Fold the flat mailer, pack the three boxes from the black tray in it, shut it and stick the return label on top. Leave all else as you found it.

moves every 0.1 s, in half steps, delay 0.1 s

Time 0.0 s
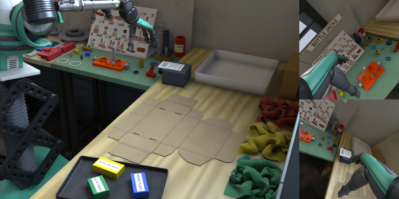C529 R491633620500600500568500573096t515488623i521606624m504606625r487607622l472604602e413576546 L441635714500600500431500427096t515512623i521394624m504394625r487393622l472396602e354601745

hold
R498492499e502510492 L498492499e505522496
R498478499e508516482 L498476499e513550487
R498464499e511510478 L498464499e515562474
R500464500e512496484 L498466499e517560464
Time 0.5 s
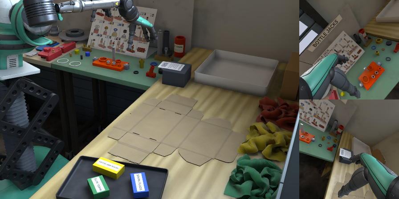C529 R491630620500600500568500573096t515488623i521606624m504606625r487607622l472604602e414578545 L441632714500600499431500427096t515512623i521394624m504394625r487393622l472396602e355606744

R500478500e512494491 L500482500e517564459
Re508500495 L501498503e514558464
R502502501 Le509536480
hold
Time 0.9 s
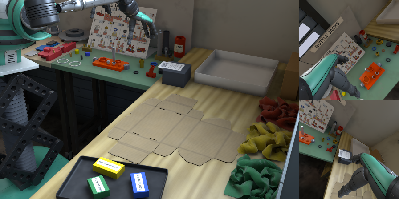C529 R491627620500600500568500573096t515488623i521606624m504606625r487607622l472604602e416577542 L441628714500600499431499427096t515512623i521394624m504394625r487393622l472396602e358618736

hold
hold
hold
B501499495
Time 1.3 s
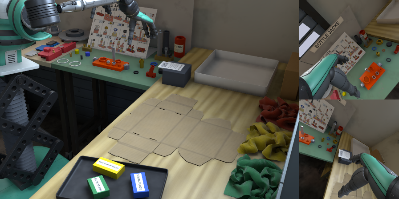C529 R491627620500600500568500573096t515488623i521606624m504606625r487607622l472604602e416578542 L441628714500600499431500427096t515512623i521394624m504394625r487393622l472396602e359619736

L500500500 B503497486
B506494473
B509491461
R503502499 B511488451
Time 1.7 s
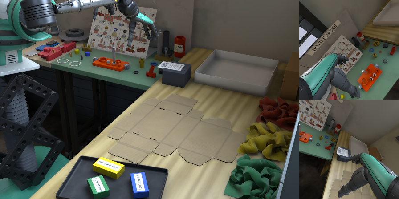C529 R492627613500600500572500570096t515488623i521606624m504606625r487607622l472604602e414578540 L447628709500600499428500431096t515512623i521394624m504394625r487393622l472396602e364619735

B513486442
B515484433
B516482425
B517480420
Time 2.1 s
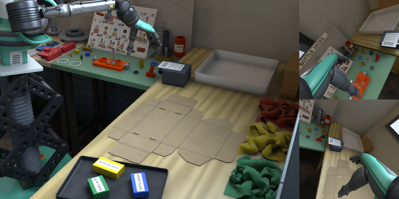C529 R494627588500600500582500557096t515488623i521606624m504606625r487607622l472604602e405578530 L466628690500600499417500444096t515512623i521394624m504394625r487393622l472396602e386619731

B517480418
B518479416
B518479415
B518480417
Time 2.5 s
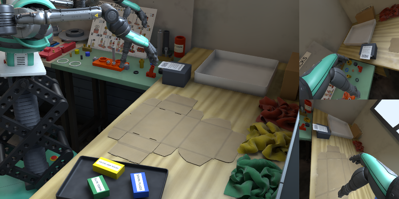C529 R489627553500600500593500536096t515488623i521606624m504606625r487607622l472604602e390578518 L485628660500600500406500465096t515512623i521394624m504394625r487393622l472396602e417619718

B517481421
B516482426
B514484433
B512486441
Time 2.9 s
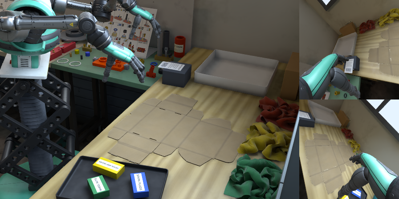C529 R478627523500600500599500515096t515488623i521606624m504606625r487607622l472604602e372578510 L497628627500600500401499486096t515512623i521394624m504394625r487393622l472396602e444619698

B511489451
B509491461
B506494473
B503496485
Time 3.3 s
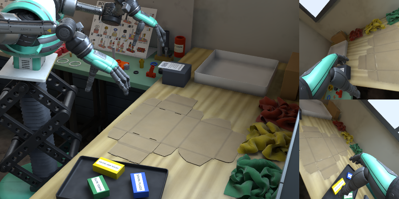C529 R468627506500600500600500502096t515488623i521606624m504606625r487607622l472604602e360578507 L501628607500600500400500499096t515512623i521394624m504394625r487393622l472396602e458619683

hold
hold
hold
hold
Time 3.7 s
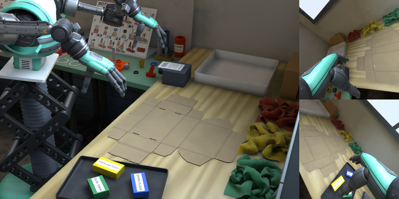C529 R466627504500600500600500500096t515488623i521606624m504606625r487607622l472604602e358578507 L500628605500600500400500501096t515512623i521394624m504394625r487393622l472396602e461619680

hold
hold
hold
hold
Lt514507497
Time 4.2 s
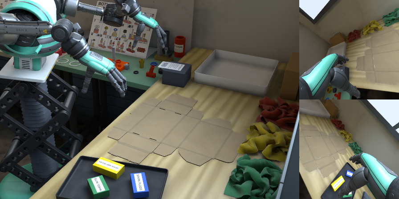C529 R466627504500600500600500500096t515488623i521606624m504606625r487607622l472604602e358578507 L501628605500600500400500501096t515512623i521394624m504394625r487393622l472396602e461619680

Lt513517493
Lt511519491
Lt508513492
Lt511508493
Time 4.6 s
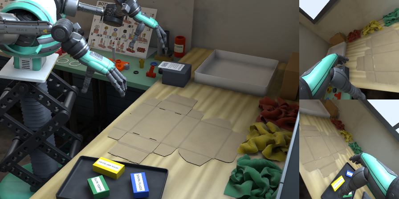C529 R466627504500600500600500500096t515488623i521606624m504606625r487607622l472604602e358578507 L501628605500600500400500501096t528524618i521394624m504394625r487393622l472396602e461619680

Lt511507494
hold
Lt507501498
Lt512501496
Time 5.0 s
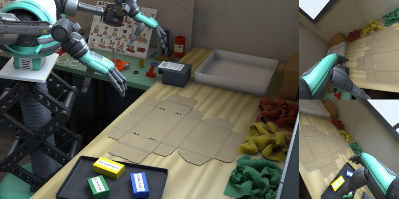C529 R466627504500600500600500500096t515488623i521606624m504606625r487607622l472604602e358578507 L501628605500600500400500501096t541531612i521394624m504394625r487393622l472396602e461619680

Lt513501495
Lt514500495
Lt514500494
Lt512500494
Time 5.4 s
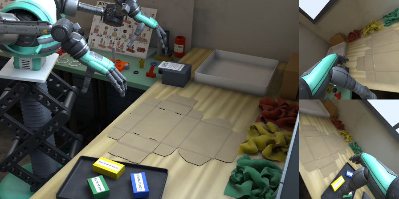C529 R466627504500600500600500500096t515488623i521606624m504606625r487607622l472604602e358578507 L501628605500600500400500501096t556530608i521394624m504394625r487393622l472396602e461619680

Rt513488495m500487501r500492501l500493504 Lt512502491
Rt513481491r499487503l497489506 Lt512502490
Rt511482491m499488501r497486502l497488505 Lt511500492
Rt510490493m499487499r496486501l497488505
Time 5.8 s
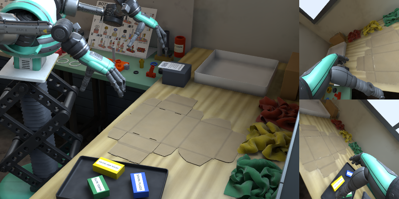C529 R466627504500600500600500500096t525478619i521606624m504596626r487599623l471598606e358578507 L501628605500600500400500501096t573529600i521394624m504394625r487393622l472396602e461619680

Rt511496496m500487499r498486501l498488504 Lt507499495
Rt510497497m500487499r500487500l498488503 Lt510498492
Rt509499498m501487498r501487499l499488502 Lt511497491
Rt510499497m500488497r502487498l500488501 Lt510497491
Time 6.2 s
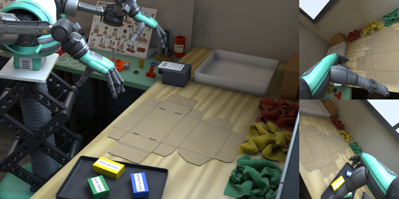C529 R466627504500600500600500500096t538469613i521606624m503581625r484581625l467582611e358578507 L501628605500600500400500501096t584527592i521394624m504394625r487393622l472396602e461619680

Rt512497494m501488496r502487498l502488501 Lt509497492
Rt514498494m500488496r502488497l503489500 Lt507497493
Rt512499495m501489495r501488496l504489499 Lt507498492
Rt510500495m500489494r501488496l505490499 Lt507498490
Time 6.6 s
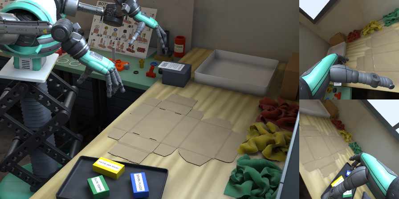C529 R466627504500600500600500500096t553469609i521606624m504565621r486565622l469567613e358578507 L501628605500600500400500501096t597521582i521394624m504394625r487393622l472396602e461619680

Rt512498492m500489494r501489495l505490498 Lt506498492
R505504503500502500500t510498493m500490493r502489494l504491498 L502502501500502500500t506497491
R531522514499508497500t508500495m501491493r502489494 L513520505498514496500t505497492e497504528
R563544528498516492500t510501494m501491493r502490493l502496498 L524540510497528493500t505497492e493518551
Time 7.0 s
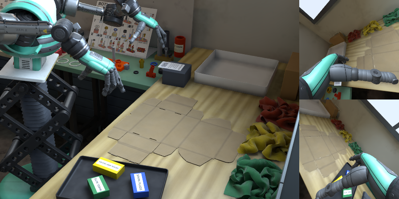C529 R466627504500600500600500500093t568470602i521606624m504551613r488550615l474554610e358578506 L501628605500600500400500501096t605518571i521394624m504394625r487393622l472396602e461620680

R583558537496522491500t510501493m500492492r501490493 L531554514496538491500e486530559
R585562541496522491500t509501494m500492492r501491492l501498499 L533556515496540491500t503498496e481536556
R584560538497522489500t509501493m501493492r500494493l501498498 L533554515496538491500t504497494e479532555
R583560537497522489500t509501493m501494493r501496495l501498498 L531554514495538492500t504497492
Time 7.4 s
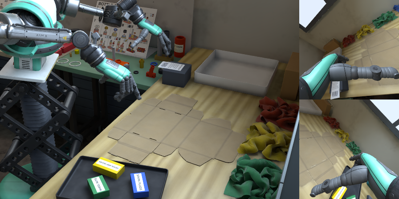C529 R481637510505600498599495487085t580473595i521606624m505540603r490537606l476550609e371578502 L506638607505600497403505524096t610515563i521394624m504394625r487393622l472396602e458624691

R583560537497524489500t509501491r500498496l501498498 L530554513495538492500t505496489
R584560538497524489500t509499489r501499496l501497498 L532552512493538491500t505496488
R584562538497522489500t508498488r500499496l502497497 L533554515494538490500t504496490
R584562538495522488500t507501491r500499496l502497497 L533556515496538491500t503496488
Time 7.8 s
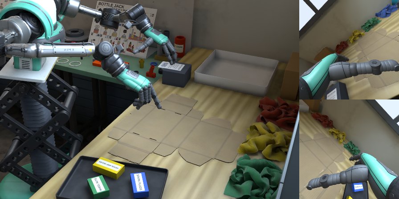C529 R498649518511599496595488472077t592478587i521606624m506534596r490533600l477546606e390593496 L513649609509599492413511548096t617508552i521394624m504394625r487393622l472396602e454630699

R581564536494522490500t507502491r500499496l502497497 L533560515496538491500t503497487
R578568537496522491500t506503493r500500496l502497497e586604535 L532564512495538492500t502497489
R571576533496520491500t506503493r500500497e578586541 L531576514495536492500t502497491
R560584528496518491500t505503493l501498497e562574544 L530584513495534492500t501498493
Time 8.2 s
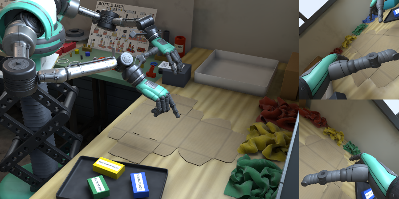C529 R514662525516598492589482459075t602480575i521606624m506534596r491532594l479543602e408616499 L520661611512598486430518569092t621501538i521394624m504394625r487393622l471397603e450634704

R538596518t506503492l502498497 L520600509497524493500
R517596507t506504491l502498497 L511598504498512496500
R502566501t505503491l502498497 L500570500
R497528501t505502489l502498497
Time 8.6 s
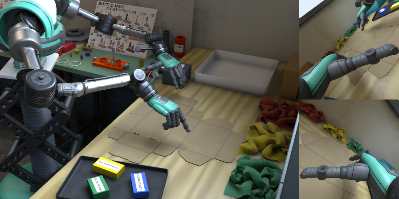C529 R523680529519598489585478452068t610487567i521606624m506534596r491532592l479540599e417629506 L524680613512598482444522580089t622498532i521394624m504394625r487393622l471397603e448639703

Rt505503489l502498497
Rt504504490l502499497 L497498501
Rt504504488l502499497 L499500502t500501500
R500500500500502500500t503503489l502499497
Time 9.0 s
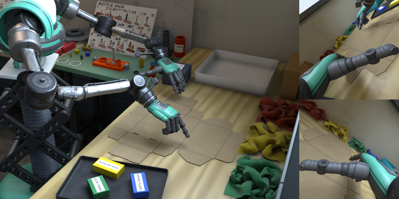C529 R523683529519597489585478452063t616492554i521606624m506534596r491532592l479537595e417630507 L524683613513597481444522580090t622498532i521394624m504394625r487393622l471397603e447640702

R500502500l502499497 L500502500
R502514501t502503494l502499497 L500516500
R502530504t502503494l502499497 L498534499
R503540507t502503494l502499496 L498544499501500498500
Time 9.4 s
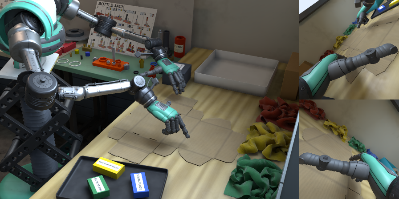C529 R523684529519597489584478451060t619495543i521606624m506534596r491531592l480536592e417631507 L524684613513597482444522580088t623496533i521394624m504394625r487393622l471397603e447641702

R503538507t502504491 L500542500
R502522504l502499496 L499526502
Rl502499496 L499510502
R498500499
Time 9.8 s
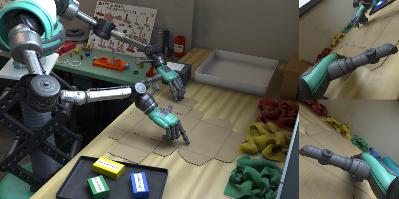C529 R524692530519598489584478451053t622502534i521606624m506534596r491531592l480535589e418634509 L524692613513597482444522580088t623496533i521394624m504394625r487393622l471397603e445643701

hold
Rl504501499
R500500500 L500500500
R500502500 L500502500
R500506500 L500506500
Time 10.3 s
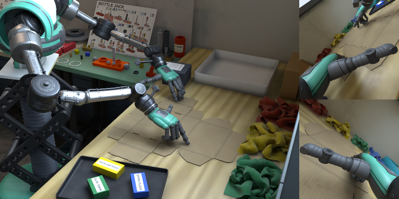C529 R524692530519597489584478451053t622502533i521606624m506534596r491532592l480533585e418634509 L524692613513597482444523580088t623496533i521394624m504394625r487393622l471397603e445643701

R499508502 L500508500
R490506506 L488508505
R473506514500498500500i500498501 L469508514m500502501
R460506520500496500500i500496502 L452506523502498501500
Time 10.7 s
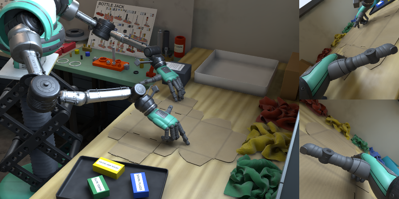C529 R523693530520597489584477451054t622502533i521608623m506534596r491532593l481533584e417634510 L524693613514597481444523579089t623496533i521394624m504392625r487393622l471397603e445644701

R454504526i501492503 L445506526m501506501
R454504526i501490504 L444508525501496503500i500501500m501508502
R454508526501498503500i501489504 L445508526m501510502
R453508524501496503500 L445508526502498504500m501509502
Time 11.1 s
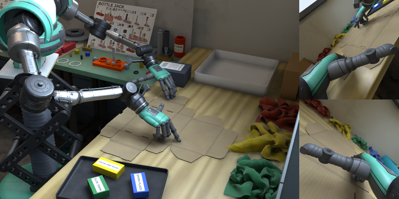C529 R515693534521597489585476453053t622502533i521606624m506534596r491532593l481533584e413633507 L514693618515597481443524578088t623497533i521395624m504393625r487393622l471397603e439646710

R452508525 L445510526i500501500
R452510525502496504500i500494502 L444510525504498505500i500502501
R452512525i499500500 L444510525i500502501m501506501
R452510525501496505500i499504499 L445510526502498504500m501504501
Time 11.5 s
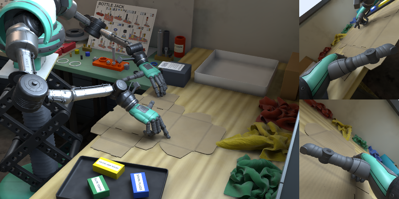C529 R506692539522597489585475454051t622502533i521603625m506534596r491532593l481533584e409631504 L503692623516597481441525577087t623497533i521396624m504395626r487393622l471397603e431647718

R452508525i499504498 L445510526502498504500i500498499m500503500
R463506520 L456510520m499503500
R479504511i500496502 L475508511504498505500i500499500
Li500503501m499505501
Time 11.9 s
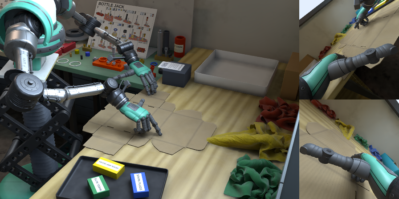C529 R497693544521597490587476456055t622502533i521611622m506534596r491532593l481533584e405630503 L493693627516597481440525576088t623497533i521395624m504393625r487393622l471397603e424647725

Ri501495503 Li500502501m499507502
Lm499508502
Ri501493503 Li500504501m499509502
Ri501492503 Li500502501m500510503e494512494
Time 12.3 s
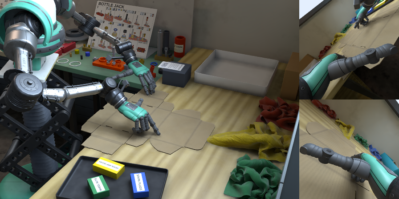C529 R497693544521597489587476456055t622502533i521610623m506534596r491532593l481533584e405630503 L492693628515597481440524576088t623497533i521395625m504393625r487393622l471397603e423647725

Ri501492503 Le478534482
Ri500492503 Li501504501m501509502e465550470
Ri500491503 L497510501i500499500m501508501e459558459
Ri499491503 Li500497499m502507500e457558451
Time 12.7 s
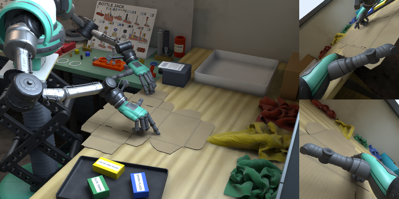C529 R497693544521597489586476456054t622502533i522608623m506534596r491532593l481533584e405630503 L493692628516597481440525576086t623497533i521398625m504394626r487393622l471397603e420652723

Ri499490503 Li499498499m501504499e455558443
Ri499491503 Li500497499m501503499e454554436
Ri499490503 Li500499500e456550430
Ri499491503 Lm500502501e463540436
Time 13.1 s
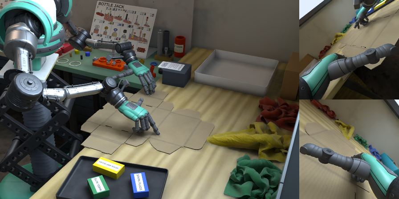C529 R497693544522597489586476456053t622502532i521606624m506534596r491532593l481533584e405630503 L493693628515597481439524576087t623497533i521395624m504394624r487393622l471397603e410663712

L497508501i501500500m500503502
Ri500491503 Lm500504503
Lm500505503
Ri501493502 Lm500505503
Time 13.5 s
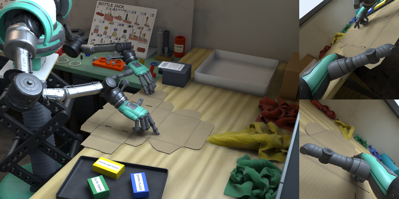C529 R497693544522597489586476456052t622502532i520605624m506534596r491532593l481533584e405630503 L492693628516597481439524576088t623497533i521395624m504393625r487393622l471397603e405668705

Ri502494502 Li499499499
R505502499i502494502 L497506498m499505501
R527478493501498503500i502494502 L480488491502502501500
R556458484 L460474481498502499500m500503499
R582464476500500500500i500501500 L445476467491500495500m501500498
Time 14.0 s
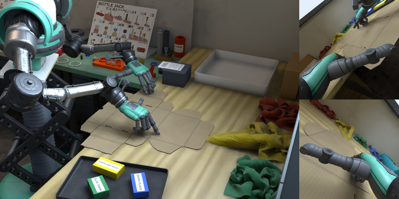C529 R498691544521597489587476456051t622502532i522602626m506534596r491532593l481533584e406629503 L491692627516597481440524576085t623497533i520398625m503396627r487393622l471397603e405668705

R596484475499500497500i499505499 L434492459489500491500m501497498e436512490
R600502476 L431506452486500489500m500497500e425512486
R603504475499498495500i499503499r500500499 L431508452484500488500
R604506473 L433510453486500489500m500499500
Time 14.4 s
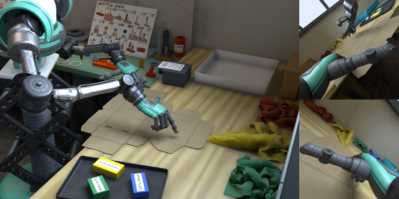C529 R517687539522597489587476457052t622502532i522604625m506534596r491532593l481533585e414634507 L479689620521594474441533574086t623497533i520399626m504395625r487393622l471397603e393670704

R604506473497500493500i499501500e561518546 L433510453486500489500
R605504476e565510550 L432512450486500489500
R603504475497500493500 L432512450484500488500
R603504475 L431512452484502488500
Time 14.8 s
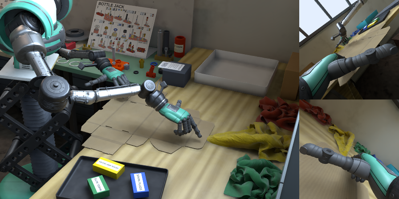C529 R538689534524596488586473457052t622502532i521605624m506534596r491532592l481533584e426638517 L466691610529589465444545569086t623497533i520399626m504394625r487393622l471397603e378670701

R601508474499498495500 L434516454486502489500
R597512478499498495500 L445528463489500491500
R584518480496500495500 L459538471491500492500
R554514488 L477536484
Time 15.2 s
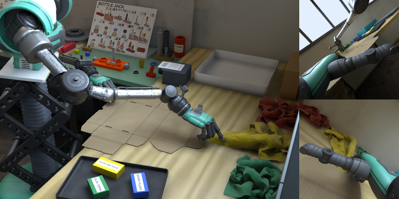C529 R558690529527596488586471458052t622502532i521605625m506534596r491532592l481533584e441637531 L453694600535583456448556564086t623497533i520399626m504394625r487393622l471397603e366668699

R522506494 L491526495
L498518499i501494498
L500516500500500500500i502494498
L500516500i502494498
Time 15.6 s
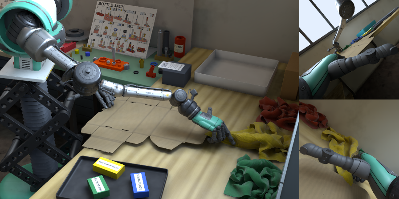C529 R565692527528595486585469458052t622502532i521605625m506534596r491532592l481533584e447635539 L450699598537581454449559563087t622497533i520396625m504394625r487393622l471397603e365668699

R499500502 L502518501i501497499m500501501
R483500509 Li500501500m500502501
R464498518 Li499502501m500504502
R450496522 Li499502501m500506502
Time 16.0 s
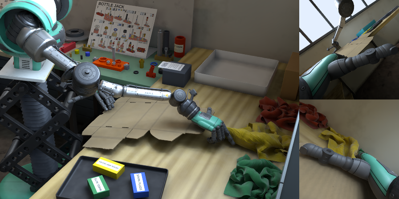C529 R564692528528595486585469458052t622502532i521605625m506534596r491532592l481533584e446636538 L450702598537581454449559563090t622497533i522392623m504392625r487393622l471397603e366668699

R449496523e460512450 Lm499507502
R466498515 L500502500m499507500
R486500508l502504501 Lm499504499
Lm499499498
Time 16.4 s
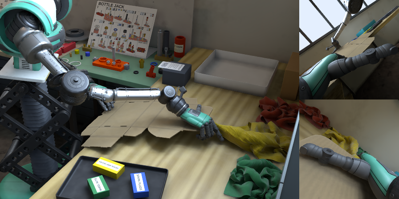C529 R555691532528595486585468458052t622502532i521605625m506534596r491532592l481533584e438639528 L450702598537581454450559563086t622497533i521394624m504398627r487393622l471397603e366668699

Rl502505501 Lm499493498
Rl502505502 Lm500490498
Rl503503502 L506484494m501490499
R500496500l504502502 L519450483m502494500
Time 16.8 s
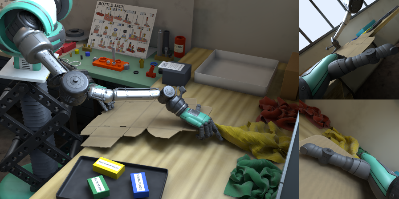C529 R555691532528595486585469458052t622502532i521605625m506534596r491532592l480534584e438639528 L450702598537581454449559563089t622497533i521395624m503392624r487393622l471397603e366668699

R500492500l504501501 L538434467m501502502
R500490500l504502501 L558454449m500506502
R501492498 L571482435
R501492498 L572500433m499503500
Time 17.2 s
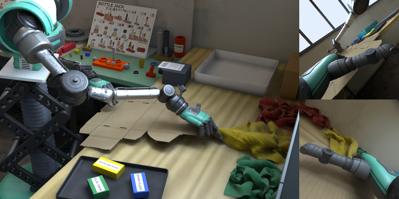C529 R555690532528595486585469458052t622502532i521605625m506534596r491532592l481533584e438638528 L457693592537581454449559563090t622497533i521395624m505390625r487393622l471397603e370671691

R501492498l503503501 L560514445m500502500
R500492500 L537532466
R500492500 L516536484
L505522496
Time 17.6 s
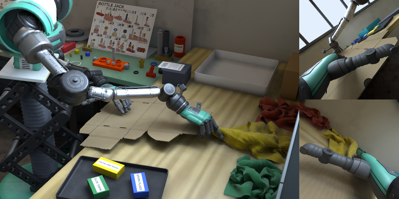C529 R555689532528595486585469458052t622502532i521605625m506534596r491532592l481533584e438638528 L469696581537581454449559563088t622497533i521395624m504393625r487393622l471397603e382674680

Rl502504502
R500500500502500501500 Lm499502500
Rl502504501 Li500501500m499503500
R500500500l502504500 Lm499504501
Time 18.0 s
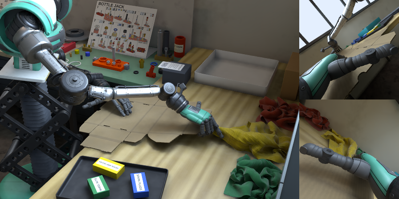C529 R555688532528595487585469458052t622502532i521605625m506534596r491532592l480533585e438638528 L470698580537580454450560563090t622497533i521394624m504393625r487393622l471397603e383674680

Rl502504500 L499506502i500502501m500505502
Rl502505501 L499508502i500498499m500505502
Rl502505503 L499510502i500496499
Rl502505505 L499512502i500498499
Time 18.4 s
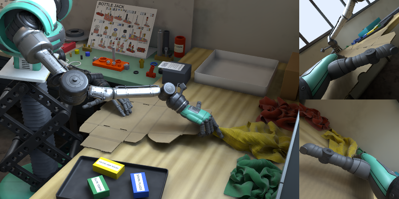C529 R555688532528595487585469458052t622502532i521605625m506534596r491532592l479535584e438638528 L470698580538580453450560563089t622497533i521394624m504393625r487393622l471397603e383674680

Rl502504505 Li500501500
Rl503504505 Lm501506501
Rl503503503 L499510502i500501501m501507501
Rl504502501 Li500499500
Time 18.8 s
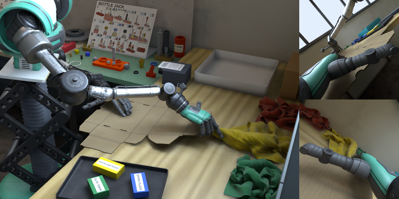C529 R555688532528595487585469458052t622502532i521605625m506534596r491532592l478535588e438638528 L470698580538580453450560562089t622497533i521394624m504393625r487393622l471397603e383674680

Rl505502498 Lm501507501
Li500502501m500508501
Rl503503499 Li500503501
Rl503504500 Li500505502m499509501
R497500498l502505500 L495510501i500505502 B501500501
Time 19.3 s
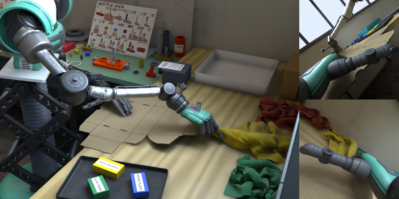C529 R555688532528595487586469458052t622502532i521605625m506534596r491532592l479534586e438638528 L470698580538580453450560562089t622497533i521394624m504394625r487393622l471397603e383674680

R489500491498502499500 L489510498502502504500 B502499504
R478500482500504500500 L481510496502504504500 B505497508
R466500475500506500500l503503502 L474512494503506502500i500504501m500507502 B508496513
R458500468500506500500l504502503 L466512491503506502500i500502501m501506503 B512495517
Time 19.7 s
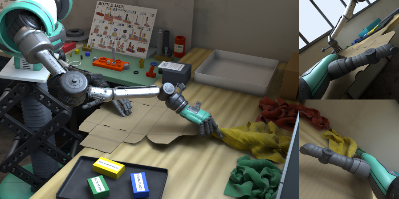C529 R554688532528595487585469458052t622502532i521605625m506534596r491532592l478536585e438638526 L469698580538580453450560562088t622497533i521395624m503395625r487393622l471397603e383674680

R453502465500508500500l504501503 L462512489504508505500i500499500m501504503 B513494520
R451500464500508500500l504501503 L462512489504508505500i501495499m501503502 B514493520
R450500466499508502500l504502502 L462512489505508503500i501496498m501503500 B513494520
R454500468499508502500l504503499 L465512489503508502500i500498499 B512495518
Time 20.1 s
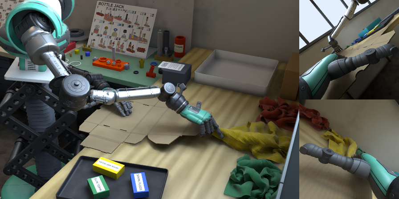C529 R555688531529595487585468458052t622502532i521605625m506534596r491532592l479534588e440638519 L470698580538580453450560562090t622497533i521393624m505393626r487393622l471397603e383674680

R461500475500506500500l503504500 L470510492502508504500i499500500m500503499 B509495516
R472498481500504500500l503505500 L478510494m499504499 B507496511
R484498488 L486508496m498505500 B504498506
Rl502505500 L494508499i499503501m497507501
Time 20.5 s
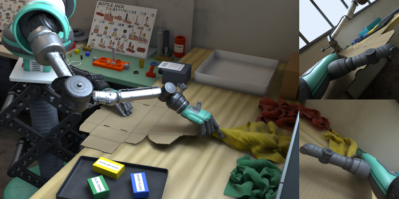C529 R555688532528595487586469459052t622502532i521605625m506534596r491532592l479535586e443636513 L470698580538580453450560562091t622497533i521392623m504392624r487393622l471397603e383674680

Rl503504500 L496510502i499506502m498508503
R499498502500502500500l503504500 Li500508503m498507504
R500500500 L499512502i500509503m500506504
Rl504502501 Li501509503m501508503
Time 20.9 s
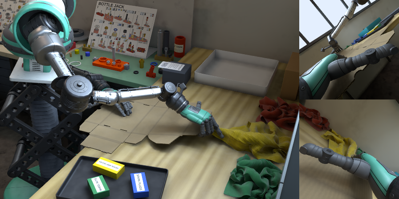C529 R555688532528595487585469458052t622502532i521605625m506534596r491532592l478536585e443636513 L470698580538580453450561562090t622497533i520393624m502392626r487393622l471397603e383674680

Rl504501502 Li502509503m502508502
Rl505501503 Li502508503m503508501
Li502507502m503505500
Rl504502502 Li501506502m502503499
Rl503504500 Li500501501m500502499
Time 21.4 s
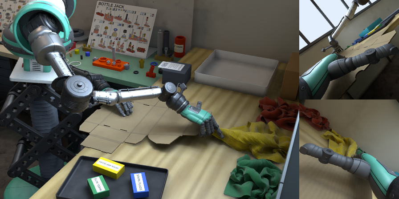C529 R555688532528595487585469458052t622502532i521605625m506534596r491532592l479533587e443636513 L470698580539579453450561561087t622497533i523396625m506395626r487393622l471397603e383674680

Li498498499m498501499
Li497497499m497501500
Rl502505500 L497514501505502503500i497496499m496502501
Li497496499m497504502
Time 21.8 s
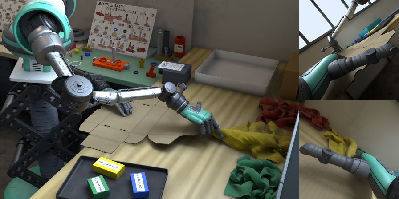C529 R555688532528595487585469458052t622502532i521605625m506534596r491532592l479534586e443636513 L470698580538579453450561561091t622497533i520392623m503392624r487393622l471397603e383674680

Rl503504500 L499512502i499501500m499507503
Li501505502m501508503r500502500
Rl504502501 Li503507503m502509503r501502501
Rl504501502 Li504508503m504511503
Rl505501502 L497514501i505508503m504513502
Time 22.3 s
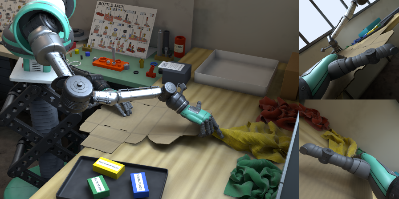C529 R555688532528595487585469458052t622502532i521605625m506534596r491532592l479535585e443636513 L470698580538579453450561562091t622498533i520392623m503391625r487393621l471397603e383674680

Li504510503r499500500
R507506497 Li502510503m501512501
R518516490l503504500 L496518500i499510503m498511501
R529518482 Li496509503m496510501
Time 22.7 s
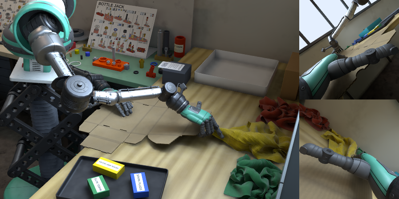C529 R555688532528595487585469458052t622502532i521605625m506534596r491532592l480533586e443636513 L470698580539579452450561561088t622498533i524395624m507394625r487394622l471397603e383674680

R539512474l503504500 Li495508502m495510501
R537490473l504502500 Li494507502m495509501
R527462479 Li496505502m496508502
R515438486 Li499502501m498506502
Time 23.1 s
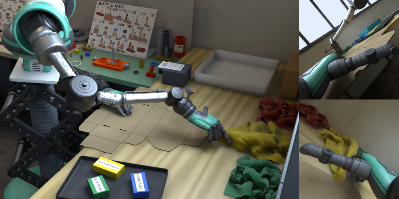C529 R562690527528595487585469458052t622502532i521605625m506534596r491532592l480534585e447637517 L470698580539579452451562561087t622498533i519396625m502395625r487394622l471397603e383674680

R506426490l504502500 Li503501501m502505502
R491432504501494503500 Li506501501m505505502
R473446521503486507500 Li507502501m507507502
R461460535503480511500 Li507502501m507508501
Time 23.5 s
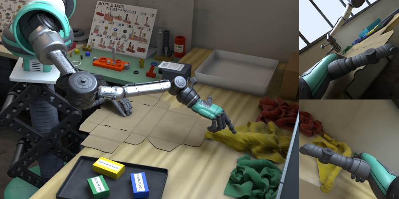C529 R563677526528595487586469459052t622502532i521605625m506534596r491532592l481533584e447633514 L470698580539579452451561562090t622498533i520393624m503393625r487394622l471397603e383674681

R453470544505474512500 Li505505502m505510501
R459482538505478512500e480472474 Li500507502m501511501
L496516500i495509503m496512502r501500499
R495498504 Li492510503m493513502
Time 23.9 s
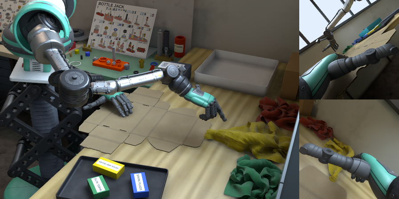C529 R554670534523597493593476472052t622502532i521605625m506534596r491532592l481533584e442628508 L470698580539579453450561561090t622498533i526393624m509392625r487393622l471397603e383674680

R500504500 Li493508502m494513502
L498518503i493510503m494513502r500499500
hold
Li499507502m499511502
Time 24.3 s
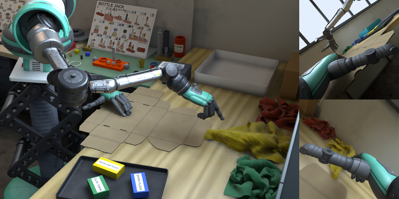C529 R553670534522597494594478473052t622502532i521605625m506534596r491532592l481533584e442627507 L470698580539579452451562561088t622498533i518395624m501394625r488393621l471397603e383674681

R504502500 L500518504i504507503m503511502
Li507507503m507510502
Li507507503m507510502
Li507506502m506510502
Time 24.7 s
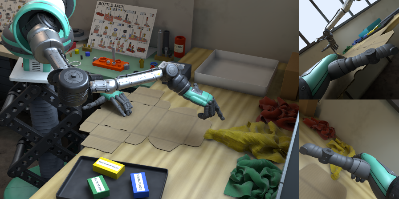C529 R554670534522597494594478473052t622502532i521605625m506534596r491532592l481533584e442627508 L470698580539579452451562561089t622498533i520395624m503394625r488393621l471397603e384674681

R501500498 Li504505502
Li501502501m500509502
Li496501500m496509501
R490514506 Li493502500m493509501
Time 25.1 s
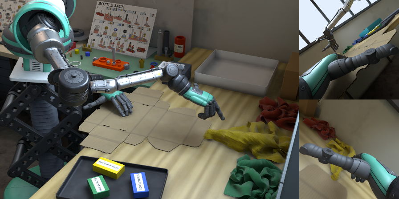C529 R554670534522597494594478473052t622502532i521605625m506534596r491532592l481533584e443627508 L470698581539579452450562561089t622498533i525394624m508394625r488393621l471397603e383674681

R466542517 Li493501500m494509501
R454562522500498500500 Li493498499m494510501
R461564519 Li496497499m497510501
R476556514 Li501500500m500511502
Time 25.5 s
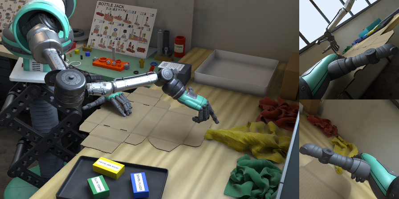C529 R548677537522597494594477473053t622502532i521605625m506534596r491532592l481533584e439628506 L470698580539579452451561562090t622498533i517393623m501393625r488393621l471397603e383674681

R489550507 Li506503501m504511502
R496544502 Li507506503m507511503
R500542500 L498516499i507506503m507511503
R501534498 Li507506503m506511503
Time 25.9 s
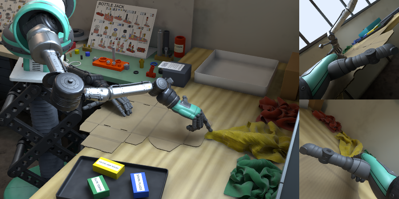C529 R545687539522597494594477474053t622502532i521605625m506534596r491532592l481533584e437631507 L470699580539579453451561562091t622498532i521392623m503392624r488393621l471397603e383674681

L496518500i504507502m503512502
Li499507502m499512502
R500500500 Li494505502m495513502
Li493505502m493513502
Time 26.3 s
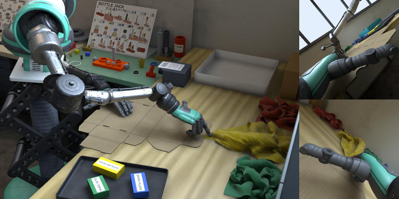C529 R545691539522597494594477474053t622502532i521605625m506534596r491532592l481533584e438633508 L470699580539579452450562561090t622498532i526393624m508392625r488393621l471397603e383674680

Li493505502m494514502
Li493507502m494514502
R502502501 Li496507502m497514501
R502504501 Li500506502m501513502
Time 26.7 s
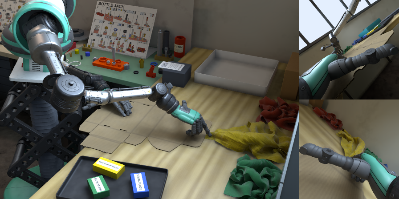C529 R545691539522597494594477474053t622502532i521605625m506534596r491532592l481533584e437633508 L470698580539579452451562562090t622498532i517393623m501393625r488393621l471397603e384674681

R500506500 Li505507503m505513502
R501508498 Li507506503m507512502
R507508497 Li507507503m507512502
R515508495 Li506507503m506512502
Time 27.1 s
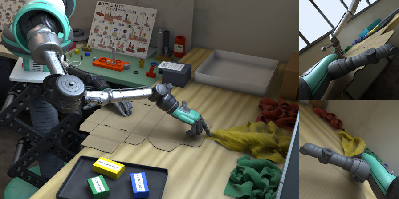C529 R545692539522597494594477474053t622502532i521605624m506534596r491532592l481533584e437633508 L470698580539579452451562561089t622498532i520394624m504393625r488393621l471397603e384674681

R520506491
R523506488 Li500508502m500511502
R525506489 Li496508502m495511502
R526506488 Li493505501m493510502
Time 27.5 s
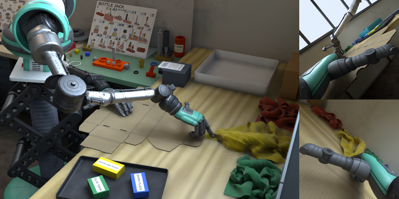C529 R548692538522597494594477474053t622502532i521604625m506534596r491532592l481533584e439634509 L471698580539579452450562561089t622498532i525395624m508394625r488393621l471397603e383674681

R524506486 L496520500i493501500m494510502
R526506488 Li493498499m494509502
R521506492 Li497496498m498510501
R513508494 Li502498499m502511501
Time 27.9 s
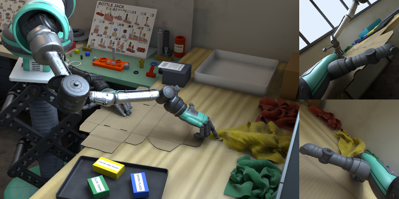C529 R552692536523597494594477474052t622502532i521603625m506534596r491532592l481533584e442635511 L470698580539579452451562561090t622498532i517393623m500393625r487393621l471397603e383674680

Li507500501m506512502
Li507500501m507513502
L497516501i507502501m507513502
Li506507503m506514502
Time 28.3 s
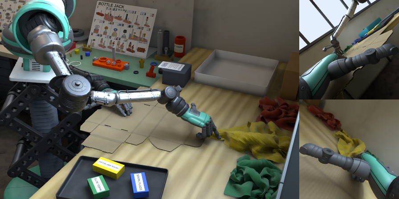C529 R554692535523597494594476474051t622502532i521602626m506534596r491532592l481533584e442635512 L470699580539579453450561562093t622498532i521390623m503390625r488392621l471397603e383674680

L496520500i504508503m505514502
L494524499i500510503m503514502
L494526499i496512504m500514502
L493528500i493512504m497514502r499501501
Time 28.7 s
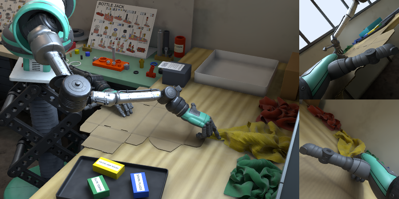C529 R554692535523597494594476474051t622502532i521602626m506534596r491532592l481533584e442635512 L471699580539579452450562561092t622498532i525392623m507390625r488392621l471397603e384674680

L493530500i493510503m496514502
L496532502i493513504m496514502r499503501
L498532503i494513504m498514502r501504501
Li497513504m501514502r502504501
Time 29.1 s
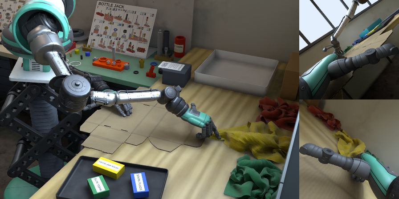C529 R554692535523597494594476474051t622502532i521602625m506534596r491532592l481533584e442635512 L470699580540578451451563561092t622498532i519391623m502390624r486392622l471397603e384674681

Li500513504m504513502r504505501
Li502513504m507513502r505505501
Li504513504r506505501
Li504512504m506514502r504506501
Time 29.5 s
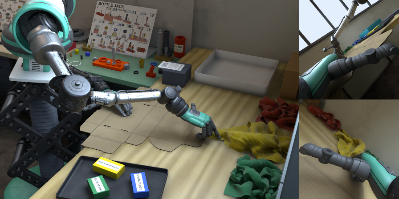C529 R554692535523597494594476474051t622502532i521602625m506534596r491532592l481533584e442635512 L470699580540578451451563561092t622498532i520391623m503390624r488393621l471397603e384674681

R503510495 L495532501i502510503r502506501
R503514495 L493534500i500508503m503514502r499506502
R503516495 Li497506502m500514502r496506502
Li494505502m498513502r493507502
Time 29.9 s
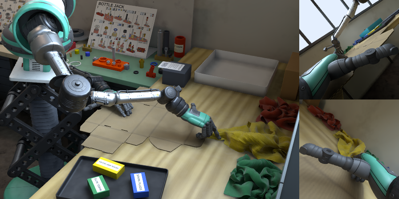C529 R554692535523597494594476474051t622502532i521602625m506534596r491532592l481533584e442635512 L471699580540577451451563560093t622498532i524390623m507389624r490393621l471397603e384674681

R505516496 Li493508502m497514502r493509503
R505518496 L496534502i494509503m498514502r495510503
R509518493 L498534503i497507502m500513502r498511503
R512520491 Li500505502m503513502r502513503
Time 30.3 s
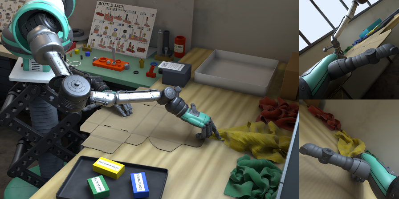C529 R554692535524597494593475474052t622502532i521603625m506534596r491532592l481533584e442636512 L470700580540577451452563560094t622498532i518389622m501388623r484391621l471397603e384674681

R516520489 Li504508503m506513502r505513503
R519520488 L500534504i507511504m507513502r507513503
R520522486 L499536502i506513505m507513502r507513503
R520522486 Li505513505m506513502r506513502
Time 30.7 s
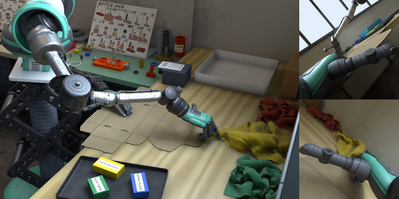C529 R555692535525597494593474475049t622502532i521598627m506534596r491532592l481533584e443636513 L470700580541577451452563560094t622498532i521390622m504388623r488392621l471397603e385674681

R520524486 Li502513504m504513502
R521524484 Li499513504m501512502r500513503
R517516491 Li495512504m497511503r496513503
Li492507503m493511503r494512503
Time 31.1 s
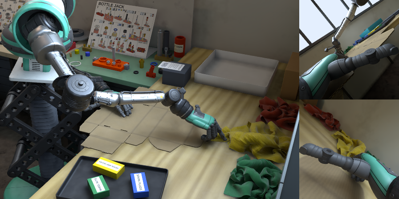C529 R559693533524597494593475474054t622502532i521607624m506534596r491533593l482534584e445636515 L471700580541577451451564559093t622498532i526390623m508389623r492393621l471397603e384674681

Li492506502m493510503r494512503
Li493509503m494511503r494512503
L501536505i496511503m498511503r497511503
R506510494 Li500511504m502512503r500510503
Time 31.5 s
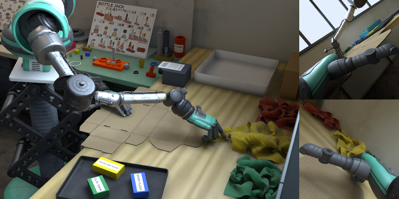C529 R559693533524597494593476474054t622502532i521608623m506534596r491532592l481533584e446636515 L470700580541577451452564560094t622498532i518390622m500388624r484392621l471397603e384674682

R520510491 Li504509504m507513502r505510503
R531510486 Li507507503m507513502r508511503
R539512486 Li507510504m507513502r507511503
R540510484 Li506512504m506514502r506512502
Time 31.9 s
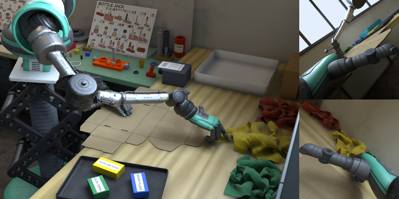C529 R562693532523597494594476474054t622502532i521608623m506534596r491532592l481533584e448636517 L470700580541577451452564560094t622498532i521390622m503389624r488392621l471397603e385674682

R540510484 Li502513504r503512502
R538510483 Li498513504m501513502r499512503
R538510483 Li494509503m497513502r495512503
R538510483 Li492505502m494512502r494512503
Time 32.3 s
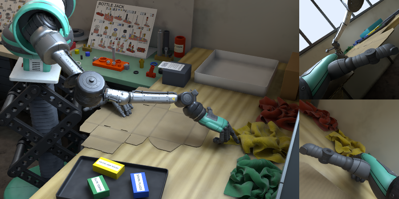C529 R570693529523597494594476474054t622502532i521608623m506534596r491532592l481533584e454636522 L471700580541577451451564559093t622498532i525390623m508389624r492393621l471397603e384674681

R540510484 Li492505502m493512502r494512503
R534508485 Li493507502r495513503
R522508490 Li497507503m499511503
R510510494 Li501506502m503511503r501513503
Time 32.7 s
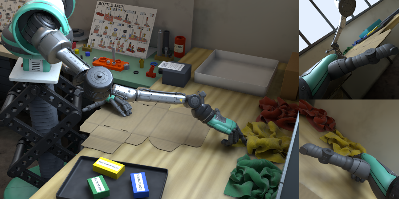C529 R576693526523597494594476474054t622502532i521607624m506534596r491532592l481533584e460635529 L470700580541577451452564560094t622498532i517389622m500389623r484392621l471397603e384674682

Li505507503m507511503r505513503
Li507509504m507512503r508513503
Li506512505m507512503r507513503
R500498500 Li505513504m506513502r506513502
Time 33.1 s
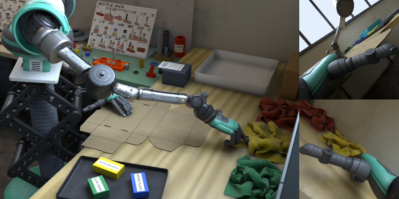C529 R578693525523597494593476474054t622502532i520607624m506534596r491532592l481533584e461634531 L470700580541577451452564560094t622498532i522390622m504388624r488392621l471397603e385674682

R498482499 Li502513504m503513502r503512503
R496462500 Li498511504m500513502r499512503
R491444499 Li494506502m496513502r494512503
R485434502 Li492505502m494513502r494512503
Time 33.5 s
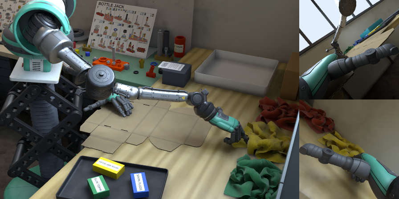C529 R577689526522597494594477474053t622502532i521605625m506534596r491532592l481533584e460633528 L471700580541577450451564559093t622498532i525390623m507390624r492393621l471397603e384674682

R480428502 Li493508502m494513502r494512503
R485446502 Li494510503m496512502r495512503
R495474501 Li497507502m500512502r498512503
R502500501 Li502505502m504511503r502512503
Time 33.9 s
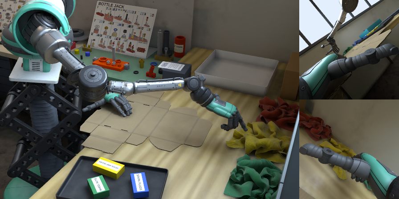C529 R573675526523597494594477474053t622502532i521605625m506534596r491532592l481533584e456630521 L470700580541577451452564560094t622498532i517390622m500389623r484393621l471397603e384674682

Li506506503m507511503r506512503
Li507506503m507511503r507512503
Li507506503m507512503r507513502
Li505507503
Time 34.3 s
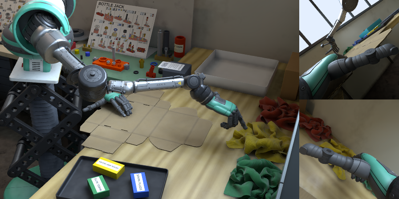C529 R573675527522597494594477474053t622502532i521605625m506534596r491532592l481533584e456630521 L470700580541577451452564560095t622498532i522389622m505388624r489392621l471397603e384674682

R502504497 Li501508503m502513502r501513503
R503504495 Lm498513502r497512503
Lm495513502r494512503
Lm493513502r494512503
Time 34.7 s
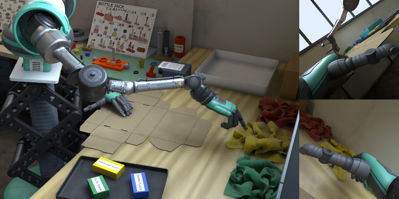C529 R573675526522597494594477474053t622502532i521605625m506534596r491532592l481533584e456630521 L471700580541577451451564559094t622498532i525389622m507389623r491392621l471397603e384674682

Lm494513502r494511503
Lm495512502r494511503
R492510502 Lm497512503r496510503
R462532513 Lm500511503r498510503
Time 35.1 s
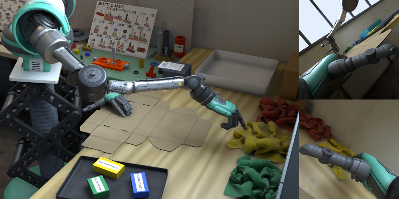C529 R573675526522597494594477474053t622502532i521605625m506534596r491532592l481533584e456630521 L470700580541577451452564560094t622498532i522389622m501389623r485392621l471397603e384674682

R442552519 Lm503511503r501510503
R451562515 Lm505512503r503510503
R475558506e485512491 Lm506512503r504511503
R493554503 Lr503512503
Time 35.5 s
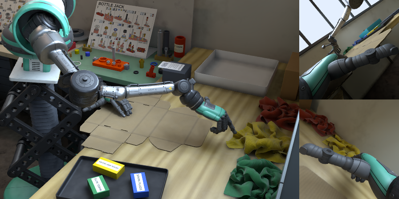C529 R564683529522597494594477474053t622502532i521605625m506534596r491532592l481533584e449633516 L470700580541577451452564560095t622498532i523388622m504388623r487391621l471397603e384674682

R500546500 Li502508503m503513502r501513503
R501528498 Lm500513502r498513503
R501512498499500502500 Lm498513502r496513503
R501502498 Lm496513502r494513503
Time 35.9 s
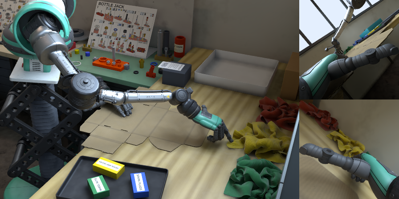C529 R563692530522597494594477474053t622502532i521605625m506534596r491532592l481533584e448636517 L471700580541577451452564560095t622498532i525389622m506388623r490392621l471397603e384674682

Lm495512502r494513503
Lm496511503r495513503
hold
R504506498 Lm500510503r498512503
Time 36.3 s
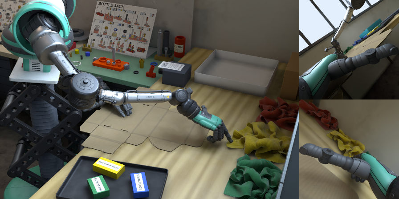C529 R563691529522597494594478474053t622502532i521605625m506534596r491532592l481533584e448635517 L470700580541577451452564560095t622498532i522389622m502388623r485392621l471397603e384674682

R513508494 Lm502511503r500511503
R527508490 Lm504511503r501511503
R536506486 Lm505512503r502511503
R540508484 Lr502511503
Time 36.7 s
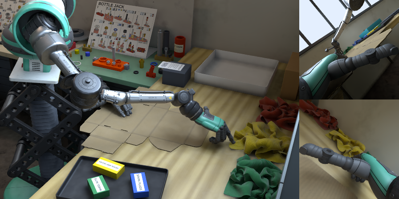C529 R566692528522597494594477474053t622502532i521605624m506534596r491532592l481533584e450636518 L470700580541577451452564560095t622498532i523389622m504388623r487392621l471397603e384674682

R538508483 Lm503513502
R538506483 Lm501513502r499512503
R529506487 Lm499513502r498512503
Lm497513502r496512503
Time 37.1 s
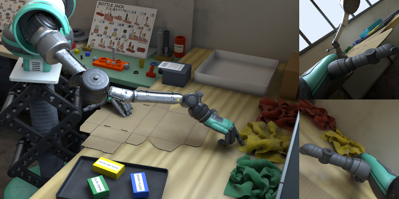C529 R573692525522597494594477474053t622502532i521606624m506534596r491532592l481533584e456635525 L470700580541577451452564560095t622498532i524389622m506388623r489391621l471397603e384674682

Lm496513502r495512503
Lm497512502r495512503
Lm498511503
R501498498 Lm499510503
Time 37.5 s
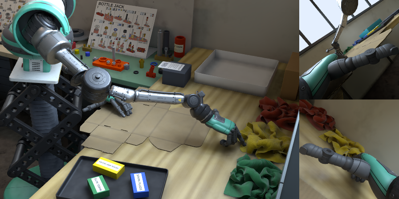C529 R574692525522597494594477474053t622502532i521606624m506534596r491532592l481533584e458635526 L470700580541577451452564560095t622498532i523389622m502388623r486392621l471397603e384674681

R498478499 Lm501510503r499512503
R494454499 Lm502510503r500512503
R485432502 Lm503511503r501512503
R468428502 Lm503511503r501512503
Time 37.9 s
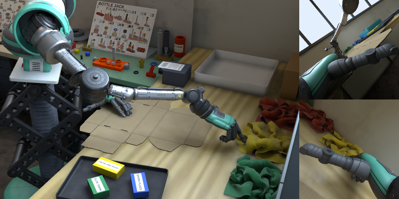C529 R573686525522597493594477474053t622502532i521605625m506534596r491532592l481533584e457634524 L470700580541577451452564560095t622498532i523388622m504387623r487392621l471397603e384674682

R447438508 Lm503512503
R426454512 Lm501512503
R410476519e432472434 Lm500513502r498512503
R403492522502498501500e430466438 Lm499513502
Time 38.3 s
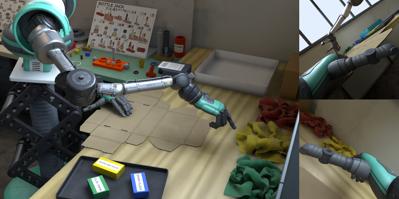C529 R561674527522597493594477474053t622502532i521605625m506534596r491532592l481533584e448630513 L470700580541577451452564560095t622498532i524388622m505388623r489391621l471397603e384674682

R400502524e432462446 Lm498513502r497512503
R400502524e435456452 Lm498513502r496511503
R400500524 Lm498512502
R411504524 Lm499511503
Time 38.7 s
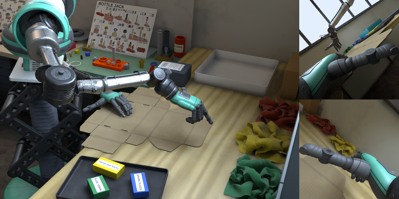C529 R540673532522597494594477475053t622502532i521605625m506534596r491532592l481533584e434622501 L470700580541577451452564560095t622498532i523389622m503388623r487392621l471397603e384674682

R447504515 Lm500510503
Lm501510503r499510503
hold
Lm502511503r500510503
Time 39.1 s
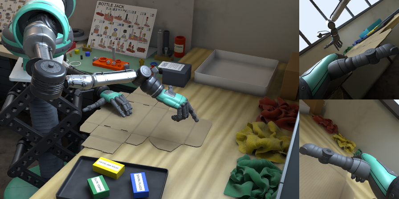C529 R531673535522597494594477475053t622502532i521605625m506534596r491532592l481533584e427616497 L470700580541577451452564560095t622498532i523388622m503387623r487391621l471397603e384674682

Lm502511503r500511503
L501534503r500511503 B499500499
L507534504510500511500m501512503r500512503 B497502496
L515534506510498511500r499512503 B494503492
L521534508510496511500m499513502r498512503 B491505489
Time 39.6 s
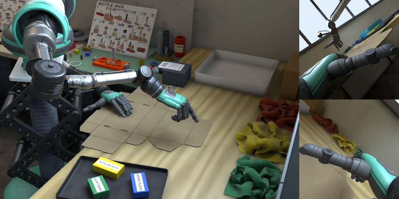C529 R530674535521597494594478474053t622502532i521605625m506534596r491532592l481533584e426616497 L470700580541577451452564560096t622498532i524388622m505387623r488391621l471397603e384674682

L527534509512494512500r497512503 B489506486
L532534509512494512500m498513502r496512503 B487507484
L533534510510494511500m497513502r496512503 B487507483
L535534511510494511500m498512503r496512503 B487507483
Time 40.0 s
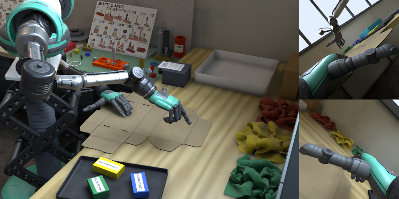C529 R522673531521597493593478471053t622502532i521605625m506534596r491532592l481533584e417616498 L470700580541577451452564560095t622498532i524388622m504388623r487392621l471397603e384674682

L532534512509494512500m499511503 B488507484
L528534512509494512500m500510503r498511503 B489506486
L523534509m501510503r500511503 B491505489
L517534507510498511500m502511503r501510503 B493503492
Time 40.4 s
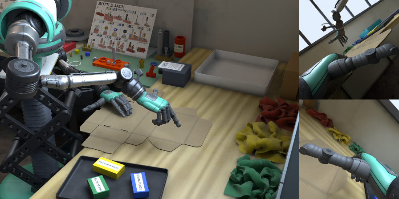C529 R513673528521597492592478467053t622502532i521605625m506534596r491532592l481533584e407616499 L470700580540577451452564560096t622498532i523388622m503387623r486391621l471397603e384674682

Lm503512503r501511503
L501534503r501511503
L497536501510500511500m503513502
Lm502513502
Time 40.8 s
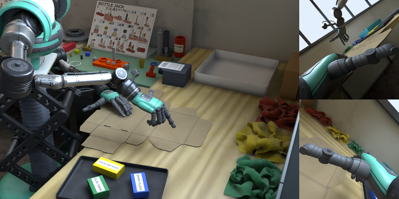C529 R510673527521597492591478465053t622502532i521605625m506534596r491532592l481533584e403616499 L470700580540577451452564560096t622498532i524388622m505387623r488391621l471397603e385674682

Lm500513502r498512503
Lm499512502r497512503
Lm498512502r496512503
Lm497511503r496512503
Lm497510503r496511503
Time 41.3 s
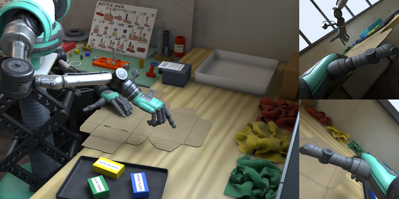C529 R510673526521597492591478465053t622502532i521605625m506534596r491532592l481533584e403616499 L470700580541577451452564560096t622498532i524388622m504388622r487391621l471397603e384674682

Lm498509503
Lm499509503r498510503
R500506504 Lm501510503
R485516526500502500500 Lm502510503r500510503
R469528552 Lm503511503r501510503
R461534565500504500500 Lm503512503
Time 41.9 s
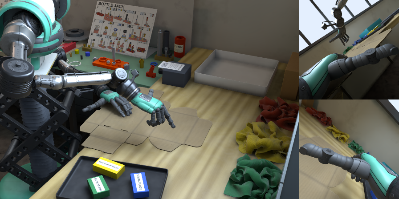C529 R509674528521597492591478465053t622502532i521605625m506534596r491532592l481533584e403616499 L470700580541577451452564560096t622498532i523388622m503387623r487391620l471397603e384674682

R460536564 Lr500510503
R460536564500504500500 Lm501513502
R464532557500504500500 Lm500513502r498511503
R479522536 Lm498513502
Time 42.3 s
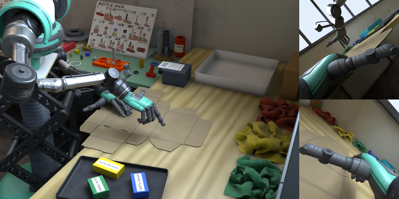C529 R500681542521597491590477463053t622502532i521605625m506534596r491532592l481533584e404621500 L470700580541577451452564560096t622498532i524388622m505387623r488390620l471397603e384674682

Lr497511504
R503502499501500503500 Lm497512503r496511504
R503502499 Lm498511503
Lm498510503r497514503
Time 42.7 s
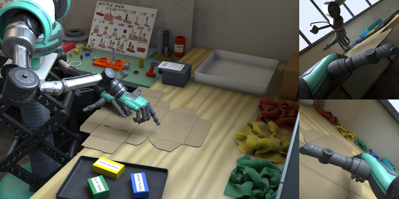C529 R497683546521597491589477462053t622502532i521605625m506534596r491532592l481533584e404624502 L470700580541577451452564560096t622498532i524388622m503387623r487390621l471397603e384674682

Lm500510503
Lm501510503r499513503
Lm502511503r500513503
Lm502511503
Lr501513503
Lm502512503
Lm501512502
Lr499512503
Lm499513502r498512503
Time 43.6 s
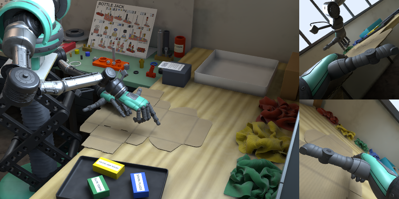C529 R497683546521597491590478462053t622502532i521605625m506534596r491532592l481533584e404625502 L470700580541577451452564560096t622498532i524388622m505387623r488391621l471397603e384674682

R503514499 L496532502m498512502r497512503
R503530499 L496528502m498511503r496512503
R502546501 L497524501m498510503r496511503
R502548501 L499520502
R502536501 L498518503r498510503
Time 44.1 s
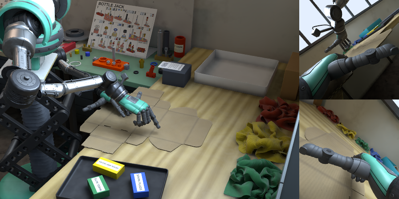C529 R497688546520597491590478462053t622502532i521605625m506534596r491532592l481533584e404627503 L470700580540578451451563561095t622498532i523389622m503388623r486392621l471397603e384674682

R503518499 Lm501510503r500509503
Lr501508503
Ri501502500 Lm502510503r502508503
Ri501502499 Lm502511503
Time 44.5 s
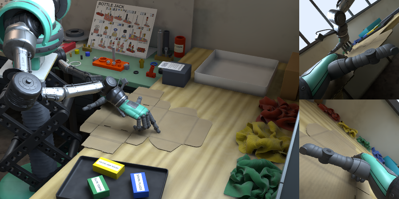C529 R497692547521597491590477462053t622502532i521605624m506534596r491532592l481533584e404629503 L470699580539578452451562561094t622498532i523390623m504389624r487393622l471397603e384674681

R501504498i502502499 Lm502512502r501509502
R501504498i501499501 L496520502i501507503m501514502r500508502
R500506500500500500500i501494502 L496518502m500514502r498506501
Ri500494502 L496516502m499513502r497505501
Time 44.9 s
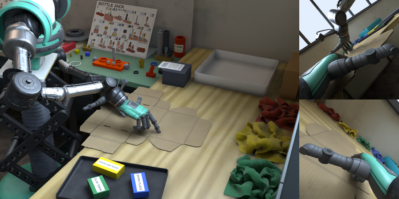C529 R497692547521597491589477462054t622502532i522607624m506534596r491532592l481533584e404629503 L470699580539578452451562561093t622498532i524391623m505390624r489393622l471397603e384674681

R500508500 L496516502m498514502r496503500
R502508497501502503500i499494502 L501516503506504506500i501506502m498513502
R501508494501506503500 L505516503506506506500m498513502r497501499
R503508490501508503500 L508516502504506505500i502506502m499513502r500499499
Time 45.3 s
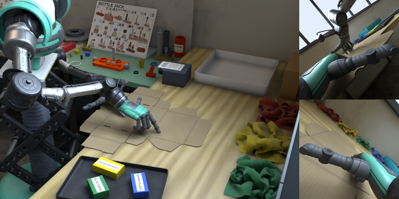C529 R497693547522597491589476461053t622502532i522605624m506534596r491532592l481533584e404629504 L470698580538579452451561562091t622498532i524393624m504392625r486395622l471397603e385674681

R504510489501508503500i498494502 L510516503504506505500r502496499
R503510488500508504500i496494502 L511516502506506506500r503497500
R503510488500508504500i495496501 L511514502506506506500
Ri495498500 Lr501501501
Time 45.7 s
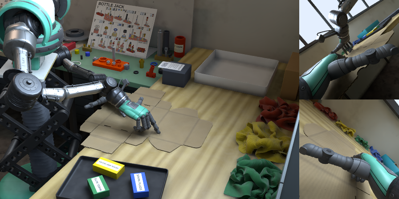C529 R498692546522597490587476457052t622502532i522603625m506534596r491532592l481533584e405630504 L472698580536579450453561564089t622498532i524395624m504394625r487392621l471397603e390674684

Ri497501500 Li501504501m499509501
Ri499504499 Lm499508501
Ri501507498 Lm499507501
Ri503507498
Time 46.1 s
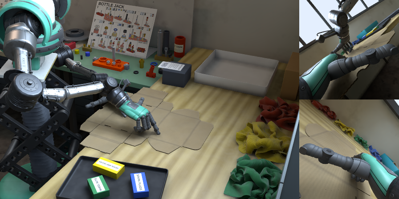C529 R498693545522597489587476456053t622502532i519604625m506534596r491532592l481533584e405631504 L473698580535579450454561565088t622498532i525396625m504395625r488393622l471397603e393674685

R518492490i504506498 L495504504m499506500
R542466481501502503500i504502499 L487486506m499505500
R570458476i502499501 L476476514m499503500
R586474477499500497500i498497501 L465476524503498502500m500498500
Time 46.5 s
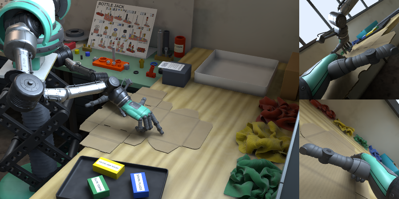C529 R501690543521597489586477456055t622502532i523610623m506534596r491532592l481533584e406631504 L472697580534580451454560565085t622498532i525400626m503398625r488393622l471397603e391674685

R597494478i497497501 L459482534503498502500m501495500
R599504478498500496500 L459488538503498502500
R600508476498500496500e555524540 L462492540503498502500
R600510476 L463494539502498504500
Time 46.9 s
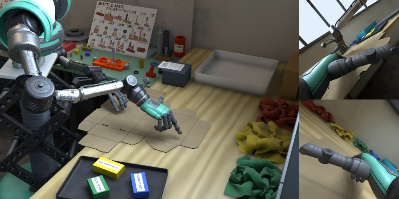C529 R520687538522597489586475456052t622502532i521604625m506534596r491532592l481533584e415636510 L464693586534582453452558566084t622498532i525403627m504395625r488393622l471397603e382674689

R600508473499498495500 L461496538502498504500
R599506475497498493500 L461496538503496502500
R599506475 L460496539503496502500
R599506478497500493500 L460498539
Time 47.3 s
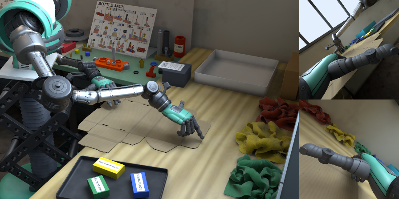C529 R540689533524596488586473456052t622501532i521603625m506534596r491532592l481533584e427639520 L457692594533583455450556566085t622498532i525403627m504394625r488393622l471397603e373672695

R595512477 L466510533502498501500
R588518478 L476524525502498501500
R569518482498500496500 L484530516
R536510491 L493526508
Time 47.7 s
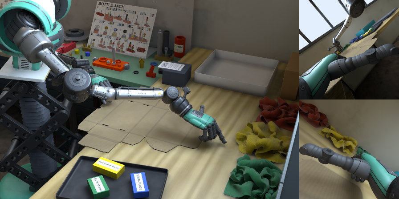C529 R559691528526596487585471457052t622501532i521603625m506534596r491532592l481533584e442638535 L450694601533584457448554566085t622498532i525404627m504394625r488393622l471397603e366668701

L499520502
L500516500
L498514499
R500502500 L500516500
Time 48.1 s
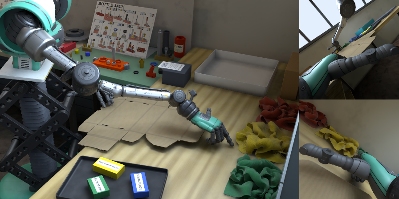C529 R564692527527595486585469457052t622501532i521604625m506534596r491532592l481533584e447636540 L449698602533584457448554566085t622498532i525403627m504394625r488393622l471397603e366667703

R492500505 L500514500
R473498514
R456498520e458518449
R449496523
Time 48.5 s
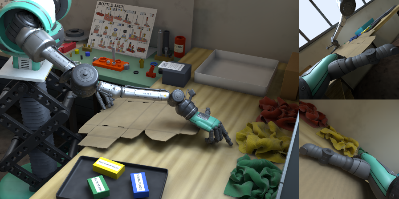C529 R562692528527595486585469457053t622502532i521604625m506534596r491532592l481533584e444637538 L449700602533584457448554566085t622498532i525403627m504394625r488393622l471397603e366668703

R457496521
R476498514
hold
R500502500
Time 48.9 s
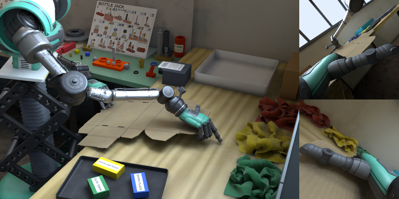C529 R554692532528595486585469457053t622501532i521604625m506534596r491532592l481533584e437640530 L449700602533584457448554566085t622498532i525403627m504394625r488393622l471397603e366667703

hold
hold
hold
R499498502
R497496501
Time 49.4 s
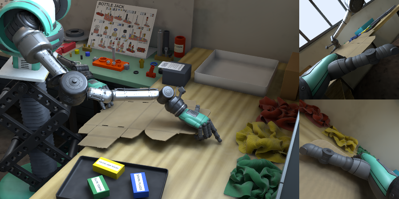C529 R554692532527595486585469457053t622501532i521604625m506534596r491532592l481533584e437640530 L449700602533584457448554566085t622498532i525403627m504394625r488393622l471397603e366667703

hold
R497498501
hold
hold
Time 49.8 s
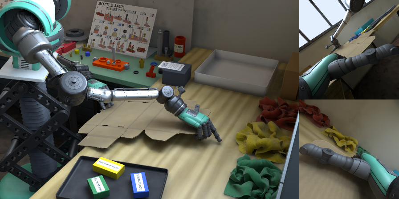C529 R553692532527595486585469457053t622501532i521604625m506534596r491532592l481533584e437640530 L449700602533584457448554566085t622498532i525403627m504394625r488393622l471397603e366668703

L503494499
R500496500 L514466488
R500492500 L531440474
R503490499 L554446453
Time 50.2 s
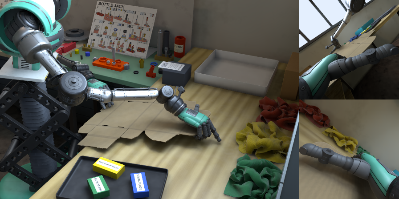C529 R553691532527595486585469457053t622501532i521604625m506534596r491532592l481533584e437640529 L450698602533584457448554566085t622498532i525403627m504394625r488393622l471397603e367668702

R501492498 L567478438
R501492498 L573502432
R500492500 L566514437
R500490500 L544528457
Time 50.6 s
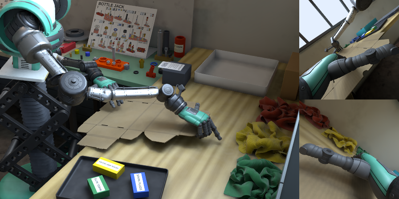C529 R553690532527595486585469457053t622501532i521604625m506534596r491532592l481533584e437639529 L462692590533584457448554566085t622498532i525403627m504394625r488393622l471397603e378673689

R500490500 L522538478
L506530494
Rl502504502
Rl502505503
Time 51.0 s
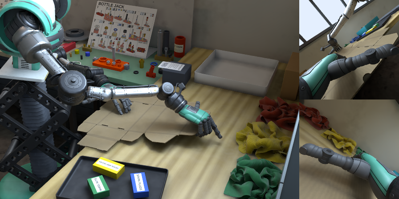C529 R553688532528595486585469457053t622501532i521604625m506534596r491532592l481533584e437639529 L468696584533583456448555565087t622498532i525399626m504394625r488393622l471397603e384674684

Rl502505502
Rl502505502 L500514500
Rl502505502
Rl502505502
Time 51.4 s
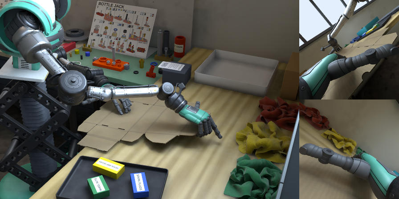C529 R553688532527595486585469457053t622501532i521604625m506534596r491532592l479535585e437639529 L468696584534583456449556565088t622498532i525398626m504393625r488393622l471397603e384674684

Rl503504502
Rl503503502
Rl504502502 L500514500m500501500
Lm500502500
Rl505501500
Rl505502499 Lm500502500
Rl504502498
Rl504503499
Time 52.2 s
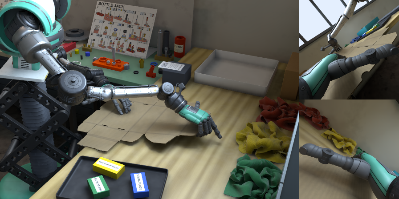C529 R553688532527595486585469457053t622501532i521604625m506534596r491532592l479534586e437639529 L468697584534583455449556565088t622498532i525398626m504394625r488393622l471397603e384674684

Rl503504500
Rl502504501 Lm500501501
Rl502505501
Rl502504502 L501516503m500500501
Rl503504503 L501520503
Rl503503504 L502520501m500501500
R505502499l504502503 L505520499i500503501m500502500
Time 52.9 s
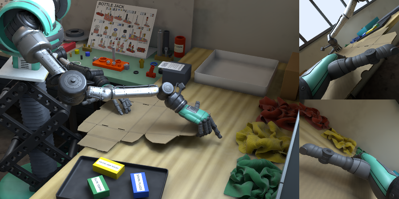C529 R553688532527595486585469457053t622501532i521604625m506534596r491532592l478536586e437639529 L468697584534583455449556565089t622498532i526397625m504392626r488393622l471397603e384674685

R507502497 L509518496m500504499
R507502497l505501500 L509518496
R507502497l505501498 L511516497m499505500
R508502498l505502498 L511518497
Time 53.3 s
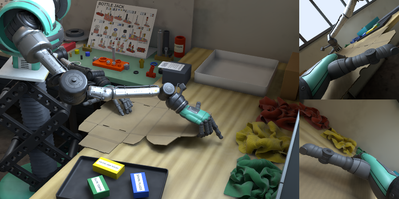C529 R554688531527595486585469457053t622501532i521604625m506534596r491532592l479534587e437639529 L470697583534582455449557565089t622498532i526396625m504394624r488393622l471397603e386674684

Rl504503499 L511518497m499504502
Rl503504500 Lm499502502
Rl502505500 Lm499503503
L502518501m499502502
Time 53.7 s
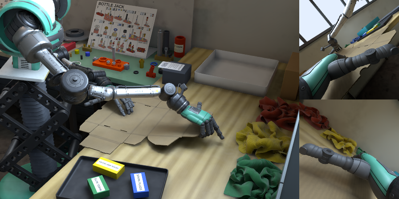C529 R555688531527595486585470457053t622501532i521604625m506534596r491532592l479535586e438638530 L471697583534582455449557565088t622498532i527396625m504394625r488393622l471397603e387675684

Lm499501502
Rl504502501 Lm499501500
Rl505501502
Rl506500502 L502520501m500501498
Rl506500501
Rl506500499
Rl505501498 Lm501501500
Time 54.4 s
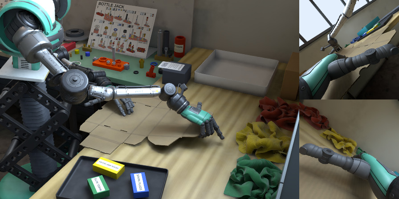C529 R555688531527595486585470458053t622501532i521604625m506534596r491532592l479534587e438638530 L471697583534582455449557565089t622498532i526395625m504394624r488393622l471397603e387675683

Rl504503498 Lm501501501
Rl503504500 Lm501502502
Rl502505500 Lm500504503
Lm500505503
R495480504500500500500l503504500 Lm499505503
R485438510 L501520503
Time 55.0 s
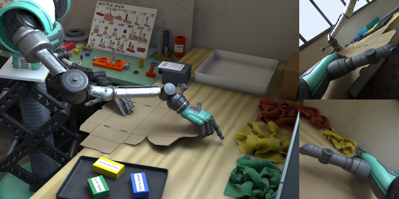C529 R555688531527595486585470457053t622501532i521604625m506534596r491532592l478536585e438638530 L471697583535582455449557565089t622498532i527395625m505393626r488393622l471397603e387675683

R474404517502498504500l504502501 Lm498505501
R464396521505500508500l505501501e487466460 Lm498505499
R458400524505500512500l506500501e489464463 Lm498503499
R450406529505500512500l506500501e489466468 Lm499503499
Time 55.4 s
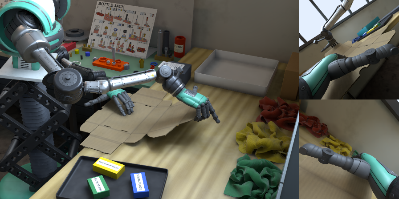C529 R549670535524596489587473458053t622501532i521604625m506534596r491532592l479535586e435634523 L471697583535582455449557565089t622498532i526395625m503393625r488393622l471397603e387674683

R441412533506500513500l505501500 Lm500504499
R435418536506502513500l504502499 L499520502m501505500
R427426536505502515500l502505500 L499520502m502506502
R423434540505500515500 Lm502507503
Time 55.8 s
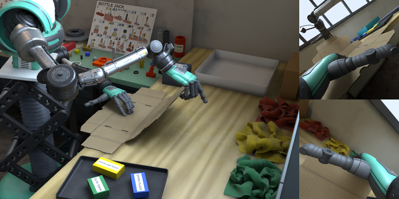C529 R536653542517598492588482457053t622501532i521604625m506534596r491532592l480533586e432629517 L471698583535582455449557565090t622498532i526394624m503393624r488393622l471397603e387674683

R419442543508500514500 Lm502505504
R415450545508500514500l503504500
R410460546505500515500l503504500 Lm501507503
R407470547505500515500r501499499l504503500e489486487 Lm500508502
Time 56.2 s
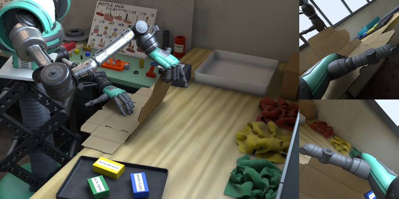C529 R519642551508600496590491457053t622501532i521604625m506534596r490532593l479535585e429625513 L471698583535582455449557564090t622498532i526394624m505392626r488393622l471397603e387674683

R406482549509502517500l504501500 L499520502508500507500m500509501
R406490549509502520500r501498498l505501501 Lm499507500
R406500549512500523500e498492496 Lm499505500
R406510549512500526500r500498498e492474486 Lm499505499
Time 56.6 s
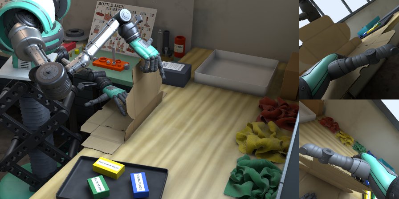C529 R498638561498600501590503456053t622501532i521604625m506534596r491532592l480533584e427624511 L471698583534582455449557565090t622498532i526395624m504393625r488393622l471397603e387674683

R407520547513500529500r499499498e489462479 Lm499506500
R410528546513500529500r499500499l503503501e488460481 Lm499507500
R412540546513502529500r499501500e487474483 Lm499507502
R415546545514502527500r500501501 Lm500508503
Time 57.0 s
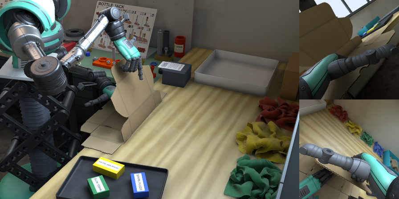C529 R479642571479597509588523458053t622501532i521604625m506534596r491531591l480533585e425618508 L471698582534583455449556565090t622498532i526394624m503393624r488393622l471397603e387674683

R421554544515500530500m499501499 Lm501507503
R432556541515500530500 L498522503m501507503
R444556539515500530500 Lm501508503
R458552536512500523500m500500501 Lm501509502
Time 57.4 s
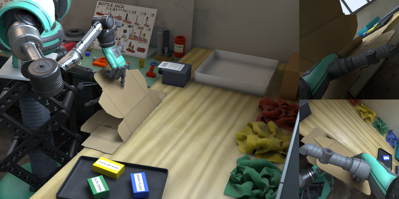C529 R462653580461590519581543460054t622501532i521605625m505535595r491532592l481533584e422619507 L471698583534582455449557565090t622498532i526394624m504392626r488393622l471397603e387674683

R474540524509500517500 Lm501510501
R488520512i501502499 Lm501509501
R498506503i502502500 Lm501508500
Ri504502500
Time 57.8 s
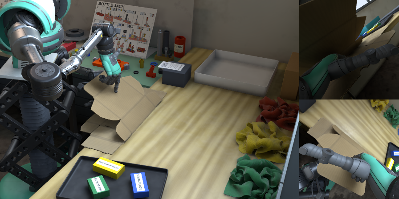C529 R457659584453585523576552462054t622501532i520606624m505535596r491532592l481533584e422622508 L471698583535582455449557564090t622498532i526395624m504393625r488393622l471397603e387674683

Ri505501500 Lm500509500
R507496497501500498500i505498501 Lm500509501
R525474482495500488500i504496502
R546450465490500478500i501495502 Lm499509503
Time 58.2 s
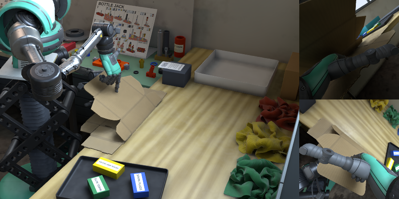C529 R458658584454586523577551462055t622501532i524607624m505535596r491532592l481533584e422622508 L471698582534582455449557564090t622498532i526394624m504393624r488393622l471397603e387674683

R562440458486498473500i498496502 Lm499508503
R570442456486500473500i494499501
R577448457488500474500i495502500m501499500
R581454457488500477500i498503499 Lm501509502
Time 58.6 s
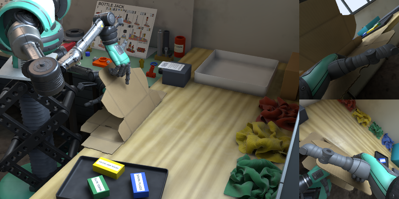C529 R471647575471595514585533458053t622501532i521603625m505535596r491532592l481533584e423618507 L471698583534582455449557565090t622498532i526394624m503393625r488393622l471397603e387674683

R583460458488500477500i501503499m501499500 Lm501510502
R586464458488500477500 Lm501511501
R587470456489500475500 Lm501511501
R588476454489500475500e506488501
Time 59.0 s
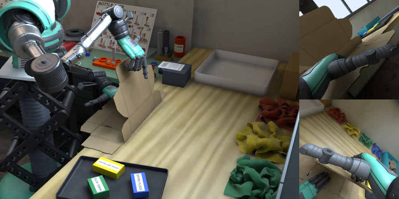C529 R488639566486599506589515457053t622501532i521605624m506534596r491532593l481533584e425616508 L471698583535582455449557565090t622498532i526395624m504393625r488393622l471397603e387674683

R589480453490500478500m499501500e508490502
R587476456491500480500e511492504 Lm501511501
R563460465493500484500
R532440477495500488500 Lm500512501
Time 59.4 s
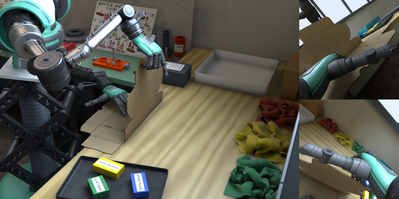C529 R505634557500600500590500456053t622501532i521605625m505535596r491532593l481533584e427614508 L472698583535582455449557564090t622498532i526395624m504393625r488393622l471397603e387675683

R488426493 Lm500512502
R456430507 Lm499511502
R463454508 Lm499510502
R484482504499500502500
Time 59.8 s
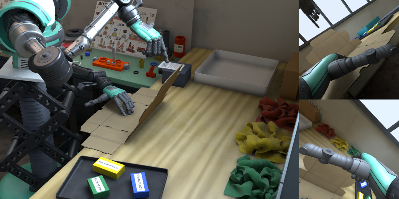C529 R502620556504600498590495456054t622501532i521605625m505535596r491532592l481533584e428610508 L471698582534582455449557565090t622498532i526395624m504393625r488393622l471397603e387675683

Lm500509502
hold
Lm501509502
hold
R503502499 Lm501510502
Lm501510502
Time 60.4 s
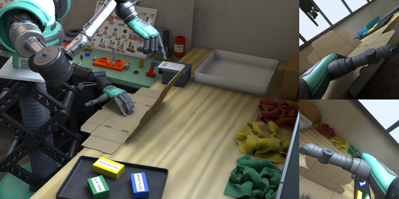C529 R501619556504600498590496456054t622501532i521605625m505535596r491532592l481533584e429609508 L471698583535582455449557565090t622498532i526395624m504393625r488393622l471397603e387675683

R505504499
Lm501511502
R503502499
hold
Lm500512501
L498500508
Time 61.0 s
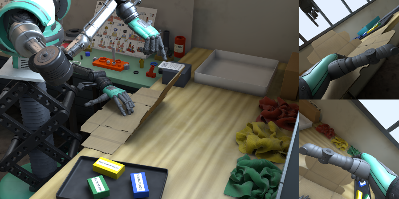C529 R501619556503600498590496456054t622501532i521605625m505535596r491532592l481533584e429610509 L472698583535582455449557564090t622498532i526395624m504393625r488393622l471397603e387675683

L494462518
L502432536508496507500e507498520
L516422556507488509500m500499500e529494541
L532434572507482511500m500492499e547492554
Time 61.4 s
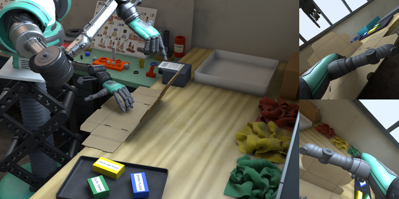C529 R502619556503600498590496456054t622501532i521605625m505535596r491532592l481533584e429610509 L471691586533584458447553566081t622498532i526401626m504404626r488393622l471397603e387675685

L542450583508478514500m500490499e540492542
L547460586510476515500e529494526
L548464587510476515500e522494513
L548464587510476515500
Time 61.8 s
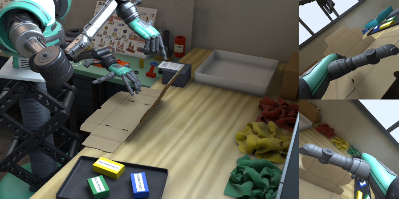C529 R502619556503600498590496456054t622501532i521605625m505535596r491532592l481533584e429609509 L479680602530589467434545560086t622498532i526401627m504395625r488393622l471397603e394673693

L548462587510476515500
L547464589511476513500
R500500500 L547464589511476513500
L548464587510476515500
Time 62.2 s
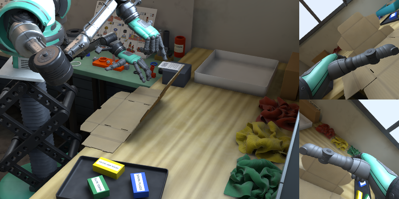C529 R502619556503600498590496456054t622501532i521605625m505535596r491532592l481533584e429609509 L488673620525594477420533550086t622498532i526401627m504394625r488393622l471397603e400672695

L548462587510476515500
L548464587511476516500
L547464589511476516500
L538472569509482512500
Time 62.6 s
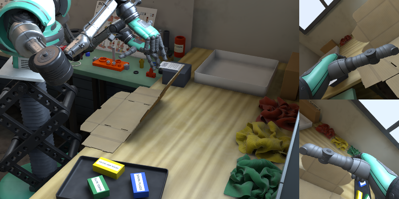C529 R502619556503600498590496456054t622501532i521605625m505535596r491532592l481533584e429609508 L498666638518598488410521538086t622498532i526401627m504394625r488393622l471397603e410669696

L518484536504490505500
L504496509
hold
hold
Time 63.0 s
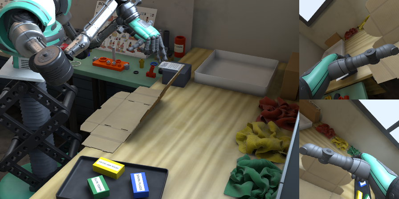C529 R502619556503600498590496456054t622501532i521605625m505535596r491532592l481533584e429609508 L503662648513599492406515531086t622498532i526401627m504394625r488393622l471397603e416667697

B500500499
B497501492
B491502478
B485504461
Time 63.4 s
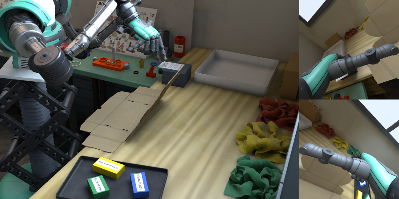C529 R501619556503600498590496456054t622501532i521605625m505535596r491532592l481533584e428609508 L503663647513599493406515532086t622498532i526401627m504394625r488393622l471397603e416667697

B479506447
B475508436
B472509428
B471510423
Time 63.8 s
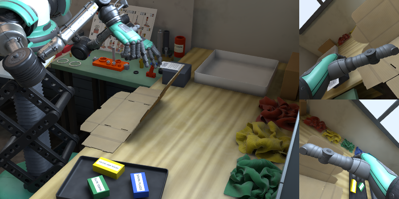C529 R483619541503600498583496444054t622501532i521605625m505535596r491532592l481533584e404609505 L497663632512599491412515544086t622498532i526401627m504394625r488393622l471397603e418667693

B471510423
B473509428
B476507437
B480506448
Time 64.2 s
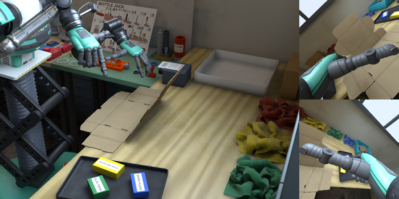C529 R451619525503600497569496428054t622501532i521605625m505535596r491532592l481533584e366609506 L484662610510599488423515562086t622498532i526401627m504394625r488393622l471397603e420667687

B486504462
B492502478
hold
hold
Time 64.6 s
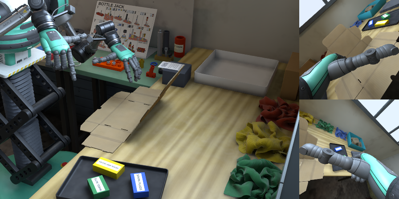C529 R433619520503600497560496420054t622501532i521605625m505535596r491532592l481533584e346609510 L475662600509599487431515570086t622498532i526401627m504394625r488393622l471397603e421667684

hold
hold
hold
Li498496499m500491498r499491497l499494497
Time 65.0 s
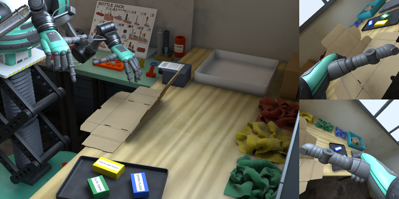C529 R433620519502600497560496420054t622501532i521605625m505535596r491532592l481533584e346609510 L476663600509599487431515570086t622498532i526401627m504394625r488393622l471397603e421667684

Li496494498m500489498
Li496494498m500491498l499494496
Lm500494499
Lm500496499
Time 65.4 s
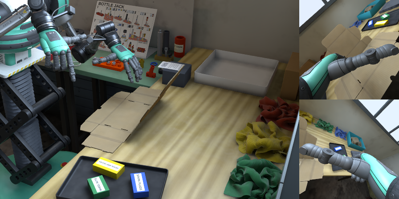C529 R433619519502600497560496420054t622501532i521605625m505535596r491532592l481533584e346609510 L475663600509599487431515570093t622498532i522397625m504384623r487385619l470391599e421667684

hold
Lm500499500
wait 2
Rm500507509r499507508l501505506
Rl501505506
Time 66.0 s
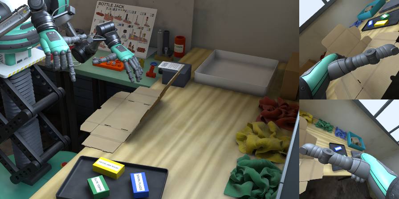C529 R433619519502600497560496420054t622501532i521605625m505535596r491533593l481533584e346609510 L475663600509599487431515570096t622498532i521395624m504380623r487384619l470390598e421667684

Rm500507509r499507508l501506506
Rm499508508r499508508l501506506
Rm499509508r500508507l501506506
Rm499509507r500509507l501507506
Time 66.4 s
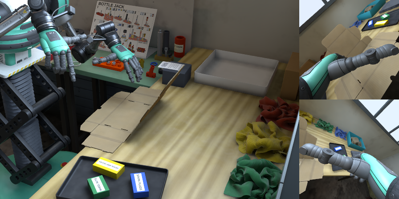C529 R433619519502600497560496420059t622501532i521605625m505545609r489543605l478535591e346609510 L475663600509599487431515570096t622498532i521395624m504380623r487384619l470390598e421667684

Rm500510507r500510506l501507506
Rm500510506r500510506l501507506
Rm500511506r500510505l502508506
Rm500511505r500511505l505508504
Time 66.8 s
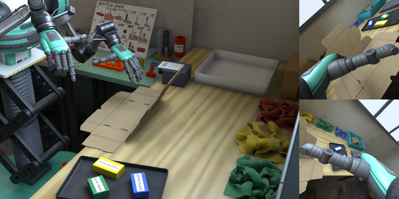C529 R433619519502600497560496420065t622501532i521605625m504558618r489555613l474542599e346609510 L475663600509599487431515570096t622498532i521395624m504380623r487384619l470390598e421667684

Rm500512505r499511504l505511504
Rm500512504r499512504l505511504
Rm500512503r499512503l505511503
Rm500513503r500512502l504512503
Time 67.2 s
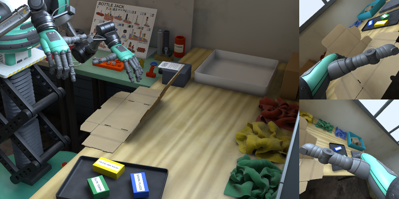C529 R433619519502600497560496420073t622501532i521605625m504573625r488570619l474555605e346609510 L475663600509599487431515570096t622498532i521395624m504380623r487384619l470390598e421667684

Rm500513502r500512502l504512502
R499498502m500513501r500513501l503512501
Rm500513501r499513500l503512500
Rm500513500r499513500l502512500
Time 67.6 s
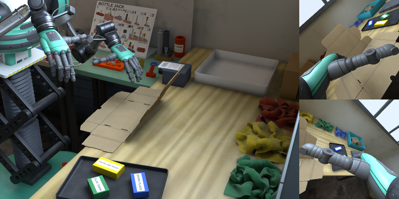C529 R433619519502600497560496420081t622501532i521605625m504590627r488586621l473571608e346609510 L475663600509599487431515570096t622498532i521395624m504380623r487384619l470390598e421667684

Rm500514499r499513499l502512499
Rm500514498r500511499l501512498
Rm500514497r500509499l501512498
R503506507501492498500m500513497r500506500l500512497 L506498506
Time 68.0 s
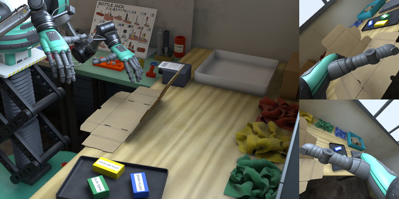C529 R433619519502600497560496420090t622501532i521605625m504608626r487602620l472587607e346609510 L475663600509599487431515570096t622498532i521395624m504380623r487384619l470390598e421667684

R511516516503478499500m500510497r500505500l500512496 L517496515501498503500
R518526525505466499500r500505500l499511496 L525494520501496503500
R523528528505460499500r499505499l499508497 L529492522501496503500
R523528528507460497500r499505499l499506497 L529492522501496503500
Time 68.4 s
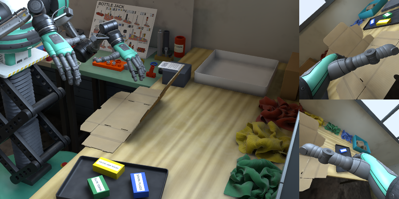C529 R436623523503600500573497431096t622501532i521605625m504620623r487610620l471602603e345610510 L479662603508599488429514569096t622498532i521395624m504380623r487384619l470390598e422666684

R521528527505460496500r500505499l499506496 L529492522500496504500
R521528527505462496500l499506497 L528492524500496504500
R520528528505462499500r500502500l499503498 L530492525501496503500
R522528529507462497500l499501500 L530494525501496503500
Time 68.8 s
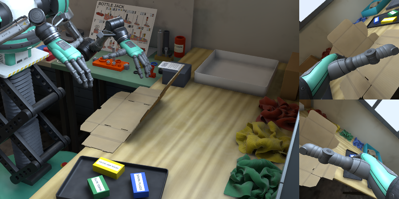C529 R440629529504600504589498454096t622501532i521605625m504620623r487615619l470610598e342613510 L485660607505599488427512567096t622498532i521395624m504380623r487384619l470390598e424665685

R523530528507460497500l500501500 L529494522501496503500
R523528528507460497500 L529492522501498503500
R521528527505462499500 L529492522502498504500
R522528529505462499500 L528492524501496505500
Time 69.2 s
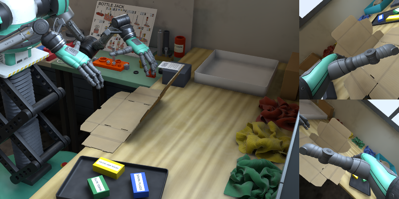C529 R445634535504600509598498480096t622501532i521605625m504620623r487616619l470609599e343616511 L491659612503599489426510566096t622498532i521395624m504380623r487384619l470390598e427663686

R523530528505462496500 L528494524
R523530528505460496500 L531494523501496503500
R521530527507460497500e522512506 L532498521501496503500
R522528529505460499500 L532500517501496503500
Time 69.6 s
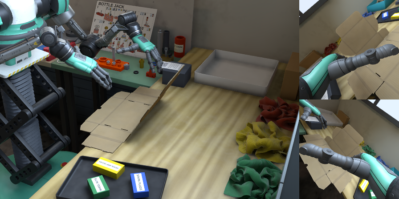C529 R450640541502599513600497508096t622501532i521605625m504620623r487616619l470609599e346620512 L497658616501599490424507564096t622498532i521395624m504380623r487384619l470390598e430661686

R523526528505462499500 L533506510501496503500
R522528529505462499500 L532512505
R522528529507462497500 L531516499
R522528529507460497500 L528520496
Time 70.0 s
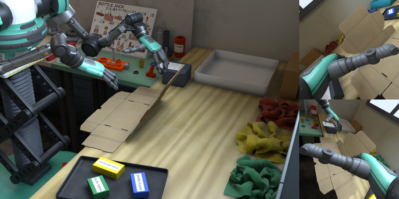C529 R454646546499598517594495534096t622501532i521605625m504620623r487616619l470609599e352623514 L503660618499600490422505563096t622498532i521395624m504380623r487384619l470390598e433659686

R522528529505460496500 L525524489
R522530529504460498500 L523526488500498500500
R523530528505462499500 L522526487
R526532531505462499500 L521526489
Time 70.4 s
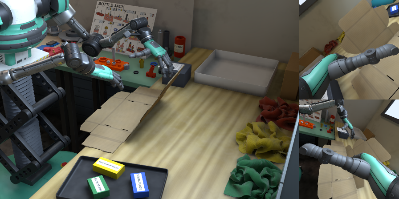C529 R459652552495598520581492559096t622501532i521605625m504620623r487616619l470609599e361627518 L508665616499600490422505562096t622498532i521395624m504380623r487384619l470390598e434658684

R529538538505462499500 L521528489
R537550547504466498500 L518530490
R544566556504476498500 L515530490
R544580559501486498500 L511532493
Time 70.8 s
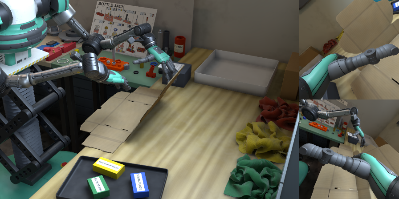C529 R465661560491597522564488576096t622501532i521605625m504620623r487616619l470609599e373631525 L512671614499600490422505562096t622498532i521395624m504380623r487384619l470390598e434658682

R539590549 L509534493
R530590532 L505536496
R520588517e519520530 L502534497
R512578507 L502536497
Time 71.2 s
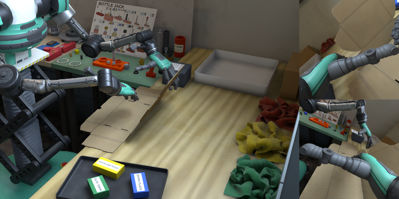C529 R473679569490597522560488579096t622501532i521605625m504620623r487616619l470609599e382636534 L514678612499599490422505562096t622498532i521395624m504380623r487384619l470390598e434658682

R505566503 L504536498
R502544501 L503528499
R500522500 L500514500
hold
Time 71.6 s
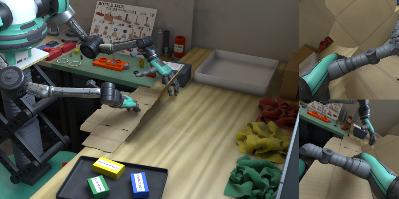C529 R474691570491597522561488579096t622501532i521605625m504620623r487616619l470609599e384639539 L515684612499599490422505562096t622498532i521395624m504380623r487384619l470390598e432660681

hold
Ri501502499m500499501r500499500
Ri501503499m499498502r500498500
R498506499m499497502
R498512499i501506498
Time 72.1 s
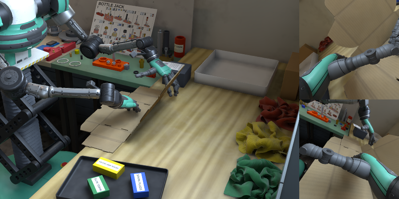C529 R474691570491597523561487578096t622501532i521605624m504621623r487615619l470609599e383639539 L514684612499599490422505562096t622498532i521395624m504380623r487384619l470390598e432660681

R500518500i500501500m499496501r500501500
R499518502i499498501m499495501
Rm498494501
Ri499496502m497491503r499499502
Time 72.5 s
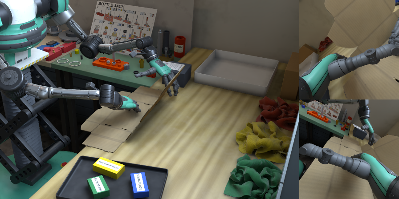C529 R474691570493597524560485578096t622501532i522608623m505623622r487616618l470609599e383640539 L514684612499599490422505562096t622498532i521395624m504380623r487384619l470390598e432660681

R498514499i499494502m497489504r499497502
Ri499493502m497488504r499496503
Rm498489504r499496502
R497518498m498489504r499496501 L490506497
R495522497i500494502r498501499 L468518488499502502500
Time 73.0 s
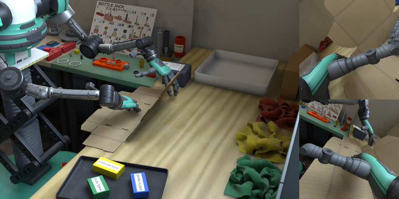C529 R474691570494597524560484578096t622501532i521605624m503620623r487615620l470609599e383640539 L514684612499599490422505562096t622498532i521395624m504380623r487384619l470390598e432660682

R495524497m499491504r498503497 L447522492
R495526497m499492504r499504497 L433518507
Ri500495502m500492504r500504497 L425514513i503503501
R497526498i499496502r501500500 L421514507i505505502
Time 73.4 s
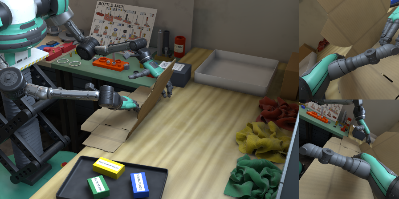C529 R474692570495597525560483578096t622501532i521604625m504620623r485617617l470609599e383641539 L506686612500599489422507562096t622498532i519392623m504380623r487384619l470390598e426664685

Ri499496501r501498502 L428506488i505505502
R496526500i498498500m498490503r501497502 L435504468i503506502
R496528500i498494502m497489503 L451502450i500505501
Ri497494502m496489503r501498501 L469502435i497502500
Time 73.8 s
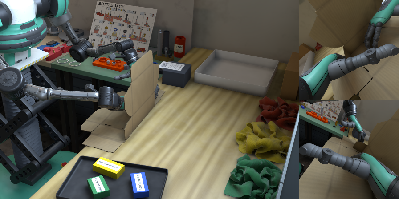C529 R474692570495597526560482578096t622501532i522606624m505621623r486617618l470609599e383641539 L491687611499599489422506562095t622498532i524397625m504380623r487384619l470390598e417668688

Ri497494502m496488504r501497502 L492500430i494500500
Rm496487504r501496502 L511502434i493503500e530488462
R497528498m496488504r501495502 L517502452i497500500e534484478
Ri498496501m496489504 Li502495499m502497499
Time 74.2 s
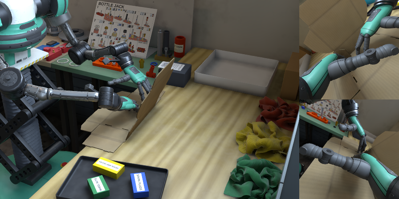C529 R474692570496596526560482578096t622501532i520605624m504621622r486616619l470609599e383641540 L487687598498599490422505562093t622498532i518400626m503381623r487384619l470390598e419668681

R497530498i499498501m496490504r502496502 L506502494i504495499m502496498
Ri499499500 Li503495499m503495498
Ri499500500m497491504r502497501 L505502499m502495498
Ri501500500m497492504 L504502505m500496499
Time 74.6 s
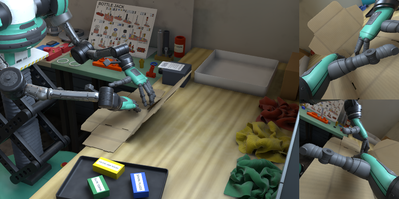C529 R475692570496596526560481578096t622501532i521605624m504620622r487615619l470609599e383641540 L488687595499599490422505562095t622498532i520397625m505379622r487384619l470390598e421666680

Ri500497501r501497500 L498502538m498498500
Ri500496501m497490504 L493502575m496501501
Rm496489504r500495501 L508502596m495505502
Ri499496501m496488504r499496502 L525500591500500500500m498505501
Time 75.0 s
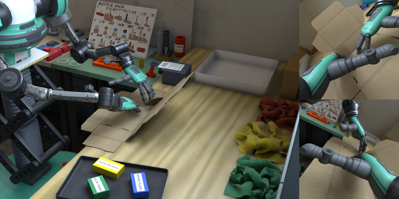C529 R475692570496596526560481578096t622501532i522606624m504622623r488615618l470609599e383641540 L487687602499599489422506562096t622498532i521394624m504377622r487384619l470390598e419667686

Ri498498501m496487504r498497502 L507502567491500495500m501502500
Ri499501500m496487504r498497503 L469506537484500488500
Ri499505498 L428512511477500484500m502499500
Rr498499502 L409514497475500483500
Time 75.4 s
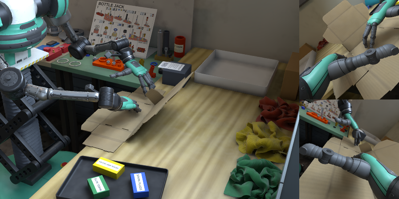C529 R475692570496596526560481578096t622501532i521605624m504620623r487614619l470609599e383641540 L487687616503599484422512562096t622499532i521394624m503381623r487384619l470390598e412668699

Rr498498501 L397518490473502482500
Ri499501500 L396518487473502482500
Ri500495502r498500499 L396518487473500482500
Rm497486504r498501499 L396518487473500482500
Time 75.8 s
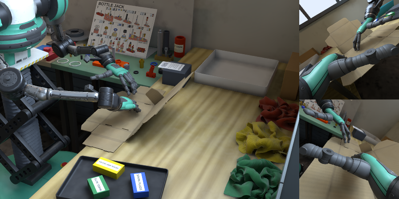C529 R474692570496597526560481578096t622501532i521608623m504622622r486616619l470609599e383641540 L467689615515593466426534558096t622499532i521394624m504380623r487384619l470390598e388669708

Ri501493502r498501498 L396518487473502482500
Ri501493502m498487504r499500499 L396518487473502482500
Ri501494502m498488504r499499499 L396518487473500482500
R495530497m498489504r501498501 L402518489475500483500
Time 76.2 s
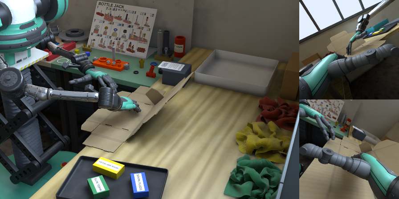C529 R475692570496596526560481578096t622501532i521606624m504621622r485616617l470609599e383641540 L446692613527582450431553550096t622499532i521394624m504380623r487384619l470390598e362662713

Rm497491504r502498502 L437512493483502490500
Ri499494502m497492504r503495504 L477506496
R496530500i499494502m496492504r502495503
Ri498494502r502494504
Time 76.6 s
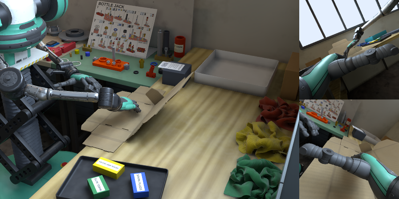C529 R475692570496596526560481578096t622501532i522607624m505622622r487617618l470609599e383641540 L433693611534573440436565542096t622499532i521394624m504380623r487384619l470390598e350655714

Ri498494502m495491504r501494503
Ri497493502m494490504r500493503
R496530500490498513500m494489504r499495501
Rm494488504r499498500 L508502498
Ri499494502m495488504r500499499 L509504496
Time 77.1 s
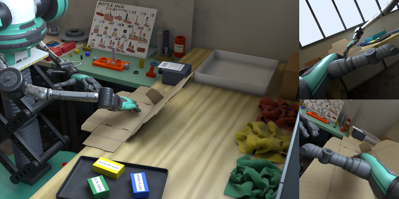C529 R475692570496596526560481578096t622501532i520606624m504621623r486616619l470609599e383641540 L433693611533573440436564543096t622499532i521394624m504380623r487384619l470390598e351655714

Ri500494502m496487504
Ri501494502m497487504r502499500
Ri502494502m498487504r502498501
Ri502494502r502498501
Ri502494502m498487504r502498502 L504510498
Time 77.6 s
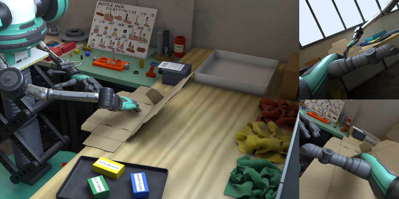C529 R475692570496596526559481578096t622501532i521606624m504621622r487615618l470609599e383641540 L433694611533573440436564543096t622499532i521394624m504380623r487384619l470390598e351656714

Rm498488504r501498502 L505548491
Ri500494502m498489504r500498502 L513580487500498500500
Ri499494502m497490504r498498502 L532572477
Ri498494502m496490504r497497501 L550538474
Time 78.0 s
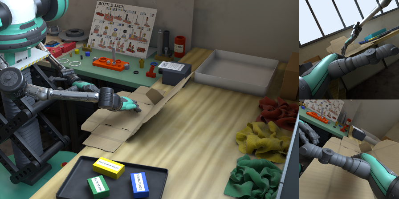C529 R475692570496596526560481578096t622501532i522606624m505621622r488616619l470609599e383641540 L435704609534573440436564542096t622499532i521394624m504380623r487384619l470390598e353658711

Ri497494502m496490504r496497500 L560504473505500503500
Ri497494502m496490504r495500499 L554480479511498504500
Rr496499499 L539454486520496505500
Ri502493502m502489504r500497500 L526434492528494507500m498492497
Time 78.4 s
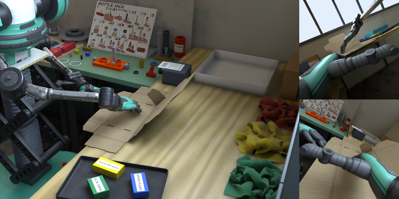C529 R476692570497597526561481577096t622501532i516607623m499622622r482617618l470609599e383641540 L444704604533576444435562544094t622499532i521394624m505385625r487386620l470390598e360665706

Ri507492503m507488504r505495501 L522426490532496509500m496488495r499497498l497500501
R486532504m508487505r508495503 L528428489531496511500m495487494r499496497l496500500e524522463
R486534504i507494503m508487505r508496503 L540438484528498512500m495487494r499496497l496499499e570534472
Ri507494502m508487504r508495503 L552450482527498514500m497487494r500499500l500499499e608542475
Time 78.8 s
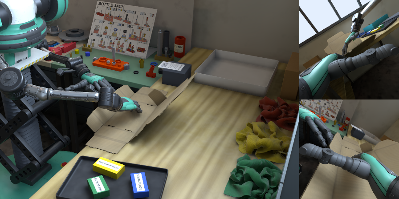C529 R476692569497597526562482577096t622501532i519608623m502623621r488616618l470609599e383641540 L448691603531587461430549553096t622499532i521394624m502379622r486383617l467392600e359666698

R488532505i507494502m508486504r505495503 L563464477524500519500m500492496r500502501l502498499e636538471
Rm505486504r500494504 L568480475522500522500m504495498l503497498e646526470
R488532505i502494502m501487504r494493504 L563496477518500520500m508498500r501502501e631512475
Ri498495502m496488504r492493503 L549506480512500514500m509500501e598502484
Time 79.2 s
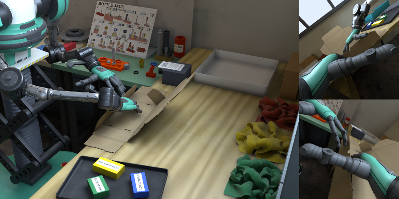C529 R476692569497597526561482577096t622501532i525608623m509622622r493616619l470609599e383641540 L459685599519595475426531559096t622499532i521394624m503378622r486384618l469390598e382673693

Ri495495502m492489504r492496501 L528510489507500509500m507502502e553500492
Ri494495502m492490504r492499500 Lm503504502e521498496
Ri495493502m492491504r492498500 Lm497502501
Ri499493502m493491504r492497500 Lm492502500
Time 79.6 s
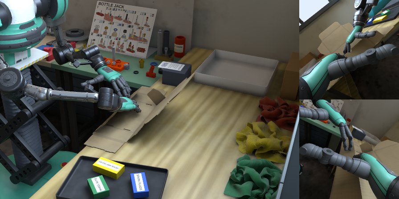C529 R475692570497596526560481578096t622501532i518608623m503622622r486617618l470609599e383641540 L463685598516596478424526560096t622499532i521394624m510381624r487385618l469390598e395674691

Ri503494502m495491504r495496501
Ri507494503m497491505r498494502 Lm492501499e524496514
Ri507494503m500490505r502492504 Lm492501499e556486538
Ri507494503m502488505r505492504 L508508502m492501500e582474551
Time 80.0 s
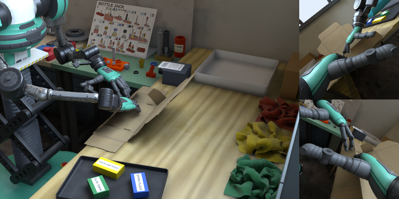C529 R475693570497596527559480578096t622501532i519610622m501624622r483618617l470609599e383641540 L463686597516596478425527561096t622499532i521394624m503381622r487385618l469390598e396673692

Ri507493503m504487505r507493504 Lm495499501e590464551
Ri506492503m504487505r506492504 Lm499500501e588458548
Ri503492503m502487505r504491504 Lm503499501e585452541
Ri499492503m500487505r500490504 Lm507497500e581448532
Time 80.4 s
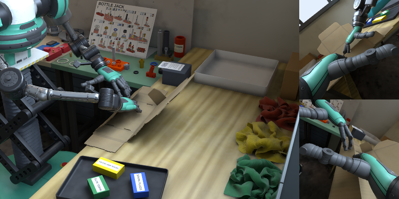C529 R476693570497596526561481577096t622501532i525608623m506623622r490617618l470609599e383641540 L463686597516596478425526561096t622499532i521394624m501382623r487385619l469390598e413667702

Ri496491503m497487505r496490504 Lm508496500e577444527
Ri493491503m495487505r493492503 Lm508494498e574442521
Ri493490503m494487504r493493502 L503508499m506493497e566446514
Ri494490503r493494501 Lm502493496e542464508
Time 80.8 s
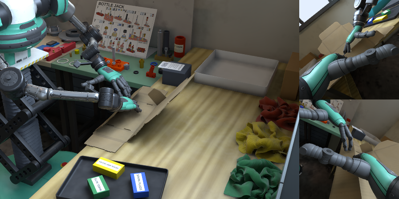C529 R475692570497596527560481577096t622501532i520606624m503622623r487616619l470609599e383641540 L463686598516596478425526560096t622499532i521394624m508380623r487385619l469390598e428656708

Ri498490503 Lm496494496
Ri502490503m501487504r498495502 Lm491496497
R493532496i505490503m504487504r501495502 Lm492497499
R493532496i506490503m506487504r504495503 Lm492499501
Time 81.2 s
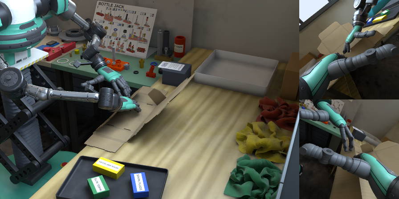C529 R475692570497596527559480578096t622501532i518606624m501622622r484616618l470609599e383641540 L463686597516596478425526561096t622499532i521394624m506378621r487385619l469390598e433652709

Ri506488504m507486505r505494504 L503506502m492503503
R491532499i506490503m507486504r505494503 L477504515495498492500m492505504
Ri504492503m504486504r502493503 L442502531487498483500m493506503
Ri499491503m499487504r498493503 L428506548486502485500m499505502
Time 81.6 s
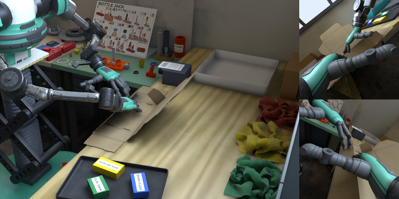C529 R476692570497596527561481577096t622501532i526605624m509621622r491615619l470609599e383641540 L460686599520595475426531560096t622499532i521394624m499381624r487385619l469390598e432652710

Ri494494502m494487504r493493502 L443512561491506495500m505503500
Ri493495502m492488504r492495501 L476510572504508509500m506499498
Ri493496501m492488504r492496501 L506500576517510522500m504496498e524412565
Ri493497501m493488504r493496501 L525494575525510529500
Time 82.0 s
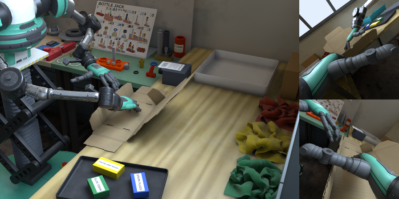C529 R475692571496596527560481578096t622501532i521605624m504620622r486615619l470609599e383641540 L451687612520594472429534561095t622499532i521394624m503383624r487385619l469390598e425647725

Ri495499500m494488504r495497501 L534494576527512530500
Ri498499500m496489504r498498501 L538502581521510527500
Ri503500500m498489504r502498502 L542508586516508521500
R497532493i507499501m501488505r505497503 L533510562511504513500
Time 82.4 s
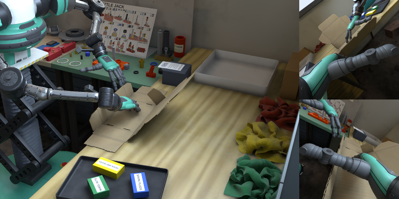C529 R474692571496596527558480579096t622501532i517607623m501622622r483616618l470609599e383641540 L457686629501599486430511570096t622499532i521394624m504380623r487385619l469390598e430627735

Ri507500500m502488504r507496503 L519506527
Ri507500500m502487504r507494503
Ri505498501r505493502
Ri501499500m497487504r501496501
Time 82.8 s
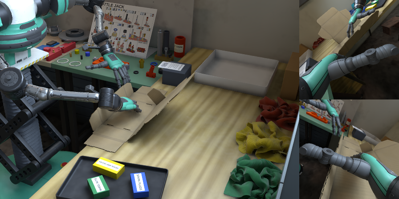C529 R475692570496596526560481578096t622501532i525608624m507622622r490617619l470609599e383641540 L460687634497599490430505572096t622499532i521394624m504380623r487385619l469390598e429619739

Ri497498500m493486504r496498500
Ri493497501m492487504r492498500
Ri493498500m492487504r492497500 L498502499
Ri493498500m493488504r492495501
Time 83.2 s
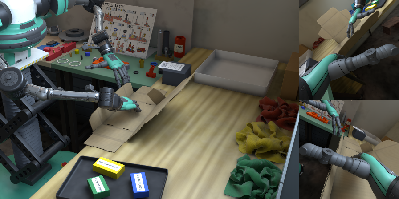C529 R475692570496596526559481578096t622501532i521607624m504622622r486617618l470609599e383641540 L459687635497599490430506571096t622499532i521394624m504380623r487385619l469390598e429619739

R496530495m494488504r495494502
Ri498499500m496489504r499494504
Ri503500500m499490504r503495504
Ri506501500m501491504r506496503
Ri507501500m503491504r508494503 L513504494500496500500
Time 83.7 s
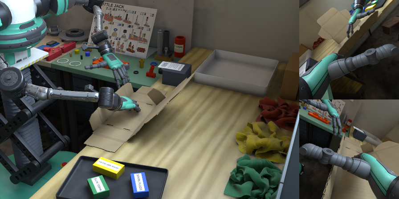C529 R474692571496596526559481579096t622501532i518607623m502622622r484617618l470609599e383641540 L459687635497599490430506571096t622499532i521394624m504380623r487385619l469390598e429619739

Ri508501500m503491505r508492503 L536506482500488500500
Ri505499501r505490503 L557508471502482501500
Ri500495502m497488505r501491503 L567508465502482501500
R493530500i494491503m493486505r495492503 L564506459500488500500
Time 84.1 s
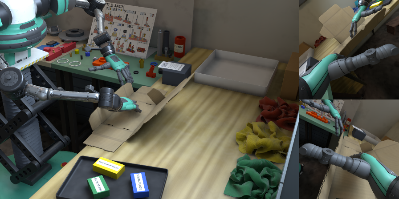C529 R475693570496596526560481578096t622501532i527610623m508624622r492617618l470609599e383641540 L465688631498599490426505567096t622499532i521394624m504380623r487385619l469390598e431625735

Ri492491503m492487505r493492503 L557504450m500498499
Ri492490503m492487504r493492503 L544502442500498500500m499497498
Ri493491503m493487504r493492503 L525502434m499496498e527540439
Ri494490503m493487504r494492502 L504502430m499496498e523536442
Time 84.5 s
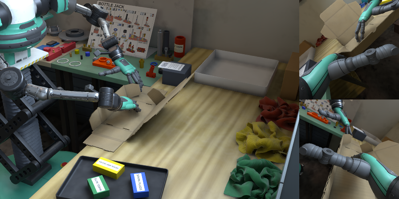C529 R475692571496596526559481578096t622501532i521607624m504622623r487615619l470609599e383641540 L475688622498599490422505562096t622499532i521394624m504380623r487385619l469390598e436635725

Ri497491503m496487504r496493502 L481502433i501501500m500499500
Ri501492503m499487504r500494502 L465504442i502503501m501502501
R495532492i505493503m502488504r503495502 L456504457i502506502
Ri507495502m505488504r506496502 L458502473i503506502
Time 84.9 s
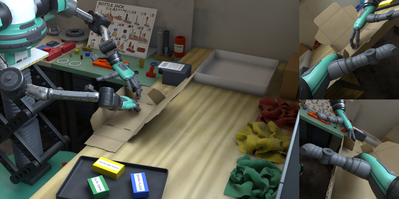C529 R475692571497596527558480579096t622501532i517605624m501620623r483614619l470609599e383641540 L472688610498600490422505562096t622499532i520397625m504378622r487385619l469390598e439642714

Ri507496502m505488504r508497503 L475502487i502506502
Ri506498501m504488504r506496503 Li501503501
Ri502499501m500488504r502497502 Li500498499
Ri497498501m495487504r496496501 Li499490496
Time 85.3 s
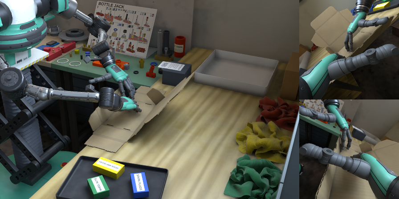C529 R475692570496596526560481578096t622501532i526606624m509621622r492616619l470609599e383641540 L466688606499599490422505562093t622499532i522402627m504379622r487385619l469390598e438645712

Ri493498501m492487504r492500499 Li497489496
Ri493498500r492502498 Li496491497
Ri493497501m492487504r492501498 L504502500i497493497
Ri493499500m493487504r493499499 L506504501i500493497
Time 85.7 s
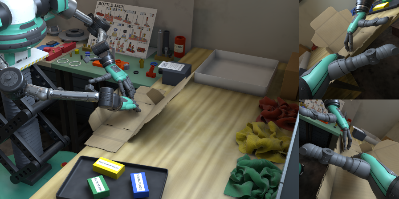C529 R474692570496596526559481578096t622501532i521606624m505621622r487617618l470609599e383641540 L466688606499599490422505562096t622499532i519394624m504379622r487385619l469390598e438645712

Ri495500500m493487504r496497501 Li504497499
Ri498497501m495487504r501495503 Li507503501
Ri502495502m497488504r507496504 L504502498i507506503
Ri505494502m499488504r508496503 Li506506502
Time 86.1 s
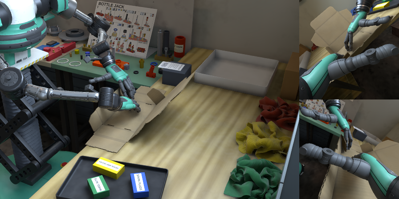C529 R474692571496596526559481579096t622501532i518608623m502622622r481617617l470609599e383641540 L466689607498599490422505562096t622499532i521389622m504379622r487385619l469390598e438645712

Ri506492503m500488504r508495503 L505502499i502506502
R495530497i506491503m500489504r508492503 L529500515i497505502
Ri504493502m498489504r507490503 L559500537i493505502
Ri500492502m495490504 L567498563i493505501
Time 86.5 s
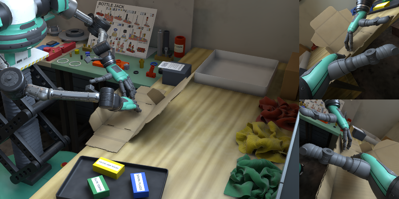C529 R475692570496596526560481578096t622501532i524607624m506622622r488617618l470609599e383641540 L468689607498600490422505562096t622499532i525396625m504379622r487385619l469390598e438644713

R491530499i496495502m492490504r501491503 L554498578498500499500i497498499
Ri493495502m492491504r497492503 L525498580494498494500i501495498
Ri493495502m492491504r493492502 L499502572489496487500i502497499
Ri493494502m492491504r493493502 L481506552483494481500
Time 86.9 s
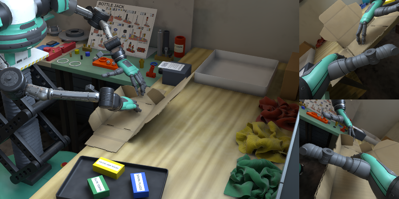C529 R475692570496596526560481578096t622501532i522607624m505621622r489615619l470609599e383641540 L478688621500599489422507562096t622499532i520397625m504379622r487385619l469390598e436635725

Rm493490504r493493502 L473512533481492477500i500502501
Ri497493502m495490504 L472514520479492476500i500502501
Ri501494502m498489504r499494503 L472516516478494475500i500500501
Ri505495502m501489504r502495503 L474516517478494475500i500497499e464496525
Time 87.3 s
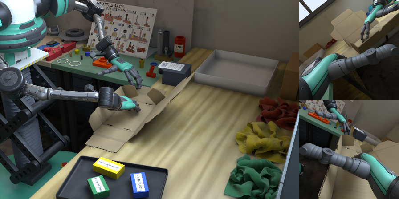C529 R474692571496596526558481579096t622501532i517605624m501621623r483615618l470609599e383641540 L474689630516596476421527555096t622499532i521397625m504379622r487385619l469390598e428630736

Ri507495502m504488504r506495503 L472516516478492478500e464504521
Ri507495502m504487504r507496503 L482510510484494484500
Ri506497502m503487504r506496502 L493506503
Ri502498501m500487504r502496501
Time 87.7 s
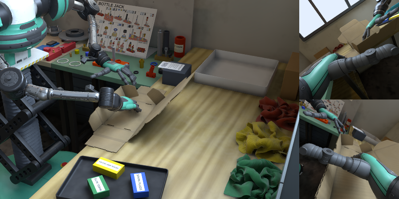C529 R475692570496596526560481578096t622501532i524605624m506621623r489615619l470609599e383641540 L468691633531588464424546547096t622499532i521397625m504379622r487385619l469390598e421630740

Ri497499501m496487504r498498500 L503502499
Ri493499500m492487504r493500499
Ri493498500r492500499
Ri493498500m493486504r492498500 Le513488498
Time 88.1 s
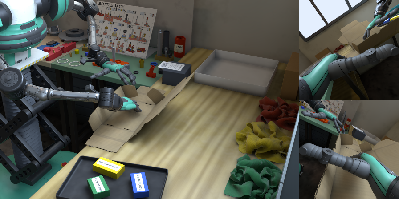C529 R475692570496596526560481578096t622501532i523607624m506622622r489616618l470609599e383641540 L468691633532587463425547546096t622499532i521396625m504379622r487385619l469390598e420630740

Ri494499500m493486504r493497501 Le524480495
Ri496502499r497496502 Le526476495
Ri499502499m497487504r501496503 Le522482494
Ri503499500m500488504r506495504 Le519482495
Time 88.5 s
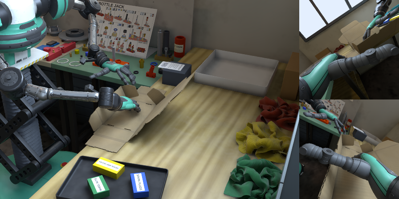C529 R474692571496596526559481579096t622501532i517608623m501622622r482617618l470609599e383641540 L468691633532587463425547546096t622499532i521396625m504379622r487385619l469390598e424627740

Ri506497501m502488504r508494503 Le519484495
Ri507498501m503489504r508491504 L504502500
Ri507499500m502489504r508490503 L504502500
Ri504500500m500490504r505491503
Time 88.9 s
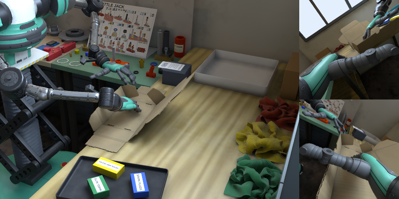C529 R475692570496596526560481578096t622501532i523607624m506622622r488617619l470609599e383641540 L469691633532587464425547546096t622499532i521396625m504379622r487385619l469390598e427624739

Ri499501500m496491505r501493502
Ri494502499m492491504r495494502
Ri493500500r492494502
Ri492495501m492488504r493493502 L501504498500498500500
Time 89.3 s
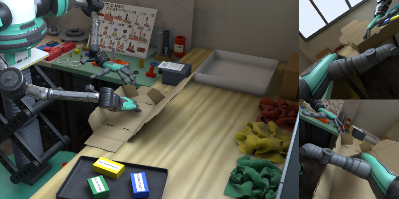C529 R475692570496596526560481578096t622501532i524609623m507623622r490617618l470609599e383641540 L469691633532587464425547546096t622499532i521396625m504379622r487385619l469390598e427624739

Ri493492502m492487504r493491503 L492512498495488492500
Ri495494502r495490504 L482522494491478483500e492550482
Ri498494502m496487504r498490504 L476526493489472479500
Ri502494502m499488504r502492504 L477526491488472477500
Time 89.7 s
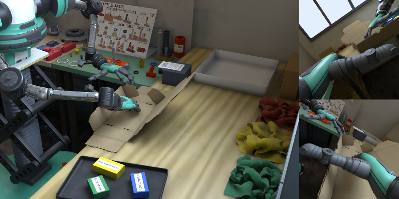C529 R474692571496596526559481579096t622501532i517607623m501621622r483616618l470609599e383641540 L467693633540584464424552539096t622499532i521396625m504379622r487385619l469390598e426629737

Ri506494502m502488504r506492504 L479534492488476477500
Ri507494502m504489504r508493504 L487540495486484476500
Ri507494502m504489504r508492503 L501550498484500476500
Rm501490504r507491503 L512556503484518476500
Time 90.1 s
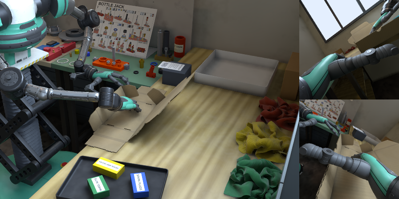C529 R475692570497596526559481578096t622501532i522607624m505621622r487616619l470609599e383641540 L463698631559573465429567521096t622499532i521396625m504379622r487385619l469390598e422643731

Ri500494502m497490504r502493502 L524556503485526477500
Ri495495502m492490504r497494502 L531550499488526481500
Ri493495502r492495501 L543532491493516489500
Ri493495501m492491504r492495501 L552514482496506495500
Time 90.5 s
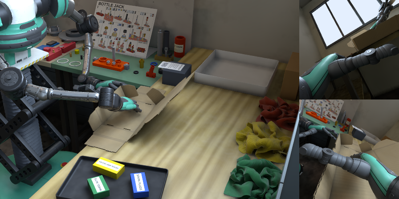C529 R475692570496596526560481578096t622501532i525607624m508621622r491616619l470609599e383641540 L467708631563558449444580522096t622499532i521396625m504379622r487385619l469390598e421647727

Ri493493502m492491504r493494502 L557492478499500497500
Ri494494501m493490504r494494503 L550480478499500497500
Ri497494502r497493504 L540460484501498494500
Ri501493503m498488505r502493504 L531442483503498490500
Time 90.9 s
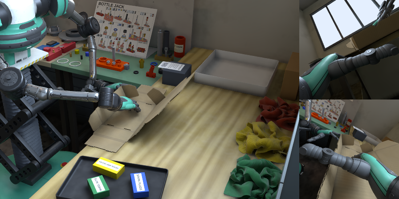C529 R474692570496596526559481579096t622501532i517607623m501623622r482616618l470609599e383641540 L476708627564555446448582522096t622499532i521396625m504380623r487385619l469390598e423649724

Ri505492503m503487504r507492504 L529434475508496491500m499498500e519482504
Ri507491503m506487504r509490504 L530436462512496491500m499496499
Ri506491503m508487504r508490503 L522442448515494495500m498494498
Ri505493503m507486504r507492502 L511450442516494500500m499493497
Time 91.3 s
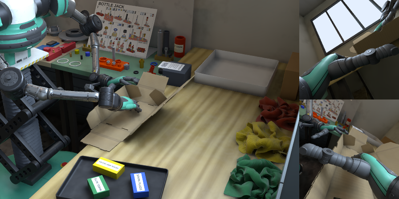C529 R475692570497597526560481578096t622501532i522607624m503622622r486615619l470609599e383641540 L482696623569553450453585525095t622499532i521396625m504381624r487385619l469390598e427646724

Ri501494502r504493502 L500462442514496504500i501496499m500498499
Ri495495502m499488504r499495501 L496476449509500505500i503494498m501502501
Ri493496501m494489504r493496501 L496490467504502505500i503493497m501504501
Ri493496501m492489504r492497501 L501498487i504494497m501503501
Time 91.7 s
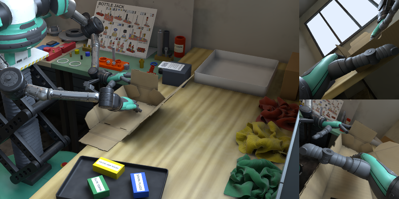C529 R475692570496596526560481577096t622501532i526605625m509620623r492614619l470609599e383641540 L483688612569558457451582531096t622499532i521394624m503377622r487385619l469390598e428649720

Ri493496501m492490504r492498501 Li502496498
Ri493494501m492490504r492499501
Ri494494501m493490504r494498502 Li500495498
Rr497496503 L504508509500496500500i499494497
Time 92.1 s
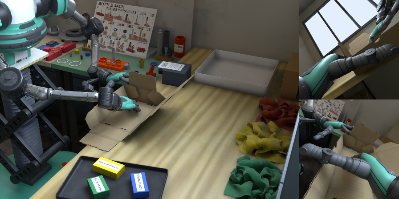C529 R474692570496596526559481578096t622501532i519606624m502621622r484615618l470609599e383641540 L482687611568559457450581531096t622499532i522393624m504380623r487385619l469390598e429649719

Ri500494502m499488504r502496503 L505518535499486497500i497495498
Ri504494502m502487504r506495503 L503528558501478498500i497498499
Ri507494502m504487504r508494502 L495536564502474501500i499501500
Ri507494502m505487504r508494502 L476530556501472505500i501506502e479508511
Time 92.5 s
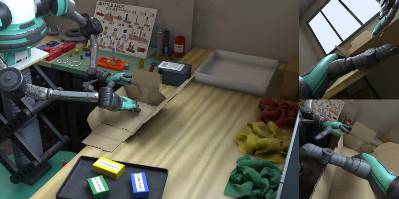C529 R475692570497596526559481578096t622501532i519607624m502622622r484617619l470609599e383641540 L482690617572558462449582527096t622499532i519390622m504380623r487385619l469390598e427649720

Ri505494502m504486504r508496500 L443516541504470509500i503507503e475516504
Ri501494502m500487504r504497500 L421500528505468512500i502504502e469524498
Ri496495502m495487504r499498500 L409492520504466514500i501501500e459532490
Ri493495502m492488504r493497501 L424492515505470512500i500498499e464532486
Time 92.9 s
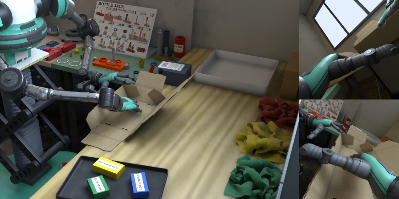C529 R475692570496596526560481578096t622501532i527607624m509622622r492616618l470609599e383641540 L473694627575563478440578517096t622499532i521396625m504380623r487385619l469390598e421652722

Ri493495501m492488504r492496502 L457496509
Ri493493502m492488504r492495502
Ri493493502m493488504r493494503
Ri495494502m495489504r496494504 L504504498499500502500
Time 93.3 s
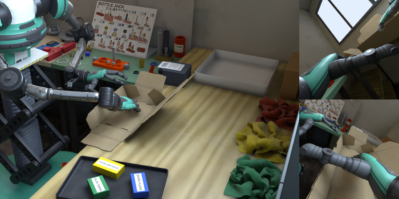C529 R474692571496596526559481578096t622501532i520606624m503621622r485616618l470609599e383641540 L462692630574567489434575510095t622499532i521398626m504380623r487385619l469390598e417656721

Ri499494502m498490504r500495504
Ri503494502m502491504r504494503 L504502498
Ri507493502m505490504r508493503
Ri507494502m506489504r508495501
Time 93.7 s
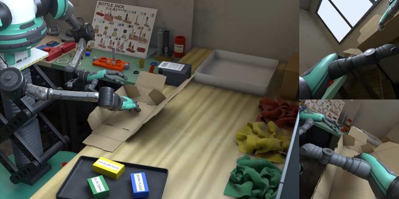C529 R475692570496596526559481578096t622501532i519606624m501621622r484616619l470609599e383641540 L462692630574567489434574510095t622499532i521398626m504380623r487385619l469390598e417656720

Ri507497501m506489504r508497500 L504500498
Ri503501500m503489504r504499499 L504500498
Ri498504499m498489504r499499499
Ri493505498m493488504r493499500
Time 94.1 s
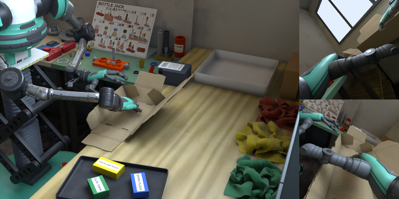C529 R475692570496596526560481578096t622501532i527606624m509621622r493616618l470609599e383641540 L463692629573567489434574510095t622499532i521398625m504380623r487385619l469390598e417656720

Ri493501499m492487504r492497501
Ri493498500m492486504r492495503
R497526498i493494501m492486504r493493504 L505500499
R498506496i493494502m493487504r494494504 L508490502505510508500
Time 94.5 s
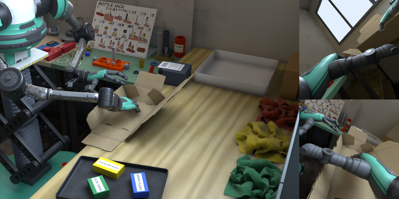C529 R474692570496596526559481578096t622501532i521609623m504623621r486617617l470609599e383641540 L462692630574567489434574510095t622499532i521398625m504380623r487385619l469390598e417656720

R497480493i496494502m496488504r497494504 L510476506509522517500
R496456491i502495502m500490504r503493504 L513466510511530521500
R497438493493502508500i506496502m506494504r508496501 L511464509511532521500
R496432486495506504500i505501500m506505499r506502498 L508464510511532521500
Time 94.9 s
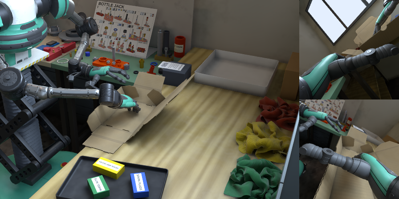C529 R474688569492597523560486579091t622501532i516603625m499612625r482612621l469609599e383640538 L464689630566574484430568522095t622499532i521398625m504380623r487385619l469390598e420648727

R493438477496512502500i502503499m504507498r502505497 L510464511513532522500
R492454467499518502500i501504499m501507497 L518474506513532522500
R493470461497522501500e471488467 L527482502510530522500
R491486460497524501500e469492470 L528482503510530522500
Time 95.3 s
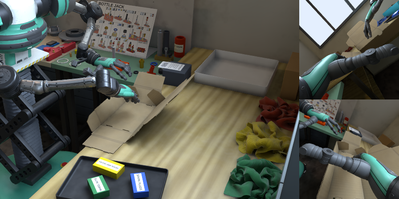C529 R473676565493597522566489574094t622501532i521602625m504618624r487614619l470609599e380636533 L466683632550584478428554544095t622499532i521398625m504380623r487385619l469390598e426631736

R491492460497524501500e469494474 L525474508510530522500
R490498462497524501500 L517464510513532522500
R491498460497524501500 L509458512513530522500
R491498460497522501500 L498454511510530522500
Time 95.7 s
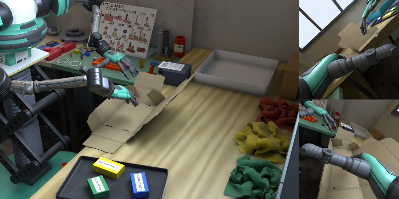C529 R471674557496598521577490563096t622501532i521606624m504620623r487615619l470609599e373635527 L470678633531592476433539563095t622499532i521398625m504380623r487385619l469390598e428615741

R491498460497522501500 L489454507510532522500
R491498460497524501500 L495460497509532520500
R490498462497524501500 L508468486508534518500
R491498460496524500500 L519478472507534516500
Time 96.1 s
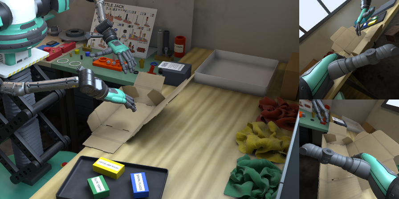C529 R469674549498598519587492549096t622501532i521606624m504620623r487615619l470609599e367634524 L469669634513597478444525579095t622499532i521398625m504380623r487385619l469390598e427605743

R495498462496522500500 L523482458505536515500
R496498463497522501500 L523486446505538512500
R499498467497524501500 L524488440503540511500
R501500470497524501500 L524490435503540511500
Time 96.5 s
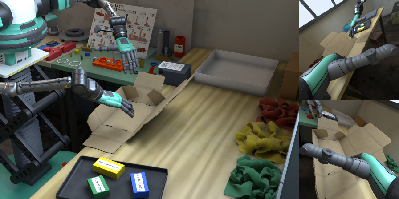C529 R468673541501599517594493535096t622501532i521606624m504620623r487615619l470609599e362633521 L473665627499598481463517591095t622499532i521398625m504380623r487385619l469390598e434615736

R503500472497524501500 L526490436504538509500
R505502473497524501500 L526490436502538508500
R508502475496522500500 L527490435502538508500e551526402
R512502477496522500500 L527496427502538508500
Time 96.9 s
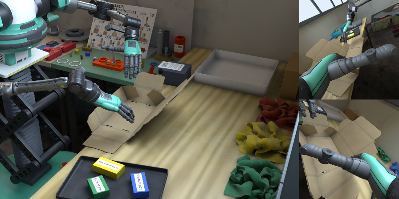C529 R469673535504599515598494518096t622501532i521606624m504620623r487615619l470609599e360633520 L478663614487598485489514598095t622499532i521398625m504380623r487385619l469390598e445626719

R513502478496524500500 L525506419502536508500
R514504480497524501500 L512532414503526507500
R514506480497524501500 L503554413501514503500
R516508481497522501500 L497576424
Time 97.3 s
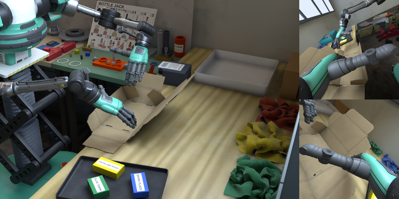C529 R471674530505599512600494502096t622501532i521606624m504620623r487615619l470609599e361633520 L481664598478597491513512598095t622499532i521398625m504380623r487385619l469390598e453630696

R516514481496522500500 L498588441
R516528484496522500500e513504505 L501592463
R515544486497518501500 L504588481
R512556491497512501500 L505574491501500498500
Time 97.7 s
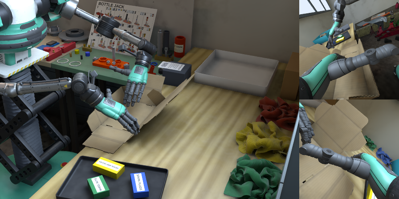C529 R475677526507599509599494486096t622501532i521606624m504620623r487615619l470609599e363633521 L481681585477597492515512598095t622499532i521397625m504380623r487385619l469390598e452636682

R507562497 L502560497
R502548501i499497501 L501536498
Ri499494502 Li499494498
Ri499494502 Li498494498m499502501r499500501
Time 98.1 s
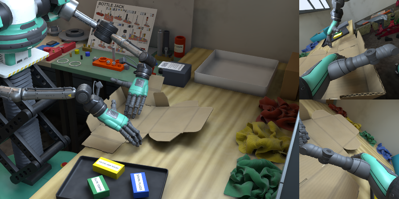C529 R477688525507599507598494481096t622501532i521608623m504620623r487615619l470609599e365637524 L481692584477597491515513598096t622499532i522397625m505379622r487384618l469390598e450640678

Ri500494502 Li497494498m498504502
Ri501494502 L499510502i496495498m498507503r498503502
Ri502494502 L499512502m498510503r498505502
Ri502494502 L501516503504498500500i499499500m498512504r499504501
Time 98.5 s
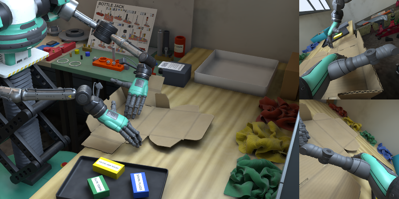C529 R477688525507599507598494481096t622501532i520604625m504620623r487615619l470609599e365637524 L481692584478597490515514598096t622499532i520391623m504377622r486383619l469390598e450640679

Ri502494502 L501520503i502503501m499513504
Ri501496501 L501522505m499513504r499503500
Ri500501500 L501522505i502504501m498513504r499503500
Ri498506498 Li503506502
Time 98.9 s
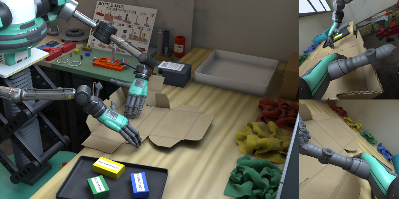C529 R477688525507599507598494481094t622501532i522600626m504620623r487615619l470609599e365637524 L481692583478597488515516598096t622499532i520392623m505379622r486385618l469390598e449641679

Ri497509497 Li504506502m496512504r500502501
Ri496509496 Li503506502m496511504r500502502
Ri497510496 Li502506502m495510504r500504503
Ri499507497 L499522506i500505502m494509504r500505504
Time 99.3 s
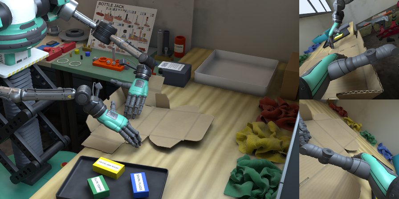C529 R476688525507599507598494481096t622501532i520607624m504620623r487615619l470609599e365637524 L481693583478597487515517597096t622499532i523394624m505379622r487385618l469390598e449641679

R500492500i502504499 L499524506i498505502m493509504r500504503
R497478501i503497502 L499526506i496505502m493510504
R491470499i502494503 L499528506i495506501r499503501
R487470499 Li495505501m494511503r499500499
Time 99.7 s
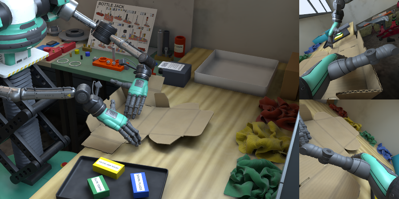C529 R476686526507599507598494481096t622501532i520611622m504620623r487615619l470609599e364636523 L481692583478597486515517597096t622499532i522395624m504379623r487385620l469390598e449641679

R483476493 L501528505i496503501m494510503r500496497
R484482484 Li498500500m496509502r501495496
R485490475 Li500498499m498509502r502496496
R489496468 L501528505i503499500m500510503r501501500
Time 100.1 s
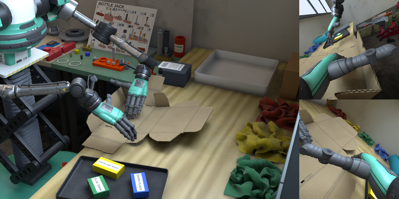C529 R472680525507599507598494481096t622501532i521606624m504620623r487615619l470609599e361634521 L481693583478597486515518597096t622499532i519395624m502379622r486382617l469390598e449641679

R493500473 Li504500500m502512504r500503502
L500528504i505500500m503512504
Li503502501m502512504r500502502
Li501504501m500511504r499504503
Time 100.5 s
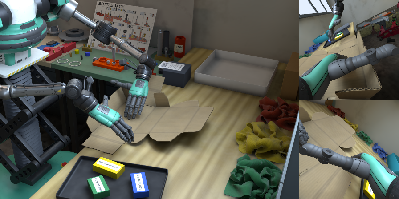C529 R470680520507600507598494481096t622501532i521606624m504620623r487615619l470609599e358633519 L482693583478597486515518597096t622499532i523392623m505377621r487383617l469390598e449641679

L494528506i498505502m498510504r498506504
Li495505502m496510505r496508504
Li494505501m495509504r496510504
R504504498 L497530505i493506501m495510504r496509503
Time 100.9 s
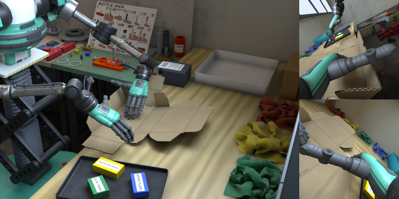C529 R470680520507600507598494481096t622501532i521606624m504620623r487615619l470609599e359633520 L481693583478596485514518597096t622499532i521393624m504378622r486383619l469390598e449641679

R507504497 Lm496511504r498507502
Li497506502m498511504r500506502
Li500506502m500511504r502505501
R504504498 Li502506502m502511504r504505501
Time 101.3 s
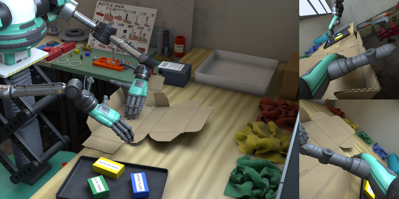C529 R470680520507599507598494481096t622501532i521606624m504620623r487615619l470609599e359633520 L481693583478596485515519597096t622499532i519394624m502379622r484385619l469390598e449642679

Li504506502m503511504r506505501
Ri501499500m500490503r500491503l502496503 Li503506502m503512504r505504501
Ri501492503m499486504r500487504l500493505 Lm501512504r503503502
Ri502487503m499486503r498487504l499490506 Li499506502m499512504r500502502
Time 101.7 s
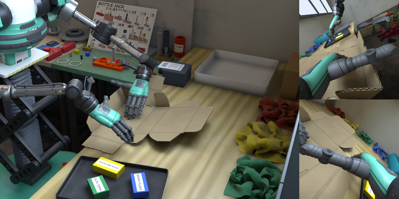C529 R471680520507600507598494481093t622501532i521605624m504614625r487610621l471606601e359633520 L482693583478596485514519597096t622499532i524394624m506379622r490386618l469390598e449641679

Ri503486503m498486502r496486503l500490505 Li496505501m497512504r496503503
Ri502486502m499486501r496486502l501490505 Li494505501m495513504r493502502
Ri500486501m499486501r498486501l501490504 Li493506501m494513504r492502501
Ri499487501m500487500r500487500l502490504 Li494506502m494513504r492502500
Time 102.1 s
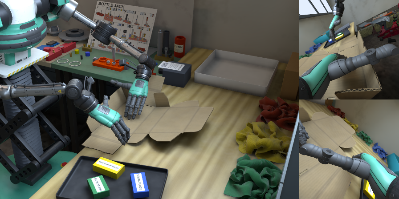C529 R470680520507599507598494481075t622501532i524587628m503595628r483592625l470593607e359633520 L481693583478596485514519597096t622499532i520394624m504379622r487384619l469390598e449641679

Ri499487500m500487499r501487500l502490503 Lm496513504
Ri499487499m501487499r502487499l503490502 Li500506502m499513504r496501499
Ri499487499m501487498r502487498l503490502 Li503506502m502513504r500501500
Ri499487497m501488497r502487498l503490501 Li506506502m504513504r503501500
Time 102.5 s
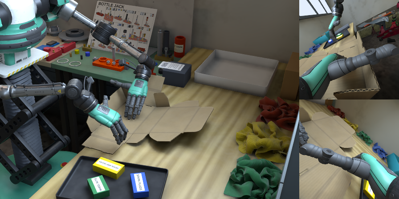C529 R470680520507599507598494481058t622501532i523570628m503578627r485575624l473580611e359633520 L481693583478596485515519597096t622499532i518394624m501379622r483385618l469390598e449642679

Ri499487497m500488497r501488497l504490501 Li507506502m505513504r506501501
Ri499487496m500490498r501488496 Lm504512504r507502501
Ri499488495m500491498r501488496l503497500 Li502506502m502512504r505502502
R517502499499504502500m501491498r502489495l502503500 Li498505502m498511504r500502502
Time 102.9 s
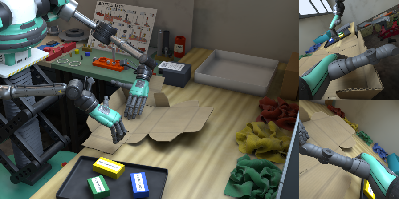C529 R471680520507600507598494481042t622501532i521553624m503564624r487559620l474567612e359633520 L482693583478596485514518597096t622499532i525394624m508379622r491384618l469390598e449641679

R540504498498512503500i499495497m501491498r502490496 Li494505501m494511504r495503502
R558506500495516504500i500497498m501491497r501492497 Li493505501m492511504r492504502
R564506498493518503500i500498499m500491497 L496532507i493506501m492511504r492504501
R565506497493518503500m500493497r500498499 Li493506501m493511504r492503500
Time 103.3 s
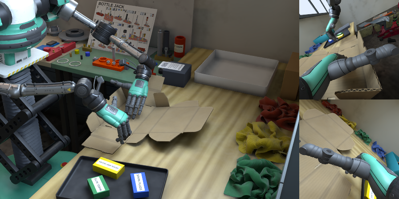C529 R478680520505600505596496474033t622501532i521546620m505552620r489547615l474570612e366634523 L481693583478596485514518597096t622499532i520394624m504379622r487384619l469390598e449641679

R565508497495518504500 Li496506502r494502500
R565508497495516504500 Li499506502m497510504r498503500
R564510498495516501500 Li503506502m501511504r503504501
R556514503495512501500m500499500 Li506507502m504511504r506504502
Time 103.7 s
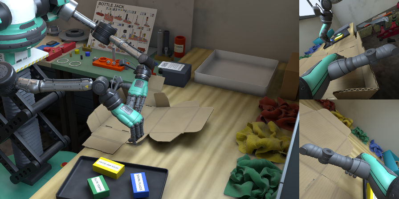C529 R490681519503600501593497463030t622501532i521545620m504547618r489546615l474570612e380632531 L481693583478596485515519597096t622499532i518394624m501378622r483384618l469390598e449642679

R546520509497508501500 Li507506502m506511504r508504503
R529518506 Li507506502m505511504r508505503
Li504503501r505505503
R503502499 Li499500500m499511504r500504502
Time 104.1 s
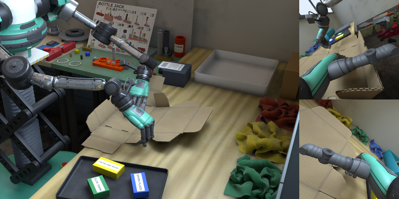C529 R498684520503600500591497458030t622501532i521545620m504546618r489546615l474569612e390630539 L482693583478596485514519597096t622499532i526395624m509379622r492385619l469390598e449641679

Li494497498m494511504r494504502
Li493495498m492512504r492504501
R504508498 Li493494497m492512504r492502500
R504518498499500502500 Li493495497m493513504r492501499
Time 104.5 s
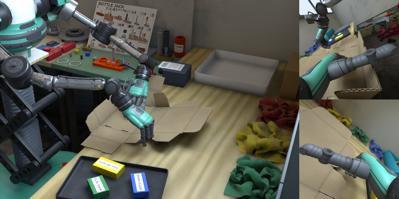C529 R498683521503600499591497458030t622501532i521545620m504546618r489546615l474569612e390630539 L481693583478596485515519597096t622499532i521393624m505378622r487384619l469390598e449642679

R504526498 Li494498498m494514504r493503500
R503530499498500499500 Li498499499m496514504r496506502
R499526502 Li502500500m500513504r501507504
R491516507496500495500e476512481 Li506500501m503513505r505506504
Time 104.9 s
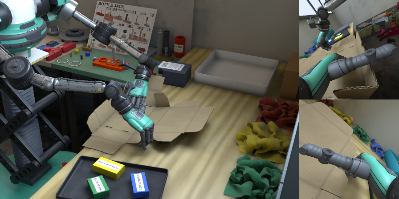C529 R498688521503600498591496458030t622501532i521545620m504546618r489546615l474569612e391631540 L481693583478596485516519597096t622499532i517392623m500377621r482383617l469390598e449642679

R485504510494500490500 Li507501501m506512505r508505503
R480496509492500482500 Li507503501m506512504r508506503
R482492508489500475500 Li505508503r506509504
R484490507489500472500i499499499 Li500510503m500513504r501510504
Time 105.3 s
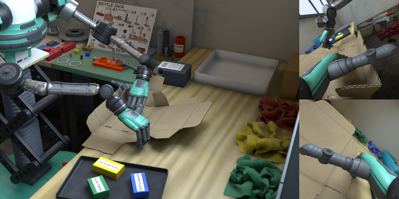C529 R495688522513599493590486458030t622501532i521546620m504546618r489546615l474569612e384635535 L482693583478596485514518597096t622499532i526391623m508377621r491382618l469390598e449642679

R486492508489500472500 Li495506502m495512504r495511504
R487492506487500471500 Li492505501m492511504r493509503
R487494506487500471500i500497499 L498532508i493505501m492510504r493508503
R486494508487500471500i501496498 Li493506501m492508504r493508503
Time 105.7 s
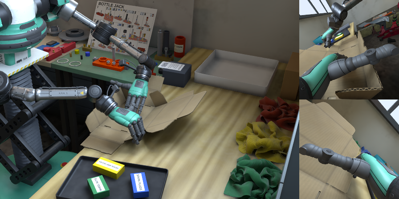C529 R492685524532593484585464461030t622501532i520546620m504546618r489546615l474569612e373640531 L481693583478596485515519597096t622499532i522393624m506379622r489384619l469390598e449642679

R484496507488500474500i501495498 Li493506502m492507504r493508503
R483498509488500474500i500494497 Lr493508503
R485500510488498477500i499493497 Li498506502m496508504r496508503
R491504507492498486500 L505532508i502506502m500510504r499508503
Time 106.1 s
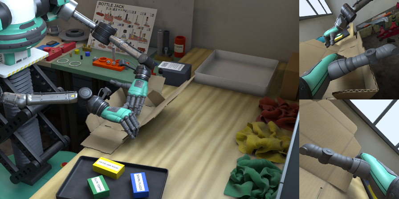C529 R489682525550584477576445464030t622501532i521546620m504546618r489546615l474569612e364646531 L481693583478596484516519597096t622499532i517394624m500378622r484385619l469390598e449642679

Ri499493496 Li505506502m503512504r501508503
Li507506503m505512504r504508502
Ri499498499 Li506506502m505512503r504508502
Ri500502501 Lm504512504r502507502
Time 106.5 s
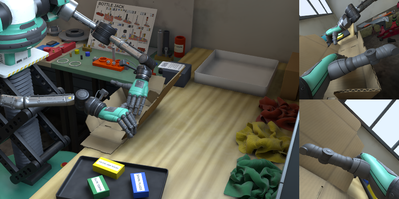C529 R488682526553581475573441466028t622501532i521541617m504546618r489546615l474569612e361649531 L482693583478596484515519597096t622499532i524394624m505378623r488385618l469390598e449642679

R501504494502502504500i501505503 Li499505502m501513504r499506503
R501500479504504509500i500508504 Li495503501m497513504r495504503
R499496467507506516500i500507504 Li493503501m494513504r492504503
R496496456509504520500i499503501e509462473 L497532510i493503501m492513504r492503502
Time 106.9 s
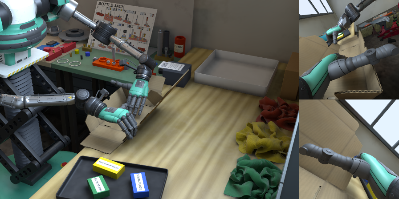C529 R488682524550583476575445464031t622501532i521548621m504546618r489546615l474569612e361648531 L482693583478596485514519597096t622499532i523395624m506379623r489385619l469390598e449641679

R490498454512498523500i499497499 Li493503501m493513504r492503502
R485502459514492527500i499495498 Li494503501m494513504r494503501
R480504474516486528500i500496498 Li497504501r496503501
R479504488516482528500 Li501504501m499513504r500502500
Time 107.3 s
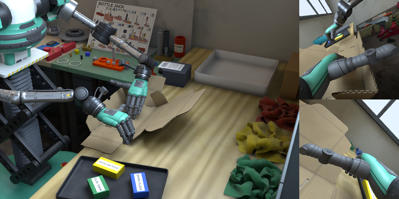C529 R484682516536592484584461462030t622501532i520546621m504546618r489546615l474569612e362640525 L481693583478596485516519597096t622499532i517394624m501379622r483384619l469390598e449642679

R478504498516480528500 Li504505502m502513504r504501500
R477506500518478529500 Li507506502m504513504r507502499
R477506500518478529500 Li507506502m505513504r508503500
R477504503519478527500 Li505506502r506504501
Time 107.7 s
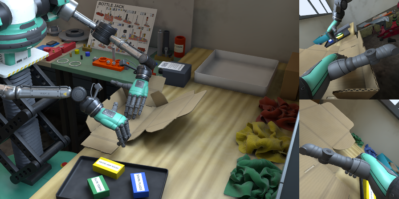C529 R478682516519598498594482472030t622501532i521545620m504546618r489546615l474569612e362632520 L482693583478596485515519597096t622499532i523393623m505378622r488384617l469390598e449642679

R482502503516482521500 Li501506502m500512504r502504502
Li496505502m496512504r496504504
L493530508i492505502m493511505r492505504
Lm492511504
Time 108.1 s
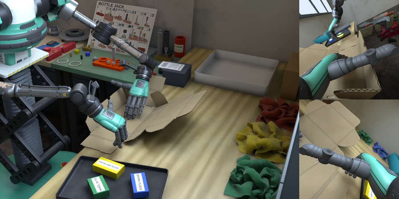C529 R475683517507599507598494480030t622501532i521545620m504546618r489546615l474569612e363629519 L482693583478596485514518597096t622499532i524392624m506378621r490384618l469390598e449641679

R503504499 Li493506501m492511504r493507503
Li494506501m494512504r493508503
Li497506501m496512504r494507502
R507506497 Li501505502m499512504r496505501
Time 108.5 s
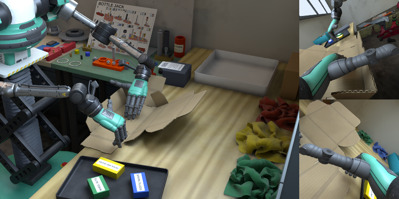C529 R474682517507599507598494480030t622501532i521545620m504546618r489546615l474569612e363629519 L481693583479596485515519597096t622499532i517393623m501378622r484384619l469390598e449642679

R507508497 Li505506502m502512504r499504501
Li507506502m505512504r502505501
Li507506502m506512504r504505502
Li506506502m506512504r504506502
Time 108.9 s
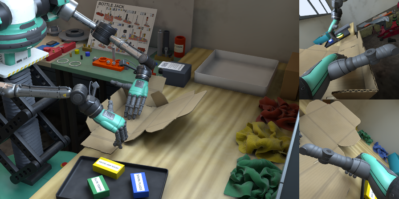C529 R475683517507599507598494480030t622501532i521545620m504546618r489546615l474569612e364629519 L482693583479596484515519597096t622499532i522393623m504378622r487384618l469390598e449642679

Li503506502m503512504r502506503
Ri500507504m500508506r499508505l502506500 Li498505502m500511504r498507504
Ri500509503m500509504r500510505l503509499 Li494505502m495511504r494506504
Ri499509503m500508503r501511505l503509499 Li493505502m492511505r493507504
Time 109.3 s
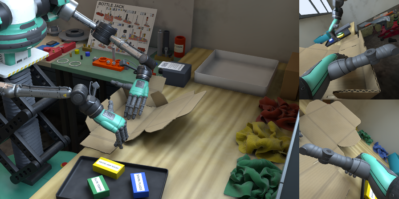C529 R475683517507599507598494480034t622501532i521549622m504550622r488550618l473572612e364629519 L482693583478596485514519597096t622499532i525392623m508378622r490384618l469390598e449642679

Ri499513504m500511505r501512504l502510498 Li493505501m492510504r493508504
Ri499513504m500512505r500512504l502508499 Li493506501m492511504r493509503
Ri500513503m500513505r500513503l502507499 Li495507502m494513504r494508502
Ri500513502m500513504r500513502l501508498 Li498506502m496513504r496505501
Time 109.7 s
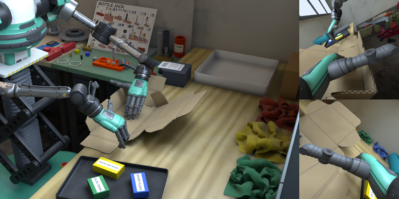C529 R474683517507599507598494480048t622501532i520565627m504564627r489566623l473584610e363629519 L481693583479596484515519597096t622499532i518395624m501379623r484385619l469390598e449642679

Ri500513501m500513503r500513502l501510497 Li503506502m500513504r500505501
Ri500513501m500514502r499513501l501507498 Li506505502m503513504r503504501
Ri501514500m500514502r499513500l501507498 L502532508i507506502m505513504r506503501
Ri501514499m500514501r499513500l500507497 Li507506502m505513504r506503501
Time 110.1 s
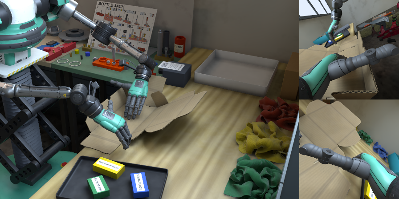C529 R475683517507599507598494480065t622501532i520581629m504581631r489582625l472593607e364629519 L481693583478596484515519597096t622499532i521394624m504379622r486385618l469390598e449642679

Ri501513498m500512499r499513499l500507497 Li504507502r505502502
Ri500513497m500510498r499513498l499509495 Li500506502m500512504r501502502
Ri500510498m500510498r499513497l499507496 Li495505502m495512504r495502502
Rm500510498r499513497l499506497 Li493505501m492512504r492502502
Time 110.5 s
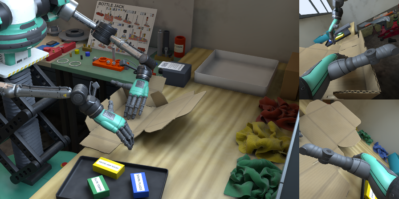C529 R475683517507599507598494480082t622501532i521599626m504597631r487599624l471601604e364629519 L482693583478596485514518597096t622499532i525393624m508379622r491384619l469390598e449641679

Ri500504499m500510497r500512496l499505497 Li493506501m492512504r492503501
R501500498i500503499m500510497r500510496l499506496 Li493506501m492511504r492503500
Rm500510497 Lr493501499
R503502499m500510496 Li497504501r495501499
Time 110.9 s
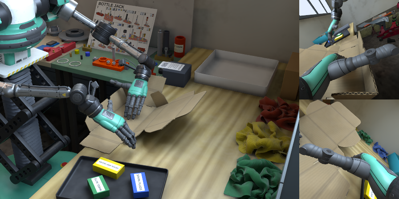C529 R474683517507599507598494480091t622501532i521605625m504610627r487614619l470608599e363629519 L481693583478596485515519597096t622499532i518395624m502379622r484385619l469390598e449642679

Rm500509496 Li501500500m499510504r500501500
Li505498499m501510504r504501501
Li508496499m503510505r508501502
R509506501500502507500 Li508495498m503511504r508503502
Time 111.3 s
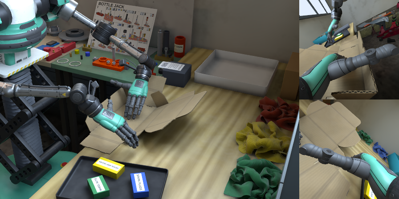C529 R474683517507599507598494480096t622501532i521605624m504620623r487616619l470610598e363629519 L481693583478596485515519597096t622499532i521393624m504378622r485384618l469390598e449642679

R522510511499508521500 Lm502512504r507504503
R533510522502510529500 Li501500500m498513504r503507503
R536508533502508529500 Li496502501m494513505r499509504
R526506534501504522500 L494530506i492504501m492513504r493506502
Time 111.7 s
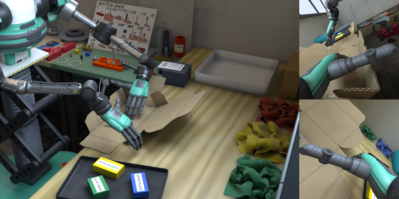C529 R478684520494599508597508476096t622501532i521605624m504620623r487616619l470610598e371628522 L482693583478596485514518597096t622499532i526391623m508377622r492383618l469390598e449642679

R509504531e525490513 Li492507502m492514504r492505502
R495500520502500501500 Li493509502m492514504r492504501
R487494511501498494500 Li494508502m493513504r493505501
R479494508502496489500i502499500 Li496506502
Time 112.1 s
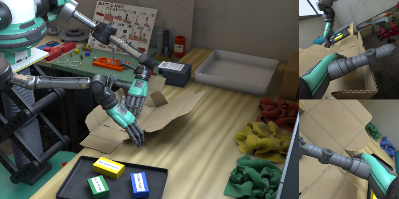C529 R479684526488599509596514474096t622501532i520607624m504620623r487616619l470610598e378626526 L481693583478596485516519597096t622499532i519393623m503379622r485384618l469390598e449642679

R472496509502492485500i503497501 Li500506502m497511504r498505501
R462508510501492482500i504495502 Li503506502m499510504r501505502
R451526515500494481500i504495502 L505532508i506506502m501509504r505505503
R445536526498496485500 Li507506502m502508504r507505503
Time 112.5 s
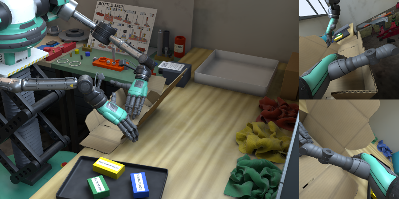C529 R473682528500600508598502478096t622501532i522605624m504620623r487616619l470610598e367627520 L481693583478596484516519597096t622499532i520393623m503378622r484384618l469390598e449642679

R445530537498498492500i501497501 L500530507i506506502m501508504r507505503
R453516544499498497500i498499500 Li503506502
R464512553500500500500i496502499 Li499505502m495509504r500506503
R479506559i494506498 L496530507i495505502m492511504r495508503
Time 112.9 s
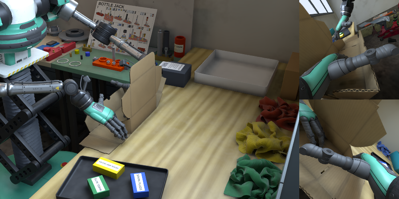C529 R463686535507600507598495479095t622501532i522602626m504620623r487616619l470610598e354630517 L482693583478596485514519597096t622499532i526392623m508377622r491383618l469390598e449641679

R497504563i494506498 Li492505502r493509503
R519502562i497506498e531510511 Li493506501m492513504r493508503
R537504555i502503499 Li493508502m493513504r493508502
R550504541i507500501 Li496507502m494513504
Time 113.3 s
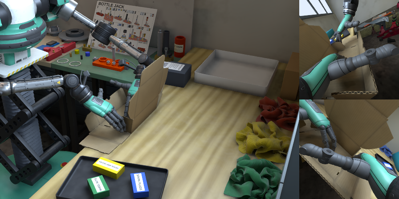C529 R462686548507600507597495478096t622501532i515609622m504620623r487616619l470610598e355632518 L481693583478596485515519597096t622499532i519394624m503379622r485385619l469390598e449642679

R554504527i507497502 L504534509i499506502m497513504r497507502
R543504514i507495503 Li504505502m501512504r501505502
R526502504500498500500i501497501m502502499 L501532510i507505502m504511504r504503502
Ri498500500m502504498 Li507504501m506510504r507503502
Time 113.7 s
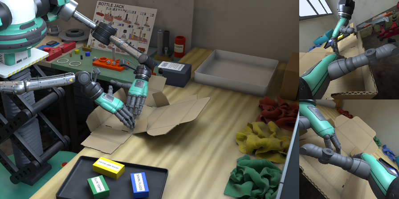C529 R471687553506600507598496478095t622501532i524605624m503618624r487616619l470610598e365634522 L481693583479596484515519597096t622499532i519394624m502380622r484386619l469390598e449642679

Ri497500500m503507497 Li507503501m506510504r507503502
Ri498500500m503510496 Li505501500r506503502
R499502497m501511495 Li502498499m501511504r501503502
R469502482m499505498 Li496496498m496512504r496503502
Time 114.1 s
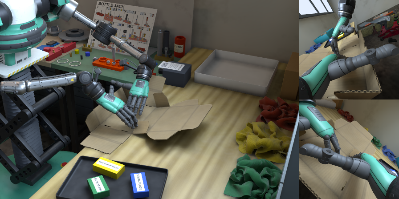C529 R472686553506600507598495479096t622501532i521605624m506625621r487616619l470610598e366634523 L482693583478596485513518597096t622499532i526394624m509378622r492384619l469390598e449642679

R436502460m496498502 Li493495498m492513504r492503501
R419500436m495490505 L494530506i493495498r492500499
R424498427502496501500m496490504 Li493498498m492514504r492499498
R422494435502492501500 Li494502500m493514504r492501499
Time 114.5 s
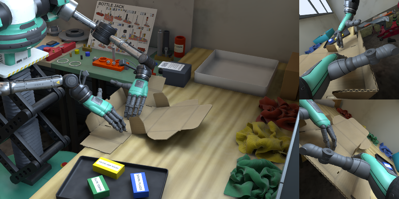C529 R459686545507600507598495479096t622501532i521606624m502621623r487616619l470610598e355632518 L481693583478596485515518597096t622499532i520390622m504377621r486382618l469390598e449642679

R413490451502488501500 Li497505501m495514504r495504501
R406484463501486503500 L500530507i501506502m498513504r500506503
R406486467501484503500 Li505506502m501512504r504507504
R439490478 Li507505502m504511504r508505503
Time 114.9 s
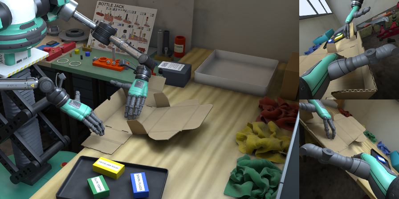C529 R441683535506600508599495488096t622501532i521606624m501618624r487616619l470610598e335623512 L481693583478596485515519597096t622499532i518392623m501378621r483383617l469390598e449642679

R476498490 L499532509i507504502m505509505r508505503
Li507503501m505508504r508505503
Li504503501m502508504r504506503
Li499505502m497510505r499508503
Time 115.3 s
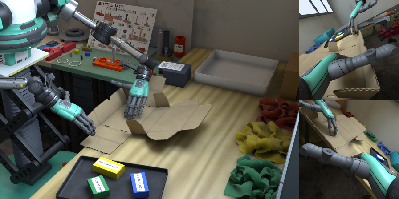C529 R435682534505600508599495491096t622501532i521606624m501618624r487616619l470610598e328618512 L482693583478596485514518597096t622499532i526392623m509377622r492383618l469390598e449642679

R495502501 Li493504502m492511505r492508503
R462506517500498500500 Li492505502m492512505r492506502
R429510537 Li493507502m492513504r492505501
R424516557500498500500 Li493509502m493513504r492505501
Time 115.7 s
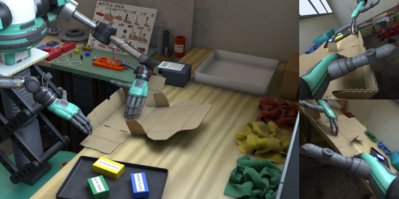C529 R430683536506600508600495491096t622501532i521606624m501618624r487616619l470610598e325617512 L481693583478596484515519597096t622499532i521392623m504378622r487384619l469390598e449642679

R448520572500500500500 Li495511503m494514504r494506502
R500522563502506501500 Li499511503m496514504r497506502
R547520542502512501500e552548498 Li503508503m499514504r502505503
R573514511502516501500 Li507506502m502513504r505504503
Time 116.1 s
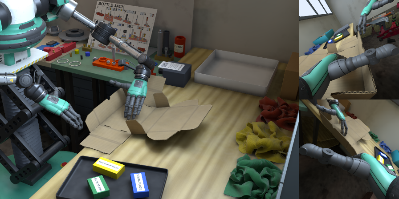C529 R423686549507599508599494489096t622501532i521606624m501618624r487616619l470610598e320615513 L480693583478596484516519597096t622499532i517394624m501379622r483385618l469390598e449642679

R577508488500516500500 Li507506502m504513504r508504503
R577504483500512500500 Li506507502m503512504r507504502
R577500495 Lm500512504
R571500517 Li500505502m497512504r500502500
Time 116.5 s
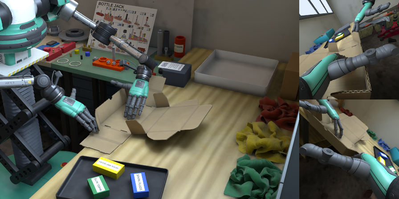C529 R438687548507599508598495480095t622501532i521606624m501616624r487616619l470610598e332624513 L482693582478596484514519597096t622499532i525395624m507379622r491385619l469390598e449642679

R562502537 Li496502501m493512504r495499499
R546500555i501502500 Li493501500m492511504r492498498
R528502566i502501500 Li493502500m492511504r492499498
R508502565i503502499e532518512 Li493503500m492511504r492501499
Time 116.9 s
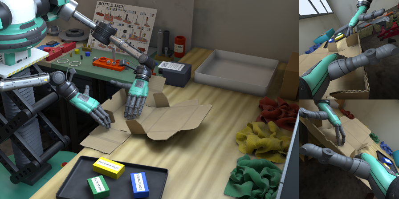C529 R448687556507599508598495479095t622501532i520605625m501617624r487616619l470610598e345632516 L481693583478596485514519597096t622499532i521392623m504378622r486383618l469390598e449642679

R494502557i503503499e518512508 Li495503500m494512504r495503501
R492502533 Li498501500m496512504r500504503
Ri501496502 Li502501500m498512504r506504504
Ri499494502 Li505500500m500512504r508504503
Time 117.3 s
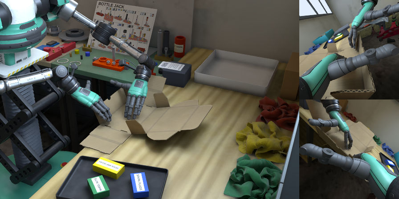C529 R447687565508599508598494479096t622501532i523608623m501617624r487616619l470610598e349635518 L481693583478596485516519597096t622499532i518392623m502378622r482383618l469390598e449642679

R504502498i498494502 Li507500500m501512504r508506503
Ri496497500 Li507500500m500512504r508508503
R506502474499500502500i496502499 Li504500500r507510504
R510504432i497507497 Li500499500m495513504r505511504
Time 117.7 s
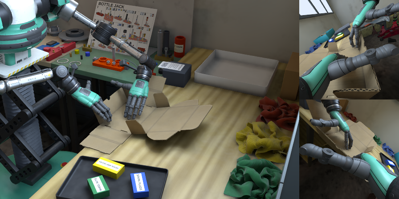C529 R448687565507599508598494480093t622501532i520600626m501617624r487616619l470610598e349635518 L482693583478596485514519597096t622499532i525392623m507377622r489383618l469390598e449642679

R499500400i499507497 Li496500500m492513504r501510503
R472496395i502507498 Li493502500r498508503
R457474412498496496500i503504499 Li493505501m492512504r496508503
R460442434495486488500 Li493505501m492511504r495509503
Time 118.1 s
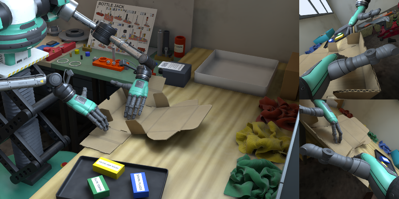C529 R444686547507600507598495480095t622501532i519605624m501617624r487616619l470610598e342629514 L481693583478596485515519597096t622499532i522392623m505378622r487384618l469390598e449642679

R478434459495484485500i501500500 Li494503501m493511504
R493462480 Li496501500m494510504r499509503
R503492495 Li500501500m497509504r502508503
Li503504501m499509504r505509503
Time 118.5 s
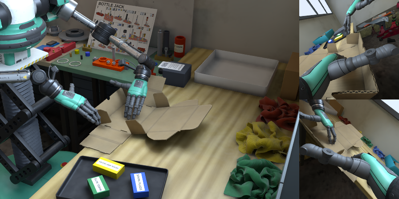C529 R440676540514599505598486488096t622501532i521606624m501617624r487616619l470610598e330619512 L481693583479596485516519597096t622499532i518392623m502378622r483384618l469390598e449642679

Li506506502m501509504r507510504
Li506506502m501510504r508510504
Li505506502r507509504
R503502499t498496514i501498500m502513494r498512493l497504497 Li501506502m496511504r504510504
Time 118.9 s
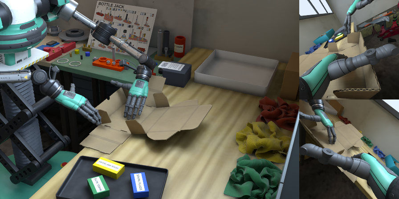C529 R440676540514599505598487488096t622501532i521606624m501617624r487616619l470610598e330620512 L482693583479596484514519597096t622499532i525392623m507378622r489384618l469390598e449642679

R503502499500498500500i501487503m503513494r497512494l495504497 Li497505502m493512504r501511504
Rt497495513i502487503m503513494r497512493l496504497 Li493505502m492512504r497510504
R501502498500500500500i503486503m502512493r498511492l497504497 Li493505501m492512504r495510503
R503502499i503486501m501512492r499511491l498504497 Li493506501m492512504r494509503
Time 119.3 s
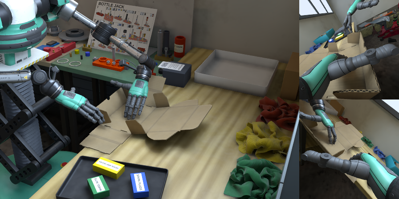C529 R440676540514599505598487489096t620500549i522593627m504632617r484629611l465614595e330620512 L481693583478596485514519597096t622499532i522392623m505378622r488384619l469390598e449642679

Rt499496500i502486501m500510493r499511491l499504497 Li494508502m493513504r495509503
Ri500486500m500507495r499508492l499504497 Li497507502m495512504r497508503
Ri499487499m500505497r499506494l499503496 Li500506502m497512504r500508503
Ri498487498m500504497l499503496 L504532509i504504502m500511504r504507503
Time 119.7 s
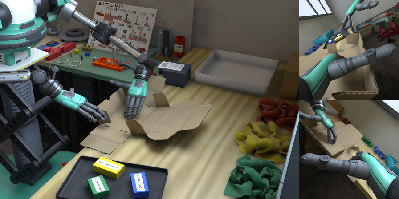C529 R440676540514599505598486488096t619498550i525576628m504645609r483642600l464618591e330620512 L481693583479596484516519597096t622499532i518395624m501380622r483385619l469390598e449642679

Ri498487497m500504497l498505495 Li507502501m502511504r506506502
Ri498487497m500504497 Li507500500m502510504r508505502
Ri499488496 Li506500500m501510504
Ri499488495m500503497 Li503498499m498511504r504505502
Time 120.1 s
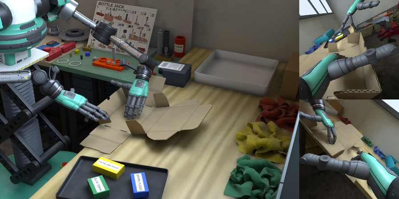C529 R440677540514599505598487488092t619497550i522559625m504650605r482645597l462623585e330620512 L482693583478596485514519597096t622499532i524393624m507379622r489385619l469390598e449642679

R507502497500498500500i499488495m500503497l500501499 Li498498499m494512504r500505502
R528504489500488493500i498489494 Li494498499m492513504r496506502
R552506482501474487500i498490494 Li493498499r493507503
R566510479501468482500i499493495l500501499 L498532508i493499499m493514504r493507503
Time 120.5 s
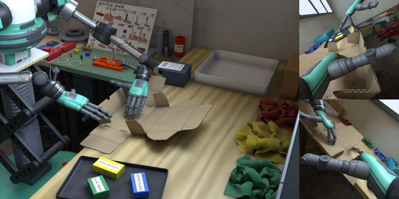C529 R443677539517598505598484494086t619497550i520544617m504653602r482645597l461624584e331620512 L481693583478596485514518597096t622499532i521392623m505378622r487384618l469390598e449642679

R570510476500466481500i500495495e542506499 Li494502500m493514504r494508503
R571512475500468481500i500497496 Li497505502r496509503
R572510473500468481500i500497496 Li501507503m497513504r499510504
R575514472501468482500i500497496 Li505506502m500513504r503510504
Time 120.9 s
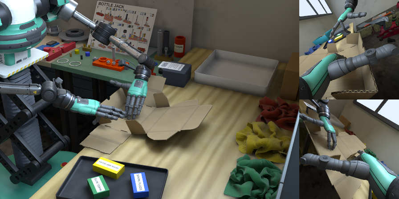C529 R457678535527596510594471516083t619497550i520537611m504654602r482645597l461625583e339622512 L481693583479596484516519597096t622499532i517392623m501378622r483384618l469390598e449642679

R576520470502468485500i500498496 Li507508503m502512504r506510504
R581526469504468486500i500498496 Li507506502m502512504r507510504
R582530467505466484500i500498496 Li506506502m501511504r506510504
R569536474505472487500i500498496 Li502506502m498510504r503510504
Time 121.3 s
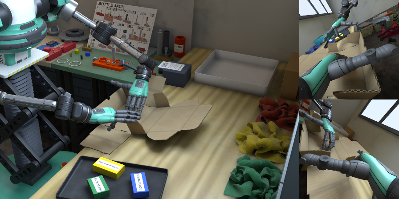C529 R473682529534592519585461536082t619497550i520534606m504654602r482645597l461625583e353630516 L482693583479596484514519597096t622499532i524393624m507379622r489384619l469390598e449642679

R545546483503480490500i500499496 Li498505502m495510504r500510503
R525550489501488494500i500499496 Li494505502m492510504r497510503
R514550492500494496500i499499496 Li493505501m492510504r494509503
R508534495i499499496 Li493507502m492510504r493510503
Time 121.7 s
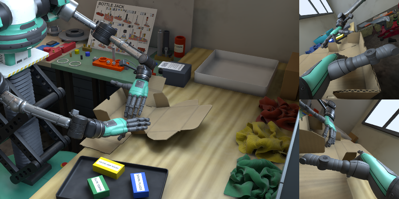C529 R481690526537589527576454546081t619497550i520532600m504654602r482645597l461625583e371638527 L481693583478596485514519597096t622499532i522392623m505378622r488384618l469390598e449642679

R505518496i500499496 Li494506501m493510504r494510504
Ri500499496 Li497506502r496510504
Ri500499496 Li501507502m497511504r500509504
Ri500500496 Li504507503m500511504r503509504
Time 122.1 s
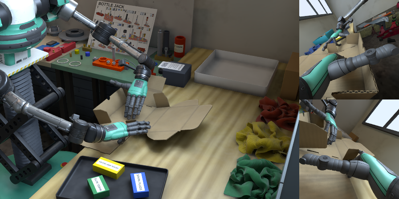C529 R481692526537589527576454546080t619497550i519531595m504654602r482645597l461625583e374639530 L481693583479596484516519597096t622499532i517394624m501379623r483385619l469390598e449642679

Ri500500496 Li507508503m502512504r506508503
Ri500500496 L502532508i507506502m502513504r507508503
R504504498i500500496 Li506507502m501513504r506508503
R504504498i500500496 Li502507502m498513504r503507503
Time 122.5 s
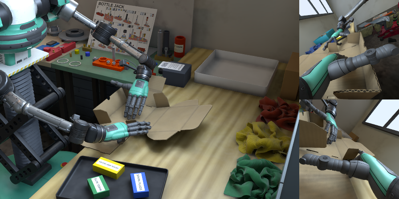C529 R482693526537589527576454546080t619497550i519530590m504654602r482645597l461625583e374639530 L482693582479596484514519597096t622499532i524393624m507379622r489385619l469390598e449642679

Ri500500496 L494530510i498505502m494513504r500507502
Ri500501496 Li494505502m492513504r496506502
Li493505502r493505501
Ri500501498 L497532510i493507502m493513504r493506502
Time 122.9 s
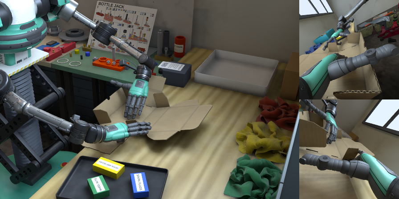C529 R482693526537589527576454546081t619497550i519531584m504654602r482645597l461625583e374639530 L481693583478596485514519597096t622499532i522393624m505379622r488385619l469390598e449642679

R500504500 Li494507502m493513504r494506502
R491504504 Li497507502m495513504r496505502
R482504508 Li501507502m497513504r500504503
R477498512502500497500 Li504507503m500513504r503504503
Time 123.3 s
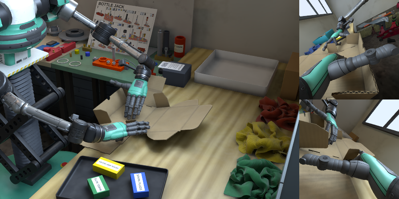C529 R480693527537589526576454546081t619497550i519532583m504654602r482645597l461625583e373639530 L481693583478596484516519597096t622499532i517394624m501379622r483385618l469390598e449642679

R477494515503500495500 Li507508503m502512504r506504503
R479494516503500495500m502498503e459504483 Li507506502m502512504r508505502
R479494516505502496500m503497504 Li506507502m501512504r507506501
R478496517505504496500m504495506 Li502507502m498512504r504503500
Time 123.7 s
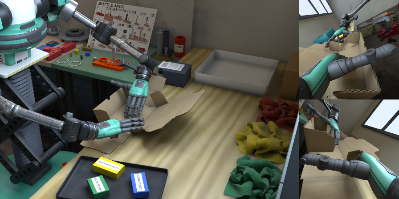C529 R476691530541587528575451545081t619497550i519532583m504654601r482645597l461625583e364641526 L482693583478596485514519597096t622499532i524394624m507379622r490384619l469390598e449642679

R475498518502506497500m504495505 Li498506502m494512504r499502500
R476500516502506497500m503497503 Li493505501m492511504r494502500
R475504515501504498500m502498501 Li493503501r492502500
R476506516501504498500m500500499 Li493501500m492510504r492502501
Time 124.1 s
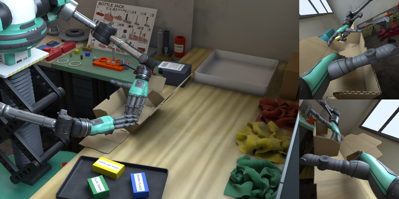C529 R470690533544585528575448540080t619497550i519532583m506652604r482645597l461625583e355642524 L481693583478596485514519597096t622499532i522395624m505379622r487385618l469390598e449642679

R476506516501504498500m498502498 Li494499499m492510504r493502502
R477508515502504497500m496503496 Lm493510504r496503503
R478510513m496502498 Li499502500m496511504r501504503
R478512513m499501500r502499501 Li504502501m499513504r506506503
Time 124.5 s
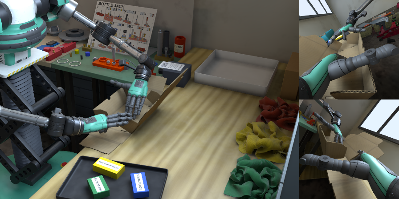C529 R465690537547584527575446538081t619497550i519532583m504654601r481646597l461625583e347643523 L481693583478596485516519597096t622499532i517392623m501377622r482383618l469390598e449642679

R482510510502500501500m501500501r504498502 Li507503501m501513504r509508503
R490508506m502499502r505498503 Li507502501m502513504r508509503
Rm501499501r505496505 Li507502501m501513504r508508502
Rr504495506 Li504501500m499513504r505507502
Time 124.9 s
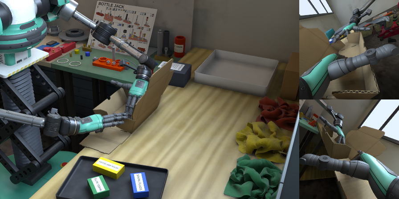C529 R462691539547584527575446537082t619497550i519532583m504655601r484647595l461625583e342644522 L482693583478596485514519597096t622499532i524393624m506378622r489384619l469390598e449642679

Rm500504495r501497503 Li500501500m495513504r501506502
Rm499504495r498498502 Li495503501m492513504r497506502
Rm498504495r496499501 Li493501500r493506502
Rm499502497r495497503 Li493501500m492512504r493506502
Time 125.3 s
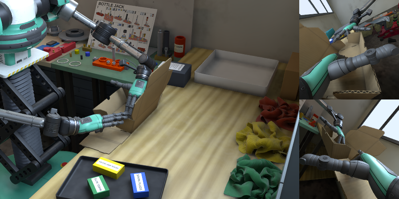C529 R461691539547584528575445537083t619497550i519532583m504657598r483646596l461625583e342644523 L481693583478596485514519597096t622499532i523393624m506379622r489385618l469390598e449642679

Rm500499500r497498502 Li493501500m493511504r493507502
Rm502500500r500499500 Lm494511504r495507503
R508502495m503502496r503500499 Li498504501m496510504r498507504
R513498489m503504494r503501499 Li502505502m499510504r501506504
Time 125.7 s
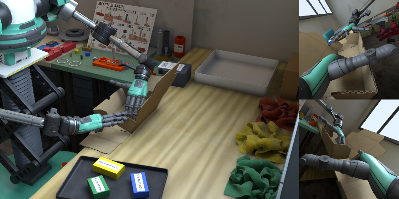C529 R461691539547584528575445537083t619496550i519532583m504657598r480643598l461625583e342644522 L481693583478596485516519597096t622499532i517392623m501378622r483384618l469390598e449642679

R520492486 Li506508503m501510504r505506504
R525488485m500503495e521490496 Li507509503m502511504r507508503
R527488486500500500500m498499502e523490497 Li506509503m502512504r507509503
R529486487m498498503 Li504506502m500513504r505506502
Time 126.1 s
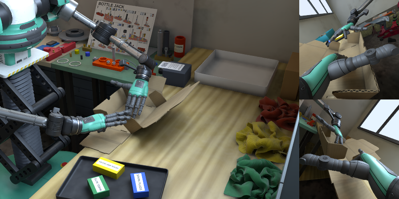C529 R465689536547584528575446537084t619496550i519532583m506659595r483644598l461625583e345643522 L482693583479596485515519597096t622499532i524393624m506378622r488384619l469390598e449642679

R531484491m499498503 Li500506502m497513504r501505501
R537482501504498498500m499497503 Li496505502m493512504r497503501
R545480510507496497500 Li493505501m492512504r494503500
R548480517508496495500m500497503 Li493505501m492512504r492504501
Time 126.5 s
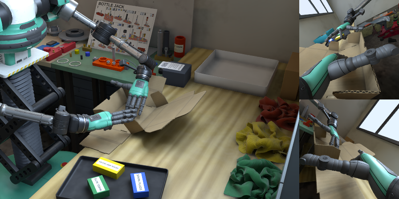C529 R471686536548583529574444537082t619496550i519532583m504656599r483644598l461625583e351642523 L482693583478596485514519597096t622499532i523392624m506378622r488384618l469390598e449642679

R543484514505496496500 Li493506501m492512504r493505501
R525492508504498498500 Li495506502m494511504r496506503
Li498506502m496511504r500506504
Li503505502m499510504r504505504
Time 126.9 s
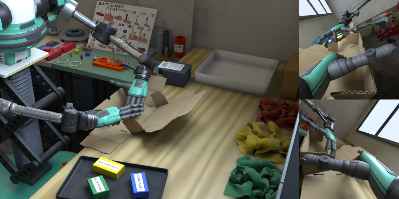C529 R477682539549581533572441537081t619496550i519532583m504654601r483644598l461625583e358643525 L481693583478596485516519597096t622499532i517392623m501378622r482384618l469390598e449642679

Li506506502m502510504r507506504
R505504496 Li507506502m503510504r508508503
R514510485 Li507506502m503511504r508508503
R526518471500502500500 Li504506502m500511504r506506501
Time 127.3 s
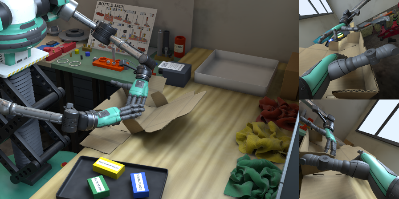C529 R478682538549581533572441537081t619496550i519532583m504654601r483644598l461625583e358643525 L482693583479596485514519597096t622499532i524392623m506377622r489383619l469390598e449642679

R524528475 Li499505502m496511504r501504501
R516538489 Li494505502m492511504r496503501
R509540501 Li492505502r492504501
R506540506 Li493505501m492511504r492505502
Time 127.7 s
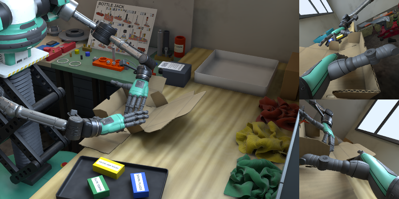C529 R482688534549581533572441536081t619496550i519532583m504654601r483644598l461625583e364644529 L481693583478596485514519597096t622499532i523391623m506377621r488383618l469390598e449642679

R505528503 Li493507502m492512504r493507502
L501532505i495508502r496508503
Rm500500501 Li498509503m496511504r499509503
Li502510503m499509504r503508504
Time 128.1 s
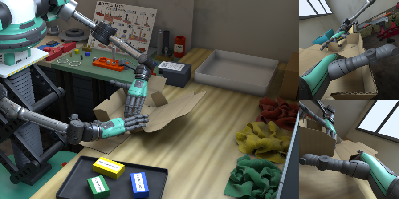C529 R482692535550581533572441536081t619496550i519532583m504654601r483644598l461625583e366646532 L481693583478596485516519597096t622499532i517393624m501379622r483384618l469390598e449642679

R503506499m500498502 L504532509i505508503m501508505r506507504
Rm500498502 Li506508503m502508504r508506503
R503510499m500500499 Li506507502m502509504r508506503
Rm500499501 Li503508503m500511504r506507502
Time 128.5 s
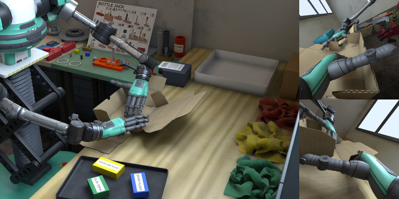C529 R482692535550581533572441536081t619496550i519532583m504654602r483644598l461625583e366646532 L482693583478596484515519597096t622499532i523393624m506378623r489384619l469390598e449642679

R503508499m501498502 Li499508503m497512504r502507502
R499506502m501497504 Li495508503m493512504r497504501
R492504505m502496505 Li493509503m492512504r493503501
R488502509m502496505 Li493509502m492512503r492503500
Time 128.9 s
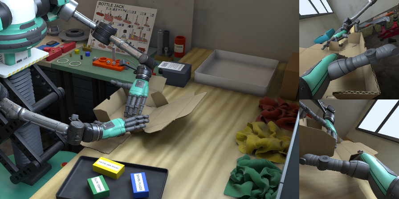C529 R482692535550580533572441536081t619496550i519532583m504654601r483644598l461625583e366646532 L481693583478596485514519597096t622499532i522394624m506379623r489385619l469390598e449642679

R485504510 Li493510502m493513503r492503500
R484508511 L502532508i496506502r494502500
R484510511m501499502 Li499501501m498512504r498500501
R486510512m500500501 Li504497499m501511504r503500502
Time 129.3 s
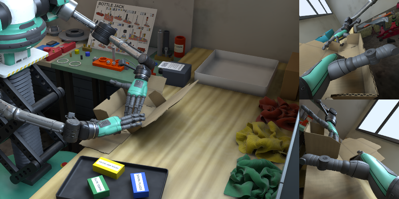C529 R478691538550580532572441536081t619496550i519532583m505652603r483644598l461625583e361647530 L480693582478596485516519597096t622499532i517396624m501380622r482386618l469390598e449642679

R486510512m499499500 Li507498499m503510504r507502502
R484512511i501500500m498502497 Li507501501m504510505r508503502
R484512511i501499500m497504494 Li506506502m503511504r508505502
R482512510m497504495 Li503506502m500512504r504508503
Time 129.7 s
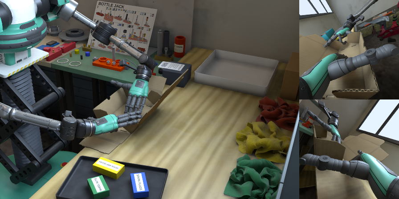C529 R475691540550580532572441536083t619496550i520531583m504657598r483644598l461625583e357648529 L482693583479596485514518597096t622499532i524390623m507376622r490382618l469390598e449642679

R482510510m497504495 L494530506i499505502m496513504r500508503
R482510510i499500501m500503496 Li494505502m492513504r495507502
R485508510i499501500m503500500 Li492505502r492506502
R485510510m504497504r500500501 Li493506501m492513504r493507502
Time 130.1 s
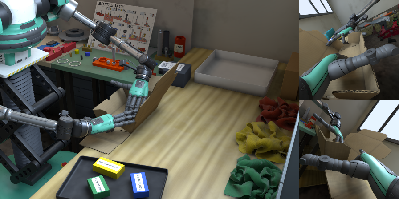C529 R471692542550581532572441536085t619496550i520531583m502661592r482645596l461625583e352649528 L481693583478596485514519597096t622499532i523392623m506378621r489383618l469390598e449642679

R487510511m502494508r501498503 Li493507502m493512504r493508503
R487514511m500494508r501496505 Li495508502r495509503
R488516509r502493508 Li498508502m497510504r498508504
R490514508 Li502508503m499509504r501508504
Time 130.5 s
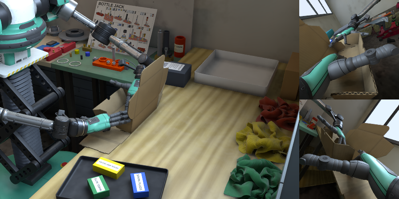C529 R468693545550580532572441536082t619496550i519531583m505655600r482647596l461625583e349649528 L480693583478596485516519597096t622499532i517394624m501379622r483385618l469390598e449642679

R495512504m500499501r502493507 L505532508i505506502m502508504r504506504
Rr500493507 Li507506502m504509504r506506503
Li506506502m504510504r506507503
Rr498495505 Li504506502m501511504r504506502
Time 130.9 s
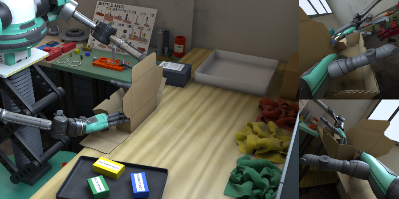C529 R466694546550580532572440536081t619496550i519531583m504653602r484644598l461625583e347650528 L482693583479596485515519597096t622499532i524393624m506378622r488384619l469390598e449642679

R503510499r496497504 Li499506502m498512504r500504501
R503514499r496497504 Li495505502m494513504r496502500
R503516499r496496505 Li493505501m492514504r493501500
R503518499r498494506 Li493505501m492514504r492502500
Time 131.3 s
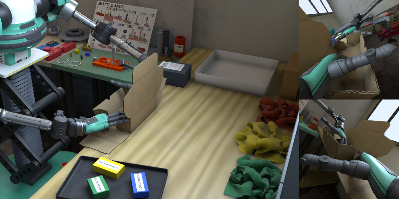C529 R466694546551580532571440537081t619496550i519531583m504653602r481647595l461625583e347650528 L481693583478596485514518597096t622499532i523392624m506378622r488384618l469390598e449642679

R504520498r500492509 Li493506501m493514504r493504501
R504520498r503491510 Lm494513504r496505501
R504520498r504490510 Li499506502m497512504r500505502
R504522498i501499501r504490510 Li503505502m500511504r504505503
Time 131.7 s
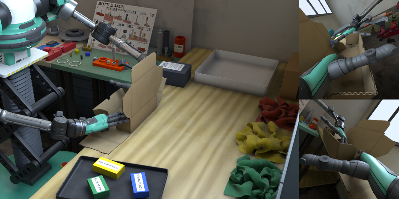C529 R466694546551580532571440537081t619496550i519532583m504653602r482646596l461625583e347651529 L480693583478596485516519597096t622499532i517393623m501379622r482384618l469390598e449642679

R504524498r502491509 Li506506502m503510504r508504503
Rr500495506 Li507506502m504510504r508505503
Ri500499502r497496505 Li506506502m503510504r508506503
Ri499500503r494496505 L499532506m501510504r505507503
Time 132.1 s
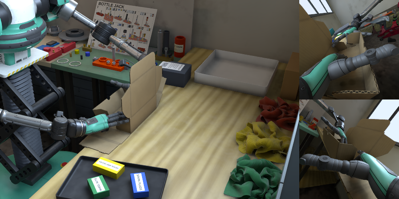C529 R467694546551580532571440536081t619496549i520531582m504653602r485645596l461625583e347651529 L482693583479597485514518597096t622499532i524392623m506378622r489383618l469390598e449642679

Ri498500504r492496505 Li499505502m498510504r501508503
Ri498501504r492495506 Li495505502m494510504r496508503
R502524497t501505503i499501505r495492509 Li492505502m492510505r492506502
Rt501515508i500502504r499492510 Li493505501m492511504r492506502
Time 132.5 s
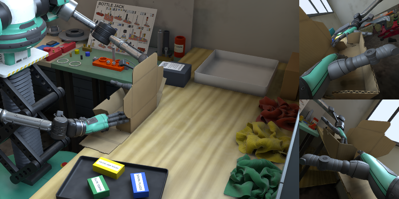C529 R466694546551580532571440537081t619496550i518531583m504653602r478649592l461625583e347651529 L481693583478596485514518597096t622499532i523392623m505377622r489383618l469390598e449642679

Rt499516508i501502504r503493509 L501534505i493507502m493512504r493506502
Rt497523510i502502503r507493508 Li496508502m495514504r495506502
Rt494529513i502500504r508495506 Li499508503m498514504r499506502
Rt492530513i501499502r506498503 L505534508i503509503m501513504r502506502
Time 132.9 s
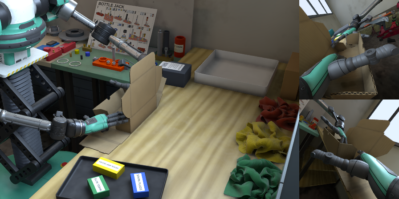C529 R466694546552580532571439537059t618519561i519532584m504653602r484649593l461625583e347651529 L480693583479596484516519597096t622499532i517394624m501379622r483385619l469390598e449642679

Rt490526511i500499498r502500500 Li506506502m503513504r506505502
Rt491519507i499499498r497502497 Li507506502m504512504r508505502
Rt492514504i498499498r492502497 Li506506502m504512504r507505502
Rt491513503i498498500r490501498 Li503506502m501511504r504505502
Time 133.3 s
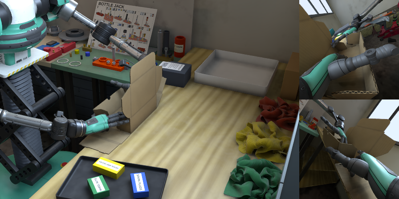C529 R467695546551580532571440536028t608549573i520532582m504653602r485651590l461625583e347651529 L482693583479596485514519597096t622499532i524393624m506378622r489384618l469390598e449642679

Rt491512502i498497501r490499500 Li500506502m498511504r500505503
Rt492510501r494496505 Li496505502m495511505r496506503
Rt493508501i500497501r501493510 L496532507i493505501m492511504r492507503
Rt495506501i502497501r510492511 Li493505501m492512504
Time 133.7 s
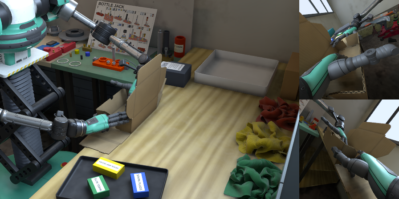C529 R467694546550580533571440537016t599561575i518531583m504653602r474651588l461625583e347650529 L481693583478596485514518597096t622499532i523392623m506377622r489384619l469390598e449642679

Ri502498501r511492511 L500534507i493506501m493513504r493508502
Li496506502m495513504
L506514510i499506502m497513504r497508502
L509470517i503506502m500513504r500507503
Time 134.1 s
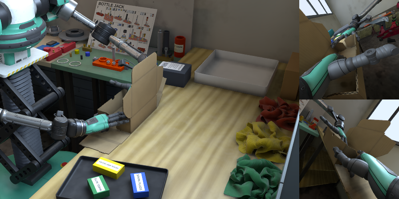C529 R467694546550580532571440537014t597563576i520530583m504653602r484647595l461625583e347650529 L480693583479596484516519597096t622499532i517393623m501378622r483385618l469390598e449642679

L512426523i507506502m504513504r504507503
L515392523511500502500i506505502m506505502r506500501e528452528
L518386525506502501500i501501501m503493499r503495499e526450522
L523390528502504501500i498498500m500490498r501494498e522452518
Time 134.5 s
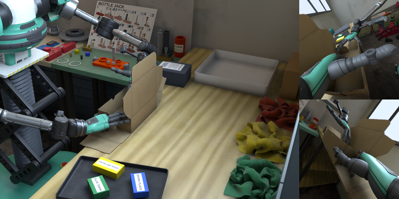C529 R467694546550580532571440537013t597564576i520530582m504653602r485647595l461625583e347650528 L483678588478597491515513598089t622499532i523400626m505390626r487390621l469390598e452637683

L524408542497498498500i498495498m499492497r499496498
L520442572490488494500
L514480599483478490500
L511504611479472488500
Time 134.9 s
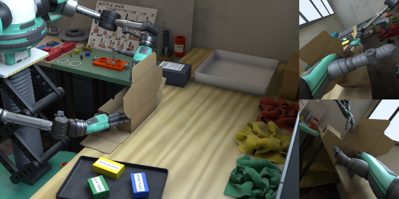C529 R467694546550580532571440537013t597564576i520530582m504653602r485647595l461625583e347650529 L487661599482597486512517598094t622499532i521399626m504381623r487385619l469390598e454630693

L506514611478472487500
L505518610478472487500
L503518609479472485500e425454627
L506518608479470485500
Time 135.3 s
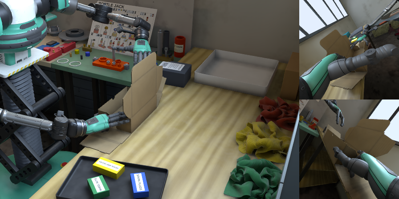C529 R467694546550580532571440537013t597564576i520530582m504653602r485647595l461625583e347650529 L488663621497594467494532594094t622499532i521399626m504380623r487385619l469390598e442630722

L505516589483476490500
L505510547491486495500
hold
hold
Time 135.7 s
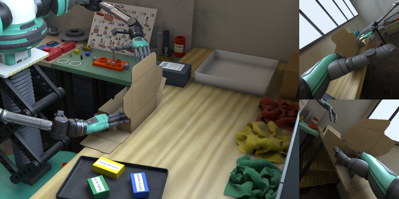C529 R467694546550580532571440537013t597564576i520530583m504653602r485647595l461625583e347650528 L489665636508591458484542589094t622499532i521399626m504380623r487385619l469390598e430618739

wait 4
L502502497
hold
hold
hold
Lt500502503
Lt492510528i499495498m500517503r500507502l500501501
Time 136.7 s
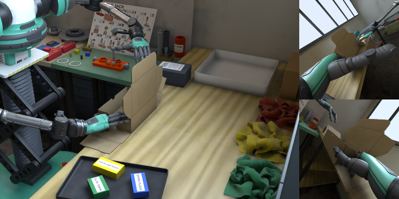C529 R467694546550580532571440537013t597564576i520530582m504653602r485647595l461625583e347650528 L489665635508591459484542589094t622499532i521399626m504380623r487385619l469390598e430618739

Lt472519555i497495498m500548496r501537502l502518509
Lt444521567i495495498m501569468r502567479l507552505
Lt418508559m502554451r503562453l509567478
Lt422496535i497497499m502525460r503533448l505548455
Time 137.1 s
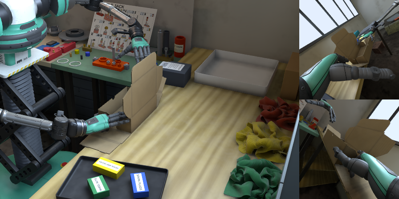C529 R467694546550580532571440537013t597564576i520530582m504653602r485647595l461625583e347650528 L489665635508591459484542589087t595516588i518397625m504432616r486427618l472413608e430618739

Lt451493514m501505482r502508469l508516459
Lm500501494
Lt493498500r500500497l501499494
L502500489502498501500
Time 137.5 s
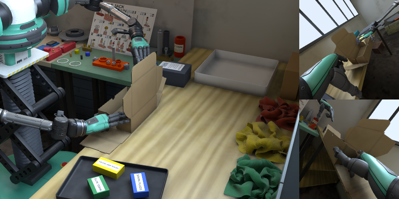C529 R467694546550580532571440537013t597564576i520530582m504653602r485647595l461625583e347650528 L489665635508591459484542589073t519513623i515394624m506456576r490460567l478461562e430618739

L499486458505492503500
L498468422510486503500t501500500
L496458400513482505500
L497456398513480505500
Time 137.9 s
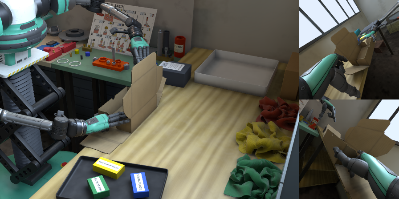C529 R467694546550580532572440537013t597564576i520530582m504653602r485647595l461625583e347650528 L489662628508592462479539590072t516512623i515394624m506457574r490460566l478461560e433620736

L498458401513478505500
L500458402512478503500t499500500
L504464400511480502500t498500500
L509472398508482502500
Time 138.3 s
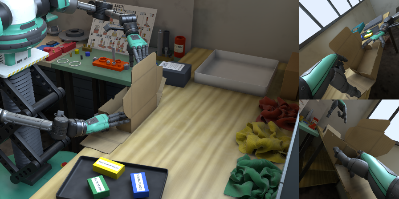C529 R467694546550580532572440537013t597564576i520530582m504653602r485647595l461625583e347650528 L487653609510596472466530589072t517512623i515394624m506457574r490460566l478461560e444627721

L516484398503484502500
L522494404502488501500
L532502426
L541504447
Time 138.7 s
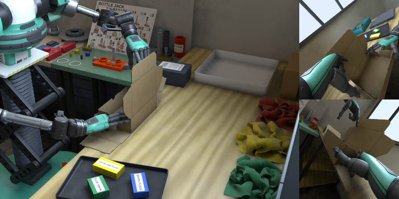C529 R467694546550580532571440537013t597564576i520530582m504653602r485647595l461625583e347650528 L489649589511597477456525586072t515512623i515394624m506457574r490460566l478461560e452632700

L545506466498498499500
L541504473
L528504484
hold
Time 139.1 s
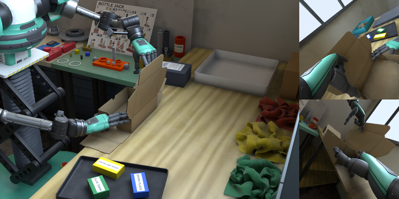C529 R467694546550580532572440536013t597564576i520530582m504653602r483648594l461625583e347650528 L497649581512597477455526585071t515512623i515396624m506457574r490460566l478461560e454632690

Rt499501500i499502501r499496505l498500500 Li500498499
Rt501498499i498503501r499493508
Rt503495499i498504502 Li499497499
Rt504493498i499503504r501493508 L489502510e499494518
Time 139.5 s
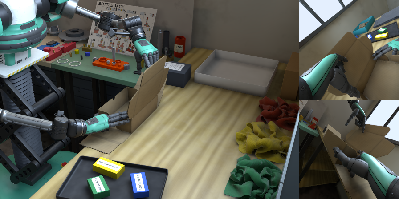C529 R467695546550580532572440536014t597564576i519531582m504653602r481648593l460625583e347651528 L498649580512596477455526585071t515512623i516396624m506457574r490460566l478461560e454632689

Rt501498499i500502505r502494508 L468500527i499497499
Rt496505501i502500504r503495507 L458502554500502500500i499498499
Rt494508502i502498502r503496506 L463508574498506499500
Rt493509501i502496500r502494508 L482508554i500501500
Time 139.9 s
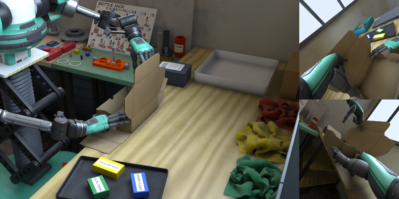C529 R467695545551580532571440536019t599559575i519533583m504653602r483648593l460625583e347651529 L492649585512596476455527585072t515512623i515393623m506457574r490460566l478461560e453631696

Rt494508501i502495498r500491511
Rt496505501i501495498r497491511
Rt498502500i499495498r494492509
Rt502496499i497496498r492494506 Li500496499
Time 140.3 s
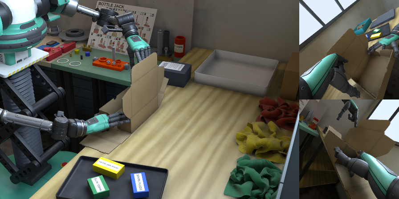C529 R467694546551580532571440537011t594566576i521531583m504653602r485648594l460625583e347651529 L490650593512596475457528586070t515512623i515398625m506457574r490460566l478461560e450631704

R503502499500500500500t505492498i497498499r490497503
hold
Rt496505501i501505502r504502497
R501506498i501504501r510504495
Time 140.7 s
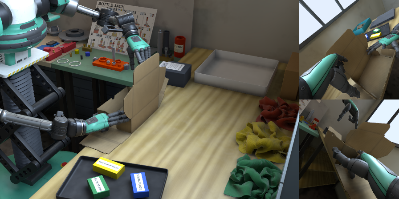C529 R467694546552579532569439538016t598559575i518528582m504653602r475647594l460625583e347651529 L490650593512596475457527586072t515512623i515395624m506457574r490460566l478461560e451631704

Rt493509501r510504495
Rt496505501r509504494
R497506501501502505500t498502500i501500501r505502496 L496500507
R495512501502502508500t501498499r500499502 L491500520498502499500
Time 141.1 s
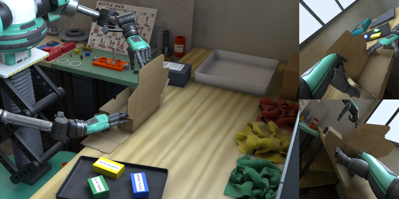C529 R467694546552579532570439537012t594566576i519532583m504653602r486652587l460625583e347651529 L490650592512596475457527586072t515512623i515394624m506457574r490460566l478461560e451631704

R493512503502502508500t505493498i501499501r492496506 L487506553497506498500
Rt506491497i500498500r491494509 L487514585493512496500
Rt497504501i499499499r494493510 L491526606490514497500
Rr495491512 L491536609489514496500
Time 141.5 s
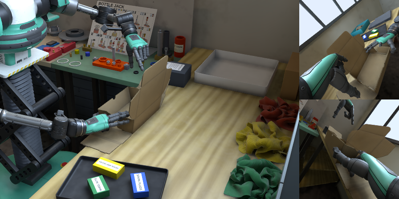C529 R466694546550581532572441536018t598560575i520531584m504653602r484653587l460625583e346650528 L488651602513595472461530587072t515512623i515394624m506457574r490460566l478461560e446629715

R498514499i498500498r495491512 L494538596490512497500
Rr495491511 L498524555494508499500
Rt499500500r497491511 L501508517
Rt500501500i501500500r499491511
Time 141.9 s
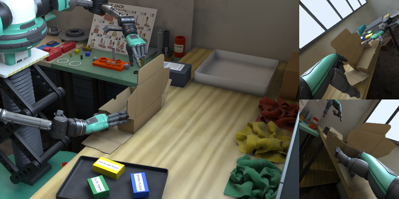C529 R466694546550580532572441536011t593566576i518531582m504653602r480649592l460625583e346650528 L487657620513593465469537587072t515512623i515394624m506457574r490460566l478461560e436621733

Rt499501500i502500501r502491511
Ri502500502r503491510
R500500500500500500500t500500499i502500502r504494507
Rt500500499i502500502r503496505
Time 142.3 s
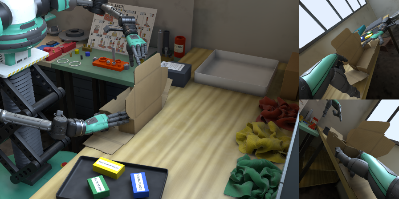C529 R466694546550580532572440536010t592567576i520531583m504653602r482647596l460625583e346650528 L487657620512593465469537587072t515512623i515394624m506457574r490460566l478461560e436621733

Ri500500501r502496504
Rt499501500i499500499r499499500
R500504500i498500499r496501498
Ri499500499r495501498 L500502504
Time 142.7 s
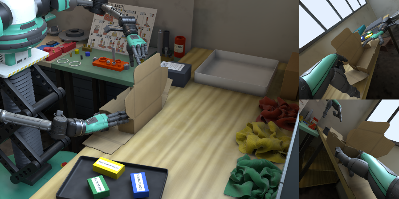C529 R466694546551580532571440536010t592567576i521531584m504653602r485644598l460625583e346651529 L487657620512593465469537587072t515512623i515394624m506457574r490460566l478461560e436621733

R502508501501500503500i499500499r495501499 L499512530497504498500
R500514500501500505500t502497499r497499502 L497524556492508498500
R500514500t506492498r501497505 L497530572490510497500
Rr504492510 L498530571490508497500e463462534
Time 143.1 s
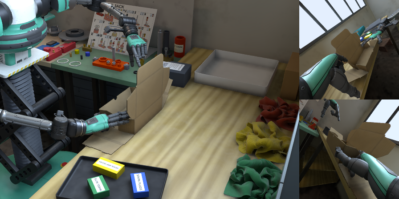C529 R466694546550580533572441536010t592567575i519532582m504653602r479649592l460625583e346650529 L487659625512592462472540587072t515512623i515394624m506457574r490460566l478461560e433617737

R500514500t500500501r505492511 L500528563492508498500e470466527
Rt496505502i500499501r504493508 L501520542496506500500e481478517
Ri501498501r501493507
Ri501498502r497494506 L502502501500502500500
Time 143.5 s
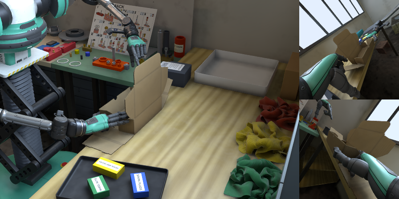C529 R466694546550580532572441536014t594564575i519532583m504653602r485647595l460625583e346650529 L486664638512589456476545586072t515512623i515394624m506457574r490460566l478461560e427609743

Rt498502500r494493507
Ri500500501r492494506
Rr492495505
Rt499501500i499502500
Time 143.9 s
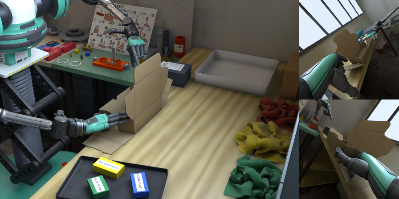C529 R466694546550580532572441536010t591567576i520530583m504653602r482644598l460625583e346650528 L486664638512589456477545586072t515512623i515394624m506457574r490460566l478461560e427610743

Rr497496505 L498500499
Ri499502499r501496505
Rr504496506
Ri500499499r507494507
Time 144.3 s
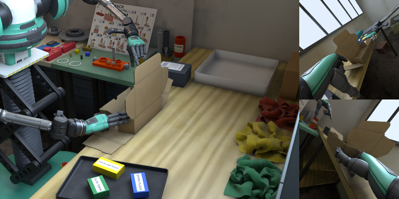C529 R466695546550580532572440536010t591568576i519533583m504653602r479646596l460625583e346651529 L486664638512589456477545586072t515512623i515394624m506457574r490460566l478461560e427609743

Ri501497500r507492509
Ri501496500r504493508
Rt492507502i502496500r499494507
Rt485515502i501497500r494495505
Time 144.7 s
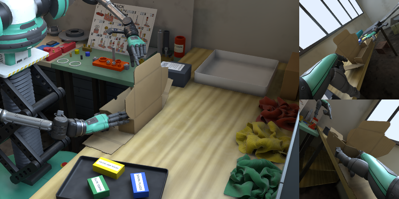C529 R467694546550580532572441536010t591567576i520531583m504653602r487645597l460625583e346650529 L486664638512589456477545586072t515512623i515394624m506457574r490460566l478461560e427609743

Rt485514502i500498500r490496504
Ri499500500r490497502
Rt494505501i498502499r492497502
Rt495503501i498503499r496497503
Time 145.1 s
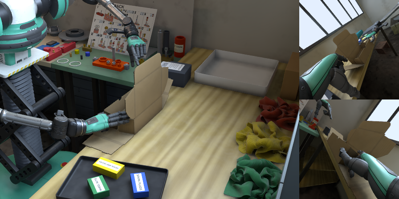C529 R466694546550580532572441536000t579579579i520530583m504653602r479645597l460625583e347650529 L486664638512589456477545586072t515512623i515394624m506457574r490460566l478461560e427609743

Ri498503499r502496505
hold
hold
Rt499505494i502497501r505498502
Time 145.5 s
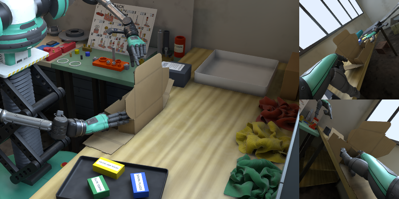C529 R466695546550580532572441536000t577580579i518534581m504653602r479646596l459625583e346650529 L486664638512589456477545586072t515512623i515394624m506457574r490460566l478461560e427609743

Ri502496500r508497504
Ri502495499r509496505
Rt498503497i502495499
Ri502496500r501497505
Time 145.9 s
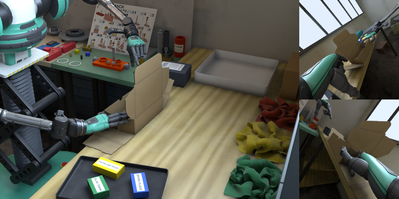C529 R467695546550581532572441536000t579583574i520531582m504653602r486645597l459625583e347650528 L486664638512589456477545586072t515512623i515394624m506457574r490460566l478461560e427609743

R497516498i500498501r494498503
R497520498
R497522498t498506492i498503500r493501498
R498524499t499505493i498504500r492503495
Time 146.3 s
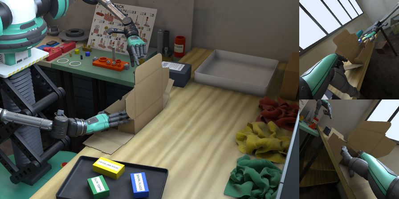C529 R467694546550581532572441537000t579584573i521529583m504653602r485645597l459625583e347650528 L486664638512589456477545586072t515512623i515394624m506457574r490460566l478461560e427609743

Ri498504500r491502495
Rt499502498i499502502r494500498l500500499
R498520499i499499503r499496505l501502497
Ri501497501r505495507l502503496
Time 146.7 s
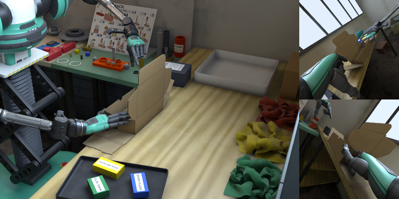C529 R466695546549581532573441536000t579588566i518534581m504653602r477648592l458625583e347650529 L486664638512589456477545586072t515512623i515394624m506457574r490460566l478461560e427609743

hold
hold
Rt498505493i500498502r502498503l500499502
R498522499i500497501r502497505
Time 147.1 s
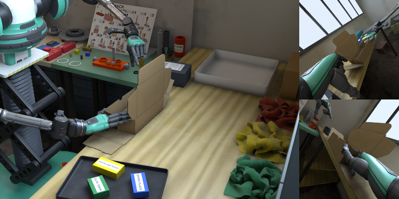C529 R466695546549581532573441536000t579588566i519533581m504653602r482646596l460627580e347650529 L486664638512589456477545586072t515512623i515394624m506457574r490460566l478461560e427609743

Rt498505493i500496500r502497505l499498503
Rt497505493i500496499r501495506l499498502 L504502498t500494502i500502501
Rt497505493i500496499r499496505 L520522498496498500500t500487502i500507502
Rt497504494i500496500r496499501l501499501 L536548498489496498500t500484501i500511502
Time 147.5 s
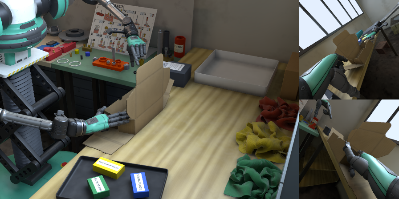C529 R467695546550581532572441536000t579593557i520531582m504653602r485646597l459625583e347650529 L486664639512589456477545586071t515511623i515395624m506457574r490460566l478461560e427609743

L533572499486494496500i500512501
Rt500497506i500502501r497502496l501499501 L520582498484490495500t500491499i500506499
Rt501497506i499503501r496503495l502498502 L511580493484486495500
Rt501497506i499504501r494503495l503497504 L515574486486486496500t500494500i500505499e470586473
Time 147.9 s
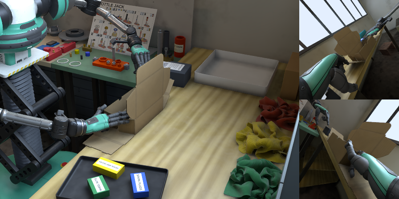C529 R467694546550581532572441536000t577596553i520530582m504653602r484647595l459624584e347650529 L491676638516585449475553581046t515494624i515410627m506457574r490460566l478461560e424626740

Rt500497507r494503495l503498503 L531548474489490496500t500495500i500501500e494566464
Rt499497507i500500502r494503495l503498504 L546518465493496496500t500486499i500510500m500500498r500500498l501500498e516546458
Ri501497501r496503495l503499502 L544482457497504498500t500499500i500502500m501500500r501500500l501500500e536518463
L532456454500514500500t500503500i500503499m500500501r500500501e545494471
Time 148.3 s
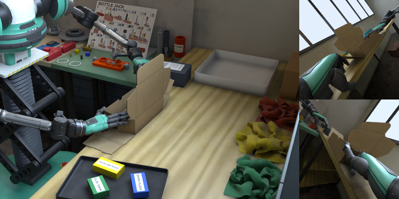C529 R466695546550580532572441536000t579591560i519534582m504653602r479651589l460622586e346651529 L496686634521579443471561574035t515486624i515414626m506457574r490460566l479461559e422640733

Rt498503496i500497501r505495508l500503496 L523448460503524499500m500500501r500500501e550484471
R500522500t498504494i500496500r509492511 L521454468504532500500i500501500e552488463
Rt498504494i499495499r511492511 L519464472506538501500
Rt497504494r508491511 L519466472506540501500
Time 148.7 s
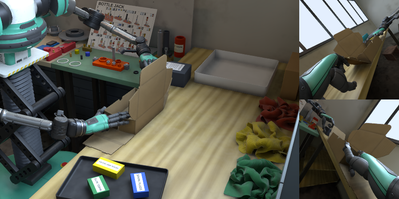C529 R466695546549581532573441536000t579592558i520532582m504653602r483650592l460624584e347650529 L501677626513580441483560578036t515488624i515418625m506457574r490460566l479461560e431639726

Rt498503497i499496499r502490510l500499501 L518468469503540502500
Rt498501501i499497501r494493508l500498503 L517474468503538502500
L514478464502538501500
L515480463502540501500
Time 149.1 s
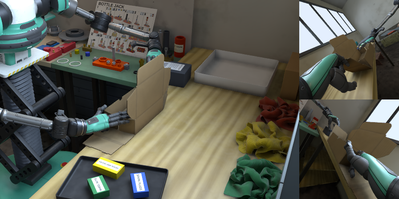C529 R467694546550581532572441536000t578595554i519529582m504653602r489641601l460624584e347650529 L504671620496581442505558581036t515488624i515418625m506457574r490460566l479461560e442639713

L513484459503540499500i500499500
L512486456503540499500
L504488454505538499500
L496488451505538499500
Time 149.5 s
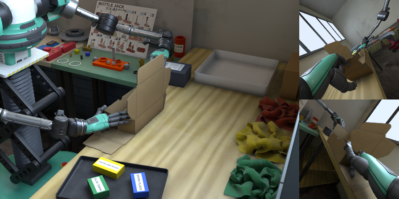C529 R467694546550580532572441536000t577594555i519529583m504653602r486643601l459623585e347650529 L505667613481582446528557577036t515488624i515418625m506457574r490460566l479461560e452635693

R497524498 L494492464505526499500
L497496482
L501502498503502499500
hold
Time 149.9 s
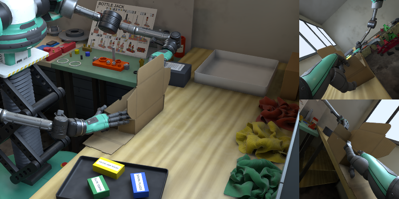C529 R467694546550580532572441536000t577594555i519529583m504653602r486643601l459623585e347650529 L504665606472583452542555572036t515488624i515418625m506457574r490460566l479461560e456627677

hold
hold
hold
L503504495
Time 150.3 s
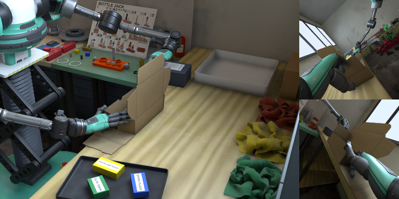C529 R467694546550580532572441536000t577594555i519529583m504653602r486642601l459623585e347650529 L504665607472584453543555572036t515488624i515418625m506457574r490460566l479461560e456627677

Li499498499
hold
hold
L495508474i500499500
L484514449502500501500
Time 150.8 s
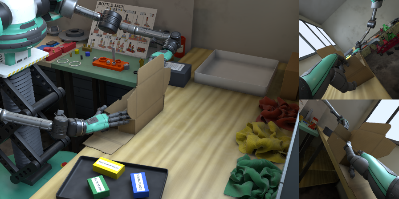C529 R467694546550580532572441536000t577594555i519529583m504653602r486642601l459623585e347650529 L504665606472584453543555572037t515488624i514417625m506457574r490460566l479461560e456627676

L475526436i500500501
L474536443503500499500
L478548454509500496500i500499501
L485552466517500491500
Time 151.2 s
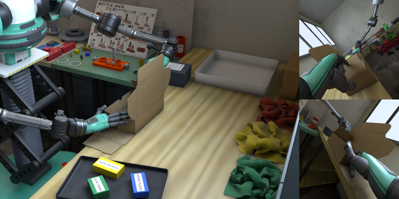C529 R467694546550580532572441536000t577594555i518529583m504653602r486642601l459623585e347650529 L499669596472584453543554572037t515489624i515418625m506457574r490460566l479461560e455629672

Rt500499503i501503500r495503495l501503496 L495542481525500485500e501500505
Rt500498505i502505501r492503495l502503496 L501530494532500482500e506492517
Rt500497506i502505502r490503495 L505520503536500479500i500499500e508488518
Ri502504504r492502496l503503496 L506518506536498479500e506488513
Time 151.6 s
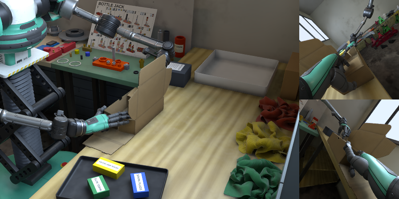C529 R466695546550581532572441536000t578593557i520532581m504653602r482645596l459624584e347651529 L497677593480592467547538579037t515489624i515417626m506457574r490460566l479461560e455630672

Rt498500502i500501505r495500500 L507512504536498479500e506484506
R501522503t498501499i499498502r500497504l504503496 L508512507535500481500e506480501
L506512506535500481500i501503499
L509510505532500482500
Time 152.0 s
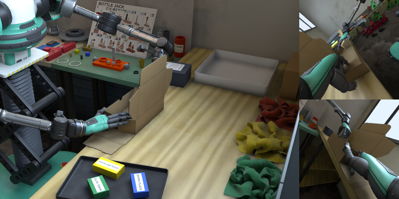C529 R466695546549581532573441536000t578591560i521534582m504653602r478648594l459625583e347650529 L498680595494599491551511585038t515489624i515415626m506457574r490460566l479461560e456627673

Rt498502497i499497500r504497504l499502498 L506506501522500487500i501505500
Rt498503496i498495498r506496506l499503496 L504504500
Rt497504496r507496505l498502496 L504504500503500499500i500506500
R499524502501498503500i498495498r504494506 Li500506500
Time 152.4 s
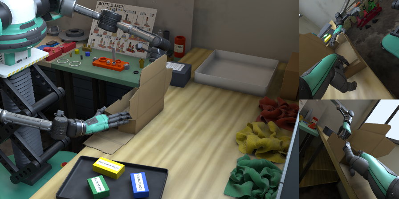C529 R466695546550581532573441536000t578592557i519533582m504653602r483646596l459626581e347650529 L499681596503600506551493586038t515489624i515415625m506457574r490460566l479461560e457624672

Rt498502500i499495499r499495506l499500500
Rt498500502i500496499r494496504l501500500
L503504499503500499500t500495500i500502500
R497526498t498499503i501502501r495502497l502498503 Li500501500
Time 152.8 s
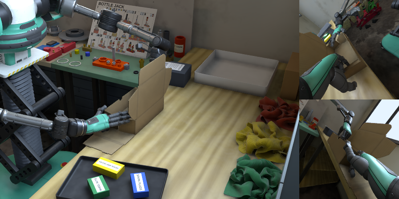C529 R467694546549581533572441536000t578593556i518530582m504653602r486644599l458626581e347650529 L499681596504600506551493586038t515489624i515416625m506457574r490460566l479461560e457624672

Rt499499504i502503502r495505493l503496506 L502506497505500499500
Rt499499505i502503503r494506492l505494508 L500506496507500497500t500497500
Rt498500503r495504494l505495506 L500508496508500495500t500497500
Rt498501499i500499504r499501499l504497504 L500508496507500497500
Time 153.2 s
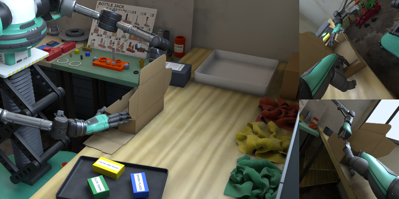C529 R466695546549581533572441536000t578591560i520533582m504653602r480647594l460626582e347650529 L499681596505599509551489585033t515484624i515416625m506457574r490460566l479461560e457624671

Rt498503496i498498502r503497505l502497504 L500508496508500498500t500497500
L501508494508500498500
L501510494507500497500t500497500
Ri500499500r501496505l495498502 L500510496507500497500t500497500
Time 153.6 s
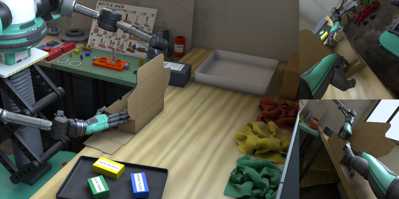C529 R466695546550581532572441536000t578592558i519532583m504653602r482649593l462625583e347650529 L499681595508599514550484585029t515481624i515416625m506457573r490460566l479461560e457623670

Ri500498500r501497504l493499500 L500510496508500498500
Rt499501501i500497500r501497504l493500498 L499510495508500498500t500498500
Rt498500501i500496500r500496504l500502497 Lt500498500
Rt498500501r499497504 L502508497503500499500t500498500
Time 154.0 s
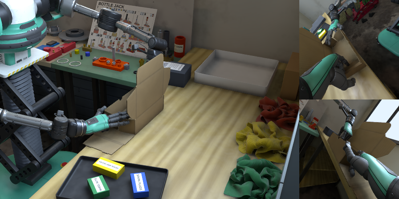C529 R467695546550581533572441536000t578592557i519531582m504653602r483648594l456623585e347650529 L499681595511598518550479584026t515478624i515417625m506457572r490460566l479461560e457622669

Rr498497503l503503496 Lt500498500
L503508499t500498500
Lt500498500
L503508499502500501500t500498500
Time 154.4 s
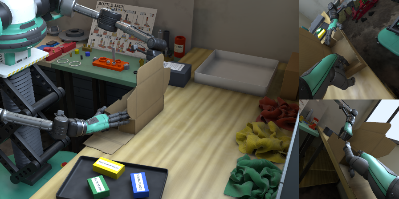C529 R467694546549581533572441536000t578592558i520530583m504653602r482646596l459624584e347650529 L498681595512598519549478584024t515476624i515417625m506457573r490460566l479461560e457622668

Lt500498500
Lt500498500
Lt500498500
Lt500498500
Lt500498500
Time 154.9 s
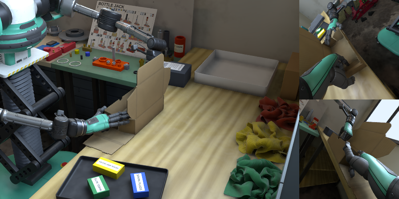C529 R467694546549581533572441536000t578591558i520530583m504653602r482646596l460624584e347650529 L498681595512597519549477584021t516472624i515417625m506457573r490460566l479461560e457622668

Lt500498500
Lt499498500
Lt499498500
Lt500498500
Lt500498500
Lt500498500
hold
Lt500498500
Lt500498500
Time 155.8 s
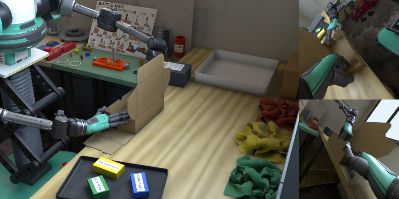C529 R467694546549581533572441536000t578591558i520530583m504653602r482646596l460624584e347650529 L498681595512597519549477584015t515467624i515417625m506457573r490460566l479461560e457622668

Lt500498500
Lt500498500
Lt500498500
hold
Lt500498500
hold
Lt500498500
Lt500497500
Lt500496498i500507500
Lt500495498i500509500m500499500r500500498l500500498
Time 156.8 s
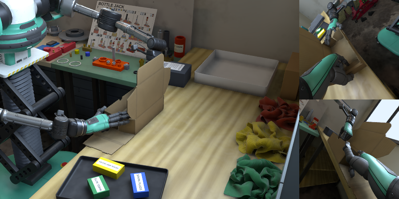C529 R467694546549581533572441536000t578591558i520530583m504653602r482646596l460624584e347650529 L498681595512597519549477584011t516463624i515417625m506457573r490460566l479461560e457622668

Lt500495498m500500499
Lt500494498i500508500m500500499r500500497l500500497
Lt501492498i501508500m500500498r500499498
Lt501490497i501508499r500499498
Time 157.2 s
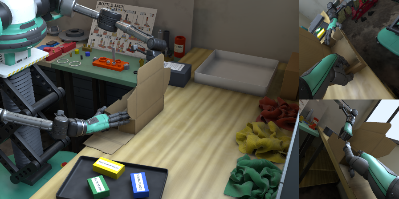C529 R467694546549581533572441536000t578591558i520530583m504653602r482646596l460624584e347650529 L498682595512597520549477584009t515462624i515421625m506456571r490460564l479461558e457622668

Lt501489497i501509499r500499498l500500499
Lt501488496i501511498m500500499l500499499
Lt501487495i501511498m500500499l500499499
L501502498495500504500t501486495i501512498m500500499r500500499l500500499
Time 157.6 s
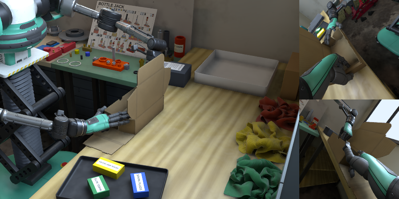C529 R467694546549581533572441536000t578591558i520530583m504653602r482646596l460624583e347650529 L499682595512597520549477584005t516460623i516424625m506456569r490459561l479460556e457622668

L501500498492500505500t501485495i501512498m500500499
L501498498491500507500t502484494i501513498m500500499r500500499l500500499
L502498497491502507500t502484494i501515497m500500499r500499499
L502496497491502507500t502483493i501517497m500500499r500499498l501499499
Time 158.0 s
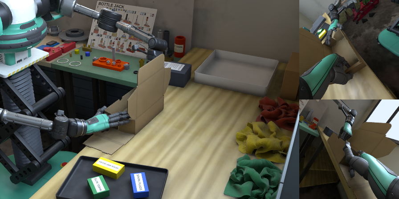C529 R467694546549581533572441536000t578591558i520530582m504653602r482646596l459625583e347650529 L499682595510598516550481585003t515458623i515425625m506456568r490459560l478460555e457623670

L502496497491500507500t502482493i502518496m500500499
Lt503481492i503519496m500500498l500500499
Lt503480491l500500499
Lt503479491i502520495r499500499
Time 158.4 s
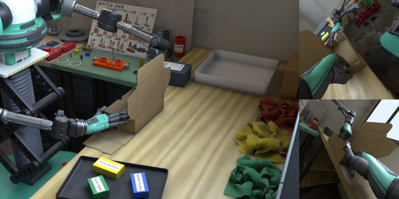C529 R467694546549581533572441536000t578591558i520530582m504653602r482646596l459625583e347650529 L499681595506599511551487585001t515457623i515427625m506456566r490458559l479459554e457624670

Lt503478490i502521494
Lt503477489i502522494m500500499l500500499
L499502495497500501500i503523494r500499499
L500502496493500503500t503476488i503523493m500500499l500499499
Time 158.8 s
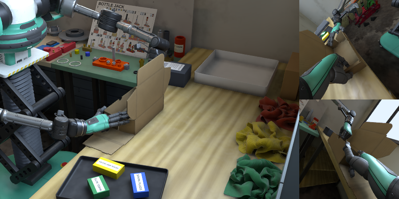C529 R467694546549581533572441536000t578591558i520530582m504653602r482646596l459625583e347650529 L499681595506599511551487585000t515457623i515428625m506456565r490458558l478459553e457624670

L499500497490500506500t504474487i503522493m500500499r500499499
L501500498489500507500t504473486
L502500497489500507500t504472485m500500499r500500499l500500499
L502500497489500507500
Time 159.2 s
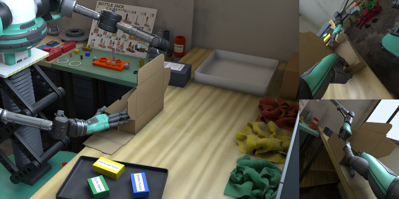C529 R467694546549581533572441536000t579591558i520530582m504653602r482646595l459625583e347650529 L499681595504600506551493586000t516457623i516434624m506455564r490457557l478458552e456625672

L502500497491500507500
hold
hold
L501500498492500505500i502516494r500499499
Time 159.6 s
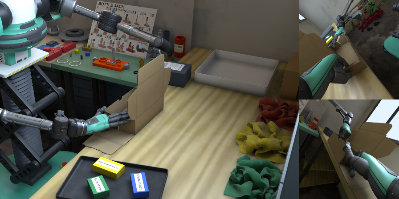C529 R467694546549581533572441536000t579591558i520530582m504653602r482646595l459625583e347650529 L499681595500600501551499586000t516456623i516435624m506454563r490457556l478458551e456626672

L503498499488500509500
L503498502485500510500
L505498503485500510500
L504502505485498510500
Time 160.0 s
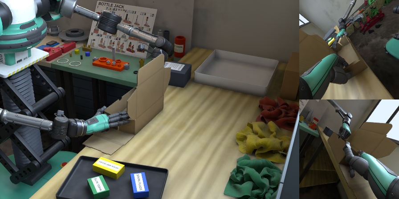C529 R467694546549581533572441536000t578591558i520530582m504653602r482646595l459625583e347650529 L499681595497600495551506586000t516456623i516435624m506454563r490457556l478458551e456627673

L505500503485498510500
L505500503
hold
Lt504474486
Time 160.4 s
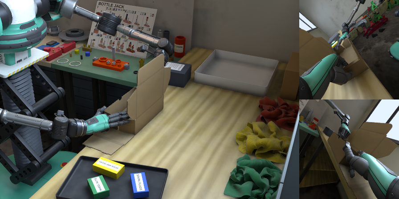C529 R467694546549581533572441536000t579591558i520530582m504653602r482646595l459625583e347650529 L499681596492599486550516585000t516456623i516435624m506453564r490457556l478458551e455628674

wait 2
L505500503
L506498506
Lt504470486i503520493
hold
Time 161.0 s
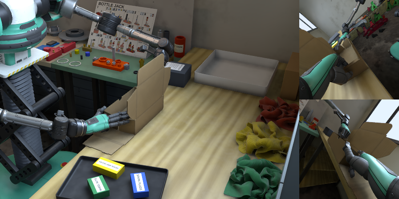C529 R467694546549581533572441536000t578591558i520530582m504653602r482646595l459625583e347650529 L499680596492599486551516585000t516455623i516434624m506453564r490457556l478458551e455628674

Li503522492
hold
hold
L504508500t503477489i503520493
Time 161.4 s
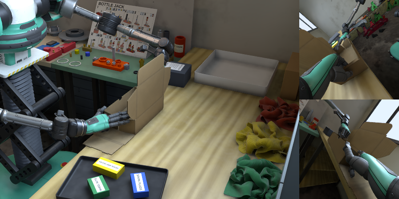C529 R467694546549581533572441536000t578591558i520530582m504653602r482646595l459625582e347650529 L499680596492599486550516585000t516453623i515433625m506454564r490457556l478458551e455628674

L504516500499500502500t503479490i503518494
R497524501 L504520500t503481491i503517495
L503520499i503515495
L503522499t502482491
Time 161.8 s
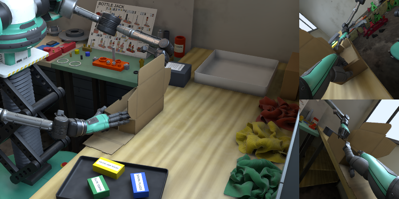C529 R467694546549581533572441536000t578591558i520530583m504653602r482646595l459625582e347650529 L499681596492599485551517584000t516454624i515433625m506454563r490457556l478458551e455629673

Lt502482492i502514495
R497526501 Lt502483492i501513496
L503522502i501512496
hold
L503524502
L503528502
L503530502
L503532502
hold
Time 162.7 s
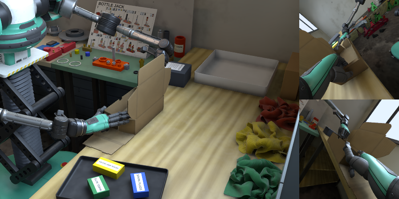C529 R466694546549581533572441536000t578591558i520530583m504653602r481646595l459625582e347650529 L499682596492598484551518584000t516455624i516434624m506453563r490457556l478458551e455629673

hold
L503534502
L503538502
Lt501482492i502513496
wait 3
R500528500 L503550502
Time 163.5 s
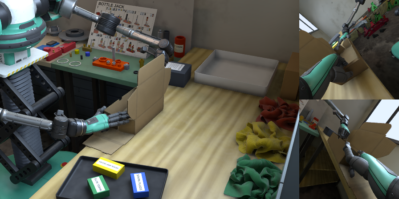C529 R466694546549581533572441536000t578591558i520530583m504653602r481646595l459625582e347650529 L499682596492598483551518584000t516455624i516434624m506453562r490457556l478458551e455629673

L503560502
L503562502
R501528498 L502564504
hold
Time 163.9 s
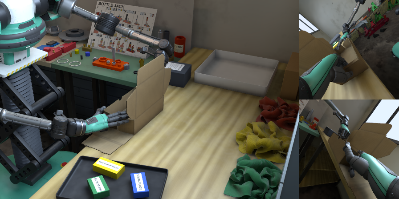C529 R466694546549581533572441536000t578592558i520530583m504653602r481646595l459625582e348650529 L500682596493598482551519584000t516455624i516434624m506453562r490457556l478458551e455629672

R504530498
R509508496 L510508494502500501500
hold
hold
Rt498502499i500504500r501497504l500502497 L500510500
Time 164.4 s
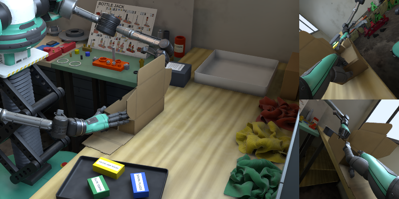C529 R467694546549581532573442536000t578591558i519529583m504653602r482646595l459625582e347650528 L501682595493598481551519584000t516455624i516434625m506454563r490457556l478458551e455629672

R499510502500500500500i500506502r502496505l500503496
R499512502t498502498l501503496
R498516503i500504503r502496506l501503496
R494520506502500501500i500501502r500496505l501500499
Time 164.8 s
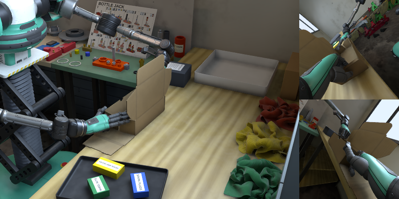C529 R467695546549581532572441536000t577593557i519533583m504653602r483645597l459627579e347650529 L501682595493598482551519584000t516455624i516434625m506454563r490457556l478458551e455629672

R494522506t499500501i500498502r498495505l500498503
Rt500499502i500495499r497500500l499498504
Ri501495499r496501498l499500501
Ri501495498r496501498l499500500
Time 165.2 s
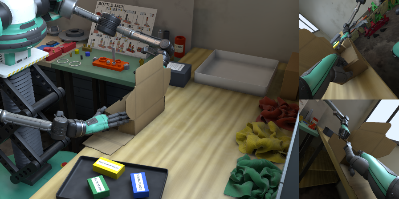C529 R466695546550580533572440536000t576593557i519534584m504653602r483645598l460626581e347651529 L501682595493598482551519584000t516455624i516434625m506454563r490457556l478458551e455629672

Ri501495498r497501498l500499501
Ri500495498r500498501l500501498
R501502498500500500500i498495498r502497504l501501499 L503502499500500500500
Ri497496498r505495507l503497503
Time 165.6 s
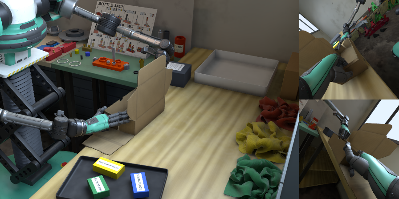C529 R467694546550580533572441536000t577592558i521531583m504653602r480647595l458626580e347651529 L501682595493598482551519584000t516455624i516434625m506454563r490457556l478458551e455629672

Ri497497498r506497505l505495507
Rt498501500i498502499r505497505l505494508
L500502500
R500510500i502503502r494503496l498499501
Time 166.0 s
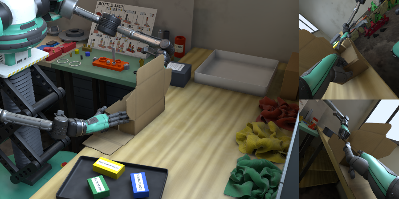C529 R467694546550580532572440536000t577592558i517528581m504653602r487645598l462624584e346651529 L501681595493598482551519584000t516455624i516434625m506454564r490457556l478458551e455629672

R497518501t499501499r490503496l496500499
R496522502r490503495l494501497
R496520502500498504500i501501501r490502495
Ri501501502r494503495l499499501
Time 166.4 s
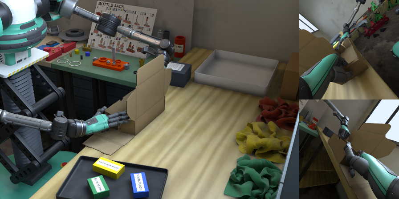C529 R467694546551580532571440536000t576593557i519531582m504653602r479647595l458624583e346651530 L501681595493598482551519584000t516455624i516434625m506454564r490457556l478458551e455629672

Rt500500501r499503495l502499502
Ri501500503r506504495l507498504
R498518503501500503500r510503496l509497505
R501500498500500500500t499500500i500499503r510502496l509496505 L501500498500500500500
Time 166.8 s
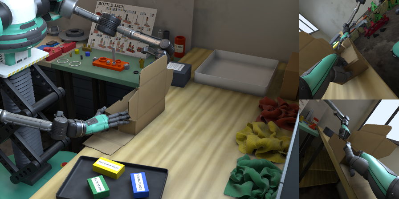C529 R466695546550580533572440536000t576593558i520532582m504653602r478651590l458623584e347651529 L501681595493598482551519584000t516455624i516434625m506454563r490457556l478458551e455629672

Rt499501499i499498502r509500500l507497503
Rt499501498i497498501r501498503l500500499
Rt499500499i497498499r495498504l495503497
Ri498500499r494496505l493503496
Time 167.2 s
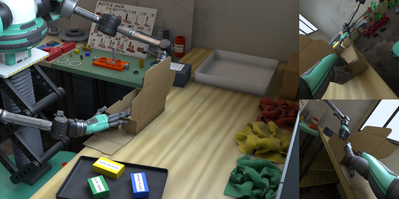C529 R467694545550580533572441537000t576593557i519530584m504653602r489651590l467619589e346651529 L501681595493598482551518584000t516455624i516434625m506454563r490457556l478458551e455629672

R500504500t500500501i500501498r496497504l496502498
R499510502i502502498r496500499
R498516503501500503500i502501500r495503495
R498518503r494503495
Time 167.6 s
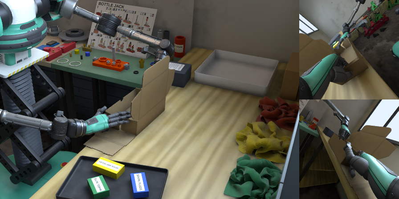C529 R467694546550580533571440537000t576593557i518531582m504653602r483648594l460623585e346651529 L501681595493598482551518584000t516455624i516434625m506454563r490457556l478458551e455629672

Ri501500504r495503495
Ri501500504r497503495
R498516503t500499500r501502496
Ri500500504r504500499
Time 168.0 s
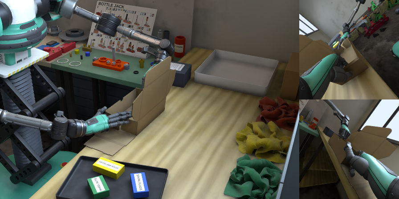C529 R466695546550580533572441536000t575594558i520531582m504653602r478651589l460623585e347651529 L501681595493598482551518584000t516455624i516434625m506454563r490457556l478458551e455629672

Rr504495507 Lt502478490i502517494
Ri499499503r502494509 L499500502502500501500t503473486i503522491
Ri498499503r501495507 L497498505503500502500t503472486i503523491
Rr501497504 L496498507504498500500t503471486i503523491
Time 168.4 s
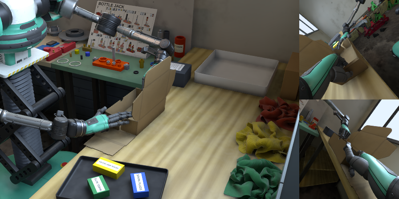C529 R466695546549581533572441536000t575593558i520531582m504653602r482648593l460623585e347651529 L501681595493598483551518584000t516454623i516435624m506454564r490457556l478458551e455629672

Rr501496504 L498498508506498501500
Ri500500503r500496506 L499498506
Ri501501503r500496505 L500496504503500502500
Ri502501503r499496505
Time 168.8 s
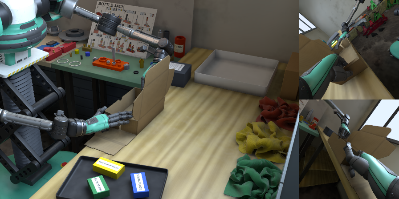C529 R466694546549581533572441536000t576592558i518531583m504653602r483645597l460623585e347651529 L500681596493599487551515585000t516453624i515435624m506454564r490457556l478458551e455629674

Ri502501502r497498502
Ri502500501r494503495 L502500501
Ri501499500r492503495
Ri500498499r492503495
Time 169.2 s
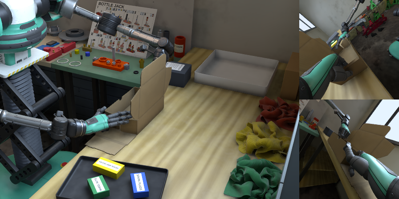C529 R466694546550580532571440537000t575593558i521532584m504653602r483645598l460623585e346651529 L500681597493599488551514585000t516453624i515435624m506454564r490457556l478458551e455629674

Ri498497498r494503495 L503504499t503475488i504521492
Ri497496498r497503495l500500499 L503510499t503477489i504519493
Ri497496498r501504495l500502497 L501516498t502479490i503518494
Ri497496498r505504495l501502497 L500520500t502480491i502517494
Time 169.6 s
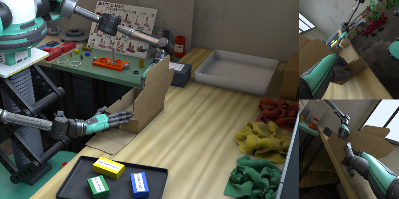C529 R467694546550580532571440536000t575593558i519531583m504653602r478648593l460623585e347651529 L500681597493599487551514585000t516453624i516434625m506454563r490457556l478458551e455629674

Ri499497498r508504494l501501499 L500522500
Ri501498498r505500500l501499502 Lt502481492i502516495
Ri502499499r500495507
Rt500500501i503501499r497493509l500498502 L500520500503498502500i502515495
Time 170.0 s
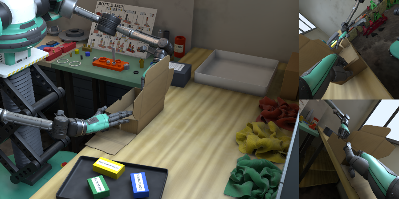C529 R467694546550581533572441536000t576593558i518530582m504653602r485652588l460625583e347651529 L500682597494599486551515585000t516453624i516434625m506454563r490457556l478458551e455629674

Rt500500502i503501500
Rt500499502i502501501
Rt500500501i500499502r499498502 L501522498t501482492
Rt499501499i498498502r499498503 L501526498
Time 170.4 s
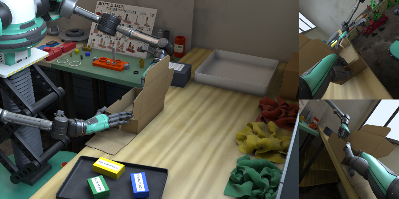C529 R466695546549581532572441537000t576592559i522532582m504653602r482645596l460622585e347651529 L500682597494599487550515585000t516453624i515434625m506454563r490457556l478458551e455629674

Ri497497501r500497504 L501530498
Ri497497500
Ri497497499
Ri498497499r501500500 Li502514496
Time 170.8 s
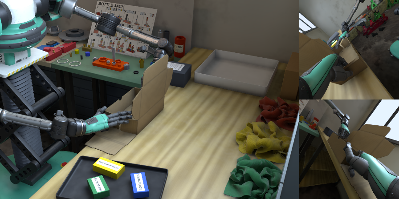C529 R466694546550581532572441537000t575593558i519531583m504653602r482643599l460622585e347651529 L500682597494599486550515585000t516453624i515434625m506454563r490457556l478458551e455629674

Ri500497499r500502498l500499502
Ri502498499r499503496l500498503
Rr498504495l500500501 L500526500
R500510500500500500500i502500499r498502496l500501499 L502514501502500501500
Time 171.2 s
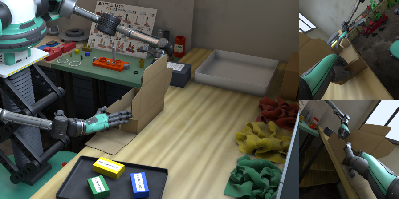C529 R466694546550581532572441536000t575593558i518530583m504653602r483645597l460622587e347651529 L500682597494599486551515585000t516453624i516434625m506454563r490457556l478458551e455629674

R499502502i502501500r500499500 L499502502499500502500
R493502503r501498502l500502497 L492500505499498502500
R490500506501498498500t500500499i500501501r501499503 L484500507
R487500506501496498500i499501502 L479500508500496500500
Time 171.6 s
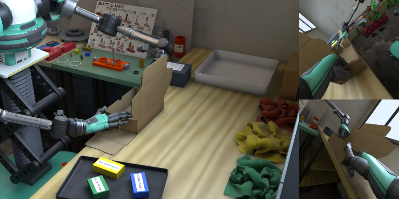C529 R466695546549581532572441537000t576593558i521531582m504653602r482646596l460622587e346651529 L499681597493599486550515585000t515453624i515434625m506454564r490457556l478458551e455630676

R487500506501496498500i498501502l499503496 L479500508500496500500
R488502505500496500500i498500502r500499500 L480500509500496500500
R488502505500496500500t500500501i498500501r500501498 L482500508499496502500
R488502505500496500500i498499500r500499500 L480500509499496502500
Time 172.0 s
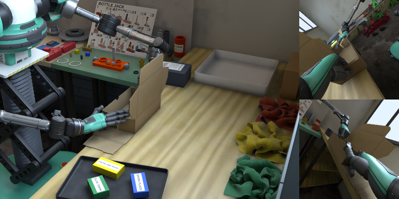C529 R463694548549580534571441538000t576593557i519532584m504653602r482645598l460624585e344651529 L495681599494599486548515586000t515452624i515433625m506455563r490457556l478458551e454632683

R488502505500496500500i499498499 L482500508
Ri501498498r500499501 L490500506499498502500
Ri502498497
Ri502499497 L500500500
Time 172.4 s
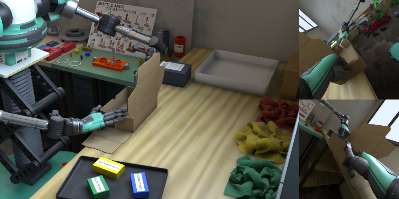C529 R461694548548581535570441540000t576593558i518531584m504653602r482644597l460624584e343651528 L492681601494599486546515587000t515452624i515433625m506455563r490457556l478458551e453634688

Ri503500497
Ri502501499 Lt502484493
Ri501501501 L498502499500498500500t501492497i501507498
Ri499502504 L496504495499494502500t500501500i500499500
Ri498502506 L494502494502494501500
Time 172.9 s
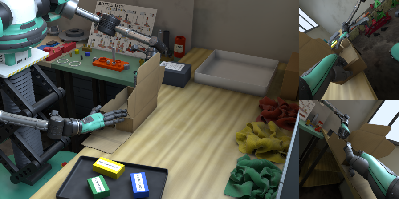C529 R461695548548581535570441540000t576593558i521531581m504653602r482645597l460624584e343651528 L492681600494599485545516588000t516453624i515433625m506455563r490457556l478458551e453634688

Ri498502506 L494496494510496499500t500501500i500498500
Ri498501505 L496486495515500495500t500501500i500498500e511480497
Ri498500502 L498476496513500494500t500502500i500497500e510476499
Ri499498500 L499454497t500516500i500491500m500501505r500501502l500501501e510476503
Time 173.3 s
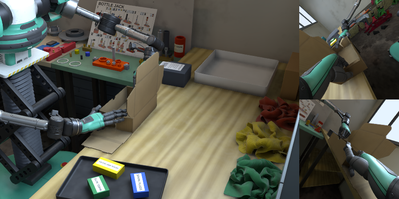C529 R461694548548580535570441540000t576593558i519533586m504653602r482645597l460624584e343651528 L491680600496600492543509590000t515457625i515431625m506455563r490457556l478458551e454633688

Ri500497497 L499428497t500530499i500486500m500502507r500502506l501502505
Ri502496495 L493430491501494505500t500529499i500483500m500502508r500502504l501501504
Ri502497494 L484452479502484513500i500488500m500500506r500502506l501502504
Ri503499495 L478476471500476519500t500507500i500495500r500501505l501502503
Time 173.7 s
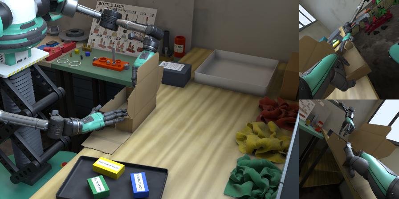C529 R462694548548581535570441540000t576593558i519530582m504653602r482645597l460624584e343651528 L490668599495600494541507591034t515485624i515414625m506457571r490459560l478460555e456628689

Ri502502498l500501498 L475482467499474521500i500501500m500499502r500501505l501501503
Ri501504502 L474484469499474521500i500503500r500500502
Ri499504506 L474482469500474519500i500504500m500500501r500500501
Ri498504508l500502497 L481488477501480514500i500504500l500499501
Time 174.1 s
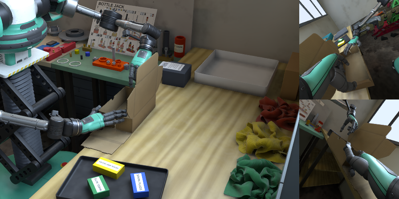C529 R461695548548581535570441540000t576593558i521532580m504653602r482645597l460623585e343651528 L485664592483598492522512597039t515489624i515413625m506456574r490460566l479462558e456628688

Ri498503507 L489494487i500504500
Ri498501504 L498500496501498503500
Ri498497501
Ri499495498
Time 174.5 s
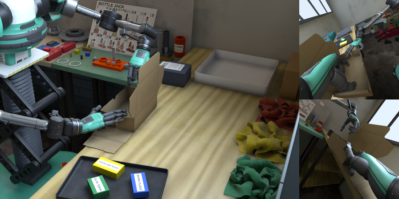C529 R461694548548580535570441540000t576593558i519535586m504653602r482645597l460624585e343651528 L483663590478597492515512598037t515488624i515418625m506456574r490460566l479461559e455629687

Ri501495497
Ri502495495
Ri502497494 L501498503
Ri503499495 L500498504
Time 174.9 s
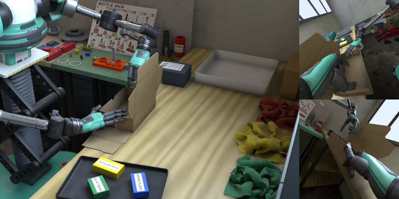C529 R462694548548581535570441540000t576593558i519529582m504653602r482645597l460624585e343651528 L483663590478597492515512598037t515488624i515418625m506456574r490460566l479461559e455629687

Ri502502498
Ri500505502
Ri498505505
Ri498504507
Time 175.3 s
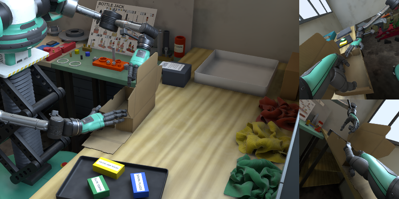C529 R461695548548581535570441540000t576593558i521532580m504653602r482645597l460624584e343651528 L483662590478597492515512598037t515488624i515418625m506456574r490460566l479461559e455629687

Ri498503507 Lt511512500i505490500m500504501r500503502l501502502
Ri498501505 Lt510514501i505494501m500500505r499499507l500499506
Ri499498501 Lt509519499i504496501m499498507r499499507l499499506
Ri500495499 Lt510520496i502498501m499497507r499498507l499499506
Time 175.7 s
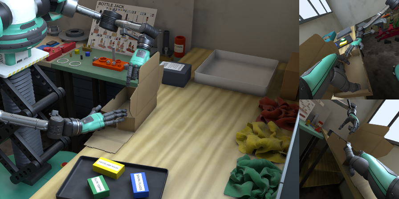C529 R461694548548580535570441540000t576593558i518535586m504653602r482645597l460624584e343651528 L483662590478597492515512598051t524501625i520411626m506458577r490461570l479461563e455629687

Ri501494498 Lt510521492i501497500m499497507r499498507l499499506
Ri502495496 Lt511519490i500496500m500496507r499497507l499498506
Ri502497495 Lt510516490i500496500m500496507r499497507l499498506
Ri503500495 Lt505510494i500497500m500495507r500496507l499497506
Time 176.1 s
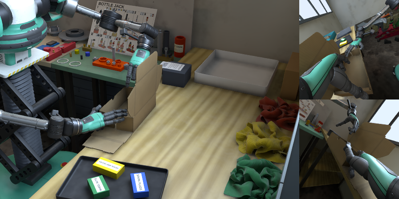C529 R462694548548581535570441540000t576593558i520529583m504653602r482645597l460624584e343651528 L483662590478597492515512598080t537525616i521407626m505453587r488458579l477459571e455629687

Ri501502498 Lt506505496i500497500m500495507r500496507l499497506
Ri500505502 Lt511503495i500496500m500494507r500495507l500496506
Ri498505504 Lt512504494m500494507r500495507l500496506
Ri498504506 Lt512503494i500495499m500493506r500494507l500495505
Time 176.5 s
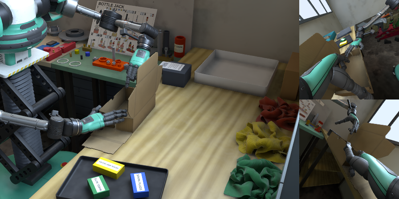C529 R461695548548581535570441540000t576593558i521532580m504653602r482645597l460624584e343651528 L483662590478597492515512598090t548529612i521402626m505447596r488452589l477455579e455629687

Ri498503507 Lt512502493i500493498m500493506r500494506l499495505
Ri498500504 Lt511503492m500492506r500493506l499495505
Ri499497501 L497504498t510502493m500492506r500493506l500494505
Ri500494498 L490518489500498500500t508500496m500491505r500492505l500494504
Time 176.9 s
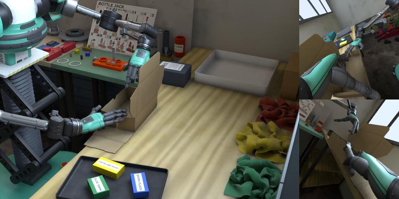C529 R461694548548580535570441540000t576593558i518534586m504653602r482645597l460624584e343651528 L483662590478597492515512598096t564531604i521395624m505437604r488444597l476449586e455629687

Ri501495497 L484536479499496502500t507499497m500491505r500492505l500493504
Ri502495495 L482550475499496502500t508500495m499491504r500491505l500493504
Ri503498496 L485558475t510501492m499490504r500491504l500493503e493518489
Ri503500497 L491568476500498500500t510501491m500490503r500491504l500492503
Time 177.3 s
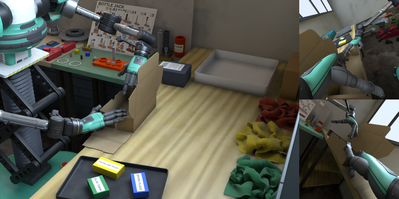C529 R462694548548581535570441540000t576593558i520528582m504653602r482645597l460624584e343651528 L480670586477597491513512598096t574526600i521394624m505426611r488434604l476440591e454632686

Ri501504500 L496574479t510500491m500489503r500490503l500493503
Ri499505502 L500576484t510499491m500489502r500492503
Ri498505504 L502568489t510498492m500491502r500494503l500496502
Ri498504506 L503558495t509497491m500494502r500496503l500497502
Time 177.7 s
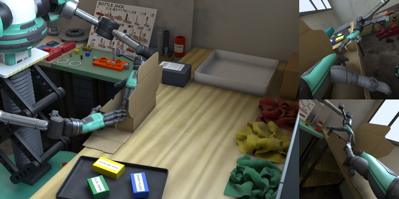C529 R461695548548581535570441540000t576593558i521532581m504653602r482645597l460625583e343651528 L479685582477597491512512598096t588525589i521394624m504412614r488422608l476432595e452636682

Ri498502506 L501546498t509499489m500496502r500496502l500497502
Ri498499503 L500528500t506502489m500496502r500496502l500498502
Ri499496499r500498503 Lt502502496m500496502r499496502l500498502
Ri501495497r500500501 Lt502500496l500498502
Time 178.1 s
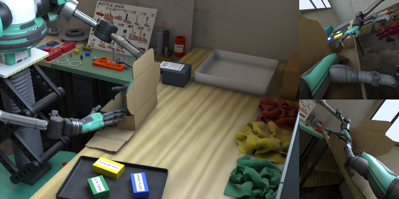C529 R461694549548580535570441540000t576593558i518534587m504653602r482645597l460625583e343651529 L479691582477597491512512598096t601520576i521394624m505407616r488419611l476429597e451639679

Ri502495496 Lt502501496m499496502r498496502l500497502
Ri502495494 Lt501502495r498496502l500497502
Ri503497494 L500516500t501501496m498496502r498496502l500497502
Ri502500495 L499518502t501500496m497496502r499497502l499497502
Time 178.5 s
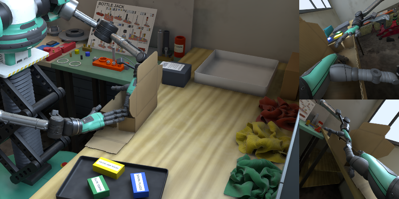C529 R461694549548581535570441540000t576593558i520528581m504653602r482645598l460625583e343651528 L479691582477597490513513598096t605519570i521394624m505405618r487415613l475425600e450639679

Ri500503500 L499520502501498498500t502499497m497496502r501497502l499497501
Ri498505503 L497522501
Ri498504505
Ri498504507 L496522502t503495500m502498502r501497502l500497501
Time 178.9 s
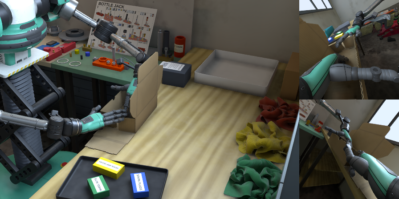C529 R461695548548581535570441540000t576593558i520532580m504653602r482645598l460625583e343651529 L479691581478597489512514598096t608518565i521394624m503402619r488414614l474422601e450639679

Ri499502506 Lt503493501m503498502
Ri499500504 Lt503493500m503499502l500497501
Ri500497501 Lt502497498m502500502r499497502l500497501
Ri501495498 Lt501501496m501500503r498497502l500497501
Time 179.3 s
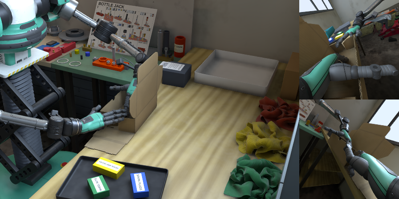C529 R461694548548580535570441540000t576593558i518533586m504653602r482645598l460625583e343651529 L480692581479597488511515598096t611511565i521394624m506400620r489413614l474418603e450640680

R500508500i502495496 L498518503t500504494m498501503r496497502l500497501
R499512502i502496494 L498516503
R496512502500502500500i502499495 L497516505508504502500
R492510505500506500500i501502497 L499518506508506502500
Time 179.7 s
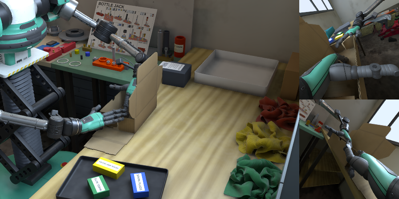C529 R461694549548580535570441540000t576593558i521529581m504653602r482645598l460625583e343651529 L479691581479597487512515598096t612514559i521394624m505398621r487411616l472415604e450640680

R490510506500508500500i499504501l500500499 L499518506506508501500t502497498m498494501r502497502l496497501
R490508508500506500500i498505505 L497518505506508501500m497494500r504497501
R489506510500506500500i498504508 L497518505508508502500t503496499m497493500r505497501l497497500
R491506511500506500500i499504508l499502497 L495516504508508502500t502497499m497494500r504498502l499496500
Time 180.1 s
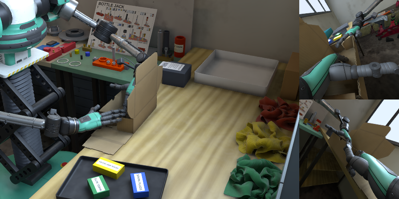C529 R459695550550580532572441537000t576593558i520533580m504653602r482645598l460624585e339651528 L479691582479597488516515597096t614511557i521394624m503393621r489408616l469412605e450640679

Ri499502506 Lt501500497m499498501r500500502
Ri500500504 Lt502501490m501501502r497502503l499497500
Ri501497501 Lt503499489m503503503r494502503l499497500
Ri502495499 Lt503498491m505504504r495503503l499497500
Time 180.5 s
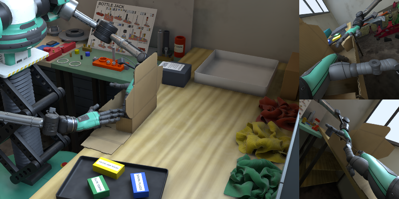C529 R458695550551580531572441535000t576593558i518533585m504653602r482645598l460624584e337651528 L479691582478597489519515597096t617507551i521394624m503390622r490407617l468407605e450640679

Ri502495498 Lt502497492m505503503r494502503l500496499
Ri502495497 Lt503496488m504499502r494500502l500496499
R504502498i501497496 L504502498500500500500t502497489m501494499r494498502l500496499
Ri499499497 Lt501498491m496488496r496496501
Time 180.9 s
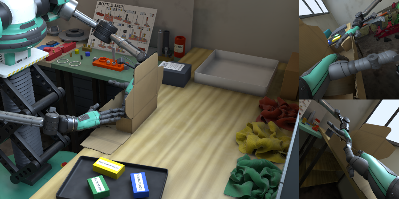C529 R458694551551580531572441535000t576593558i521528582m504653602r482645598l459624584e337651528 L478691582479597489519516597094t621500540i521394624m508390626r486406618l468402604e450640679

Ri498503499 Lt500500494m495489496r499494500l499497499
Ri498506502 Lm497494499r504491499l499497499
L497502501m499499501r506490499l499497499
R499500502i499505504 Lm500502501r507492499l500497499
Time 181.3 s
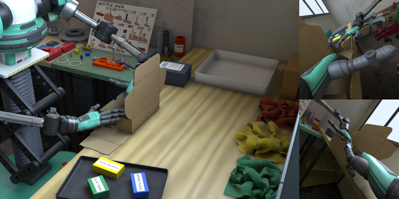C529 R459695550551580531573441535000t576593558i519532581m504653602r482645598l459625583e337651528 L479691582479597488519516597096t622500532i521394624m504378622r486398619l467398603e450640679

R497502501i500503505 L498502503506500501500r504496500l500497499
R496504502i500500504 L497506505510500503500r499498501l500497498
R496504502i501496501l500501499 L497506505510500503500r497499501l499496497
Ri501494499 L498506503r494500502
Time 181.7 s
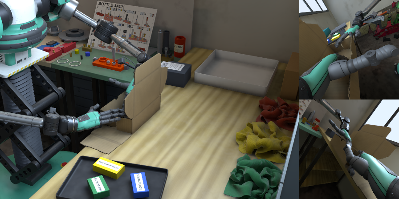C529 R458695551551580531572441535000t576593558i519535585m504653602r482645598l459625583e337651528 L479691583477597492519513597096t622500532i521394624m504380623r490391618l467394601e450639678

Ri502494498 Lr493503503l500499500
Ri502495497 Lm501502501r493505503l500501501
Ri501497496 Lm501501501r493505503l500499500
Ri499499496l500500501 Lr495505503
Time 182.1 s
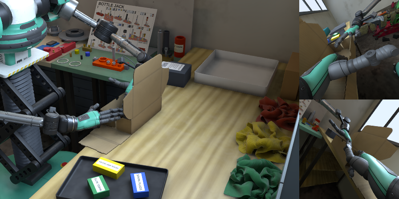C529 R458694551551580531572441535000t576593558i521528583m504653602r482645598l459625582e337650528 L478691583477597492519512597096t622500532i521394624m504381623r485388619l466392600e450639678

Ri498503498 L501514503m500499500r497504503
Ri498505501l501499501 L502520501r500501501
Ri498505503m500500501l501498503 L501522503r502498500
Ri499505505 L499524502r503498499
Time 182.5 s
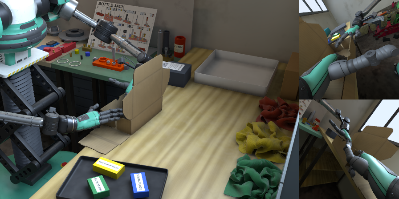C529 R458695551551580531572441535000t576593558i519532581m504654601r482645598l460625583e337651528 L479692583478597491519513597096t622500532i521394624m505379623r485385620l466392599e450639678

Ri500501504m501498503 Lm498502500r504499499
Ri502499503m502497503l500500499 Lm496504500r503499498
Ri502496501m502500500l500502498 Li499503501m494506501
Ri502495499m503504495l499502497 Li498504501m493509503r501501499
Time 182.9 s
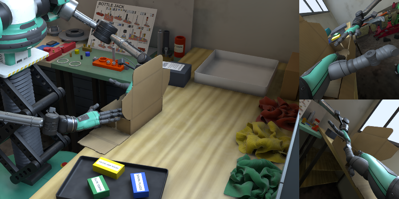C529 R458694551551580531572440535000t576593558i519533585m504655601r482645598l460623586e337651528 L479692583477597490519514597096t622500532i521393624m506378621r488383617l466392599e450640678

Ri501497498m504504495 Li499505502m493510504r499504501
R489496496i500499497m503504495l500499500 L501518503i500506502m493508504r498503502
R468470483500500500500i498501497m500502497l501498502 L502522504m493506504r498501502
R448452467i498502498m498500500 L502526504i502506502m494505504r498500501
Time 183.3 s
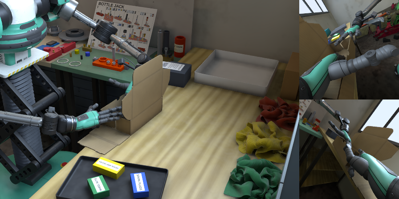C529 R456694550550581531573441535000t576593558i520530582m507659595r482645598l460624584e336650528 L478692582477597490520515597096t622500532i520394624m503379622r488385618l466392599e450640678

R431460452501500498500i499501501m497496506 Li503506502m495506504r498500501
R437482453 Li504506502m496509504r498501501
R465496472 L498528503i504506502m498511504r498502501
Ri501500501m500499501 Lr498503501
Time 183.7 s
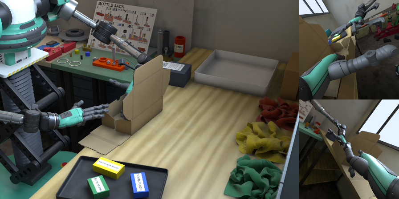C529 R444686543551580531572440535000t576593558i519531582m504656599r482645598l460623585e324644524 L479692582477597488519516597096t622500532i522395624m503377623r487384619l466392599e450640678

Li501506502m499510503r498504501
R504502498m500501498 L499530506i499506502m500509503
Rm500503496 Li497505502m500509502
Li496504501r498503501
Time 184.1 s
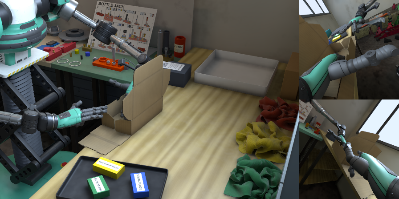C529 R444686542551580531572440535000t576593558i520531583m504654602r482645598l460623585e323643524 L479693582477597488519517597096t622500532i523395625m504378622r487385619l466392599e450640678

Li495502500m500510503
Li495501500m501512504r498503501
Li495500500
R501500498 Li496499499m503512504r499503502
Li497499499r500503502
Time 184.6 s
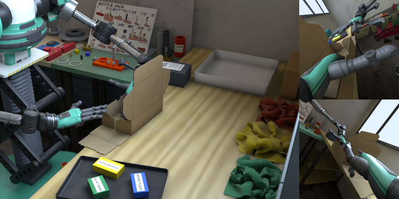C529 R443686542551580531572440535000t576593558i520531583m504656600r482645598l460623585e323643524 L478693582477597488519517597096t622500532i520395624m503378622r486385618l466392599e450640678

L500530504i497499499m504512504r500504503
Li498504501
Li498505502m503511504r499506503
Rt507493506i500502510m500496504r500499500 Li499505502m502511504
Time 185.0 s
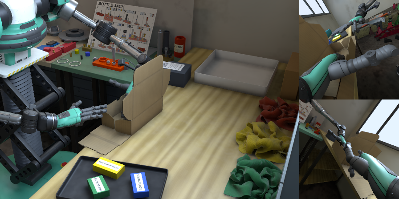C529 R443686542551580531572440535000t576593558i520531583m504656600r482645598l460623585e323643524 L479693582477597487519517597096t622500532i521394624m505378622r488384619l466392599e449641678

Rt514467529i501519533m499460526r501480515l500494506 Li499506502m500511504r497506502
Rt500439551i499550542m500412516r503434521l504465519 Lm499511504r496504501
Rt461420556i497563528m502399473r506404489l514428505 Lm498510504r495503500
Rt433432537i495553506m503434449r506423453l517427472 Li499506502m497510504r495502500
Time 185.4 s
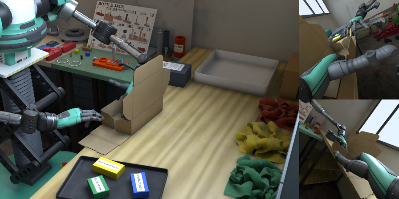C529 R443686542551580531572440535013t585548600i520565625m504586625r485598620l464600601e322643524 L479693582477597487519517597096t622500532i521395624m505379622r487385619l466392599e450641678

Rt444459514i496528496m502478460r503464453l509456458 Lm496510504r495503500
Rt468478500l506489472 L499530506i499506502m496510504r497503501
Rt490489498m500500496r501499493l503500489 Li499505501r499503502
Rt493494498m500500498r500500495 Li500503501r502503503
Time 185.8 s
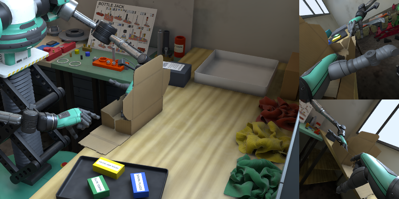C529 R443686542551580531572440535068t521491624i515605624m506544576r490540570l478539563e322643524 L479693582477597487519517597096t622500532i520395624m504379622r484385618l466392599e449641678

R497506501501508498500l501500497 Li501502501r505504503
R483510506500520496500t496500500e460494509 Li502500500m497510504r506504503
R468516511499532495500 Lm496511504r507505502
R462516513498536492500 Li500501500m495512504
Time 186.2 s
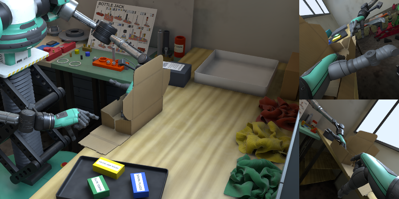C529 R441687543555579527574439529072t515488623i515605624m506544574r490540566l478539560e319643525 L479693582477597487519517597096t622500532i522394624m505378623r487384619l466392599e449641678

R464516514498536492500 Li499502501m493513504r504503500
R470514515498536492500 Li498505502r501500499
R474514517498536492500 Li497505502m493514504r497499498
R474514517500538493500 Li497506502m493514504r493499499
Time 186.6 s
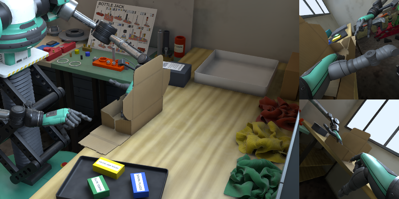C529 R434689546565575510575434510072t515488623i515605624m506544574r490540566l478539560e306646534 L479693582477597487519517597096t622500532i521394624m504378622r490384618l466392599e449641678

R475512515500538493500 Li498506502r492500499
R476512516500536493500 Li500504501m495513504r497501501
R482516515498534492500 L501532505i502503501m496513504r502501501
R487524513496530491500 Li504502501m498512504r506502502
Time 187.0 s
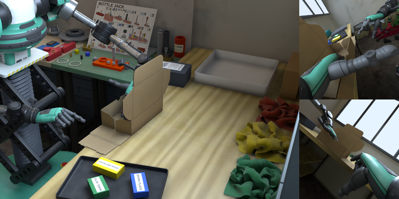C529 R428691548569572492571430492072t515488623i515605624m506544574r490540566l479539560e297655554 L478692582477596487520517597096t622500532i519396625m503379622r483384618l466392599e449640678

R492534509497526489500e531546714 Li505500500m499511504r507502502
R507558500498518487500e576540701 Li504499500r507503502
R525578489497508482500e603536636 Li503498499m497510504
R540560480498502485500e584532543 Li501496499r501504502
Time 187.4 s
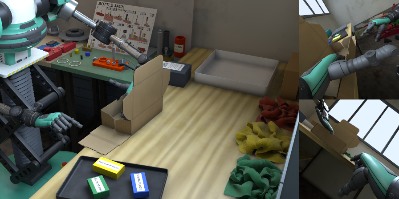C529 R428700548573566479563424483072t515488623i515605624m506544574r490540566l479539560e303664593 L479693582477596487519517597096t622500532i523394624m506378622r490384619l466392599e449640678

R548526470e549526476 Li499497499m494511504r497504501
R551504465e531522451 Li496497499m492512504r492502500
R550502467e532518454 Li495500500r492500499
R535502476 Li495503501m493513504r492502500
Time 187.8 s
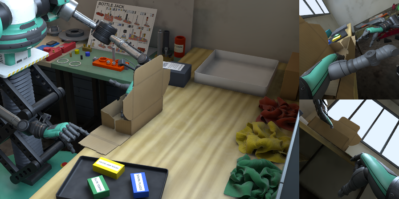C529 R437705543576561478559421483072t515488623i515605624m506544574r490540566l479539560e316670595 L479693582477597487519517597096t622500532i520392623m503377622r487383618l466392599e449641678

R516502489 L500530504i498505502m495514504r494505501
Li501508503m498514504r498507503
L500532507i504509503m501513504r502508504
Li506510504m503512504r506507504
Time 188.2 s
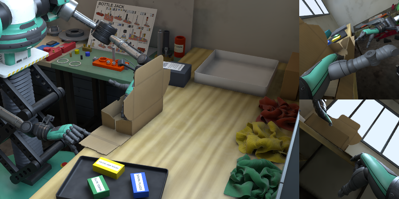C529 R440705540576561478559421483072t515488623i515605624m506544574r490540566l479539560e319671591 L478693582477597487520517596096t622500532i518393624m501378621r483384618l466392599e449641678

R504492498 Li506511503m505510504r508507504
R505470499 Li505511503m504509504r507508504
R515454495501498503500 Li503509503m502508504r504508503
R531452486 Li499503501m499507504r500507502
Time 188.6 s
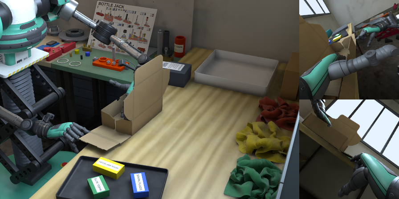C529 R440702540576561479559421483071t515488623i515604624m506544574r490540566l479539560e317671590 L479693582477596487518517597096t622500532i525396625m507380622r491385620l466392599e449641678

R544454484500492500500i500503499 Li494499500m495506504r495503500
R542452492500482500500 Li493498499m492507504r492501499
R536448503501474503500i500503499 Li493497498m492508504r492501499
R531448511502470508500i500503499 Li493498498m492512504r492502500
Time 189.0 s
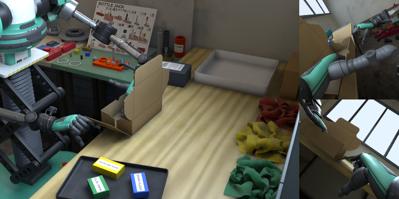C529 R447692539577562485561421488072t515488623i515605624m506544574r490540566l479539560e316671573 L479693582477596487519518597096t622500532i521392623m504377622r486384618l466392599e449641678

R531450518502470515500 Lr495504502
R530454525502470520500i501503499 Li497498499m496512504r499505504
R520468517499478521500 Li501498499m499513504r504504504
L501532505i505500500m502513504r508504503
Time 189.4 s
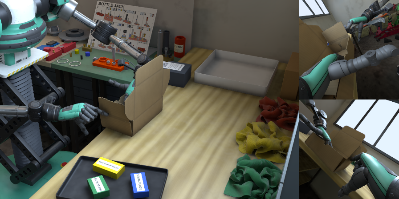C529 R453682545572569501569428500072t515488623i514606624m506544574r490540566l479539560e318656538 L478693582478597487519518597096t622500532i517391623m501376622r482383618l466392599e449641678

Li507503501m504513505r508507504
Ri501501500 Li507503501m504513505r508510503
Li505502501m503513504r507508503
Li501500500m499513504r503505501
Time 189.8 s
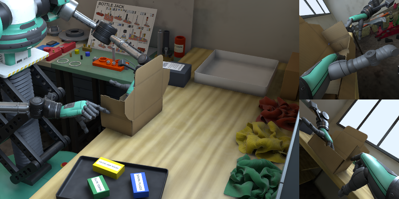C529 R453681545569572503572431502073t515488623i515607623m506544574r490540566l479539560e321648529 L479693582478597487518517597096t622500532i525393624m507378622r490384619l466392599e449641678

Ri501500500 Li495500500m495513504r498504501
R503500499499498502500t500501501i501498501 Li493502500m492513504r493502500
R506496494501488503500t500507501i500492502 Li493503500m492514504r492503501
R510490487500478504500t500512501i500487502 Li493505501m493514504r492505501
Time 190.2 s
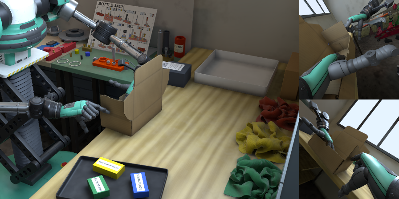C529 R453681545569572503572431503072t515488623i515606624m506544574r490540566l479539560e321648528 L479693582477597487519517597096t622500532i522392623m505377622r487383618l466392599e449641678

R512486479500470504500t500514501i500488501 Li493506502m493513504r494506502
R513486478499468506500i500488500 Li496506502m495513504r496507503
R514488480499468506500i500488500e526470476 Li499506502m498511504r500506504
R514486480499470506500i501495500e527484486 Li503506502m501510504r504505503
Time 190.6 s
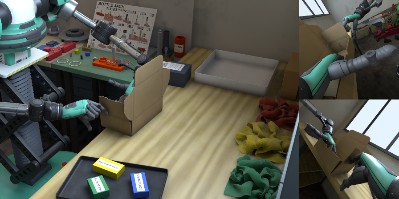C529 R454678543565574516572433519047t515504627i514588625m506544574r490540566l479539560e325640521 L478693582477597487520518596096t622500532i517393623m501378621r482384618l466392599e449641678

R515488483499470506500t500501498i501496500 Li506506502m504510504r507505503
R515486483499468506500t500503499 Li507506502m505509504r508505503
R515484486499468506500t500506501i500493500m500500499 Li506506502m504509504r508506503
R515482486497468505500t500517499i501484498m500500497r500500497l500500498 Li502506502r505507503
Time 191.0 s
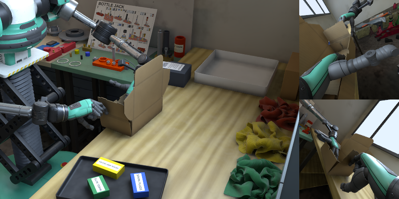C529 R456675540557577529569436535041t515506624i515581625m506544574r490540566l479539560e331637519 L479693582478597487518517597096t622500532i525393624m507378622r490383619l466392599e449641678

R516480489497468505500t501524497i502479496m500500497l501500497 Li497505502m497509504r500507502
R515476490497468505500t500500499i500509501m500500501r500500501l500500501 Li492505502m492510504r494505502
R517474491496470507500i499520502r500500502 Lr492503501
R517476491496470507500t499488501i498523501l500500502 Li493506502m492511504r492504501
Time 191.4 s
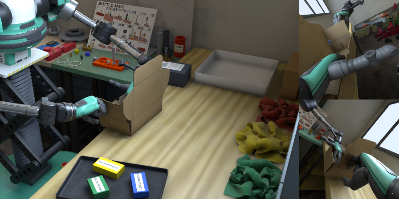C529 R458670538547580538561439551023t516520623i516572625m506543573r490540565l478539559e341637518 L479693582477597487518517597096t622500532i523393624m506378622r489383618l466392599e449641678

R518478492497470505500i499514499m500500501 Li493507502m492512504r492504501
R519478495495468504500 Lm494512504r494505501
R519478495494468506500 Li497507502m496512504r498506502
R517478494494470506500i500501500 Li502507503m500512504r503506502
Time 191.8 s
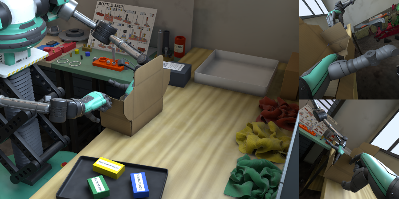C529 R461665537536582544550443565040t515512624i515590625m506543574r490540566l478539560e353635519 L478693582477597487520518596096t622500532i517394624m500378622r482384618l466392599e449641678

R514488496497480505500i500499500 Li506508503m504511504r507506503
R508496498499490502500i500497501 Li506508503m506511504r508506504
Ri500496501 Li506508503m506510504r508505503
Ri500496500 Lr506506503
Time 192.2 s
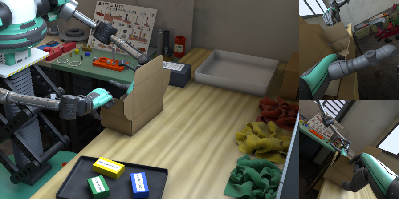C529 R462663537528584547543446572039t515512624i515587625m506543574r490540566l478539560e363632520 L479693582477596487518518597096t622500532i523394624m506379622r489384619l466392599e449641678

Ri500497500 Li500508502m500510504r502506502
Ri500498500 Li495507502m495509504r496506502
R503502499i500498500 Li493507502m492510504r492503501
R509508517502504501500 Li493506502m492510504r492502500
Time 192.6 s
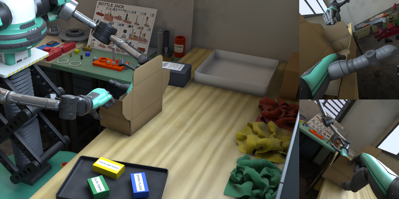C529 R462663537528584547543446572036t515512624i515583626m506543574r490540566l478539560e363632520 L479693582477596487518517597096t622500532i524394624m507379622r490385619l466392599e449641678

R518518541501510503500e487508499 Li493506501m492510504r492502500
R527530553e495512504 Li493506501m493511504r493503500
R532540552499504502500i500501500 Li495506501m494511504r496503501
R531550542492500505500 Li499504501m497511504r500502501
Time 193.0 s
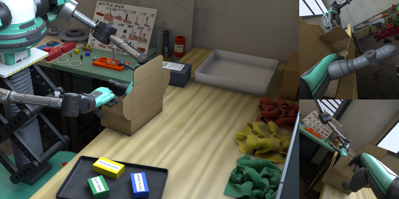C529 R465666545529584545547446570035t515512624i515581625m506543574r490540566l478539560e362633521 L478693582477596487520518596096t622500532i517396624m501379622r482385618l466392599e449641678

R526554531485500510500i500502500 Li503500500m500511504r506502502
R516544516477500515500 Li507496499m503511504r508503502
R507532504470500519500 L500532507i508495498m504511504r508504503
R501522494466500522500 Li507495498m503512504r508504502
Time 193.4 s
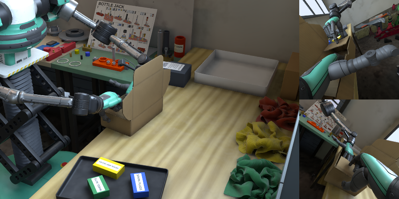C529 R469675550523590536550457575036t515512624i515582625m506543574r490540566l478539560e366635523 L479693582477596487519518597096t622500532i522394624m505378622r488384619l466392599e449641678

R499518490466500522500 Li504495498r504505502
R498514492466500522500 Li499495498m497513504r500506502
R498510492466500522500e525462496 L494530506i494498499m492513504r494505502
R499508490465500524500i500497500 Li492503501r492505502
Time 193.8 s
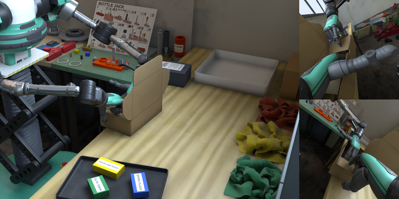C529 R467678548509599513554484582038t515512624i515585625m506543574r490540566l478539560e370629522 L479693582477597487518517597096t622500532i525389622m508377621r491383618l466392599e449641678

R499510490468500523500i500496501 Li492509503m492513504r492505502
R500510493476500516500 Li493512503m493513504r492506502
R501506494i500494501 Li496512504m493513504r494507502
Ri500493500 Li500511504m495511504r496508503
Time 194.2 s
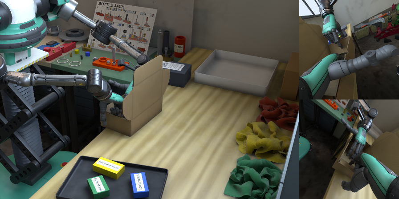C529 R466679547496600494555507583038t515512624i514586626m506543574r490540566l478539560e375623523 L478693582477597487520518596096t622500532i517392623m502378621r484384618l466392599e449641678

Ri501493500 Li505507503m498510504r499508503
Ri501492499 L504534509i507509503m500508504r502509504
R504504498499500502500t500504501i501501500 Li506510503m502507504r505509504
R504504500498500503500i500503500 Li506511504m502506504r505508504
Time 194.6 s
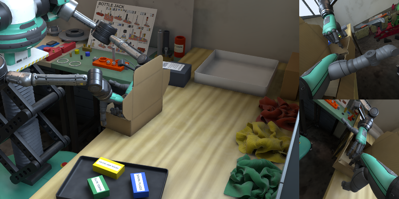C529 R466680546496600494555507583037t515512624i515584625m506543574r490540566l478539560e375623523 L479693582477597487520518596096t622500532i521393624m504378622r486384618l466392599e449641678

R504504500495500504500t500504500i500503500 Li505506502m500507504r504509504
R504506500495500504500t500503500 Li502506502m498509504r501509504
R504506500495500504500t500503500 L495532509i498505502m495511504r498509503
R505506503494500506500t500503500 Li494505502m492513504r495508503
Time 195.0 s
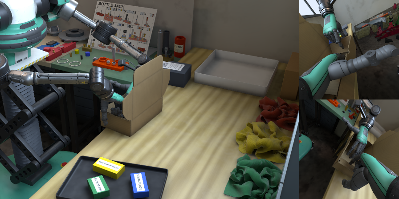C529 R466680547494599491555511583034t515517625i515588625m506543574r490540566l478539560e377622523 L479693582477597487518518597096t622500532i525393624m507377622r490384619l466392599e449641678

R505506503492500505500t500503500 Li493505501r493506502
R505506503492500505500t500503500 Li493507502m493513504r493506502
R506506501493500503500t500503500 Li494506501m494513504r494505501
R506508501495500504500t500503500 Li497506502m496513504r496505501
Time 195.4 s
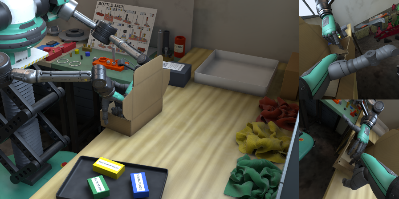C529 R466680547491599486555517582031t515520625i514588625m506543574r490540566l478539560e378621524 L478693582477596487520518596096t622500532i518395624m502379622r484385619l466392599e449641678

R506508501494500506500t500503500 Li501505502m499513504r500505501
R506508501494500506500t500503500 Li504503501m501513504r503504502
R506508501494500506500t500503500 Li507504502m503513504r507504502
Rt500504500 L502532508i507503501m504513504r508504503
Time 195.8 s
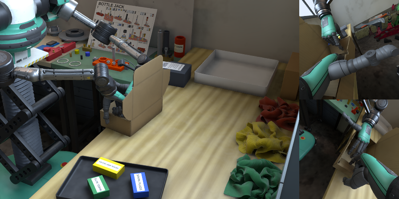C529 R467680548488598482554521581027t515523625i515588625m506543574r490540566l478539560e380620525 L478693582477596487520518596096t622500532i520394624m503378622r485385618l466392599e449641678

Li506501500r507505503
Rt500504500 Li502500500m499513504r503505503
R503504499t500504500 L494532510i498498499m496513504r498506503
Rt500504500 Li493497498m492513504r493507502
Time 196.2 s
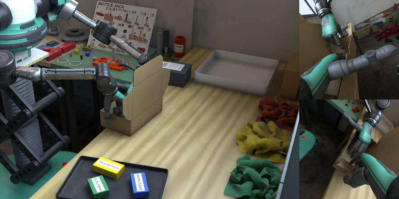C529 R467680548487597481554523581023t515528625i515588625m506543574r490540566l478539560e381620526 L479693582477597487518517597096t622500532i525393624m508378622r491384619l466392599e449641677

Rt500504500 Li493497498r492504501
Li493497498m493514504r492503500
Rt500503500 Li494497498m494513504r493505501
Rt500504500 Li497497498r495507502
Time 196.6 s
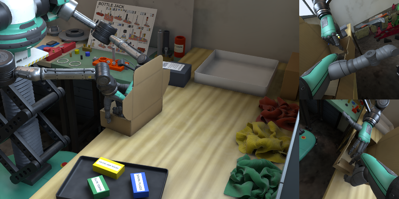C529 R467680548487597481554523581019t515532625i514588625m506544574r490540566l478539560e381620526 L478693582477597487520517597096t622500532i519392623m502377621r485383618l466392599e449641678

Li500497499m498513504r498508503
Rt500504500 Li504498499m500512504r502508504
Rt500504500 Li507500500m503512504r504506504
Rt500504500 Li507505502m504511504r506505503
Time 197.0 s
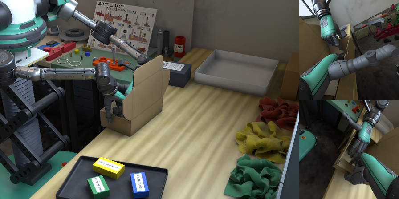C529 R467680548487597481554523581014t516536625i514588625m506544574r490540566l478539560e381620526 L478693582477597487520518596096t622500532i520390622m503377621r485383617l466392599e449641678

Rt500502499i501497500 Li506506503r505506504
Rt500506497i501492500m500500499r500501499l501500499 Li502506502m500510504r502509504
Rt500507497i501491500m500500498r500501498l501500498 L494530506i498505502m497510504r499511505
Rt500508497m500500497 L494532506i494505502m493509504r495510504
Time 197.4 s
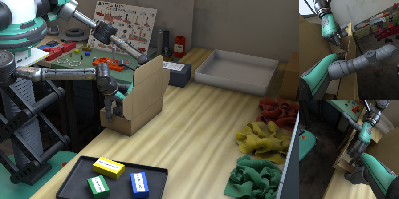C529 R467681548487597481554523581012t516538624i515586625m506544573r490540565l479539559e381620526 L479693582477597487518517597096t622500532i526391623m508377621r490382618l466392599e449641678

Rt500509497i500492500r500500498l500501498 Li492505502m492509504r493509503
Rt500509497i500492500m500500498r500500498 Li493506502m492509504r492507503
Rt501510497i501491500m500500498r500501498l500500498 Li493508502m492509504r493507502
Rt502511497i501490500r500501498 L500534507i495508502m494509504
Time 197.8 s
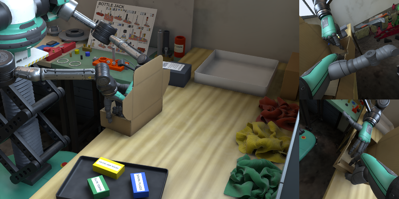C529 R467681548487597481554523581009t515539624i515583625m506544570r490540563l479540557e381620526 L478693582477597487520518596096t622500532i519393623m502378622r485383618l466392599e449641678

Rt502512496i501489499m500500498l500500499 Li499507502m497510504r498507502
Rt502514495i501488499r500500499l500501499 L502534508i503506502m501511504r502508503
Rt502516495i501488499r500500499 Li506506502m505511504r505509503
R504502500503500499500t502517494i501488499m500500499l501500499 Li507506502m507512504r507509503
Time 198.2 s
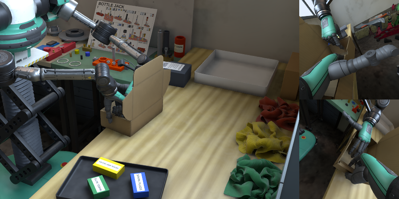C529 R467681547487597481554523581005t515541623i515578625m506544568r490541561l478540555e381620526 L478693582478597487520518596096t622500532i520393623m502378622r484384618l466392599e449641678

R504500500505500496500t502519493i501487498r500500498 L498532508i506506502m506513504r507510504
R504498500508500495500t502519492i501487497m500500499 Li503506502r504508504
R504496500508500495500t502520492i501486497m500500499r500501499l500500499 Li498505502m500511504r500507504
R504496500508500495500t502520491i501485497m500500498r500501499l500501499 Li494505502m495510504r494507503
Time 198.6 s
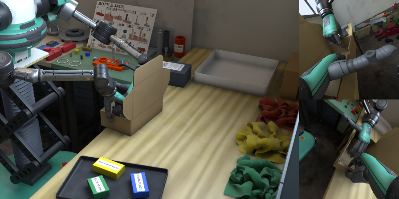C529 R467680547489598484555519582002t516543624i515576625m506544567r490541560l479540554e380621525 L479693582478597487518517597096t622500532i526394624m509379622r492385619l466392599e449641678

R504494500509500493500t502521491i501484497 Li493505502m492510504r493506503
R504494500509500493500t503522490i502483497r500500499 Li493506501m492510504r493506502
R504496500507500497500t503523489i502482496m500501499l500500499 Li493505501m492509504r493505501
R506496501t503523489i502481496r500500499 Li495503501m493509504r493503500
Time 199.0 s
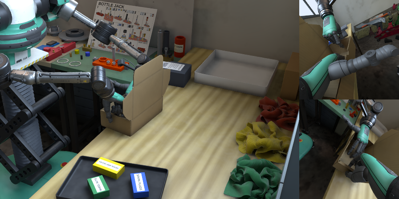C529 R467680547493599489555513582000t516545624i515575625m506544566r490542559l478541553e378622524 L478693582477597487519518597096t622500532i519396625m504380623r486386619l466392599e449641678

Rt503527488i503477494r500501499 Li497501500
Rt503528488i503477494m500500499r500501499 L500534507i501501500m497509503r499501500
Rt504529487i503476494l500501499 L500532507i505501501m499510503r504501501
R505496503504500498500t504530485i503475493m500500499r500500499 Li507503501m503512504r508501501
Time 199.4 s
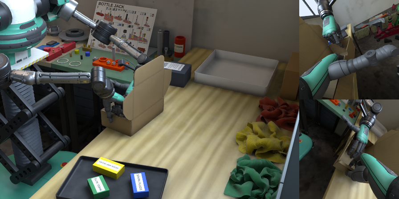C529 R467680547492599490555513582000t516546624i515574625m506545564r490543558l478541552e378622524 L479693582477596487519518596096t622500532i518394624m501378622r483385618l466392599e449641678

R503496502508500495500t504530485i504475493m500500499 Li507506502m504513504r508503502
R503496502510500494500t504529485r499501499 Li506506502m504513504r508504503
R504496505511500493500t504529484i503483494m500500499 Lm502513504r505504503
R505496503511500493500t503529484 Li500506502m499513504r500504502
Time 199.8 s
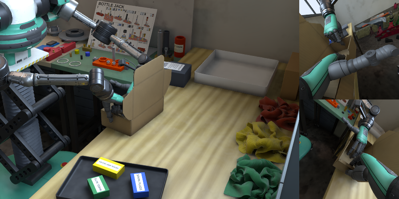C529 R467680547495600494556508583000t517548624i516567624m506545563r490543557l478542552e376623523 L480693582477597487518517597096t622500532i525394624m507379622r491385619l466392599e449641678

R503496502511500493500r500500499l500500499 L490530506i495505502m495512504r494503501
R504496500509500493500 Li493505502m492511504r492499499
R505496503 Li493505501m492510504r492497497
Li493505501m492509504r491496497
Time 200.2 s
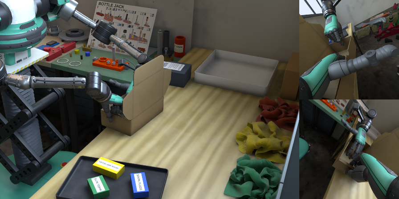C529 R467680547499600499556502583000t517549624i516567624m506545563r490543556l478542551e374625523 L479693582477597487518517597096t622500532i521396625m504379622r487385619l466392599e449641678

Li495502500m494509504r493497497
Li498500500m497508504r500501500
R505496503505500499500 L500532504i503499500m500508504r505502502
R506498501509500496500 Li506498500m502509504r506502502
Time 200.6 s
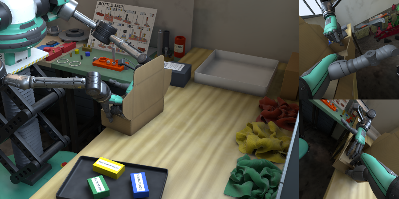C529 R467680547499600499556501583000t517549624i516567624m506545563r490543556l478542551e374625523 L479693582477596487519518597096t622500532i518395624m501379622r481383617l466392599e449641678

R504498500511502493500 Li507499500m504510504
R504500498512502491500t503528485 Li507501500m503512504r504503502
R504500498514502492500 Lm502513504r505505503
R505500496514502492500 Li501502501m499513504r504507503
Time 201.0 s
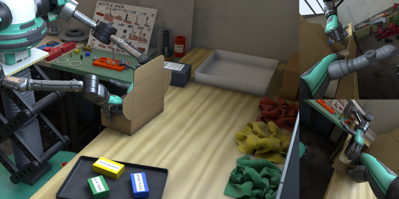C529 R467680547504600505556494583000t517548624i517567624m506546564r490543556l478542551e372626522 L480693582477597487518517597096t622500532i525393624m506378622r487383618l466392599e449641678

R505502496514502492500t503529484e489506496 Li497505502m497513504r502508503
R505502496 L490530506i493505502m494513504r499507502
L491532507i493505501m493512504r498506502
R507500497503502499500 Li493505501m493511504r498505501
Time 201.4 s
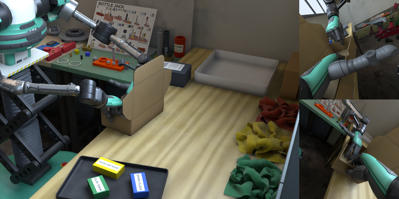C529 R467680547508599511556487582000t518549624i517567624m506546564r490543556l478542551e370627522 L479693582477597487518517597096t622500532i522395625m504380622r487385619l466392599e450641678

Li494505501m494510504
Li496506501m496509504r501504501
R504504498t502523488i501486495 Li499506502m499508504r503503502
R503512499t501521489i500488496 Li502506502m502508504r505502502
R503518499t501520491i500490497 Li505506502m504508504r507502502
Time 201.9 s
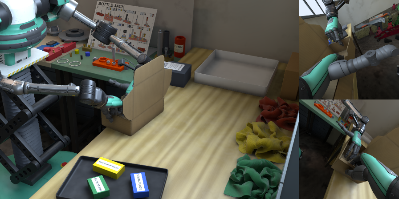C529 R467680546508599511556486582000t518549624i517567624m506546564r490543556l478542551e370628522 L479693582477597487519518597096t622500532i518395624m501379622r485386619l466392599e449641678

R503524499t501519491i501491497 Li505506502m505509504r506502501
R504526498t501518492i501492498 Li504504501m505510504
R504526498i501493498 Li502502501m504511504r500502500
Rt500518491i501490497 Li500499500m502513504r496500499
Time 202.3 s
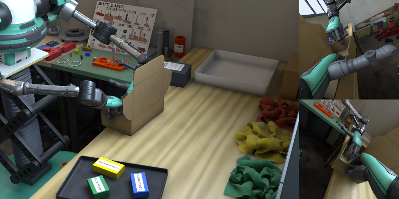C529 R467681547509599512556485582000t518548624i516567624m506546564r490543556l478542551e370628522 L479693582478597487517517597096t622500532i523396625m505379623r491385619l466392599e449641678

Rt500518492 Li497497499m500513504r492499498
Ri501491497 Li495498499m498513504r492500499
R503522499 L495530504i495500499m495514504r492501500
R503512499 L496520502i496502500m494514504r495503502
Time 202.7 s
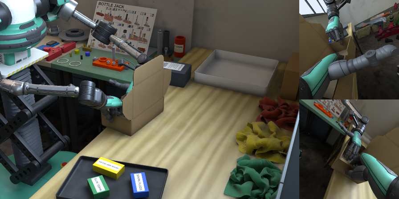C529 R467681547509599512556485582000t518548624i516567624m506546564r490543556l478542551e370628522 L479693583477597487518517597096t622500532i521392623m506378622r485383617l466392599e449641678

R503502499501500503500i501491498 L499510502i499503501m494514504r499505504
R504500498500496500500t500517493 L496510502513498501500i503505502m496513504r504504504
R505500496500492500500t500516493 L493514503511492502500i506506503m498511504r508504503
R505502496500490500500t500515493i501488496 L488516505511490502500i507506502m501509504r508504502
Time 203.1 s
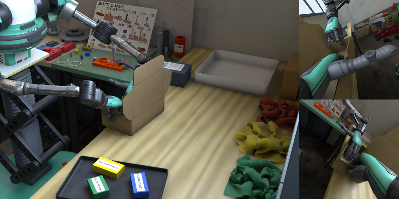C529 R467681546508599512555486582000t517550623i516569625m506546563r490543556l478542551e370628522 L478692582477597489518515597096t622500532i518395624m501381623r482385620l466392599e450641679

R508502495502490501500 L488516505511490502500i506506502m503507504r508503500
R509502493503490499500t500514494 L486516504509490501500i503505502m506507504r506498498
R510502492503490499500 L486518504509490501500i499505501m507506503r502495496
R509502493500490500500i501489497 L485518502508492502500i494500500m507506502r497495496
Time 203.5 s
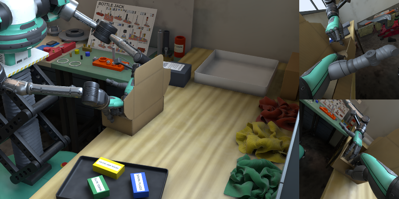C529 R468681546508599513549485586000t517549623i516569624m506545563r490543556l478542551e373628523 L477692582478597488510515598095t622500532i526399626m503380624r492387620l466392599e449641682

R508500495500490500500t500515493 L486516504508494502500i493494498m505506501r495499499
L491516504508496502500i493491497m501504500r496501501
Li493491496m496502499r498502502
Li495491496m492503500
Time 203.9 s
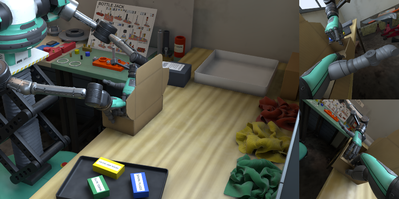C529 R469681545507599513544485589000t517550623i515569624m506545563r490543556l478542551e376628525 L475692582478597487504514599096t622500532i520396625m509380623r488383617l466392599e449642685

Li498492496m492503501r499502501
Rt500513494 Li503494497m492505502r500504502
R504504505502504501500t500506498i501495499 Li506501501m492505504r500505503
R509506508504512500500t500499500i500501500 Li504503501m492505504r501506503
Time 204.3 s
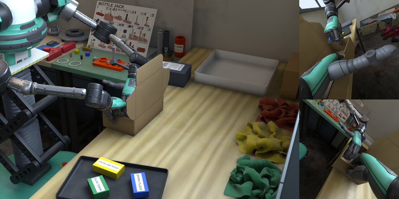C529 R469681544507599513544485589000t517550623i515569624m506545563r490543556l478542551e376628525 L475692582478597488505514599096t622500532i517390622m505379621r486384618l466392599e449642685

R508504510501514503500 Li501503501
R507498509492510505500t500500499i500502500 Lm498507503r503505501
R506488506489504507500t501500499i500503500 Li500503501m503508503r503503500
R505478503489500507500t501499499i500504500 Lm506508502r504501499
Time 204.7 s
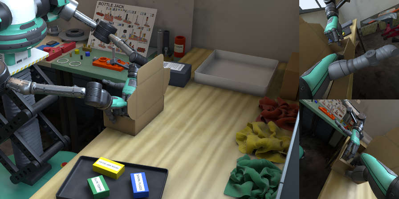C529 R470680546507599512550486585000t516545624i515570624m506545563r490543556l478542551e376628525 L475692582479597487504514599096t622500532i521394624m500379623r486387620l466392599e449642685

R503456502492500505500t499486500i499510501m500499505r500499502l500499501 Lm508507502r502498499
R502430501t498472499i499515501m500498507r500498506l501498505e503464488 Li500504502m508507502r499496499
R501436498t498465498i500518500m500498507r500499505l501499504 Li499506502m506508502r496496499
R499466497t499473500i500519500m500500506r500499503l501499506 Li498506502m503509502r493497500
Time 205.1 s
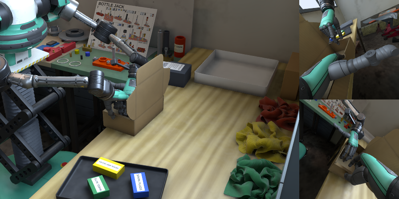C529 R470672546503600506551493586016t516531624i515581626m506544567r490542558l478541552e377623523 L475692582478597487504514599096t622500532i522395624m507379623r490385618l466392599e449642685

Rt500480500i501517499m500501504r500498504 Li498506502m498508502r492498500
Rt500486501i501512498m500501503l501499503 Li497505501m492507502r494501501
Rt500484499r500499503 Li498503501m492506503r498503501
Rl500500501 Li499499500m492504503r503504501
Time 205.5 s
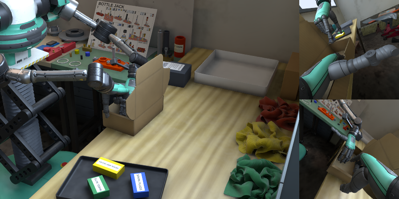C529 R470668546503600506551493586059t515500624i515604624m506544573r490539564l478539558e376621523 L475692582478597487504514599095t622500532i520397625m508382623r482382618l466392599e449642685

Rt500493499r500501501l500500501 Li501495498m492503503r508502500
R502502501r500501501 Li504492497m492501502r508502500
Li506493498m492501501r508502499
L501516503i506495498m495504501r501500500
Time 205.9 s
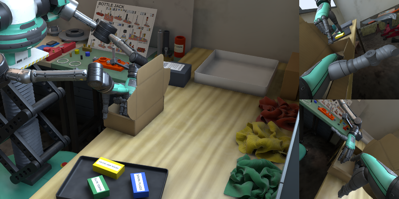C529 R470668546503600506551493586072t515488623i516605624m506544574r490540565l478539559e376621523 L475692582478597487505514599096t622500532i520395624m502378623r488385619l466392599e449642685

R501500498 Lm498505501r497499500
Li498502501m501505501r493499501
Li496504502m504507502r492500501
R498494496 L501506503i495505502m506509503r492501502
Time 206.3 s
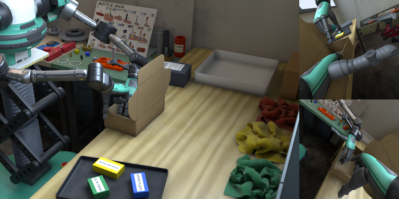C529 R470668546503600506551493586072t515488623i516605624m506544574r490540566l478539560e376621523 L475692582478597487505514599096t622500532i525391623m501375621r489384618l466392599e449642685

R477468480500506500500 L501484505i494505502m508512504r492503502
R460446462499514502500 L502460508i495506502m506514504r494504502
R453450454499524502500 L502438508i497506502m502508502r498503500e517470515
R458470461499532502500 L502430508i502500500m497496499r504500499
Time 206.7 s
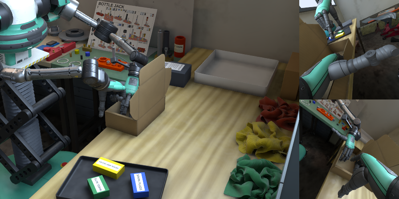C529 R466662542503600506555493583072t515488623i516605624m506544574r490540566l478539560e371619519 L475689583478597489504512599093t622500532i518397625m509387625r480386620l466392599e450640686

R465488465502538501500 L507432511501502498500i503496499m496492498r506498499
R468492467502540501500 L515436514500506500500i503494498m496492498
R471496467501538503500 L527442518500510500500r502499499
R470496468499538502500e445482483 L535448523502512501500i501497499
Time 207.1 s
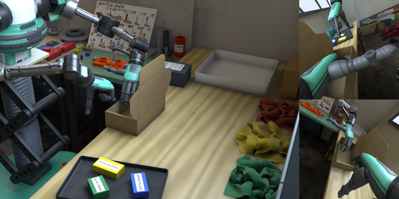C529 R459658535504600505574494567072t515488623i516605624m506544574r490540566l478539560e358617513 L477675585479597490506511599095t622500532i520397625m505382624r486385619l466392599e453635688

R470496468499538502500e445480486 L540452526502514501500
R469494466499538502500 L541456529500514500500
R469496466501538503500 L537460536500510500500
R470496468501538503500 L533464543501502498500
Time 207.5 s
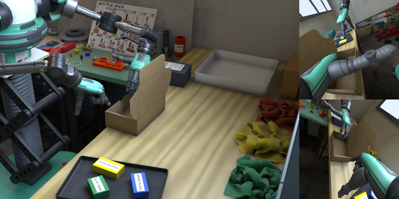C529 R453657528504600504589495545072t515488623i516605624m506544574r490540566l478539560e347613510 L484665590477597493515511598096t622500532i521396625m504380623r486385618l466392599e455630686

R470494468499540502500 L523472548500492496500
R470494468499540502500 L509480552501484494500
R470494468500538500500 L496488549501478494500
R470496468499538502500 L493490543501478494500
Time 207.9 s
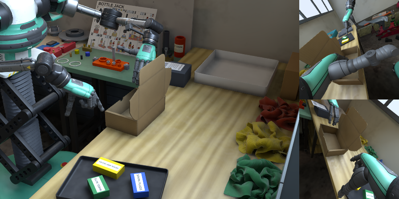C529 R447656521504600503598496519072t515488623i516605624m506544574r490540566l478539560e338610510 L489660599480598492512510599096t622500532i521396625m504380623r486385618l466392599e455627693

R469496466499538502500 L491496539501478494500
R471496467499538502500 L489496538501478494500
R471494467499538502500 L489496538500478496500
R470494468501540503500 L491496539500478496500e480482558
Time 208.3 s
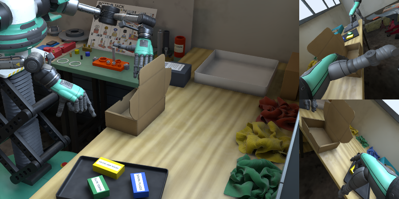C529 R440655515503600502600497493072t515488623i516605624m506544574r490540566l478539560e330608510 L488658608486599490496509599096t622500532i521396625m504380623r486385618l466392599e452627706

R470494468501540503500 L491496539500478496500
R470496468499538502500 L491496539501478494500
R470496468499538502500 L490496536501478494500
R471494467499538502500 L492494537501478494500
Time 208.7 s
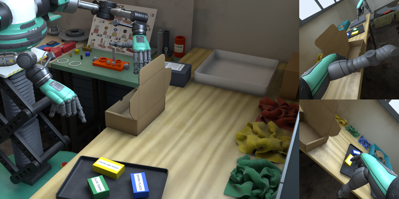C529 R434654508502600501594498466072t515488623i516605624m506544574r490540566l478539560e325606510 L486658615492599489481509598096t622500532i521396625m504380623r486385618l466392599e447623718

R471494467499538502500 L491494539501478494500
R471494467499538502500 L491496539500478496500
R470496468499540502500 L489496538500478496500
R470496468501540503500 L490496536501478494500
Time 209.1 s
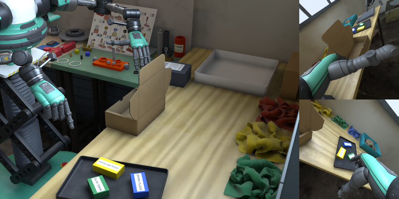C529 R429653501502600500582499442072t515488623i516605624m506544574r490540566l478539560e322605511 L485657623498599489466510594096t622500532i521396625m504380623r486385618l466392599e442619727

R470496468501538503500 L492496537501478494500
R471494467499538502500 L492496537501478494500
R470494468499538502500 L491496539501478494500
R472496472499534502500 L491496534500480496500
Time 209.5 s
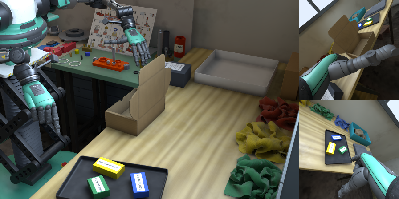C529 R422652495501600500563500422072t515488623i516605624m506544574r490540566l478539560e320604511 L484656631504599489452511587096t622500532i521396625m504380623r486385618l466392599e436613735

R482498483499522502500 L495496520499488497500
L498498508
R501500498
hold
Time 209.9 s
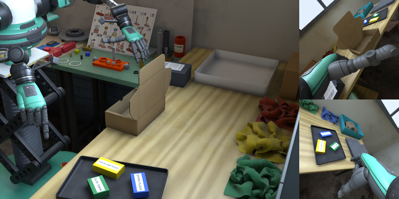C529 R419652491500600500549499413072t515488623i516605624m506544574r490540566l478539560e320604511 L483655635507599489445513582096t622500532i521396625m504380623r486385618l466392599e433609739

hold
hold
R499498502
R497496501
hold
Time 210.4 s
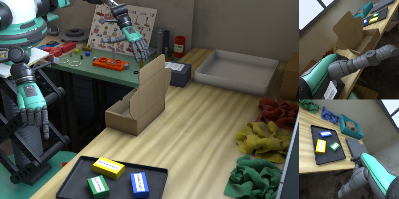C529 R419652491500600499549500413072t515488623i516605624m506544574r490540566l478539560e320604511 L483655635507599490445513582096t622500532i521396625m504380623r486385618l466392599e433609739

hold
R499500502
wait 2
Rm500500502
Ri502501500m499501514
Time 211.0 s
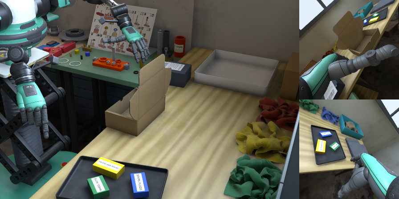C529 R418651491500600499549500413072t515488623i516605624m506544574r490540566l478539560e320604511 L483655635507599490445513582096t622500532i521396625m504380623r486385618l466392599e433609739

Ri506501500m499513534
Ri507501500m499543546
Ri506501500m501553534
Rm501547515
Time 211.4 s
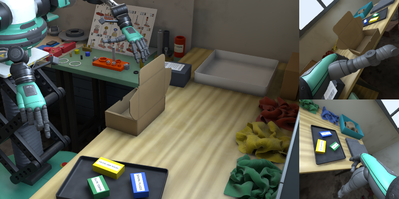C529 R418651491500600499549500413084t515488623i522604625m505570619r490540566l478539560e320604511 L483655635507599490445513582096t622500532i521396625m504380623r486385618l466392599e433609739

hold
Rm501511500
hold
Lt500502506
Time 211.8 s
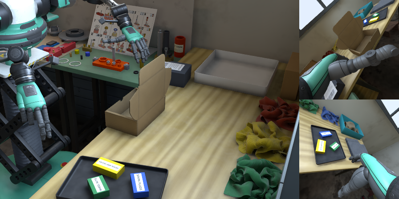C529 R418651491500600499549500413096t515488623i524606624m506605626r490540566l478539560e320604511 L483655635507599490445513582096t622500532i521396625m504380623r486385618l466392599e433609739

Lt489511534m500502500
Lt467519559m500507501r501503501l501500500
Lt438520568m500511502r501506502l503502501
Lt414505555m500510502r501507503l505503502
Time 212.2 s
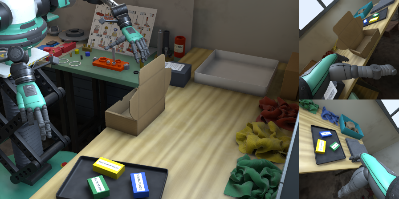C529 R418651491500600499549500413096t515488623i524606624m507606626r490540566l478539560e320604511 L483655635507599490445513582096t601514580i521396625m504385624r487387619l467392600e433609739

Lt428495530l504503502
Lm500503500
Lt485496502r500501500
Lt494498500
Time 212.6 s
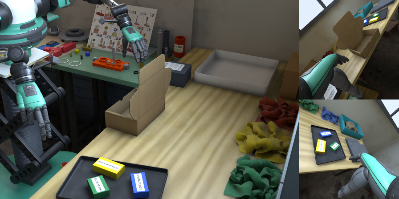C529 R418651491500600499549500413096t515488623i524606624m507606626r490540566l478539560e320604511 L483655635507599490445513582096t519513623i521396625m504393625r487392622l472397603e433609739

hold
Lt498500500 B504499501
B512498502
L502500501 B521496502
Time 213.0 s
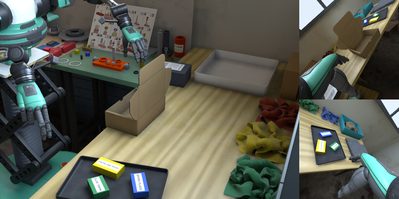C529 R419651491500600499549499413096t515488623i524606624m507606626r490540566l478539560e320604511 L483655635507599489445513582096t515513623i521396625m504394625r487393621l472397603e433609739

B529494503
B535493504
B540492505
B541492505
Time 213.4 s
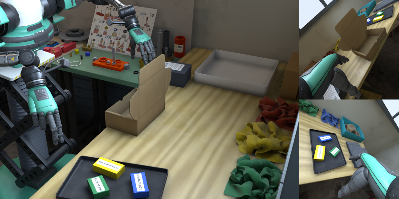C529 R430652484500600499550499414096t515488623i524606624m507606626r490540566l478539560e330604504 L493655629507599490444513582096t515513623i521396625m504394625r487393621l472397603e440608733

B540492505
B537493504
B532493504
B525494503
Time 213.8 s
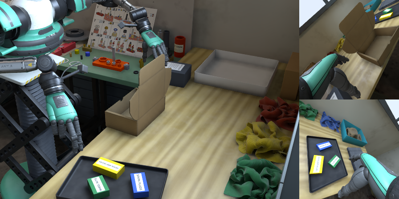C529 R445652475500600500551500414096t515488623i524606624m507606626r490540566l478539560e345604494 L506655621507599490443512581096t515513623i521396625m504394625r487393621l472397603e452608724

B517496502
B509499501
hold
hold
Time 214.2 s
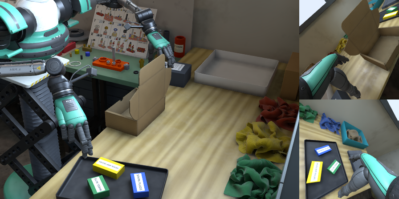C529 R451652471500600500552500414096t515488623i524606624m507606626r490540566l478539560e352604489 L511655617507599490442512581096t515513623i521396625m504394625r487393621l472397603e458608720

hold
hold
hold
L501500498
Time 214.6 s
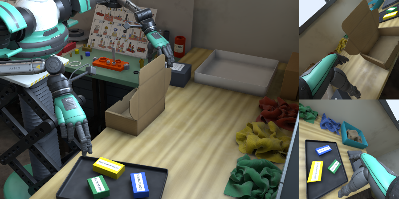C529 R451651472500600499552499414096t515488623i524606624m507606626r490540566l478539560e352604489 L511655618507599490442513581096t515513623i521396625m504394625r487393621l472397603e458608720

hold
hold
hold
hold
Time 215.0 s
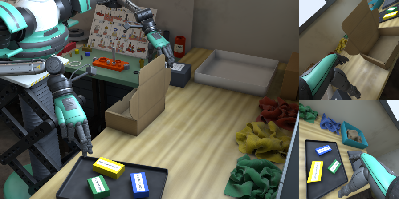C529 R451651472500600499552500414096t515488623i524606624m507606626r490540566l478539560e352604489 L511655618507599490442513581096t515513623i521396625m504394625r487393621l472397603e458608720

R520508498499486502500t500509501i500496501m500496499
R537516496496470502500t500515501i500490501m500490499
R549520496496462502500t500515501i500488501m500489500
R547520495496462500500t500512500i500488500m500487500
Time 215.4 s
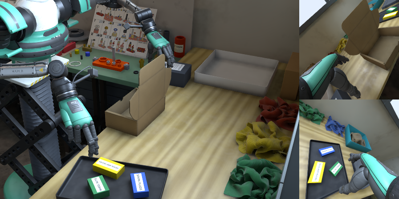C529 R456654471499600498562499422085t515499624i524598626m507599625r490540566l478539560e354605489 L511655618507599490442513581096t515513623i521396625m504394625r487393621l472397603e458608720

R549518496496462500500i500489500m500488500
R546520497495462501500t500506500i500499500m500498500
R548518498496462502500t500510500i500497500m500497500r500500498l501500498
R548520498497464501500t500501500i500499500m500499500r500500501l501500500
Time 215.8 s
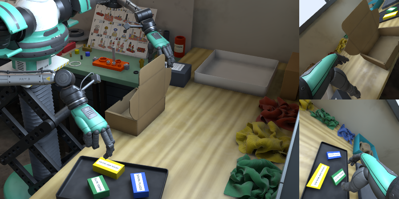C529 R465658470498600495581498441065t515509624i524589626m507589625r490540566l478539559e360608488 L511655618507599490442513581096t515513623i521396625m504394625r487393621l472397603e458608720

R549520496497464501500t500503500i500496500m500496500r500501500
R547520495495464501500t500495500i500498500r500500501l500500501
R547518495495462501500
R546518497496462500500
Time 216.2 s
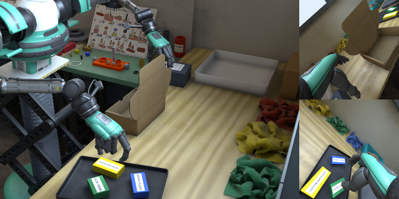C529 R475662469499600492593498464060t515511624i524585626m507586625r490540566l479539560e367611488 L511655618507599490442513581096t515513623i521396625m504394625r487393621l472397603e458608720

R546520497497462501500
R546520497496462502500
R547518495495462501500
R547518495496462500500e554508511
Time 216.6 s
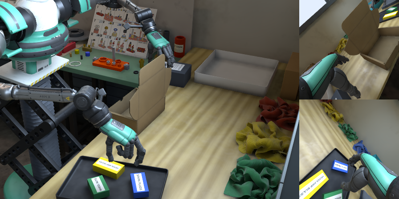C529 R485666468500599489599499490062t515508624i524585626m507585625r490540566l479539560e377614489 L511655618507599490442513581096t515513623i521396625m504394625r487393621l472397603e458608720

R547518495495464501500
R543518495495466501500
R528512500497476501500
R510504499
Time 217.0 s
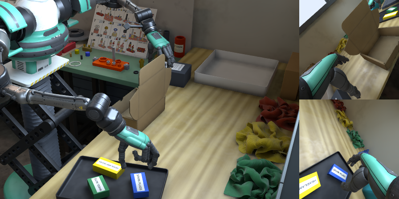C529 R494669467502599486599500514062t515508624i524585626m507585625r490540566l479539560e388617492 L511655618507599490442513581096t515513623i521396625m504394625r487393621l472397603e458608720

hold
hold
hold
R500532500
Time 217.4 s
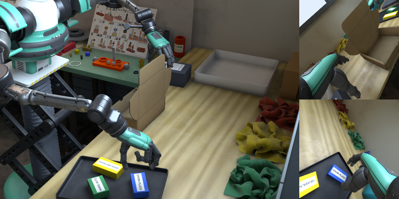C529 R494670467502599486599500516062t515508624i524585626m507585625r490540566l479539560e390617492 L511655618507599490442513581096t515513623i521396625m504394625r487393621l472397603e458608720

R500562500500502500500
R498572499
R501556498
R500548500
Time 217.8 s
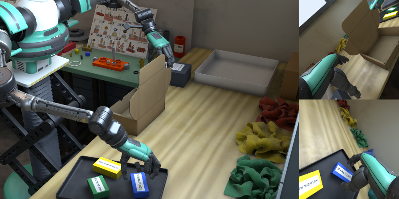C529 R495680467502599487599500515062t515508624i524585626m507585625r490540566l479539560e391621494 L511655618507599490442513581096t515513623i521396625m504394625r487393621l472397603e458608720

R499542502
R499526502
hold
hold
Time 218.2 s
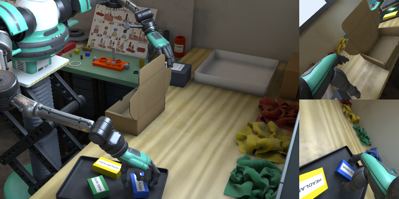C529 R495687467502599487599500515062t515508624i524585626m507585625r490540566l479539560e393624495 L511655618507599490442513581096t515513623i521396625m504394625r487393621l472397603e458608720

hold
Rt500506500i500495500m500494500
Rt500511500i500489500m500489500
Rt500512500i500488500m500488500
Rt500511500i500489500m500489500
Rt500498500i500498500m500501500
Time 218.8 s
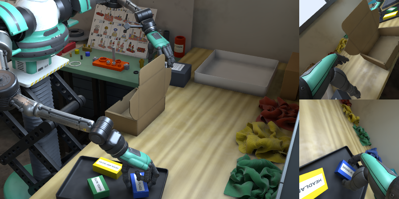C529 R495687467502599486599500515044t515517624i524576626m507576625r490540566l479539560e393624495 L511655618507599490442513581096t515513623i521396625m504394625r487393621l472397603e458608720

Rt500504499i499498499m499499499
Rt501511498i499497499m499496498r500500497l500500497
Rt501515497i499494499m500493498l501500497
Rr500500497
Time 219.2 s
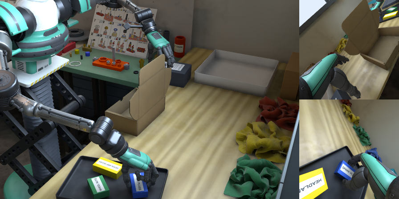C529 R495687467502599486599500515042t515518624i524574625m506575625r490540565l479539559e393624495 L511655618507599490442513581096t515513623i521396625m504394625r487393621l472397603e458608720

Rt501514498i500491499m500492499r500500497l501501497
Rm500492498
Rr500500497l500500498
Ri499493499r500501497l500500498
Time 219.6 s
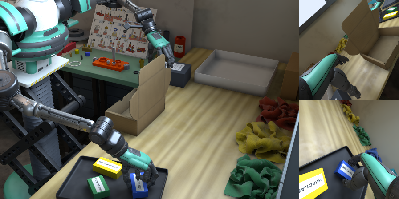C529 R495687467502599486599500515041t515518624i524573626m507574625r490540561l479540555e393624495 L511655618507599490442513581096t515513623i521396625m504394625r487393621l472397603e458608720

hold
Rt501515497r500501498l500501498
hold
Rr499501498l500501498
hold
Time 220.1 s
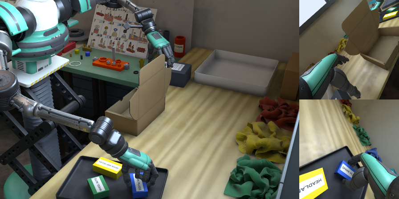C529 R495687467502599486599500515040t515518624i524573626m507573625r490541557l478541551e393624495 L511655618507599490442513581096t515513623i521396625m504394625r487393621l472397603e458608720

hold
R500472500r500502499l500501500
R499444502
R496416507e481464482
R489410519500498500500e473460479
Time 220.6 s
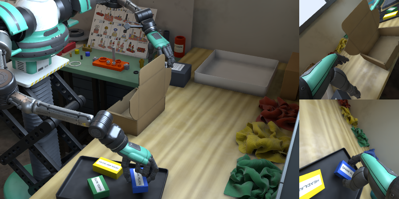C529 R494681467502599486599500515040t515518624i524573626m507574625r490543556l478542551e392622494 L511655618507599490442512581096t515513623i521396625m504394625r487393621l472397603e458608720

R472418539500492500500
R455436560500486500500
R439458575500480500500
R430474582502476501500
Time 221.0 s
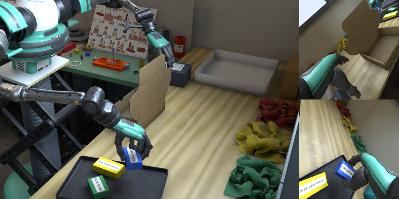C529 R488665476504599486598499522040t515518624i524573626m507574625r490543556l478542551e383616490 L511655618507599490442513581096t515513623i521396625m504394625r487393621l472397603e458608720

R427484584502476501500
R429486584502476501500
R432488587502474501500
R439490592502474501500
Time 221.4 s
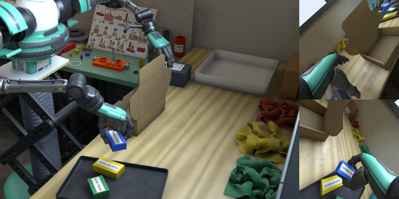C529 R474662493506599486593500538040t515518624i524573626m507574625r490543556l478542551e368612488 L511655618507599490442513581096t515513623i521396625m504394625r487393621l472397603e458608720

R449492598502474501500
R462498603502476501500
R475502609502476501500
R487504608502476501500e519504500
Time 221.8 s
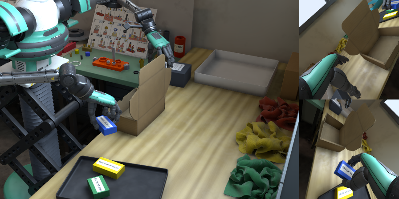C529 R464661513508599488585500553040t515518624i524573626m507574625r490543556l478542551e359610488 L511655618507599490442513581096t515513623i521396625m504394625r487393621l472397603e458608720

R503504609502474501500
R521504606500476500500
R538506604500476500500
R550504600500476500500
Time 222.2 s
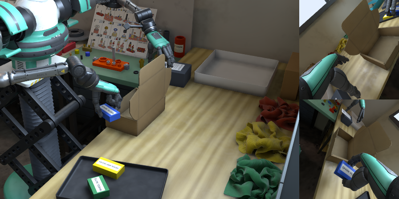C529 R466662535510599489575500567040t515518624i524573626m507574625r490543556l478542551e366613488 L511655618507599490442513581096t515513623i521396625m504394625r487393621l472397603e458608720

R558504595502476501500e603528519
R559504593500478500500
R558504595500478500500
R555504595500476500500
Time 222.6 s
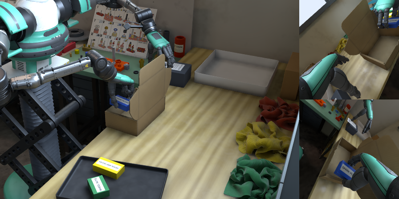C529 R478663554510599491563501578040t515518624i524573626m507574625r490543556l478542551e387619492 L511655618507599490442512581096t515513623i521396625m504394625r487393621l472397603e458609720

R556504594501476498500
R553504587501478498500
R534502557
R514500524
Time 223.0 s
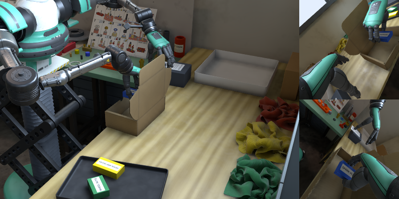C529 R489665572512599493550501587040t515518624i524573626m507574625r490543556l478542551e406623501 L511655618507599490442513581096t515513623i521396625m504394625r487393621l472397603e458609720

R500500500501500498500
hold
hold
R504526498e499502502
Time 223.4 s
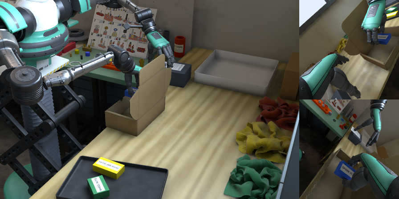C529 R489665573512599493549500587040t515518624i524573626m507574625r490543556l478542551e408624503 L511655618507599490442513581096t515513623i521396625m504394625r487393621l472397603e458609720

R508556495
R504574493
R500574496
R498564499
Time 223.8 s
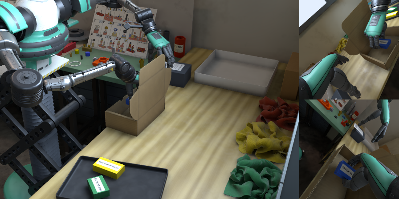C529 R491676572512599493549500587040t515518624i524573626m507574625r490543556l478542551e407626504 L511655618507599490442513581096t515513623i521396625m504394625r487393621l472397603e458608720

R500556500498500499500
R500544500
R500532500
R498516499
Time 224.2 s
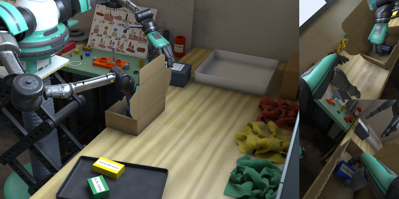C529 R491687572512599493549500587040t515518624i524573626m507574625r490543556l478542551e407631506 L511655618507599490442513581096t515513623i521396625m504394625r487393621l472397603e458608720

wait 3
Rt500507499i500496499m499497499
Rt500501500i500500501m500499500
Rt500499500i500501500m500501500
Rt500499500i500502500m500502500
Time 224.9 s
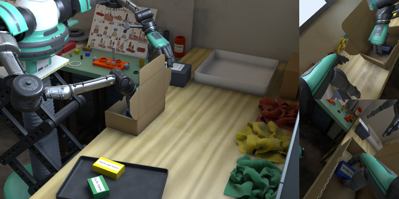C529 R491687572513599493549500587042t515516624i524574626m507574625r490543556l478542551e406632506 L511655618507599490442513581096t515513623i521396625m504394625r487393621l472397603e458608720

Rt500499500i500503500m500503500
Rt500498500i500504500m500503500
Rt500497500i500505500m500503500
Rt500498500
Rt501500500i500504500
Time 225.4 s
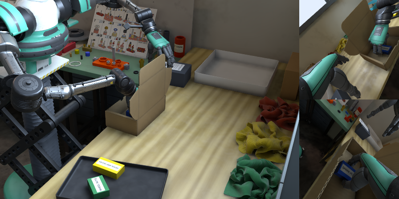C529 R491688572513599493549500587048t515514624i524576625m507578625r490543556l478542551e406632506 L511655618507599490442513581096t515513623i521396625m504394625r487393621l472397603e458608720

Rt500501500
Ri500503500
hold
hold
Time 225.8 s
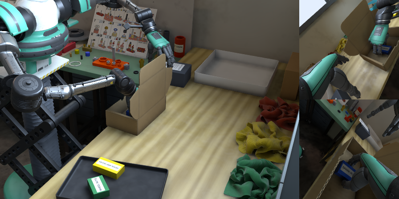C529 R491688572513599493549500587050t515514624i523579625m507579625r490543556l478542551e406632506 L511655618507599490442513581096t515513623i521396625m504394625r487393621l472397603e458608720

hold
Rt500497500i501504500m500503500r500499502l500500502
Ri501504500r500498506l501498505
Rt500498500r500498504l501496505
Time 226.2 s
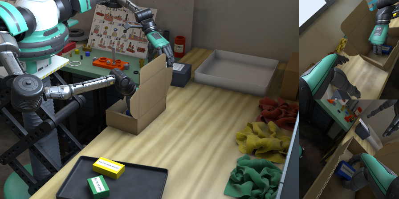C529 R491688572513599493549500587052t515514624i524581625m507579625r490543556l478542551e406632506 L511655618507599490442513581096t515513623i521396625m504394625r487393621l472397603e458608720

Rr500497504l501498505
Rr500498504l500500503
Rl500500503
hold
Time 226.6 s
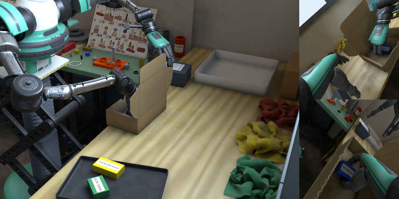C529 R490688572513599493549500587056t515512624i524584625m507582625r490539562l478539558e406632506 L511655618507599490442513581096t515513623i521396625m504394625r487393621l472397603e458608720

R500502500i500500501r500501502
Ri500499501
hold
Ri500498500
R498500499
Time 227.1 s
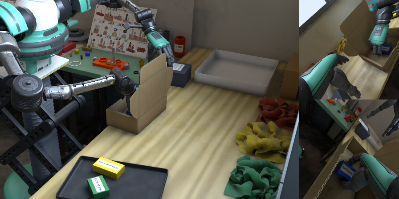C529 R491687572513599493549500587056t515512624i524584626m507582625r490540566l478539559e406632506 L511655618507599490442513581096t515513623i521396625m504394625r487393621l472397603e458608720

R500482500
R500458500i500498500
R502428501
R498410499e507460483
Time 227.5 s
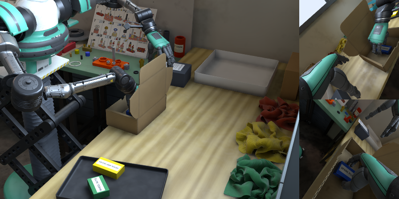C529 R491684572512599493549500587055t515512624i524582626m507582625r490540566l478539559e406631506 L511655618507599490442513581096t515513623i521396625m504394625r487393621l472397603e458608720

R487406490502508501500i500500499
R476414479502516501500
R465442461502528501500i500501500
R461470451501534503500
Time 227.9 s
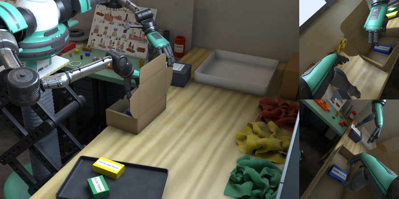C529 R488666570512599493554500584055t515512624i524581625m507582625r490540566l478539559e405623501 L511655618507599490442513581096t515513623i521396625m504394625r487393621l472397603e458609720

R473490463501524503500
hold
hold
R502502501500500500500
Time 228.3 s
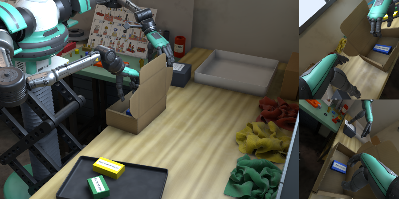C529 R483662563510599492566500575055t515512624i524582626m507582625r490540566l478539559e398621496 L511655618507599490442513581096t515513623i521396625m504394625r487393621l472397603e458609720

hold
hold
R482498475502516501500t500495500i500505500m500506500
R467496450502532501500t500489500i500511500m500511500
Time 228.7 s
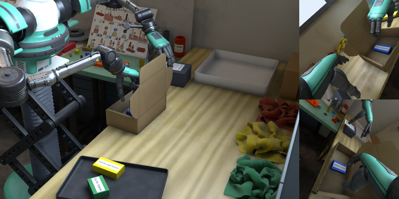C529 R483663563510599492566500575055t515512624i524582626m507582625r490540566l478539559e398621496 L511655618507599490442513581096t515513623i521396625m504394625r487393621l472397603e458609720

R457496435502542501500t500485500i500515500m500515500
R459494436502542501500
R458496438503540502500t500494500
R460498439502540504500
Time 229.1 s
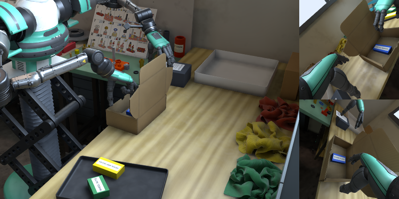C529 R475662552507599491583499556084t515497624i524597626m507596625r490540566l478539559e385620492 L511655618507599490442513581096t515513623i521396625m504394625r487393621l472397603e458609720

R461498437501540503500
R462498438501540503500e440472488
R466496436502540501500
R474496434502540501500
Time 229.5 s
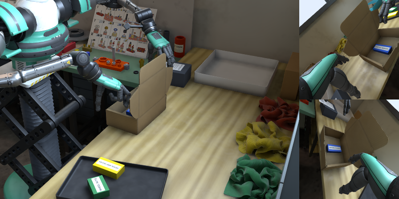C529 R467662540503600491595500530087t515496624i524598626m507598625r490540566l478539559e372616489 L511655618507599490442513581096t515513623i521396625m504394625r487393621l472397603e458609720

R482498431502540501500
R490498431502542501500
R498496429502542501500
R504496426502540501500
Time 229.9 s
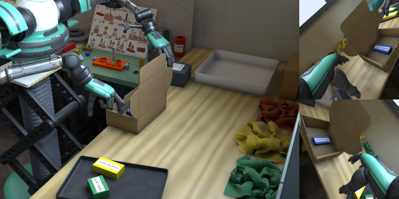C529 R463661526501600493600500502087t515496624i524598626m507598625r490540566l478539559e363612488 L511655618507599490442513581096t515513623i521396625m504394625r487393621l472397603e458608720

R507498425502540501500
R507500425503540499500
R507502425501540498500
R505504424501540498500
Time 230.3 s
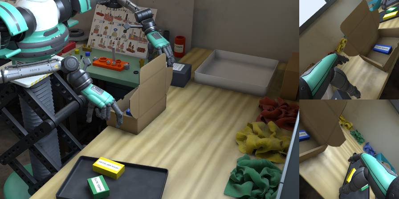C529 R464661511498600495597500474087t515496624i524598626m507598625r490540566l478539559e362611488 L511655618507599490442513581096t515513623i521396625m504394625r487393621l472397603e458608720

R502506427501540498500
R498508425501540498500
R497512426501540498500
R495514425501542498500
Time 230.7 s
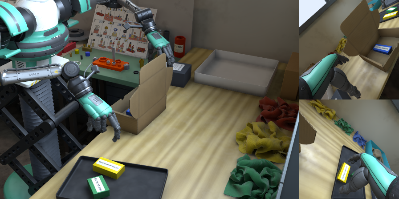C529 R465662496499600497585500448087t515496624i524598626m507598625r490540566l478539559e361611488 L511655618507599490442513581096t515513623i521396625m504394625r487393621l472397603e458608720

R497514426501542498500
R497514424501540498500
R497514426501540498500
R495514425500540500500e519502500
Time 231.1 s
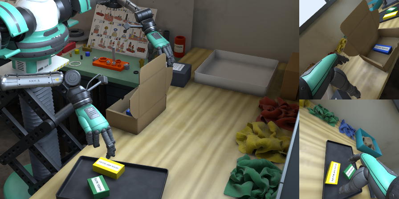C529 R464665481499600499567500426087t515496624i524598626m507598625r490540566l478539559e363612488 L511655618507599490442513581096t515513623i521396625m504394625r487393621l472397603e458608720

R497514426501540498500
R497512431501538498500
R496508456500524500500
R499502483498510499500
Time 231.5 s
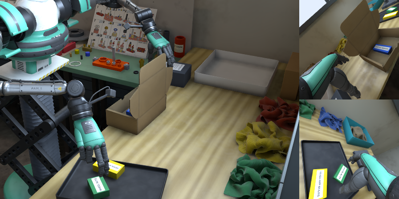C529 R463668466500600501544501410087t515496624i524598626m507598625r490540566l478539559e366614488 L511655618507599490442513581096t515513623i521396625m504394625r487393621l472397603e458608720

hold
hold
hold
R503530499
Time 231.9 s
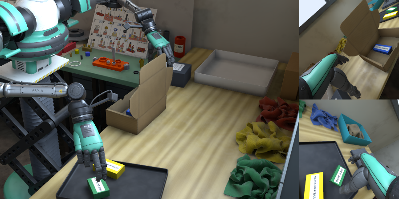C529 R463668464500600500540500408087t515496624i524598626m507598625r490540566l478539559e367614488 L511655618507599490442513581096t515513623i521396625m504394625r487393621l472397603e458608720

R505560499499498502500
R504572500
R503558499
R498548499
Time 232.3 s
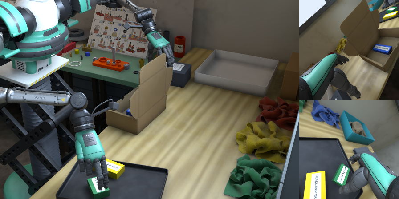C529 R464678464499600500541500409087t515496624i524598626m507598625r490540566l478539559e369617489 L511655618507599490442513581096t515513623i521396625m504394625r487393621l472397603e458608720

R500540500
R500524500
R500510500
hold
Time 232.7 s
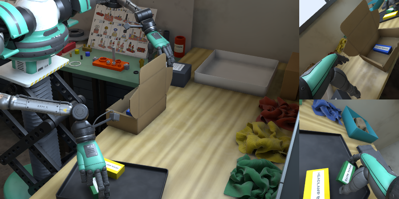C529 R464686464499600500541500409087t515496624i524598626m507598625r490540566l478539559e370620490 L511655618507599490442513581096t515513623i521396625m504394625r487393621l472397603e458608720

hold
hold
Rt500505500i500496500m500495500
Rt500511500i500490500m500489500
Rt500511500i500490500m500488500
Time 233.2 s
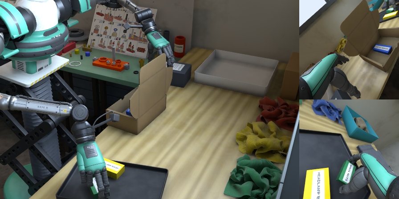C529 R464686464500600500541500409082t515499625i524595626m507595625r490540566l478539559e370620490 L511655618507599490442513581096t515513623i521396625m504394625r487393621l472397603e458608720

Rt500510500i500490500m500489500
Rt500501500i500501500m499500500
Rt500507500i499500500m500499499r500500498l501500499
Rt500514500i499498500m500496499r500500497l501500497
Ri499495500m500494499
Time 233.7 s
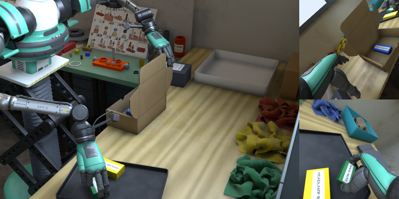C529 R464686464500600500541500409069t515505624i524590626m506589625r490540565l479539559e370620490 L511655618507599490442513581096t515513623i521396625m504394625r487393621l472397603e458608720

Rt501514500i500492500m500491499r500500497l501500497
Rm500490499r500500497
Rl501501498
Rt500514499r500500497l500500498
hold
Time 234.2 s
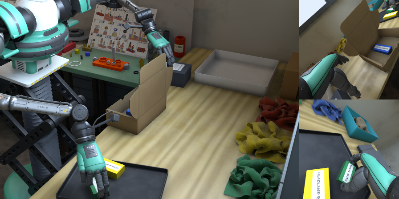C529 R464686464500600500541500409068t515506625i524588626m507588625r490540560l479540554e370620490 L511655618507599490442513581096t515513623i521396625m504394625r487393621l472397603e458608720

Rm500492499r500501497l500500498
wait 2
R500470500r499501499l500501499
R499438502
R498410511
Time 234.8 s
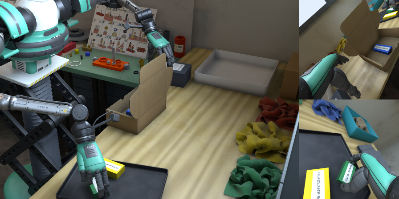C529 R464685464499600500541500409068t515506624i524588626m507588625r490541557l479540552e370619490 L511655618507599490442512581096t515513623i521396625m504394625r487393621l472397603e458608720

R495404527t501515500r500501499l500501499e491466492
R496416558500494500500
R501438589502488501500
R505464610502484501500
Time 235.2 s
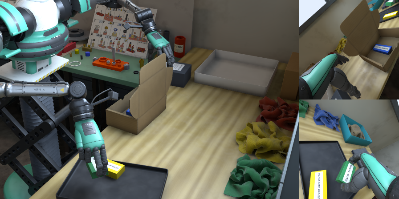C529 R463667469500600499542499409068t515506624i524588626m507588625r490542556l478541551e367614488 L511655618507599490442512581096t515513623i521396625m504394625r487393621l472397603e458609720

R508476616502484501500
R507486618502484501500
R505488617502484501500
R501492619500484500500
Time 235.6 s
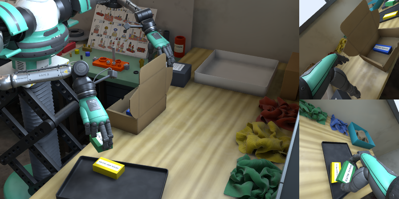C529 R465661491500600500551500414068t515506625i524588626m507588625r490542556l478541551e369614488 L511655618507599490442513581096t515513623i521396625m504394625r487393621l472397603e458608720

R497492619500484500500e536512505
R492498619502484501500e541510506
R492500616502484501500
R501504617502482501500
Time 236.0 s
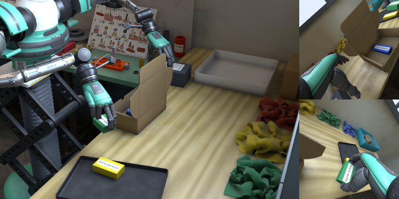C529 R464660515500600499561500420068t515506625i524588626m507588625r490542556l478541551e376617489 L511655618507599490442513581096t515513623i521396625m504394625r487393621l472397603e458608720

R516502614500482500500
R537502610500484500500
R552502605500484500500
R560502603502484501500e598516551
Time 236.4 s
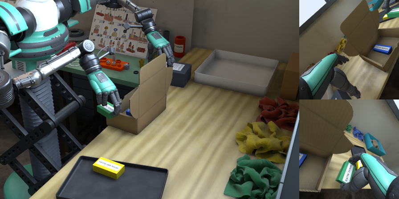C529 R467661538500600499570500428068t515506625i524588626m507588625r490542556l478541551e391623494 L511655618507599490442513581096t515513623i521396625m504394625r487393621l472397603e458609720

R562502599502484501500e594508558
R562500599501484498500e588506564
R562502599501484498500e580506569
R565500599501484498500e576502573
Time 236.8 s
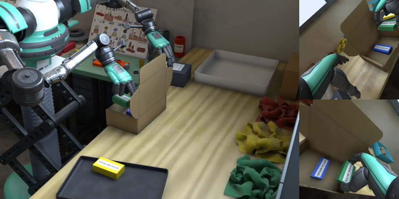C529 R479662559499600500577500436068t515506625i524588626m507588625r490542556l478541551e411626506 L511655618507599490442513581096t515513623i521396625m504394625r487393621l472397603e458608720

R565500599501484498500e569498576
R563502598501484498500e562496579
R559500593501486498500e553494576
R537500559501490498500
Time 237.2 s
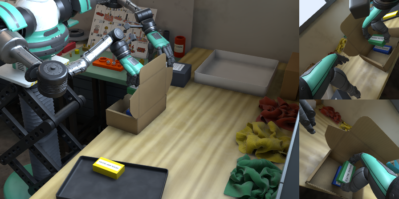C529 R492662579500600500584500445068t515506625i524588626m507588625r490542556l478541551e425626521 L511655618507599490442512581096t515513623i521396625m504394625r487393621l472397603e458608720

hold
R501498498
hold
hold
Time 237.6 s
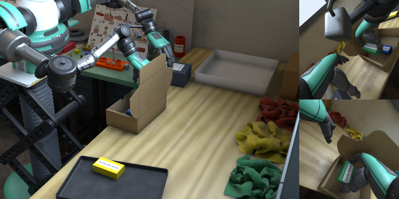C529 R497663586500600500586500449068t515506625i524588626m507588625r490542556l478541551e429625528 L511655618507599490442513581096t515513623i521396625m504394625r487393621l472397603e458608720

hold
R504522498
R506546494
R506560494
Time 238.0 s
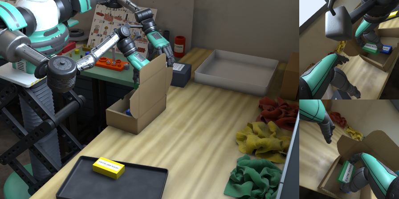C529 R498664586500600500586500449068t515506625i524588626m507588625r490542556l478541551e429626527 L511655618507599490442513581096t515513623i521396625m504394625r487393621l472397603e458608720

R502558497
R500558500
R498556499e493516503
R498548499
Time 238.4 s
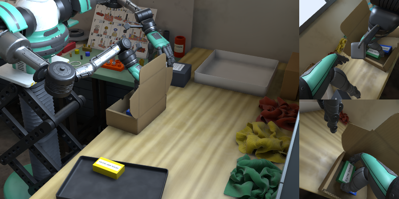C529 R499676585500600500586500449068t515506625i524588626m507588625r490542556l478541551e427631528 L511655618507599490442513581096t515513623i521396625m504394625r487393621l472397603e458608720

R500536500
R500530500t499515499i500494500m499492499r500501500
R499524502
hold
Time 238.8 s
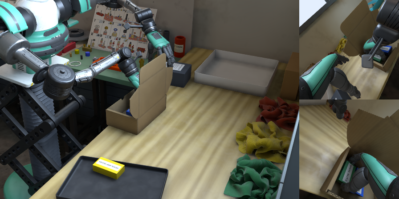C529 R499685585500600501586500449068t515506625i524588626m507588625r490542556l478541551e426633529 L511655618507599490442513581096t515513623i521396625m504394625r487393621l472397603e458608720

R500502500
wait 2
Rt501507500i500497500m500496500
Rt500501500i500501500m500500501
Rt500499500m500501500
Rt500499500i500502500m500502500
Rt500498500i500502500m500502499
Rt500498500i500503500m500503500
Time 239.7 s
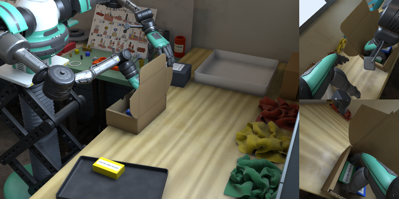C529 R498686586500600501586500449072t514503624i524590625m506590625r490543556l478541551e426634529 L511655618507599490442513581096t515513623i521396625m504394625r487393621l472397603e458608720

Rt500495500i500504500m500504500r500499502l500500502
Rt501496500m500504500r500498506l500499503
Rm500504500r500499505l501498506
R500500500r500499503
Rr500500502l500500503
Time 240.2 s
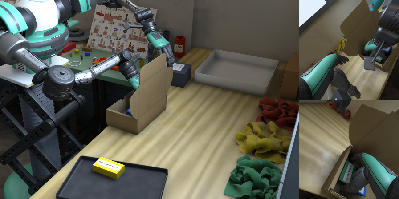C529 R498686586500600501586500449081t515499624i524594625m506594625r490541561l478540555e426634529 L511655618507599490442513581096t515513623i521396625m504394625r487393621l472397603e458608720

Rr500500502l500500502
Rr500500502l500500502
Rr500500502
Rr500500502
hold
Rm500499500r500499501
R500496500r500499501
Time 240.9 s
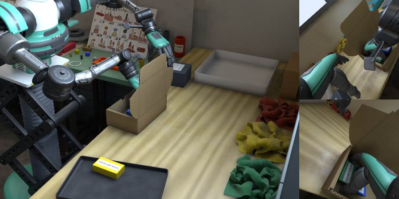C529 R498687586500600501586500449082t515499624i524594625m506596625r490541565l478539559e426634529 L511655618507599490442513581096t515513623i521396625m504394625r487393621l472397603e458608720

R500478500
R500454500
R500428500
R497412498e513464489
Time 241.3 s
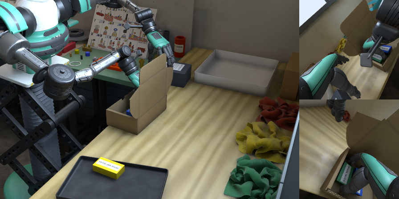C529 R499681586500600501586500449081t515499624i524594625m506595625r490540566l478539559e426633529 L511655618507599490442513581096t515513623i521396625m504394625r487393621l472397603e458608720

R482412483499500502500e505462475
R466422463
R451450438496500502500
R445476423496498502500
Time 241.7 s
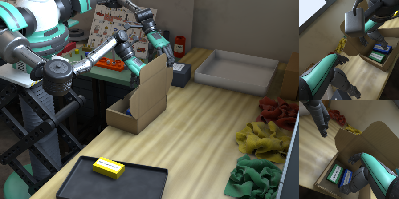C529 R494664581500600500586500449081t515499624i524594625m506595625r490540566l478539559e426627524 L511655618507599490442513581096t515513623i521396625m504394625r487393621l472397603e458609720

R460494442
hold
R498500499499500502500
hold
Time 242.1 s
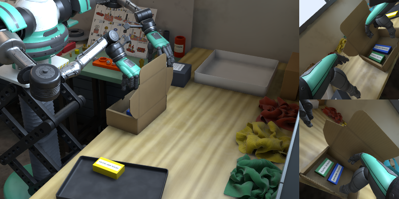C529 R487662571499600499586500450081t515499624i524594625m506595625r490540566l478539559e419626514 L511655618507599490442513581096t515513623i521396625m504394625r487393621l472397603e458609720

hold
R474500461499500502500t500495500i500506500m500505500e471492467
R451500422496498502500t500490499i500511499m500511500e438488435
R436498399t500491499e414486421
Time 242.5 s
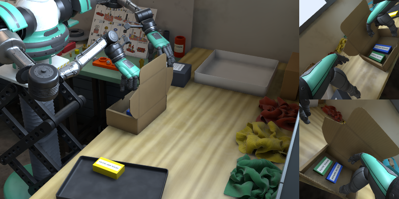C529 R485663567498600498586500449088t515495624i524599626m506598625r490540566l478539559e418626512 L511655618507599490442513581096t515513623i521396625m504394625r487393621l472397603e458609720

R435496401496498502500m500506500e407486429
R437496402496498502500e402480435
R439496403495498504500t500499500e396476443
R443496401e393472453
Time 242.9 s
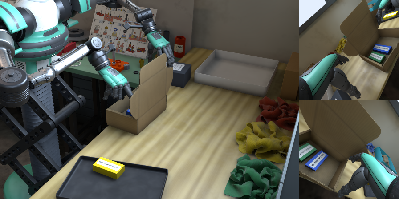C529 R472662547498600495587500451096t515488623i524605624m506606625r490540566l478539559e399622497 L511655618507599490442513581096t515513623i521396625m504394625r487393621l472397603e458608720

R452494397496500502500e392466462
R469496391496498502500
R487496388496498502500
R503498385495498504500
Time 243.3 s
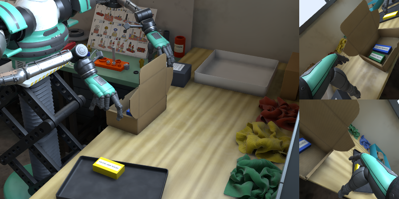C529 R463661526496600492588500452096t515487623i524605624m506606626r490540566l478539559e378616489 L511655618507599490442513581096t515513623i521396625m504394625r487393621l472397603e458608720

R513502387
R520512388496498502500
R520524388495500501500
R522534392495500501500
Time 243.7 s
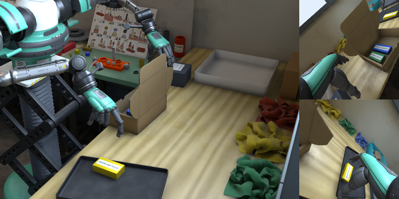C529 R466663503493599490588501453096t515487623i524605624m506606626r490540566l478539559e368612488 L511655618507599490442513581096t515513623i521396625m504394625r487393621l472397603e458608720

R520538403
R513528438497498501500
hold
hold
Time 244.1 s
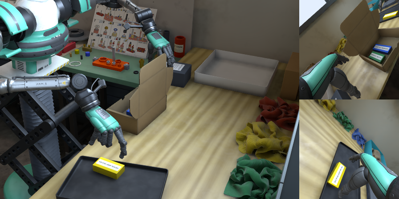C529 R469669487492599488589501454096t515488623i524605624m506606626r490540566l478539559e367613488 L511655618507599490442513581096t515513623i521396625m504394625r487393621l472397603e458608720

R501498503
hold
R503516499
R503548499501502498500
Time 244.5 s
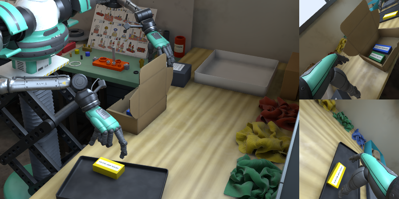C529 R469669487493599487589500454096t515488623i524605624m506606626r490540566l478539559e367613488 L511655618507599490442513581096t515513623i521396625m504394625r487393621l472397603e458608720

R501568498e506514501
R499564497e506512501
R501552498499500497500
R500546500
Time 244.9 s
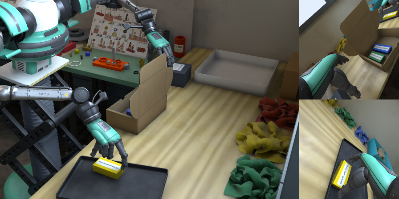C529 R470681486493599488588500453096t515488623i524605624m506606626r490540566l478539559e368616488 L511655618507599490442513581096t515513623i521396625m504394625r487393621l472397603e458609720

R499534502
R500516500
hold
hold
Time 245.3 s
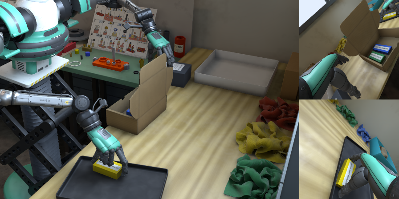C529 R470687486494599488588499453096t515488623i524605624m506606626r490540566l478539559e369618489 L511655618507599490442513581096t515513623i521396625m504394625r487393621l472397603e458609720

hold
Rt500507502i500492501m500495500
Rt500513502i500487501m500489500
Rt500514501i500488500m500489500
Rt501502501i499500500m500501500
Rt501509504i499498501m500501500r500500499
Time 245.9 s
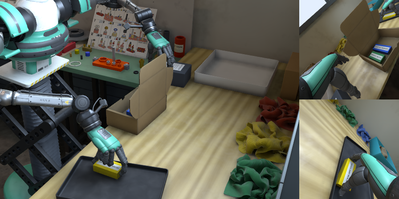C529 R470686486494599488588499453093t514490622i524598625m506599625r490540566l478539559e369618489 L511655618507599490442513581096t515513623i521396625m504394625r487393621l472397603e458609720

Rt501514505i499494502m500497500r500500497l501500497
Rt500515503i499490502m500493500
Rt500513502r500500497
Ri500490502m500493501r500500497l500500498
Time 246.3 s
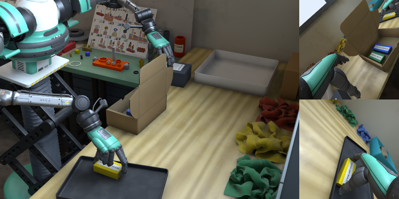C529 R470687486494599488588499453090t515495625i524600625m506600625r490540563l479539557e369618489 L511655618507599490442513581096t515513623i521396625m504394625r487393621l472397603e458609720

Ri500490502r500500497l500500498
Rr500500497l500501498
hold
Rr500501497l500501498
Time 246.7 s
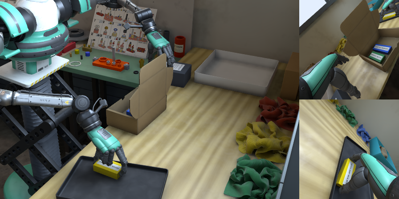C529 R470687486494599488588499453088t515495625i524598626m507598626r490540560l479540554e369618489 L511655618507599490442513581096t515513623i521396625m504394625r487393621l472397603e458609720

hold
hold
Rr499501499l500501498
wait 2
R500472500r500502499
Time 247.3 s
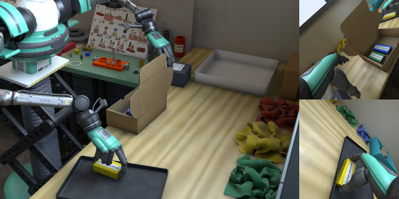C529 R470687486494599488588499453088t515495625i524598626m507598626r490541557l478542551e369618489 L511655618507599490442513581096t515513623i521396625m504394625r487393621l472397603e458609720

R501442503
R498414511
R493406524
R488412548
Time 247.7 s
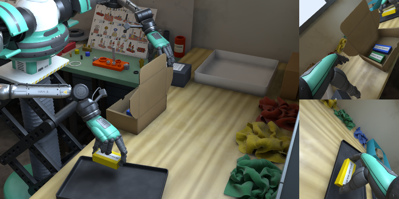C529 R470675488494599488588499453088t515495625i524598626m507598626r490543556l478542551e368615488 L511655618507599490442513581096t515513623i521396625m504394625r487393621l472397603e458609720

R483430576502502501500
R480454597
R480472609501502503500e523500500
R481488614499502502500e538506502
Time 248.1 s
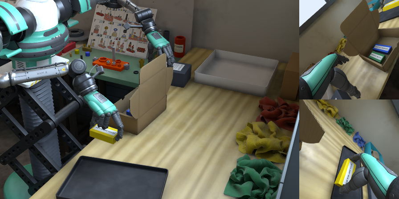C529 R466662503494599488588499452088t515495625i524598626m507598626r490543556l478542551e367612488 L511655618507599490442513581096t515513623i521396625m504394625r487393621l472397603e458609720

R486496615
R493504617502502501500
R506504615502502501500
R525506610501502503500
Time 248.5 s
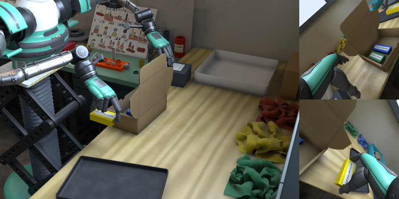C529 R464661526494599488587499451088t515495625i524598626m507598626r490543556l478542551e377615489 L511655618507599490442513581096t515513623i521396625m504394625r487393621l472397603e458609720

R542508606499502502500e614530542
R556506601e617524553
R563506598500502500500e609520563
R564506596502502501500e602518572
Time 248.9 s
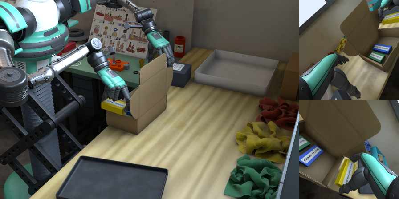C529 R473663547493599487586500450088t515495625i524598626m507598626r490543556l478542551e399622497 L511655618507599490442512581096t515513623i521396625m504394625r487393621l472397603e458609720

R561504590e588512571
R538504557e555506549
R515502523
hold
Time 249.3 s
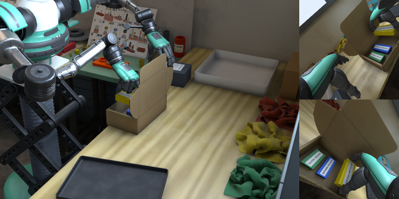C529 R483664562492599488586501449088t515495625i524598626m507598626r490543556l478542551e416624510 L511655618507599490442512581096t515513623i521396625m504394625r487393621l472397603e458609720

hold
hold
hold
hold
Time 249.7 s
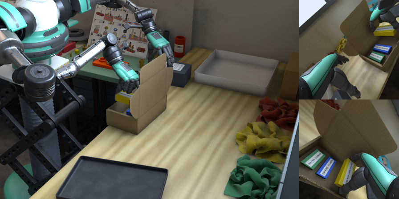C529 R482664562492599488586501449088t515495625i524598626m507598626r490543556l478542551e416624510 L511655618507599490442513581096t515513623i521396625m504394625r487393621l472397603e458609720

hold
R501498498
R501498498500502500500
hold
hold
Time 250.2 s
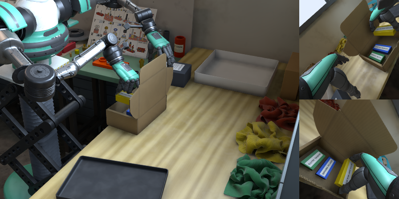C529 R483664561492599488586501448088t515495625i524598626m507598626r490543556l478542551e416624510 L511655618507599490442513581096t515513623i521396625m504394625r487393621l472397603e458609720

R501522498
R505544496498498499500
R503558495
R502556497
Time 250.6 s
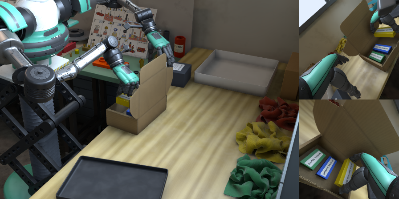C529 R483668561492599488586500448088t515495625i524598626m507598626r490543556l478542551e415626510 L511655618507599490442513581096t515513623i521396625m504394625r487393621l472397603e458609720

R501556498
R500554500
R500548500e495512504
R500540500
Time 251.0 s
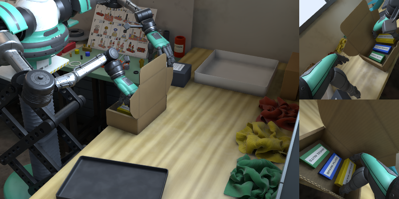C529 R484679561493599488586500449088t515495625i524598626m507598626r490543556l478542551e414631511 L511655618507599490442513581096t515513623i521396625m504394625r487393621l472397603e458609720

R500532500
R497526501
R498514499
R500504500
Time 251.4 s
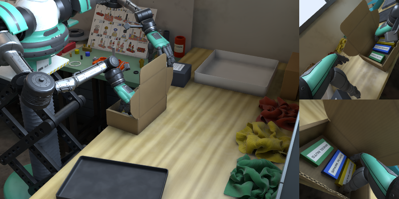C529 R484687561493599488586500449088t515495625i524598626m507598626r490543556l478542551e413633512 L511655618507599490442513581096t515513623i521396625m504394625r487393621l472397603e458608720

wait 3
Rt500505501i500495501m500497500
Rt500501500i500499500m500500501
Rt500499500i500501500m500501500
Rt500499500i500502500m500502500
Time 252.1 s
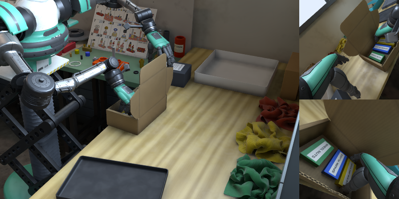C529 R484687561493599487586499449091t514493624i524599625m507599626r490543556l478542551e413633512 L511655618507599490442513581096t515513623i521396625m504394625r487393621l472397603e458608720

Rt500499500i500502501m500502500
Rt500499500i500502500m500503500
Rt500498500i500502500m500503500
hold
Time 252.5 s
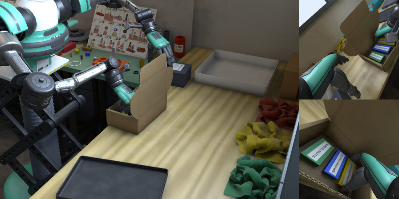C529 R484687561493599488586500449096t514491624i524603625m507602626r490543556l478542551e413633512 L511655618507599490442513581096t515513623i521396625m504394625r487393621l472397603e458608720

hold
Rt501498500
Rm500502500
Ri500498501
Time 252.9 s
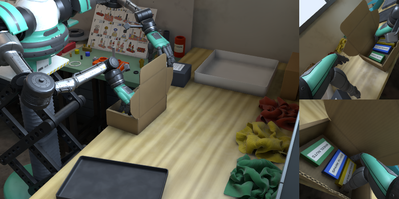C529 R484687561493599488586500449096t514491624i524605625m507603626r490543556l478542551e413633512 L511655618507599490442513581096t515513623i521396625m504394625r487393621l472397603e458608720

Rt501498499
Ri500498500
Rt500498499
Ri500499500m500502499
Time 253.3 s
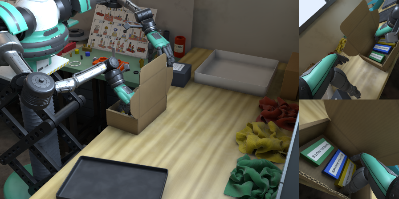C529 R484687561493599488586500449096t515490623i524602625m507603627r490543556l478542551e413633512 L511655618507599490442513581096t515513623i521396625m504394625r487393621l472397603e458608720

Rt500498500
Ri500501500
hold
Ri500502499m500503499
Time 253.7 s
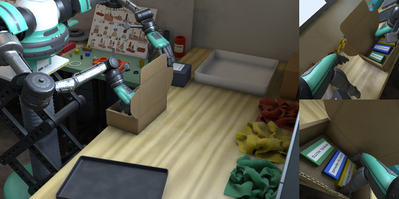C529 R484687561493599488586499449096t515490624i524602626m507602626r490543556l478542551e413633512 L511655618507599490442513581096t515513623i521396625m504394625r487393621l472397603e458608720

Rt500498499m500503499
Rt500499500i501505498m500506499
Ri501504499m500507499
Ri501503499
Rt500499500i501503499m501507499
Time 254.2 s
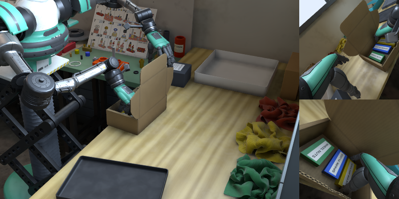C529 R483687561493599488586500449096t515491624i524606624m507605626r490543556l478542551e413633512 L511655618507599490442513581096t515513623i521396625m504394625r487393621l472397603e458608720

Ri500503499m501507499
Ri500501499
hold
hold
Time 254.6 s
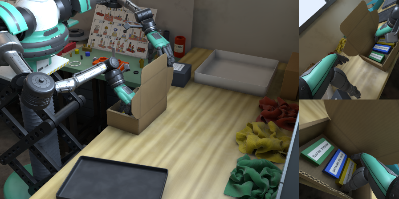C529 R484687561492599488586500449096t515493625i525607623m508608626r490543556l478542551e413633512 L511655618507599490442513581096t515513623i521396625m504394625r487393621l472397603e458608720

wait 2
Ri496498501m496500499
Rm496501499
Ri497497501m496502498
Ri499497501m496502498
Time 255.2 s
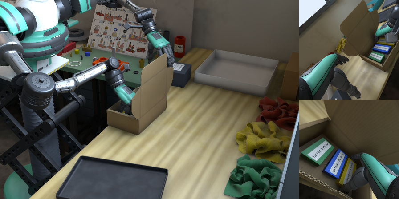C529 R484687561493599488586500449096t515493624i522606624m505607626r490543556l478542551e413633512 L511655618507599490442513581096t515513623i521396625m504394625r487393621l472397603e458608720

hold
Ri500497501m498501499
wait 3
Ri500506498m503495501
hold
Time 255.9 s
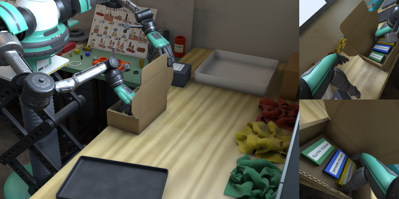C529 R484687561493599488586500449096t515492624i521604625m502605625r490543556l478542551e413633512 L511655618507599490442513581096t515513623i521396625m504394625r487393621l472397603e458608720

Ri500506498m503495501
Rm501499500
Rm499501500
Ri500502500m498503500
Rm499502500
Ri500502499
hold
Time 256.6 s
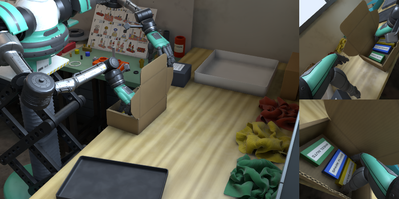C529 R484687561493599488586500449096t515491624i521611622m504603625r490543556l478542551e413633512 L511655618507599490442513581096t515513623i521396625m504394625r487393621l472397603e458608720

hold
R500496500
R500492500
R500488500
R500488500m500499500
R498492499
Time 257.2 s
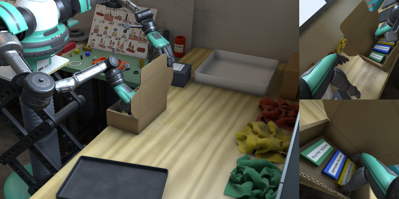C529 R484686561493599488586500449096t515491624i521611622m504603625r490543556l478542551e413633512 L511655618507599490442513581096t515513623i521396625m504394625r487393621l472397603e458608720

R498496499
hold
hold
R500478500
R502454501
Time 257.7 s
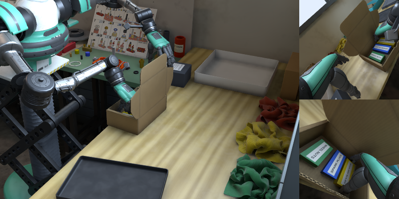C529 R484685561493599488586500449096t515491624i521611622m504602625r490543556l478542551e413632511 L511655618507599490442513581096t515513623i521396625m504394625r487393621l472397603e458608720

R502426501e511470493
R498412496i501503499e510464487
R478420478505498499500e483468466
R458440457510494494500i501502499e445476444
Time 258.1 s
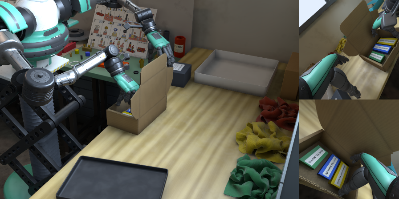C529 R484672560493599488586500449096t515490624i521611622m504602625r490543556l478542551e414627510 L511655618507599490442513581096t515513623i521396625m504394625r487393621l472397603e458608720

R445468428516492493500i500498501e400482425
R442488410518490492500i500496502e369480422
R443502401521490492500e349474429
R445504400520490491500
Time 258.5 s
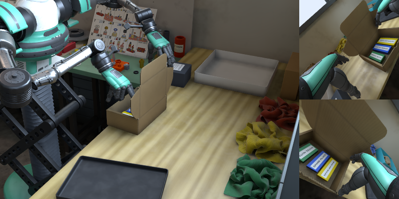C529 R474664548498600497588500453096t515490624i522611622m504602625r490543556l478542551e397623497 L511655618507599490442513581096t515513623i521396625m504394625r487393621l472397603e458608720

R453508395520490491500
R465512391520490491500
R480516388521490492500
R492518395518490492500
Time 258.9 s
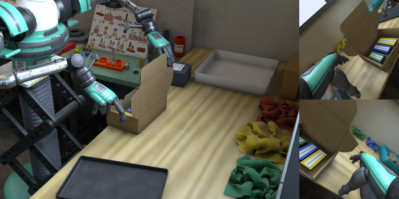C529 R465666528504599511592500460096t515490624i522609623m504602625r490543556l478542551e367615489 L511655618507599490442513581096t515513623i521396625m504394625r487393621l472397603e458608720

R500512430511494493500
hold
hold
hold
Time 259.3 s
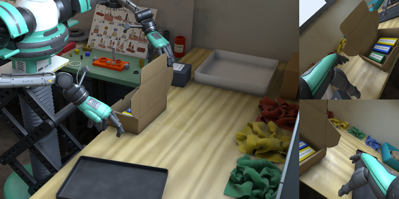C529 R464668514508598520593500465096t515490624i522609623m504602625r490543556l478542551e356610489 L511655618507599490442513581096t515513623i521396625m504394625r487393621l472397603e458608720

hold
R500500500
hold
Rm500501500r500500501
Rt500499500i499499501m500502500r500493509l502496504
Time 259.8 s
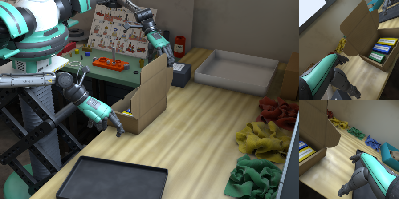C529 R464668514508598519593499464096t515490624i522609623m504602625r490543556l478542551e356611489 L511655618507599490442513581096t515513623i521396625m504394625r487393621l472397603e458608720

Rt500498500i499498501m500503500r499502543l503493525
Ri499498501m500503500r496539563l499511550
Rt500498500r494568551l493551550
Rr499561521l490567525
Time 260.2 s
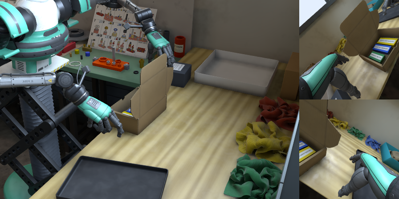C529 R464668514508598519593499464096t515489623i521607624m504605626r488559614l479540592e356611489 L511655618507599490442513581096t515513623i521396625m504394625r487393621l472397603e458608720

Rm500501500r501526502l494550500
Rr502510498l499519495
R500498500l501505498 L500498500
R500488500l501502499e499494502 L500488500e497496501
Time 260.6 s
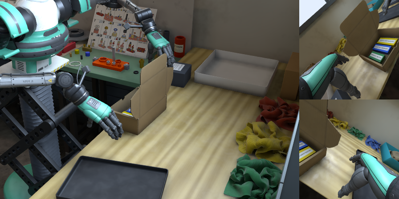C529 R464668514508598519593499464096t515488623i521605624m504606626r487604622l472601604e356611489 L511655618507599490442513581096t515513623i521396625m504394625r487393621l472397603e458608720

R500470500l500503498e495486504 L500470500e496486500
R498452499e493476508 L497452501e494472499
R497444501e495472509 L497444501e494468499
R499440502e495470509 L497440501e495468497
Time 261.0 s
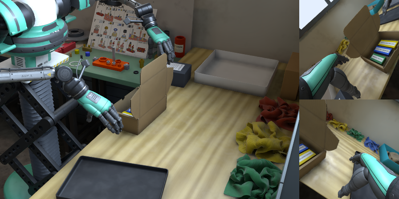C529 R464661514508598519593499464096t515488623i521605624m504606626r488606621l473602604e356608489 L511648618507599490442513581096t515513623i521396625m504394625r487393621l472397603e457606720

R500448500e498472508 L500448500500500500500e495470497
R500456500e498476508 L501456498e496472495
R500466500e498480508 L501466498e496478495
R500476500e498486511 L500476500e494482494
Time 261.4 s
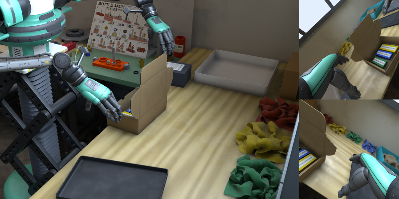C529 R464651514508598519593499464096t515488623i521605624m504606626r488606621l473602604e355602491 L511638618507599489442513581096t515513623i521396625m504394625r487393621l472397603e456599719

Re499498509
hold
R500504500
hold
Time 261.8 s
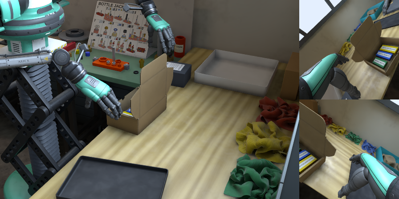C529 R464649514508598519593500464096t515488623i521605624m504606626r488606621l473602604e354601493 L511636618507599490442513581096t515513623i521396625m504394625r487393621l472397603e455597718

hold
hold
B497503499
L500498500 B490511495
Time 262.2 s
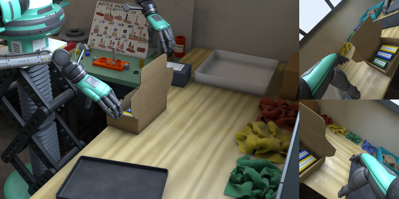C529 R464649514508598519593499464096t515488623i521605624m504606626r488606621l473602604e354601493 L511636618507599489442513581096t515513623i521396625m504394625r487393621l472397603e455597718

B484518492
L498498508500500500500 B482520491
B487514495
hold
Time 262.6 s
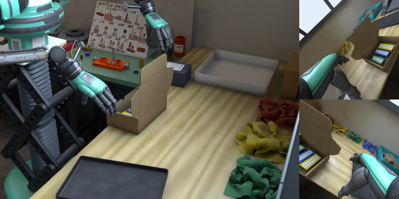C529 R459649522508598519593499462096t515488623i521605624m504606626r488606621l473602604e350601500 L508636624507599490444513582096t515513623i521396625m504394625r487393621l472397603e455597724

R503506490502500501500
R505508484
hold
hold
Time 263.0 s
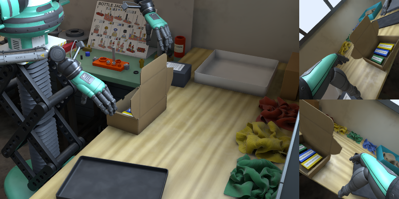C529 R460650521508598520593500462096t515488623i521605624m504606626r488606621l473602604e349601503 L509636623507599490444512582096t515513623i521396625m504394625r487393621l472397603e455597726

hold
hold
hold
hold
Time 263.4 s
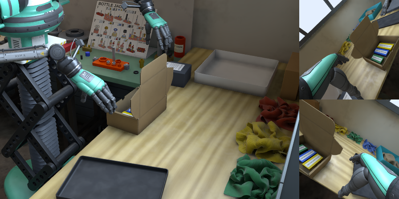C529 R459649522508598519593499462096t515488623i521605624m504606626r488606621l473602604e349601503 L508636625507599490444513582096t515513623i521396625m504394625r487393621l472397603e455597726

hold
R515496498500504500500t500507502i500498501m500498500r500497500l500497502 L522510487499488506500t500498501i500502501m500503501r500503500l500502501
R534494494500508500500t500512502i500492501m500492500r500492500l500493504 L544520473495476513500t500492501i500508500m500509500r500509500l500507503
R546494493500510500500t500515501i500488501m500488500r500488500l500490505 L557528462494470518500t499489501i500511500m500512500r500513500l500510505
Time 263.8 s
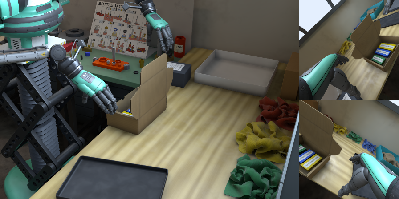C529 R461648521509598519592500461096t515491624i521604625m504605626r488604622l473600605e350602503 L510637623505599489440511579096t516511623i521397625m504396625r487395621l472399604e456599724

R547496488500510500500t500511500i500488500m500489500r500488500l500490504 L558530460495470516500t499487501i500511500m500511500r500513500l500511504
R544496489500510500500t500509500i500489500m500489500r500488500l500489502 L557530459495470516500t500487500i500511500m500512500r500513500l500512502
R543494491500512500500t500510500i500489500m500488500r500488500l500488501 L555528463495470516500t500488500i500513500m500512500r500513500l500511501
R542492492500512500500t500512500i500489500m500488500r500488500l500494500 L555526463494470515500t500488500i500511500m500512500r500513500l500504500
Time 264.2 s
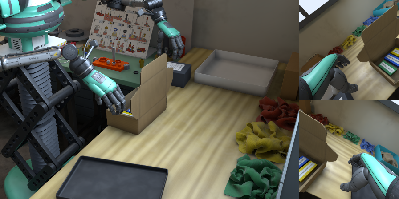C529 R470648519509598519589500454068t515506625i521588626m504590626r488589622l473585610e359607504 L522643614495599486424505564068t515495624i521413626m504411625r487412621l472416610e462610711

R539494493500510500500i500490500m500489500r500494500l500498499 L553524466495472513500t500499500i501500500m500501500r500505500
R526496495498506499500t500506499i500497499m500498499r500496500 L534518478497480510500t500491500i500503500m500502500r500504500l500502500
Rt500499500i500498500m500498500l500499500 Lt500499500m500503500l500501500
Rt500501500i500498500m500498500r500497500l500499500 Lt500496500i500505500m500505500l500503500
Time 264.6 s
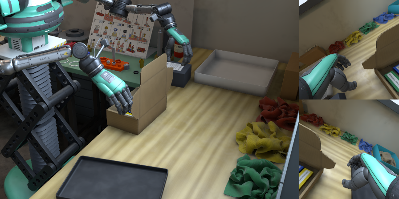C529 R477647518511598518586500449047t515517624i521578625m504580625r488580622l473580609e367611506 L530648608488598482414499551052t515486625i521420625m504418625r487422621l472419610e467615700

Rt501512498i500492499m500495499 Li500501500m500502500
Rt500501500i501499500m500498500l500499500 Lt501487498i500506499m500502499
Lt500499500i500501500m500502500
R503500502t499499501i500499501m500498501r500497500l500497500 L502500497t500495500i500504500m500503500r500505500l500504500
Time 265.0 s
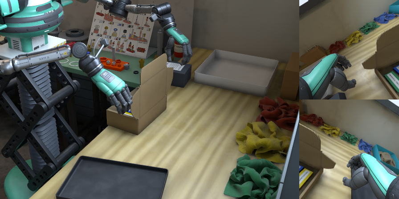C529 R477647518511598518586500449039t515521624i521574625m504576625r488577622l473579609e367611506 L530647609489598482414500551040t515479624i521425625m504422625r487423621l472421610e467615700

R512498512501500503500t500504500i500496500m500495500r500495500l500495500 L499502483t499501500i500501500m500501500r500502500l500501500
R523496523i500495500m500495500r500495500l500495500 L493504468502500501500t500496500i500505500m500505500r500505500l500503500
R530498532502500504500t500505500i500495500m500494500r500495500l500495500 L488508458t500497500i500504500r500505500l500504500
R529502533t500500499i500499500m500499500r500495500l500495500 L489508456502500501500t500497500i500504500m500505500
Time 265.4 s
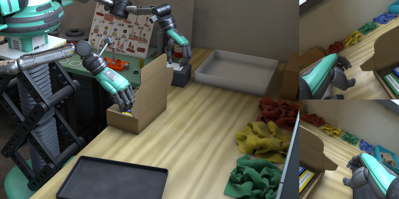C529 R480646521510598518586501449033t515523624i521571625m504572625r488572622l472574609e370612506 L529648604489598483414499551036t515478624i521429625m504426625r487427621l472424610e468616697

R528502535t500508498i500496499m500498499 L486508457t500497500i500503500m500505500r500504500l500504500
R524504538t500501500i500498500m500498500 L482506459t500498500i500501500m500501500l500503500
R521504538t500505499i500496499m500498499 L476508462t501487497i500507499m500503499
R521506538t501513497i500492498m500495499 L476506462t500499500i500501500m500502500
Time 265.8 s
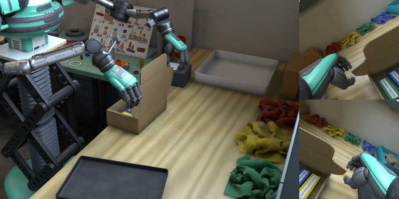C529 R486647528509598519586502449026t515527624i521567625m504569625r488568622l472570609e377614509 L526650596488598483414499551028t515474624i521432625m504430625r487432621l472429610e469618691

R521504538t500499501i500501500m500499500 L477506461t500495499i500503500
R520504537t500501500i500500501m500499500 L479504464t499505502i500497501
R514502524t499492502i500505501m500501501 L486502476
Li500498500e505494496
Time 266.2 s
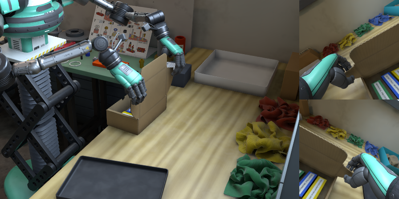C529 R490648535509598519586502449020t515531623i521565625m504566625r488568622l472570609e383616512 L521651589488598483414499551023t515471624i521434625m504432625r487432621l472430610e469620686

Ri500502500
L499498502
hold
hold
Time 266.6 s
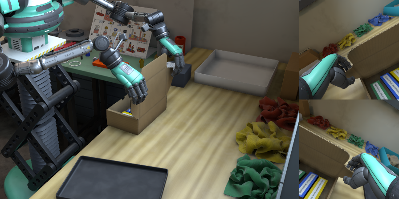C529 R490648536509598519586502449026t515527624i521567625m504567625r488568622l472570609e384617513 L521651588489598483414499551026t515473625i521433625m504433625r487432621l472430610e469619685

Rt500503500i500498500m500497500r500497500l500497500 Lt500496499i500502500m500502500r500502500l500503500
Rt500505500i500496500m500495500r500495500l500495500 Lt500493499i500505500m500505500r500505500l500506500
Rm500495500r500495500l500495500 Lt500494500l500506500
Rt500504500i500496500m500495500r500495500l500495500 Li500505500m500505500r500505500l501506500
Rt500504500i500496500m500495500r500495500l500495500 Lt500497500i500505500m500505500r500505500l501506500
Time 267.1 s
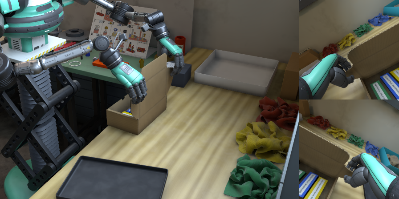C529 R490648536509598519586502449018t515531624i521564625m504563625r488564622l472565609e384617513 L521651588489598483414499551017t515468624i521437625m504437625r487436621l472435610e469619685

Rt500504500i500496500m500495500r500495500l500495500 Lt500496500i500505500m500505500r500505500l500506500
Rt500504500i500496500m500495500r500495500l500495500 Lt500495500i500505500m500505500r500505500l500506500
Rt500504500i500496500m500494500r500495500l500495500 Lt500496500i500505500m500505500r500505500l500506500
Rt500504500i500496500m500494499r500495500l500495500 Lt500495500i500505500m500505500r500505500
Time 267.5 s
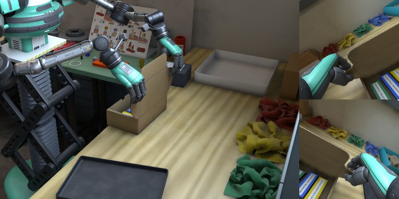C529 R490648536509598519586502449008t515535624i521559625m504557626r488557622l472559609e384617513 L521651588489598483414499551007t515464625i521442625m504442625r487442621l472442610e469619685

Rt500504500i500496500m500500499r500495500l501495500 Lt500495500i500506500m500505500r500505500l500503499
Rt500499500i500495500 Lt500495498i500503499m500501499r500506500l500503499
Rt500499500i500495500r500499500 Lt502483493i499508496m500503498r501504499
Rt501506498i500498499m500499500r500498499l500498500 Lt503472486i499513493m500506496r501504498
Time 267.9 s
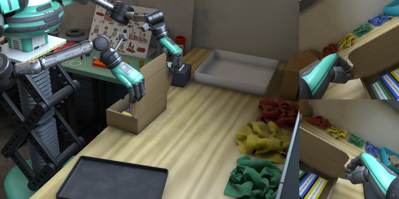C529 R490648536509598519586502449002t515537625i521554625m504555625r488553622l473553609e384617513 L521651588489598483414499551000t515462625i521447626m504447626r487448622l472448609e469619685

Rt502519494i499494497m500495499r500497499 Lt504469484i499515492m500507496r501505498
Rt503529487i499488494m501493497r500496498 Lt503471485m500508496r501504498l500501500
Rt504530486i499485493m501493497r501495498 Li496516493
Ri499484492m501492496r501494497 Lm501507497
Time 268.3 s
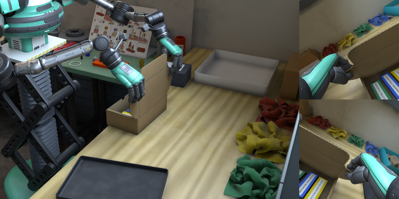C529 R490648536509598519586502449000t515540624i521554625m504553625r487552622l472551609e384617513 L521651588489598483414499551000t516460624i526447625m504447624r488448622l472449609e469619685

Rt503528486
Rt502529486i495485493r501495498
Rt501530485m499494497
hold
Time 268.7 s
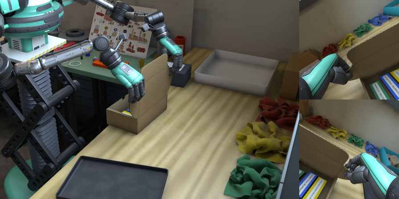C529 R490648536509598519586502449000t517540624i526552625m505552624r487551621l472551609e384617513 L521651588489598483414499551000t514459623i517447625m504447625r488449621l472450609e469619685

Lt504472486i503517492
hold
hold
R497498501500514500500e504496500 L495496504502484501500
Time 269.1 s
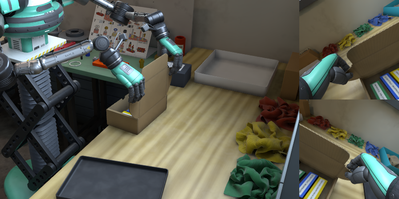C529 R490648536509598519586502449000t516541624i522553625m503552625r488551622l472551609e384617513 L521651588488598483414499551000t514459624i517447625m504447625r488449621l472450609e469619685

R496498502500526500500 L491496507501468503500
R497498505498534499500 L490496508502460501500
R497500505499534502500 L491498507500460500500
R497498505499534502500 L491498507500460500500
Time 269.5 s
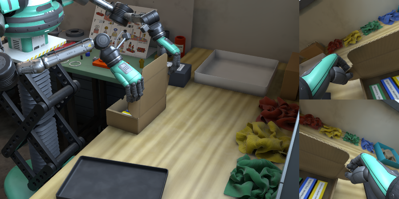C529 R490648536512598517576502435000t516541624i522553625m503552625r487551622l472551609e385617514 L520651589491598482405498533000t514459624i517447625m504447625r488448622l472450609e469620685

R498498503500534500500 L492498505500460500500
R497500505500534500500t502528486m501492496r501494497 L491498504500462500500
R497500505500534500500 L488498505500462500500
R497500505501532498500 L488498505499460502500
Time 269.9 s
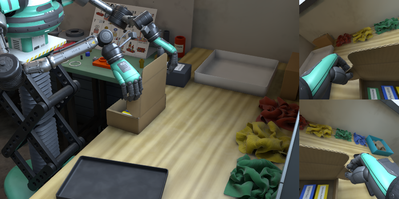C529 R490648537515598514559502419000t515540624i522553625m503553625r487552622l472551609e389619517 L518651590497598479400498506000t514459624i517447625m504447625r488448622l472450609e468622681

R499500506501532498500 L489498503497460501500
R498500508501534498500 L489500503497462501500
R498500508504534498500 L489500503497462501500
R498500508505534496500e519506516 L487500502495462501500
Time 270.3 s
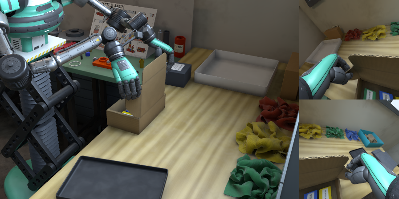C529 R489648539520597511539502408000t515540624i522553625m503552625r487552622l472551609e394621521 L516651590502597478402497480000t514459624i517447625m504447625r488448622l472450609e467625677

R498502508505532496500 L487500502495462501500e496508475
R497502510503532495500 L487500502493462500500e496506475
R497502510505532496500 L487500502493462500500
R495502509506534494500 L487502502490462501500
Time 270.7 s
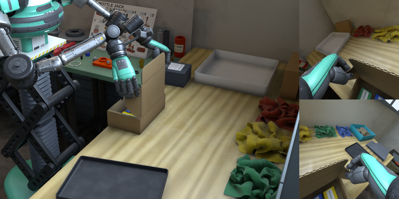C529 R489648540525596509518504402000t515540624i522552625m503552624r487551621l472551609e397622525 L514651591508597475411496455000t514460624i517447625m504447625r488448621l472450609e465627671

R494502510507534492500 L487502499490464501500
R494504510508534491500 L487502499488466500500
R492504509509534489500 L487502499487466499500
R491504511509534489500 L487504499486466501500
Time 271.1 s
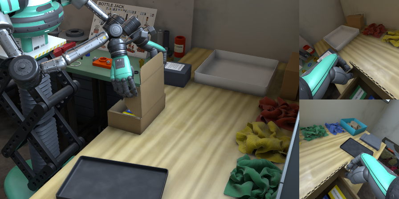C529 R488649542532595507495509401000t515540624i522552625m503552624r488551621l472551609e400625529 L512651591514595471425491435000t514460624i517447624m504447625r488448621l472450609e463629667

R491504511510534487500 L487504499484466500500i502517492r500503499
R493506512511532486500 L487504499482468499500
R493506512509532485500e498514515 L487504499482468499500t503471486i500514494
R493506512510532483500e499502502 L486504496480468498500i496507497m500506497
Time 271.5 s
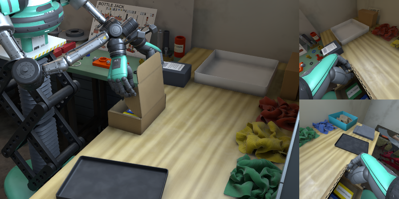C529 R487650544542591505474517405000t515540624i522552625m503552624r488550621l472551609e400629534 L509652590522591465442483421000t516460624i525448625m504448625r488448621l472450609e459633663

R494506510510530483500e500496493 L488504497480470498500
R497504505507518488500e500496493 L492504498486482496500i499513495
hold
L500500500
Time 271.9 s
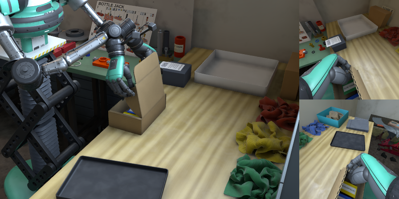C529 R486650546551586502461525412000t515539624i522552625m503552624r488550621l472551609e400629533 L508653590530587460455475414000t515460624i522447625m504447625r488448621l472450609e456636661

R502500501502500501500 L500500500499500502500
hold
R500500500
R496502502498500496500t502530486r501497499 L497502501498500496500
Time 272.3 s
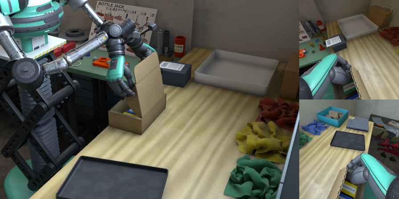C529 R486650546550587502460525412000t515539624i522552625m503552624r488550621l472551609e400629533 L508653590529587460455475414000t515460624i522447625m504447625r488448621l472450609e456636661

R483510509493502484500 L484508507490500485500e488512532
R469518514487504471500 L471516513484500472500e476524556
R461524519484504465500 L463524515481500465500
R464528518483502462500e434538498 L465526516482502464500
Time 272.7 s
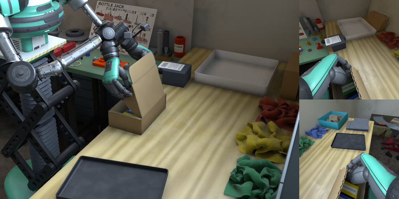C529 R483652547561579496462524411000t515539624i522552625m503552624r488551621l473551609e395631532 L505654591540579454452476416000t515460624i522447625m504447625r488448621l472450609e454638667

R467530516483500462500e428544511 L469528514482502464500
R471532513482498464500e427546522 L474530512482504464500e443530552
R475534511481498465500e426544526 L475532511484504465500e427536545
R478534510479496464500e426540531 L477532512485504463500e435526543
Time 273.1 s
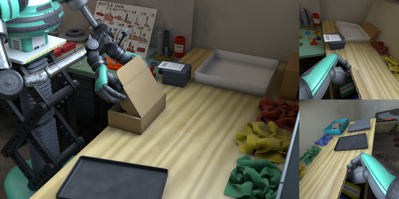C529 R477657550578561487468522408000t515539624i522552625m503552624r488551621l473551609e381639534 L499659594557561445445479419000t515460624i522447625m504447625r488448621l472450609e445643679

R479536511479496464500e427534533 L479534511485504463500e449514542
R482534510480496467500e437526532 L483534509485504466500e452512534
R489522507e462516521 L490522506492504479500e465508519
R495510504495498492500
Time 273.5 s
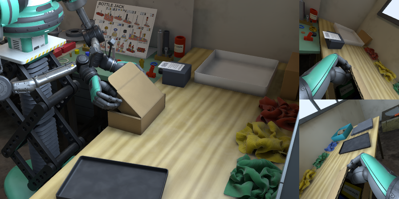C529 R474663551590540482474515405000t515540624i522553625m503552624r488551621l473551609e368646540 L496665596568540439439485422000t515460624i522447625m504447625r488448621l473450609e434648687

L500502500
Lt503471486l497499501
R502500501t502528487m501492496
Rt501514495i498493497m501496498r500498499
Rt500499500i500501500m500501500r500501500 Li498513494l495499501
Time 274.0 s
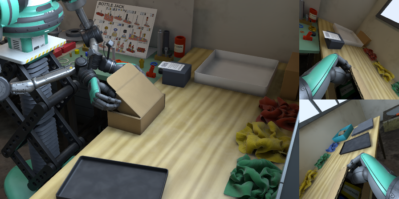C529 R473663551591539482475514404000t515540624i522553625m503552624r488550621l473551609e366647541 L496665596569539439439486422000t515460624i522447625m504447625r488448621l474450609e432648688

Rl500501500
Rt500499500i501501500m500502500r500502500l500502500
Rt500498500i500502500m500502500r500502500l500503500 Lt504471486i499514494r500504498l495498501
Rt500497500i500503500m500503500r500504500l500504500
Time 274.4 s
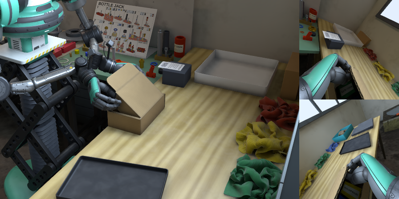C529 R473663552591539482475515404002t515538625i522555625m503554624r488552621l473552609e366647541 L496665596569539439439486422000t515460624i520447625m504447625r488448621l474450609e432648688

Rt500492500i500510500m500509500r500510500l500513500
Rt500492500i499511500m500511500r500510500l500510500 Lr501503499l494499500
Ri499507500m501511501r500508499
Ri499502500m501504501r500508500l500505500
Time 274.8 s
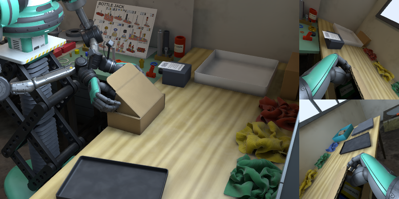C529 R473663552591539482475515404020t515530625i522565625m503564624r488562621l472564609e366647541 L496665596569539439438486422000t515460624i520447625m504447625r487448621l473450609e432648688

Rm500500501r500504501 Ll493498501
Rm500498500r500501501
hold
hold
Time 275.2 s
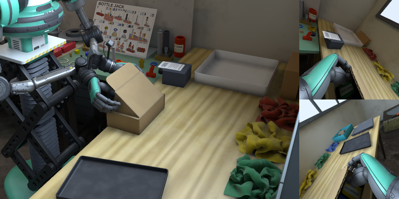C529 R473663552591539482475515404022t515528625i521566625m504566625r488567622l472568609e366647541 L496665596568539439438486422000t515460624i520447625m504447625r488448621l473449609e432648688

R484488504498498503500e482504503
R461468512495492509500e459504503
R446462501489488510500
R449470477484484511500 Lm501505498r500503498l492499500
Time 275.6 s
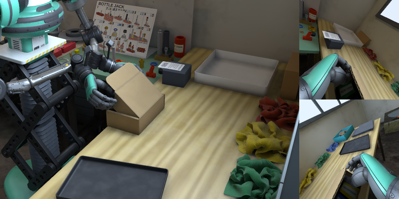C529 R468659553590542485478512403022t515528625i521566625m504566625r488566622l472568609e362647541 L496665596568539439438486423000t515460624i520447625m504447625r488448621l473449609e432648688

R457484456481482512500
R463490445479482511500
R473494456484486507500
R487498478 Lr500502499l491499501
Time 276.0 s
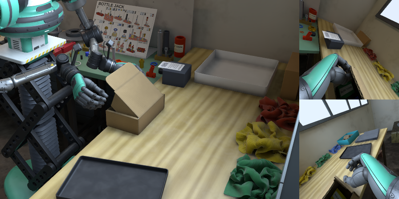C529 R459656545588547489489497401022t515528625i521566625m504566625r488566622l472568609e351641531 L496665596568539439438486423000t515460624i520447625m505447625r487448621l473449609e432648688

hold
hold
hold
R502498497499498502500l500501500
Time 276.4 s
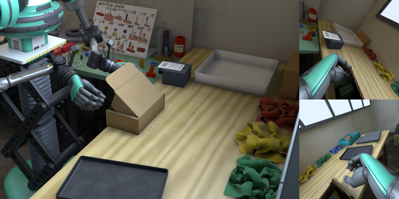C529 R459656543588547490491496400022t515528625i521566625m504566625r488566622l472568609e348638528 L496665596568539438438486423000t515460624i520447625m505447625r487448621l473449609e432648688

R511494486491490507500t500494500i500506500m500506500r499506500l500506500
R522490474485478510500t500488500i500511500m500512500r500510500l500512500
R529488466481472512500t500484500i500516500m500514500r500511500l501513500e502454450
R530486465482470515500t500483500i500517500m500516500r500513500l500517499 Ll490499500
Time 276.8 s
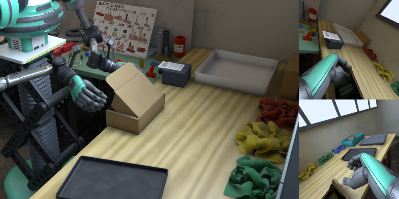C529 R461655540586550495501489401039t515520625i521574625m504574625r488574622l472577610e348635524 L496665596568539439438486423000t515460624i520447625m505447625r487448621l473449609e432648688

R532486466481470517500t500482500i500517500m500517500r500516501l500516498
R531486467481470517500t500482500i500517500m500518500r500516500l500515496
R531484467480470514500t500484499i500514500m500518500r500521499l500512495
R529484466480470514500t500487498i500510500m500513500r500514499l500510495
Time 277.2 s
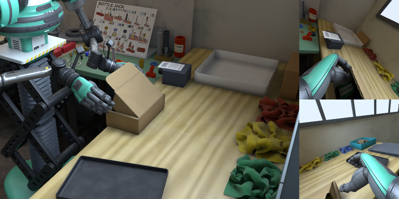C529 R467653534580560505524477406084t515497625i521597626m504596626r488593622l473596607e349626515 L496665596568539439438486423000t515460624i520447625m505447625r487448621l473448609e432648688

R529486466482470515500t500493498i500505499
R528486468482470515500i500503499r500504500
R526484476482470515500i500503499m500501500
R520484482480470514500 Ll489499501
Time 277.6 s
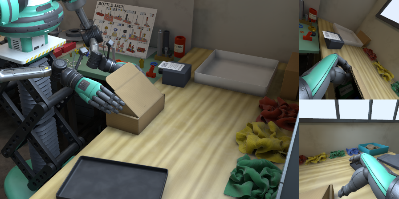C529 R473650528572569513545468417096t515488623i521602625m504606626r488606622l472604602e349617509 L496665596568539439438486422000t515460624i520447625m505447625r487448621l473448609e432648688

R513484489480470514500
R509484496480470514500
R506484501482470515500 L502506501498500499500
R505484503482470515500
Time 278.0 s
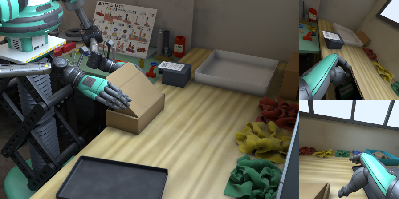C529 R475647526561577517565463433096t515488623i521606624m504606626r487607622l472604602e350610506 L495665596568539439438486422000t515460624i520447625m505447625r487448621l473448609e432648688

R502484504482470515500
R502486504479470516500 Ll488499500
R504486505479470516500
R504484505482470515500
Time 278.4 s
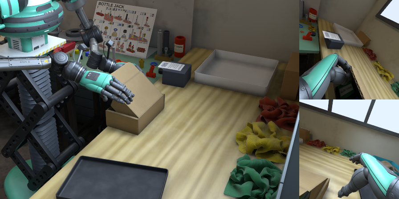C529 R475645527549586517581463454096t515488623i521606624m504606626r487607622l472604602e351603503 L495665596569539439438486422000t515460624i520447625m505447625r487448621l473448609e432648688

R503484507482470515500
R502486513480468514500
R499492530480468514500 Lr501502500l487499501
R494498545482470515500
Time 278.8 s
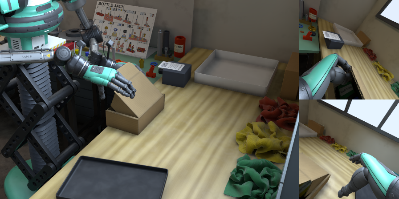C529 R475642529537592514592467477096t515488623i521606624m504606626r487607622l472604602e354599501 L495665596569539438438486422000t515460624i520447625m505447625r487448621l473448609e432648688

R489504566481470517500e530494497
R487508576479470516500
R484514586480470514500 Lr500503499l486499500
R484520581483472513500 L502504501
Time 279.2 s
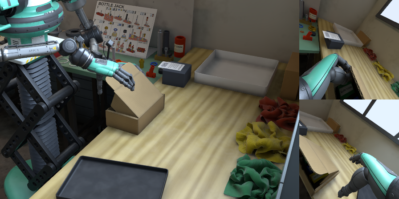C529 R472644542524597507597476501096t515488623i521606624m504606626r487607622l472604602e359598501 L495665596568539439438486422000t515460624i520447625m505447625r487448621l473448609e432648688

R486532564487480511500
R489546542493488508500
R491554523 L502506501
R493550512
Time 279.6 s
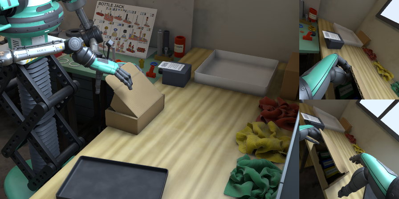C529 R469651553517598502597483515096t515488623i521606624m504606626r488607622l472604602e365601502 L495664596568539438438486422000t515460624i520447625m505447625r487448621l473447609e432648688

R496534507500500500500
hold
Ll485500500
hold
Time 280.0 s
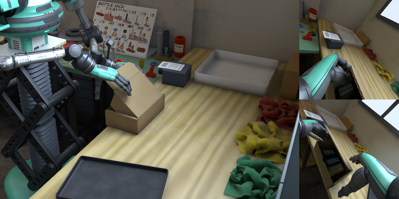C529 R468657555517598502597483515096t515488623i521606624m504606626r488607622l472604602e365604503 L495664596568539438438486422000t515460624i520447625m505447625r487448621l473447609e432648688

hold
L500500500500500500500
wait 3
L500500500500500500500
hold
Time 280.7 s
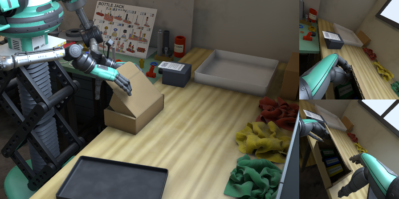C529 R468656555517598502597483515096t515488623i521606624m504606626r488607622l472604602e365604503 L495664596568540439438486422000t515460624i520447625m505447625r487448621l471446609e432648687

Lt504472487m499504499l489503499
hold
hold
Lt502485494i500507497m501502499r500501500l497502500
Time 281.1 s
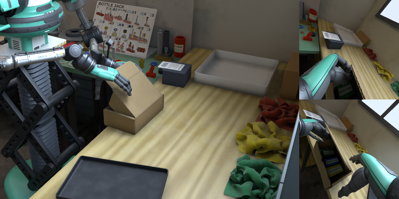C529 R468656555517598502597483515096t515488623i521606624m504606626r488607622l472604602e365604503 L495664595568540439438486423000t515460624i520447625m503447625r487448621l469445610e432648687

Lt500500499i501500500m501500500r500500501l501500500
Lt500501500i500499500m501499500r500499500l500498500
Lt500501500i499498500m500498500r500498500l499496500
Lt500501500i499497500m500497500r500497500l499496500
Lt500501500i500497500m500497500r500497500l499497500
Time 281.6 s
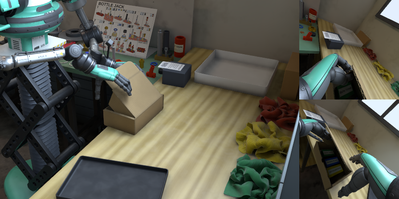C529 R468656555517598502597483515096t515488623i521606624m504606626r488607622l472604602e365604503 L495664596568540439438486423002t515463625i520446625m505446625r487447621l470444610e432648687

Lt500508500i500491500m500491500r500493500l501492500
Lt500508500i501491500m500491500r499486500l501488500
Lr500487500l502489499
Lr501494500l502496499
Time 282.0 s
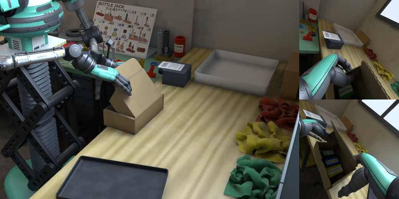C529 R468656555517598502597483515096t515488623i521606624m504606626r488607622l472604602e365604503 L495664596568540439438486422016t515469625i520438625m504438625r487438622l470435610e432648687

Lr501501500
Ll500502500
hold
hold
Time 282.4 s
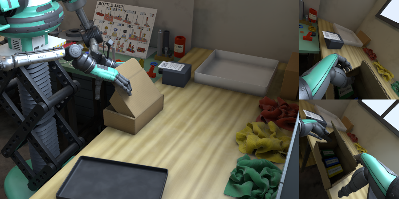C529 R468656555517598502597483515096t515488623i521606624m504606626r488607622l472604602e365604503 L495664596568540439438486422022t515471624i521435625m504435625r487434622l472431609e432648687

L489490510
L469476526506504501500
L465468544513508498500
Ri500499500 L481470556519514495500
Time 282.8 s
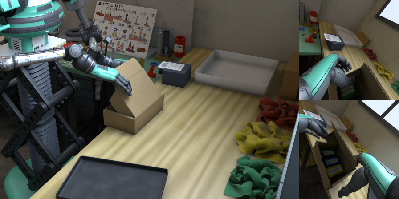C529 R468657555517598503597483515096t515488623i521606624m504606626r488607622l472604602e365604503 L491661599567542438437488423022t515471624i521435625m504435625r487434622l472432609e431648690

L502478564521516492500e519460581
L515486565521518492500e524448584
L517492550517514491500e520454565
Ri500503499 L511496525e510476534
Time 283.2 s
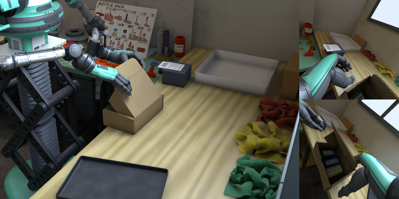C529 R468656555517598503597482515096t515488623i521603625m504606626r488607622l472604602e365604503 L492657611562547438429502430022t515471624i521435625m504435625r487434622l472432609e434641705

Le502494508
Ri501504499 L500500500500500500500
Ri501503499
hold
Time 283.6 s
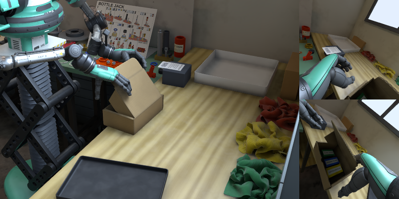C529 R468656554517598503597483515096t515488623i521606624m504606626r488607622l472604602e365604503 L493657613562547437427504432022t515471624i521435625m504435625r487434622l472432609e435637709

R499502502500496500500 L502500501503502499500t500503500i500497500m500497500r500497500l500497500
R495508497500484500500 L512496500513508498500t500509500i500492500m500491500r500492500l500492500
R492516493500472500500 L522492502525516494500t500514500i500487500m500486500r500487500l501487500
R493522489500464500500i500498500 L530490501532522493500i500489500
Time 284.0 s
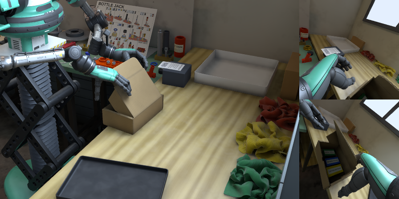C529 R468657554517598504596482522096t515488623i521609623m504606626r488607622l472604602e365604503 L494657613560550438425509435033t515477625i521429625m504429625r487428622l472426609e436637710

R494524490501462503500i500497501 L531492502533522492500
R495526488501462503500 L531490502533522492500l500498500
R498526487500464500500i500496502 L531492502533522492500
R501526487500464500500i500495502 L530490501534524494500
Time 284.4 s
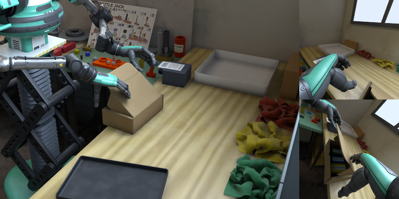C529 R466662552516598508587482546096t515488623i522609623m504606626r488607622l472604602e364600502 L500656614554561442417527451050t515486624i521421625m504420625r487420622l473418609e441631713

R502526485499462502500i499494502 L527490502534522494500
R505528484499462502500i499493502 L522490499533522492500
R505530484499462502500 L513492494533522492500e525472508
R503530483499462502500i499495502 L498492487533522492500
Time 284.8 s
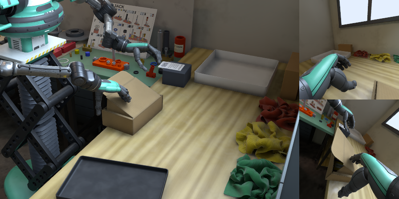C529 R467667550514598512573482566096t515488623i521606624m504606626r488607622l472604602e367601502 L505655614549571449413541473051t515486624i521421625m504420625r487420622l473418609e446625716

R503528483499464502500i499496502 L482490483532522493500
R502518489499476502500 L471492478532522493500
R500508496 L468492476533524492500
L464492474535524493500
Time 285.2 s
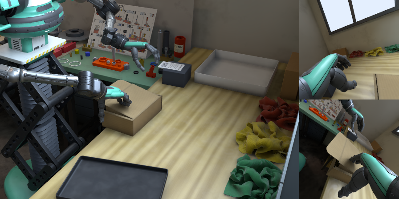C529 R468671547511598515558482579096t515488623i521605624m504606625r488607622l472604602e372606504 L501653611546579459413549497051t515486624i521421625m504420625r487420622l473418609e450622716

Ri500496501 L463492476534522494500
L464492474532522493500
L462494470532522493500
L453498458529520494500e516520461
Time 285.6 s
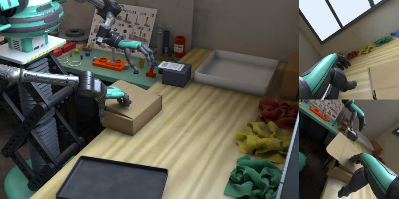C529 R468671547511598514558482579096t515488623i520605624m504606625r488607622l472604602e372606504 L494652606544585471417551523051t515486624i521421625m504420625r487420622l473418609e452622713

Ri501497501 L443506443525516494500e514536441
Rm501500499 L437514426514510496500e504554419
L433520414505504499500e492562404
L429524409e484562398
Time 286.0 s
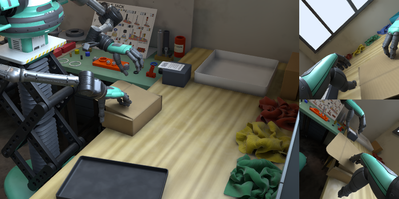C529 R468671547511598514558482579096t515488623i521605624m504606625r488607622l472604602e372606504 L482654594545587478422550538051t515486624i521421625m504420625r487420622l473418609e454629702

Ri500496501 L433522414e479550402
Ri500495501m499500501 L456516444
Ri500494501 L483504478
Ri500493502
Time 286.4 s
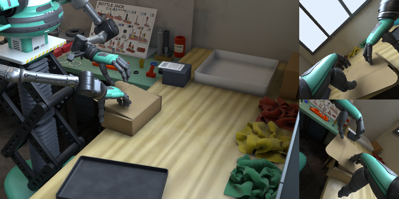C529 R468671547510598514558482579096t515488623i521603625m504607625r488607622l472604602e372606504 L471657580545587479422550538051t515486624i521421625m504420625r487420622l473418609e451639683

hold
Ri500493502
Ri500493502
Ri500493502
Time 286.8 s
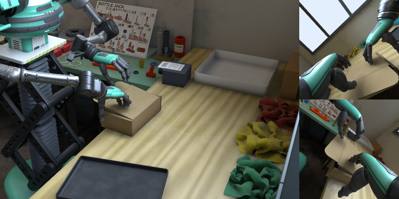C529 R468671547510598514558482580096t515488623i521600626m504606626r488607622l472604602e372606504 L471657580545587479422550538051t515486624i521421625m504420625r487420622l473418609e451640683

hold
Ri500495501 L500500500
Ri500497500
Ri500498500
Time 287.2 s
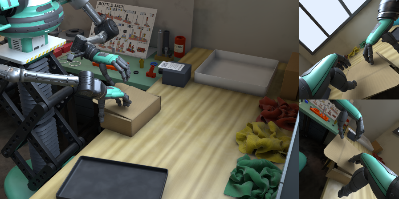C529 R468671547510598514558482580096t515488623i521597627m504606626r488607622l472604602e372606504 L471657580545587479422550538051t515486624i521421625m504420625r487420622l473418609e451639683

hold
Ri500499500
hold
hold
Ri499497501
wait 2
Ri500496501
R500502500500500500500
Ri500497500
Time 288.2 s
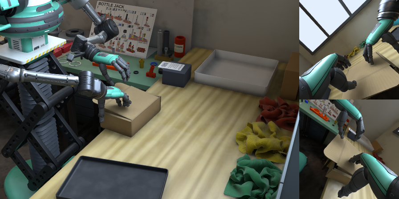C529 R468671547510598514558483580096t515488623i521597626m504606626r488607622l472604602e372606504 L471657580545587479422550538051t515486624i521421625m504420625r487420622l473418609e451640683

Ri500498500
hold
Ri500499500
hold
Ri500498501
Ri500497501
hold
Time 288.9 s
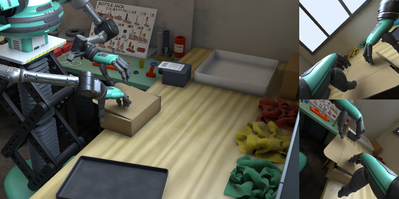C529 R468671547510598514558482580096t515488623i521598626m504606626r488607622l472604602e372606504 L471657580545587479422550538051t515486624i521421625m504420625r487420622l473418609e451640683

Ri500496501
hold
hold
Ri500498500
Ri500499500
hold
Ri500499500
Ri500499500
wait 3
Ri500498501
hold
Ri500497501
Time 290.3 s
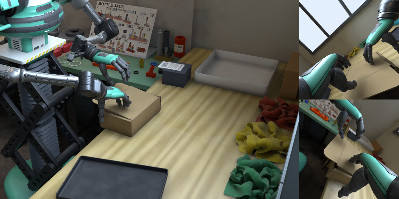C529 R468671547510598514558482580096t515488623i521598626m504606626r488607622l472604602e372606504 L471657580545587479422550538051t515486624i521421625m504420625r487420622l473418609e451640683

Ri500498500
Ri500499500
hold
Ri500498501
Ri500498500
R500500500i500499500
Ri500501499
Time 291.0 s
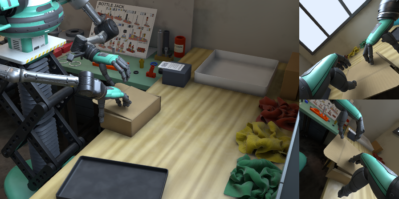C529 R468671547510598514558482580096t515488623i521598627m504606626r488607622l472604602e372606504 L471657580545587479422550538051t515486624i521421625m504420625r487420622l473418609e451640683

Ri500499500
hold
Ri500498501
Ri500497501
hold
Ri501500500
Ri501500500 L498502499
R500504500i500501500 L492510493500502500500
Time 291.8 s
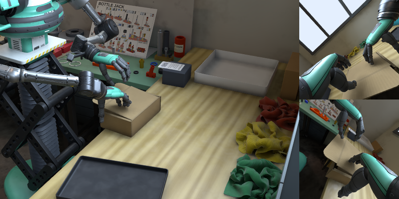C529 R468671547510598514558482580096t515488623i521598626m504606626r488607622l472604602e372606504 L471657580545587479422550538051t515486624i521421625m504420625r487420622l473418609e451640683

R500506500 L484518488498504499500
R500506500 L480522486499506497500
R500506500i500501499 L480524486499506497500
L480522486
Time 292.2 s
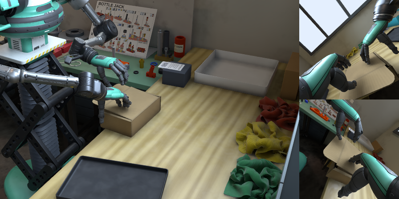C529 R468672547510598514558482580096t515488623i521599626m504606626r488607622l472604602e372606504 L468660578545586477423551539051t515486624i521421625m504420625r487420622l473418609e449641683

Ri500501499 L480524486498504499500
Ri499498501 L480522486498506499500
Ri499497501 L482524487498506499500
Ri500501500 L486526489
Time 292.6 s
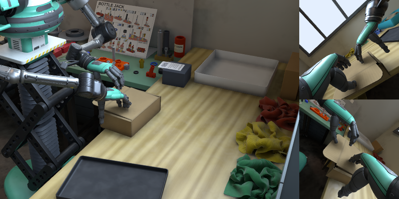C529 R468672547510598514558482580096t515488623i521599626m504606626r488607622l472604602e372607505 L464665575545586475425552541050t515485624i521421625m504420625r487420622l473418609e447642681

Ri501506498 L492530490498502499500
Ri501508498 L497534493e500502496
L502534497
Lt501504500
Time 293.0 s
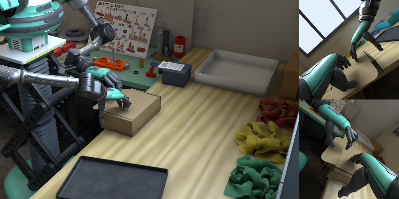C529 R468672547510598514558483580096t515488623i521604625m504606626r488607622l472604602e373607505 L462670573545585473426553542048t515483624i521421625m504420625r487420622l473418609e446643680

L504512500t500505500
Lt500506501
Rm501499500 Lt501507501
Lt501508501
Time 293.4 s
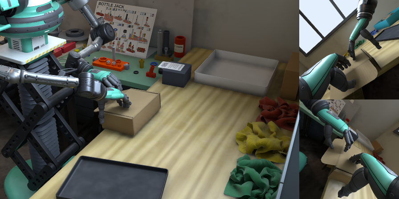C529 R468672547510598514558482580096t515488623i521606624m504607625r488607622l472604602e372607505 L462672573545585473426553542047t515482624i521421625m504420625r487420622l473418609e446643680

hold
Lt500508500
Lt500508500
hold
Lt500507501
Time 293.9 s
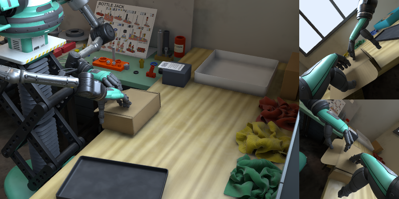C529 R468672547511598514558482580096t515488623i521606624m504607625r488607622l472604602e372607505 L462672573545585473426553542050t515485624i521421625m504420625r487420622l473418609e446643680

Rm500498500 L502506501
hold
hold
hold
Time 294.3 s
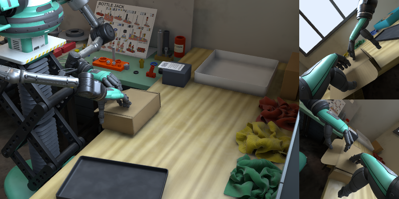C529 R468672547510598514558482580096t515488623i521606624m504607625r488607622l472604602e372607505 L462672573545585473426553542052t515488625i521421625m504420625r487420622l473418609e446643680

Lt500503500
Rm499498501
Lt500502500
hold
Lt500502500
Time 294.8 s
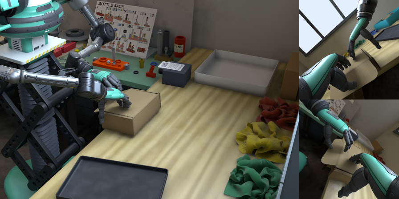C529 R468672547510598514558482580096t515488623i521606624m504607625r488607622l472604602e372607505 L462672573545585473426553542052t515488625i521421625m504420625r487420622l473418609e446643680

hold
R500502500m501498500 Lt500502500
R500506500m501499500 Lt500502500
R504508498 L505504499t500502500
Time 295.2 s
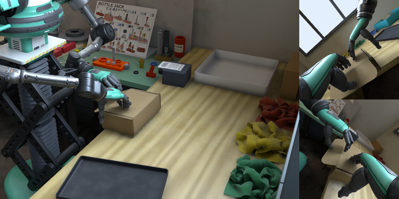C529 R468672547510598514558482580096t515488623i521606624m503606626r488607622l472604602e372607505 L462672573545585473426552542052t515487625i521421625m504420625r487420622l473418609e446643680

R510506494500498500500 L510506494501498498500t500502500
R516504493e519498504 L517506491
R521502492500496500500 L520504491500496500500
R523500488m501500500 L522502490500496500500
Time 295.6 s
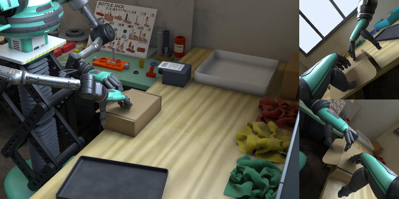C529 R469673546510598514557482580096t515488623i521606624m504606625r488607622l472604602e374607505 L463673572546585474426553542050t515485624i521421625m504420625r487420622l473418609e446643679

R522500490m501500500 L522504490500496500500
R518500490500498500500m500499500 L520502491t499504500
Rm499500500
hold
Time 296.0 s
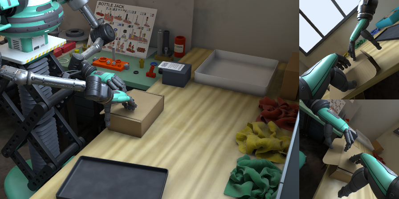C529 R473673544510598515556482581096t515488623i521606624m505606625r488607622l472604602e378608506 L467673570546585475425552540050t516485624i521421625m504420625r487420622l473418609e447643677

hold
Lt499503500
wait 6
Lt498503500
hold
hold
hold
hold
L503504502t498502501
hold
hold
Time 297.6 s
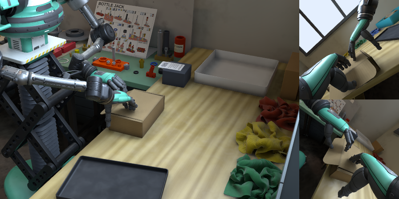C529 R474673544510598515555482581096t515488623i521606624m504606625r488607622l472604602e379608507 L467673570546585474425552540051t515486624i521421625m504420625r487420622l473418609e447643676

R518462492497498501500
R538430487495496501500
R572436501490494501500
R594474521485490502500 Lt499503499
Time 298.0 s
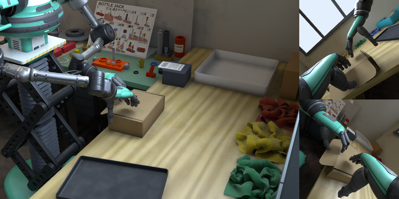C529 R477667542510599513554484582096t515488623i521606624m504606625r488607622l472604602e381606506 L467673570546585475425552540050t515485625i521421625m504420625r487420622l473418609e447643677

R609496532480488502500e619488559
R612502531481486500500e621484574
R603512526483488501500
R592528522484490500500
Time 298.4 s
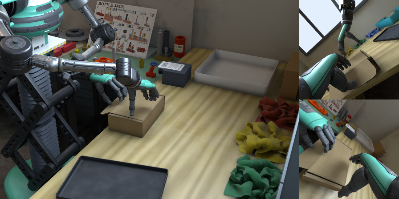C529 R497664547508600503548494588096t515488623i521606624m504606625r488607622l472604602e403603517 L468673570546585475425552540050t515486624i521421625m504420625r487420622l473418609e447643676

R559556514489494498500
R522582506
R489574503 Lt498503501
R475542506
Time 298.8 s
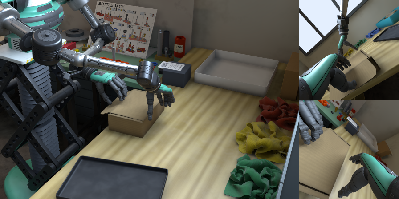C529 R510674550507600496544500590096t515488623i521606624m504606625r488607622l472604602e419605535 L468673570546585474425552540050t515486624i521421625m504420625r487420622l473418609e447643676

R480512507
hold
R498502503
hold
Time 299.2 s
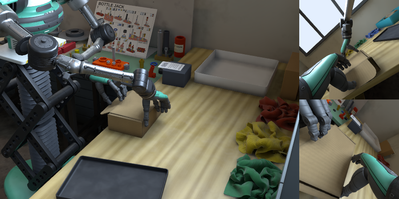C529 R506679550508600496544500590096t514488623i521606624m504606625r488607622l472604602e415608532 L467673570546585475425552540051t514486625i521421625m504420625r487420622l473418609e447643677

Lt500502500
L503506499501494498500
L508512495501486498500
Rt502501500 L512516491500484500500
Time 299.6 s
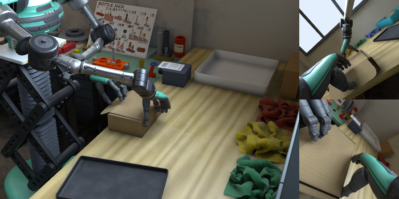C529 R506679551508600496544500590096t514487623i521606624m504606625r488607622l472604602e415608532 L468673570546585475425552540051t514487625i521421625m504420625r487420622l473418609e446643676

L517518491500488500500t501501500
L516516493t503501500
Ri501501500 Lt504499500
Lt504500500r500501500l500501500
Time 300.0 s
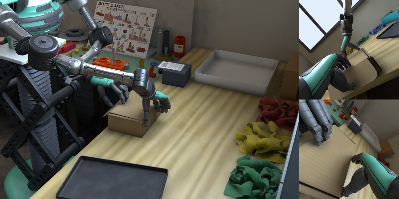C529 R506679551508600496544500590096t514489623i520606624m504606625r488607622l472604602e415608532 L470675568547586479421552534053t512488624i521421625m504420625r487420622l473418609e444645672

Rt503500500i502500500 Lt503494500i500503500m500501500r500505500l500506500
Ri502500500 Lt503491500i500504500m500502500
Rt503501500
Rt503503501
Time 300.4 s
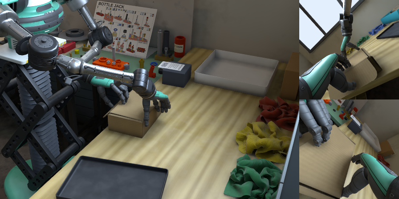C529 R506679551508600496544500590096t515489623i521605624m504606625r488607622l472604602e415608532 L470675568548585479422552534052t513488624i521422625m505420625r487425622l473423609e444645672

hold
Rt503502500
Rt504501500 Lt502494500i500502500
Lt502495500m499501500
Lt502497500i500501500
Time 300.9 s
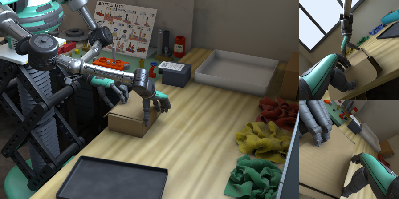C529 R506679551508600496544500590096t515491623i521605624m504606625r488607622l472604602e415608532 L470675568548585479422552534051t513487624i521422626m505420625r487425622l473424609e444645672

Ri502502499
Lt502498500
Li499500500
L501500494502498504500t502502500i500496500m500497500r500496501l499496501
L498494487504498509500t502510501i500488501m500489501r500486501l499488500
L495488481506498513500t502515500i500486500m500484500r500480500l499480497
L494484483505500515500t502514500i500486499m500487500r500482499l500485496
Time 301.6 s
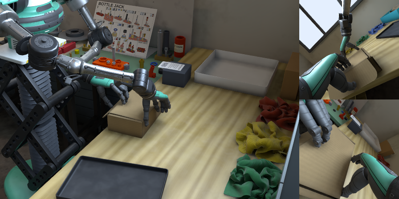C529 R506679551508600496544500590096t516491623i522604625m504606625r488607622l472604602e415608532 L469675567545587481420549534059t513490625i521416626m504416625r487420623l472418610e444645670

Ri499503499 L491480488505500515500t502512499i500492499
L491480495505500512500t503509499l500498499
Rt498498500 L489478498504500509500t502506499e506496490
Rt497497500 L490476501503500507500
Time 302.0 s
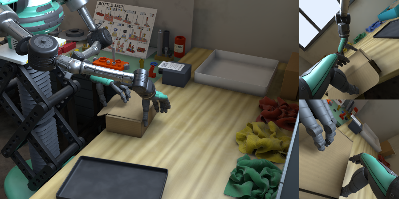C529 R506679551508600496544500590096t518491623i522605625m504606625r488607622l472604602e415608532 L467672565537592484416540536087t515505624i521403625m504403625r487402622l473406607e444645666

L491474504503500507500l500497499
L493474503501500505500t501500500
L493472503502500504500t500497500
L495474501501500503500
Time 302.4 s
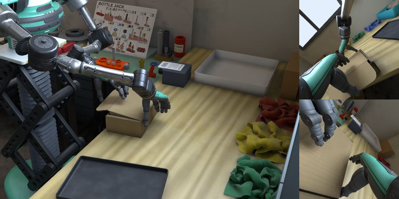C529 R506679551508600496544500590096t515488623i521606624m504606625r488607622l472604602e415608532 L465667565532594486414535537090t516508624i521403625m504403625r487402622l472402606e445644665

L496482502t499497500
hold
hold
hold
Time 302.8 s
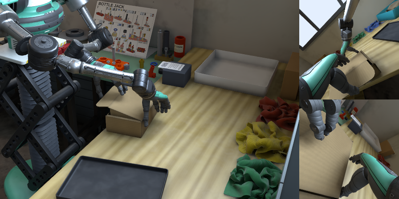C529 R506679551508600496544500590096t515488623i521606624m504606625r488607622l472604602e415608532 L465663566531594486413534537086t516504624i521403625m504403625r487402622l472402606e445644665

hold
hold
Lt499500501
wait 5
Lt499499499
hold
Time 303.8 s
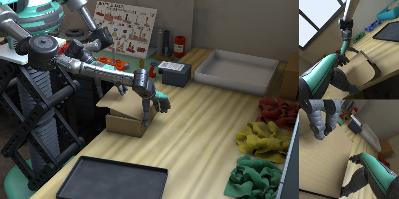C529 R506679551508600496544500590096t515488623i521606624m504606625r488607622l472604602e415608532 L465663566531594486413534537086t515504625i521403625m504403625r487402622l472402606e445644665

hold
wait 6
Lt499499501
hold
hold
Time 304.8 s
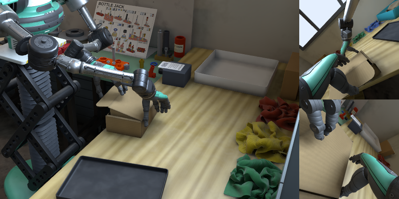C529 R506679551508600496544500590096t515488623i521606624m504606625r488607622l472604602e415608532 L465663566531594486413534537086t515504624i521403625m504403625r487402622l472402606e445644665

hold
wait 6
Lt500500499
hold
L498500499500498500500
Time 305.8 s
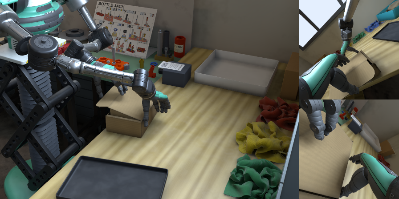C529 R506679551508600496544500590096t515488623i521606624m504606625r488607622l472604602e415608532 L465663566531594486413534537086t515504624i521403625m504403625r487402622l472402606e445644665

L494498499500494500500
L488498497501492498500
L483500497501490498500t500500501
L483504497501490498500
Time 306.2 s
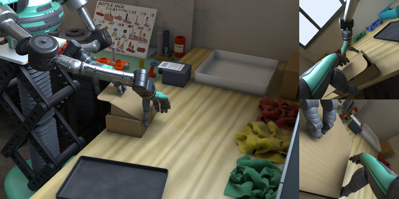C529 R506679551508600496544500590096t515488623i521606624m504606625r488607622l472604602e415608532 L463663565532594488412534534086t515504624i521403625m504403625r487402622l472402606e444644663

L487510499
L492514502
L496512502
hold
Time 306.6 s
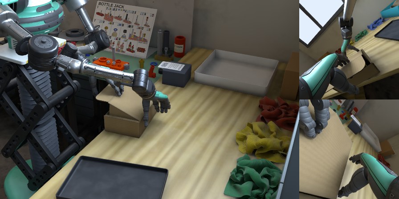C529 R506679551508600496544500590096t515488623i521606624m504606625r488607622l472604602e415608532 L461665565533594489411535530087t515504625i521402625m504402625r487402622l472402606e442645661

hold
Lm501501500
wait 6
Li500501501
hold
Lm499501500
L501496498i500501500m499500500
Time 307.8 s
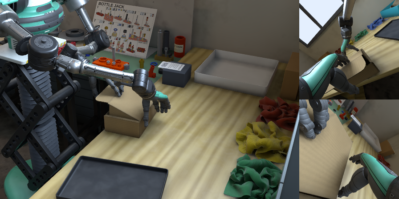C529 R506679551508600496544500590096t515488623i521606624m504606625r488607622l472604602e415608532 L461665566533594489411535530086t515504625i521403626m504403625r487402622l472402606e442645661

L504488498502506501500
L510482494500510500500
L516484493500510500500i500499499
L521490492e518490501
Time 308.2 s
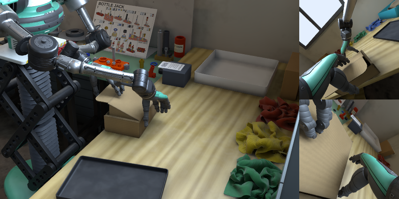C529 R506679551508600496544500590096t515488623i521606624m504606625r488607622l472604602e415608532 L462663565532594488413535534086t515504625i521404626m504403625r487402622l472402606e443645661

L524496491
L525500489
L525504489
L527504490500502500500
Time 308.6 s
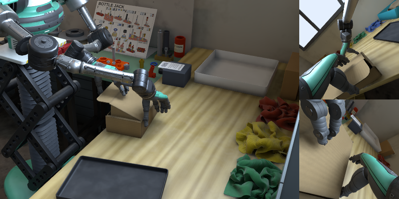C529 R506679551508600496544500590096t515488623i521606624m504606625r488607622l472604602e415608532 L467663563532594488413534536087t515505625i521403625m504403625r487402622l472402606e445643661

L524504491t500498500
L526504492t501496500
Rt505500501 L527504490498498499500t501494501
Rt507500501 L530504488498498496500t502492501
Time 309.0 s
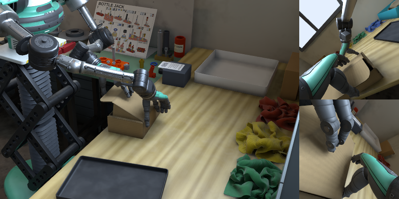C529 R506679551508600496543500590096t510488622i521606624m504606625r488607622l472604602e415608533 L471663561531594488413534537091t514508623i521403625m504403625r487402622l472402606e447643660

Rt508500501 L533504487497500493500t502492501
Rt510501501 L536504486497500493500t502492502
Rt510502501 L538504487497500493500
Rt510502501 L536502486497500493500t502494501e514490492
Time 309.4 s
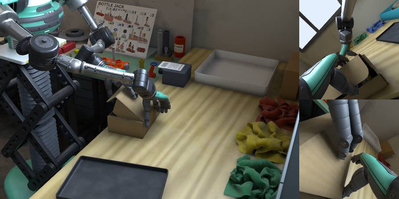C529 R506679550508600496543500590096t512486622i521606624m504606625r488607622l472604602e415608533 L477664558534593486414537536087t514505624i521403625m504403625r487402622l472402605e448642660

Rt509502501 L536502486497500493500t502494501e514488492
L531502486
Rt507502501 L520500491t502496501
Rt506503500 L507500497
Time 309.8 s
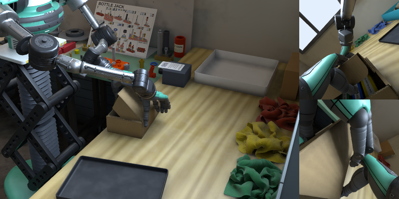C529 R506679550508600496543500590096t517487623i521606624m504606625r488607622l472604602e415608533 L484665556537592485415540536085t514502624i521403625m504403625r487402622l472402606e450640658

Rt505503501 Lt503497501
Rt505503501
Lt503498501
Rt505504501
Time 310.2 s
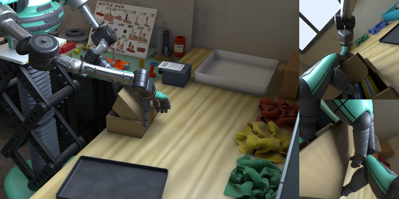C529 R506679550508600496543500590096t518488623i521606624m504606625r488607622l472604602e415608533 L484665556537592485416540536085t515502624i521403625m504403625r487402622l472402606e450640658

Rt504504500
R502500501
R507500500 L497498501
R513500498 L492498502
R516500496 L491498504t502498501
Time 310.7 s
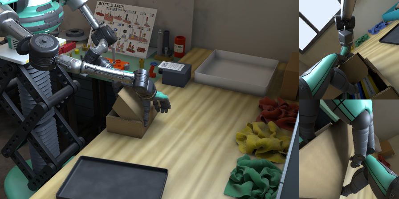C529 R507679550508600496543500590096t519491623i521606624m504606625r488607622l472604602e416608534 L484665556537592485416540536085t516503625i521403625m504403625r487402622l472402606e450640658

R512494484t501501501 L492498502
R498482448503502499500t499501501 Lt500499500
R482470413508502498500t498501500 L497500501
R469458396515502495500t497500500 Lt499500500
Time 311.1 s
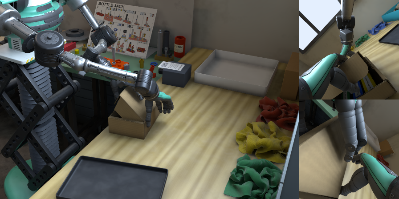C529 R509678547508600497544500590096t520493624i521606624m504606625r488607622l472604602e419607537 L483664556537592485416540535085t517502625i521403625m504403625r487402622l472402606e450640658

R462446408518502492500t496497499 Lt499500500
R453438430526504492500t497496500e441492423 Lt499500500
R445436460533504492500t498496500 Lt499500500
R434440493537504489500
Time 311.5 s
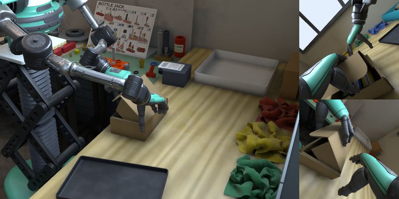C529 R502667528513599509545486588096t516490623i521606624m504606625r488607622l472604602e411605525 L482664556537592485416540535086t516503625i521403625m503402625r487402622l472402606e450640658

R428448520537504489500 Lm501500500
R420470536533504492500t500499500 Lt499500499
R426490538526502495500
R454500526515500498500
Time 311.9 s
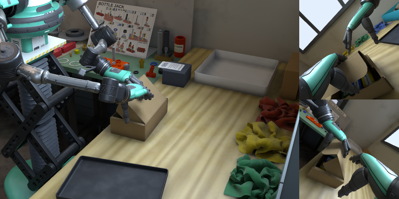C529 R488657531520593531545463581096t515488623i521606624m504606625r488607622l472604602e390609511 L482664556537592485416540535086t516503625i521403625m504402625r487402622l472402606e450640658

R484500511507500500500 Lt499500500
hold
hold
hold
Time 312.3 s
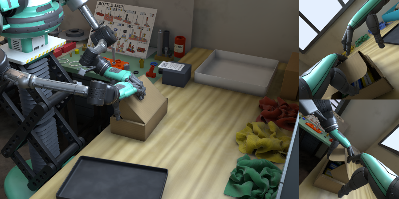C529 R482657534522590537545457578096t515488623i521606624m504606625r488607622l472604602e383611509 L482664556537592485416540535087t515504624i521402625m504402625r487402622l472402606e450640658

hold
R504518493500504500500e505500503
R508536486500506500500e509506508
R511546481500508500500 Lt500499501
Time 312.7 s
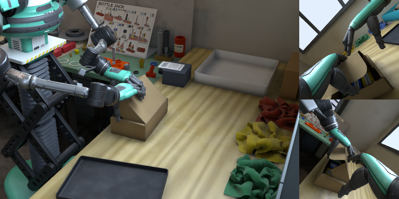C529 R482659533522590537546457577096t515488623i521606624m504606625r488607622l472604602e383611510 L482664556537592485416540535087t515504624i521402625m504402625r487402622l472402606e450640658

R512544484500508500500
R507528488
hold
Li500501501m499501500
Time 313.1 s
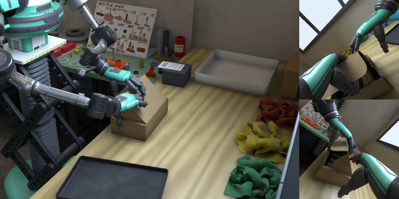C529 R484666530524590537549456575096t515488623i521607624m504606625r488607622l472604602e386614512 L482664556537592485416540535088t514505625i521402625m504402625r487402622l472402606e449640658

Ri500498501 Lm499502500
Lt501498500
Ri500497501 L505502499501500503500t501505499i500495499m500494500r500493500l500495498
R502500501 L512504495504500509500t501508498i500492498m500491500l500494497
Ri500496501 L517506491506500513500t500509498m500491500r500493500
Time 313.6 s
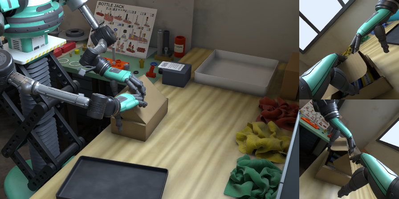C529 R484666530524590537549456575096t515488623i521608624m504606625r488607622l472604602e386614512 L483665556537592485415540536090t515506624i521401625m504401625r487400622l472400605e450640658

R503500499500500500500 L519506488507502516500t500505498m500497500
Ri501497501 L519506488507502516500i500499500
R500500500 L518506490505502515500
L517506491505500515500t501497501
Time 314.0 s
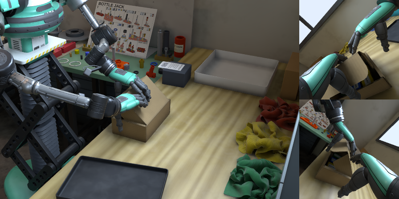C529 R485666530524590537550456575096t515488623i519606624m504606625r488607622l472604602e386614512 L485666555527596489412529538096t515517621i521394624m504393625r487393622l472396602e450638655

R499500502i503497501 L513506494507500516500t499496501
L511506493506500517500t500495501
L511508493506500517500t502494502
R498502503i505496502 L510510494505500515500t502493503i500502501m501502501
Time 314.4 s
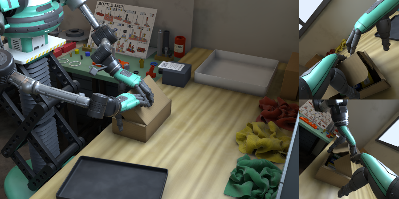C529 R485665530525590537550456574096t515488623i518607623m504606625r488607622l472604602e386614512 L488668553518598493410519539096t514514622i521393624m503392625r487393622l472396602e451637652

Ri505495502 Lt504493502m501503501
Ri505495502 Lt503493502
Ri505495501 Lt502495501i500503501m501504501
R499502502i504495501 Lr501501500
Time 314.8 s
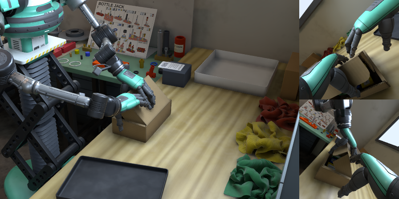C529 R485665530524590537550456574096t515488623i520605624m504606625r488607622l472604602e386614512 L489669553513599495409514540096t517510623i521393624m504392625r487393622l472396602e452636651

Ri504494501 L500504500502498504500t501498500
Ri503494502 Lt500498500m500504501
Ri503492502 Lt500498500
Ri502491503 Lt499499500r499500500
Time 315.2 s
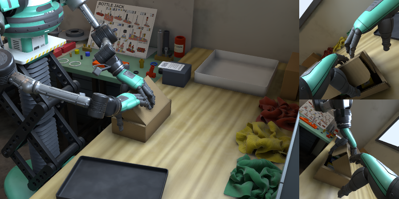C529 R485665530524590537550456574096t515488623i522603624m504606625r488607622l472604602e386614512 L488669553513599495409514539096t517509623i521394624m505393625r488393622l472396602e451636650

Ri501491502 Lt499499500
Ri501491502 L502502501
Ri500490502
Ri500489503 Lm499503501
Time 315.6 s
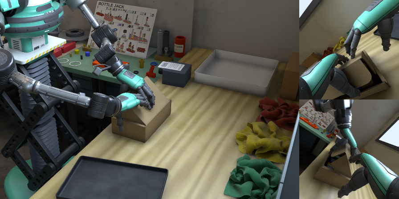C529 R485665531524590537550456575096t515488623i523600626m504606625r488607622l472604602e387614512 L488669553512599495409513539096t516510623i521394624m505394625r487393622l472396602e451636650

Lt499498500
Ri500492502
Ri500493501 Lt498498500
Ri500495501
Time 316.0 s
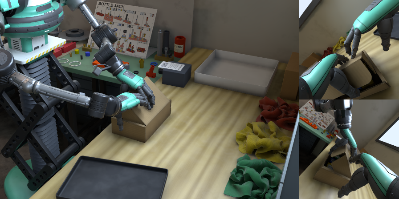C529 R485665531524590537550456575096t515488623i522599626m504606625r488607622l472604602e387614512 L488669553512599495409513539096t516510622i521394624m504394625r487393622l472396602e451636650

Ri500496500 Li499503500
hold
R496506500500502500500i500495501 L503502499501502503500
R495506501 L505502496502504504500i500505501
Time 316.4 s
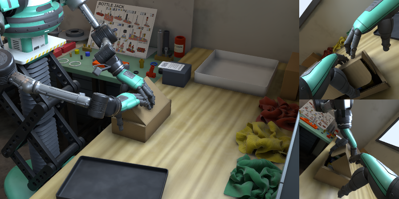C529 R485665530524590537550456575096t515488623i521600625m504606625r488607622l472604602e387614512 L488669553512599495409513539096t516509622i521395624m504394625r487393622l472396602e451636650

R493508500497504501500i500494502 L506502494502504504500i500506502
R493510500497504501500i500491502 L505502491501504505500i500508502m500502501
R492512502i501492502 L505502491501504505500i500509502
R492514502499502502500 L503502490501504505500i501509503
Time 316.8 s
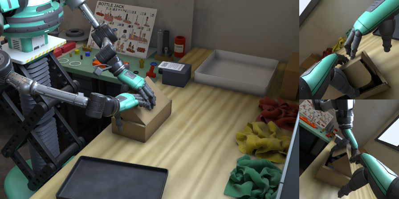C529 R484666531526590536552456573096t515488623i520602625m504606625r488607622l472604602e384614511 L489669552511599495410512542096t515510622i520397624m503395625r487393622l472396602e452635650

R492516502499502502500 L503502490503504507500i501510503m501500501
R491518504499502502500i503491502 L503502490503506507500
R490518506i503490502 Li502510502
R490520506496500502500i504489503 L501504494m500499499
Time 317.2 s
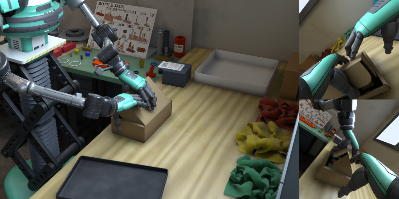C529 R483666531527589536554454571096t515488623i518603625m504606625r488607622l472604602e382615511 L490669551511599496411511544096t514510622i519400626m504395626r487393622l472396602e452635649

Ri504487503
Ri505487503 Lt501498501i502509502
Ri504489503 Li502509502
Ri503491502 Li501508502m500499500
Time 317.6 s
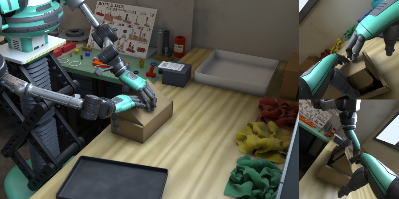C529 R482668531528589536554455571096t515488623i520600626m504606625r488607622l472604602e380615511 L490669550510599496411511545096t514511622i521403626m504394626r487393622l472396602e452635649

Li501506501
Lt502496501i501505501
Li500504501
Ri502491502 Li500504501
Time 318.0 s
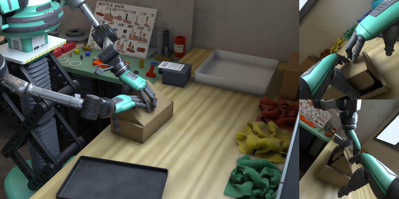C529 R482667531528589536554455571096t515488623i521599626m504606625r488607622l472604602e380615511 L490669550510599496411511545096t515511622i522403627m504394626r487393622l472396602e452635649

Li500503500
hold
Ri502492501 Li500502500
hold
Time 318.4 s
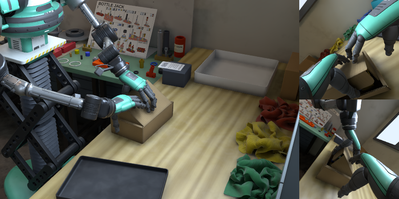C529 R482667531528589536554455571096t515488623i521599626m504606625r488607622l472604602e380615511 L490669550509599496411510545096t515511622i522402626m504394626r487393622l472396602e452635649

Ri502492502 Li499503501
Ri501490502
hold
Ri501493501 Li499504501
R495510501496500502500i501493502 L504502498
R493514500i501492502 L504504498i499503500
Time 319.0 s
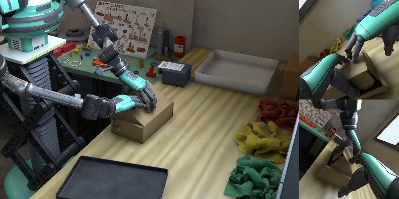C529 R482668531527589536554455571096t515488623i521598626m504606625r488607622l472604602e380615511 L489669550509599496412510546096t515511622i521402626m504394626r487393622l472396602e452635648

R490516501495502504500i502493501 L503506499
R491518504495502504500
R489520503495502504500i502492501
R489520503495500504500i502490503 L504502498i500504501
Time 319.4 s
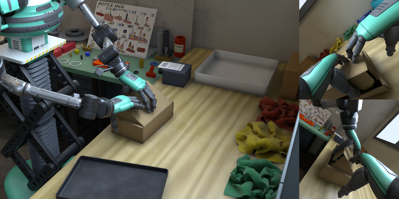C529 R481668531528590534556456570096t515488623i520601625m504606625r488607622l472604602e378615510 L489670550510599496412510546096t515511622i521401625m504394626r487393622l472396602e452635649

R489520503494498506500i503487503 L501500503i500505501
R490520506491498507500i504487503 L494500510i500506502
R495516504490498508500 L488496516
R496510502490498508500 L488492521i500505501e506502517
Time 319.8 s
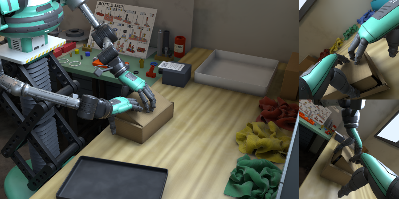C529 R480670531526591532558459570096t515488623i521600626m504606625r488607622l472604602e377615510 L489670551509599496412510546096t516511622i521403626m504394626r487393622l472396602e452635650

R497504501491498507500i500492502 L489488522i500497499
R496502502492500505500 L495486520t499502501i500490498
R497502501493500503500i499496501 L498484520t499503500i500488497
R497504501492500505500i499500500 L500482519t499503500
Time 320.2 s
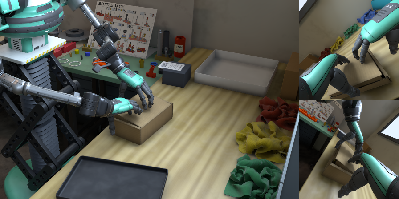C529 R479672532522594527559465573096t515488623i523593628m504606625r488607622l472604602e377614509 L487668555509600496411509545096t516509623i521402626m504394626r487393622l472396602e453636653

R497504501i499502499 L501488514
Ri499503499 L501494505
Ri499504499
hold
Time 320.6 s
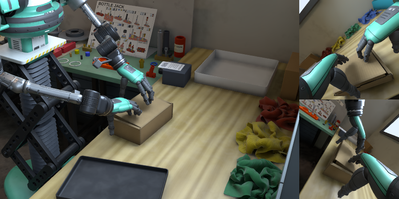C529 R478673532520595524560469574096t515488623i522595627m504606625r488607622l472604602e377613508 L487666558508600496411509545096t515512623i521394624m504394626r487393622l472396602e454636656

hold
R497504501495500504500i500502499
R493508500490500508500e504486493
R488510500488500509500i500501499e502482492
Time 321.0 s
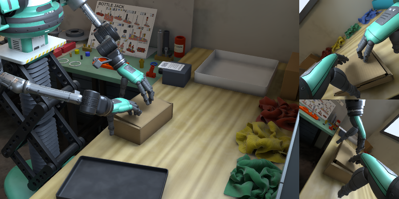C529 R478673532519595523560470574096t515488623i521599626m504606625r488607622l472604602e377613508 L487666558508600497411509545096t515512623i521394624m504394626r487393622l472396602e454636655

R488512500489500510500i500498501
Ri500495502
R497506501496500502500i500494502
Ri500497500
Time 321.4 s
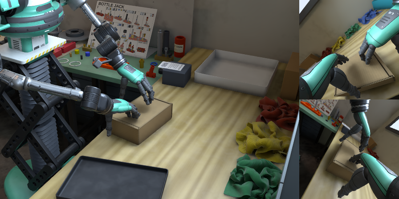C529 R476675531513598517562478576096t515488623i521601626m504607625r488607622l472604602e378610507 L487666558508600497411509545096t515512623i521394624m504394626r487393622l472396602e454636655

hold
hold
R498490499i500495502 L502460515499500497500t500495501i500510501m500506499r500505500l500504502
R498482499i500494502 L505428535497498493500t500489501i500516501m500511499r500511500l500508504
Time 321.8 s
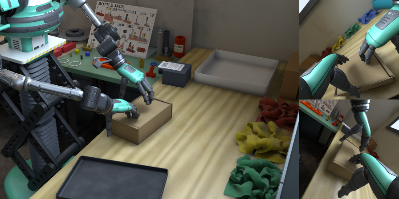C529 R476675532514598516562479576096t515488623i521600625m504607625r488607622l472604602e377610507 L487666558508600497411509545096t515512623i521394624m504394626r487393622l472396602e454636655

R500474500i500498501 L509430568494496487500t500489501i500514501m500512500r500512500l500508504
R502472501i501507498 L510462597493494480500t500487500i500512500m500513500r500512500
R502472501i501510497 L512480614493494477500t499488500i500512500m500513500r500512500l500506503e502506618
R503474499501500503500 L513486615491494476500t500488500i500511500m500512500r500512500l500508503e497498626
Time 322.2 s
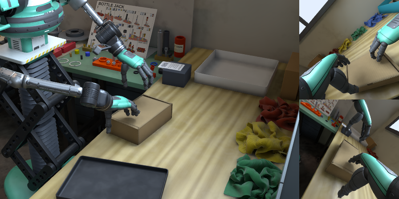C529 R476671531513598516562479576096t515488623i521598626m504606625r488607622l472604602e377608506 L489654570517598493411518543075t515499624i521412625m504407625r487407622l473404607e456636666

R503476495501502505500 L513488615491494476500t500488500i500512500m500512500r500512500l500510502e489488628
R503478490503502507500 L513488615492494474500t500489500i500511500m500512500r500512500l500512501e482480629
R502484489503504507500 L513488615492494474500t500490500i500505500m500511500r500511500e477466628
R502488489503504507500 L513490615491494476500t500492500i500503500m500505500r500505500e471452627
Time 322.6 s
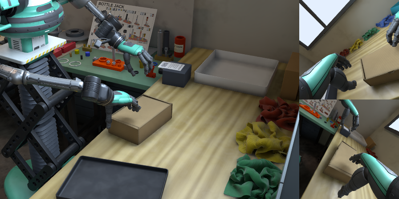C529 R477666530511598517563480575096t515488623i521605624m504606625r488607622l472604602e377606506 L493651593534593488414536537044t515484624i521428625m504424625r487423622l473417611e454634692

R504490489503504507500 L514492613491494476500t500498500m500503500r500504500l499506499e469436623
R503492490503504507500 L514500613491494476500t500497500m500502500l500502499e467420615
R503494490503504507500 L518510611494494475500t500496499i500504499l500505500e468410602
R504494489500506507500 L521514610494494475500t500498500i500501500l500501500e473402584
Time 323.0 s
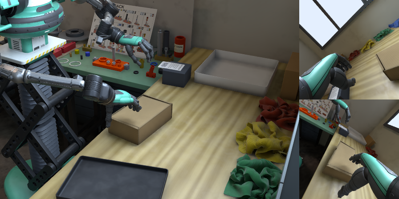C529 R477664528507598519566481573096t515488623i521605624m504606625r488607622l472604602e379606506 L496650616550585483420552530033t515478625i521430625m504430625r487430622l472425609e448622718

R504496489500504507500 L517514612491494476500l500503500e480392569
R503498488503504507500 L512508614491494476500i500498500e489386554
R503496488503504507500 L510504613491494476500
R503496490503506507500 L512504614491492476500
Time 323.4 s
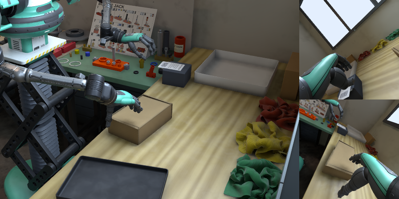C529 R478663526503598520569484570096t515488623i521605624m504606625r488607622l472604602e381605506 L500652638564574481429567524030t515476624i521431625m504431625r487430622l473428609e444600733

R503496490503506507500 L514508613491492476500
R503496490503504507500 L514508606491492476500
R502498492 L509506571
L505502531497498493500
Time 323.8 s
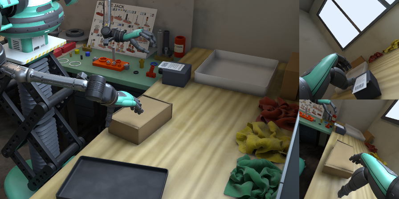C529 R478662524499597522572485568096t515488623i521605624m504606625r488607622l472604602e382605506 L503653660576562479441579516030t515476624i521431625m504431625r487430622l473428609e444584735

L502500504499498497500
hold
hold
hold
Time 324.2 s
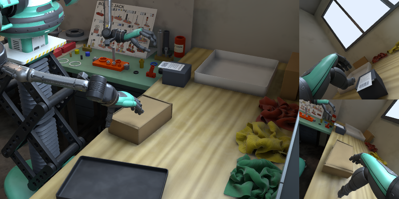C529 R478662524498597522572486568096t515488623i521605624m504606625r488607622l472604602e383604507 L504653664578559479443581515030t515476624i521431625m504431625r487430622l473428609e444583735

Rt513488495i500498501m500510498r499508497l497505497
Rt512482492
Rt512483491i500499500m500509498l498505497
Rt511490493i500502500m500506499
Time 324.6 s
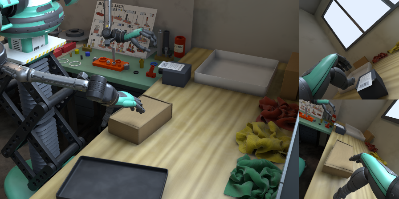C529 R478662524498597522572486568096t527475618i521604625m504615624r487614619l470609599e383604507 L504653664578559480443581515030t515476624i521431625m504431625r487430622l473428609e444583735

Rt512494494
Rt511498497i500501500
Rt509499498
Rt508500498
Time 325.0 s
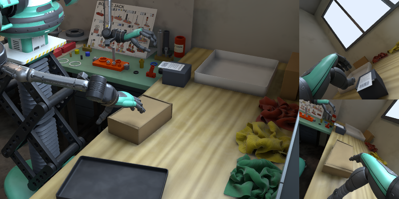C529 R478662524498597522572486567096t541468612i521605624m504620623r487615619l470609599e383604507 L504653664578559480443581515030t515476624i521431625m504431625r487430622l473428609e444583735

Rt512499495
Rt513498494
Rt509499496
Rt508500497
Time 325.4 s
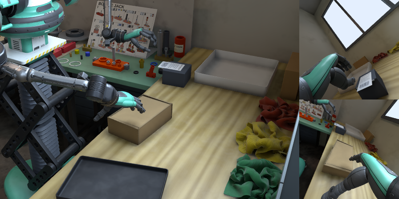C529 R478662524498597522572486567096t555468607i521605624m504620623r487615619l470609599e383604507 L504653664578559480443581515030t515476624i521431625m504431625r487430622l473428609e444583735

Rt512501495
Rt513501493 L500522504499500495500
Rt513499491 L498560511496498486500
Rt514499489 L500592512496496479500
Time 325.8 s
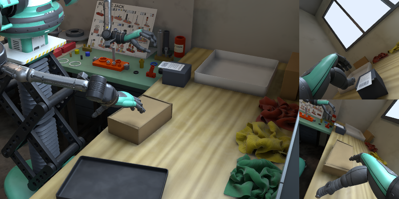C529 R478662524498597522572486567096t570472603i521605624m504620623r487615619l470609599e383604507 L504656664580557479445582514030t515476624i521431625m504431625r487430622l473428609e444585736

Rt515502489 L510602506495496476500
Rt513503490 L514582499495498481500
Rt511503490 L509542496
Rt509503492
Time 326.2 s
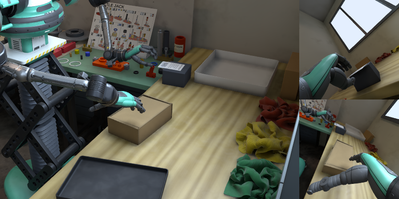C529 R478662524498597522572486568096t587474590i521605624m504620623r487615619l470609599e383605507 L506673665587544479457590510030t515476624i521431625m504431625r487430622l473428609e437610732

Rt506502494
Rt505501496
Rt505502494 L502500501
Rt505500493 L515502495
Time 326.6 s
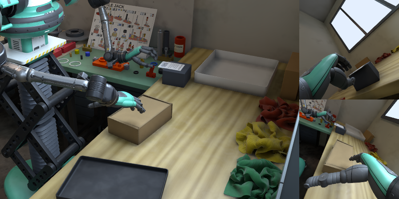C529 R478662524498597522572486567096t597481584i521605624m504620623r487615619l470609599e383604507 L506673665587544479457590510030t515476624i521431625m504431625r487430622l473428609e437611732

Rt506498490 L529502490
Rt505501493 L539502486
Rt507502489 L540502487500502500500
Rt507500486 L539502486
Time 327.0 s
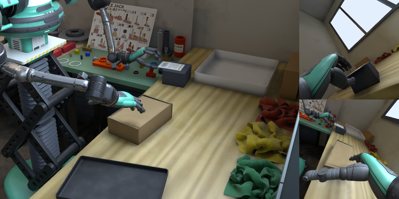C529 R478662524498597522572486567096t604484575i521605624m504620623r487615619l470609599e383604507 L512674663587544479457590510030t515476624i521431625m504431625r487430622l473428609e437614730

Rt507503487 L535502488
Rt506503487 L523502493
Rt506504487
Rt505504489
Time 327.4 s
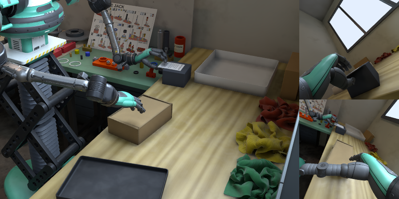C529 R478662524498597522572486568096t613488558i521605624m504620623r487615619l470609599e383604507 L518674661587544479457590510030t515476624i521431625m504431625r487430622l473428609e438616728

Rt504504489
Rt504504486
Rt503504486 Lt500495500i500504500m500505500r500505500l500505500
Rt503504487l499500500
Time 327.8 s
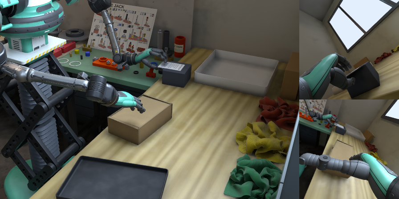C529 R478662524498597522572486567096t620497544i521605624m504620623r487615619l470610598e383604507 L518674661587544479457590510030t515476624i521431625m504431625r487430622l473428609e438616728

Rt502503490 Lt500495500m500505500r500506500l500505500
Lt500495500i500504500m500505500r500506500l500505500
Lt500496500m500505500r500506500l500505500
Lt500495500i500504500m500505500r500506500l500505500
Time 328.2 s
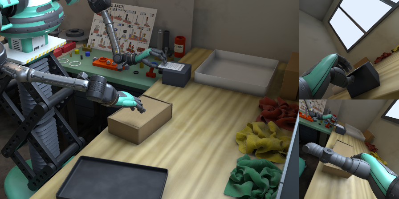C529 R478662524498597522572486567091t623506535i521605624m504620623r487615619l469610598e383604507 L518674661587544479457590510017t515469625i521436625m504438625r487438622l473435609e438616728

Rt499494497 Lt500495500i500504500m500505500r500506500l500505500
Lt500495500i500504500m500505500r500506500l500505500
Lt500495500i500504500m500505500r500506500l500505500
Lt500495500i500504500m500505500l500505500
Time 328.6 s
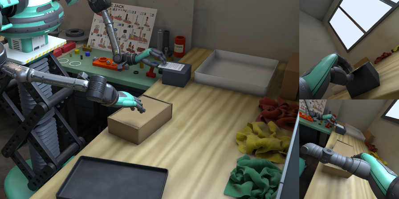C529 R478662524498597522572486568095t623503533i521605624m504620623r487615619l469610598e383604507 L518674661587544479457590511006t515463625i521441625m504444625r487446622l473442609e438616728

Lt500495500i500504500m500500499l500505500
Lt500500499i500504500m500500499
Lt500500499i500504500
Lt500497499i500501500r501502499l500501500
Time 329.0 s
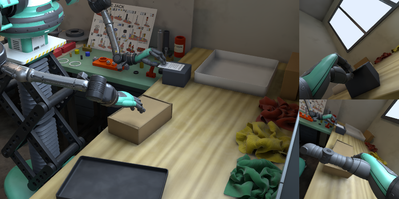C529 R478662524498597522572486567095t622503533i521605624m504620623r487615619l469610598e383604507 L518674661587544479457590511002t515461625i521445625m504445625r487447623l473447609e438616728

Lt500489497i500502499m500502499r501502499
Lt501483495i500505498m500503499r501503499
Lt502481493i500508496m500505498
Lr500505498
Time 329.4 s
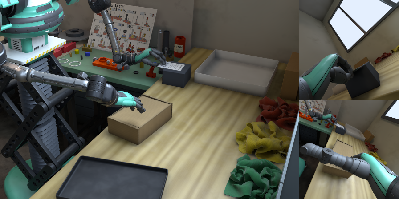C529 R478662524498597522572486568095t622503533i521605624m504620623r487615619l469610598e383604507 L518674661587544479457590511000t515458624i521445625m504445625r487447623l473448609e438616728

Lt502484494
Li499508497
Lr501506498
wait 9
L504496498
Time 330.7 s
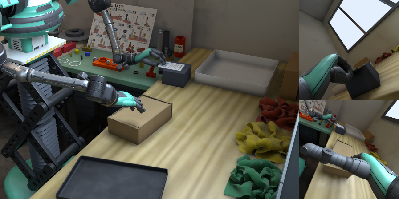C529 R478662524498597522572486568095t622502533i521605624m504620623r487615619l469610598e383604507 L518674661587544479457590511000t515458624i521446625m504445625r487447623l473448609e438616728

L507490497
L512484495
L513482494
L515480495i499509497m501504498r501502499
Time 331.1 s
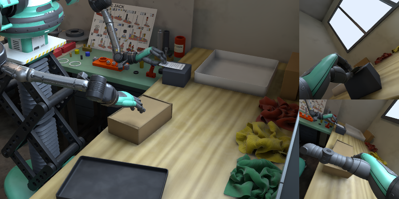C529 R478662524498597522572486568095t622502533i521605624m504620623r487615619l469610598e383604507 L519672660587545479457589511000t515458624i521446625m504447625r487450622l473448609e439615729

L517476494i499508497r500501499
L520470493t502482493r500501499l500501500
L518474492t501484494
L520468491t501485494m500504498
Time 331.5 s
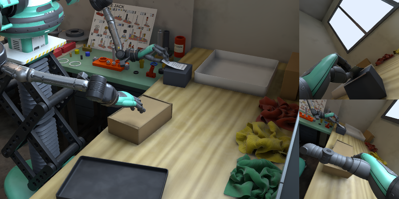C529 R478662524498597522572486567095t622502533i521605624m504620623r487615619l469610598e383604507 L522668659587545479457590511000t515457624i520446625m505447625r487452621l473448609e440614729

L520458491i500509497m500505498e514476504
L521442492
L519428488
L505430468500502500500
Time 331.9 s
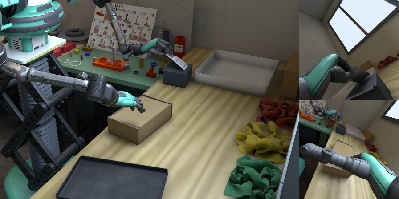C529 R478662524498597522572486567095t622502533i521605624m504620623r487615619l469610598e383604507 L526658657587544479457590511000t515457624i521446625m504446625r487452621l473449609e442609730

L490440443500504500500
L474466419500506500500
L467488403500506500500
L461500398500506500500
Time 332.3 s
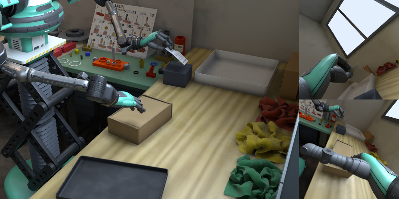C529 R478663524498597522572486567095t622502533i521605624m504620623r487615619l469610598e383604507 L524649645586545476457589512000t515457624i521446625m504446625r487452621l473449609e444607730

L462502396500506500500
L461502398500508500500e504566451
L461504398501508503500e505562445
L461502398501508503500e503560439
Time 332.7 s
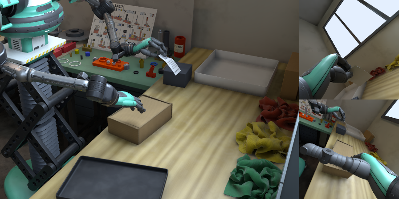C529 R478663524498597522572486568095t622502533i521605624m504620623r487615619l469610598e383604507 L516649624585545473457589514000t515457624i521446625m504446625r487452621l473449609e443622721

L462502396499508502500t501487495i499510496e500558433
L462502396500508500500e501554428
L461502398500508500500e500550426
L461502398502508501500e497546424
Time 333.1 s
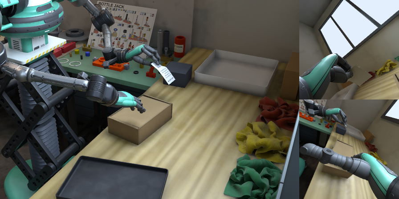C529 R478662524498597522572486568095t622502533i521605624m504620623r487615619l469610598e383604507 L508649603583546469457589516000t515457624i520446625m504446625r487452621l473449609e444634708

L462502399499508502500e496540421
L462502399499508502500e496534416
L462504399499508502500e494528415
L461504398502508501500e494524413
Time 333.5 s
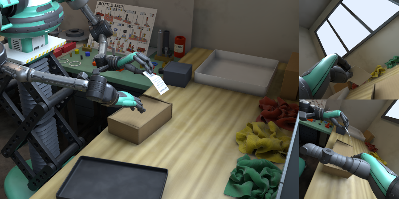C529 R478662524498597522572486568095t622502533i521605624m504620623r487615619l469610598e383604507 L500650582581546465457589518000t515457624i520446625m504446625r487452621l473449609e443642691

L461502398502508501500e492518412
L462502396e491512409
L464502404499506502500
L477500437
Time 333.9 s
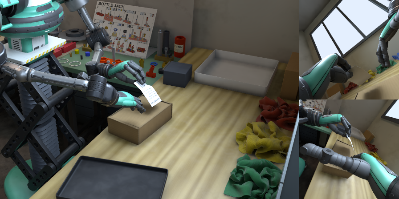C529 R478662524498597522572486568095t622502533i521605624m504620623r487615619l469610598e383604507 L492650560580547462458588521000t515457624i520446625m504446625r487452621l473449609e441646673

hold
L500500500500502500500
L500500504
hold
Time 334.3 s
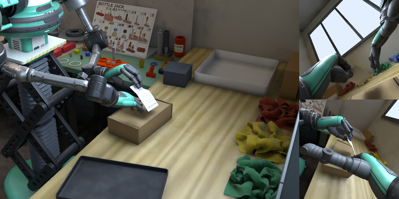C529 R478662524498597522572486567095t622502533i521605624m504620623r487615619l469610598e383604507 L490651555579547460458588521000t515457624i520446625m504446625r487452621l473449609e440647666

L500506500
L500520500
L498532503
L495536504
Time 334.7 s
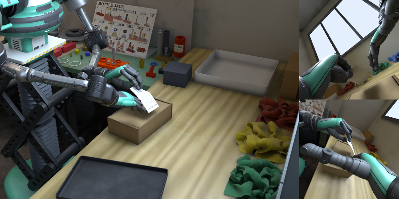C529 R478663524498597522572486567095t622502533i521605624m504620623r487615619l469610598e383604507 L489653555579547460458588522000t515457624i520446625m504446625r487452621l473449609e440647666

L491534507
L489532507
L488532509
L488532509
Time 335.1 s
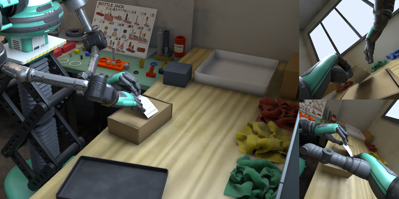C529 R478662524498597522572486568095t622502533i521605624m504620623r487615619l469610598e383604507 L488660556579547460458588521000t515457624i520446625m504446625r487452621l473449609e438648667

L488532509
L488532509
L489524507t501488496m500506497
hold
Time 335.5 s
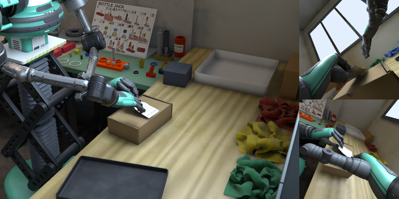C529 R478662524498597522572486567096t622502533i521605624m504620623r487615619l469610598e383604507 L485667558579547460458588521000t515457624i520446625m504447625r487452621l473449609e436648667

L499502502
hold
hold
R515504523496500502500
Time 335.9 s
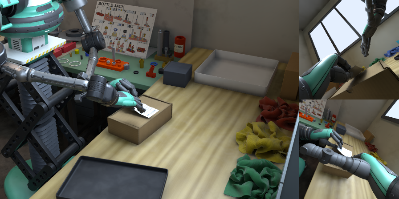C529 R478662524498597522572486567096t622502533i521605624m504620623r487615619l469610598e383604507 L485667558579547460458588521000t515457624i520446625m504447625r487452621l473449609e436649668

R527508544495500504500
R537510559494500506500
R537512555494502506500
R535514551494502506500e541496517
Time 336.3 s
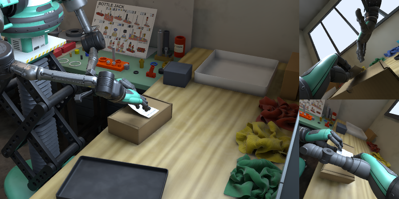C529 R483664532495598519573490568096t622502533i521605624m504620623r487615619l469610598e388605509 L485667559579547460458588521000t515457624i520446625m504447625r487452621l473449609e436649668

R527518544493500508500
R517522531490500508500
R505526515490500508500
R501524503
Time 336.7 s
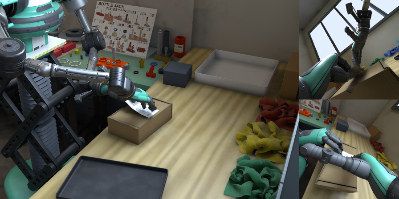C529 R488669539490598514574498568096t622502533i521605624m504620623r487615619l469610598e395605512 L485667559579547460458588521000t515457624i520446625m504447625r487452621l473449609e436649668

R500520500
R500512500500500500500
hold
Rm500498501r500501500
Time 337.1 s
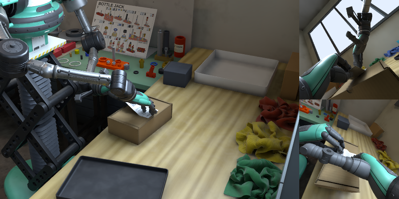C529 R488672539489599513574500568096t622502533i521605624m504621622r487615619l469610598e397606514 L485667559579547460458588521000t515457624i520446625m504447625r487452621l473449609e436649668

Rm500496502
Rm500495502r500501500
Rm499494502
Rm499493502
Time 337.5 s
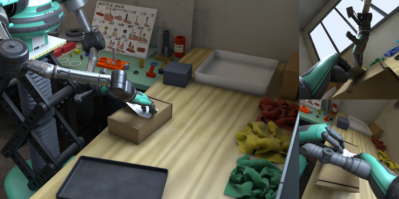C529 R488672540489599513574499568096t622502533i521605624m504621623r487616619l469610598e397606514 L485667559579547460458588521000t515457624i520446625m504447625r487452621l473449609e436649668

Rm499493502r500499500
R497506498
hold
Rm499495502
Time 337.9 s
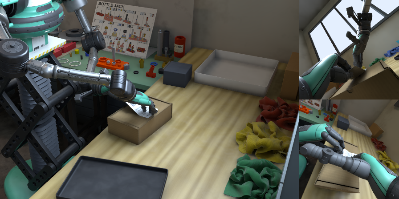C529 R488672540489599513573499568095t622502533i521605624m504619623r487615619l469610598e397606514 L485667559579547460458588521000t515457624i520446625m504447625r487452621l473449609e436649668

Rm499496502
hold
Rm499497502
Lt500490497i500507497m500504498
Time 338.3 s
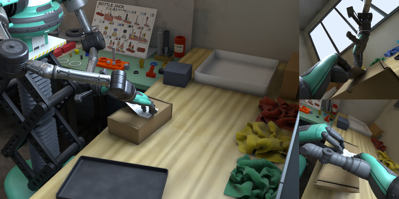C529 R488672540489599513573499568096t622502533i521605624m504620623r487615619l469610598e397606514 L485667559579547460458588521000t515457624i520447625m504447625r487452621l473449609e436649668

Lt500497499i500503499m500501499
L500500500t500501500i500499500m500499500r500499500l500499500
Rm498497501 Lt500501500i500498500m500499500r500498500l500498500
Rm498497500 Lt500502500i500498500m500498500r500497500l500497500
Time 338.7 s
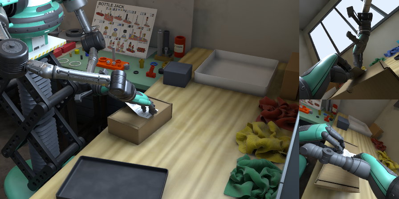C529 R488672540489599513573499568096t622502533i521605624m504620623r487615619l469610598e397606514 L485667559579547460458588521000t515459625i520446625m504446625r487451621l473448609e436649668

Lt500503500i500497500m500498500r500497500l500497500
Rm498498500 Lt500508500i500494500m500494500r500493500l500494500
Rm499497500 Lt500514499i500490500m500490500r500487501l499489500
Rm499497501 Lt500514499i500493500m500492500l500493500
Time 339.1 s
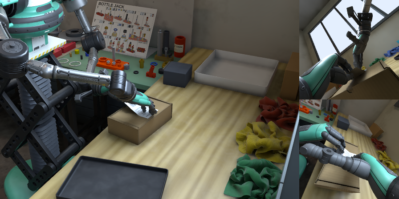C529 R488672540489599513573499568096t622502533i521605624m504620622r487615619l469610598e397606514 L485667559579547460458588521008t515464625i520441625m504441625r487445620l473443609e436649668

R498504499m499497502 Lt500511498r500492501l500493500
Rm499497503 Lr500496500l500495500
Rm499496504
Rm498497503 Lt499500500i501499500
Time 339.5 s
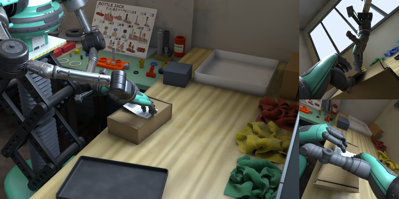C529 R488672540489599513573499568096t622502533i521605624m505620623r487615619l469610598e397606514 L485668559579547460458588521027t515477623i520435625m504435625r487435621l473433609e436649668

Rm497497502 Lt499499501
Rm496498500 Lt499497501
Rm495501498 Lt500497501
Rm495504496 L499500502t500496500
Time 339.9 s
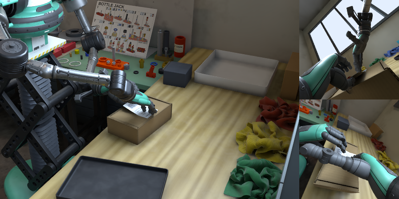C529 R488671540490599513573498568096t622502533i521605624m504620624r487615619l469610598e397606514 L485667559579547460458588521026t515476624i521434625m504435625r487434621l473432609e436649668

Rm496504496 L495498504t500497500
Rm499501498 L489496507t500497500
Rm503496501 L481496512
Ri499501500m506492505r499500500 L476498516
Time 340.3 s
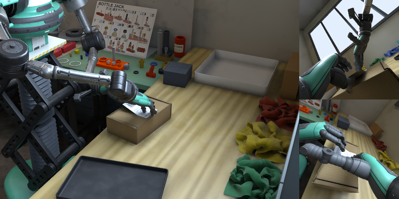C529 R488672539489599513573499568096t622502533i522605624m501623620r487616618l469610598e397606514 L483667560579547460458588521023t515472624i521434625m504435625r487434621l473432609e436649669

Rm504495504 L475500518
Rm503495504 L475500522502500501500
Ri500501500m502494504 L483492541505500508500e500498544
Rm501494504 L496484562508500514500e506492569
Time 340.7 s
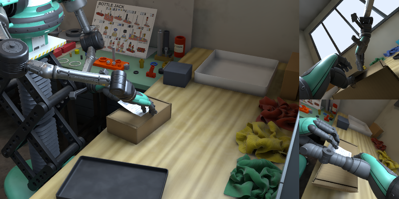C529 R488672539489599513574499568096t622502533i521605625m505621623r486616618l469610598e397606514 L478667564578548460458588522022t515471624i521434625m504435625r487434621l473432609e434650673

Rm499493503 L522474580509500520500e515482585
Rm497494501 L547466586510500522500t500500501e522474588
Rm496499499 L566460581509500520500e531464581
R497506501498500503500m496501498 L573460573509498517500e534458572
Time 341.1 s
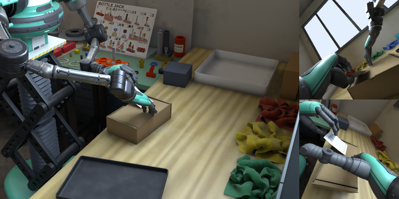C529 R488672540489599513574499568096t622502533i521606624m504619624r486616618l469610598e397606514 L484662580571561464446579528022t515471625i521434625m504435625r487434621l473432609e437646688

Rm497502497 L575458570509498517500e537452566
Rm498501498 L571462565509500517500
Rm500499500 L546474544506500510500
Rm501497502
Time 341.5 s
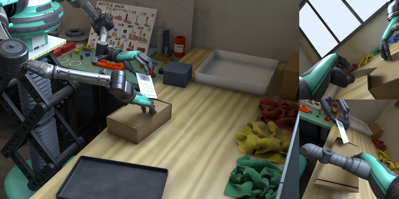C529 R488672540489599513574500568096t622502533i521606624m502622621r486616618l469610598e397606514 L498655594563570468437571532022t515471625i521434625m504435625r487434621l473432609e444637702

Rm503495504r501499501 Lt500501499
Rm504495504
R498504499m504495504r501500500 L501500498
Rm503494504r500500499
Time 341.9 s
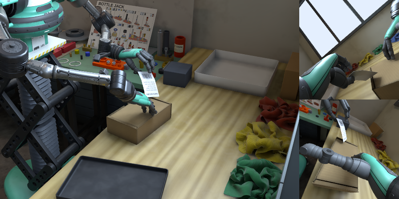C529 R488672539489599513574499567096t622502533i521606624m505621623r487615619l469610598e397606514 L499654594563571468437571532023t515472624i521434625m504435625r487434621l473432609e445635704

Rm501493503 L502500501
Rm499494501 L502502501
Rm497498499 L503502499
Rm496500498
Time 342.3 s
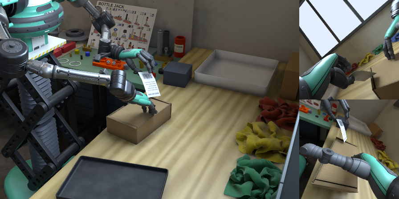C529 R488672540489599513574499567096t622502533i521606624m506620624r487615618l469610598e397606514 L499654595563571468437571532023t515472624i521434625m504435625r487434621l473432609e445636704

Rm495500498
Rm495499499 Lt500499500
Rm496497501
Rm499495503
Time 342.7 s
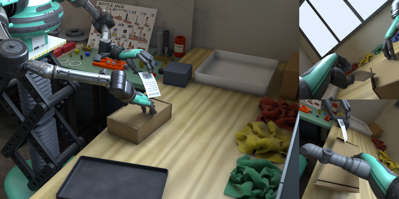C529 R488672540489599513574500568096t622502532i521606624m502622621r487615618l469610598e397606514 L499654594563571468437571532023t515472624i521434625m504435625r487434621l473432609e445636704

Rm501495504
Rm503495504
Rm505495504
Rm505494504
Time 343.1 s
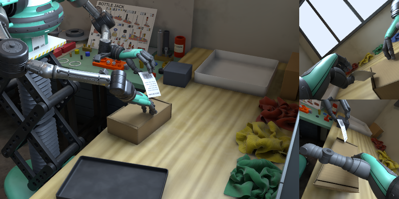C529 R488672539489599513574499567096t622502532i521606624m503621623r487615618l469610598e397606514 L499654594563571468437571532022t515471624i521434625m504435625r487434621l473432609e445636704

Rm505493503
Rm502494501
Rm499499499 Lt500501500
Rm495502498
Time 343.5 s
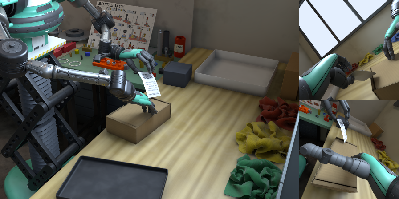C529 R488672540489599513574499567096t622502532i521606624m508619624r487615618l469610598e397606514 L499654594563571468437571532022t515471624i521434625m504435625r487434621l473432609e445636704

Rm492502497 Lt500501501
Rm492501498
Rm492497500
Rm496494503r499500501
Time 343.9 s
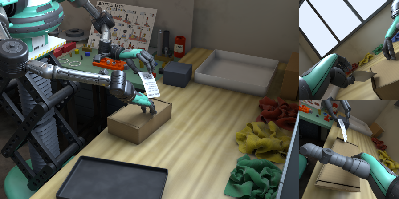C529 R488672540489599513574500568096t622502532i521606624m501623620r487615618l469610598e397606514 L499654594563571468437571532023t515473625i521434625m504435625r487434621l473432609e445636704

Rm500493504 Lt501499500
R496486495503500499500m506494504 L500486496501496491500
R492466490505498496500m508494504 L503468488502488480500
R484458479507498492500m508497502 L497462473501486475500t500499499
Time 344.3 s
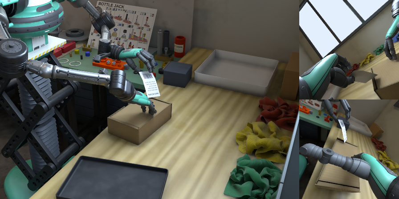C529 R488670539490598514574498568095t622502532i521606624m503618624r486615619l469610598e396606514 L499653594566568469439573531023t516472625i521434625m504435625r487434621l473432609e445636703

R475466464507498492500m501502499 L491468457501486475500
R468482453509498493500m498503498 L486484445501490479500
R468486448508500495500m497503498 L483496439502492485500e496526428
R468490448506500494500 L483506439500494488500t499501500e498520429
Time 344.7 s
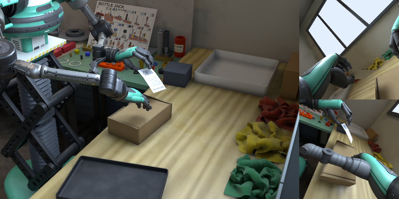C529 R483664532495598519572491569096t622502532i521606624m505619623r486615619l469610598e389605509 L498647585578557476449582527022t516471624i521434625m504435625r487434621l473432609e443642692

R470490449506500494500m499501500 L481508438501494491500
R478494463r501500500 L481508438501494491500
R490496482 L480508439501494491500
L482508440500496488500
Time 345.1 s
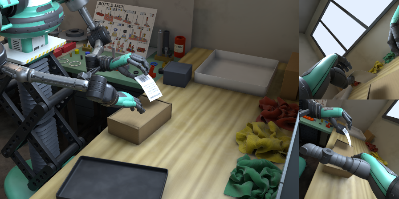C529 R478663524498598522572486568096t622502532i521606624m504620623r487615619l469610598e383605507 L495648573583552480453585525022t515472624i521434625m504435625r487434621l473432609e442646677

L483508439499496490500
L483508439501496491500
L483506439501496491500
L486506457501496494500
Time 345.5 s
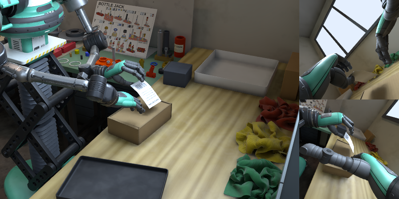C529 R478663523498598522572487568096t622502532i521606624m504620623r487615619l469610598e383605507 L491650561587546483459588524022t515472624i521434625m504435625r487434621l473432609e439647663

L492502479
hold
hold
hold
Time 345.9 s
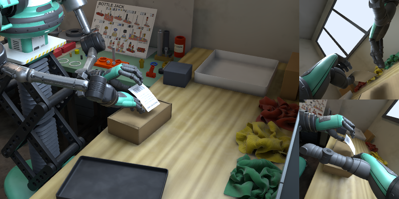C529 R478663523498598522572487568096t622502532i521606624m504620623r487615619l469610598e383605507 L490650556589544485460589523022t515472624i521434625m504435625r487434621l473432609e437647656

hold
hold
hold
Lt501500501
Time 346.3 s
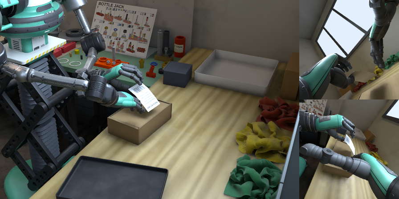C529 R478663523498598522572487568096t622502532i521606624m504620623r487615619l469610598e383605507 L490650556588544485460589523022t515472624i521434625m504435625r487434621l473432609e437647656

L497500501
hold
L498500499
hold
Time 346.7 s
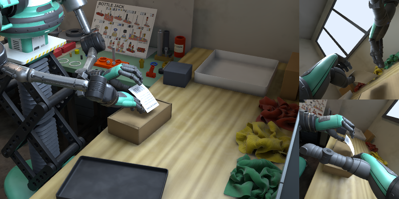C529 R478663523498598522572487568096t622502532i521606624m504620623r487615619l469610598e383605507 L489650557588544484460589523023t516472625i521434625m504435625r487434621l473432609e437647656

hold
Lt499500499
hold
hold
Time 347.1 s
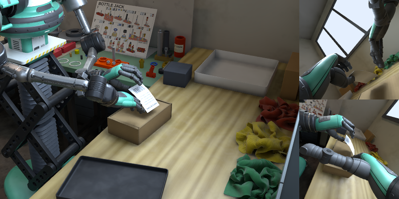C529 R478663523498598522572487568096t622502532i521606624m504620623r487615619l469610598e383605507 L489650556588544485460589523022t515472625i521434625m504435625r487434621l473432609e437647656

hold
hold
hold
hold
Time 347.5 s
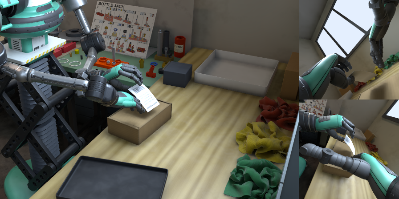C529 R478663523498598522572487568096t622502532i521606624m504620623r487615619l469610598e383605507 L489650556588544484460589523023t515472624i521434625m504435625r487434621l473432609e437647656

L500502500
L502514501
L502526501
L499534502e501498498
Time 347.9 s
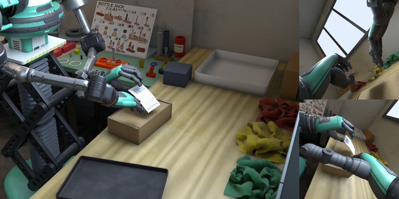C529 R478663523498598522572487568096t622502532i521606624m504620623r487615619l469610598e383605507 L490652557588544485460589523023t515472624i521434625m504435625r487434621l473432609e437647656

L496534502
L492532505
L489534507
L489532507t501500500
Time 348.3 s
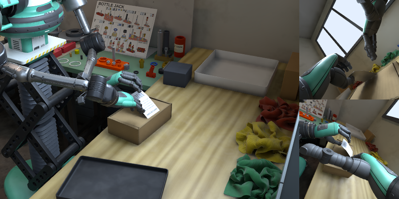C529 R478663523498598522572487568096t622502532i521606624m504620623r487615619l469610598e383605507 L489659557589544485460589523023t515472624i521434625m504435625r487434621l473432609e437647656

L489532507
L489534507
L489532507
L494520506
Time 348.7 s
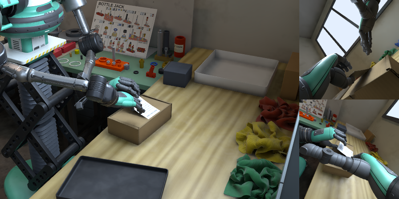C529 R478663523498598522572487568096t622502532i521606624m504620623r487615619l469610598e383605507 L487666559589544484460589523023t516472624i521434625m504435625r487434621l473432609e435648656

hold
hold
Lt499500500
Lt499500501
R506502513499500502500
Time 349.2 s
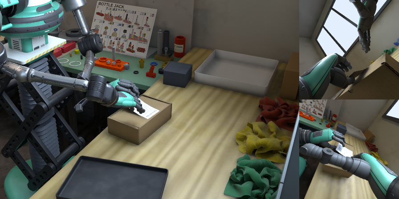C529 R478663523498598522572487568096t622502532i521606624m504620623r487615619l469610598e383605507 L486667559588544485460589523023t515472624i521434625m504435625r487434621l473432609e434648657

R520504537494500506500
R534504557490500508500e540492512
R538504565489500510500e546488516
R534508560489500510500
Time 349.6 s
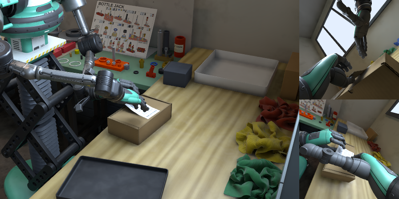C529 R482664531493598518572493569096t622502532i521606624m504620623r487615619l469610598e387604508 L486667559588544485460589523023t515472625i521434625m504435625r487434621l473432609e434648657

R529514552488500512500 Lt500500499
R520522537488500512500
R509524520490500508500
R500526507494500506500
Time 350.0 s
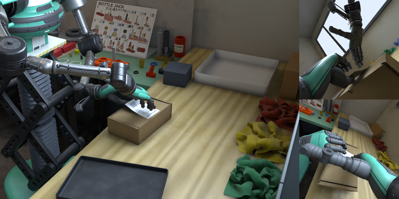C529 R487667540485598510573504569096t622502532i521606624m504620623r487615619l469610598e396603512 L486667559588544485460589523022t515472624i521434625m504435625r487434621l473432609e434648657

R499522502
R498518499
hold
Rm499499500
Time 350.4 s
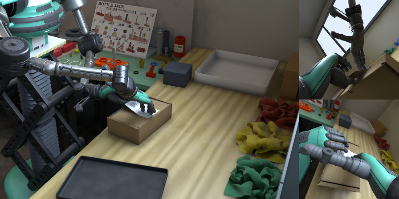C529 R487671540484598509573506569096t622502532i521606624m505621623r487615619l469610598e398604514 L486667559589544485460589523023t515472624i521434625m504435625r487434621l473432609e434648657

Rm498498500
Rm497497501
Rm497497501
R498508499498500503500m496496502
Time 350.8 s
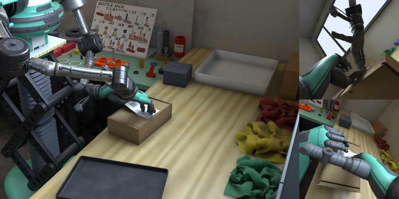C529 R487671540485598509572505569096t622502532i521606624m504620622r487615619l469610598e398605514 L486667559589544485460589523023t515472624i521434625m504435625r487434621l473432609e434648657

R498510499m496496503
R498512499
Rm497496503 L501500498
hold
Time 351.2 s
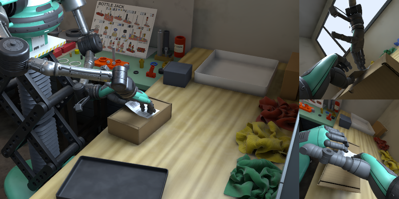C529 R487671541485598509572504569096t622502532i521606624m503620623r487615619l469610598e398605514 L486667559589544484460589523023t515472624i521434625m504435625r487434621l473432609e434648657

R499514497m498497502
Rm498497501
R498514499m499497500
Rm499499499
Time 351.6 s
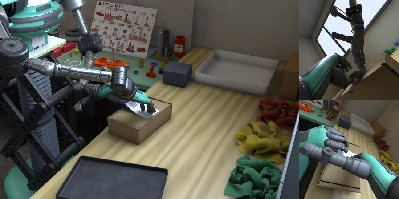C529 R487671540486599510572504569096t622502532i521606624m504620623r487615619l469610598e398605514 L486667559589544485460589523023t515472624i521434625m504435625r487434621l473432609e434648656

Rm499499499
Rm498498500
Rm498497502 L500500500
R498512499m498496503r499500499 L496500502
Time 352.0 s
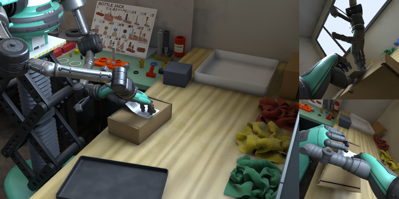C529 R487671540486598510573504569096t622502532i521606624m504621621r487615619l469610598e398605514 L486667559589544485460589523023t515472624i521434625m504435625r487434621l473432609e434648656

Rm497495504 L495500504
Rm497495504 L495500504
Rm497495504 L496500502498502499500
Rr500500501 L495502501
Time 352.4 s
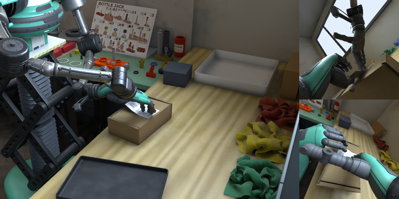C529 R487671540486599510573503569096t622502532i521606624m504620623r486615618l469610598e398605514 L485667560589544484460589523023t515472624i521434625m504435625r487434621l473432609e434648657

Rm496495502 L495502501
Rm496495501 L495500504
Rm496497500 L498500503
R498516499m496498499
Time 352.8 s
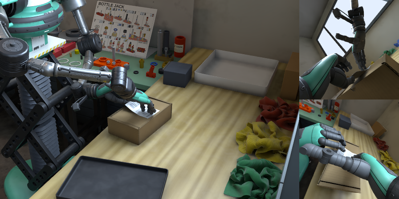C529 R487671541486599510572503569096t622502532i521606624m504620623r486615619l469610598e397605514 L483667561589543483461589523023t515472624i521434625m504435625r487434621l473432609e433649658

hold
Rm497498500
Rm498497502
Rm499495504r501500499
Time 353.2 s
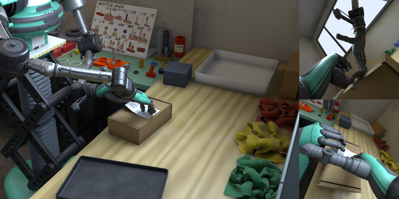C529 R487671541486599510572503569096t622502532i521606624m503621621r486615619l469610598e398605514 L483667561589543483461589523023t515472624i521434625m504435625r487434621l473432609e433649658

hold
Rm499495504
Rm499495504
hold
Rr500500501
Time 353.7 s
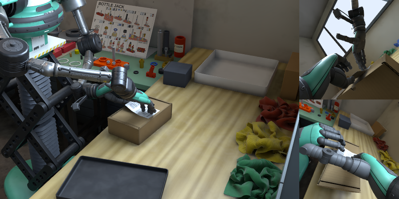C529 R487671540486599510573503569096t622502532i521606624m505620624r487615618l469610598e398605514 L483667561589543483461589523023t515472624i521434625m504435625r487434621l473432609e433649658

Rm498495501
Rm497498499
Rm497500498
R496514500m496499499 L491500507
L480500514
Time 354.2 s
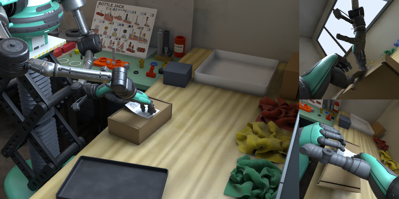C529 R487671540486599510573503569096t622502532i521606624m504621621r487615619l469610598e398605514 L483667561589543483461589523023t515472624i521434625m504435625r487434621l473432609e433649658

Rm497497502r499500500 L472498528501504503500
R498514499m497495504 L474496536498508508500
Rr499499499 L489492547494516515500
Rm498495504 L506488552491522523500
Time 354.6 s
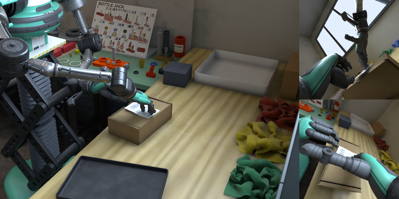C529 R487671540486599510572503569096t622502532i521606624m503621622r486616619l469610598e398605514 L477666566586546480459588524023t515472624i521434625m504435625r487434621l473432609e432650665

Rm499494504r501500500 L525482559491522527500e537478603
Rr501501500 L541476564494520529500
Rm499493503 L560466571500512523500
Rm499493502 L572462575507504520500
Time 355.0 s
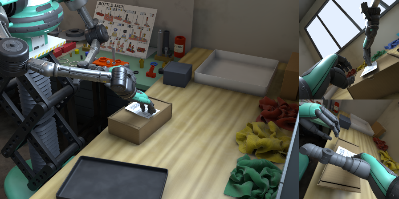C529 R487671540487599510573503569096t622502532i521606624m504621624r487615618l469610598e397605514 L482663578572560465447580527023t515472624i521434625m504435625r487434621l473432609e439646685

L579458575508500518500e538450576
R496516500m498494501 L577460571509500517500e539444567
Rm498494501 L551474547506500510500
L522490518
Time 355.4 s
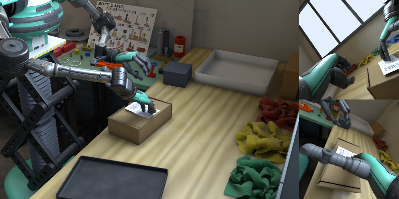C529 R487671541487599510573503569096t622502532i521606624m504620622r487616618l469610598e397605514 L497655593564570468438572531023t515472624i521434625m504435625r487434621l473432609e446636701

L503500499
Rm498494503
Rm498495504
Rm499495504
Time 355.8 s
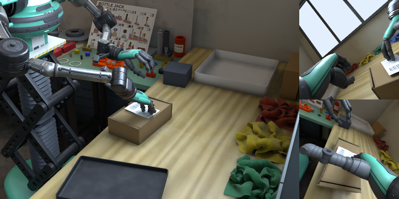C529 R487671541486599510573503569096t622502532i521606624m504621622r487616618l469610598e398605514 L498654594564570468437571532023t515472624i521434625m504435625r487434621l473432609e447634703

Rm499495504 Lt500503500i500497500m500496500r500497500l500496500
R499502502494500510500m499494504 Lt500509500i500491500m500491500r500491500l500491500
R502490504490500513500 Lt500514500i500486500m500486500r500489500l500488500
R513486498490498513500m499492502 Lt500517500i500484500m500485500r500487501l500484500
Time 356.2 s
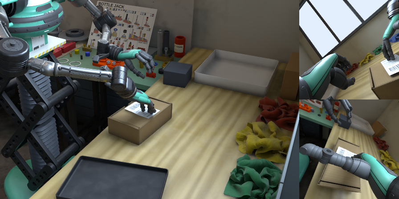C529 R487670541485598509573505568096t622502532i521606624m503621624r487616618l469610598e398605514 L498655594564570468437571531034t515477624i521428625m504428625r487428621l473426610e447634703

R520490491492498509500m500497500 Lt500518500i500483500m500483500r500485501l500484499
R515502490m501503497 Lt500518500i500484500m500482500r500484500l500486496
R507512497m501505496 Lt500517500i500483500m500482500r500483499l500488495
R501516498m501506496 Lt500515499i499488500m500484500r500485499l499487494
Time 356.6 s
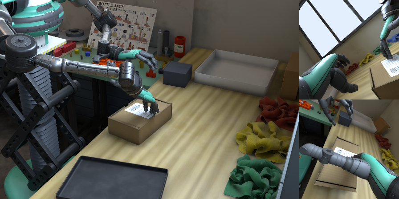C529 R490669539480598505572511569095t622502532i521606624m504617624r487616618l469610598e403603517 L498655594564570468437571531079t515500625i521407626m504406625r487409622l473408608e447634703

R500516500m500506497
Rm498503500 Li500496499r500493500
R497510501m497496504r500499501 Lr500495500
R497510501m495495504r499498502
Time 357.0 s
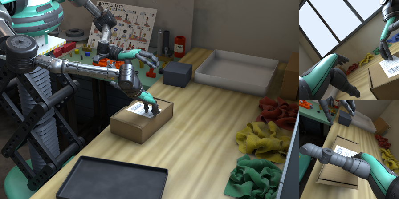C529 R490670539481598505572510569096t622502532i521606624m505625620r487616618l469610598e403604518 L498655594564570468437571531096t515511623i521396625m504394625r487395622l472396602e447634703

Rm495495504r499499501
Rm494492504
R497508498m495490504
R498498496498502503500m496487504
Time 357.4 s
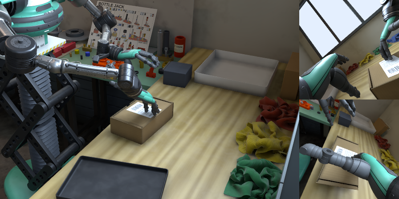C529 R490670540482598506572509569096t622502532i521606624m503624622r486615619l469610598e403604517 L498655594564570468437571531096t515512623i521394624m504394625r487393622l472396602e447634703

R485494505m497486504
R457494526497502505500m501488504
R447502534m505495501
R466510522m508503499r501501499
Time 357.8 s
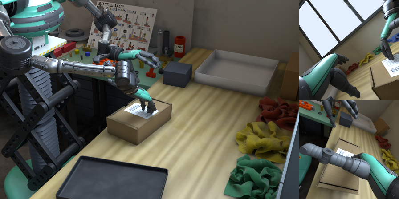C529 R486669542481598505572511568092t622502532i521606624m501612626r486615619l469610598e399603514 L498655594564570468437571532096t515512623i521394624m504394625r487393622l472396602e447634703

R489516507m508512496e498500499
R499520502m508513495e505500503
R499518502m503513495
Rm495508496
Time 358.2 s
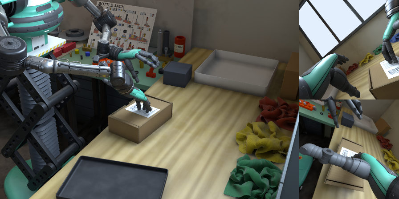C529 R483671544481598505573510568096t622502532i521606624m511624621r488617618l469610598e396603513 L498655594564570468437571531096t515512623i521394624m504394625r487393622l472396602e447634703

R496510500m491502500r498496503
Rm493494503r497493504
Rm498492504r496491505
Rm500487505r496488505
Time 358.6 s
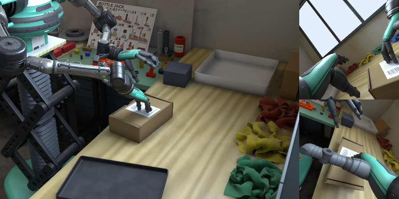C529 R483671544482598505573509568096t622502532i521606624m503627620r487617618l469610598e396603512 L498655594564570468437571531096t515512623i521394624m504394625r487393622l472396602e447634703

Rm501487505r497489504
R495510497m501487505r497493502
Rm501487504r498497500
Rm501487504r500500499
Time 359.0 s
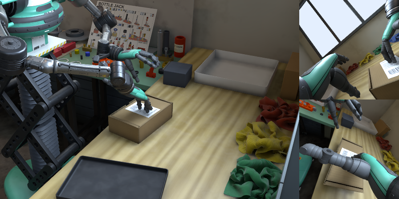C529 R484670545483598506572509568096t622502532i521606624m504620623r485612620l469610598e396603512 L498655594564570468437571531096t515512623i521394624m504394625r487393622l472396602e447634703

Rm501488504r502504497
R493512496m500490504r504507497
Rm499491504r502504499
Rm498492503r500500501
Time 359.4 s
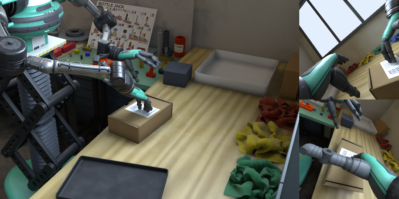C529 R484670544482598506573509568096t622502532i521606624m505619623r487617618l469610598e396603512 L498655594564570468437571531096t515512623i521394624m504394625r487393622l472396602e447634703

Rm497492503
R495508497m497492503
R495498497500500504500m496493503
R487492502m496493502
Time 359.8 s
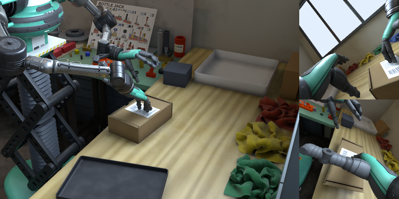C529 R483670544482598506572509568096t622502532i521606624m504620623r487615619l469610598e396603512 L498655594564570468437571531096t515512623i521394624m504394625r487393622l472396602e447634703

R474492512497500505500m498495501
R473496519m502501498
R483506513m503505498
R495514504499500502500m502506498
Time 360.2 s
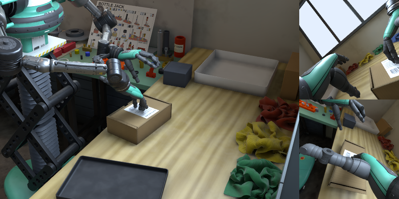C529 R479669546480598505572511568094t622502532i521606624m502615624r487615619l469610598e393603510 L498655594564570468437571532096t515512623i521394624m504394625r487393622l472396602e447634703

R500516500m501504499
R500514500m501505499
hold
Rm499501501
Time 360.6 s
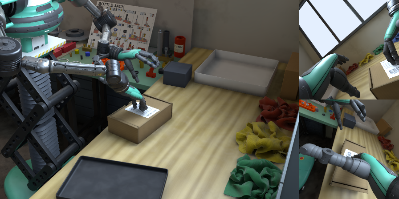C529 R479670547481598505572510568096t622502532i521606624m505622622r487615619l469610598e393603511 L498655594564570468437571531096t515512623i521394624m504394625r487393622l472396602e447634703

Rm498497503
R497510501m497494504
R497510501m496492504
R497502501498500503500m496490503
R496494500499500502500m496491503
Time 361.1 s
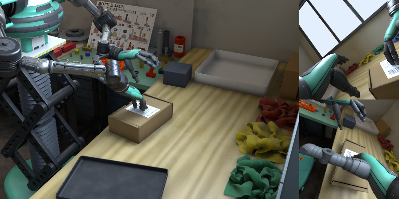C529 R479670547482598506572509568096t622502532i521606624m504622623r487615619l469610598e393603510 L498655594564570468437571531096t515512623i521394624m504394625r487393622l472396602e447634703

R484492507498500503500m497493502
R475494515497500505500m500498499
R477502515m503504498
R490510508m503505498
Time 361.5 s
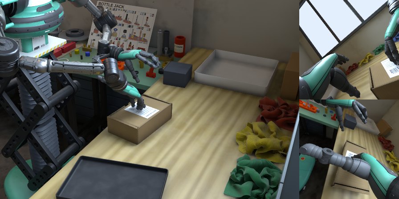C529 R477669548480598505572511568093t622502532i521606624m501614625r487615619l469610598e391603509 L498655594564570468437571531096t515512623i521394624m504394625r487393622l472396602e447634703

R499516502m502505499
R500516500m502505499
R498514499m501504499
hold
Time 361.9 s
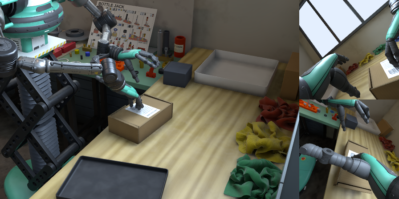C529 R476670549481598505572510568096t622502532i521606624m505621622r487615619l469610598e390603509 L498655594564570468437571531096t515512623i521394624m504394625r487393622l472396602e447634703

Rm498497501
Rm497493503
Rm496489504
R498504499m495487504r500500499
R498496496499500502500m495486504
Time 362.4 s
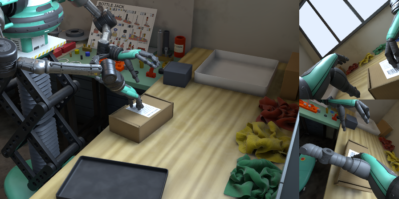C529 R476671550482598506572510568096t622502532i521606624m505623621r487615619l469610598e390604509 L498655594564570468437571531096t515512623i521394624m504394625r487393622l472396602e447634703

R490492501m496487504r500501500
R479492511498500503500m499492503e492486490
R476498516497500505500m503503501r500500501
R487506511m507509498
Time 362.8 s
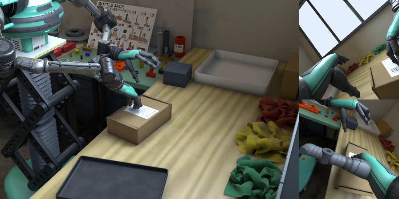C529 R474669550481598505572510568091t622502532i521606624m500610626r486616619l469610598e388602508 L498655594564570468437571532096t515512623i521394624m504394625r487393622l472396602e447634703

R495514504m505511496r500499500
R499518502m505511495
R498516499m502511495
Rm498507497
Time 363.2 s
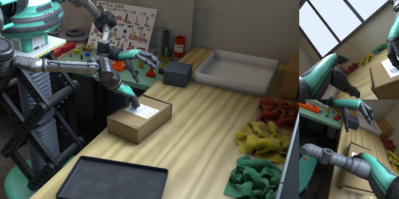C529 R472671552481598505572511568096t622502532i521606624m507623621r486615619l469610598e388602508 L498655594564570468437571531096t515512623i521394624m504394625r487393622l472396602e447635703

Rm495500500
Rm497494503r499497502
Rm499492503r498495503
Rm500488505r498494503
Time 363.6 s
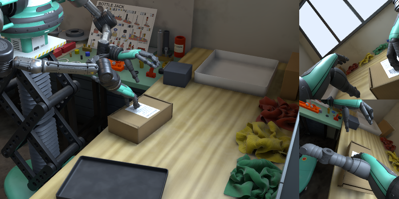C529 R472671552481598505572510568096t622502532i521606624m504627620r487617618l469610598e387603508 L498655594564570468437571531096t515512623i521394624m504394625r487393622l472396602e447635703

R498508499m500487505r497494502
Rm499487504
Rm500487504r498497501
Rm499488504r499500499
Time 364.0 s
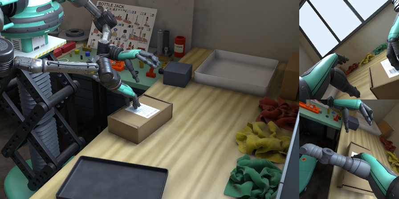C529 R472671552482598505572510568096t622502532i521606624m504621622r486612620l469610598e388603508 L498655594564570468437571531096t515512623i521394624m504394625r487393622l472396602e447635703

Rm499491504r501504498
Rm499493504r502506497
Rm499494504r502503499
Rm499495503
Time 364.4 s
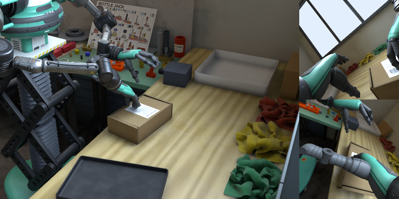C529 R472670552482598506572509568096t622502532i521606624m504620623r486616618l469610598e387603508 L498655594564570468437571531096t515512623i521394624m504394625r487393622l472396602e447635703

Rm498495503r500499501
R496492495m498495502
R494458490496500507500m498494501
R490436471m499498499
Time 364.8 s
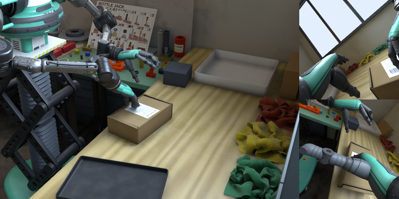C529 R471669551481598505572510568095t622502532i521606624m503617625r487616618l469610598e387602507 L498655594564570468437571531096t515512623i521394624m504394625r487393622l472396602e447635703

R476442446500500500500m501503498
R464462423505500496500m501504498
R460476414508500495500m501503499
R462480410508500495500e445484483
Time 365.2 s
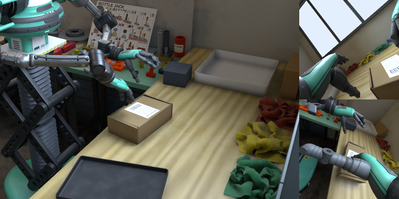C529 R467659540482598506572509568096t622502532i521606624m503619623r487616619l469610598e380598504 L498655594564570468437571531096t515512623i521394624m504394625r487393622l472396602e447635703

R464482411506500494500e450484487
R464480411507500492500e451486489
R463482413507500492500e456492492
R469486431505500496500e468492495
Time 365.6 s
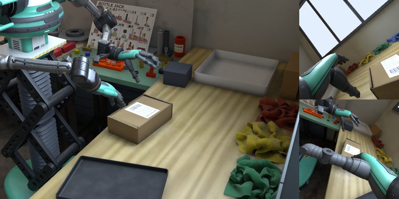C529 R459655522487599511573502569096t622502532i521606624m504620623r487616619l469610598e369595501 L498655594564570468437571531096t515512623i521394624m504394625r487393622l472396602e447634703

R484494465503500499500
R496498491
hold
hold
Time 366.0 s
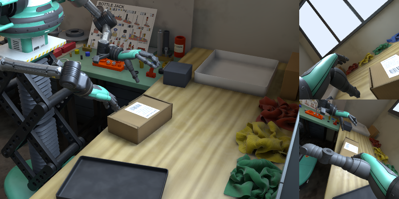C529 R456654515488598513573500569096t622502532i521606624m504620623r487616619l469610598e365594500 L498655594564570468437571532096t515512623i521394624m504394625r487393622l472396602e447634703

hold
hold
hold
hold
hold
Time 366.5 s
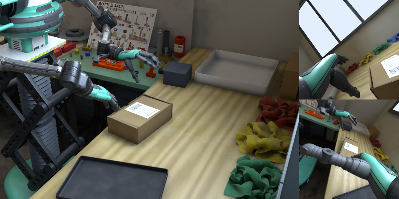C529 R456654515488598513573500569096t622502532i521606624m504620623r487616619l469610598e365594500 L498655594564570468437571531096t515512623i521394624m504394625r487393622l472396602e447634703

hold
hold
hold
hold
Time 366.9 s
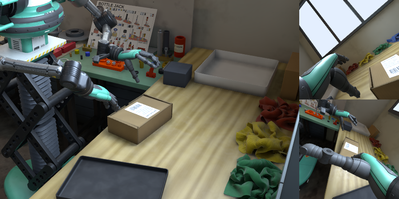C529 R456654515488598513573500569096t622502532i521606624m504620623r487616619l469610598e365594500 L498655594564570468437571531096t515512623i521394624m504394625r487393622l472396602e447634703

hold
hold
hold
hold
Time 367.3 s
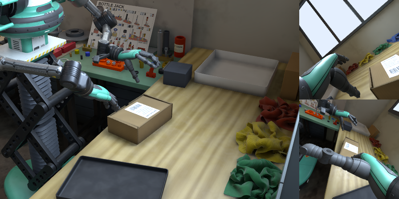C529 R456654515488598513573500569096t622502532i521606624m504620623r487616619l469610598e365594500 L498655594564570468437571531096t515512623i521394624m504394625r487393622l472396602e447634703

done
